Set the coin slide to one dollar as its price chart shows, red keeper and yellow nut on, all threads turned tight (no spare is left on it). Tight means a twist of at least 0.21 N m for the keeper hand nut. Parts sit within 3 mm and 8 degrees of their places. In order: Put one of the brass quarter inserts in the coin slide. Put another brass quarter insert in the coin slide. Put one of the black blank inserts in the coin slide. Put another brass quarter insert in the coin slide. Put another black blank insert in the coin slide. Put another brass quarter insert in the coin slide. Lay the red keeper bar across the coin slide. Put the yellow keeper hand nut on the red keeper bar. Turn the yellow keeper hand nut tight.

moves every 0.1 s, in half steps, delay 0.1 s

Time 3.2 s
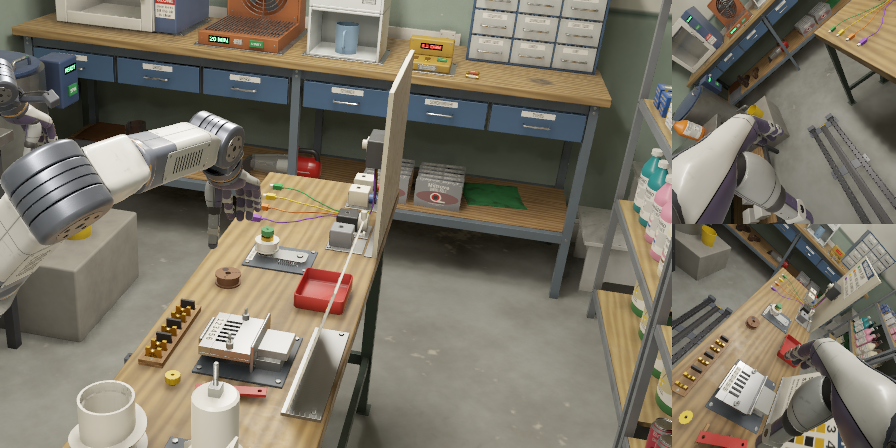C524 R463644560500600500519500598096t515488623i521606624m504606625r487607622l472604602e426589462 L354657653500600500481500402096t515512623i521394624m504394625r487393622l472396602e276642607

hold
R500498500 L500498500
R500492500e500492500 L500492500e500492500
R500482500e500482500 L500482500e500482500
R500472500e500472500 L500472500e500472500
R500464500e500464500 L500464500e500464500
R500456500e500458500 L500456500e500456500
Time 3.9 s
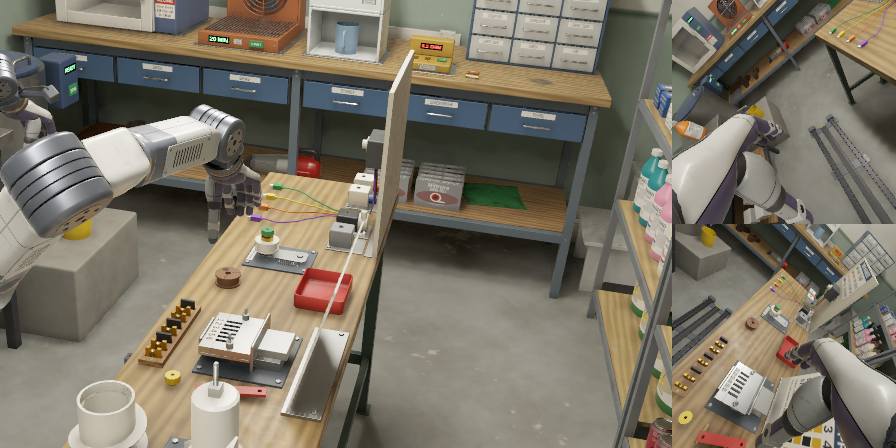C524 R463640560500600500519500598096t515488623i521606624m504606625r487607622l472604602e426584462 L354653653500600500481500402096t515512623i521394624m504394625r487393622l472396602e276637607

R500450500e498454499 L500448500e503452499
R500446500e498454499 L500446500e503450499
R500448500e498454499 L500450500e503452499
R500454500e500454500 L500456500e500454500
R500454500e500454500 L500454500e500454500
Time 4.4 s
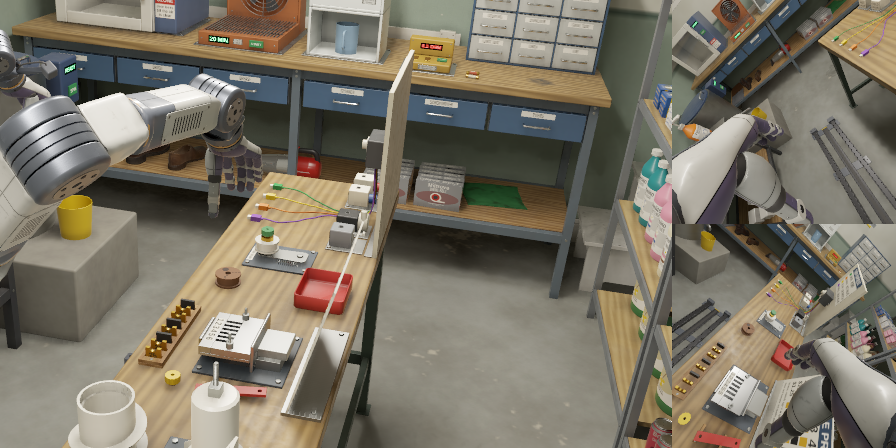C524 R463628560500600500519500598096t515488623i521606624m504606625r487607622l472604602e426573462 L354640653500600500481500402096t515512623i521394624m504394625r487393622l472396602e277625607

R500456500e500454500 L500454500e500454500
R500454500e500454500 L500454500e500456500
R500454500e500454500 L500454500e500454500
R500454500e500454500 L500454500e500454500
R500454500e500454500 L500454500e500454500
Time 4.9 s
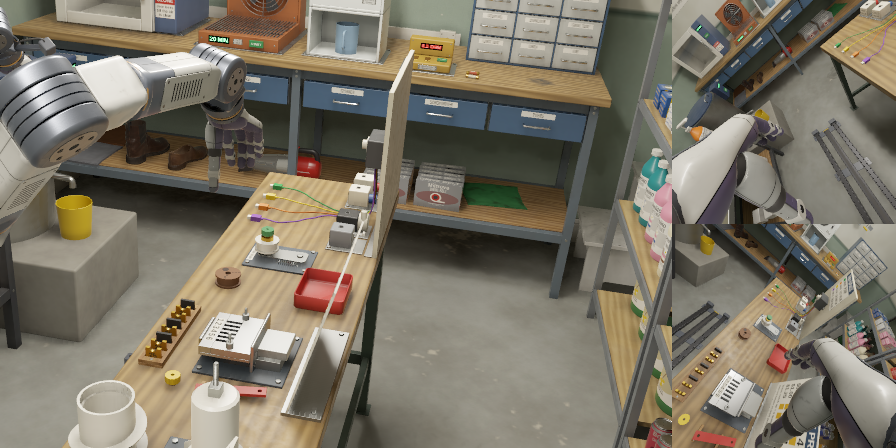C524 R463616560500600500519500598096t515488623i521606624m504606625r487607622l472604602e426562462 L354628653500600500481500402096t515512623i521394624m504394625r487393622l472396602e277614607

R500456500e500454500 L500456500e500456500
R500452500e500454500 L500452500e500452500
R500454500e500454500 L500454500e500454500
R500454500e500454500 L500456500e500454500
R500454500e500454500 L500456500e500454500
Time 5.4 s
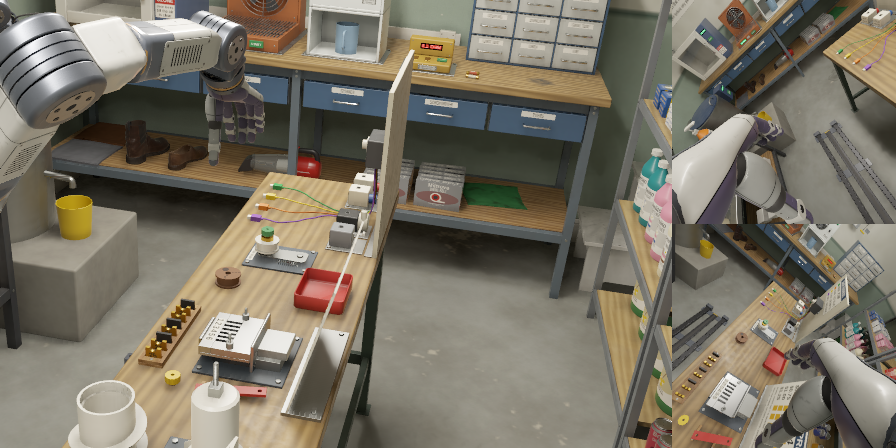C524 R463606560500600500519500598096t515488623i521606624m504606625r487607622l472604602e426551462 L354617653500600500481500402096t515512623i521394624m504394625r487393622l472396602e277603607

R500456500e500454500 L500456500e500456500
R500454500e500454500 L500452500e500454500
R500456500e500454500 L500456500e500456500
R500454500e500454500 L500454500e500454500
R500454500e500454500 L500456500e500454500
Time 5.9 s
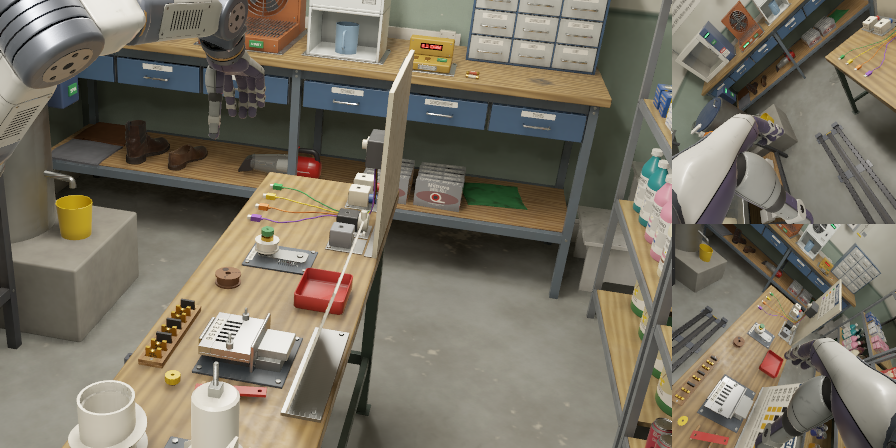C524 R463595560500600500519500598096t515488623i521606624m504606625r487607622l472604602e426539462 L354607653500600500481500402096t515512623i521394624m504394625r487393622l472396602e277592607

R500456500e500454500 L500454500e500454500
R500454500e500454500 L500454500e500454500
R500454500e500454500 L500452500e500454500
R500454500e500456500 L500454500e500454500
R500458500e500456500 L500458500e500456500
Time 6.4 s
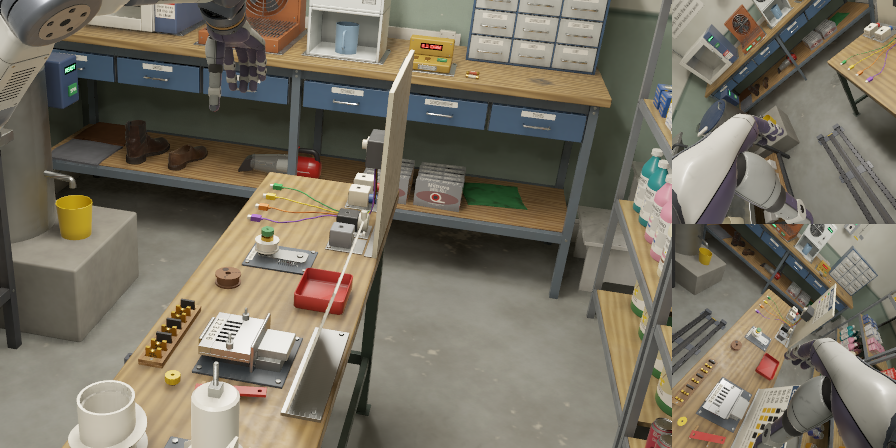C524 R463583560500600500519500598096t515488623i521606624m504606625r487607622l472604602e426528462 L354595653500600500481500402096t515512623i521394624m504394625r487393622l472396602e277580607

R500458500e500456500 L500458500e500456500
R500458500e500456500 L500458500e500456500
R500460500e503456499 L500460500e498458499
R500466500e503458499 L500468500e497462501
R500476500e503468499 L500478500e497474501
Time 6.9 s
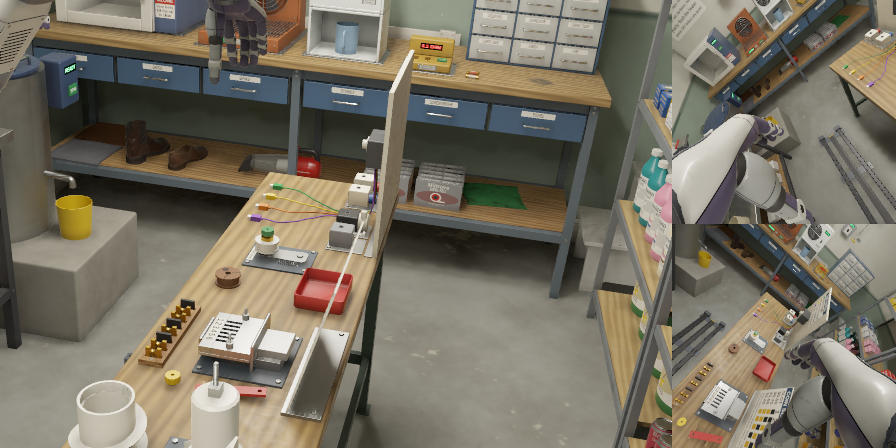C524 R463572560500600500519500598096t515488623i521606624m504606625r487607622l472604602e426518462 L354585653500600500481500402096t515512623i521394624m504394625r487393622l472396602e276570607

R500488500e500482500 L500486500
R500496500
hold
hold
hold
hold
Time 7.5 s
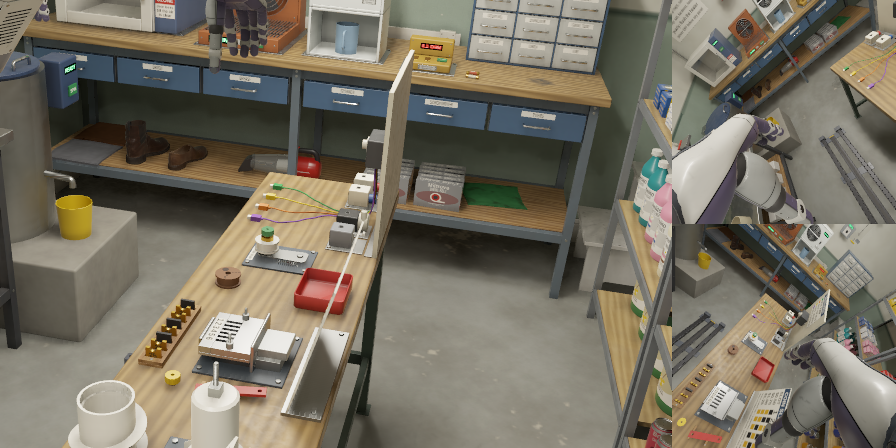C524 R463571560500600500519500598096t515488623i521606624m504606625r487607622l472604602e426515462 L354583653500600500481500402096t515512623i521394624m504394625r487393622l472396602e276568607

R499500502
R498506508502498501500
R499512517506494501500
R498520528510490502500e523516507
R498528537514488502500e531520510
R496534547518486504500e537524515
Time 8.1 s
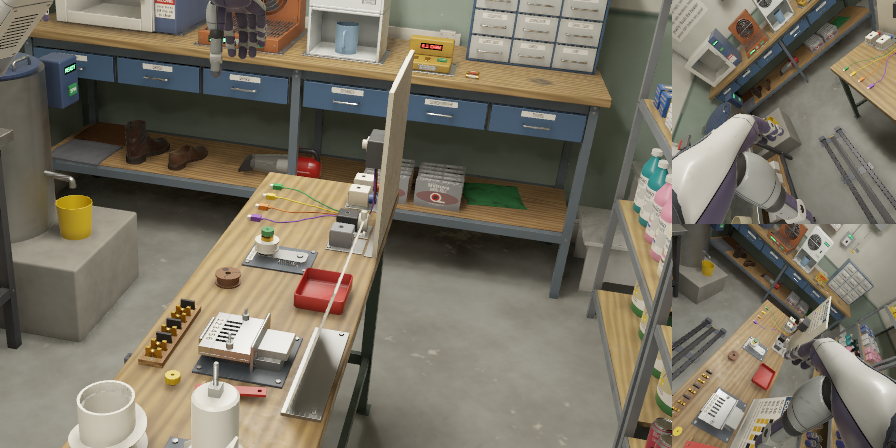C524 R462574565499600506513494599096t515488623i521606624m504606625r487607622l472604602e430518463 L354583652500600500481500402096t515512623i521394624m504394625r487393622l472396602e276568607

R492540554522486506500e545532517
R489546561524486505500e551540519
R486552568529486505500e556548522
R486558573531486504500e559556525
R483562574533490505500e559564530
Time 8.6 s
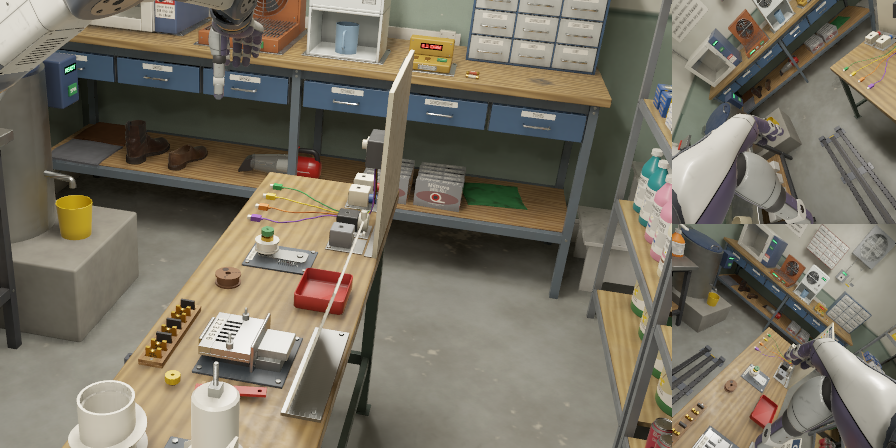C524 R459586581493596526502474596096t515488623i521606624m504606625r487607622l472604602e443528469 L354583652500600500481500402096t515512623i521394624m504394625r487393622l472396602e276568607

R481568577533494505500e561574531
R478574576533500505500e560584537
R477578573531506504500e556590540
R474586570528510502500
R474592565523516502500
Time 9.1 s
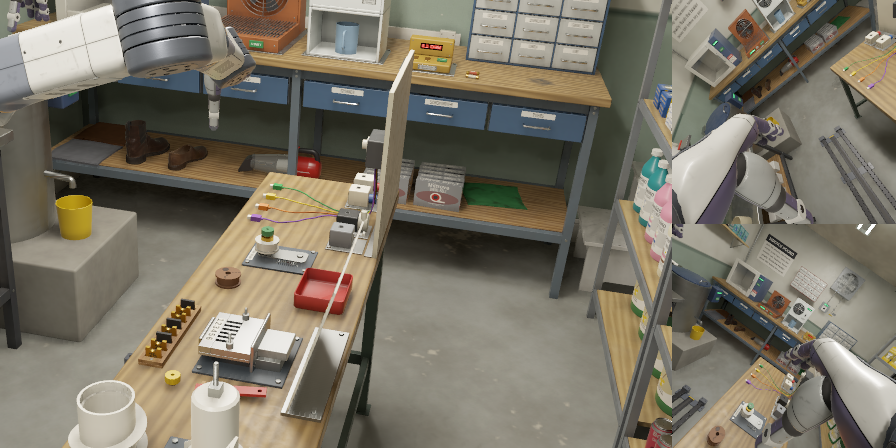C524 R454604600491586551504450586096t515488623i521606624m504606625r487607622l472604602e457548478 L354583652500600500481500402096t515512623i521394624m504394625r487393622l472396602e276568607

R475598559518520504500e540614547
R474602552513526506500e532622546
R472606545506530507500
R469608538500534509500
R468614531492538512500
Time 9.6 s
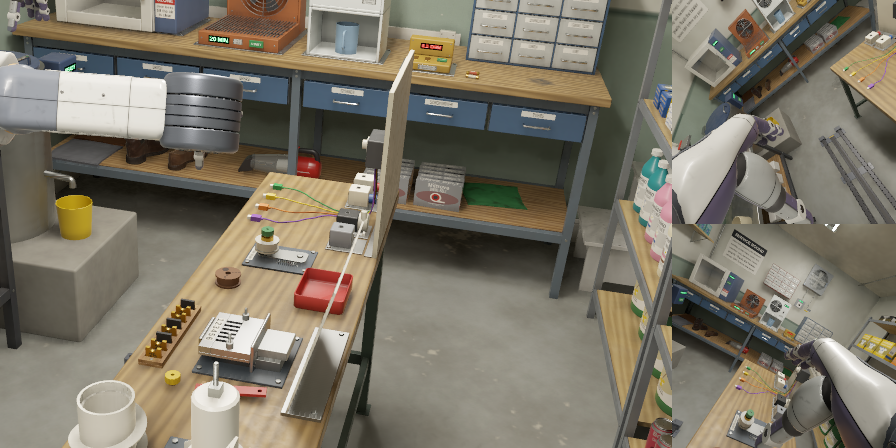C524 R448629613498581559525443578096t515488623i521606624m504606625r487607622l472604602e464577490 L355583652500600500481500402096t515512623i521394624m504394625r487393622l472396602e276568607

R468610527489540515500
R469606523487542518500
R474598523487546523500
R479592521486550529500
R485584522486556533500
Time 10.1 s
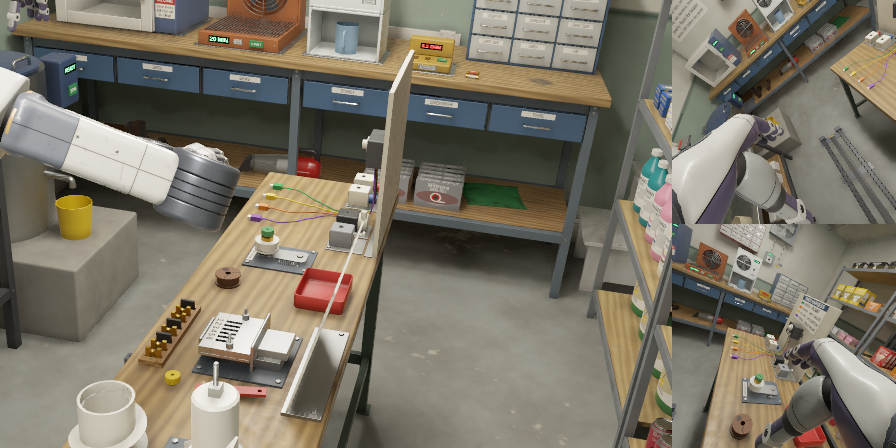C524 R441654618503587550561459568096t515488623i521606624m504606625r487607622l472604602e458607503 L354583652500600500481500402096t515512623i521394624m504394625r487393622l472396602e276568607

R491578520487560536500
R492574516488562539500
R491570509489562537500e438582553
R488568501486562533500e434576551
R488564492482560529500e433566548
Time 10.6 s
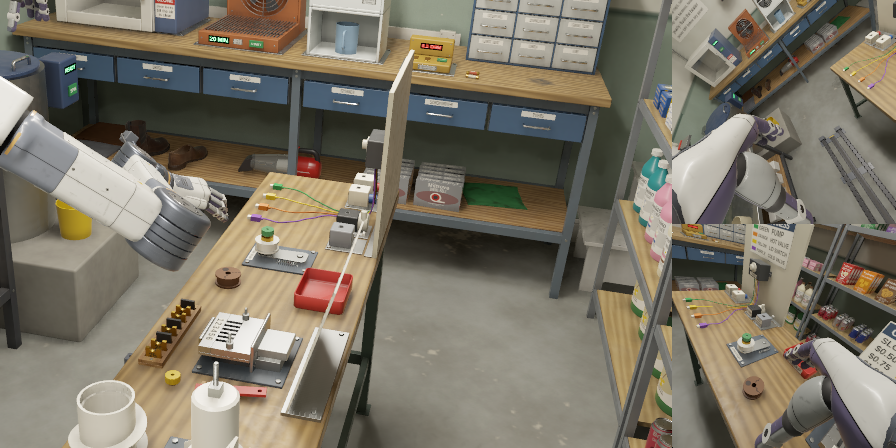C524 R439673621498592540595489529096t515488623i521606624m504606625r487607622l472604602e444628516 L354583653500600500481500402096t515512623i521394624m504394625r487393622l472396602e276568607

R493558481476556522500e437552545
R497552470472548513500e442542539
R500544462469538505500e450534532
R502534459468530503500e459526525
R503524460469524501500e468520520
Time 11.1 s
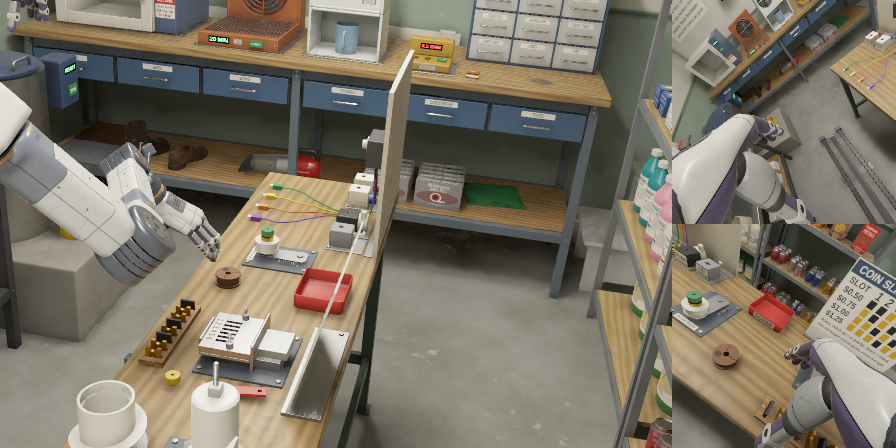C524 R438685613499598519600502492096t515488623i521606624m504606625r487607622l472604602e431638525 L354583653500600500481500402096t515512623i521394624m504394625r487393622l472396602e276568607

R504518462471518500500e474514517
R502514468476514500500e479510512
R500508476482510500500e485506508
R500506482489506499500e489506504
R500502491494502499500
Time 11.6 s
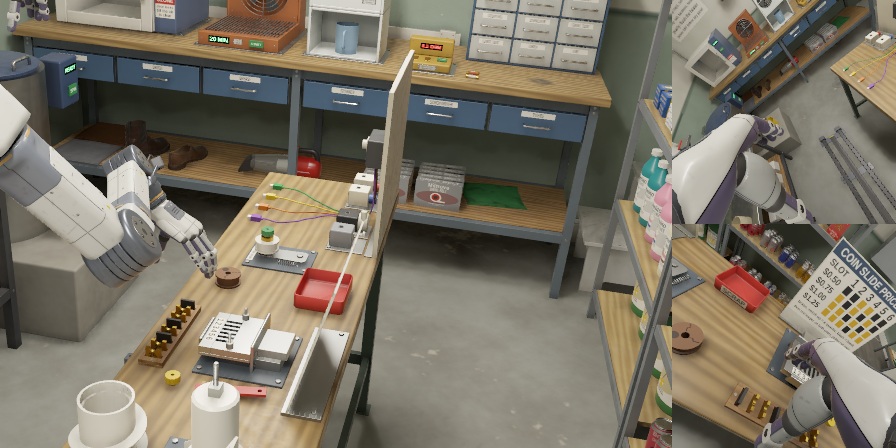C524 R438688605500600501598500480096t515488623i521606624m504606625r487607622l472604602e427641527 L354583653500600500481500402096t515512623i521394624m504394625r487393622l472396602e276568607

R500502496
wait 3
Ri498500500m500487500r500495501
Ri496500500m500461491r500472499l501485506
Ri495500500m501443468r501440477l505454502
Rm502453453r502441452l507436478
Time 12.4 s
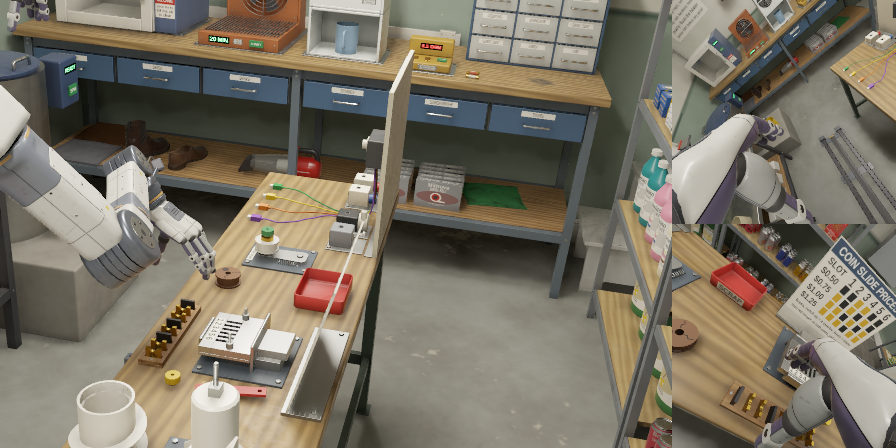C524 R438688605500600500598500480089t515488623i518605624m504580622r487589622l472596606e426641527 L354583652500600500481500402096t515512623i521394624m504394625r487393622l472396602e276568607

Ri498500500m502476459r504465447l506452454
Rl504479458
Rl501499479
Rr500500498l500502494
Rt500509501i500491501r500500499l500501496
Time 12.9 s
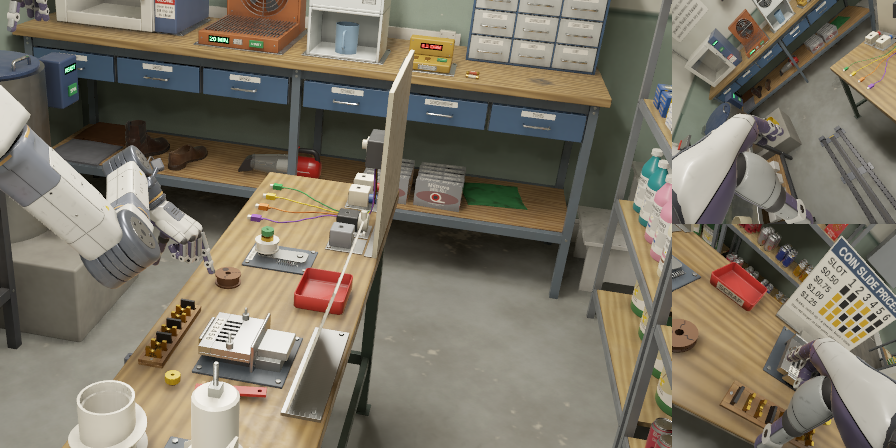C524 R438688605500600500598500480072t515488623i516605624m506544575r490540567l478539563e426641527 L354583653500600500481500402096t515512623i521394624m504394625r487393622l472396602e276568607

R499502502t500512501i500489501
R499506502t500513501i500487501
R497510501t500512500i500487500
R497514501t500513500i500486500l501500500
R499518502t500513500i500487500
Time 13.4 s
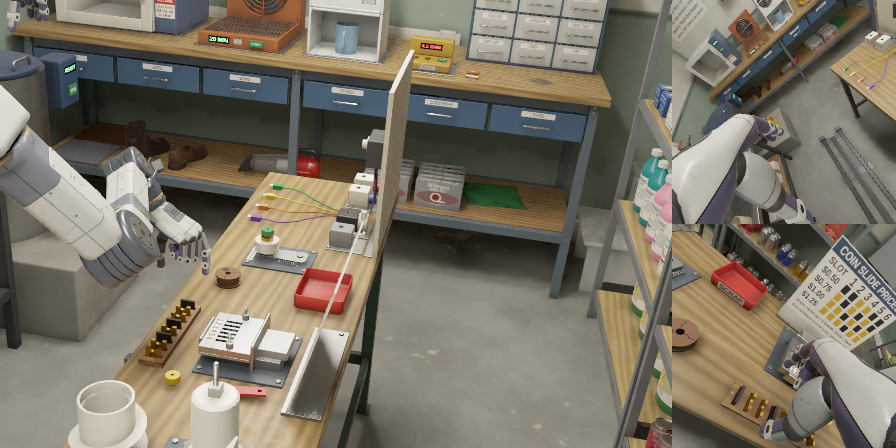C524 R438690605500600500598500480047t515504624i516588625m506544575r490540566l478539560e426641528 L354583653500600500481500402096t515512623i521394624m504394625r487393622l472396602e276568607

R499522502t500512500i500488500
R500528500t500510500i500495500
R500532500t500502500i500495500
R500536500t500502500
R500536500t500502500i499498500
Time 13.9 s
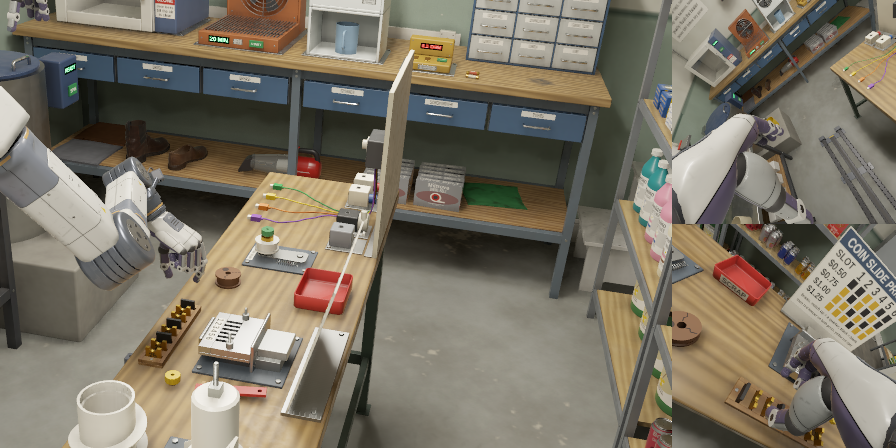C524 R438697605500600500598500480026t515517624i516574625m506544575r490540566l479539560e424643528 L354583652500600500481500402096t515512623i521394624m504394625r487393622l472396602e276568607

R498536499t500506499i500495499m500500499r500500499l500500499
R500534500t500502500i500499500r501500500l500500499
R500532500t500505499i500494499r500500499
R500526500t500499501i500502501r500500501l500500501
R500522500t500499500l500500501
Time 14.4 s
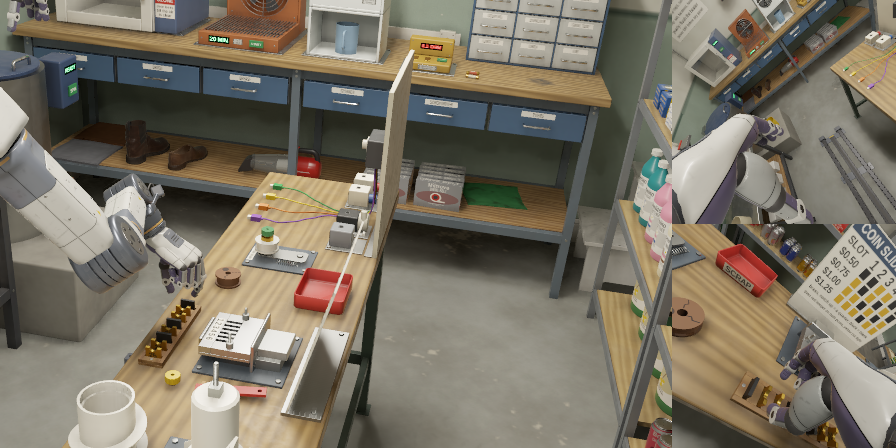C524 R438704605500600500598500480019t515522624i515570625m506544574r490540566l479539559e421644528 L354583652500600500481500402096t515512623i521394624m504394625r487393622l472396602e276568607

R500518500m500500501
R500514500
R500512500
R500510500
hold
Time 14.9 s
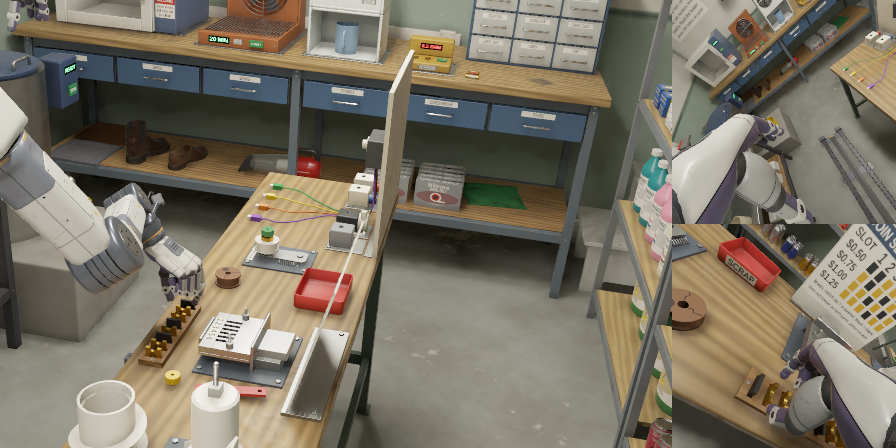C524 R438709605500600500598500480022t515521624i516573626m506543575r490540567l478539560e420645528 L354583652500600500481500402096t515512623i521394624m504394625r487393622l472396602e276568607

hold
R500500500
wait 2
R500510500
R501520498t500501500i500498499
R500522500t500505500i500494499m500500499r500500499l500500499
R500516500i499495500m500500499l501500500
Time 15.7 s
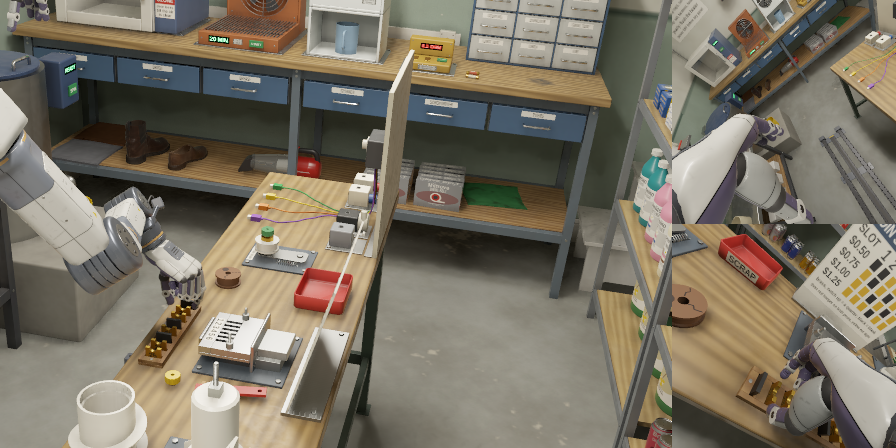C524 R438711605500600500598500480021t515521624i516572625m506543575r490540566l478539560e419645529 L354583652500600500481500402096t515512623i521394624m504394625r487393622l472396602e276568607

Rm499500500
Rt500503500i500497500m500500501
Rt500501500
Rt500506499i501493498m500500498r500500498l500500498
Rt500510498i501489497m500500497r500500497
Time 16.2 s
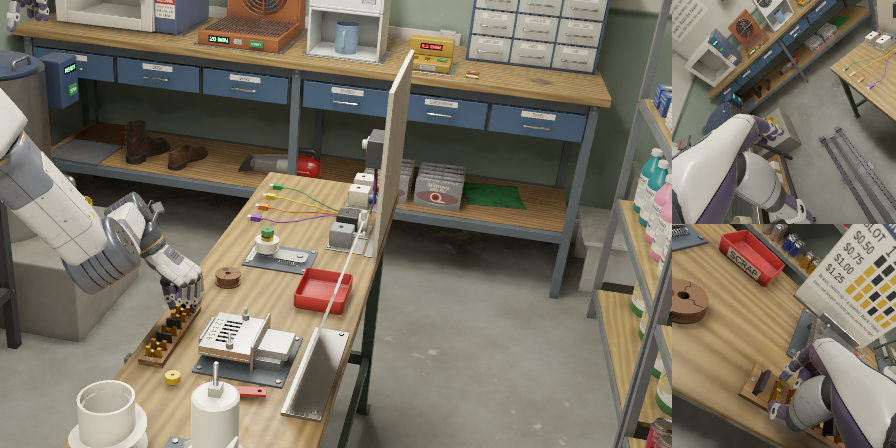C524 R438713605500600500598500480015t515525624i515567625m506543574r490540565l479539559e418645529 L354583652500600500481500402096t515512623i521394624m504394625r487393622l472396602e276568607

Rm500500497l501500497
R500490500t501511498i501490498m500500497r500500497l501500497
R500478500m500500497r500500497e514494498
R500454500t501511497m500500497l500500498
R505438498m500500497r500500497l500500498
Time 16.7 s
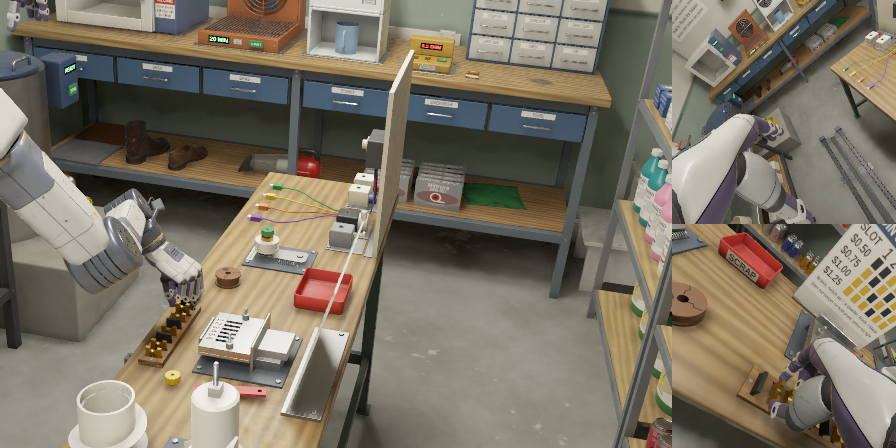C524 R437709605500600500598500480014t515526624i515567625m506543569r490540561l479539555e421644528 L354583653500600500481500402096t515512623i521394624m504394625r487393622l472396602e276568607

R525430485
R546440468m500500497r500501497l500501498
R570462454
R584484444t501510498i501489497m500500497l500501498
R589498442r499501498e551474442
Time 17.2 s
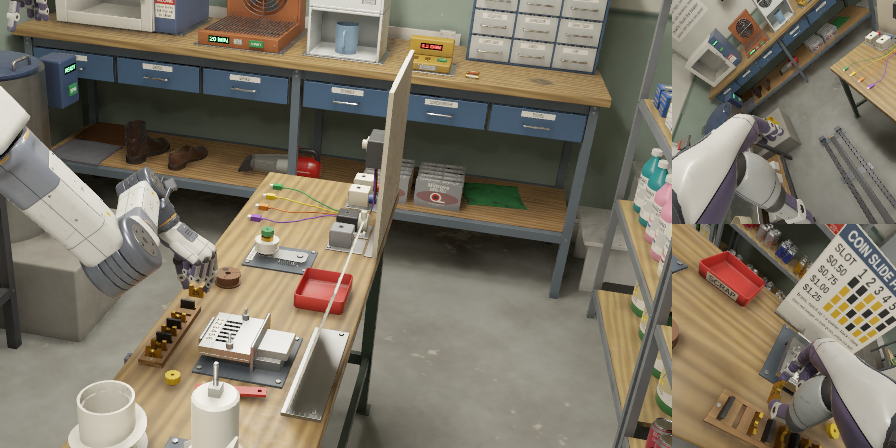C524 R450697597500600500598500480013t515527624i515567625m507544565r490541558l479540552e430641519 L354583652500600500481500402096t515512623i521394624m504394625r487393622l472396602e276568607

R585502445
R570508454i502489497m500501499l500501499
R553516463r500502499
R533520478
R516520490
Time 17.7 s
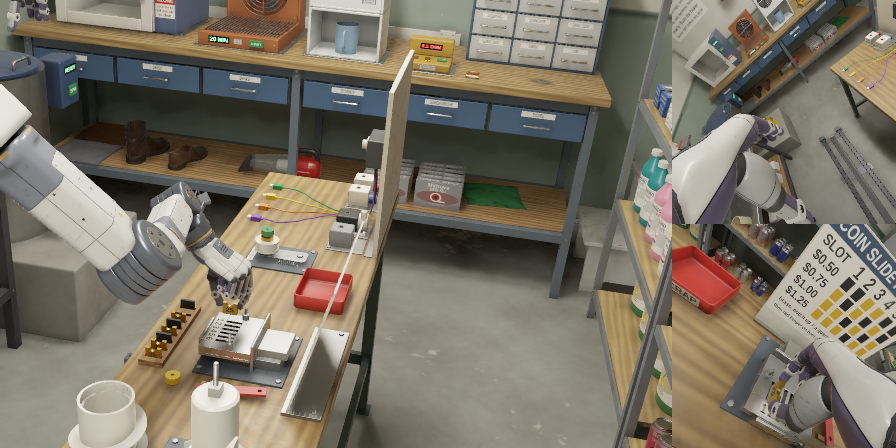C524 R465699587500600500598500480014t515526624i515566625m507544563r490543556l478541551e438636509 L354583652500600500481500402096t515512623i521394624m504394625r487393622l472396602e276568607

R505514498
R500506500
hold
hold
R500502500
R500506500
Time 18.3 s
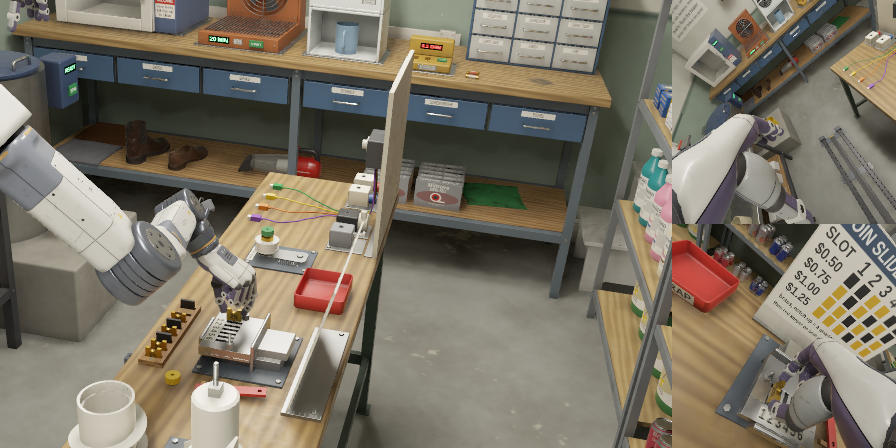C524 R466701586500600500598500480014t515526624i515566625m507544563r490543556l478541551e437637509 L354583652500600500481500402096t515512623i521394624m504394625r487393622l472396602e276568607

R500514500
R500520500
R500520500
R500514500t501509498i501493498
R500508500t500503500i500497500
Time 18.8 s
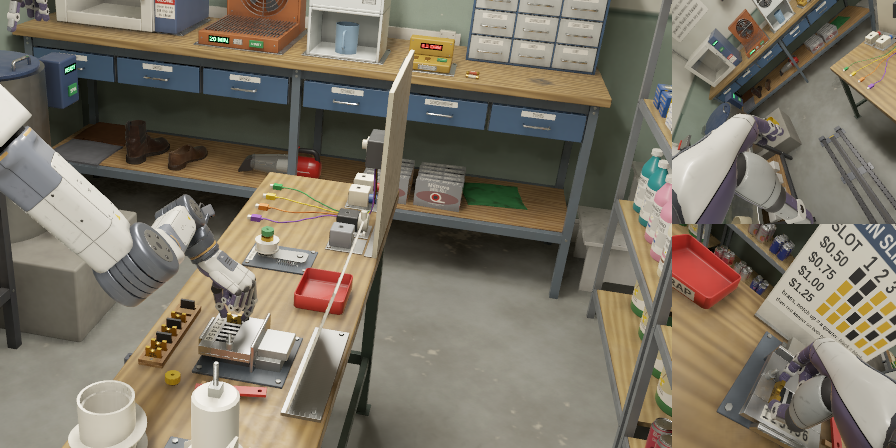C524 R466705586500600500598500480014t515526624i515566625m507544563r490543556l478541551e436638510 L354583653500600500481500402096t515512623i521394624m504394625r487393622l472396602e276568607

Rt500499500i500501500
Rt500497500i500503500
R500498500t500496500i500504500
R498490499
R493478501i500503500m500499503r500498502l500499501
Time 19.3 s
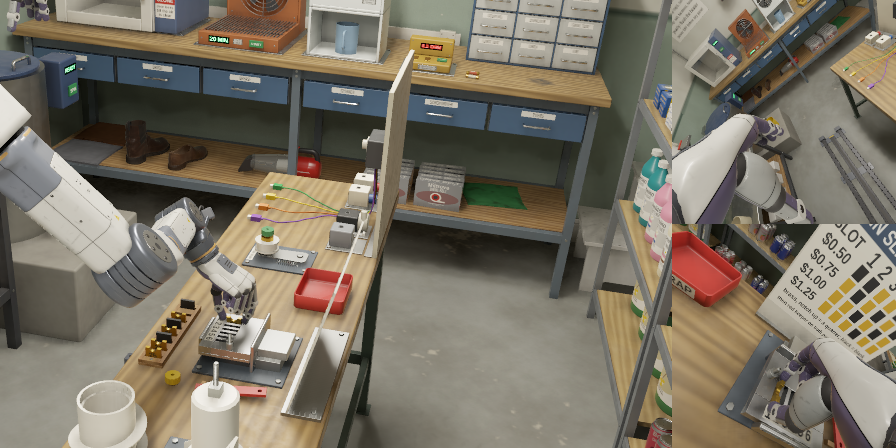C524 R466705586500600500598500480020t515523624i515570625m507544563r490543556l478541551e436638510 L354583653500600500481500402096t515512623i521394624m504394625r487393622l472396602e276568607

R473468511m500500506r500499504l500499503
R447468524m500499507r500498507l501497504
R419478535i500501500m500500506r500499506l501499506e477514531
R403492541m500500505r500500504l500500504e465520541
R395502544r500500502l500500503e456526548
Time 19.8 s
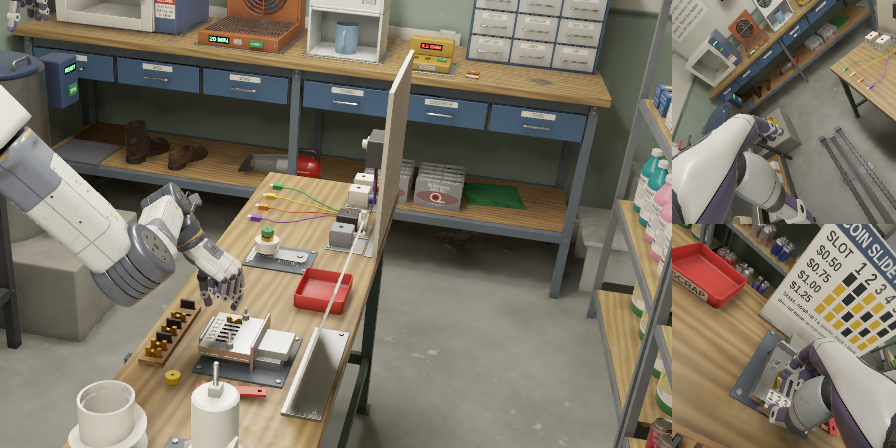C524 R454699591500600500598500480022t515521624i515573625m507543571r490541563l479539556e433640514 L354583652500600500481500402096t515512623i521394624m504394625r487393622l472396602e276568607

R400512544r500500502l500500502e449528547
R428532530m500500501e454522536
R458550518r500500502
R484550506
R495534502r500499501
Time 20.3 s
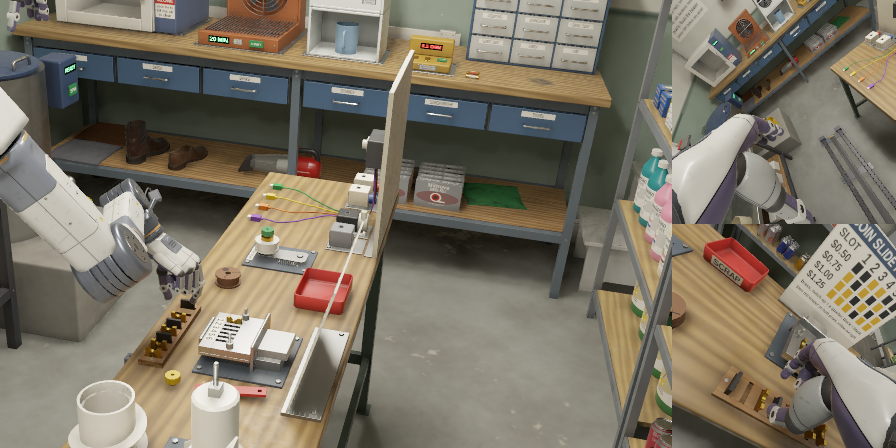C524 R437706599500600500598500480022t515521624i515573625m507544574r490541566l478539559e423645522 L354583653500600500481500402096t515512623i521394624m504394625r487393622l472396602e276568607

R500516500
hold
hold
hold
R501510498
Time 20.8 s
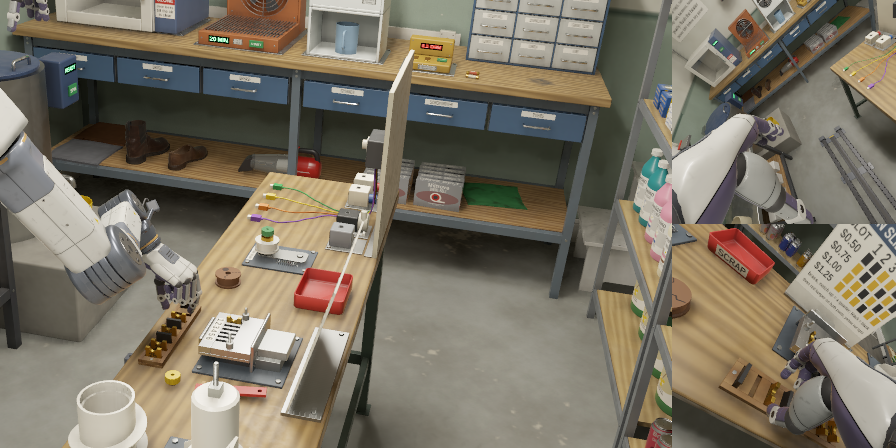C524 R436709599500600500598500480022t515521624i515573625m507544574r490540566l478539559e422645522 L354583653500600500481500402096t515512623i521394624m504394625r487393622l472396602e276568607

R501520498t500501500i500499500
R500522500t501506499i501495499r500500499
R500516500t500505500i500496500r500501500
Rt500505500i500496500
hold
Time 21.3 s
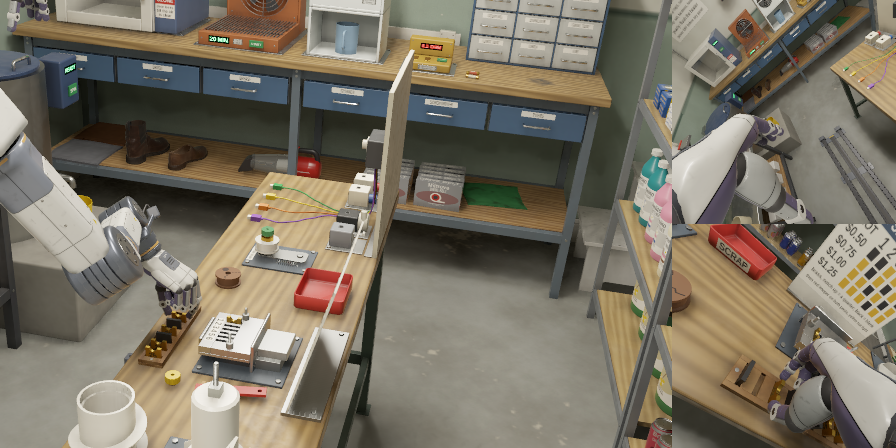C524 R436713599500600500598500480016t515526624i515569625m507544574r490540566l478539559e421646523 L354583653500600500481500402096t515512623i521394624m504394625r487393622l472396602e276568607

Rt500501500i500499500
Rt500504499i500495499m500500499r500500499
Rt501509498i501491498m500500497r500500497l501500497
R500498500t501510497i501490497
R500486500t501511497i502489497m500500497r500500497
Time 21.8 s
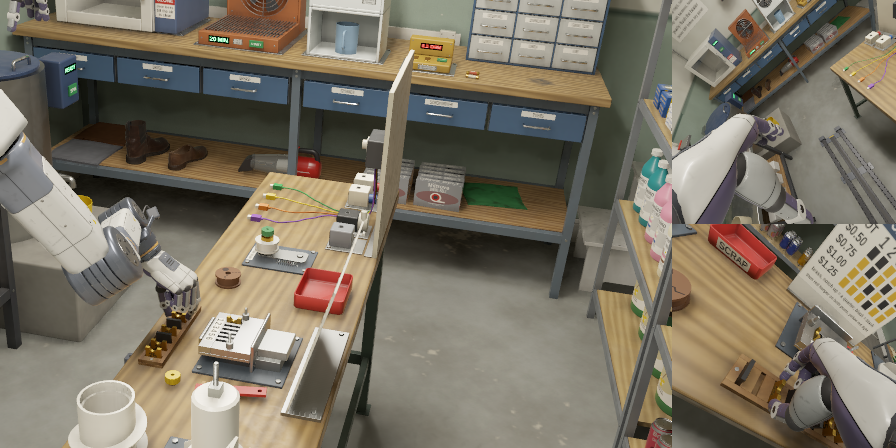C524 R436713599500600500598500480013t515527624i515568625m507544571r490541564l479539557e421646523 L354583653500600500481500402096t515512623i521394624m504394625r487393622l472396602e276568607

R500470500m500500497r500500497l501501498
R503442499i501490498m500500497l501501498
R511422494m500500497r500500497l500500498
R543428478m500500497r500500497l500500498e549476472
R575454458e561470456
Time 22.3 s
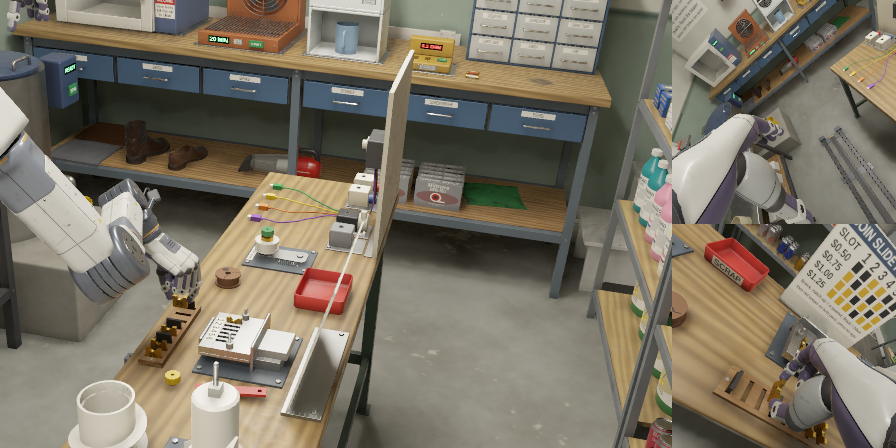C524 R439699597500600500598500480013t515528624i515568625m507544567r490540560l479540554e426644520 L354583653500600500481500402096t515512623i521394624m504394625r487393622l472396602e276568607

R602480444m500500497r500501497l500501498
R606492444
R595504449
R577512459m500501498r499501499l500501499
R548520474
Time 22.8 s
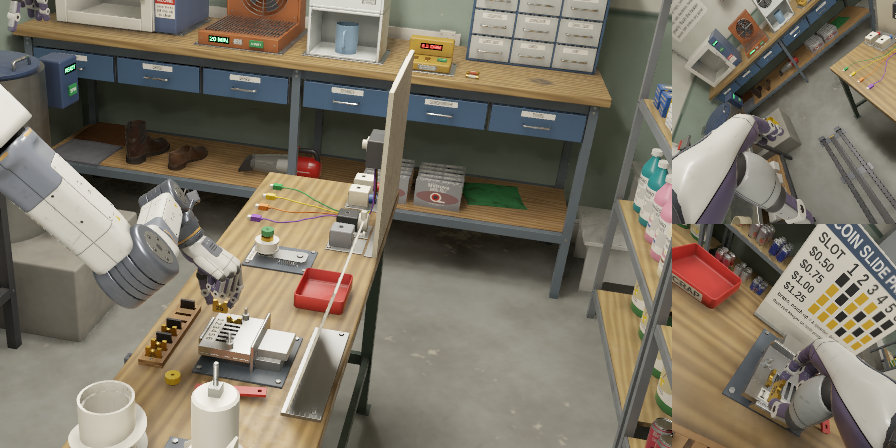C524 R463698584500600500598500480013t515528624i515568625m507544563r490542557l478541552e438637507 L355583652500600500481500402096t515512623i521394624m504394625r487393622l472396602e276568607

R524522487
R506518496t500510498r500501499
hold
hold
hold
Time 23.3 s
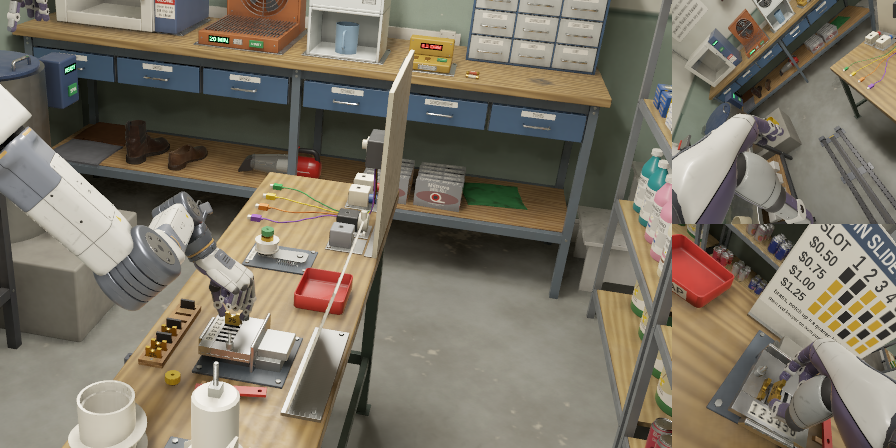C524 R465701583500600500598500480014t515527624i515568625m507545563r490543556l478542551e438637506 L354583653500600500481500402096t515512623i521394624m504394625r487393622l472396602e276568607

R500502500
R500506500
R500514500
R499520502
R499520502
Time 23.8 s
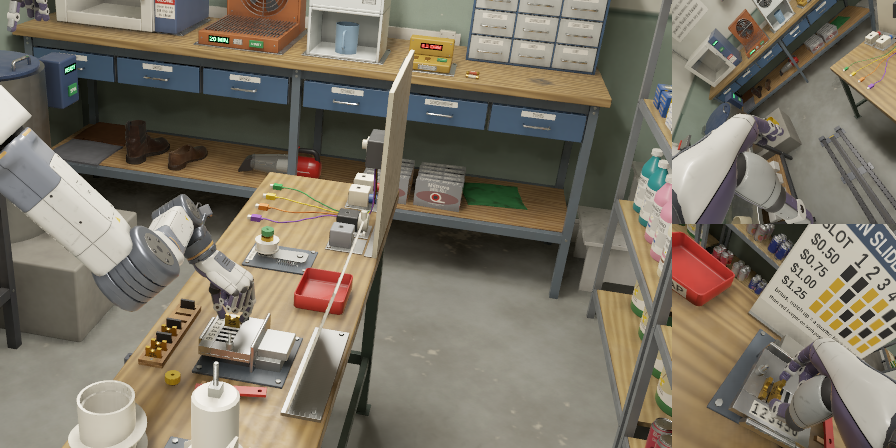C524 R465704583500600500598500480014t515527624i515568625m507545563r490543556l478542551e437638506 L354583653500600500481500402096t515512623i521394624m504394625r487393622l472396602e276568607

R500514500t501508498i501492498
Rt500503500i500497500
Rt500499500i500501500
R500502500t500497500i500503500
R500500500t500496500i500504500
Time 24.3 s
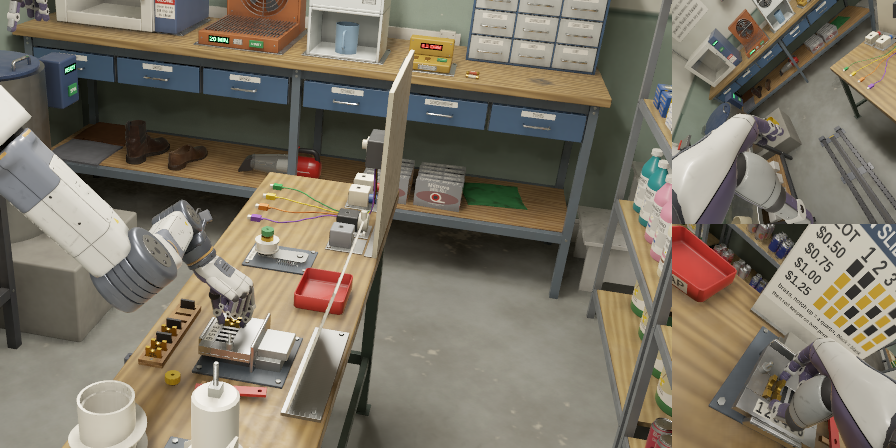C524 R465705583500600500598500480016t515526624i515569625m507545563r490543556l478542551e436638507 L354583652500600500481500402096t515512623i521394624m504394625r487393622l472396602e276568607

R497490501i500503500
R492478503t500497500m500500501r500500501e510490498
R472468509t500498500m500499505r500498503l500500503
R448466516m500499506r500498506l500499503
R418476523m500500507r500499504l501498506
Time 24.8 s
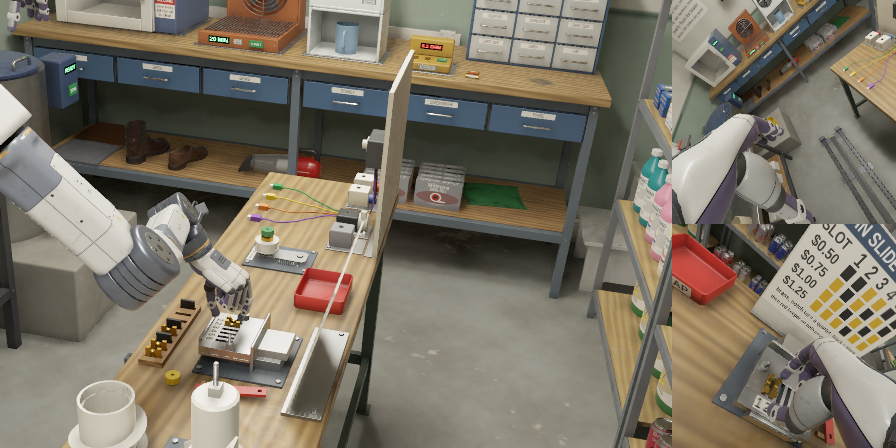C524 R460700585500600500598500480021t514522624i515572625m507544567r490541559l478541553e437638507 L355583652500600500481500402096t515512623i521394624m504394625r487393622l472396602e276568607

R400490530m499500506l500499503
R391504535m499500505r500500502l500500503
R401514533m500500502l500500502e454528540
R427532523t501499500m500500502r500500502
R458548514r500500502
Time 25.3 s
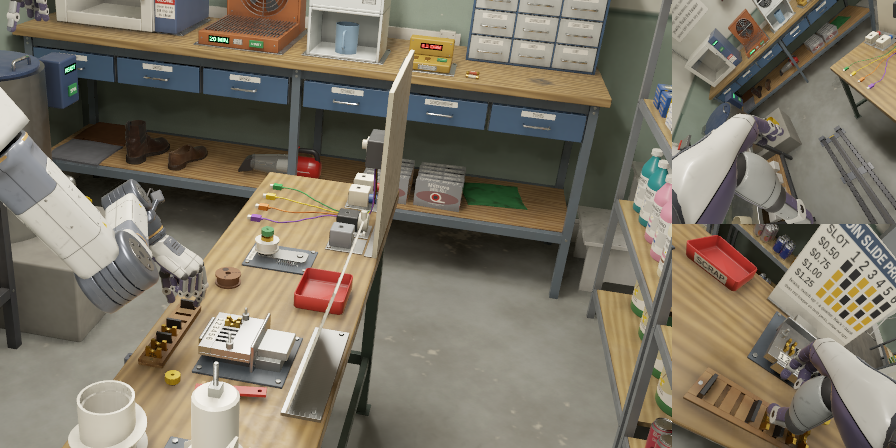C524 R437701592500600500598500480022t515522624i515573625m506544573r490541563l478540558e427644515 L354583653500600500481500402096t515512623i521394624m504394625r487393622l472396602e276568607

R483548503r500500502l500500501
R496536500r500500502
Rl500499501
R501508498
hold
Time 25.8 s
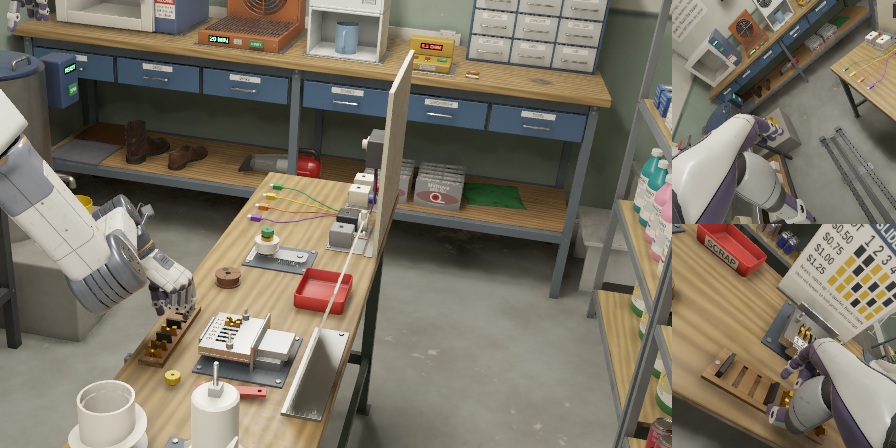C524 R435709592500600500598500480022t515521624i515573625m506543574r490541565l478539559e423646516 L354583652500600500481500402096t515512623i521394624m504394625r487393622l472396602e276568607

Rl501500500
hold
R502504501
R501514503
R501518503t500503500i500497500
R499516502t500507499i501493499m500500498r500500499l500500499
R500510500t500505500i500495500m500500501r500499501l500500501
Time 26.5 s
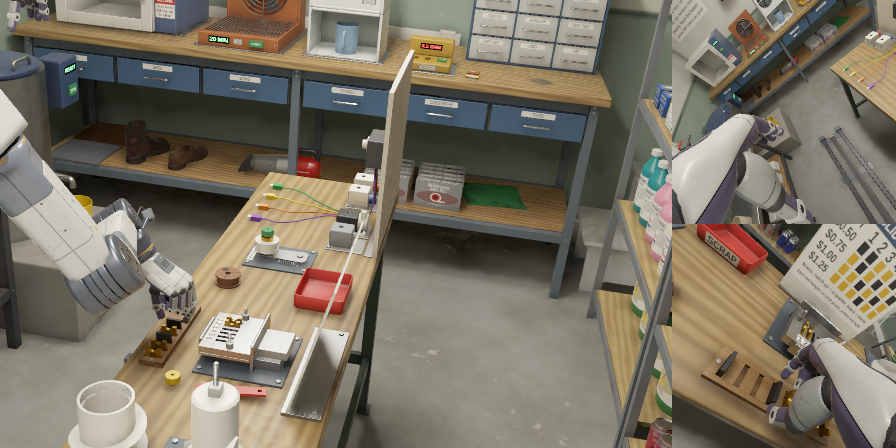C524 R435711592500600500598500480020t515522624i515572625m506543574r490541566l479539559e422647517 L354583653500600500481500402096t515512623i521394624m504394625r487393622l472396602e276568607

R500506500t500504500i500496500m500500501l500500501
Rt500499500i500501500l500500501
Rt500504499i500496499m500500499r500500499l500500499
Rt500508498i501492498m500500497r500500497l500500497
Rt501510498i501490498l501500497
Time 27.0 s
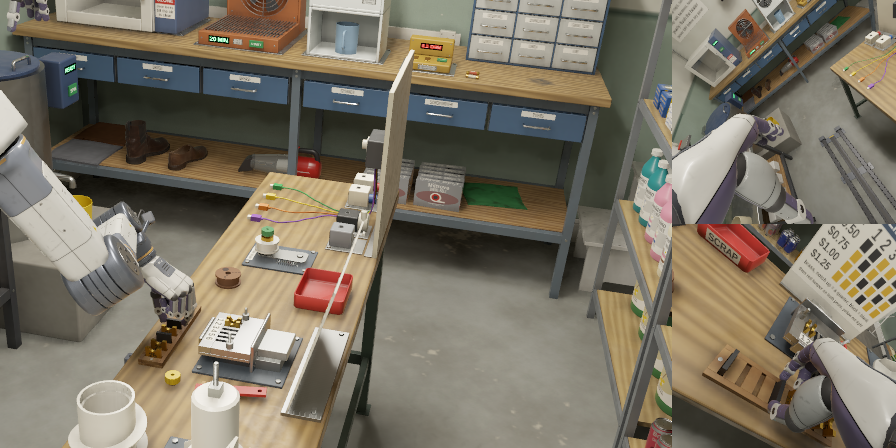C524 R435712592500600500598500480015t515526624i515568625m506543574r490540566l479539559e422647517 L354583652500600500481500402096t515512623i521394624m504394625r487393622l472396602e276568607

R500494500t501510498i501490498m500500497r500500497
R500480500m500500497r500500497l501501497
R501456498t501510498i501490498m500500497r500500497
R504430497m500500497r500500497
R526426488m500500497r500500497l500500498e538478485
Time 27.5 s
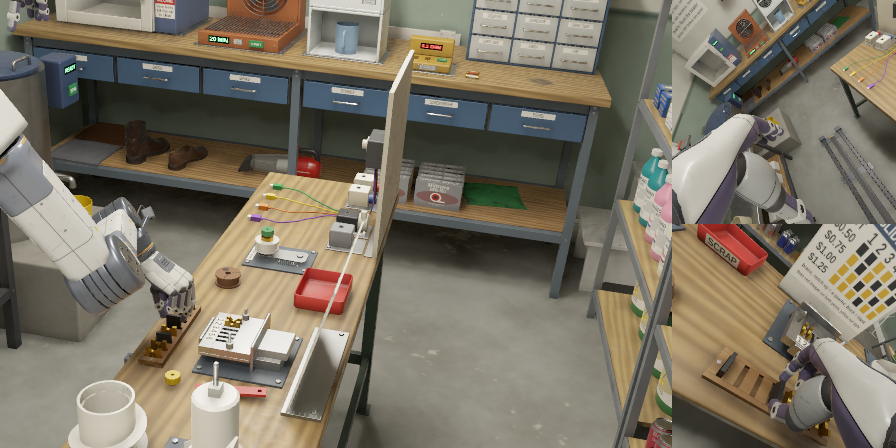C524 R435707592500600500598500480013t515527624i515567625m506543569r490540561l479540555e424646516 L354583653500600500481500402096t515512623i521394624m504394625r487393622l472396602e276568607

R561440473e553468472
R594466460m500500497r500501497l500500498
R609486456
R605500456
R589508460m500501498r499501499l500501499
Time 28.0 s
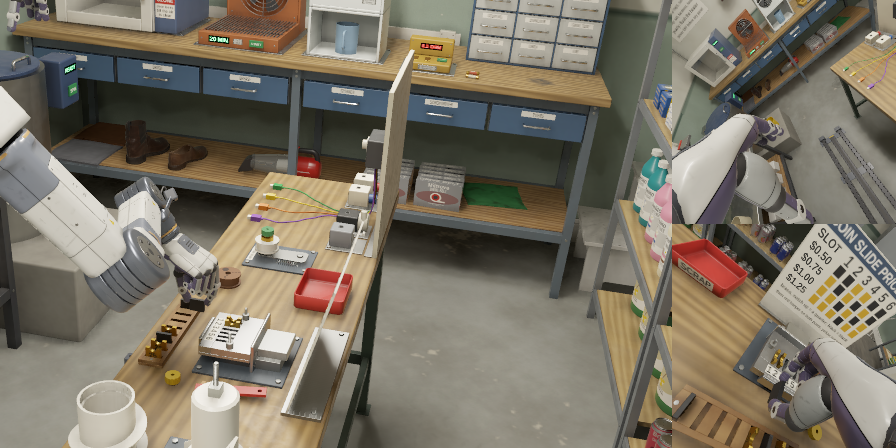C524 R456697584500600500598500480013t515527624i515567625m506543564r491541557l479540552e436638506 L355583652500600500481500402096t515512623i521394624m504394625r487393622l472396602e276568607

R562516472
R536522484
R513520495m500501499r500502499l500501499
R505512498
hold
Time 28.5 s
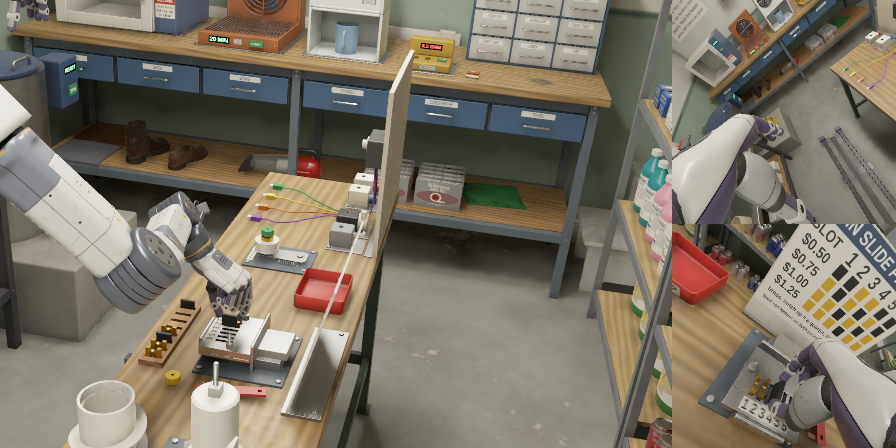C524 R464701580500600500598500480014t515527624i515567625m506545562r490542556l478542551e438636503 L354583653500600500481500402096t515512623i521394624m504394625r487393622l472396602e276568607

hold
hold
R500504500
R499508502
R499516502
R500520500e500500504
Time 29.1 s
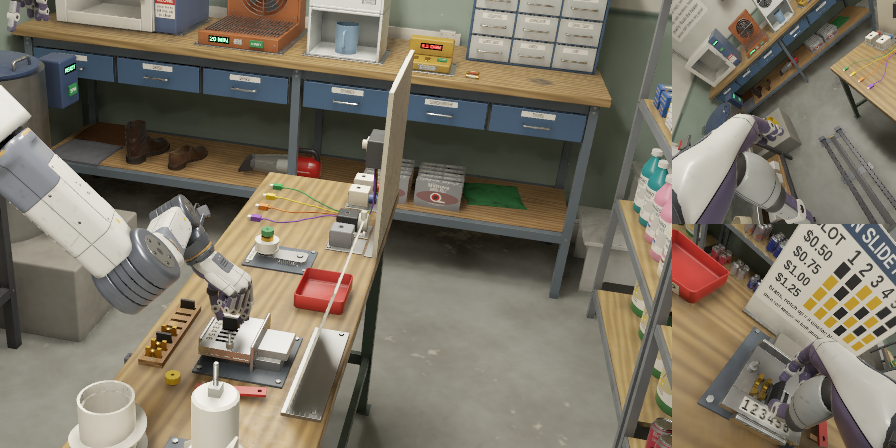C524 R465702580500600500598500480014t515527624i515567625m506545562r490543556l478542551e438637503 L354583652500600500481500402096t515512623i521394624m504394625r487393622l472396602e276568607

R500520500
R500514500t500508498i501492498
R500508500t500503499i500497499
Rt500499500i500501500
Rt500497500i500503500
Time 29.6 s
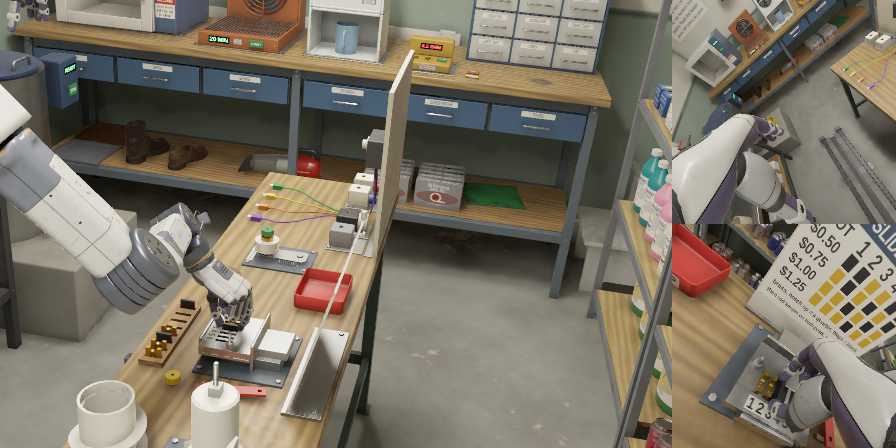C524 R465705580500600500598500480015t515526624i515567625m506545562r490543556l478542551e438637504 L354583653500600500481500402096t515512623i521394624m504394625r487393622l472396602e276568607

R499498502t500496500i500504500
R497488501
R492476503m500499502r500499502l500499501
R473468505t500499500i500501500m500499507r500499504l501498503
R447468510t500499500i500501500m500498508l501498506
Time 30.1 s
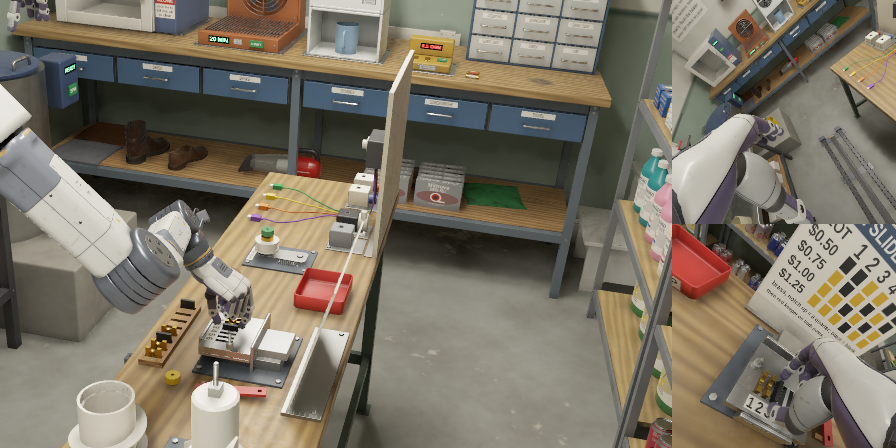C524 R464702580500600500598500480021t515522624i515572625m506545563r490542557l478541551e438637503 L355583653500600500481500402096t515512623i521394624m504394625r487393622l472396602e276568607

R417478516m500499507r500499506l500499504
R398490520m500500505r500500504
R390502523m500500502r500500503l500500502e458532529
R395512521m500500502r500500502e457530531
R424534515m500500502r500500502
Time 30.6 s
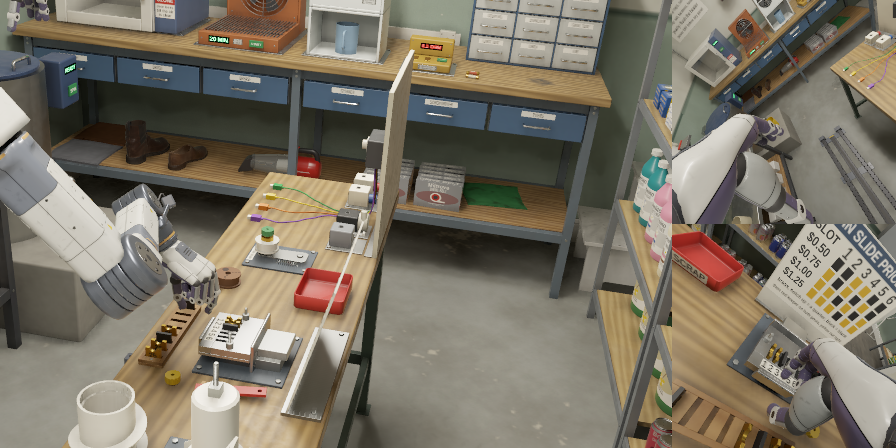C524 R442699585500600500598500480021t515521624i515573625m506543572r490541563l478540557e430643508 L354583653500600500481500402096t515512623i521394624m504394625r487393622l472396602e276568607

R456550508l500500502
R484550501r500499501
R496534500r500499501
R500518500l501499501
hold
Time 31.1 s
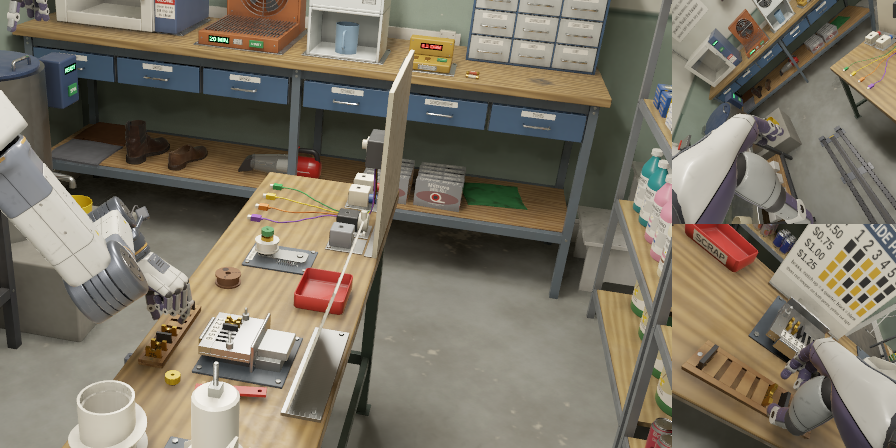C524 R434708586500600500598500480021t515521624i515573625m506543574r490540566l478540559e425646511 L355583652500600500481500402096t515512623i521394624m504394625r487393622l472396602e276568607

hold
hold
R501510498
R501520498
R501522498t501504500i501496500m500500499l500500499
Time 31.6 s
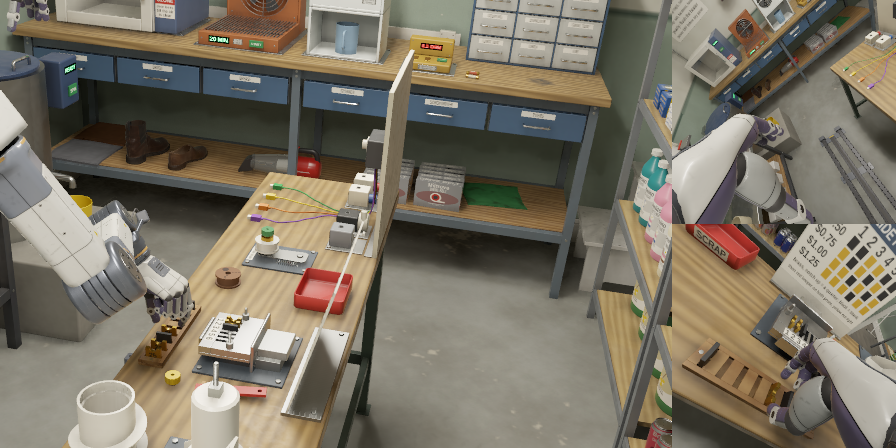C524 R434711586500600500598500480021t515521624i515573625m506543574r490540566l479539560e424647511 L354583652500600500481500402096t515512623i521394624m504394625r487393622l472396602e276568607

R500516500t500504500i500496500m500501500l500501500
Ri500496500
Rt500503500i500496500m500500501
Rt500503500
Rl500499499
Rt501506499i501493498m500500497r500500498l500500498
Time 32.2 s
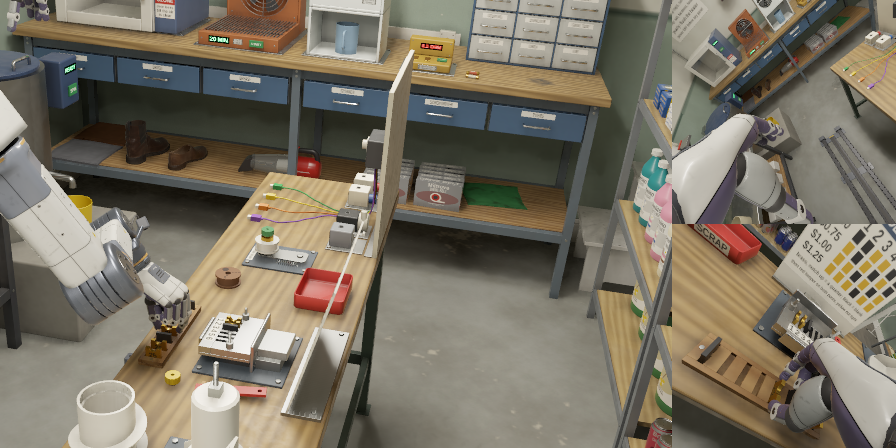C524 R434713586500600500598500480015t515526624i515568626m507543574r490540566l479540560e423647511 L354583652500600500481500402096t515512623i521394624m504394625r487393622l472396602e276568607

R500498500t501510498i501489497r500500497l501500497
R500488500m500500497
R502472501t501511498i501490498m500500497r500500497l501501497
R503444499m500500497r500500497
R511424496m500500497l500500498e532482493
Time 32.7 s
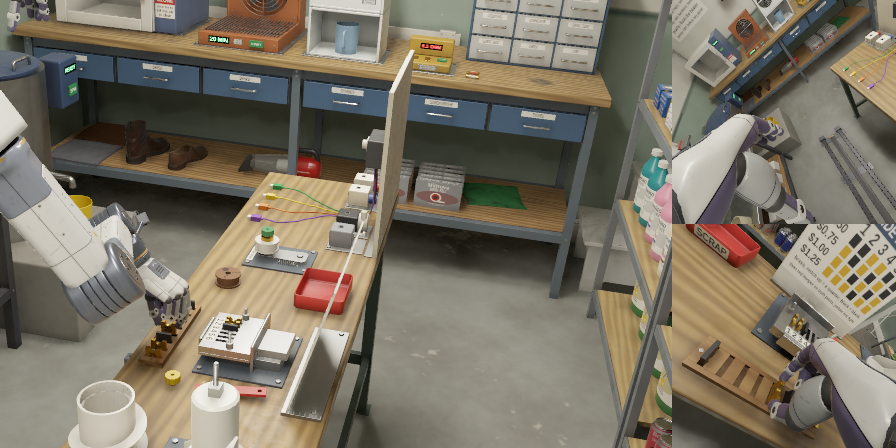C524 R434707586500600500598500480013t515527624i515567625m507544570r490540562l479540555e425646510 L354583653500600500481500402096t515512623i521394624m504394625r487393622l472396602e276568607

R544428487i501489497m500500497r500500497l500500498e546472482
R580452476e554464470
R607476466t500510497m500500497r500501497l500501498e553460458
R610492463e548460459
R599506467t500511497m500500497l500501498e539466465
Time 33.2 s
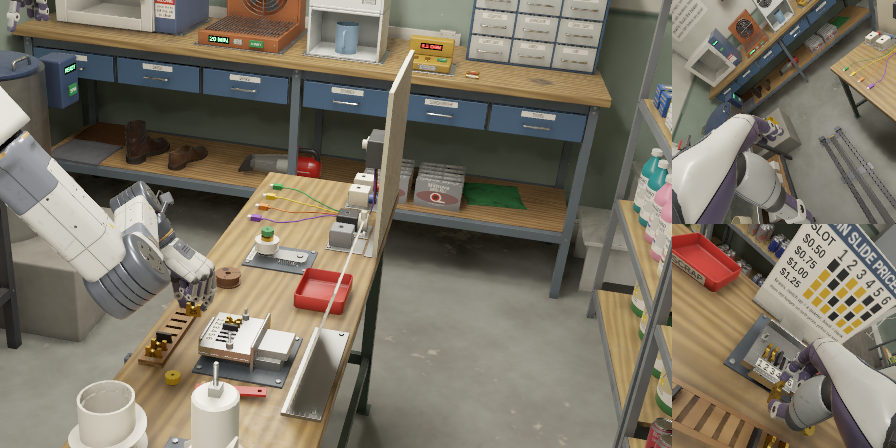C524 R452697580500600500598500480013t515526624i515567625m507544565r490541558l479541553e437638503 L355583652500600500481500402096t515512623i521394624m504394625r487393622l472396602e276568607

R578514475m500501498r499501499
R549520485
R524522491
R508516497m500501499r500501499
hold
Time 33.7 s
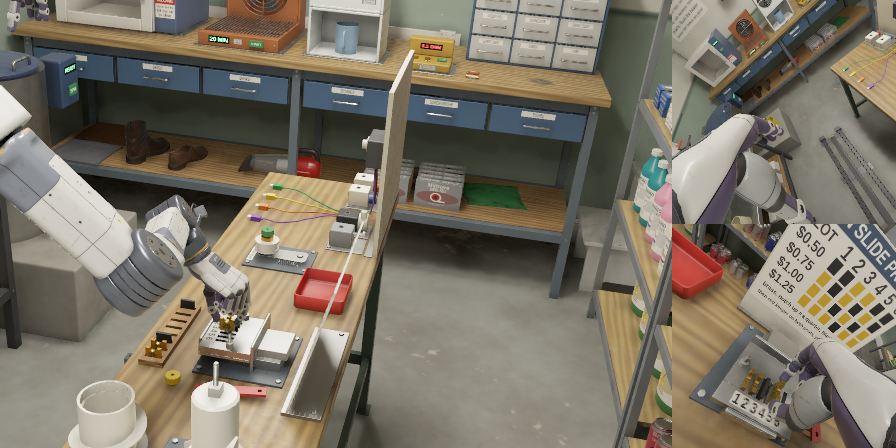C524 R464701576500600500598500480014t515527624i515567625m507545563r490542557l478541551e440635499 L354583653500600500481500402096t515512623i521394624m504394625r487393622l472396602e276568607

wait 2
R499502502
R501506503
R501514503
R500520500
R500520500
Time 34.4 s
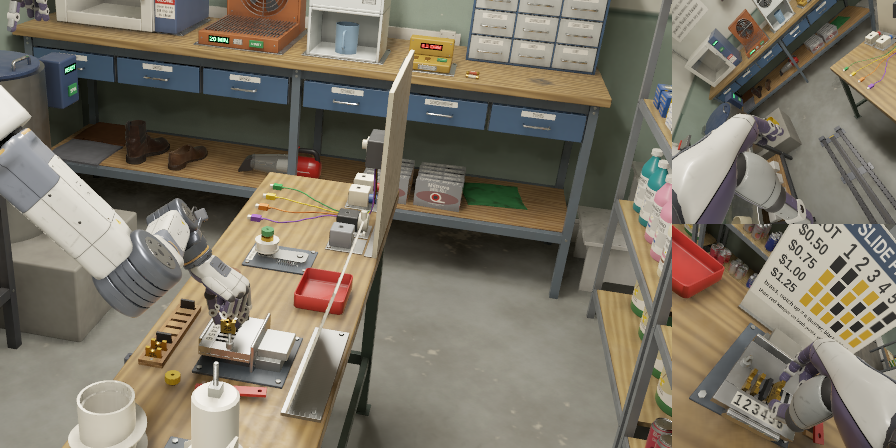C524 R464703577500600500598500480014t515527624i515567625m507545563r490542556l478541551e439636500 L354583653500600500481500402096t515512623i521394624m504394625r487393622l472396602e276568607

R500516500t500508498i501492498
Rt500503500i500497500
Rt500499500i500501500
Rt500497500i500503500
R500498500t500496500i500504500
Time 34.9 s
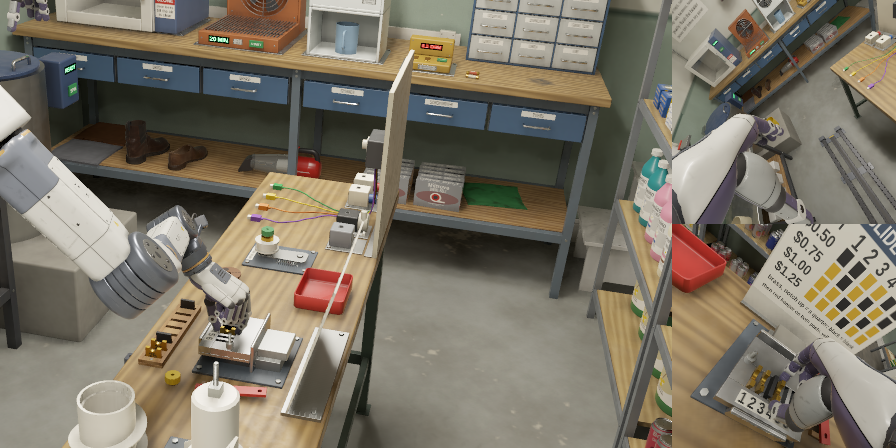C524 R464705577500600500598500480016t514525624i515568625m507545563r490542556l478541551e438637501 L354583652500600500481500402096t515512623i521394624m504394625r487393622l472396602e276568607

R498488499i500503500
R494478499i500502500m500499503r500499502l500499501
R472468502i500502500m500498507r500499504l501497503
R445466505m500498508l500498505
R414476508m500499507r500499506e482516509
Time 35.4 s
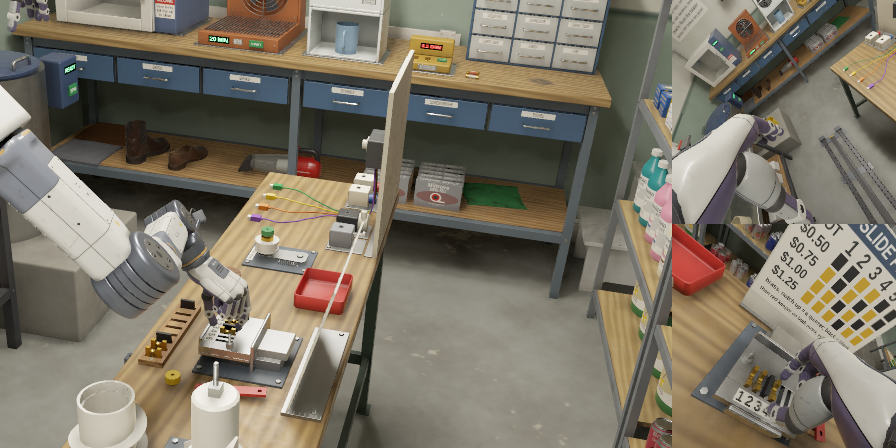C524 R459700577500600500598500480021t514522624i515572625m507543569r490541560l479539554e438637500 L355583652500600500481500402096t515512623i521394624m504394625r487393622l472396602e276568607

R396492511m499500505l500500502e471526515
R388504513r500499505l501500502e459534521
R394514510r500500502e455536521
R424532506m500501501r500500502
R456550504l500500502
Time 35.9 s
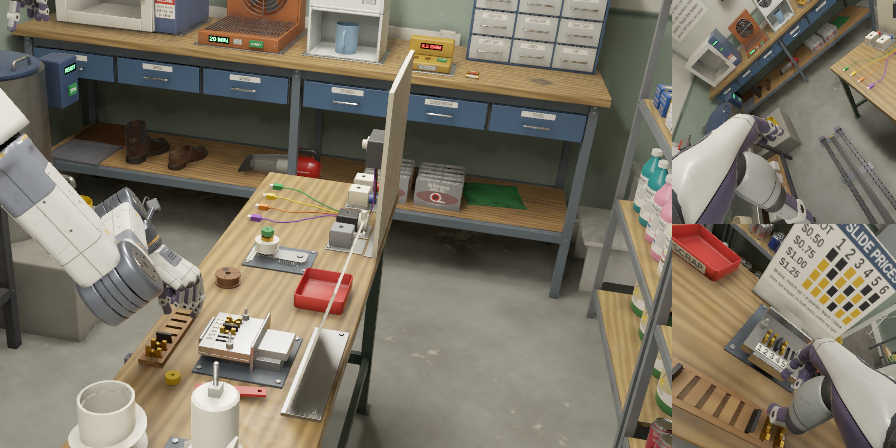C524 R436700579500600500598500480021t514522624i515573625m506543573r490540565l479539557e429644504 L354583653500600500481500402096t515512623i521394624m504394625r487393622l472396602e276568607

R484548501
R496536500m500500501
R500518500
hold
hold
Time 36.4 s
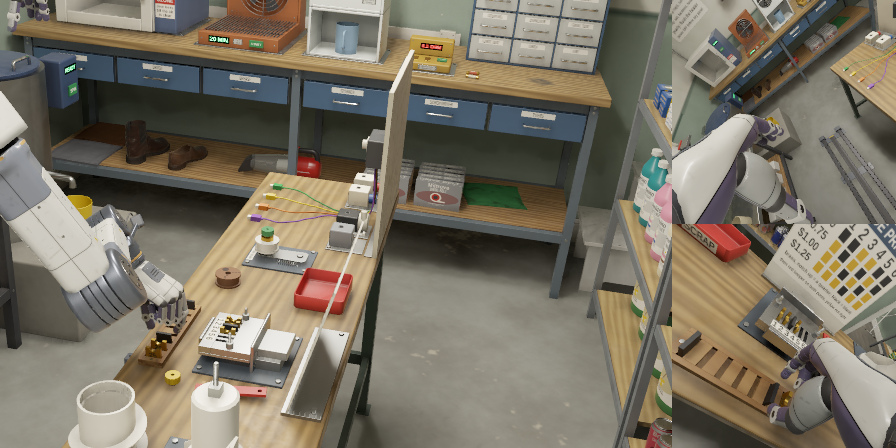C524 R433709580500600500598500480022t514522624i515573625m506543574r490540566l479539559e426646505 L355583653500600500481500402096t515512623i521394624m504394625r487393622l472396602e276568607

hold
R500508500
R500518500t500501500i500499500
R497520501t501505499i501495499m500500499r500500499
R500516500t500505500i500495500m500501500r499500500
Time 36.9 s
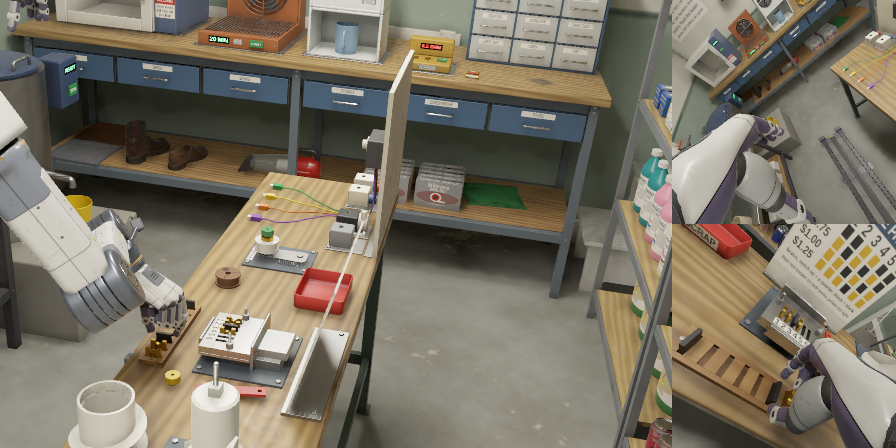C524 R432711580500600500598500480020t515523624i515572625m506543574r490540566l479539559e425647505 L354583652500600500481500402096t515512623i521394624m504394625r487393622l472396602e276568607

Rt500504500r499500500
R500504500t500503500i499497500m500500501r500500501
Rt501500500i500499500
Rt501504499i501495499m500500499r501500499l501500499
Rt501508498i502491498m500500497r500500497l501500497
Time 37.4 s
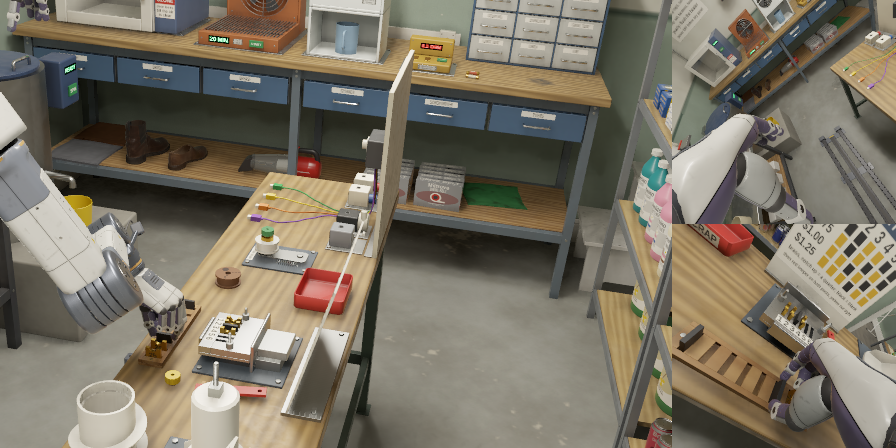C524 R432712580500600500598500480015t515526624i515569625m506543574r490540566l479539559e424647505 L354583652500600500481500402096t515512623i521394624m504394625r487393622l472396602e276568607

R500498500t500510498i501490498
R500486500t500510498i501490498m500500497r500500497
R500470500m500500497r500500497l501500498
R503444499t501511497i501489497m500500497l501501498
R512426497m500500497r500500497l500501498e531480495
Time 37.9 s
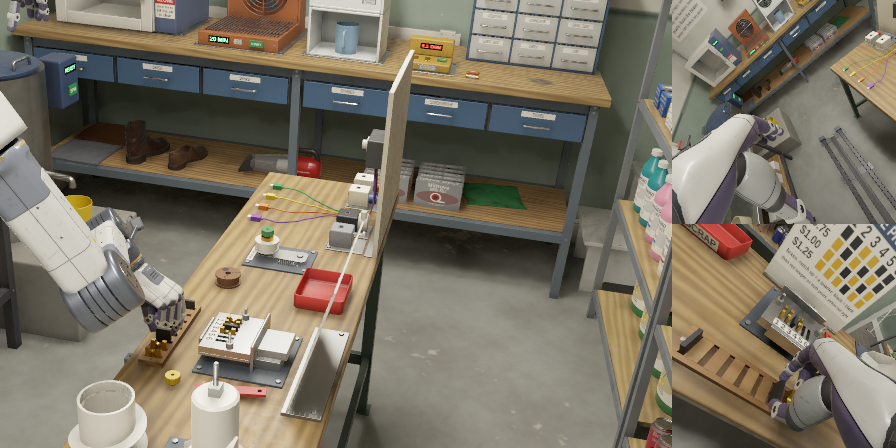C524 R432707580500600500598500480013t515527624i515567625m506544569r490540562l479539555e426646504 L354583653500600500481500402096t515512623i521394624m504394625r487393622l472396602e276568607

R544430490m500500497r500500497l500500498e544468486
R580450485e553460476
R608476478m500500497r500501497l500501498e552458469
R613494476e548458469
R603506478
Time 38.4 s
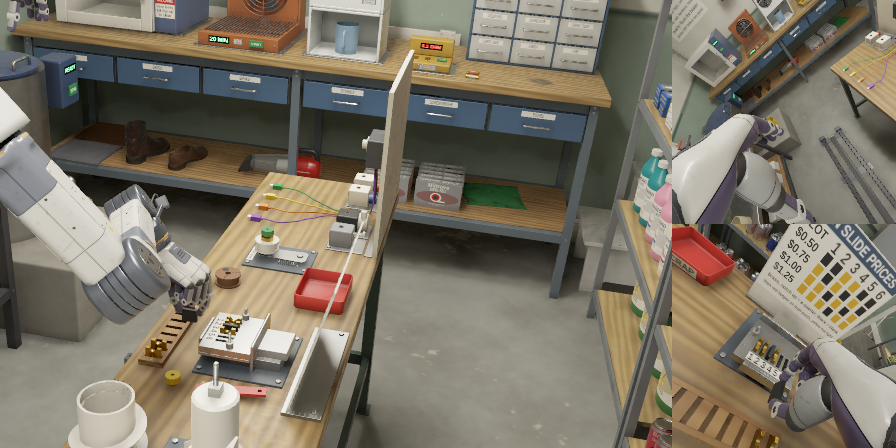C524 R451696576500600500598500480013t515527624i515567625m506544565r490541558l479541552e437637499 L355583652500600500481500402096t515512623i521394624m504394625r487393622l472396602e276568607

R581512483t501511498m500501498r499501499l500501499
R549520490
R525522494
R508516497r500501499
hold
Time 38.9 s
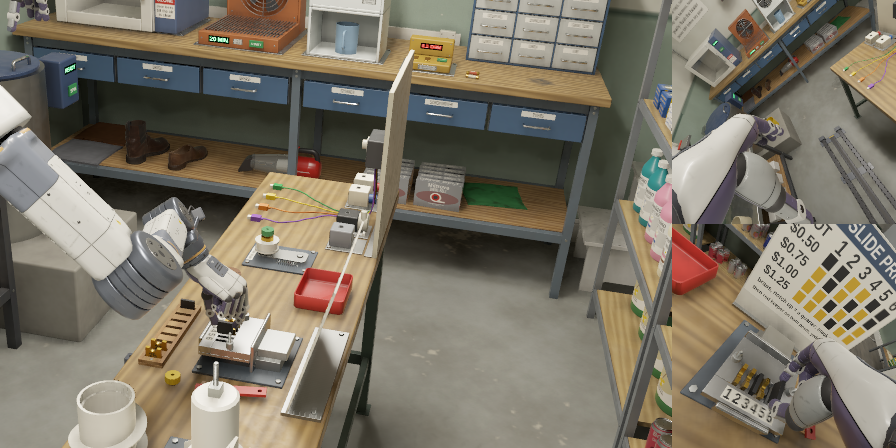C524 R463700573500600500598500480014t515527624i515567625m506545563r490542557l478542551e440634496 L354583653500600500481500402096t515512623i521394624m504394625r487393622l472396602e276568607

R500502500
hold
hold
R499504502
R501510503
R501516503
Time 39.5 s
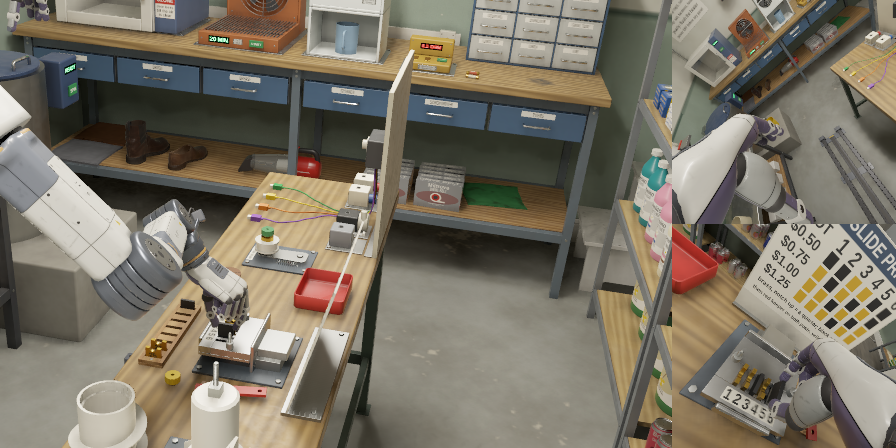C524 R463702573500600500598500480014t515527624i515567625m506545563r490542556l478542551e440635497 L354583652500600500481500402096t515512623i521394624m504394625r487393622l472396602e276568607

R500520500
R500518500
R500516500t500508498i501492498r500501500
Rt500503499i500497499
Rt500499500i500501500r500499500
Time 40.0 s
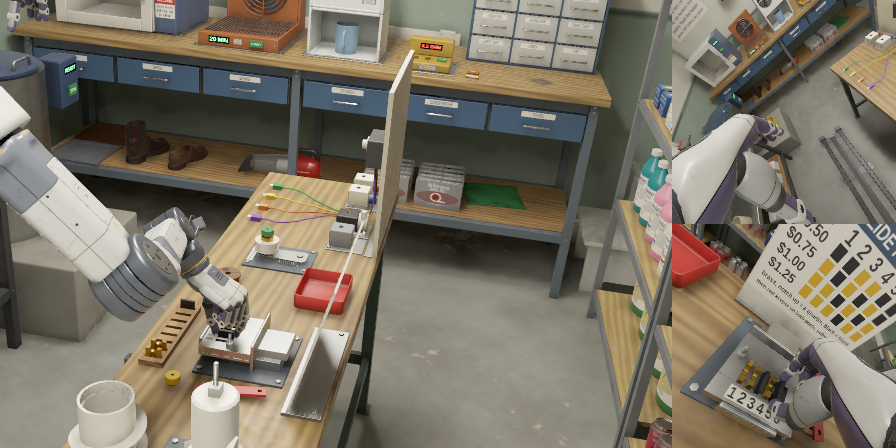C524 R463705573500600500598500480014t515527624i515567625m506545563r490542556l478542551e438636497 L354583652500600500481500402096t515512623i521394624m504394625r487393622l472396602e276568607

Rt500497500i500503500r500499500
Rt500495500i500504500
R498490499
R494476499
R471466500m500499504r500499502l500499502
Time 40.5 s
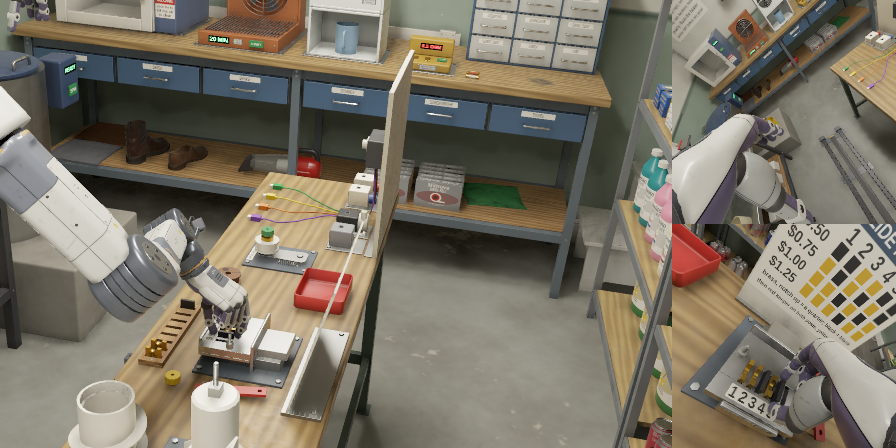C524 R463704573500600500598500480021t514522624i515572625m506545563r490542556l478542551e439636497 L354583653500600500481500402096t515512623i521394624m504394625r487393622l472396602e276568607

R445466500m500500506r500499506l500499503
R414478499m500500506l501497504e486514502
R394490499m500500506l501499505
R385502499m500500502r500500502l500500503
R391512502m500500502r500500502l500500503
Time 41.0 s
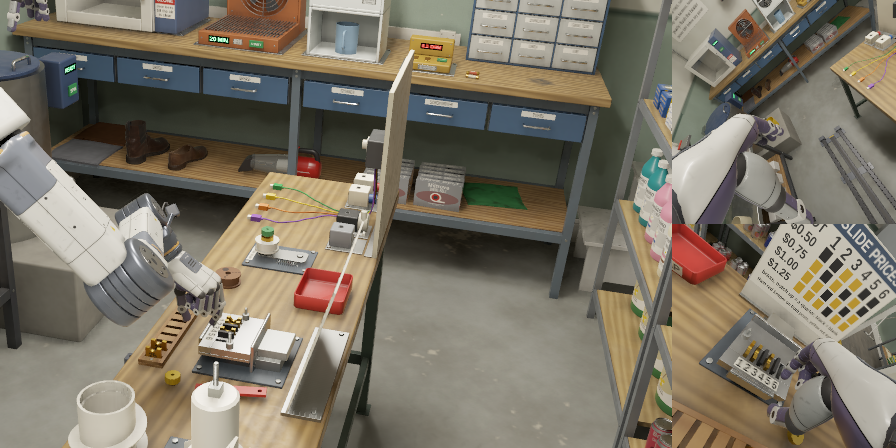C524 R445699573500600500598500480022t514521624i515572625m506544571r490541562l479539556e434640497 L354583652500600500481500402096t515512623i521394624m504394625r487393622l472396602e276568607

R420532500m500500502r500500502
R453550500r500500502l500500502
R482550500m500500502r500500502e482512505
R494538499m500500502e493506506
hold
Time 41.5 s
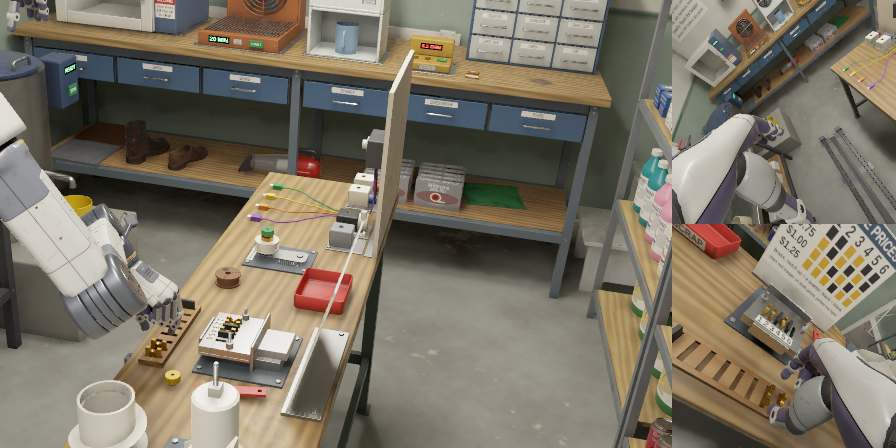C524 R431707574500600500598500480022t514521624i515572625m507544573r490540565l478539559e427645499 L354583652500600500481500402096t515512623i521394624m504394625r487393622l472396602e276568607

hold
R500500500
hold
hold
R503512499
R503520499t501500500i501501500
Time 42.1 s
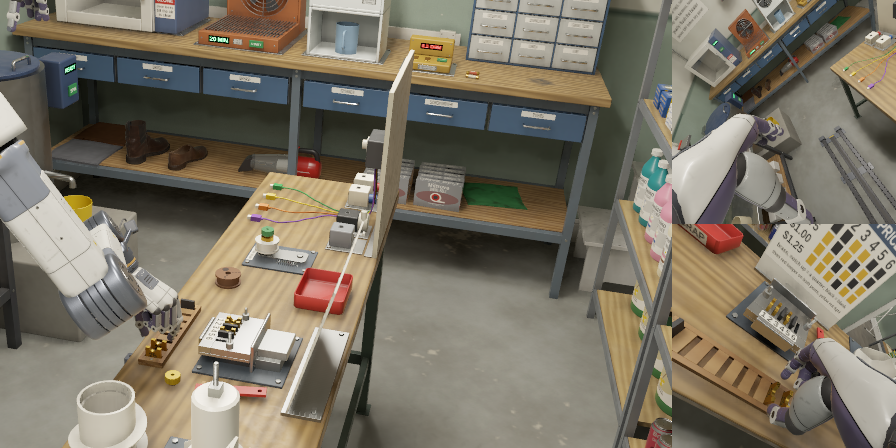C524 R431709573500600500598500480022t514521624i515572625m507544574r490540566l478540559e427646499 L354583652500600500481500402096t515512623i521394624m504394625r487393622l472396602e276568607

R501522498t501505500i501496500m500500499l501500500
R500516500i500496500m499500500
hold
Rt500503500i500496500m500500501
Rt500501500i500499500
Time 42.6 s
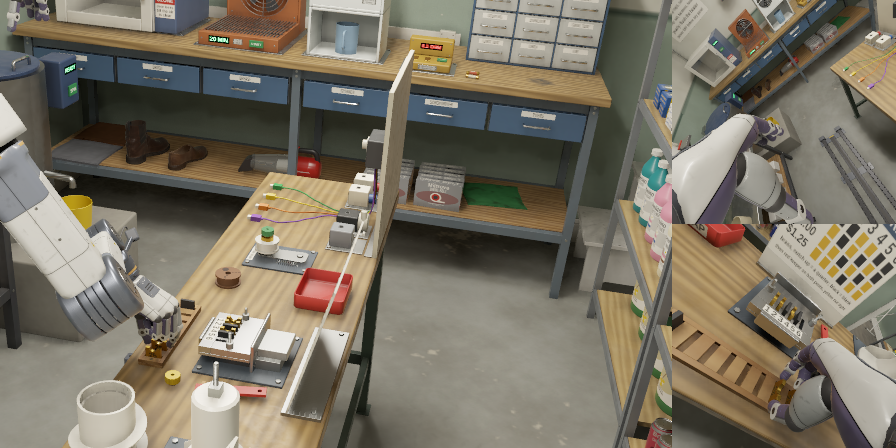C524 R431713573500600500598500480016t515526624i515569625m506543574r490540566l479540559e426646499 L354583652500600500481500402096t515512623i521394624m504394625r487393622l472396602e276568607

Rt500505499i501495499m500500499r500500499l500500499
Rt500509498i501491498m500500497r500500497l500500497
R500498500t501510498i501490498
R500488500t501511498i501490498m500500497r500500497
R500470500i501490498m500500497r500500497l501500498
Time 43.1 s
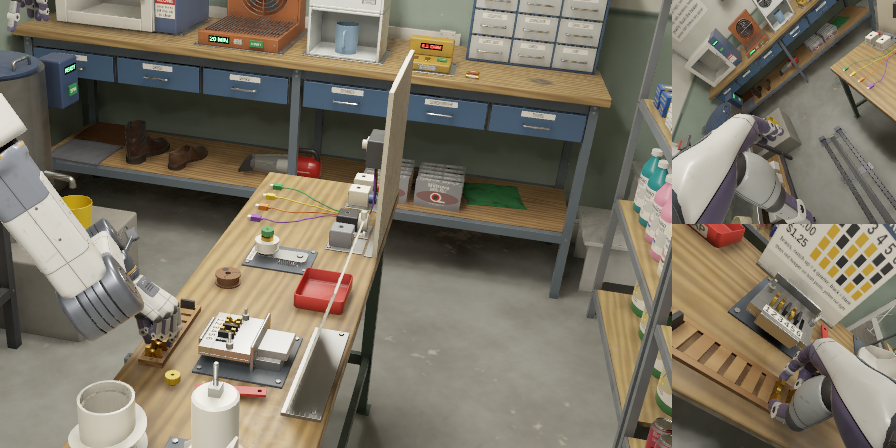C524 R431712573500600500598500480013t515527624i516568625m506544571r490540563l479540557e426646499 L354583653500600500481500402096t515512623i521394624m504394625r487393622l472396602e276568607

R502444501t501511497m500500497l501501498
R512424499i501489497m500500497r500500497l501501498
R546430495m500500497r500500497l500500498e541468488
R582450490e552458483
R612476488m500500497r500501497l500500498e555454477
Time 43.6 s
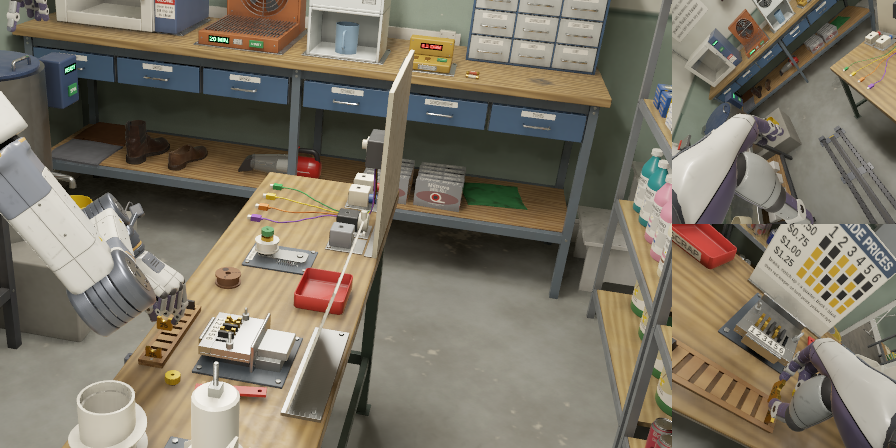C524 R439698572500600500598500480013t515527624i515567625m506544567r490540559l479540554e433641497 L354583653500600500481500402096t515512623i521394624m504394625r487393622l472396602e276568607

R616492488e546458477
R604504489e534464483
R582512490m500501498r499501499l500501499
R550520493
R526522497
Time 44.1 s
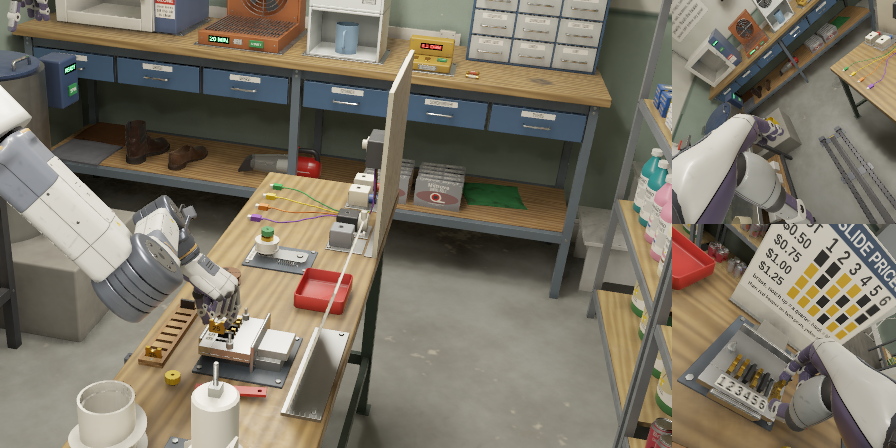C524 R461699570500600500598500480013t515527624i515567625m506544563r490542556l479541552e441633493 L354583652500600500481500402096t515512623i521394624m504394625r487393622l472396602e276568607

R507516499r500502499l500501499
R502506501
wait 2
R500504500
R499508502
R499516502
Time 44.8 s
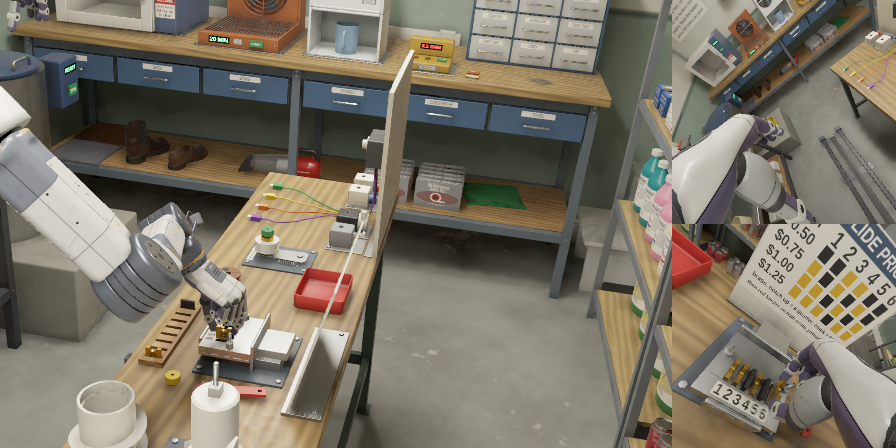C524 R463701570500600500598500480014t515527624i515567625m506545563r490543556l478542551e440634494 L354583652500600500481500402096t515512623i521394624m504394625r487393622l472396602e276568607

R499518502
R500520500
R500514500t501508498i501492498
R501508498t500503500i500497500
R500502500t500499500i500501500
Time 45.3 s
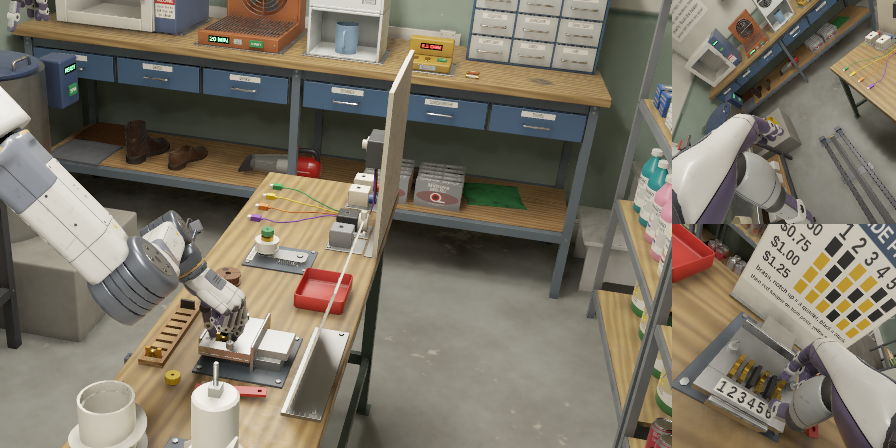C524 R462705570500600500598500480014t515527624i515567625m506545563r490543556l478542551e439636494 L354583653500600500481500402096t515512623i521394624m504394625r487393622l472396602e276568607

Rt500497500i500503500
R500500500t500496500i500504500
R500492500
R500480500t500498500i500503500
R500462500t500498500i500501500m500499504r500499502l500499501
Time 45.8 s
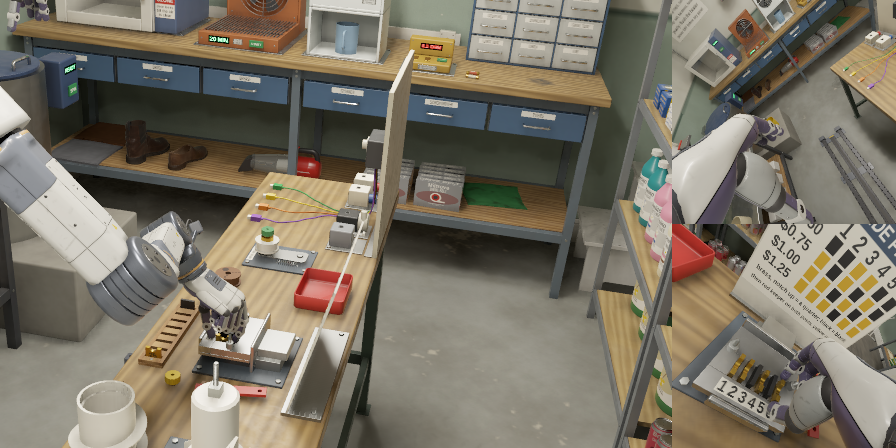C524 R462704570500600500598500480020t515523624i515571625m506545563r490543556l478542551e439635494 L354583653500600500481500402096t515512623i521394624m504394625r487393622l472396602e276568607

R500454500m500499507r500498506l501498505
R500458500m500498507r500498504l500498504
R500472500m500500506r500497504l501497504
R500486500m500500504r500498504l500499504
R500496500
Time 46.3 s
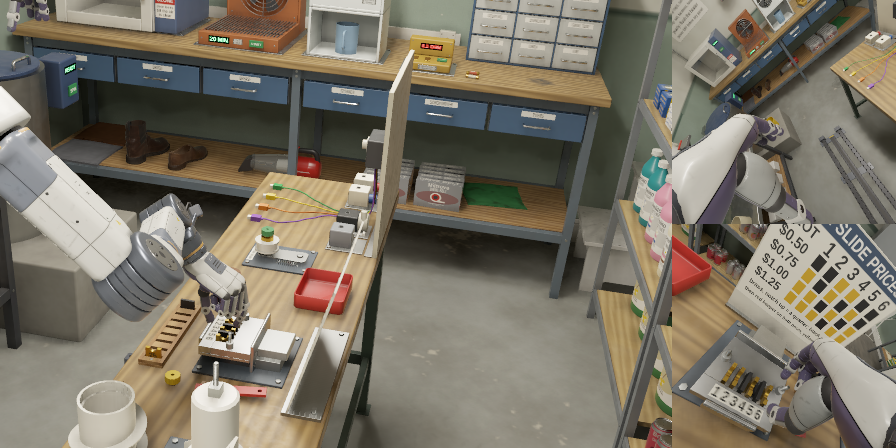C524 R462696570500600500598500480021t515521624i515572625m506543571r490540561l478539556e441633493 L354583652500600500481500402096t515512623i521394624m504394625r487393622l472396602e276568607

Rm500500502l500501503
Rr500500502l501500502
hold
Rt500499500i500502500m500501501
Rt500492502i501509502m499501510
Rt500480501i502521501m498513534
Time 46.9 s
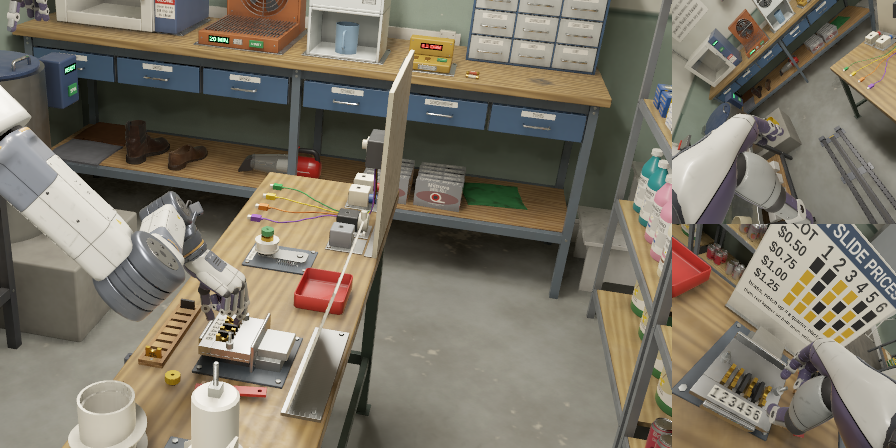C524 R462695570500600500598500480023t515521624i515573625m506543574r490539565l479539560e442633493 L354583652500600500481500402096t515512623i521394624m504394625r487393622l472396602e276568607

Rt500473500i505525500m497541548r500501501
Rt500475497i507523497m500561539
Rt500484497i506514497m502551518
Ri504507498m502525502
Rm501509499
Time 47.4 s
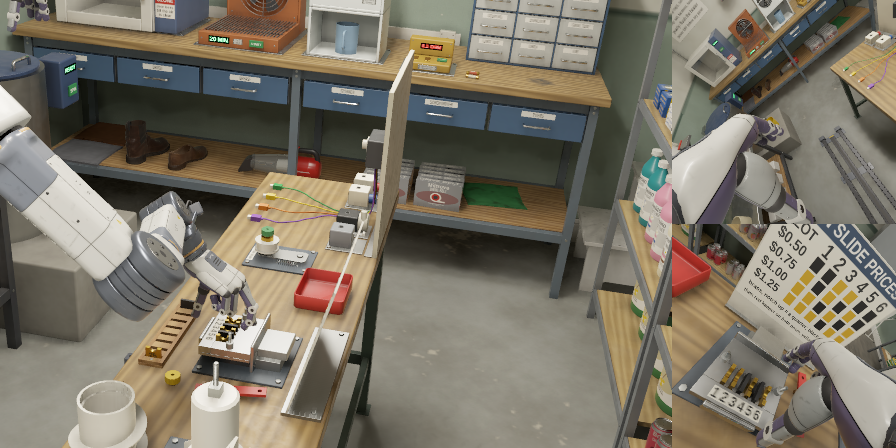C524 R462696570500600500598500480096t515489623i523605624m506603625r490540566l479539560e442633493 L354583652500600500481500402096t515512623i521394624m504394625r487393622l472396602e276568607

hold
R500500500500494500500t500511501i500483501m500488500e509490495
R499500497500484500500m500487500
R502500492503474499500t500515501i500486501m500488500
R501498487504464497500t500512500i500487500m500488500
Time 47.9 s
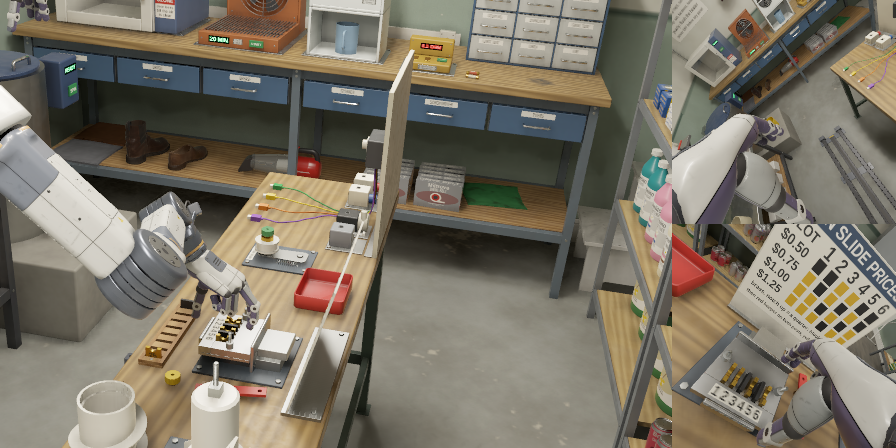C524 R462696570500600500599500486079t515498624i523591625m506594625r490540566l479539560e444630490 L354583653500600500481500402096t515512623i521394624m504394625r487393622l472396602e276568607

R503498484504458497500t500513500i500487500m500488500
R503498479503456499500t500513500i500488500m500488500
R505500476504456500500t500512500i500489500m500488500
R506502472505456498500t500510500i500495500m500489500e535426459
R506502468505456498500t500508500i500496500m500495500
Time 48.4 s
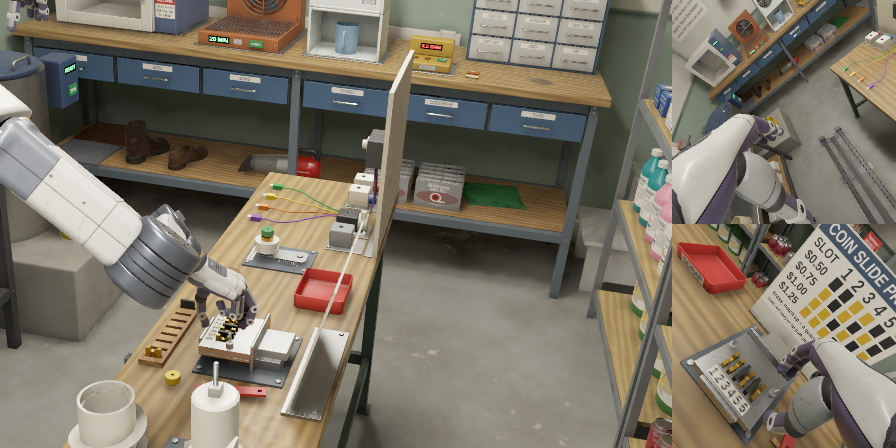C524 R463695565501600503598498522043t515517624i523573625m506577625r490540566l479539560e451616480 L354583652500600500481500402096t515512623i521394624m504394625r487393622l472396602e276568607

R509500462504456497500t500503500m500496500
R509498458503456499500t500499500i501500500m501500500
R510500456503458499500t500503499i500497499m500497499r500500499l500500499
R508500455503458499500t500500499i501500500m501500500r499500500l500501500
R508504455503456499500t500505500i500498500m500498500r500500499l500500499
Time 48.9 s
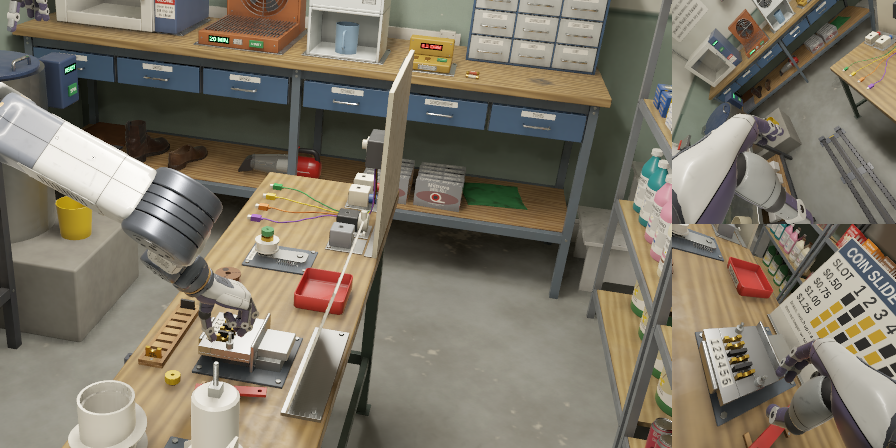C524 R466696555501600507581495558033t515522624i524570625m506571625r490540566l479539559e458595475 L354583652500600500481500402096t515512623i521394624m504394625r487393622l472396602e276568607

R505508456504454500500t501507499i500497500m500497500r500500497l500500498e498458471
R508514455504456500500t501511498i499495499m499495498e482490445
R509520458504458497500t500498500i500501500m500501500r500500501l500500501
R509528467504456497500
R505534480504456497500t499493502
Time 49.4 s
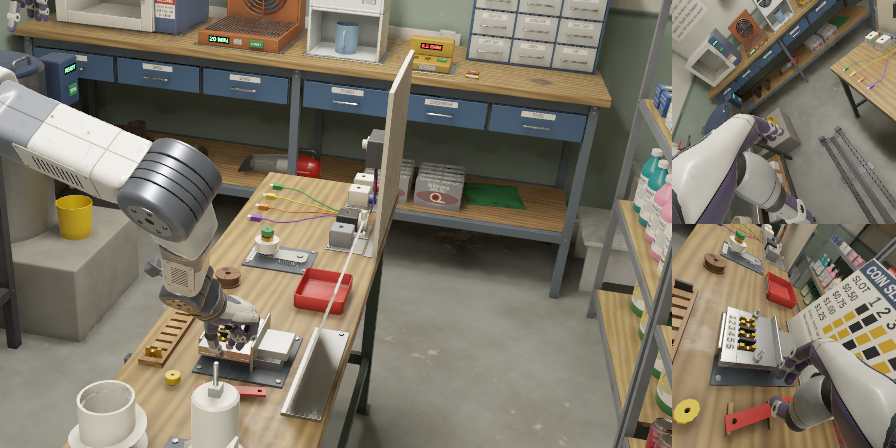C524 R467699545499600510554492584028t515526623i524569625m506570625r490540565l479539559e455591466 L354583652500600500481500402096t515512623i521394624m504394625r487393622l472396602e276568607

R503536488504458497500
R500534496504458497500
R501530498504456500500
R500526500504456500500
R501522498503458499500
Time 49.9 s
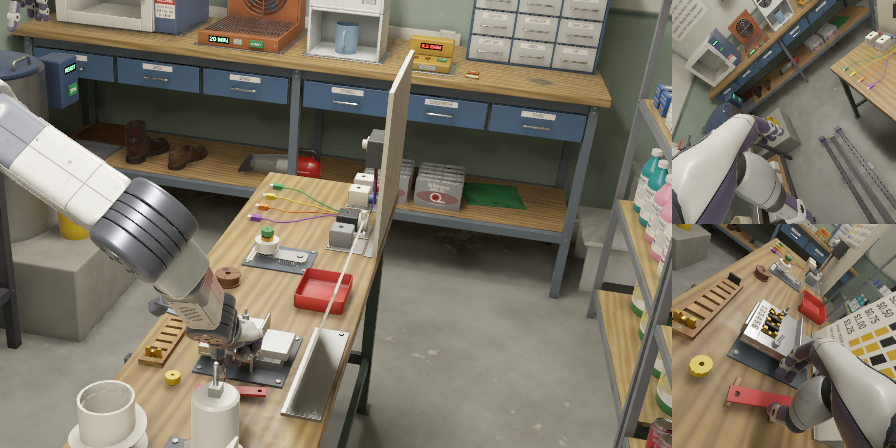C524 R467706544497599512524489597032t515523625i524570625m506571625r490540566l479539560e449603461 L354583653500600500481500402096t515512623i521394624m504394625r487393622l472396602e276568607

R500518500503464499500
R500514500503476499500
R500512500503488499500
R500508500
R500504500
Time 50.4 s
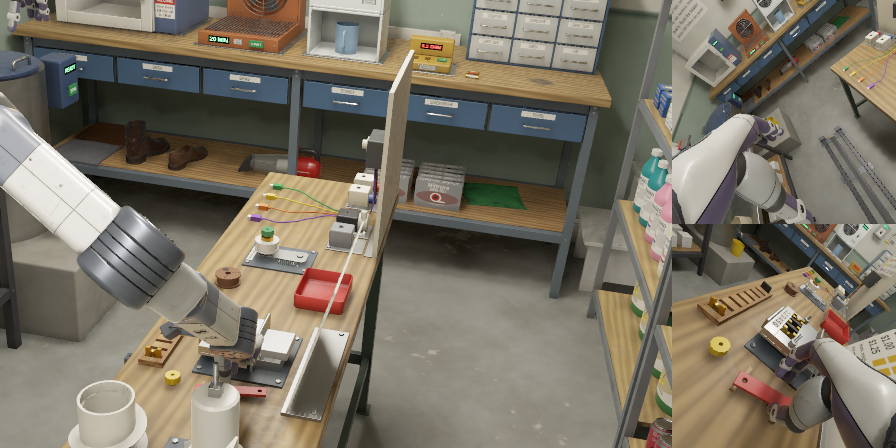C524 R467710544495599513502487599032t515523625i524570625m506571625r490540566l479539560e446609461 L354583653500600500481500402096t515512623i521394624m504394625r487393622l472396602e276568607

R500502500
hold
hold
hold
R497510505485500495500
R497520505473500492500
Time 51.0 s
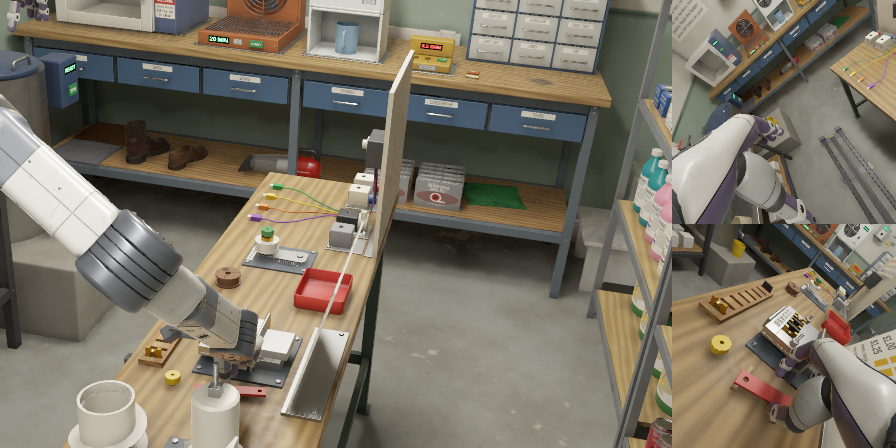C524 R467711543495599513502487599032t515523625i524570625m506571625r490540566l479539560e448608463 L354583652500600500481500402096t515512623i521394624m504394625r487393622l472396602e276568607

R502522505477500492500
R502520501489500495500
R501514498
R499506497t500507499i500495500m500495500
Ri500491500m500490500
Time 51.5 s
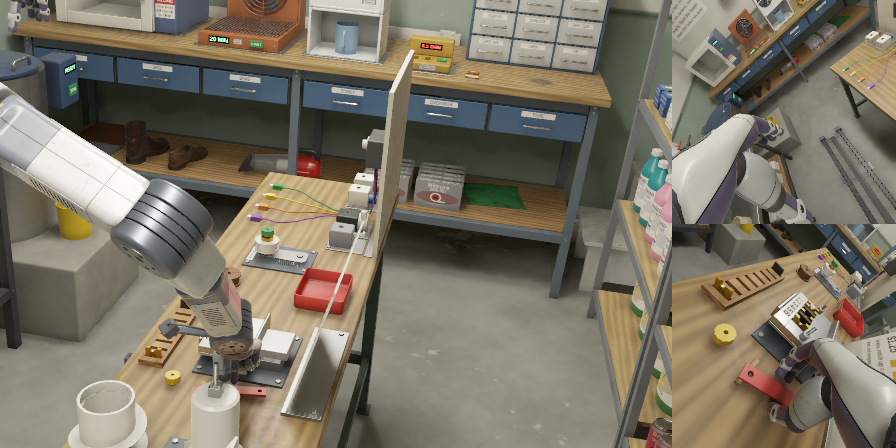C524 R467716544500600500501500600032t515523625i524570625m506571625r490540566l479539560e454604471 L355583653500600500481500402096t515512623i521394624m504394625r487393622l472396602e276568607

Rt500506500i500496500m500493500
Rt500503500i500495500m500495500
Ri499499500m500499500
Rt501509497i499495498m500496498r500500498l500500498
Rt502516495i499493498m499493497r500500497l501500497
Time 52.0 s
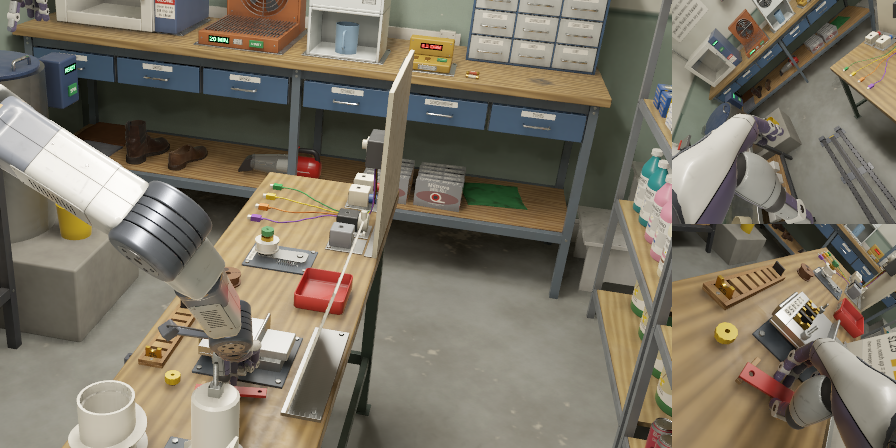C524 R467716544500600500501500600020t515529624i524563625m507563625r490540566l479539560e454604471 L354583653500600500481500402096t515512623i521394624m504394625r487393622l472396602e276568607

Rt502518494i499492497m499492496
Ri499491498m499491497r500500497l501501497
Rt501517495r500500497
R502498501l500500498
R500494500r500500497l500500498
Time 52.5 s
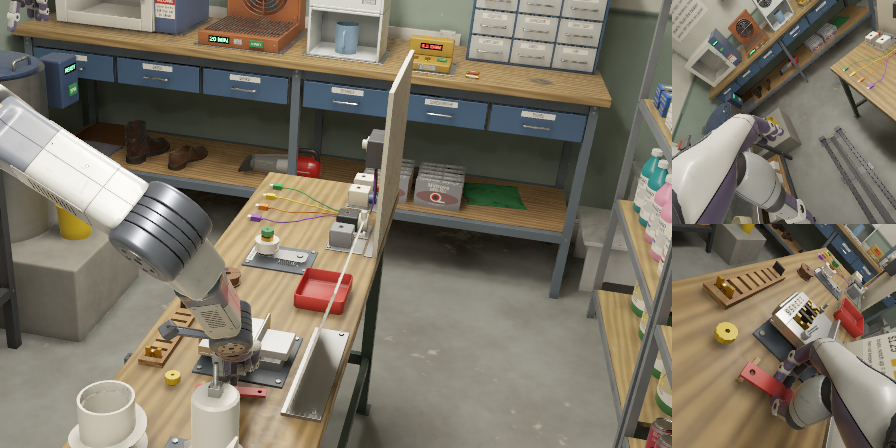C524 R467716544500600500501500600017t515530624i524563625m506562625r490540561l479540555e454604471 L354583653500600500481500402096t515512623i521394624m504394625r487393622l472396602e276568607

R500492500
R500488500r500501497l500501498
R500486500
R500484500
R500482500r499501498l500501498
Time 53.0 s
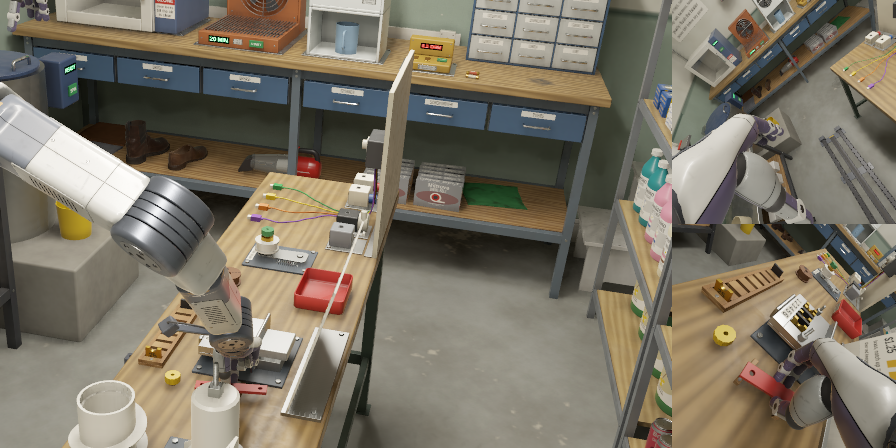C524 R467713544500600500501500600017t515530624i524562625m506562625r490541558l479541553e455601471 L354583652500600500481500402096t515512623i521394624m504394625r487393622l472396602e276568607

R500478500
R500476500
R502472501500504500500r500502499
R500470500500508500500
R500466500500520500500
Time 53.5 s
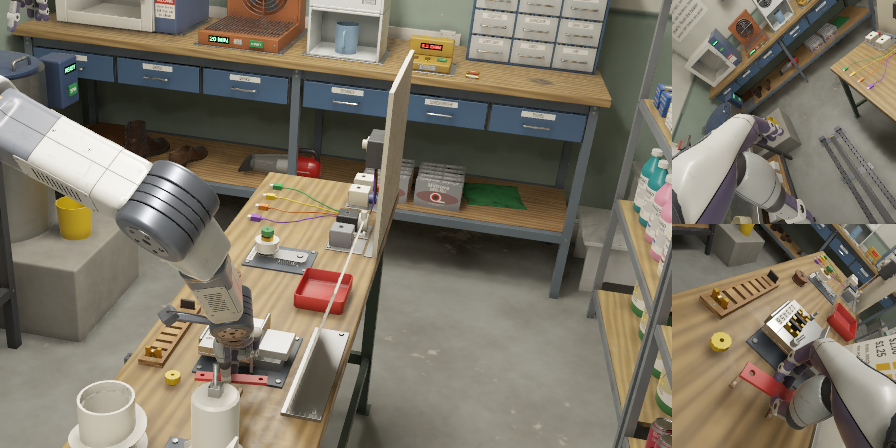C524 R468707544500600500504500600017t515530624i524562625m506562625r490543556l478542551e457594471 L354583653500600500481500402096t515512623i521394624m504394625r487393622l472396602e276568607

R500466500500532500500
R499470502500532500500
R499478506500528500500e507472508
R500480509500524500500e497492488
R500480509500524500500e489508473
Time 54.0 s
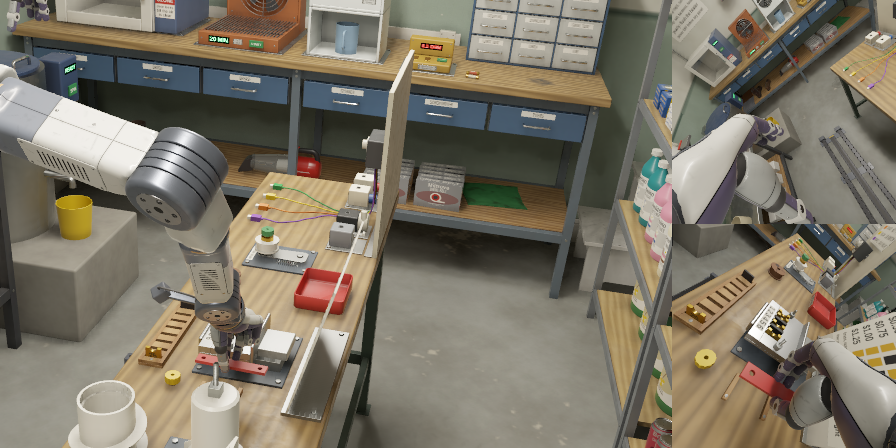C524 R467700545500600500525500597017t515530624i524562625m506562625r490543556l478542551e459587472 L354583653500600500481500402096t515512623i521394624m504394625r487393622l472396602e276568607

R500476513500530500500e487512472
R500472524500536500500e489516481
R501474536500540500500e488532488
R502484543500542500500e490544498
R500492547500542500500e494550513
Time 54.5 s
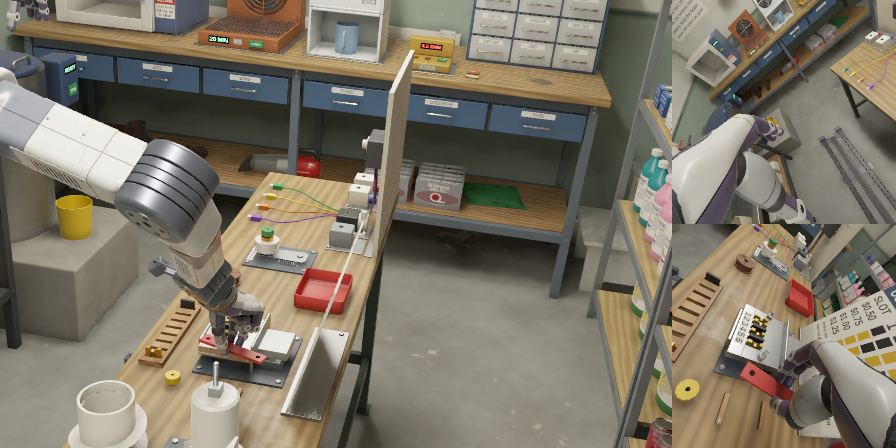C524 R468695550500600500551500586017t515531624i524562625m506562625r490543556l478542551e456593467 L354583652500600500481500402096t515512623i521394624m504394625r487393622l472396602e276568607

R501496549500544500500e495554524
R502500547500542500500
R502500547500542500500
R502500547500542500500
R502498547500542500500
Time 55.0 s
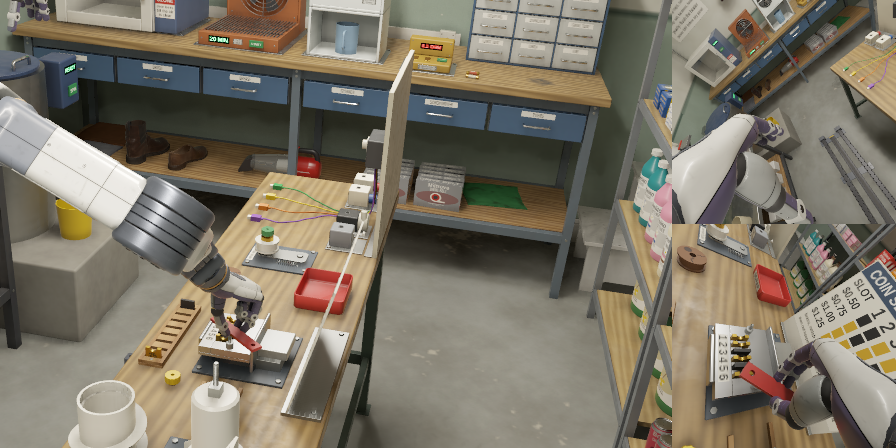C524 R468694561500600500578500562017t515531624i524562625m506562625r490543556l478542551e453608473 L355583652500600500481500402096t515512623i521394624m504394625r487393622l472396602e276568607

R500500547500542500500t500517494
R501500545500542500500
R500500542500542500500
R500500538500542500500
R501502531501542498500
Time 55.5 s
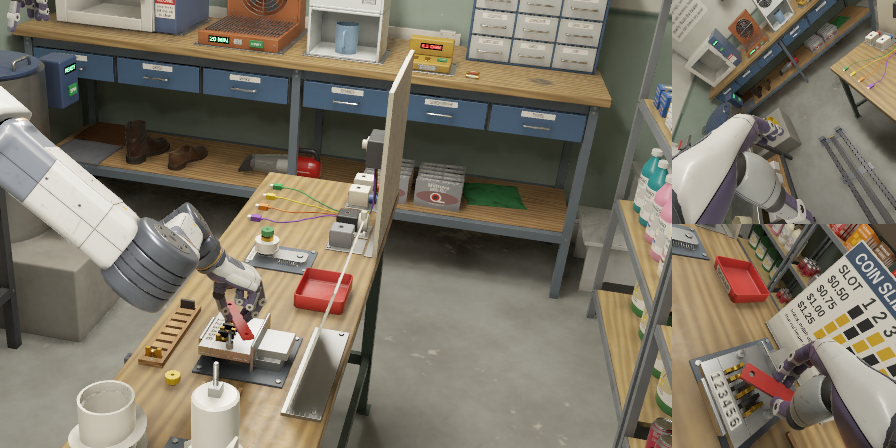C524 R468694572499600500595501531017t514531624i524562625m506563625r490543556l478542551e446626484 L354583653500600500481500402096t515512623i521394624m504394625r487393622l472396602e276568607

R501504527501542498500
R501508522498542499500e472540555
R500510518498542499500e474536556
R500510513500542500500e474532552
R498512508500538500500e473528543
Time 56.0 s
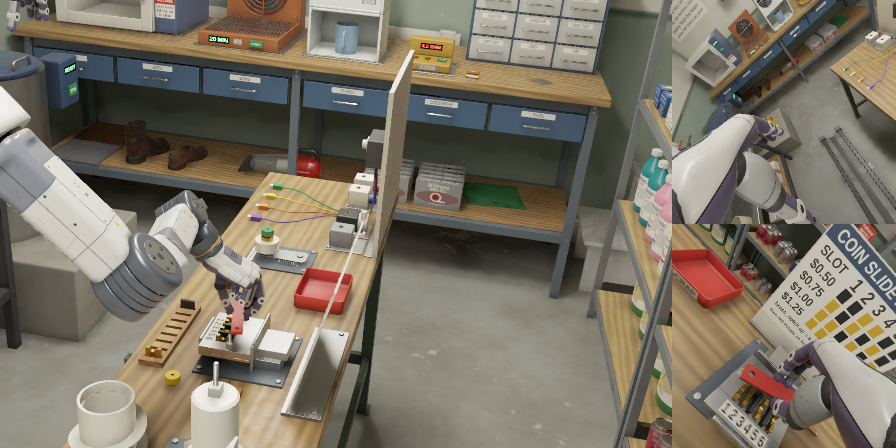C524 R469696578500600500600500495017t514531624i524562625m506563625r490543556l478542551e439636497 L354583653500600500481500402096t515512623i521394624m504394625r487393622l472396602e276568607

R500508504500526500500
R502506501
hold
Rt502517495m500491496
hold
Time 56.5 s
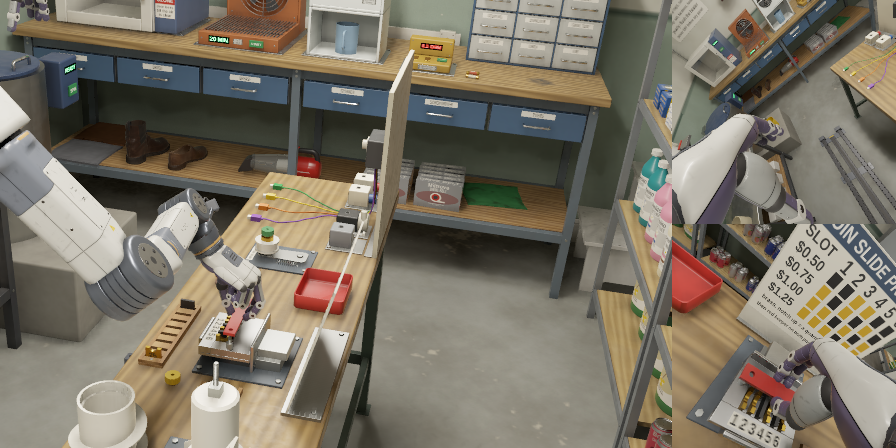C524 R469697579500600500598500480017t514531624i524562625m506563625r490543556l478542551e436638501 L354583652500600500481500402096t515512623i521394624m504394625r487393622l472396602e276568607

hold
hold
R500502500500502500500
R502504501500504500500
R502508501500504500500
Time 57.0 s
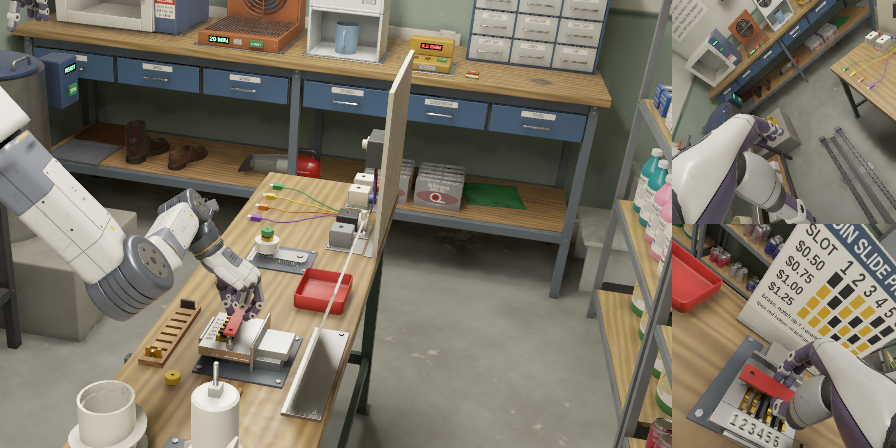C524 R469698579500600500598500479017t514530624i524562625m506563625r490543556l478542551e436639501 L354583652500600500481500402096t515512623i521394624m504394625r487393622l472396602e276568607

R500510500
R500512500
R500512500
R500512500
R500512500
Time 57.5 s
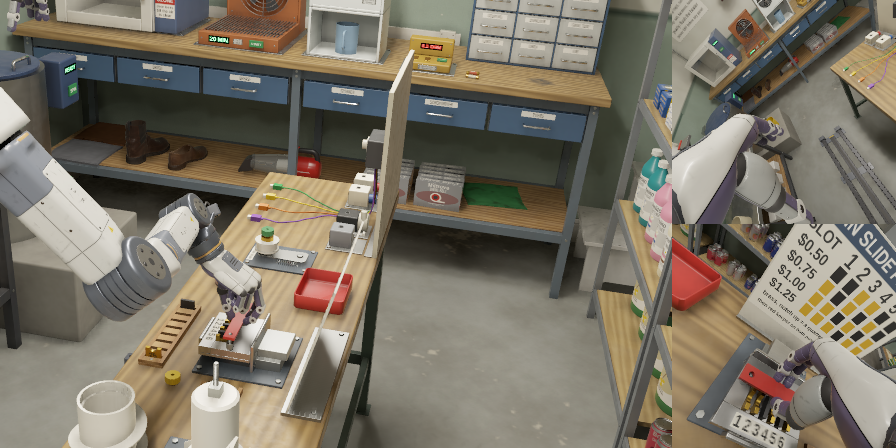C524 R469700579500600500598500479017t514530624i524562625m506562625r490543556l478542551e435639502 L354583653500600500481500402096t515512623i521394624m504394625r487393622l472396602e276568607

R500512500t503517495
R500512500
hold
hold
R500500500
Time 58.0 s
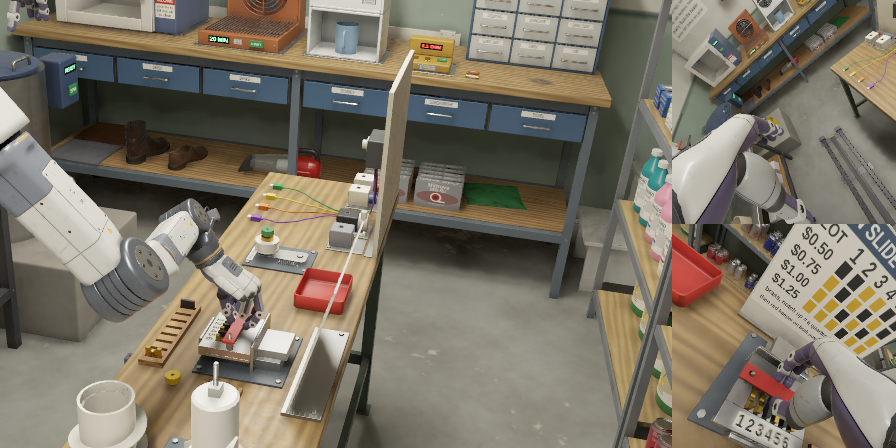C524 R469702579500600500598500479017t515530624i524562625m506562625r490543556l478542551e434640502 L354583652500600500481500402096t515512623i521394624m504394625r487393622l472396602e276568607

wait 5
Rt501512497i499494498m500494498
Rt500504499i500498499m500498499
Rt500499500i500501500m500501500
Rt500497500i500504500m500503500
Rt500495500i500506500m500506500
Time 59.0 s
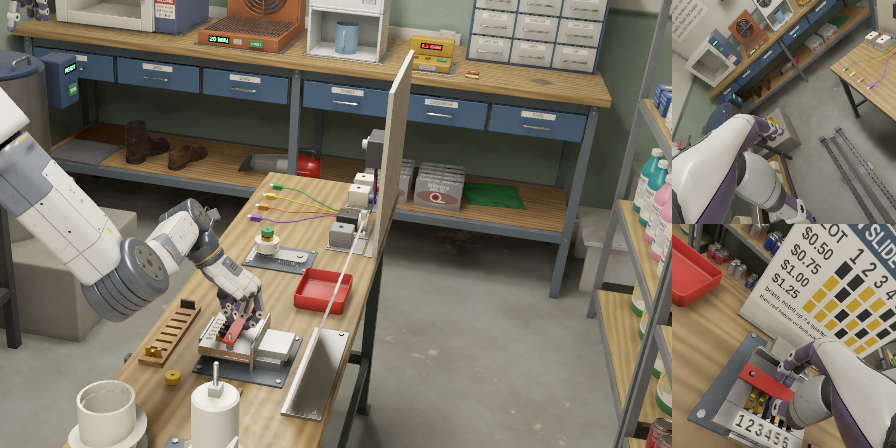C524 R469702579500600500598500479020t515529624i524563625m507564625r490543556l478542551e434640502 L354583652500600500481500402096t515512623i521394624m504394625r487393622l472396602e276568607

Rt500493500i500508500m500508500r500499502l500499501
R500494500t500492500i500505500m500506500r500498506l501498505
R500486500m500502500r500498505l500498504
R500474500500498500500t500499500r500499507
R500468500t500502500r500499505l500499505
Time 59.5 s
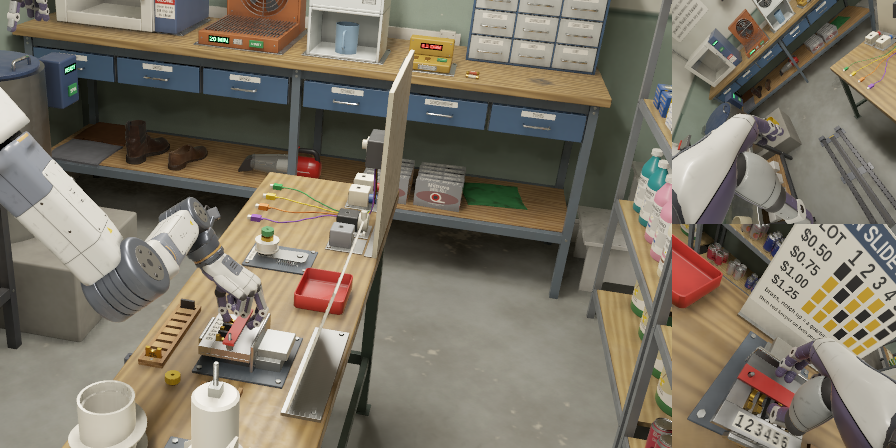C524 R469701579500600500598500479036t515520624i524571625m507571625r490541561l478539555e435639502 L354583653500600500481500402096t515512623i521394624m504394625r487393622l472396602e276568607

R500472500500498500500r500499504
R500480500r500500502
R500490500r500500501
hold
hold
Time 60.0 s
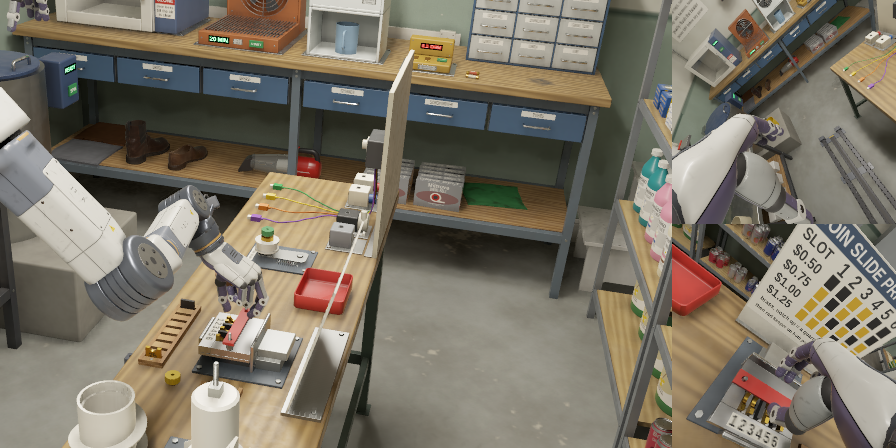C524 R469696579500600500598500480033t515522624i524571625m507571625r490540566l478539559e436638501 L354583652500600500481500402096t515512623i521394624m504394625r487393622l472396602e276568607

R497500496500490500500t500498500i500502500m500502500
R494500495500480500500
R490500489500470500500
R487500485500464500500
R481500480500460500500
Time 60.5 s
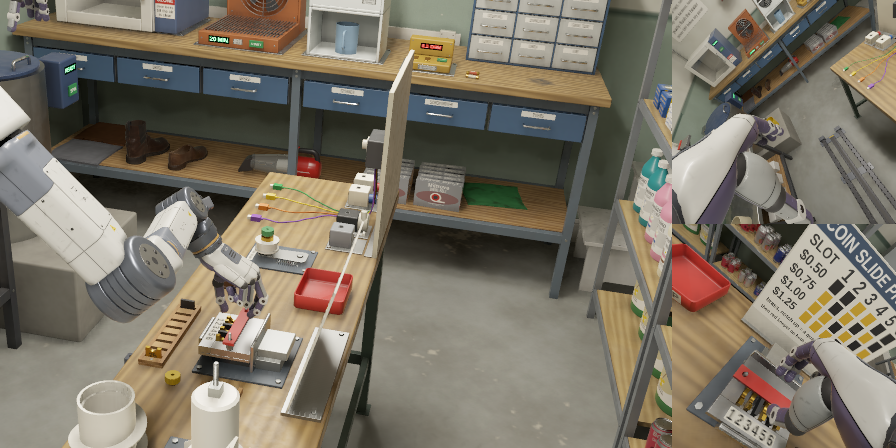C524 R468696577500600500600500494037t515521624i524573625m507572625r490540566l478539559e439636495 L354583653500600500481500402096t515512623i521394624m504394625r487393622l472396602e276568607

R474500475500460500500
R469500468500460500500e525458441
R466500464500460500500e527452442
R461500460500460500500
R460502459502460501500
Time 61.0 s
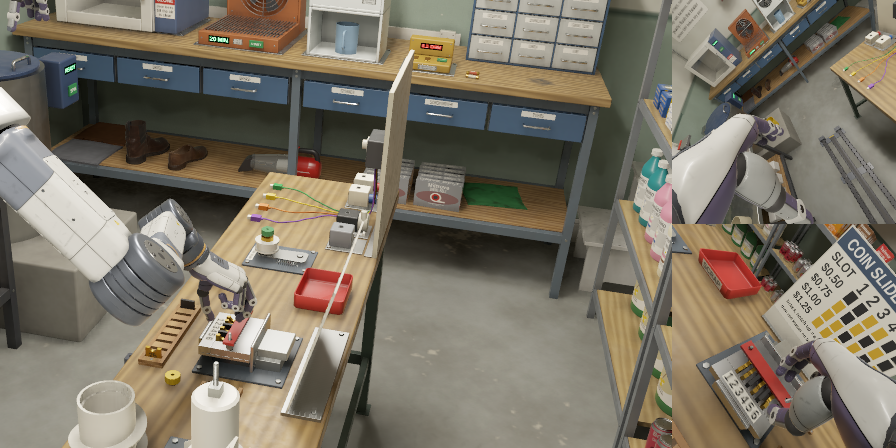C524 R461696570501600500596499528037t515521624i524573625m507573625r490540566l478539559e444626481 L354583653500600500481500402096t515512623i521394624m504394625r487393622l472396602e276568607

R458500458501460503500
R458500458499458502500
R458500458500460500500
R458502458500460500500
R458506458500460500500
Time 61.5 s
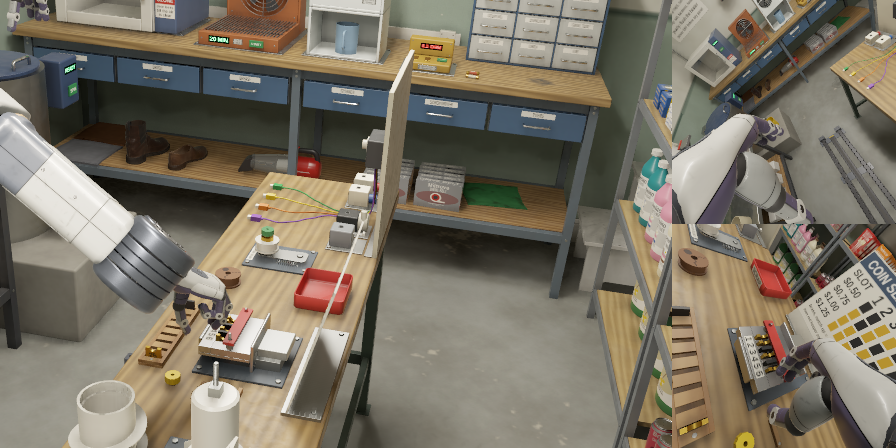C524 R450696560500600500581499558037t515521624i524573625m507573625r490540566l478539559e449613470 L354583652500600500481500402096t515512623i521394624m504394625r487393622l472396602e276568607

R461512460500460500500e518448480
R466524464499460502500
R473536474499460502500
R483544483499460502500
R493544492500460500500
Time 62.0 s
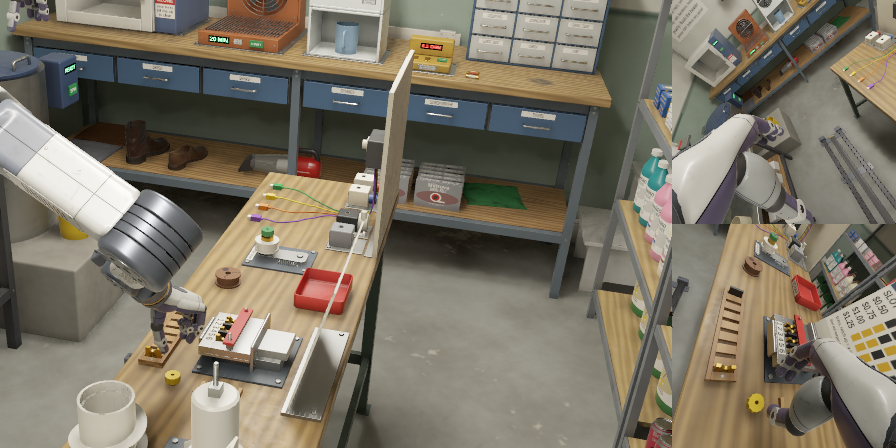C524 R442701552500600500557500582037t515521624i524573625m507573625r490540566l478539559e451605467 L354583652500600500481500402096t515512623i521394624m504394625r487393622l472396602e276568607

R499540497500460500500
R500534500500462500500
R500528500502472501500
R500522500502482501500
R500516500
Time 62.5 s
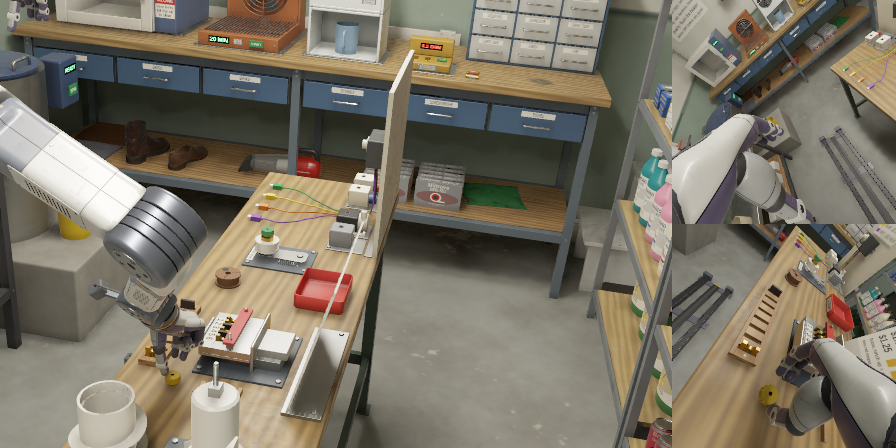C524 R441710551500600500530500595037t515521624i524573625m507573625r490540566l478539559e452606469 L355583653500600500481500402096t515512623i521394624m504394625r487393622l472396602e276568607

R500510500
hold
hold
hold
R500506500
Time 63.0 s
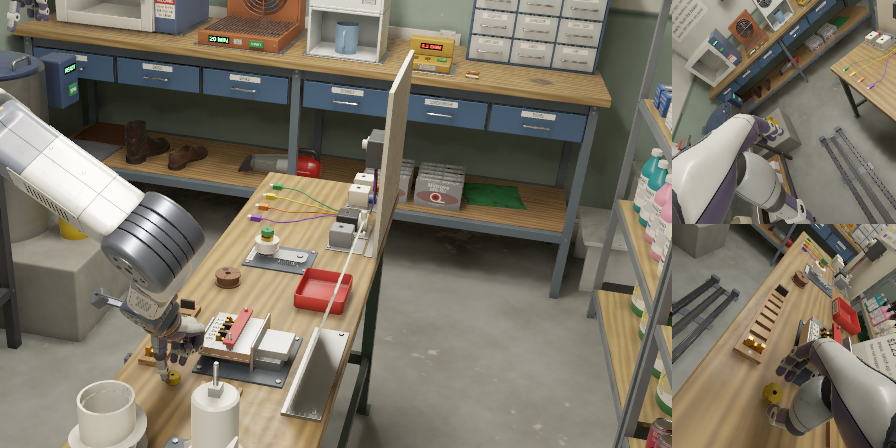C524 R441711551500600500528500596037t515521624i524573625m507573625r490540566l478539559e452607469 L354583652500600500481500402096t515512623i521394624m504394625r487393622l472396602e276568607

R500514500
R501522498
R500522500
R500520500t501507499i499497499m500497499r500500499
R500514500t500504500i500495500m500495500r500500501
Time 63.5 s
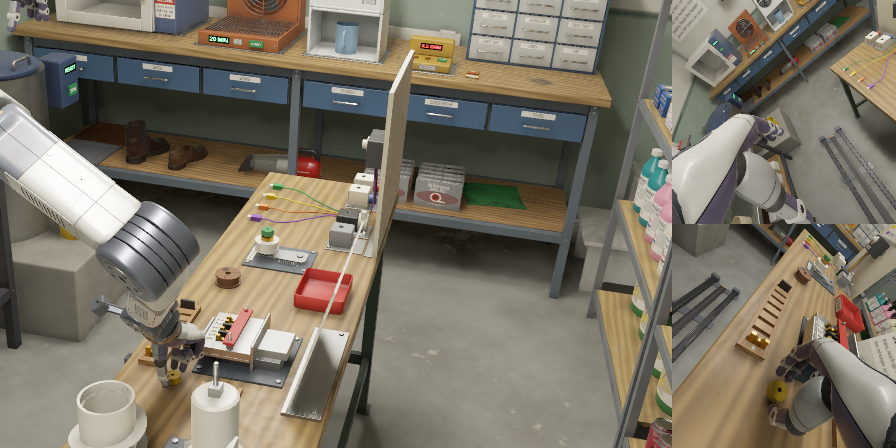C524 R441716551500600500528500596035t515522624i524572625m507572625r490540566l478539559e450611469 L354583652500600500481500402096t515512623i521394624m504394625r487393622l472396602e276568607

Rt500504500
Rt500502501m500496501r500500501
Ri500496500m500495500
Rt500503500i500495500
Ri500498500m500499500
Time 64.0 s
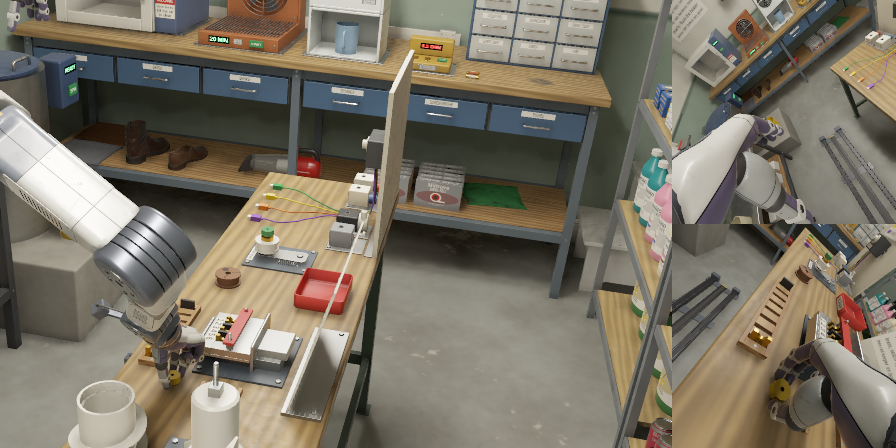C524 R441717551500600500528500596024t515526624i524565625m507565625r490540567l478539559e449612469 L354583652500600500481500402096t515512623i521394624m504394625r487393622l472396602e276568607

R500498500t501511497i499496499m499495498r500500498l501501499
R500490500t502519495i499493498m499491497r500500497l501501497
R500480500i499492497m499491496
R500460500i499491497m500491496r500500497l501500497
R500442500t501515496m500491497r500500497l501500498e531440510
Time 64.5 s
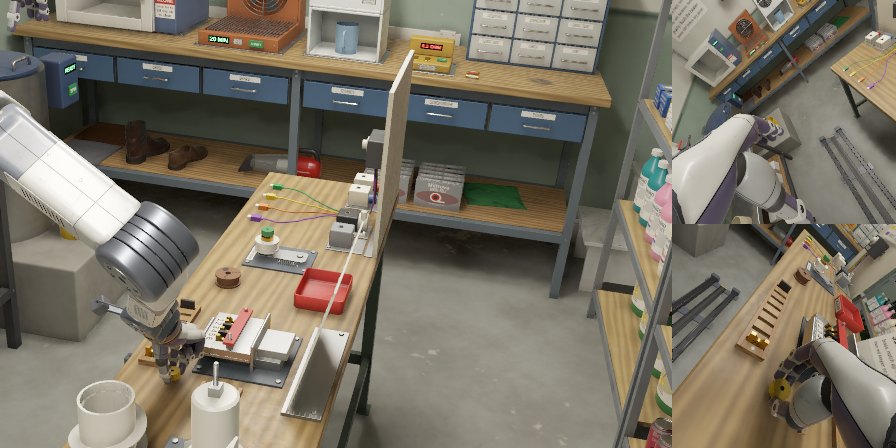C524 R441713551500600500528500596019t516530624i524565625m506563625r490540563l479540557e451609469 L354583653500600500481500402096t515512623i521394624m504394625r487393622l472396602e276568607

R504418502t500514496i499492498m500493497l500500498
R509410504r500500497l500500498
R532424517l500500498
R559448534r500500497l500501498
R582476547497502501500t501514496i499493498m500493498r500501497l500501498
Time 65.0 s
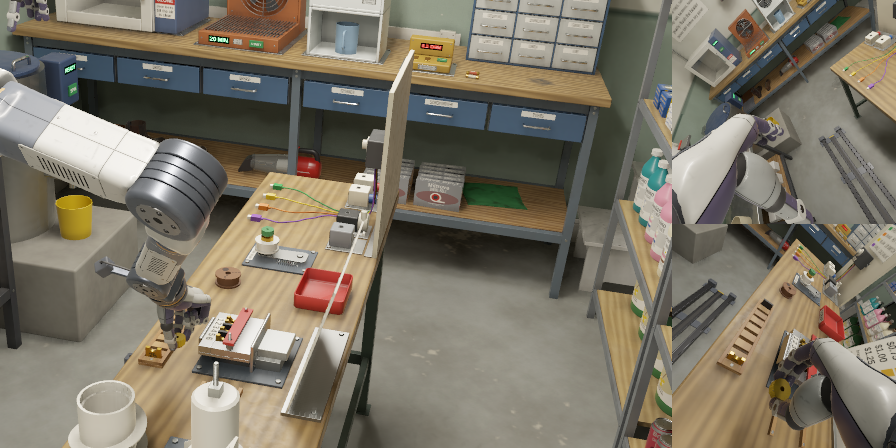C524 R447695554500600500528500596019t515529624i524564625m506563625r490540559l479540553e460588476 L354583652500600500481500402096t515512623i521394624m504394625r487393622l472396602e276568607

R592490550
R585498544500502500500t501512497l500501498
R567502536i499494499r499501499
R541508521t501511497m500494497l500501499
R523512513t501511497i499495499m500494498r500501499
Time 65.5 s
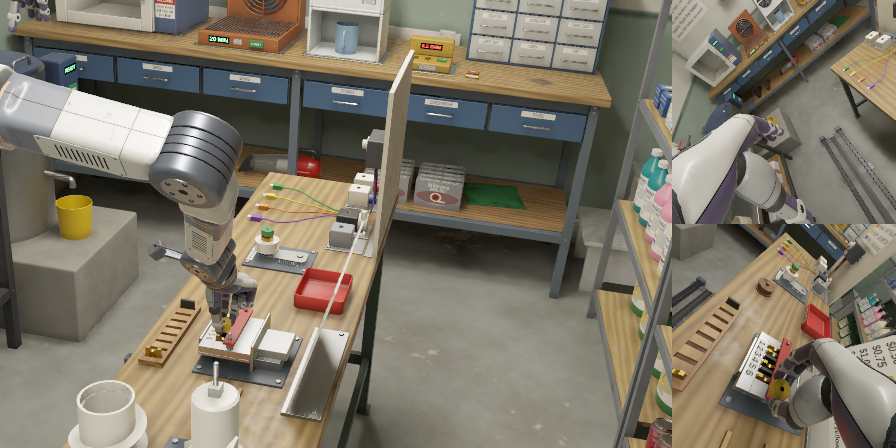C524 R465694564499600500529500596020t515529624i524564625m506563625r490541557l478541551e462586484 L355583653500600500481500402096t515512623i521394624m504394625r487393622l472396602e276568607

R507512503t501510497m500495498r500502499
R503506504t500509498
Rt500508498i499496498m500496498
hold
hold
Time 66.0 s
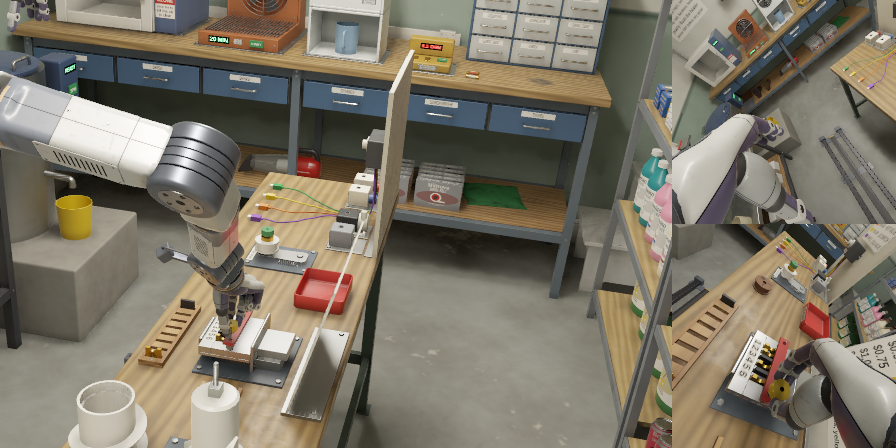C524 R466696565500600500529500596020t515528624i524564625m507563625r490543556l478542551e462589484 L354583653500600500481500402096t515512623i521394624m504394625r487393622l472396602e276568607

Rt501512497i499495499m499494498
R499502497t501514496i499494499m499493498
R499506497t501515496i499493499
R500508500i499492498m500492497
R500510500t501514496i499493498m500493497
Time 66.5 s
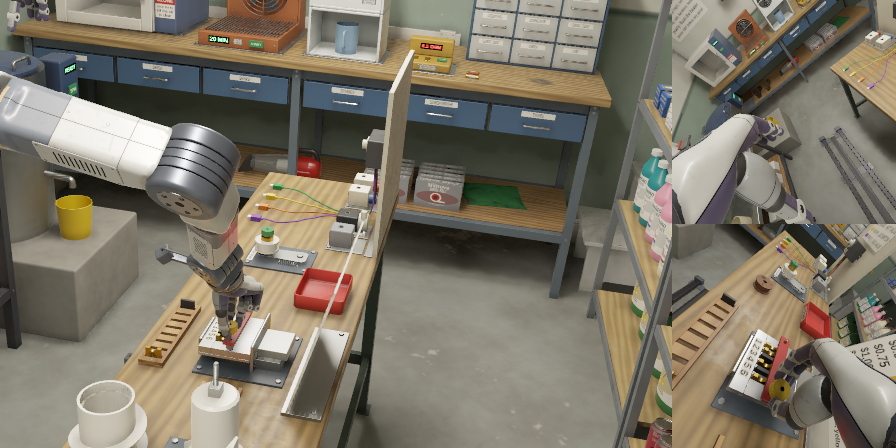C524 R466697564500600500529500596019t515529624i524564625m506563625r490543556l478542551e461590483 L354583653500600500481500402096t515512623i521394624m504394625r487393622l472396602e276568607

R500512500t501512497
R500514500t501511497i499494498m500494498
R500512500t501510497i499495498m500495498
R500510500t501510498
Ri499495499
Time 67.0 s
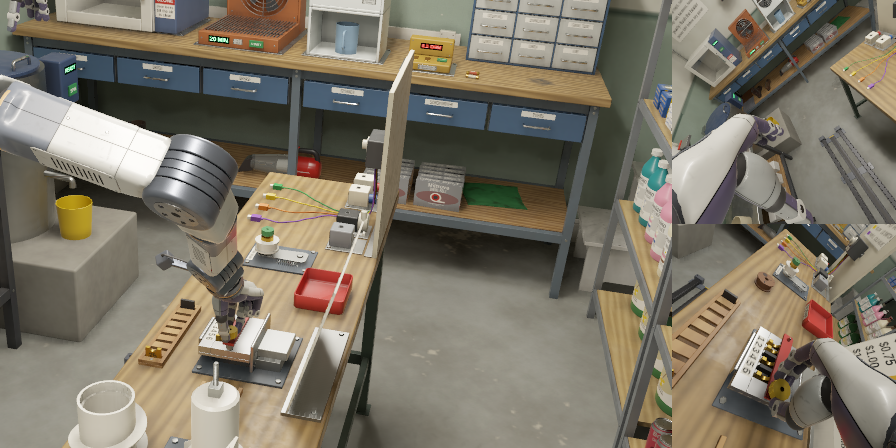C524 R466699564500600500529500596020t515529624i524564625m506563625r490543556l478542551e461593483 L354583653500600500481500402096t515512623i521394624m504394625r487393622l472396602e276568607

R500498500t501512497i499494499m500494498
Rt501513497
hold
hold
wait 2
R500500500500502500500t501510497i499495498m500495498
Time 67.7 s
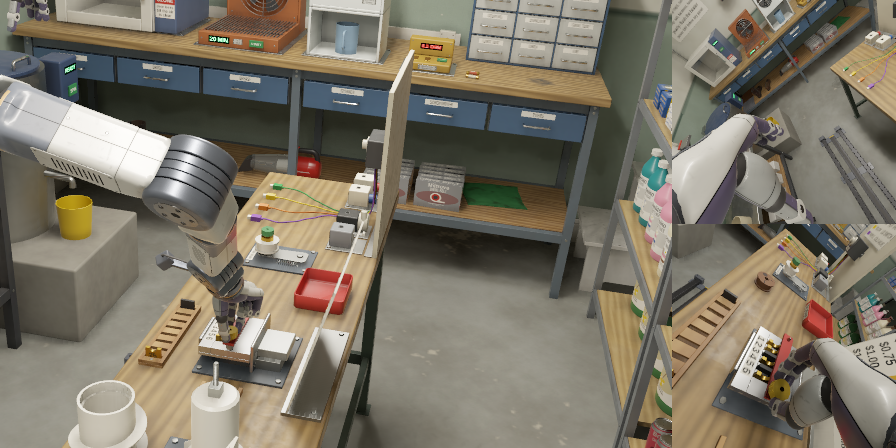C524 R466699564500600500529500596020t515529624i523564625m507563625r490543556l478542551e461593483 L354583652500600500481500402096t515512623i521394624m504394625r487393622l472396602e276568607

R500500500500512500500t501509498i500496499
R500500500500550500500t500508498m500496499
R500500500500590500500
R500500500500616500500t501508498i499497499e451614468
R500500500498624499500l500500501
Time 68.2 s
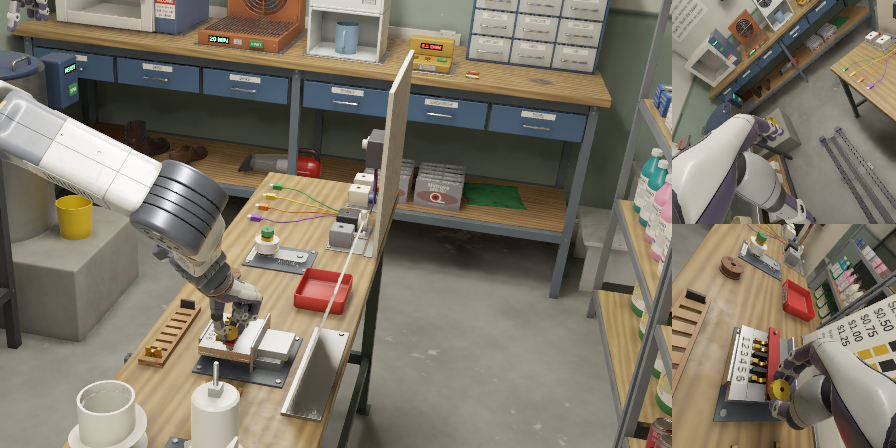C524 R466699564499600500579500562020t514528624i524564625m507564626r490543556l478542551e455605477 L354583652500600500481500402096t515512623i521394624m504394625r487393622l472396602e276568607

R500500500498626499500t502507498r500500501
R500500500498624499500i499498499e429630548
R500500500499624497500i499497499r500499501
R500500500498624499500t501510498
R500500500498624499500t501512497i500496499m499495498l501500500e434580602
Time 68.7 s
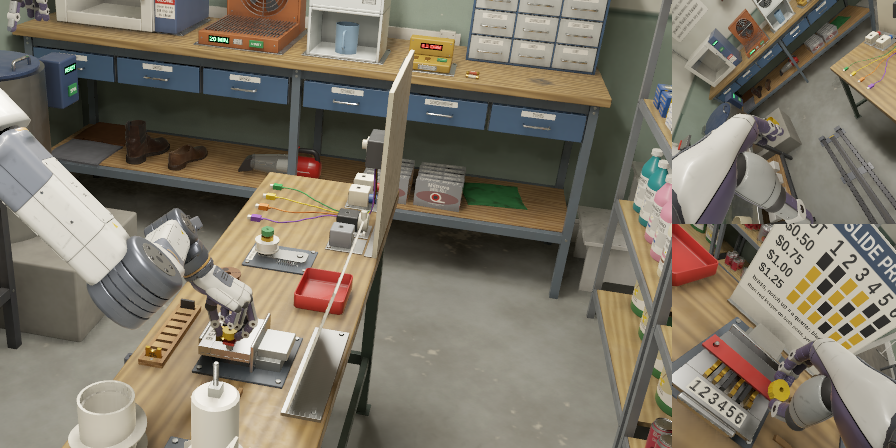C524 R466699564500600501596500473021t515527624i523564625m507563625r490542557l478542552e438635489 L354583653500600500481500402096t515512623i521394624m504394625r487393622l472396602e276568607

R499500502498620499500t501514497i500495499r500501499
R499500502498604499500t501513497
R499500502498582499500t502512497i499496499l500500499e479516574
R501502503500568500500e533470551
R502500501500556500500t501506499i499498500m500497499e559448534
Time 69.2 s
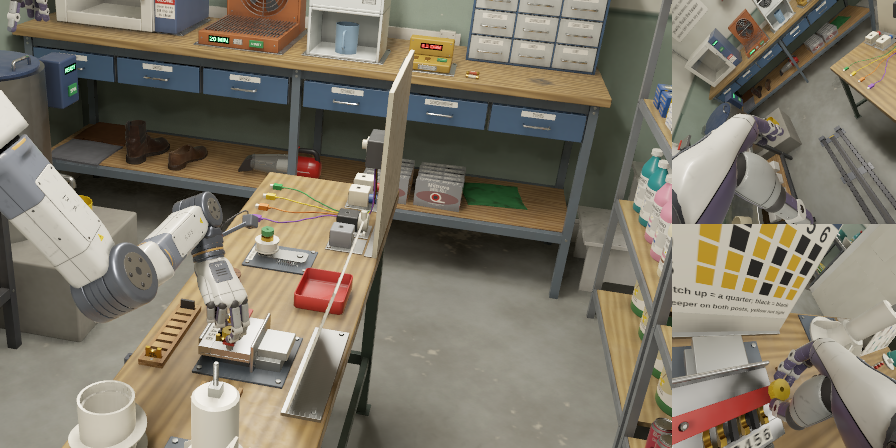C524 R466699564500600500546500411020t514529624i524564625m506563625r490543556l478542551e432642508 L354583653500600500481500402096t515512623i521394624m504394625r487393622l472396602e276568607

R504500497500532500500t500501500i500499500m500499500l500500501
R503500499499494502500t500498500i500501500m500501500
R500500500499440502500t500496500i501504500m500504500e529476461
R500498500500400500500
R499498497500378500500
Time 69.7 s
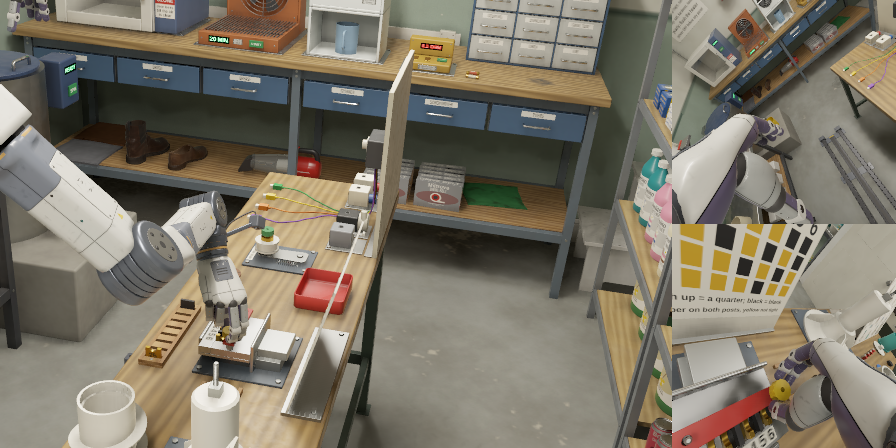C524 R466699564501600500563499422027t514525624i524567625m506567626r490543556l478542552e441634504 L354583653500600500481500402096t515512623i521394624m504394625r487393622l472396602e276568607

R499498497499376502500m500503500r500499501
R498498499499374502500t501500500m500502500r500498503l501498503e560412424
R499498502502376501500i499500500r500497504l500499503
R499498502502376501500r500498506l501498505
R497498501501376503500i500501500l500500503
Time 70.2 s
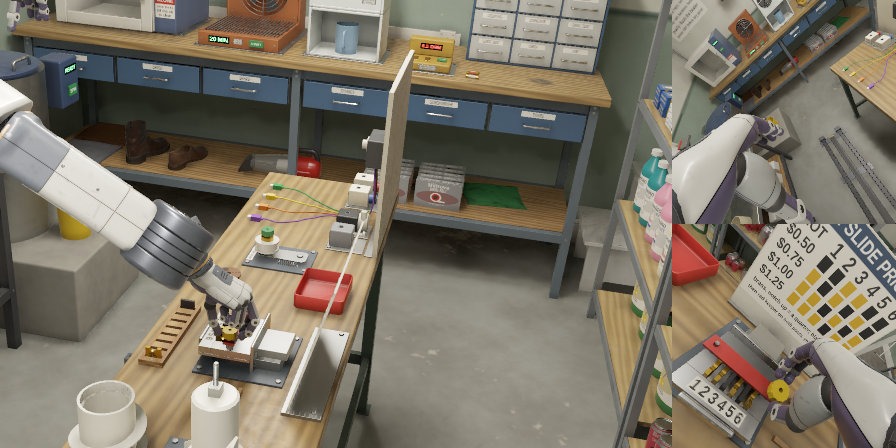C524 R466699564501600499597500525029t514524624i524568625m506569626r490540562l478540556e454613487 L354583653500600500481500402096t515512623i521394624m504394625r487393622l472396602e276568607

R498498499501376503500r500500504l500500503
R500498500502378501500r500500502l500500502
R500500500502378501500r500500502
R499500502502394501500t501506500i500495500m500494500r500500502l501499502
R502498501501438503500
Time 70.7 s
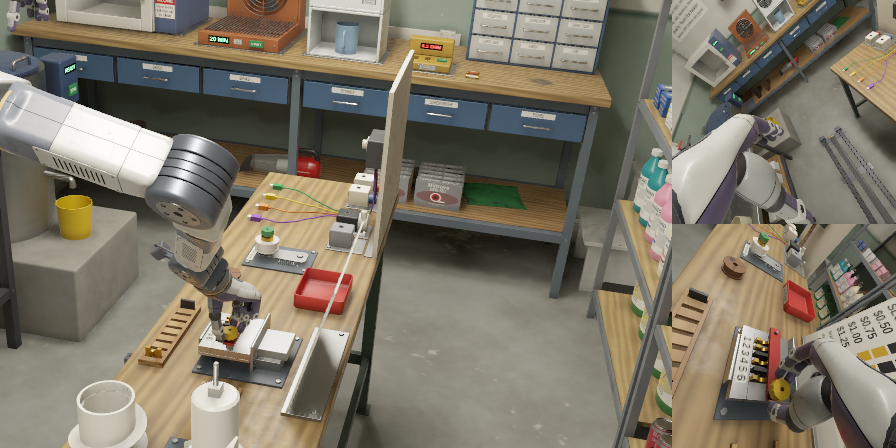C524 R465699564501600499540500592028t515525624i524568625m506568626r490540565l478540559e462591485 L354583652500600500481500402096t515512623i521394624m504394625r487393622l472396602e276568607

R502498501502496501500i500495500
R502500501502558501500t500504499i499499499m500498498
R499500502500602500500t501510497i499497498m500496497r500500497l500500497e487554494
R500500500500622500500t502513496i499496498m500495497l501500497
R499500502500626500500t503514496i499494499m500494498r500500497
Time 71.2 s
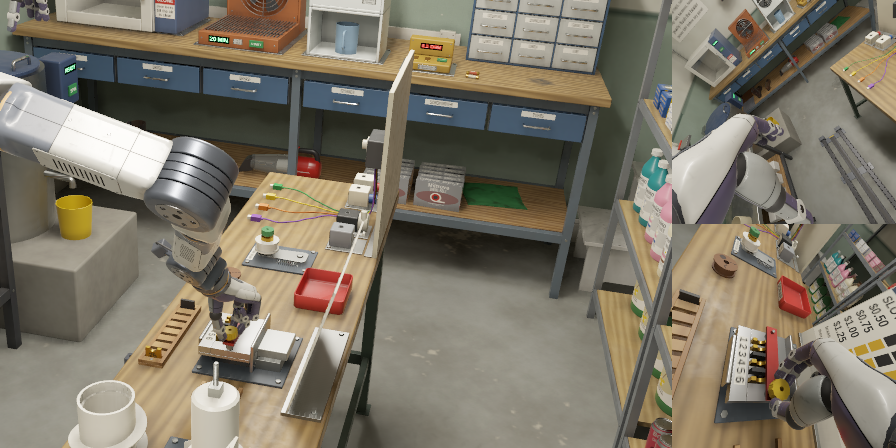C524 R466699564500600500582500557020t514530624i524565625m506565625r490540563l479539557e460598485 L354583652500600500481500402096t515512623i521394624m504394625r487393622l472396602e276568607

R501498503500626500500t503520493i498490497m500491496r500500497l501501497
R501498503498626499500t503521493i498489497m499490496r500500497
R502498501498626499500t503522492i498488496m499489496e444614553
R502498501498626499500t503521493i499489497m499490497r500500497l500500498
R502498501498626499500t503520493i499490497m500491497l500500498
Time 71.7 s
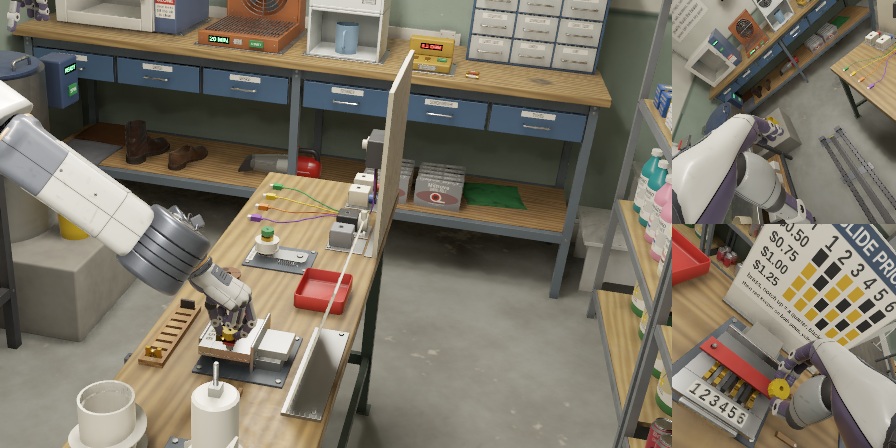C524 R466699564499600501594501467019t515530624i523564625m506563625r490540560l479540554e448625493 L354583653500600500481500402096t515512623i521394624m504394625r487393622l472396602e276568607

R500500500498624499500t502519494i499491498m500493498r500501497l500500498e444572582
R500500500498624499500t502518495i499492498m500494498l500501498
R500498500498606499500t501511497i499495499m500496499l500500499e466528572
R501500498498562499500t500502500i500499500m500499500r500499501l500500501
R501500498500502500500t500498500i500502500m500501500
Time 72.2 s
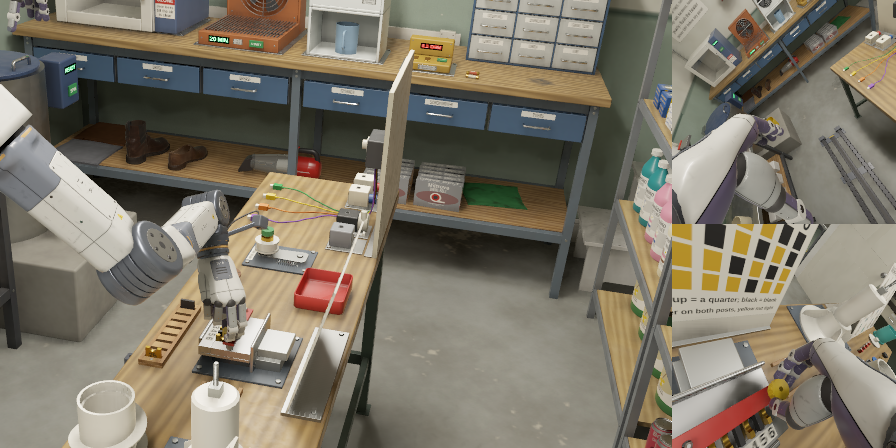C524 R466699564500600500533500406020t514529624i524564625m506564625r491541558l479540552e438636510 L355583653500600500481500402096t515512623i521394624m504394625r487393622l472396602e276568607

R501498498500440500500t501497500i500504500m500503500
R501498498500398500500m500503499e544460435
R500498500500380500500i500502500
R498500499500378500500i500499500
R497500501500374500500
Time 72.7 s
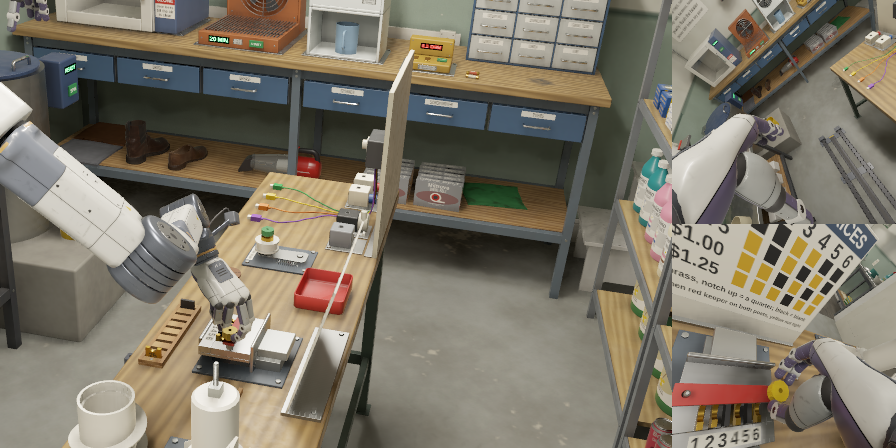C524 R466699564501600500593499463027t515525624i524567625m506567625r491540559l479540553e447627497 L354583652500600500481500402096t515512623i521394624m504394625r487393622l472396602e276568607

R498500499500374500500e559396435
R498498499501374503500t500499500i500501500m500501501r500500502l500500502
R500498500501376503500
R499500502501376503500m500501500r499501505
R499500502502376501500i500501500m500501500l500500502
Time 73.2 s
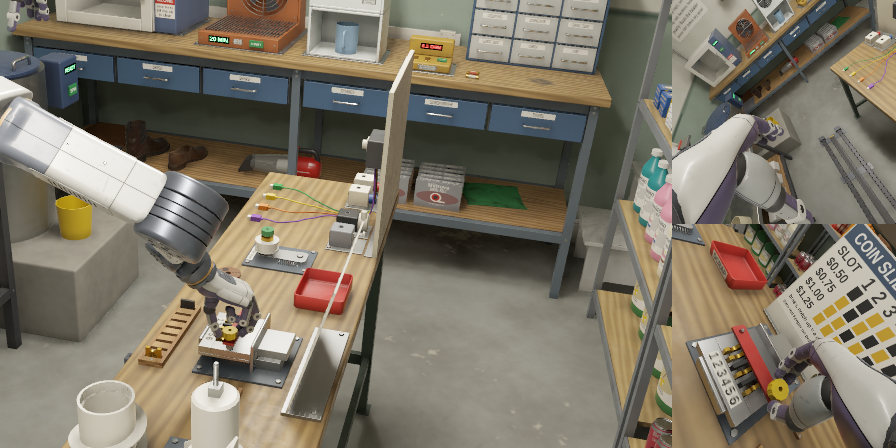C524 R466699564500600499584500554028t515525624i524568625m506568625r490540561l478540555e459601485 L354583652500600500481500402096t515512623i521394624m504394625r487393622l472396602e276568607

R500500500502376501500
R500500500502394501500t500505500i500495500m500496500r500500503l501499504
R502500501502438501500i500495500
R501500503502496501500t500505500m500495500
R499500502501558503500t500504499i499499499m500499499
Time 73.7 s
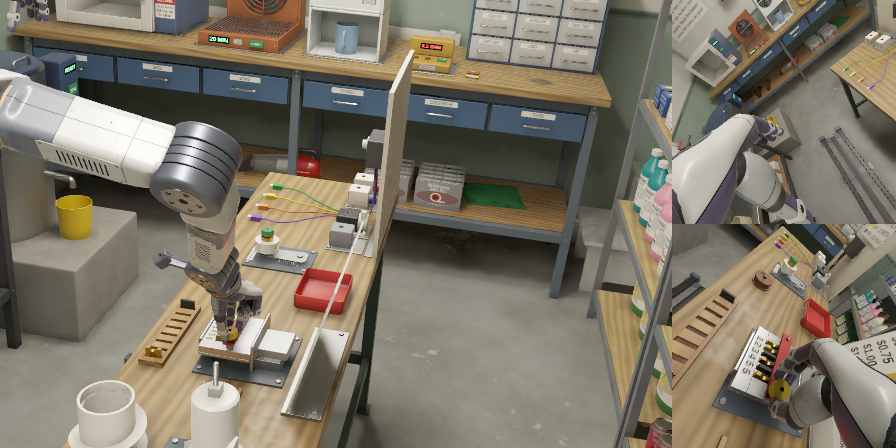C524 R466699564500600500534500594022t515528625i524565626m506565625r490540566l479539559e462590486 L355583653500600500481500402096t515512623i521394624m504394625r487393622l472396602e276568607

R499500502500600500500t501514496i498495498m500495498r500500497l500500498e488550497
R500500500500622500500t503521493i498492497m500492496
R502500501500626500500i499491497l501500497
R502498501500626500500i499490497m500491496r500500497l501501497
R502498501498626499500t503521493i499489497m500490496
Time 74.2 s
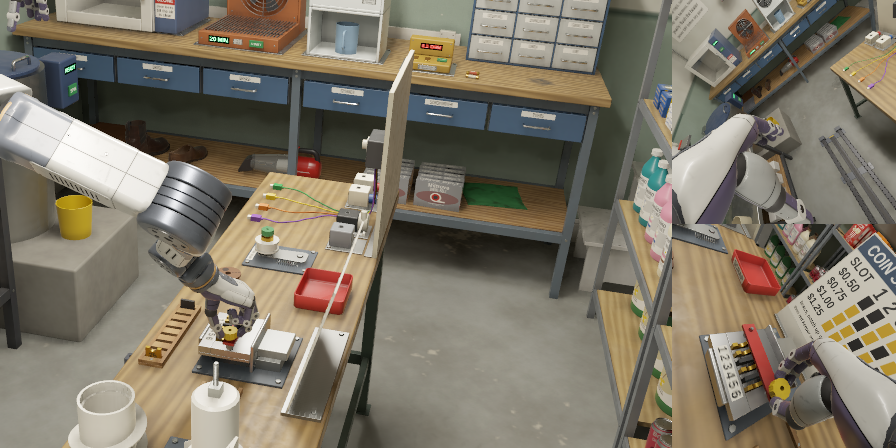C524 R465699564499600501598501519019t515530624i524565625m506565624r490540562l479540556e457608486 L354583653500600500481500402096t515512623i521394624m504394625r487393622l472396602e276568607

R502498501498624499500i498489497r500500497l500500498
R502498501498626499500t503521493m499491497r500500497l500500498e443602566
R502498501498624499500
R500498500498626499500t503519494i499491498m499493498r500501497l500501498
R501500498498626499500t503518495i499492498l500501498
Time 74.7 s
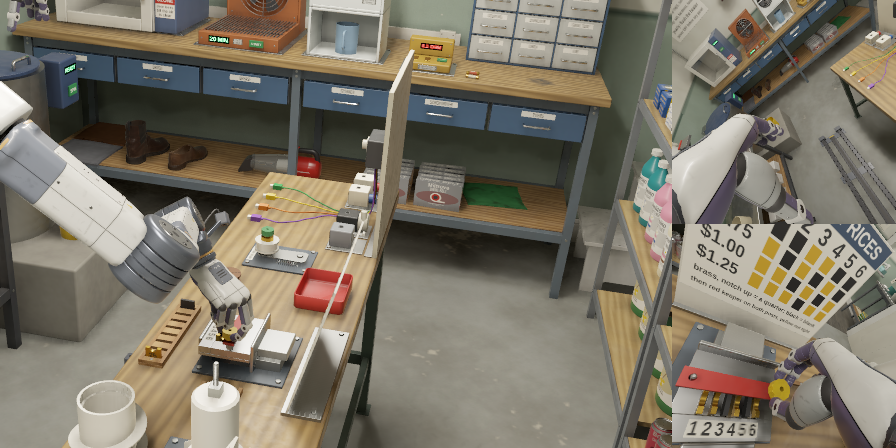C524 R466699565500600501573501431019t515530624i524564625m506564625r490540559l479540553e443632501 L354583653500600500481500402096t515512623i521394624m504394625r487393622l472396602e276568607

R499500497498606499500t503517495m500494498e461536570
R499500497498562499500t503515496i499493498m500495498r500501499l500501499
Rt502514496i499494498m500496498l500501499
Rt502512496i499495498
Rt501512497i499495499m500497499r499501499
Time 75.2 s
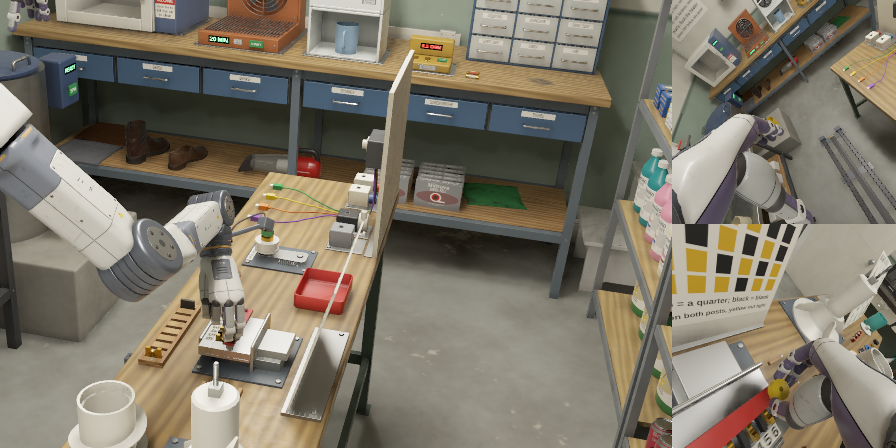C524 R466699564500600500531500405020t515529624i524564625m506563625r490542557l478542551e438636511 L354583653500600500481500402096t515512623i521394624m504394625r487393622l472396602e276568607

Rt501510497i499496499
Rt500505499i500498500m500499500r500501500
R501500498500492500500t500499500i500501500m500501500r501499501
R501498498500458500500t500497500i500503500m500503500
R500498500500414500500t500497500i500504500m500504500
R500498500500384500500
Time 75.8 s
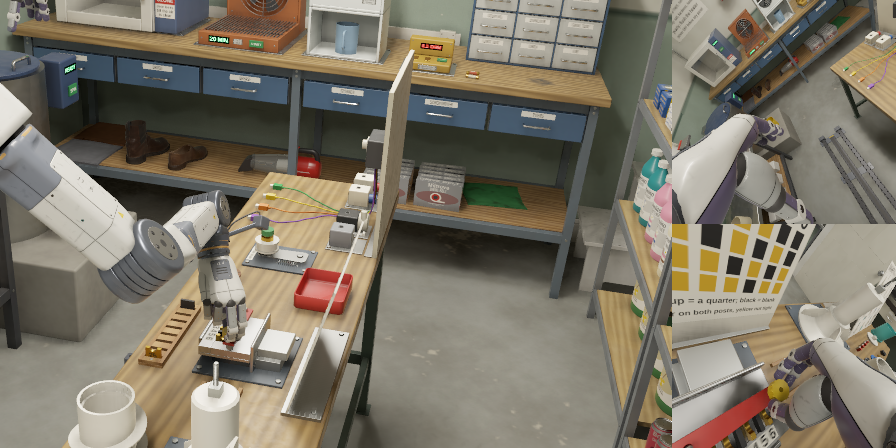C524 R466699564501600500555499416025t515526624i524567625m506566625r491541557l478542551e440634506 L354583653500600500481500402096t515512623i521394624m504394625r487393622l472396602e276568607

R500498500500378500500i500501500r500499502l500498502e557434421
R498498499500376500500m500501500l500499503
R498500499499376502500i499500500r499501504l500499503
R498500499501376503500r499500504l501499506
R500500500501376503500r500499504
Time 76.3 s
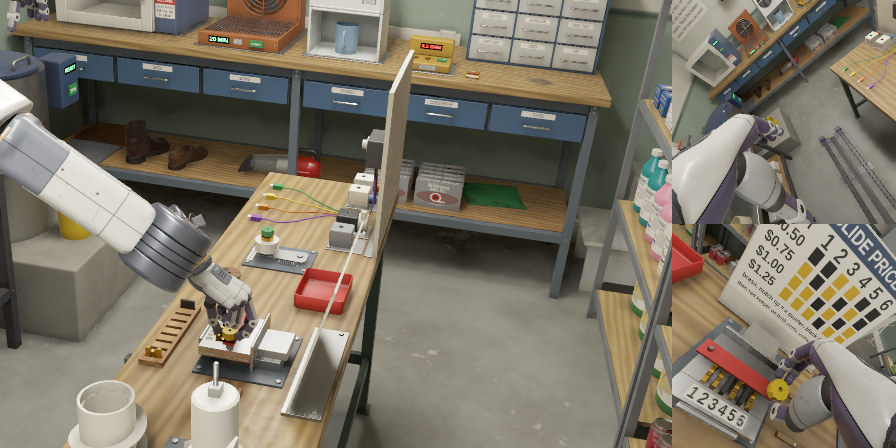C524 R466699564500600499600500504028t515525624i524568625m506568625r490541561l478540555e453615489 L354583652500600500481500402096t515512623i521394624m504394625r487393622l472396602e276568607

R499500502502376501500r500498503
R499500502502376501500r500500502l500500502
R499500502502376501500r500500502
R502500501501380503500t500504500i500497500m500497500r500501502
R502500501501414503500t500505500i500495500m500496500
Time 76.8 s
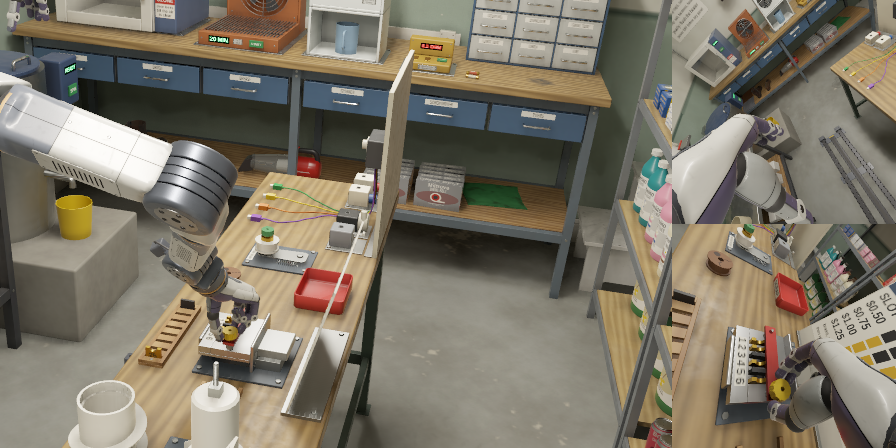C524 R465699564501600499547500588027t515525624i523568625m506568625r490540565l479540559e461592485 L354583652500600500481500402096t515512623i521394624m504394625r487393622l472396602e276568607

R504498502502464501500t500505500m500496500
R501498503502530501500t500504499i500498499m500499499
R500500500502582501500t501513496i499495498m500496498r500500498l500500498e492534494
R500500500500614500500t502522492i499491497m500492496r500500497
R501498503501624498500t503522492i499490497m500491496l501500497
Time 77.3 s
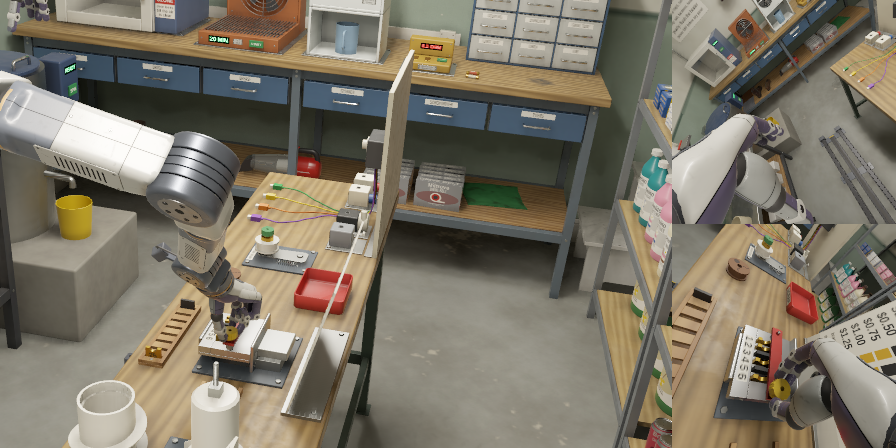C524 R466699564500600500568500573020t514530624i524565625m506565624r490540564l478540558e461596485 L354583652500600500481500402096t515512623i521394624m504394625r487393622l472396602e276568607

R501498503500626500500i498489496m500490496r500500497
R504498502500626500500t504522492i498487496m500489496r500500497l501501498
R504498502498626499500l500500498e450614545
R502498501498626499500i498489497m499491497r500500497l500500498
R502498501498626499500t503521493m499492497l500500498
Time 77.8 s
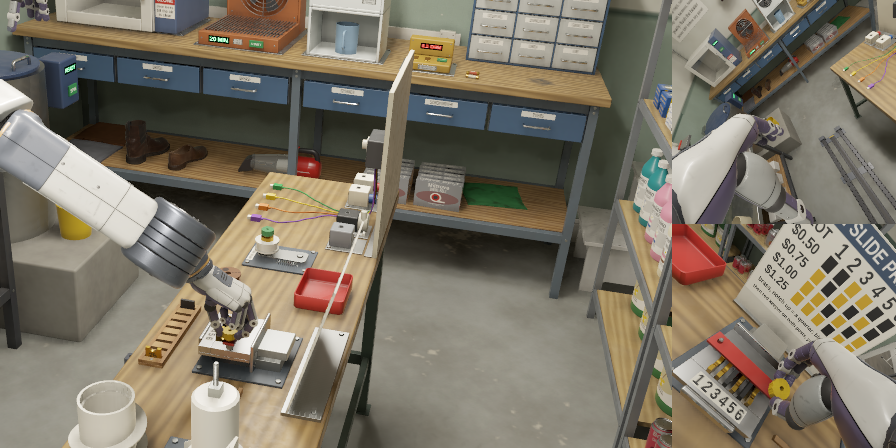C524 R466699564500600501597501478019t515530624i524564625m506564624r490540560l479540555e450622492 L354583653500600500481500402096t515512623i521394624m504394625r487393622l472396602e276568607

R502498501498626499500t503520493i498490497m499493497r500501497l500501498
R501498498498626499500t503519494i499491498m500494498l500501498e446562583
R501498498498624499500t502516495i499493498m500495498
R501498498498586499500t501507498i499497499m500498499r500499500l500499500
R499500497498536499500t500499500i500501500m500501500r500499501l500499501
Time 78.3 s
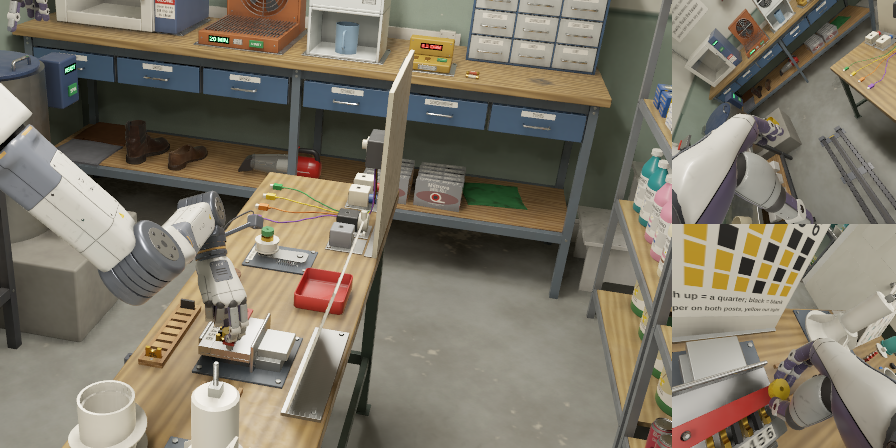C524 R466699565500600500534500406020t515529624i523565625m506564624r491540558l478540552e438637510 L355583653500600500481500402096t515512623i521394624m504394625r487393622l472396602e276568607

R499498497500470500500t500497500i500503500m500502500
R501498498500416500500t500498500i500503500m500503500r500500501e536470446
R501498498500384500500
R498498499500378500500t500499500i499500500
R498498499500376500500i500499500e558420423
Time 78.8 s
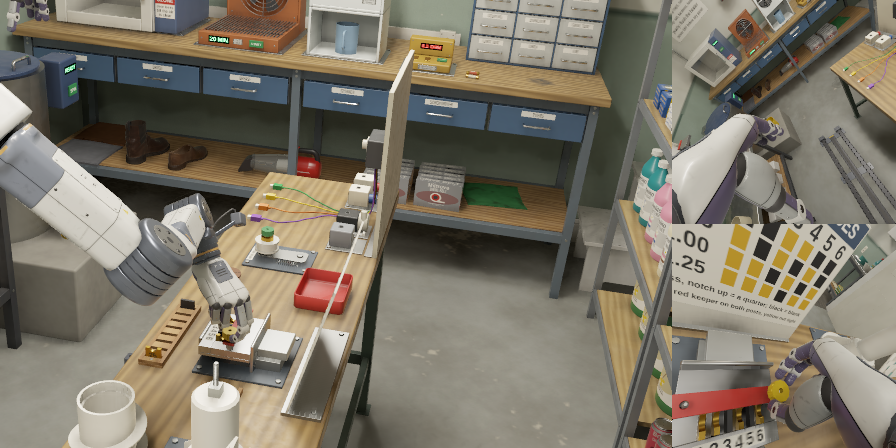C524 R466699564501600500583499445027t515526624i523568625m506567624r491540559l478540553e445629498 L354583652500600500481500402096t515512623i521394624m504394625r487393622l472396602e276568607

R498500499499374502500
R500500500499376502500t500499500r500500501l500500501
R499500502501376503500i500501500r500500502
R499500502502374501500r500500503l500500502
R497500501502376501500m500501500l501499502
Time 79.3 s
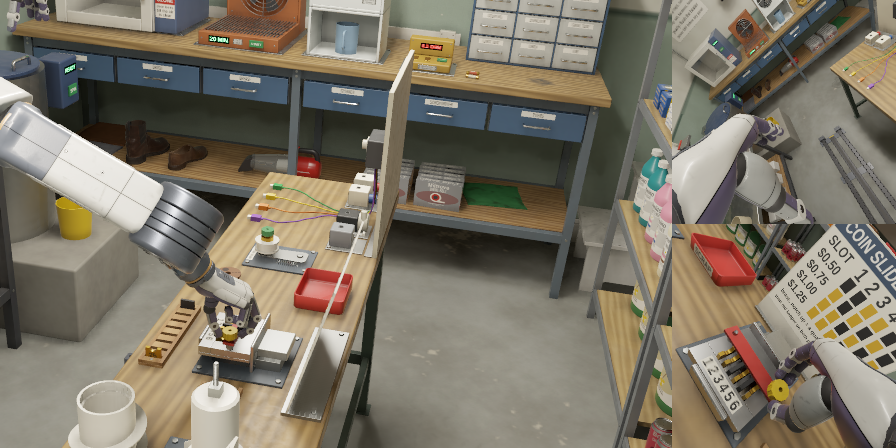C524 R466699564501600499584500554027t515525624i523568625m506567624r491540561l478540555e458605485 L354583652500600500481500402096t515512623i521394624m504394625r487393622l472396602e276568607

R497500501501376503500r500500502l501499504
R499500502501378503500t500503500i500497500m501498501r499500505l501499505
R502500501501414503500t500504500i500496500m501497501
R500498500502464501500t500504500m501496500l500500502
R499500502502530501500t500501500i500499500m500499500
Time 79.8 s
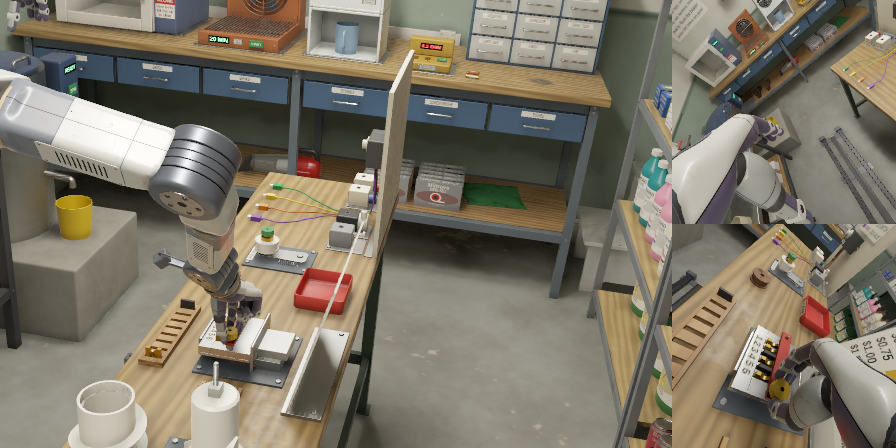C524 R466699564500600499532501595023t515528624i523566625m507566625r490540566l479539560e462590486 L355583653500600500481500402096t515512623i521394624m504394625r487393622l472396602e276568607

R500500500502582501500t501510497i500496498m500496498r500501499l500501498e492536494
R500500500502614501500t502520493i499491497m499491496r500500497l501500497
R499498502500624500500t503526491i498488496m499488495l501500497
R501498503500626500500i498488496r500500497l501500497
R501498503498624499500t504525491i498487496m500488495r500500497e456614528
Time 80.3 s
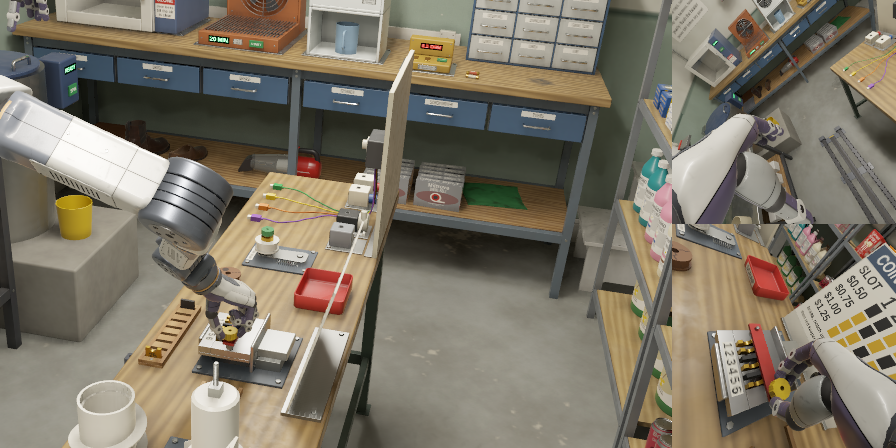C524 R466699564499600501596501529019t514530624i523565625m506564624r490540563l479539556e457606485 L354583652500600500481500402096t515512623i521394624m504394625r487393622l472396602e276568607

R502498501498626499500t504524491l500500498
R502498501498626499500t503523492i498488497m500490496r500500497l500500498
R502498501498626499500t503521493i499490497m499491497l500500498
R502498501498626499500t503519493m499492497r500501497l500501498e442580581
R500498500498626499500t503518495i499492498m499493498r500501497l500501498
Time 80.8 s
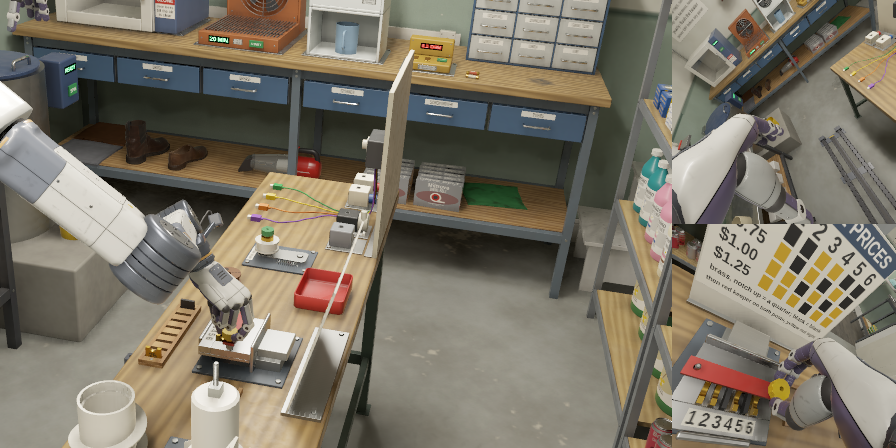C524 R466699564499600501580501440019t515530624i524564625m506563625r490540559l479540554e444631499 L354583653500600500481500402096t515512623i521394624m504394625r487393622l472396602e276568607

R500498500498622499500t502514496i499494498m500495498
R500498500498586499500t501506498i499497499m500498499r500499500l501500500
R498500499498536499500t500499500i500501500m500501500r500499502l500499501
R501498498500470500500t500497500i500503500m500502500e518486480
R501498498500418500500t500497500i500503500m500503500
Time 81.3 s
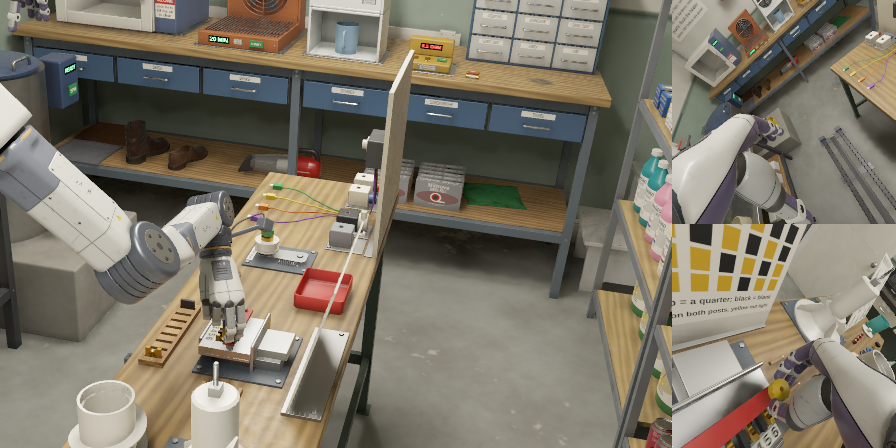C524 R466699565500600500540500408023t515527624i524566625m506565625r490540559l478539553e438637509 L355583653500600500481500402096t515512623i521394624m504394625r487393622l472396602e276568607

R501498498500386500500i500502500
R498498499500376500500
R498498499500376500500m500501500r500500502l501500502e559418422
R498500499500376500500m500501500
R500500500501376503500l500500503
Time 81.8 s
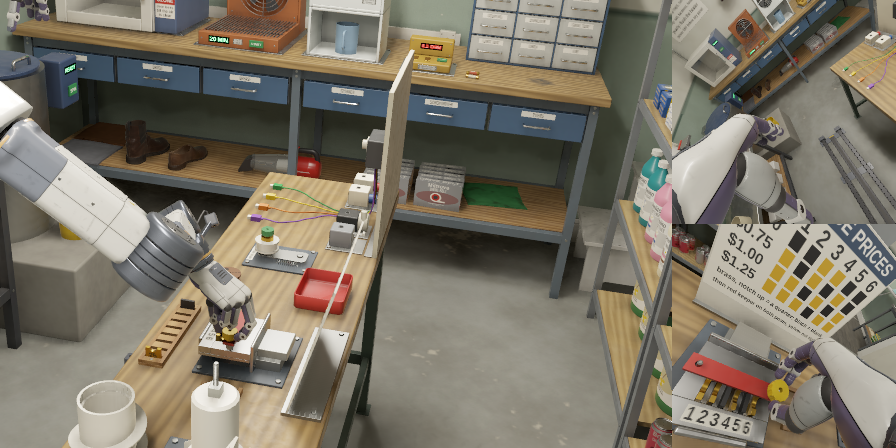C524 R466699564501600499599499484027t515525624i524568625m506568625r490540561l479539555e451621492 L354583652500600500481500402096t515512623i521394624m504394625r487393622l472396602e276568607

R499500502501376503500m500501500r500500502l500500503
R499498502502374501500i500501500r500500502
R499500502502376501500r500500502
R500500500502376501500r500500502l500500502
R500500500501380503500r500500502
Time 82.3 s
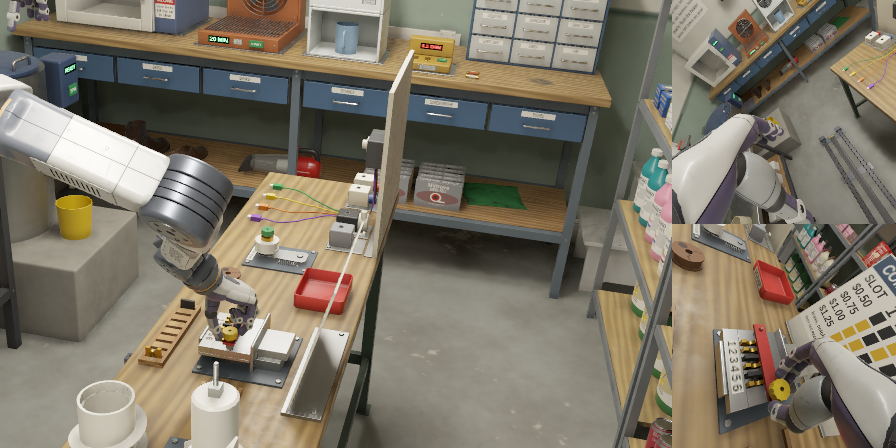C524 R465699564501600499564500577028t515525624i524569625m506569625r490540564l478539558e460595485 L354583652500600500481500402096t515512623i521394624m504394625r487393622l472396602e276568607

R503500499501414503500
R504498502502458501500r500501501
Rr500501501
hold
hold
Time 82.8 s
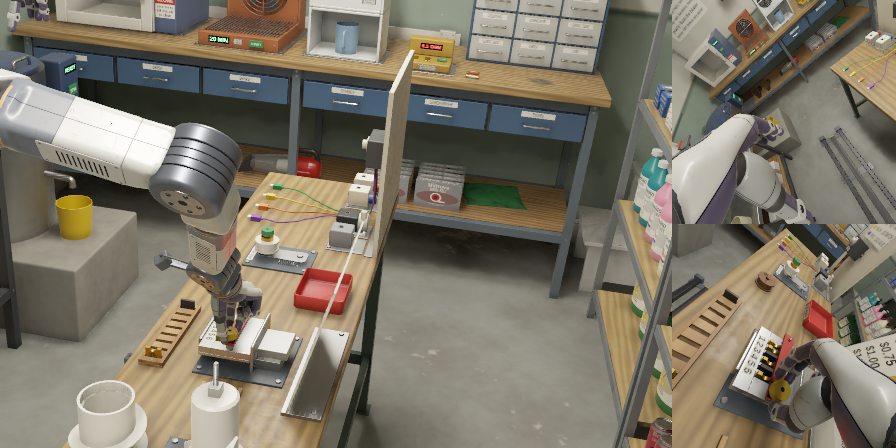C524 R466699564500600500530500595028t515525624i524569625m506569625r490540566l478539559e462590486 L354583652500600500481500402096t515512623i521394624m504394625r487393622l472396602e276568607

hold
hold
R502502501
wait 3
R500500500500502500500t500504500i500496500m500495500
R500500500500510500500
R500500500500548500500i500496500
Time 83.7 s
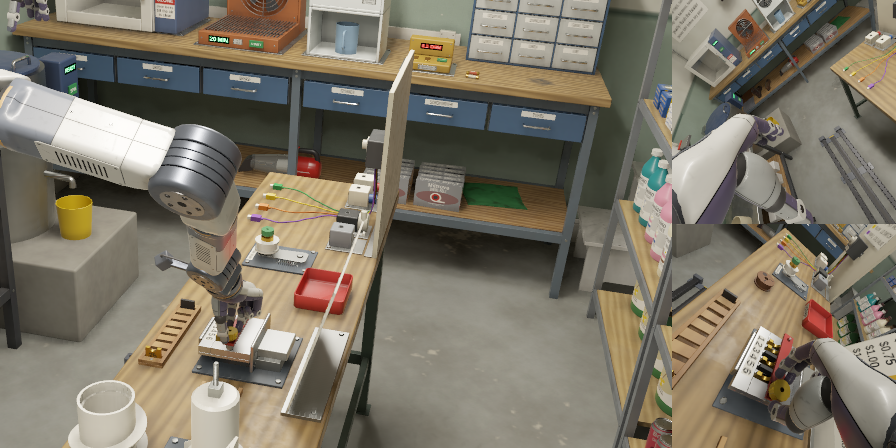C524 R466699564500600500531500595025t515527624i524567625m506566625r490540566l478539559e462590486 L354583652500600500481500402096t515512623i521394624m504394625r487393622l472396602e276568607

R499500502500590500500t501503500i499499500e490542498
R499500502500618500500t502514496i499495498m500494497r500500498l501500498
R499500502500624500500t504524492i498490497m500489495r500500497
R499500502500624500500t504527490i499489496l501501497
R499498502500626500500t504526491i499489497m499488495r500500497
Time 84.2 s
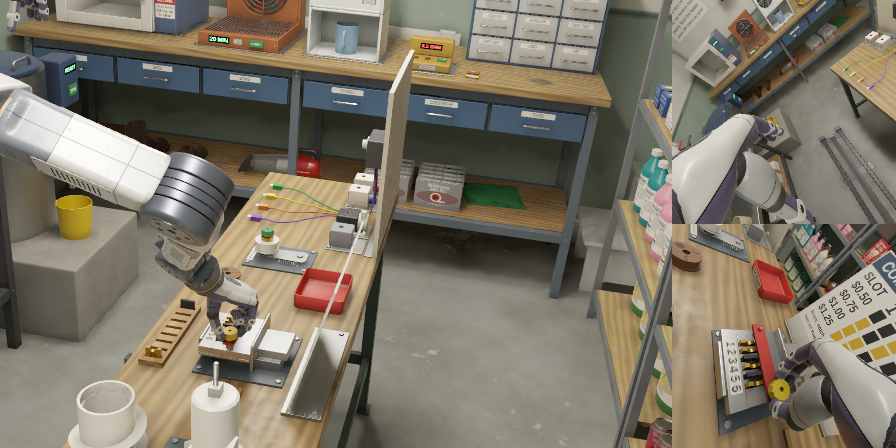C524 R466700564500600500589500545020t514529624i523564625m506563625r490540564l479539558e457607486 L354583652500600500481500402096t515512623i521394624m504394625r487393622l472396602e276568607

R501498503498626499500t504525492r500500497l501500498
R501500503498624499500t504523492i498490497m499489496l500500498e443606564
R501500503498626499500t504522493i498491498m500491497r500500497l500500498
R501498503498626499500t504519494i498493498m500492497l500500498
R501500503500624500500t504517495i499494498m500493497r500501497l500501498
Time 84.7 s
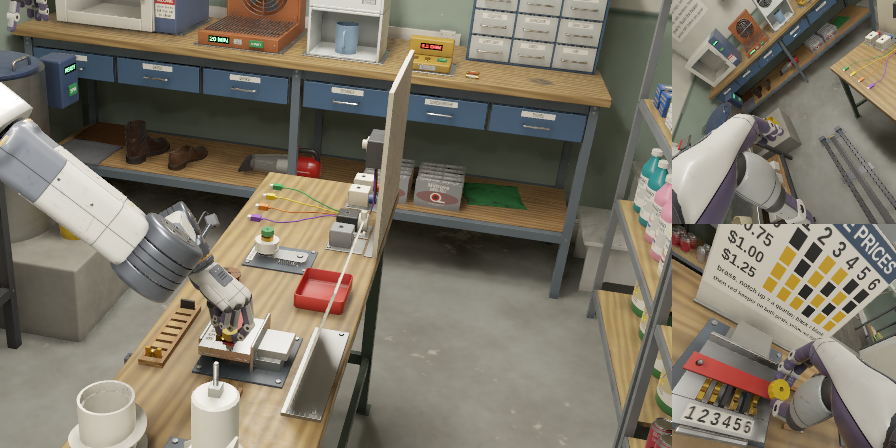C524 R466699564500600501584500445019t513529624i524563625m506563625r490540560l479540554e443632500 L354583653500600500481500402096t515512623i521394624m504394625r487393622l472396602e276568607

R500500500500618500500t503512497i499495499m500495498r500500498e453542582
R500500500498578499500t501504499i500498499m500498499r500500501l500500501
R500500500497524501500t500499500i500501500m500501500
R500498500500458500500t500497500i500503500m500503500
R502498501500410500500t500497500i500504500m500503500
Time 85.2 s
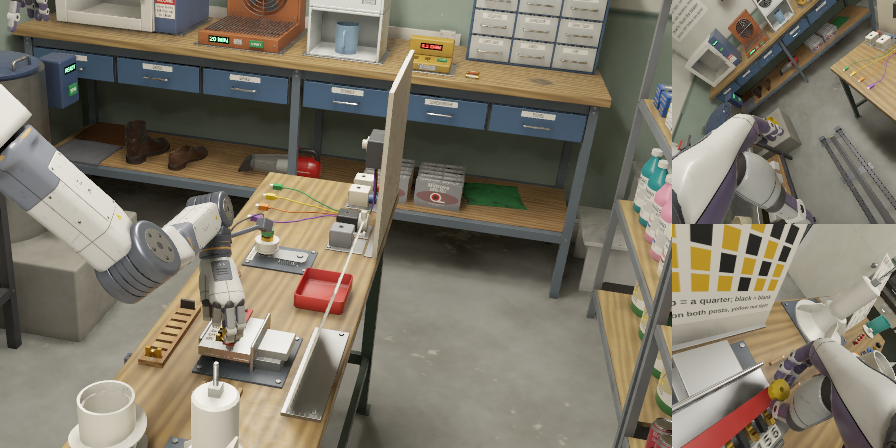C524 R466699564500600500543500410024t514527624i524565625m506565625r491540560l479540554e438636509 L354583653500600500481500402096t515512623i521394624m504394625r487393622l472396602e276568607

R500498500500384500500e552450423
R500498500500376500500m500502500r500500502l500500501
R498498499500376500500t501500500r500500503l500499502
R498498499500376500500r500500504l501498503
R498498499501376503500m500501500l501499503e559388441
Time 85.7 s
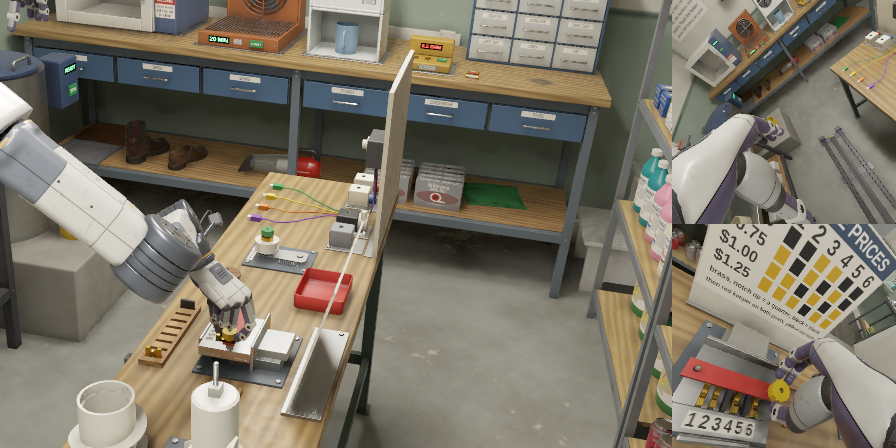C524 R466699564501600499599499489028t514525624i524568625m506568625r491540562l479539556e451621491 L354583652500600500481500402096t515512623i521394624m504394625r487393622l472396602e276568607

R500498500501378503500l500500502
R500498500502378501500r499500502
R499500502502378501500l500500501
R499500502501376503500l500500502
R502500501501384503500t501504500i500496500m500495500r500500501
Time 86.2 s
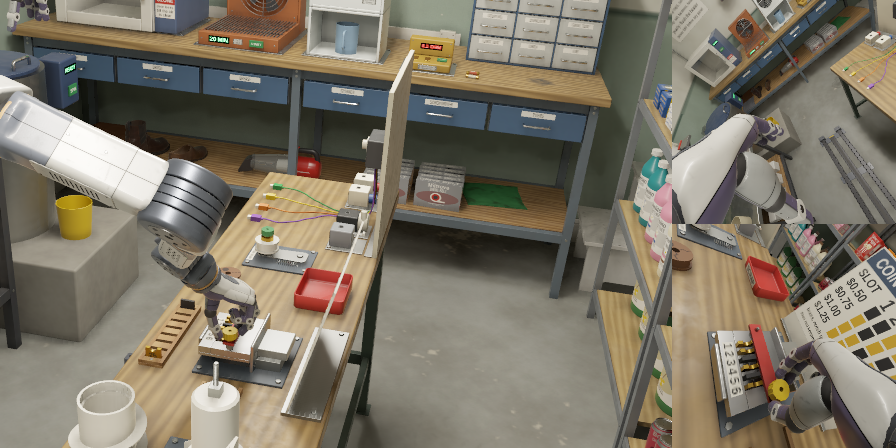C524 R465699564501600499569500573028t514525624i524568625m506569625r490540565l479539558e461595485 L354583652500600500481500402096t515512623i521394624m504394625r487393622l472396602e276568607

R504498500502424501500
R504498500502478501500
R502500501502542501500t500499500i500501500m500499499
R501500503502590501500t500511497i499496499m500495498r500500499l501500498e488546492
R501500503500618500500t502522493i499491497m500490496r500500497
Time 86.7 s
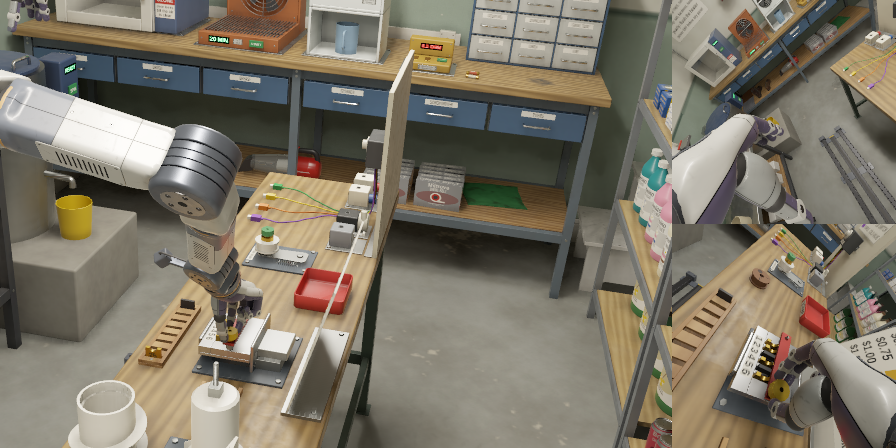C524 R466699564500600500548500588023t515527624i524565625m506566625r490540566l478539560e461593485 L354583653500600500481500402096t515512623i521394624m504394625r487393622l472396602e276568607

R502498501500626500500t503528489i498487496m499486494l501500497
R502500501500626500500m499486494r500500497l501500497
R502498501499626497500t503526490i498488496m499485494r500500497e452620532
R503498499498626499500t502525491i499489497m500486495r500500497l501501497
R503498499498626499500t501521493i499491497m500488495r500500497
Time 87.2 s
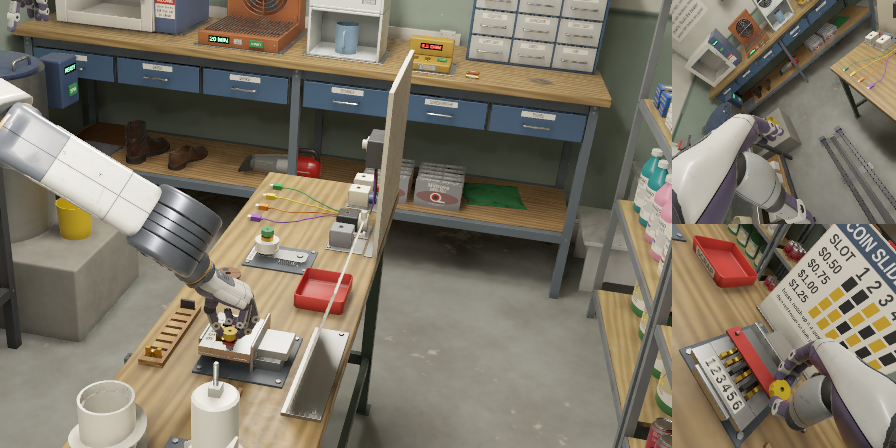C524 R466699565500600501600500504018t516530624i523563624m506564625r490540562l479539556e451619489 L354583653500600500481500402096t515512623i521394624m504394625r487393622l472396602e276568607

R501500498498624499500t500515496i499494499m499492497r500500497l500500498e441590574
R500500500498624499500i499495499r500501497l500500498
R500500500498624499500t500510497i499498499m499494498l500500498
R498500499497616501500t500507498i500498499m500496498e458538580
R496500498497574501500t500503500i500499500m500498500r500500501l500500501
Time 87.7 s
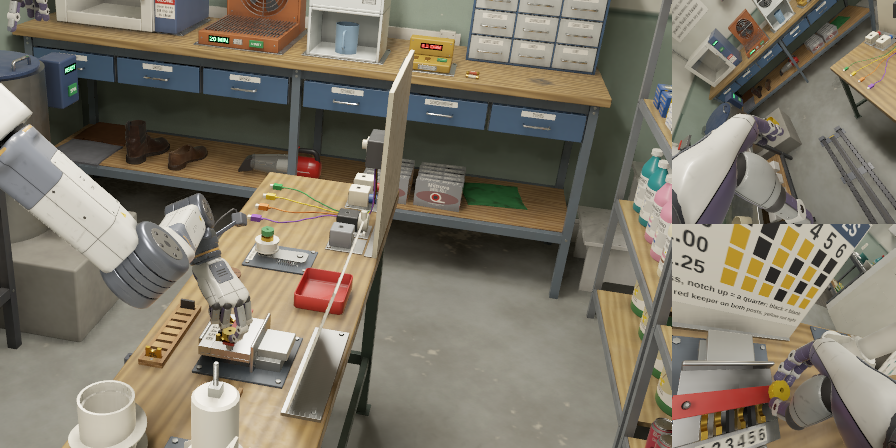C524 R466699565500600500545500411020t515529624i523564625m506565625r490541558l479540552e438636508 L354583653500600500481500402096t515512623i521394624m504394625r487393622l472396602e276568607

R498500499500522500500t500499500i500501500m500501500
R498498499500458500500t500497500i500502500m500503500r500499501
R499498497500408500500t500496500i500503500
R501498498500382500500t500497500e552448423
R501498498500376500500
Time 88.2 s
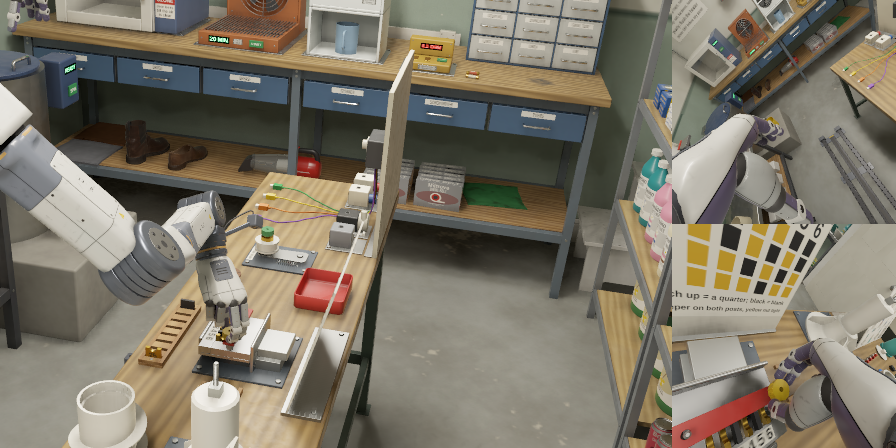C524 R466699564500600500566500425026t515526624i524566625m506568625r490540559l479540553e443632502 L354583653500600500481500402096t515512623i521394624m504394625r487393622l472396602e276568607

R500500500500376500500i500501500m500501500r500500502l500500502
R498500499502376501500i500501500l501499503e559402431
R497500501502374501500i500501500r500501504
R499498502502376501500r500501504l501499502
R497500501500376500500i500501500l500500502
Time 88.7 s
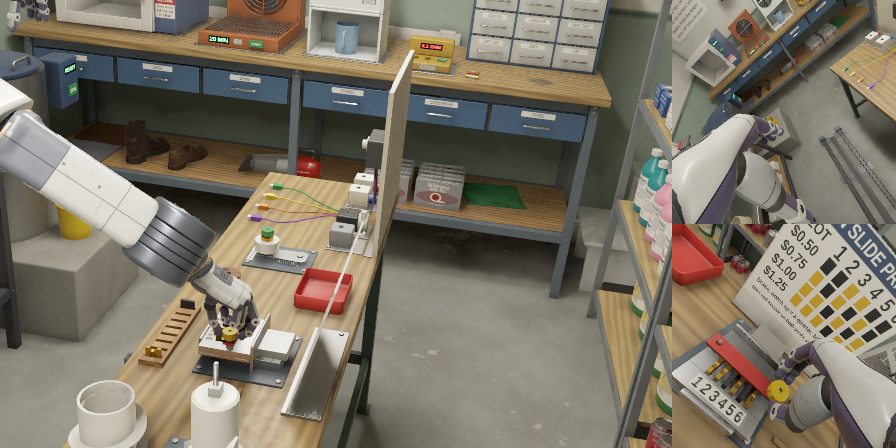C524 R466699564501600500598500519028t515525624i524568625m506569625r490540562l479539556e456609486 L354583652500600500481500402096t515512623i521394624m504394625r487393622l472396602e276568607

R500500500500374500500r500500502
R500500500501374503500r500500502l500500502
R500500500501382503500t500504500i500496500m500495500l500500502
R500498500501424503500
R502498501502476501500t500504500i500496500m500495500
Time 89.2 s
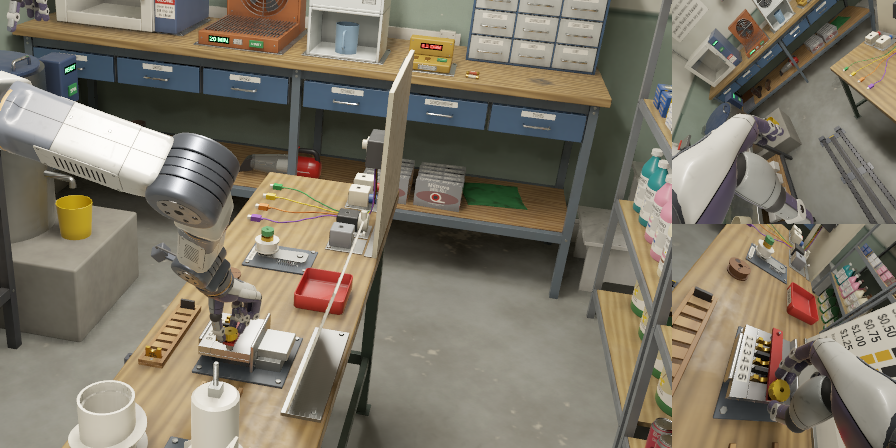C524 R465699564500600499537501593025t515526624i524567625m506567626r491541566l479538559e462590486 L354583653500600500481500402096t515512623i521394624m504394625r487393622l472396602e276568607

R502498501502542501500t500501500i499500500m500498499
R502500501502590501500t501511497i499496499m500494497r500500499l500501499e490542493
R500500500500618500500t502521493i499491497m500490495r500500497l501500497
R499500502500624500500t502523492i499489497m500489495
R501500503500626500500t502523492i499489496m499488495r499500497l501501497
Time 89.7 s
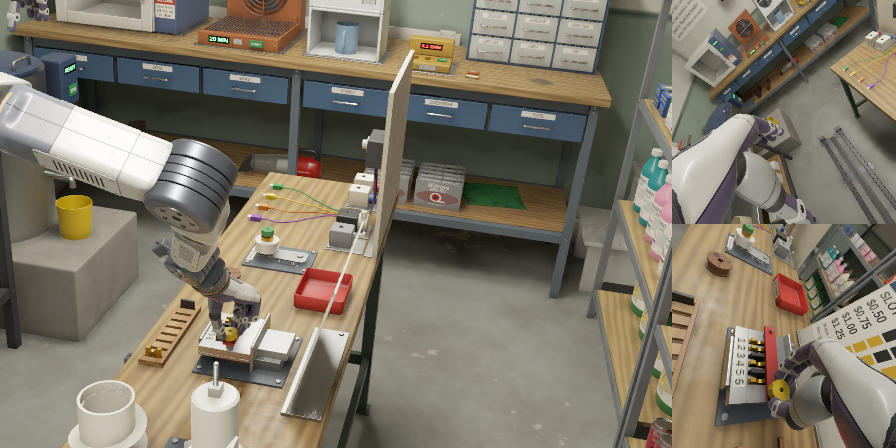C524 R466699564500600500585500553019t515530624i524564625m507565625r491541563l479539557e459602485 L354583652500600500481500402096t515512623i521394624m504394625r487393622l472396602e276568607

R502500501498626499500t502522493i498489497m499488496r499500497l501501497e452618531
R502498501498624499500t503521493i498491497m499489496
R500500500498624499500m500491497r500500497l500500498
R500500500498624499500t503518494i498493498m500492497r500501497l500500498
R500500500498626499500t502516495m500493498l500500498e443576584
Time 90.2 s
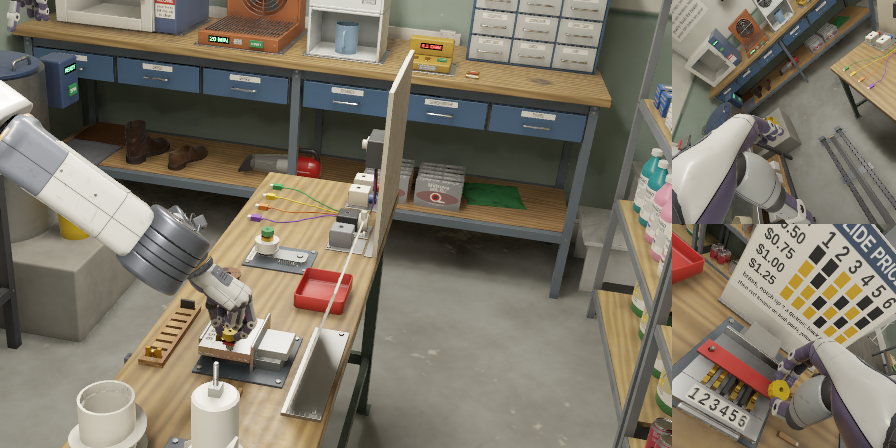C524 R466699564500600501593500463019t515530624i524563625m506563625r490541560l479540554e446628496 L354583653500600500481500402096t515512623i521394624m504394625r487393622l472396602e276568607

R500500500498624499500t502515496i499494499m500494498r500501497l500501498
R500500500498616499500t502514496i499494498
R498500499500578500500t502513497m500495498r500501498
R498500499500534500500t502512497i499495498l500501499
Rt501511497r500501499
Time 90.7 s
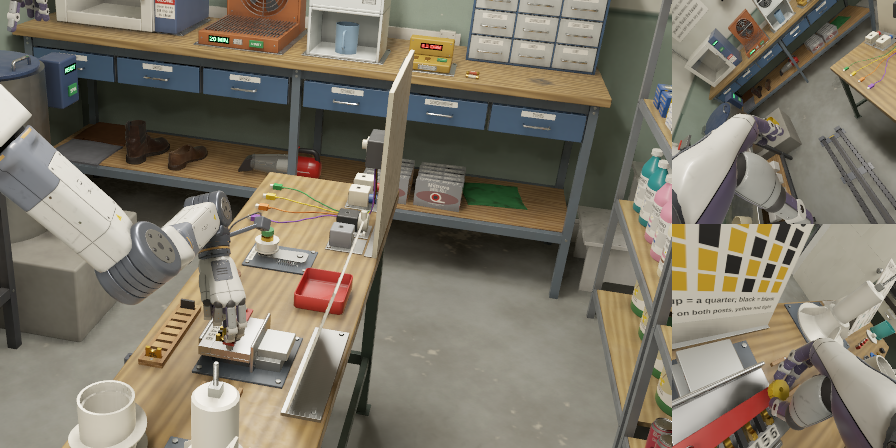C524 R466699564500600500532500405019t516529624i524564625m506564625r490542556l478541551e437637511 L355583653500600500481500402096t515512623i521394624m504394625r487393622l472396602e276568607

hold
hold
R500500500500498500500t500506498i499497499m500498499
R500500500500488500500t500501500i500500501m500500501
R500498500500450500500t500498500i500502500m500502500e523482469
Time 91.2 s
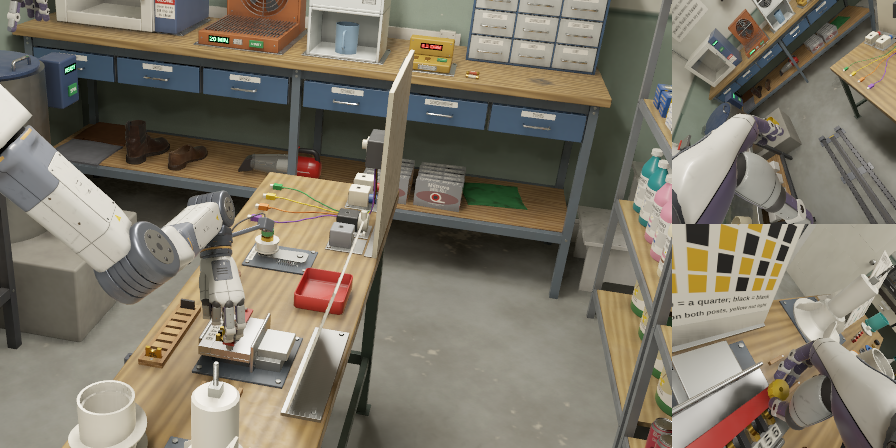C524 R466699564500600500534500406021t516529624i524565625m506564625r490543556l478542551e437637510 L354583653500600500481500402096t515512623i521394624m504394625r487393622l472396602e276568607

R500498500500408500500t500496500i500504500m500503500
R501498498500384500500i500503499m500503499
R501500498500378500500t500498500i500501500e557434421
R500498500500376500500r500499502l500499501
R500500500500376500500m500501500
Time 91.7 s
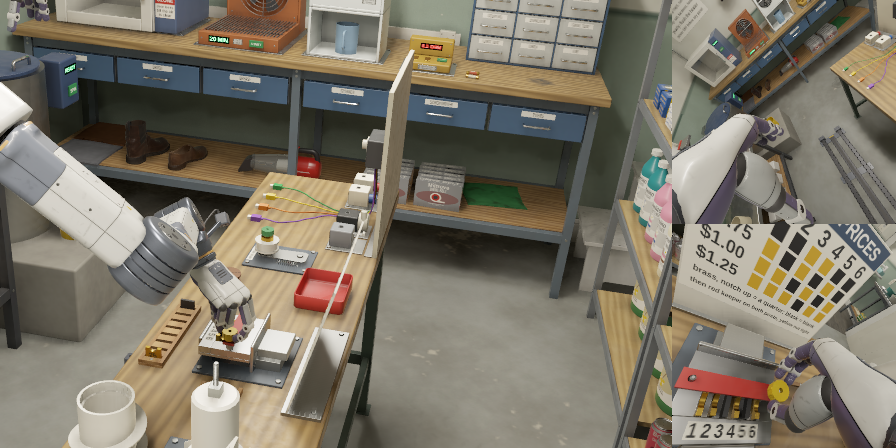C524 R466699564501600500594499467028t516525624i524568625m506568625r490542556l478541551e448625494 L354583652500600500481500402096t515512623i521394624m504394625r487393622l472396602e276568607

R499498502501376503500t499500500i500501500r500498506l501498505
R500500500501376503500m501501500l501499503
R500498500502374501500l500500504
R500500500502374501500r500500502l500500504
R499500502502376501500r500500502
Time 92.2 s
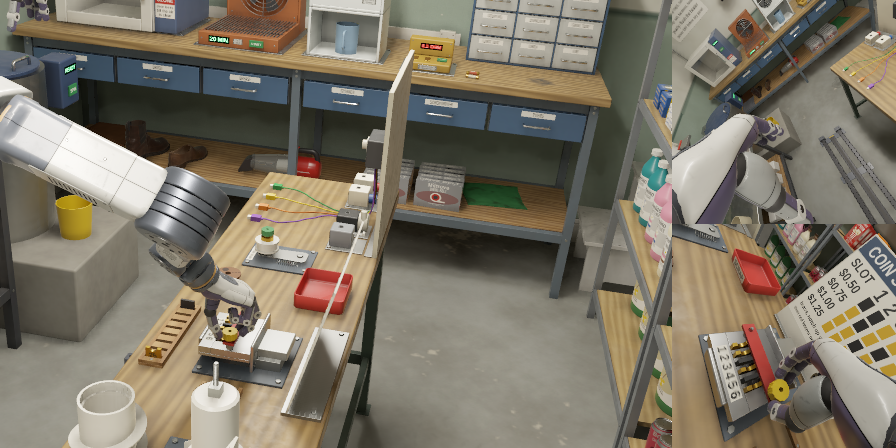C524 R466699564500600499575500566029t515525624i524569625m506569625r490540562l478540556e460599484 L354583652500600500481500402096t515512623i521394624m504394625r487393622l472396602e276568607

R502500501502386501500t500504500i500496500m500496500r500500504l501499503
R503500499502424501500
R504498502502476501500t500504500i500496500m500495500
R501500503502542501500t500501500i499500500m500499500
R501500503500592500500t501512497i499495499m500495498r500500498l500500499e489544495
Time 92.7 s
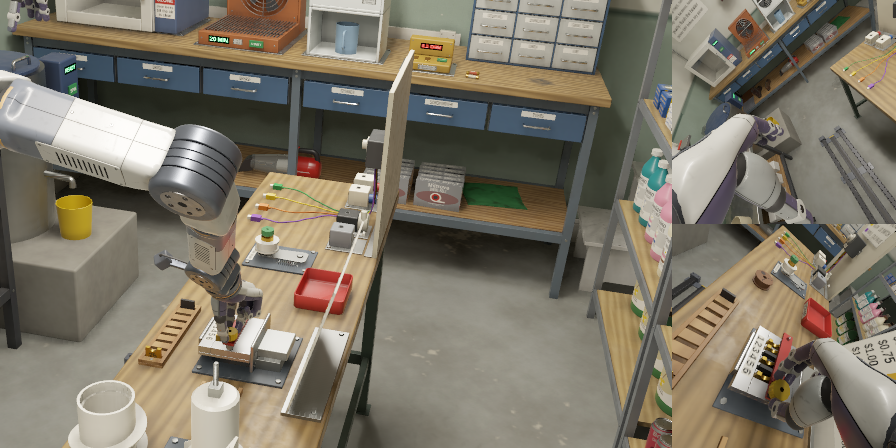C524 R466699564500600500548500588023t514528624i524565625m507566626r490540566l479539559e462591485 L355583653500600500481500402096t515512623i521394624m504394625r487393622l472396602e276568607

R502500501500618500500t503524492i498490497m499490496r500500497l500500497
R501498503500624500500t504526490i498488496m499488495l501500497
R502498501500626500500t504525491i498487496m499488496r500500497
R502498501500626500500t504523492m500490496r500500497l501501497
R502498501498626499500t503521493e446614550
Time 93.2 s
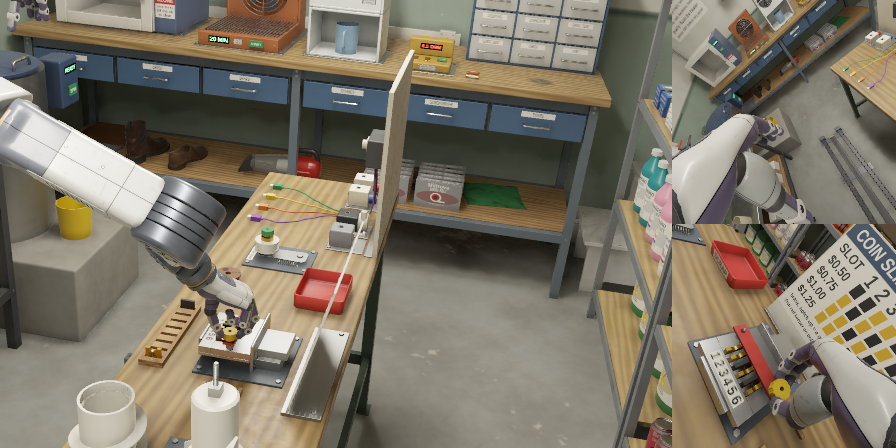C524 R466700564499600501599501515019t514530624i524564625m506564625r490540562l479539556e454613487 L354583653500600500481500402096t515512623i521394624m504394625r487393622l472396602e276568607

R502498501498626499500t503520494i499489497m500492497r500500497
R502500501498626499500t503517495i499491498m500494498r500500497l500500498
R502500501498624499500t503516495i499493498m500495498l500500498
R500500500498624499500t503514496i499494498m500496498r500501498e447560585
R500500500498616499500t502510498i499496499m500497499
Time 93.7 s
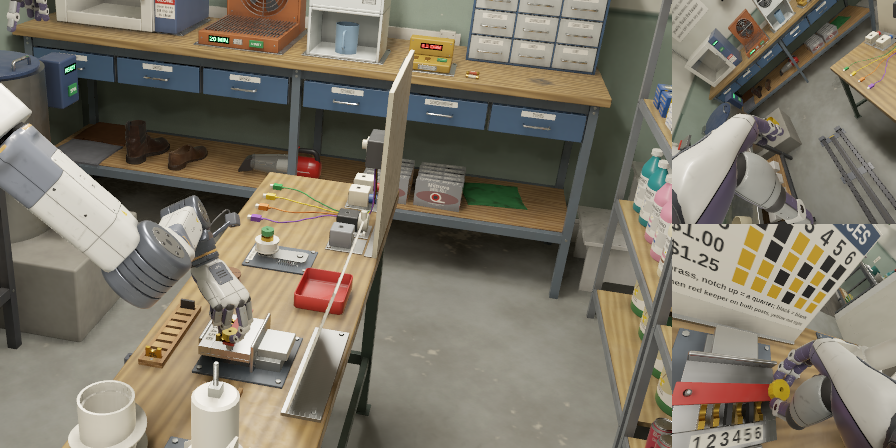C524 R466700564500600500562500422019t514530624i524564625m507564625r491540558l479540552e440635504 L354583653500600500481500402096t515512623i521394624m504394625r487393622l472396602e276568607

R500500500498576499500t501503500i500498500m500499500r500500501
R498500499500524500500t500499500i500501500m500501500l500500501
R501498498500456500500t500497500i500503500m500502500
R501498498500408500500t500496500i500504500m500503500e541466440
R501498498500382500500m500503500
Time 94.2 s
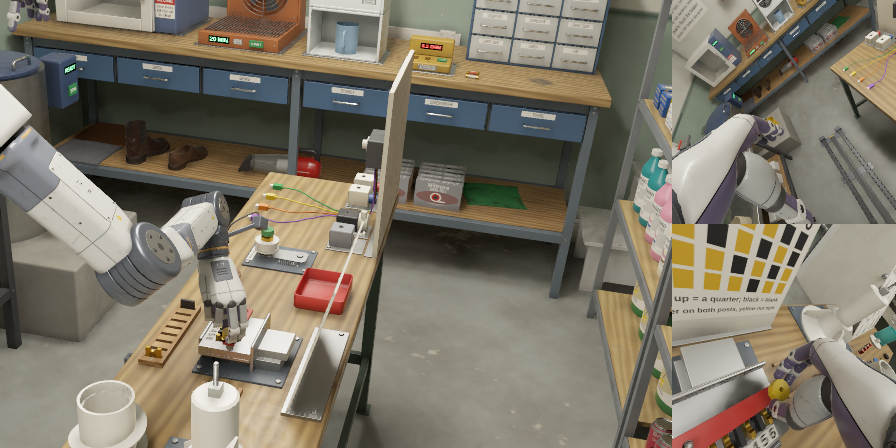C524 R466699564500600500558500419025t514526624i524567626m507567625r491540559l479540553e440635505 L354583653500600500481500402096t515512623i521394624m504394625r487393622l472396602e276568607

R498498499500376500500
R497500501500376500500e558418423
R499500502500376500500r500500501l500500501
R500500500502376501500t501500500i499500500r500500503l500499504
R500500500501376503500r500500504
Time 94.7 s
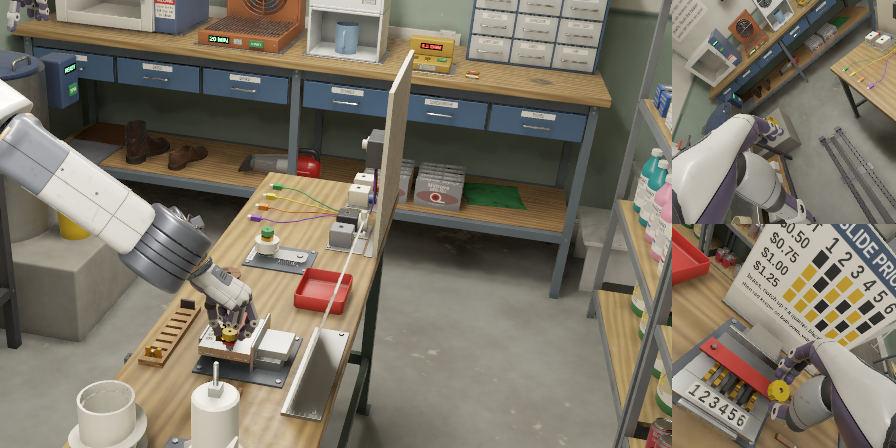C524 R466699564501600500598500519029t514525625i524569626m507569625r491540561l479539555e453615488 L354583653500600500481500402096t515512623i521394624m504394625r487393622l472396602e276568607

R500500500501376503500r499500504l500500504
R499498502502376501500r499501503
R499500502502376501500r500500502l500500502
R500500500502384501500t500506500i500494500m500495500r500500502
R503500499502424501500
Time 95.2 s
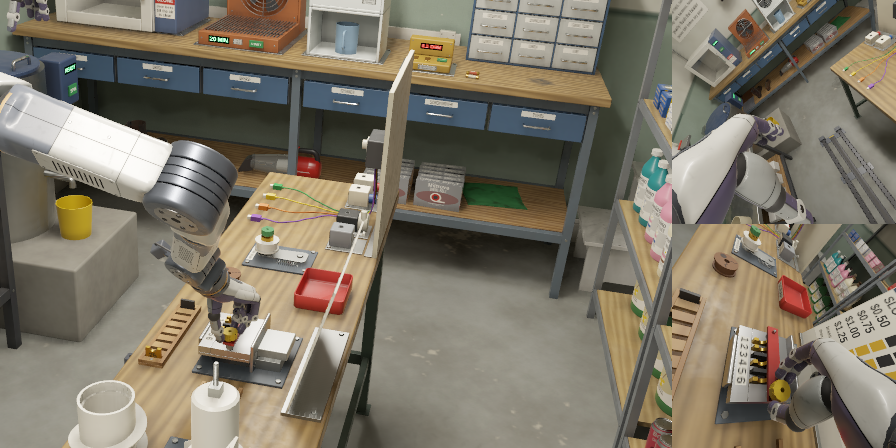C524 R465700564500600499544500590027t515526625i524568626m507568625r490540565l478539559e461592485 L354583652500600500481500402096t515512623i521394624m504394625r487393622l472396602e276568607

R502498501502474501500m500495500
R501500503502542501500t501505498i499497498m500498498
R501500503500590500500t501512496i499495498m499496498r500500497l501501498e489544495
R500500500500618500500t502514496
R501498503500624500500t503515496i499493498m500494498r500500497l501501497
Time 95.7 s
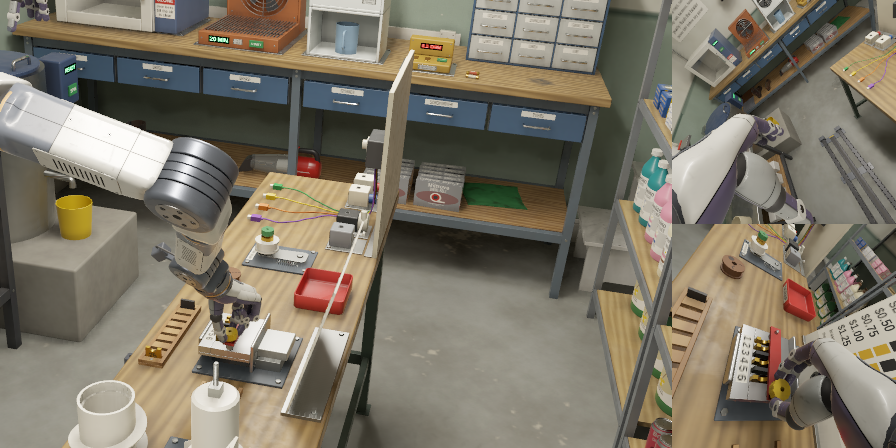C524 R466700564500600500571500570020t514530624i524565625m506565625r490540564l479540558e460597485 L354583652500600500481500402096t515512623i521394624m504394625r487393622l472396602e276568607

R502498501500626500500t503520494i499490497m500492497r500500497l501500498
R504498502500626500500t503519494l500500498
R502498501498626499500t503520494i498489497m500491497r500500497l500500498e446616550
R502498501498626499500t503519494m500492497r500500497l500500498
R502498501498626499500t503518495i498491498m500493498l500501498
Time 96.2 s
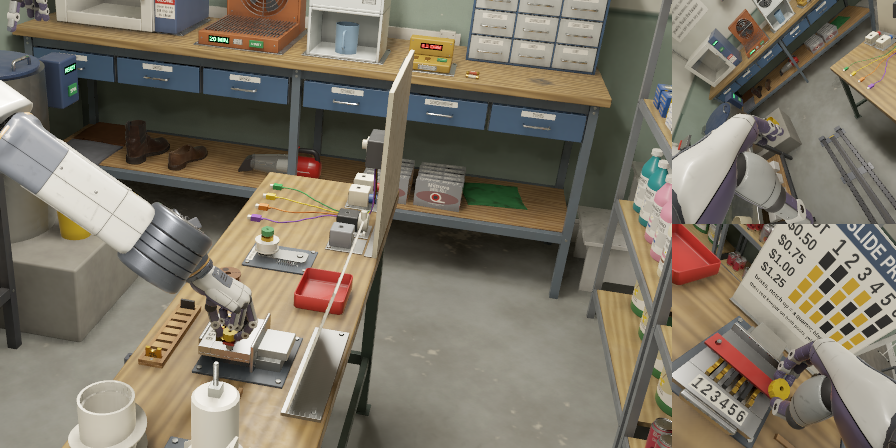C524 R466700564499600500596501473019t514530624i524564625m507564625r490540560l479540554e449624492 L354583653500600500481500402096t515512623i521394624m504394625r487393622l472396602e276568607

R502498501498626499500t502516495i499492498m499494498r500501497l500501498e441574583
R502498501498626499500t502515495i499493498m499495498l500501498
R500500500498616499500t502511497i499495499m500497499
R498500499498574499500t501504499i499498499m501499499r500500501l500500501
R498498499500522500500t501499500i500501500m501501500
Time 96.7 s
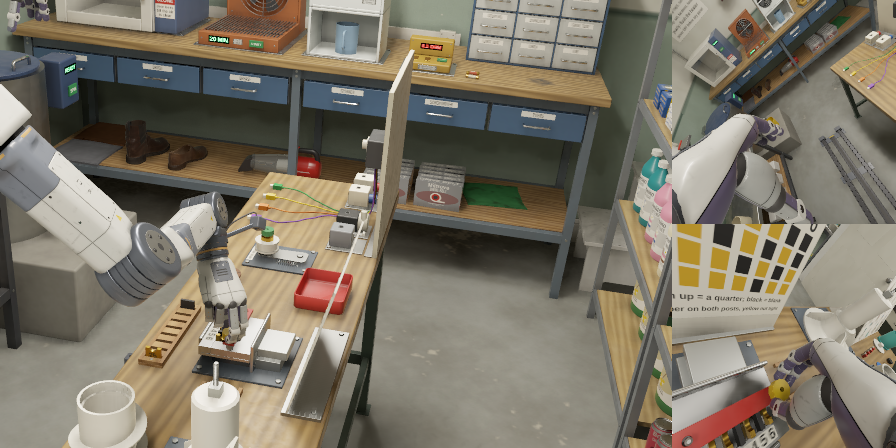C524 R466700565500600500534500406020t514529624i524565626m506565625r490541557l478541552e436638510 L354583653500600500481500402096t515512623i521394624m504394625r487393622l472396602e276568607

R501498498500456500500t500497500i500503500m500503500r500499501e523484471
R501498498500408500500t500496500i500504500m500504500
R501498498500382500500m500503500
R498498499500376500500m500501500e556434418
R500498500500376500500r500500502l500499501
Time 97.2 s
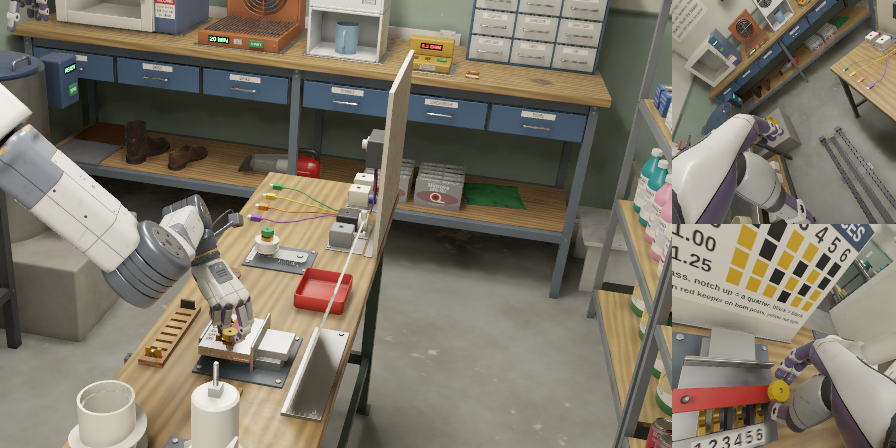C524 R466699564500600500586500449029t514525624i524569625m507569625r490540558l478541553e445629497 L354583652500600500481500402096t515512623i521394624m504394625r487393622l472396602e276568607

R499500502500376500500
R497500501502376501500t501500500l500500502
R497500501501376503500r500500502l500500503e555380458
R500500500501376503500m500501500
R500500500502376501500r500500502
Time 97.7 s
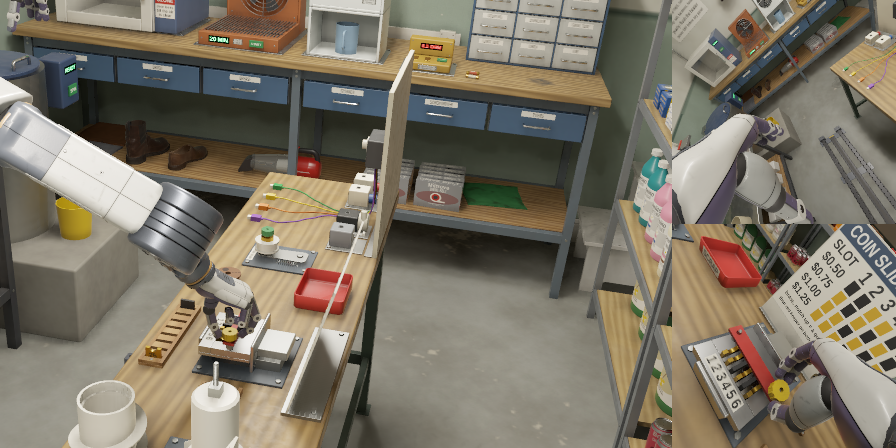C524 R466699564500600499588500548029t515525624i524569625m507568625r490540561l478540556e458604485 L354583652500600500481500402096t515512623i521394624m504394625r487393622l472396602e276568607

R500500500502374501500r500500502l501500502
R500500500501384503500r500500502
R503500499501422503500r500500502
R502498501502466501500r500500502l500499501
Rr500500502
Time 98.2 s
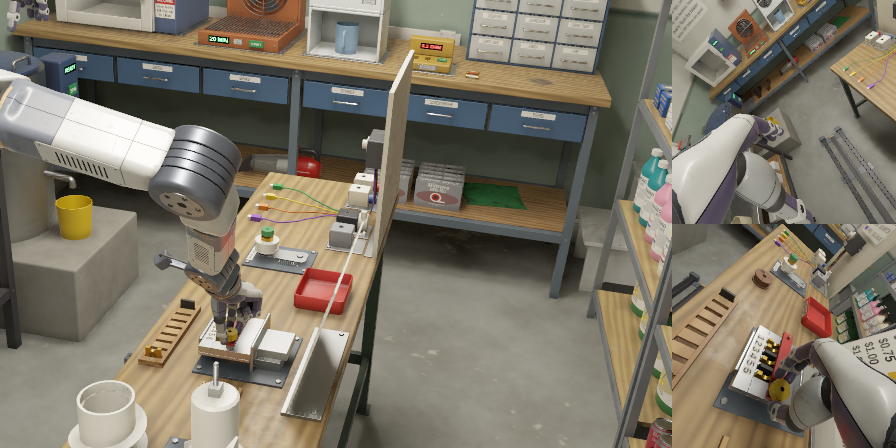C524 R466700564500600500530500596029t515525624i524569625m507569625r490540565l479540559e462590486 L355583653500600500481500402096t515512623i521394624m504394625r487393622l472396602e276568607

hold
R502500501l500500501
Rt500505500i500495500m500495500
R502500501500502500500
R500500500500528500500i500495500
R499500502500572500500t500499500m499500500
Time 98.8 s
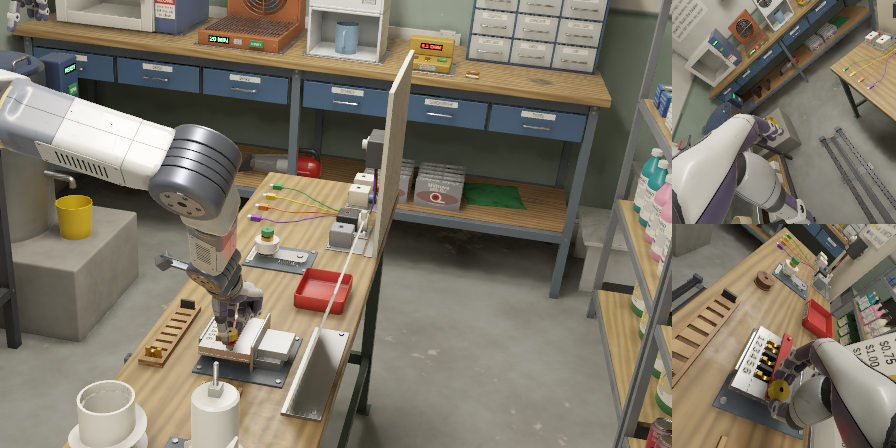C524 R466700564500600500541500591022t514528625i524565626m507565625r490540566l478539560e462591486 L355583653500600500481500402096t515512623i521394624m504394625r487393622l472396602e276568607

R499502502500608500500t501511497i499495498m499496498r500500499l501500499e484562492
R499500502500622500500t504523492i498490496m499490496r500500497l501500497
R500500500500624500500t505532487i498487495m500486494
R502500501500626500500t505530488i498487496r500500497
R502500501498624499500i498487496r500500497l501500498
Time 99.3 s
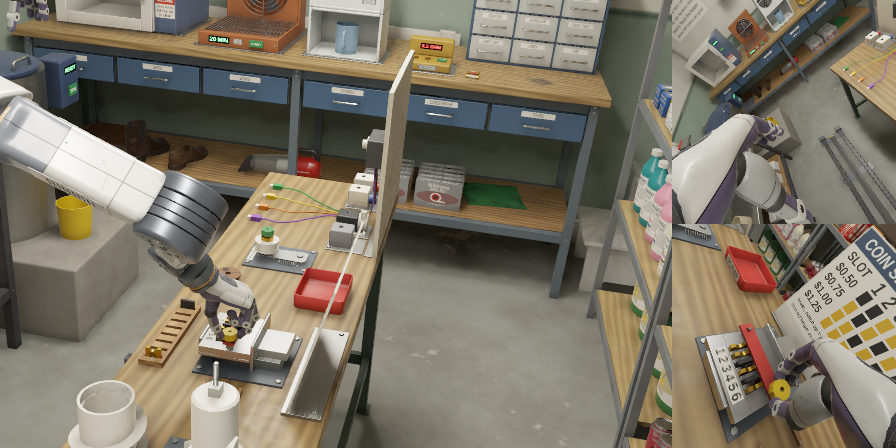C524 R466700564499600501597500524019t515530624i524563625m506564624r490540563l479539557e455611486 L354583653500600500481500402096t515512623i521394624m504394625r487393622l472396602e276568607

R502498501498624499500l501500498e443610560
R502500501498626499500r500500497l500500498
R502500501498624499500r500500497l500500498
R500500500498624499500t504528489i498488496m499488495l500500498e445566585
R500500500498624499500t504527490i498489496r499501498l500501498
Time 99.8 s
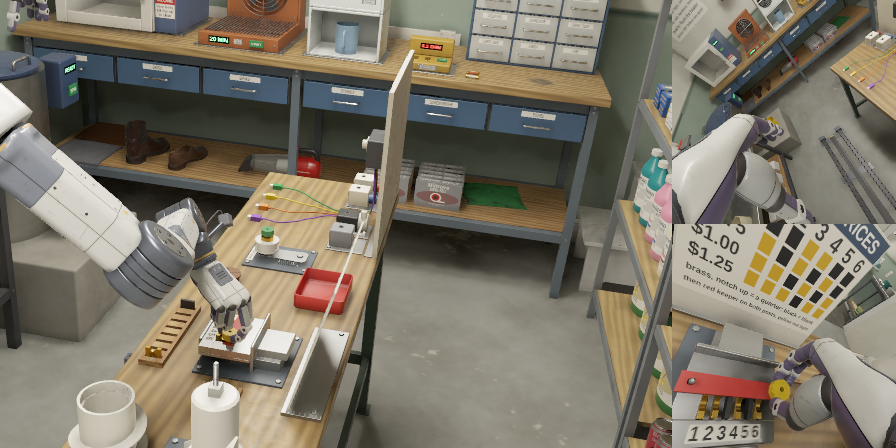C524 R466700565500600501570500428018t515530624i524563625m507564624r491540559l479539554e441634502 L354583653500600500481500402096t515512623i521394624m504394625r487393622l472396602e276568607

R500500500497598501500t502514496i499494498m499494498r500500499l500500499
R498500499499552502500t501500500i499500500m501500500r500500501l500500501
R499498497500488500500t500498500i500502500m501502500
R501498498501430498500t500496500i500504500m501504500e531476453
R501498498500392500500
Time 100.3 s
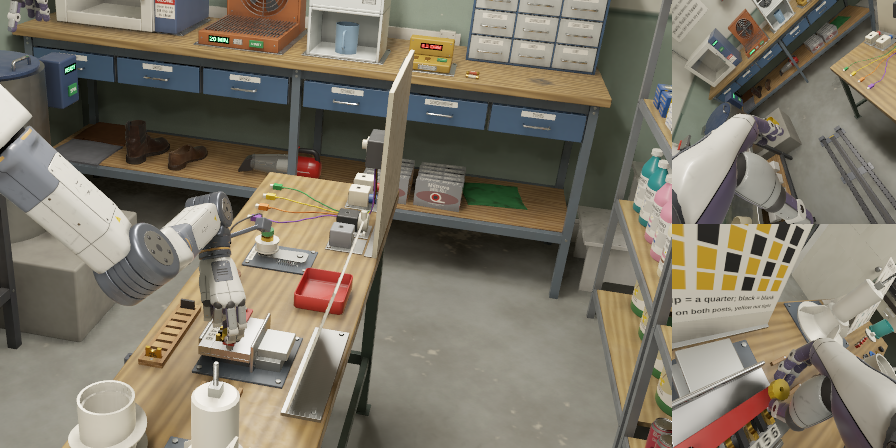C524 R466700564500600500550500413024t515526624i524565625m507566625r491540559l479540554e438636507 L355583653500600500481500402096t515512623i521394624m504394625r487393622l472396602e276568607

R500498500500378500500i500502500m500502500
R497500501500376500500m500499500
R499500502500376500500m499500500r500500502l500500502e561410427
R498500499499376502500i500501500l501499503
R500498500501374503500
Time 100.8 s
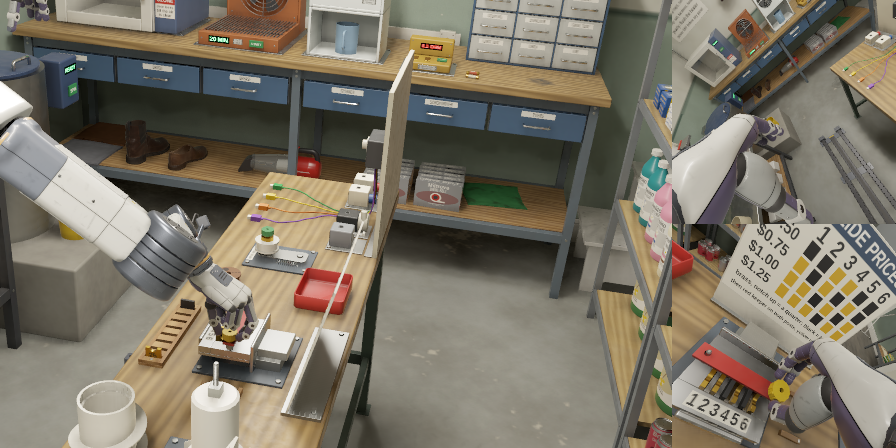C524 R466700564501600499600499498027t515525624i524567625m506568625r491540561l479539556e452618489 L354583652500600500481500402096t515512623i521394624m504394625r487393622l472396602e276568607

R498498499501374503500r500500502l501499502
R497500501502376501500l500500502
R499500502502376501500m500501500r500500502
R500502500501376503500r500500502
R503500499501402503500t500504500i500496500m500496500r499501503l500500502
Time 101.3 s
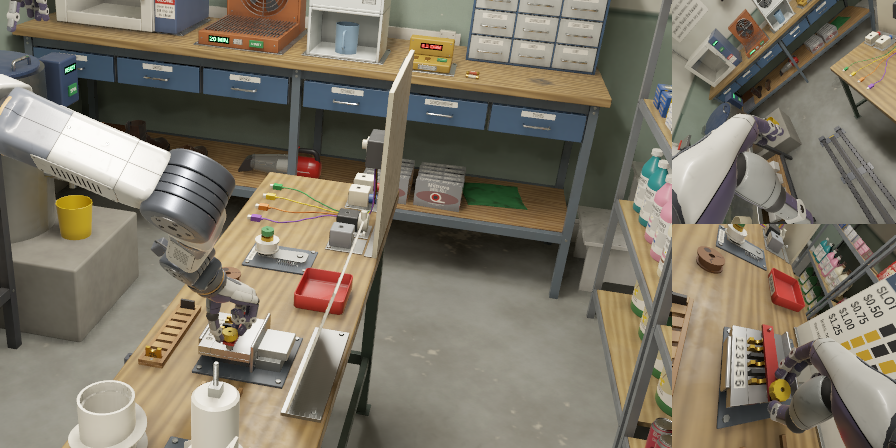C524 R466700564501600499552500585028t515525624i524568625m506569625r491540564l479539558e461594485 L354583652500600500481500402096t515512623i521394624m504394625r487393622l472396602e276568607

R503498499502446501500l500500501
R501498503502498501500i500496500
R501498503502542501500t500499500i500496500r500500501
R499500502500566500500t501505499i499498500
R500500500500574500500t502518495i498494498m500493497r500500498l500501498e490538498
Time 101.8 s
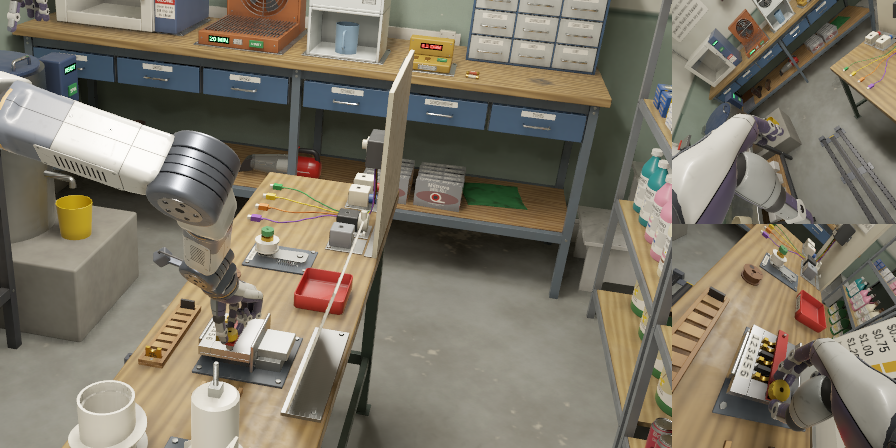C524 R466700565500600500552500585022t515527624i524563625m506565625r490540566l479539560e461594484 L354583652500600500481500402096t515512623i521394624m504394625r487393622l472396602e276568607

R500500500500574500500t503528490i498489495m499487494r500500497l501500497
R502500501500574500500t503528490i498487495m499485494l501501497
R502500501500574500500t503528489i498486495m499485494r500500497l501501497
R503500499498574499500i498487496r500500497
R501500498498574499500l500500498
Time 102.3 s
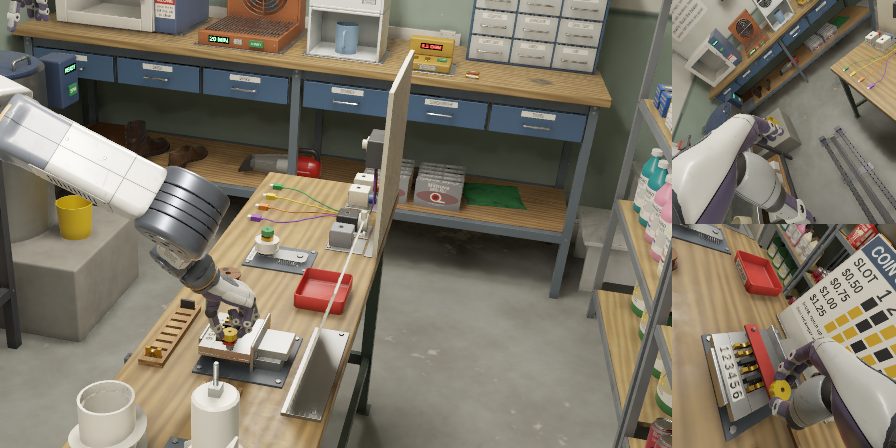C524 R466700565499600500592501539018t515530624i524562624m506564625r490540562l479540555e457607485 L354583653500600500481500402096t515512623i521394624m504394625r487393622l472396602e276568607

R501500498498574499500r500500497l500500498
R501500498498574499500
R501500498498574499500t503526490i498488496r500501497l500501498
R501500498498574499500e468558540
R500500496498574499500t505524491i498490496m500486494r500501498l500501498
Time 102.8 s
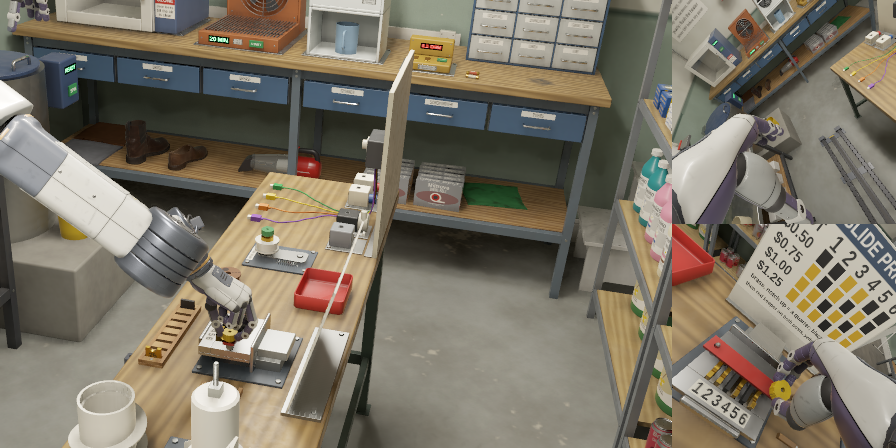C524 R466700565500600500596500471017t511531623i525561625m505565625r490541558l478541552e448624492 L354583653500600500481500402096t515512623i521394624m504394625r487393622l472396602e276568607

R500500496498574499500t507523492i497491497r500501498
R500500496500574500500t508522493m500487495
R498500495500574500500t509521493i497492497r500501499
R498500495500576500500t510521493r499502499
R496500494497566501500t511520493m500487495
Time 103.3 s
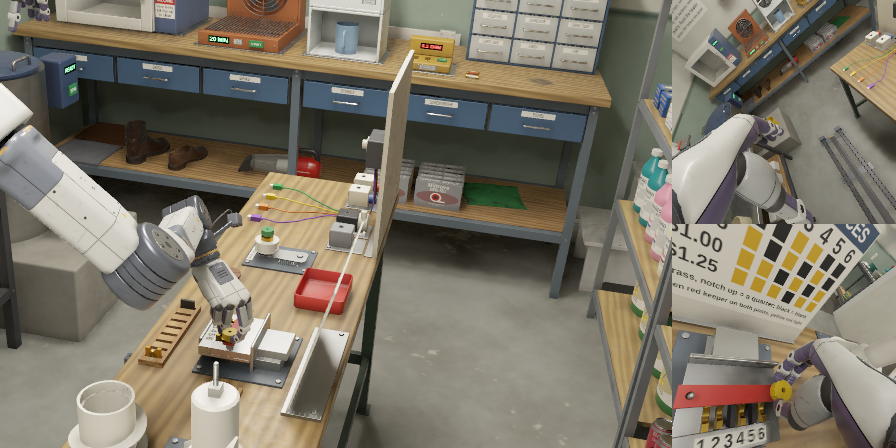C524 R466700565500600501566501425017t509531623i524561624m506565625r490542556l478541551e440635503 L355583653500600500481500402096t515512623i521394624m504394625r487393622l472396602e276568607

R495500496497548501500
R494500495498532499500t513520494i498493498e492506523
R499498497500498500500t514520494e501500498
Rt515520494i497491497
Rm499489495
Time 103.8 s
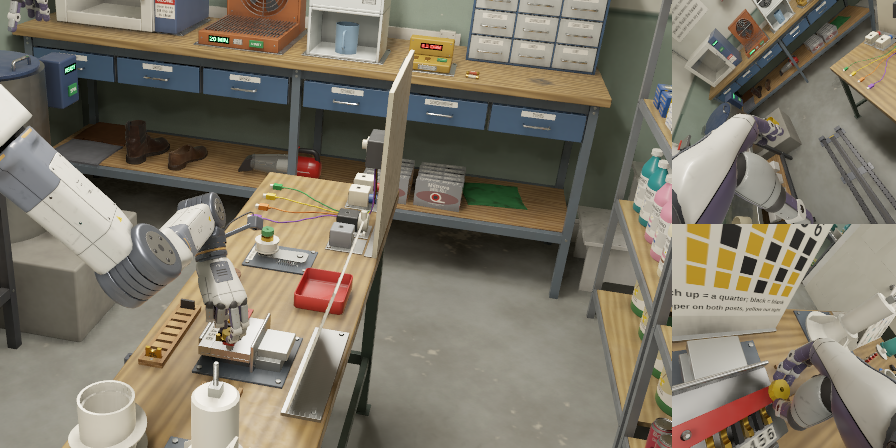C524 R466700564500600500553500415018t511530624i524563625m507563625r490543556l478542551e438637507 L354583652500600500481500402096t515512623i521394624m504394625r487393622l472396602e276568607

hold
hold
Rt511518494i498491497m499492496
Rt505508499i499496499m500496499
Rt500499500i500501500m500501500
R501496503t500497500i500503500m500503500
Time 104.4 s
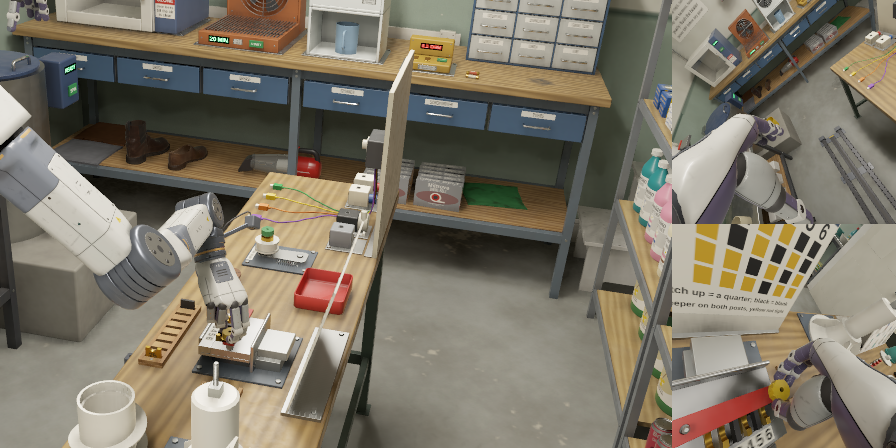C524 R466700564500600500553500415020t510529624i524564625m507564625r490543556l478542551e438637507 L354583652500600500481500402096t515512623i521394624m504394625r487393622l472396602e276568607

R501490503t501495500i500505500m500505500
R501478503t503490500i500511500m500510500r500498504l500499502
R499460502t503492500i500508500m500509500r500499503l501498505e516484494
R493442506t503495500m500505500r500498507l500499504e543454498
R478430514r500500504e570418511
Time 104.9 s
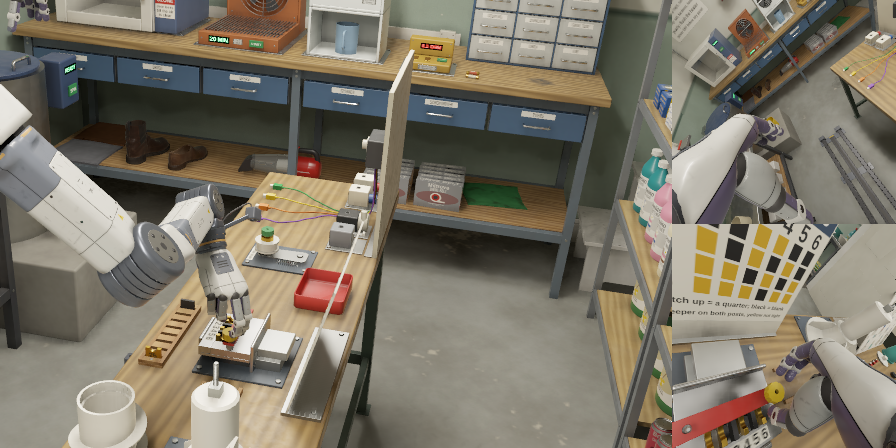C524 R466693565500600500553500415040t513519624i524574625m507575625r490542560l478540555e441633506 L354583653500600500481500402096t515512623i521394624m504394625r487393622l472396602e276568607

R466428520500500500500r500500504l500500502e576398522
R459440521r500500502e558412532
R459454521r500500502e536434532
R468472516r500500502l501500502e519460526
R480482510r500500502e511474519
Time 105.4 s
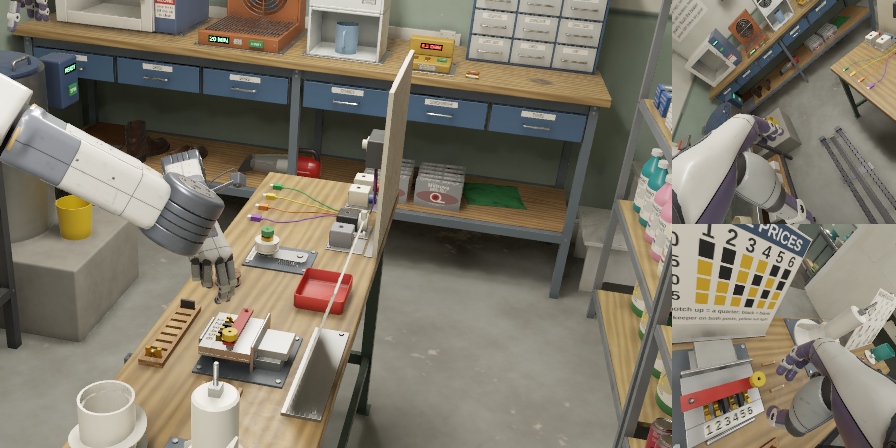C524 R457679570501600500553500415040t514519624i524574625m507574625r490541564l478540557e454615513 L354583653500600500481500402096t515512623i521394624m504394625r487393622l472396602e276568607

R489492504
Rr500499501l500500501
hold
Rl500499501
hold
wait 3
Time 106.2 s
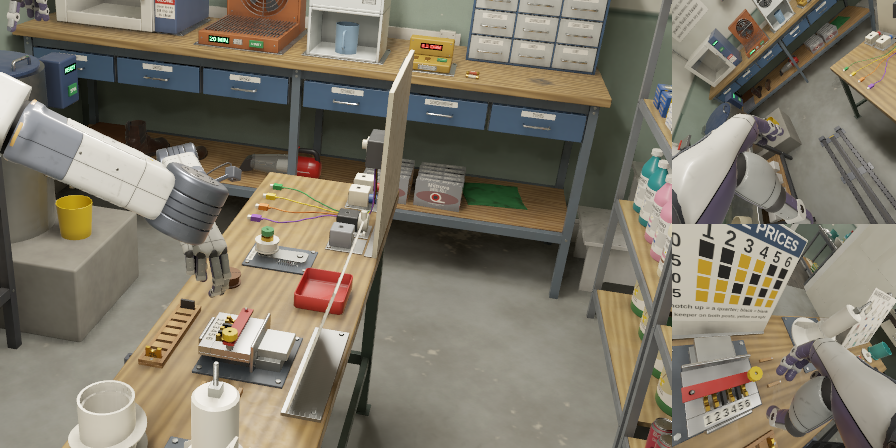C524 R456678571500600500553500415040t514519624i524574625m507574625r490540566l478539560e454614514 L354583652500600500481500402096t515512623i521394624m504394625r487393622l472396602e276568607

hold
R504504497500492500500t501503500i500499500m500499500
R507508494500482500500t501507499i500497499m500497499r500500498l501501498
R513516491500472500500t501502500i500499500m500499500r501500500l501500500
R521522488500466500500t500499500
R529530481500462500500t500497501r500500501
R532538480500462500500
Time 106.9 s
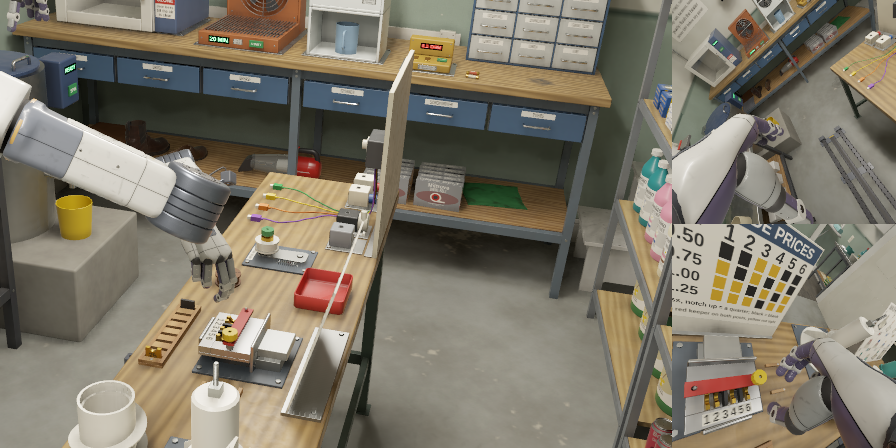C524 R459682569500600500569500427036t515522624i524573625m507573625r491540566l479539559e456611509 L354583653500600500481500402096t515512623i521394624m504394625r487393622l472396602e276568607

R531544481500462500500
R527546484500462500500
R519544489501462498500
R512542493501464498500
R506538496500472500500
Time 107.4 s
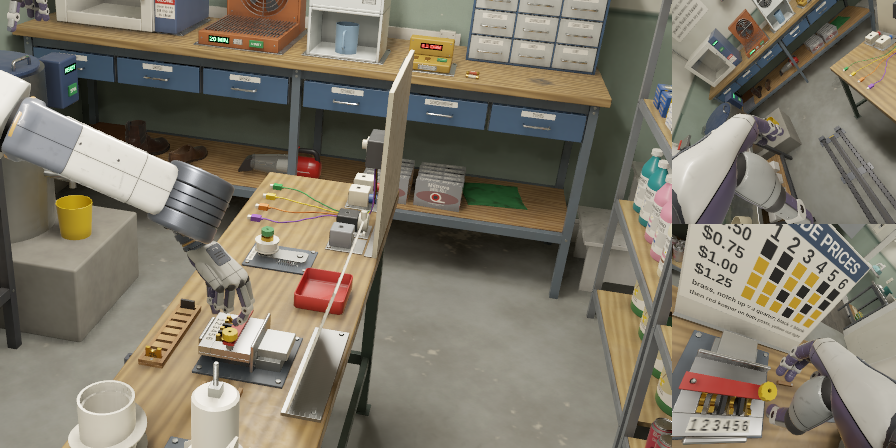C524 R465692565500600500588500453037t515521624i524573625m507573625r490540566l479539559e458609504 L354583652500600500481500402096t515512623i521394624m504394625r487393622l472396602e276568607

R504532497500482500500
R500528500
R498524499
R500516500
R502508501
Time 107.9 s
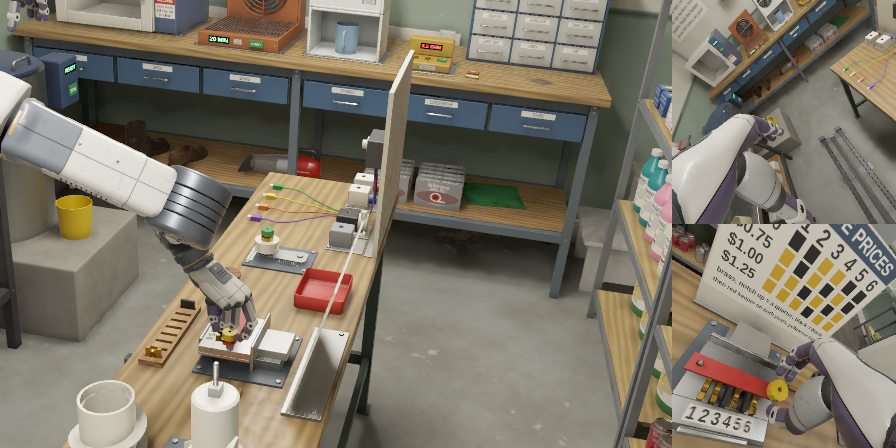C524 R466700564500600500593500463037t515521624i524573625m507573625r490540566l479539559e457611503 L354583653500600500481500402096t515512623i521394624m504394625r487393622l472396602e276568607

R500504500
hold
hold
hold
R499498502t500506500i500495500m500494500
R499498502500498500500t500512500i500489500m500488500
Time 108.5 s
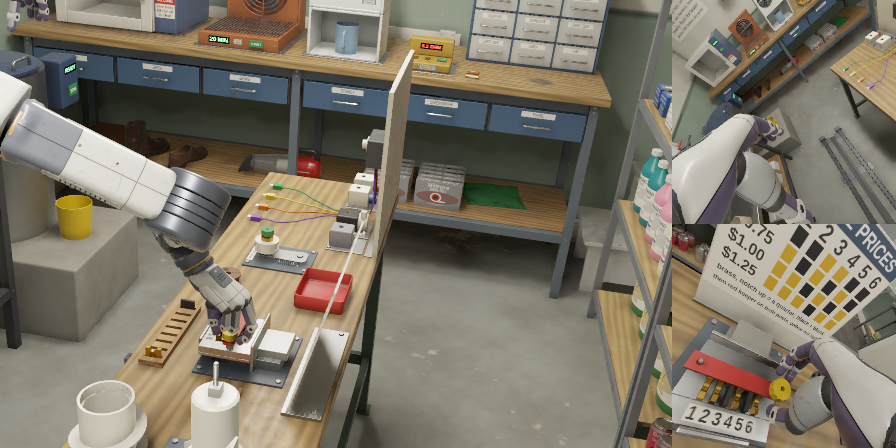C524 R466700564500600500593500463036t515521624i524572625m507572625r490540566l479539560e456611503 L354583653500600500481500402096t515512623i521394624m504394625r487393622l472396602e276568607

Ri500488500
R500500500500500500500t500507498i499497499m500497499r500500499
Rt501516495i499495498m499494497r500500497l500500498
R499500502t502525490i498491496m499490494
Rt502519494i499492498m499491496r500500497l501500497
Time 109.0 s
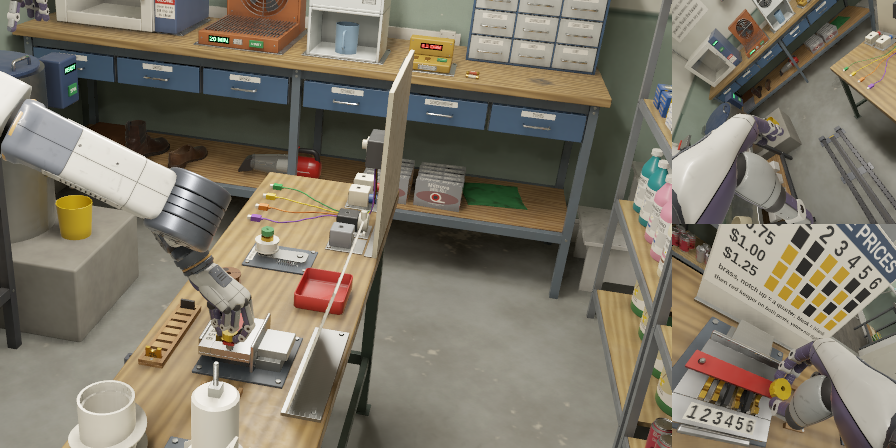C524 R466700565500600500593500463019t515531624i524565625m506565625r490540564l479539558e456611504 L354583653500600500481500402096t515512623i521394624m504394625r487393622l472396602e276568607

Rt502519494i499491498m500489496r500500497l501501497
hold
R501498498500502500500r500500497l500500498
R500498500500516500500r500500497l500500498
R500498500500530500500e494510517
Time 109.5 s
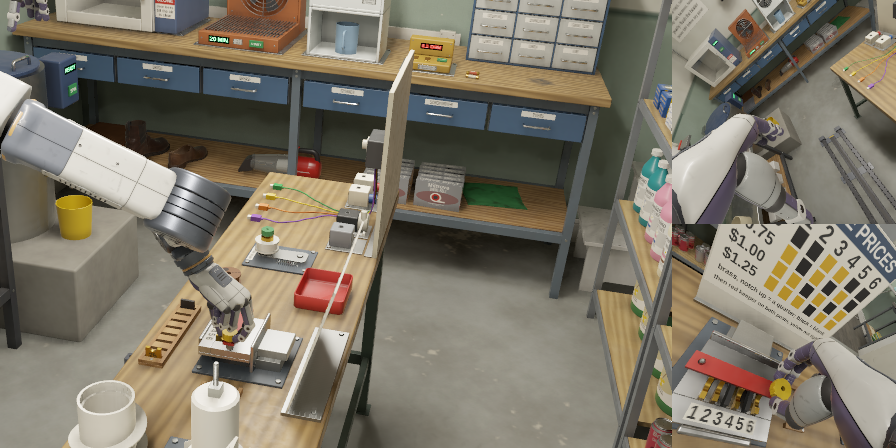C524 R466700565500600500592500460019t515530624i524564625m507565625r490540560l479539554e456612504 L355583652500600500481500402096t515512623i521394624m504394625r487393622l472396602e276568607

R500500500500538500500t501520493m499490496r500501497l500501498
R500500500500536500500t503523492i498491497m499488495l500501498
R498498499500524500500t505526490i498490496m499486494
R499498497500512500500t508528489i498489496m499484493r499501499l500501499
Rl500501499
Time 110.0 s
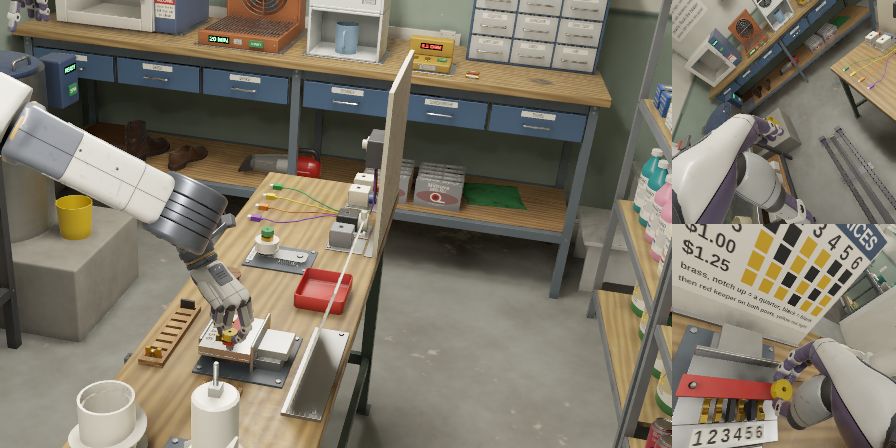C524 R466700565500600500580500440018t511531624i524562624m507566625r490541557l478541552e455615507 L355583653500600500481500402096t515512623i521394624m504394625r487393622l472396602e276568607

Rt509528489r500501499
Rr500501499
R497498496500508500500
R499498497500524500500t510527489r500501499
R499498497500530500500
hold
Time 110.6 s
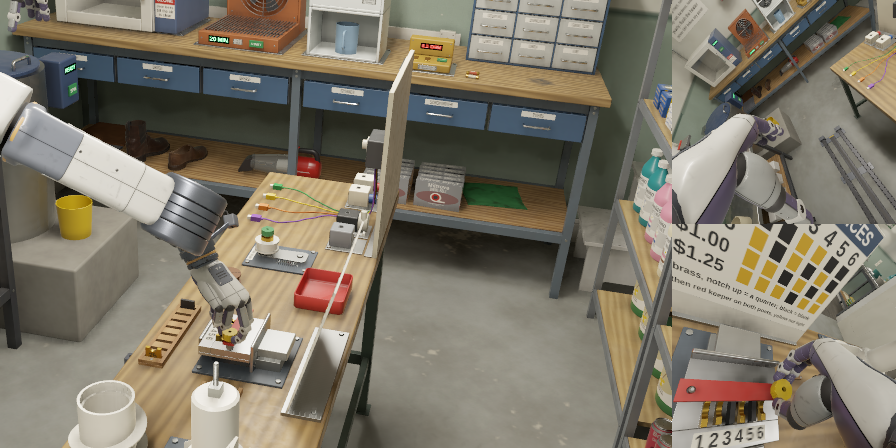C524 R466700565500600500574500433018t511531623i524562624m507566625r490543556l478542551e454616509 L355583653500600500481500402096t515512623i521394624m504394625r487393622l472396602e276568607

R497498496t512526490i497491497
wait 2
Rt507513496i499495498m499492497
Rt499500500i501500500m501500500
Rt500498500i500502500m500502500
Rt500496500i500504500m500504500
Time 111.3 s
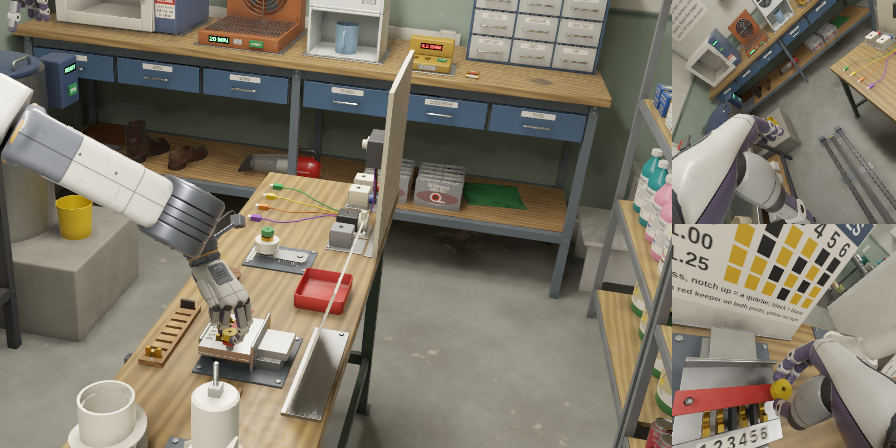C524 R466700565500600500571500429021t509530624i525563625m507568626r490543556l478542551e453616509 L355583653500600500481500402096t515512623i521394624m504394625r487393622l472396602e276568607

R498490499t502489500i499510500m500510500r500499502l500499501
R498480499t504488500i500512500m500508500r500498506l501497503
R497460501t504492501i499509501m500504500r500499504l501498505
R494442504t503498501i499503501m500499500r500497504
R481428513r500499505l500500502
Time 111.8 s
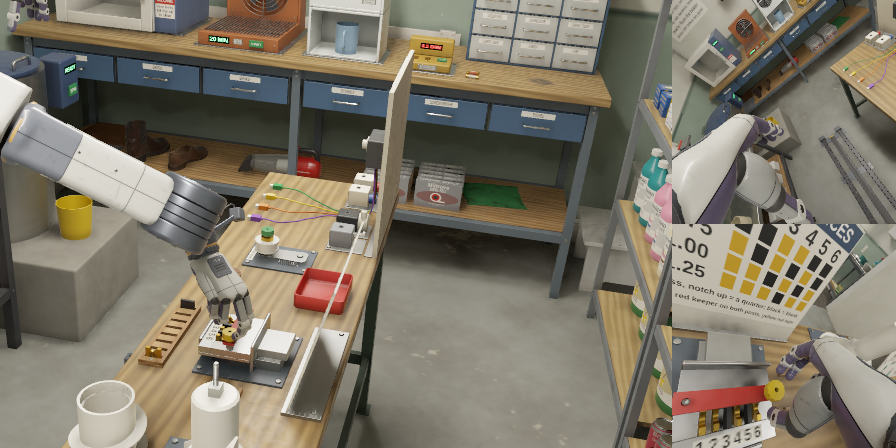C524 R465693565501600500570500429042t514518624i524576626m506575625r490541560l479539555e455613508 L354583653500600500481500402096t515512623i521394624m504394625r487393622l472396602e276568607

R466428520t501501500l500501503
R458440524e503490517
R460456523r500500502l500500503
R469472519r500500501
R481484513
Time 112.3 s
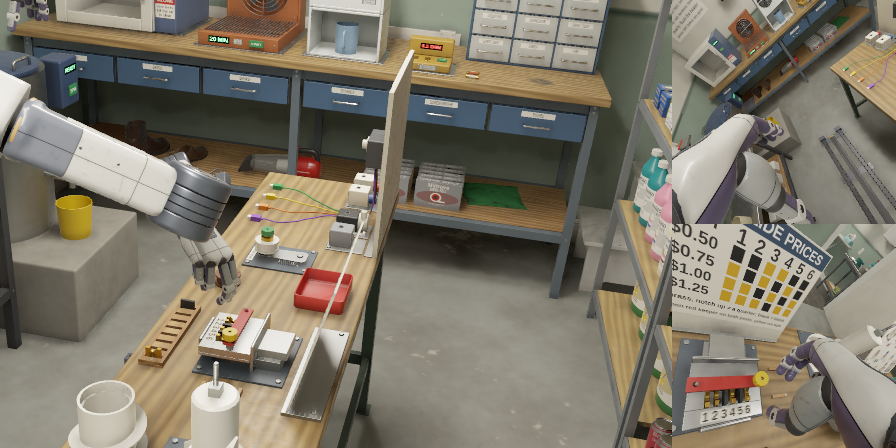C524 R457680570501600500571500429040t514519624i524575626m506574626r490540566l478539559e456611511 L354583653500600500481500402096t515512623i521394624m504394625r487393622l472396602e276568607

R491492505
hold
R500500500
hold
hold
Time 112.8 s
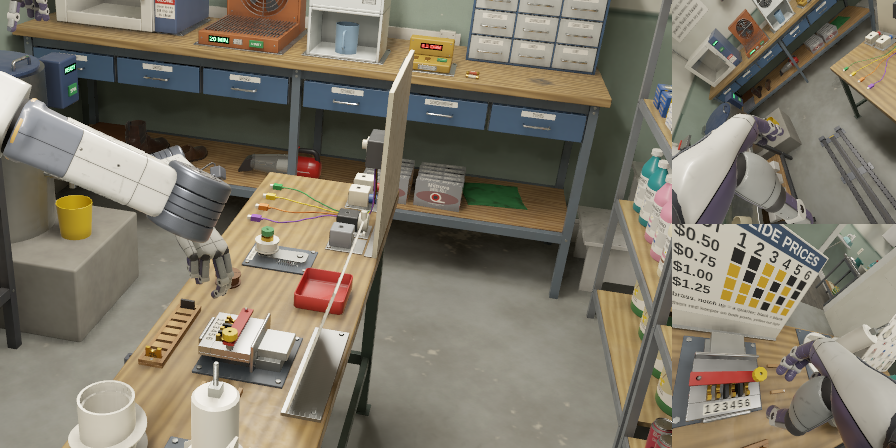C524 R455679571500600500570500429040t514519624i524575626m506574626r490540566l478539559e456612511 L354583652500600500481500402096t515512623i521394624m504394625r487393622l472396602e276568607

hold
hold
hold
hold
hold
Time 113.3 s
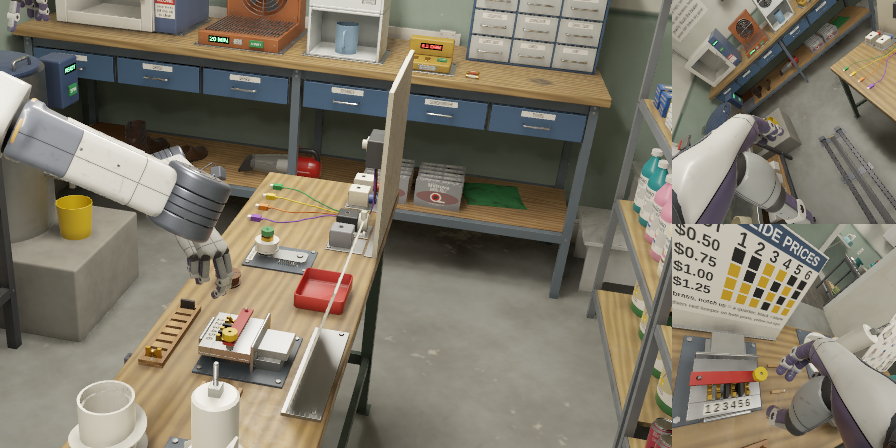C524 R455679571500600500570500429040t514519624i524575626m506574626r490540566l478539559e456612511 L354583652500600500481500402096t515512623i521394624m504394625r487393622l472396602e276568607

done
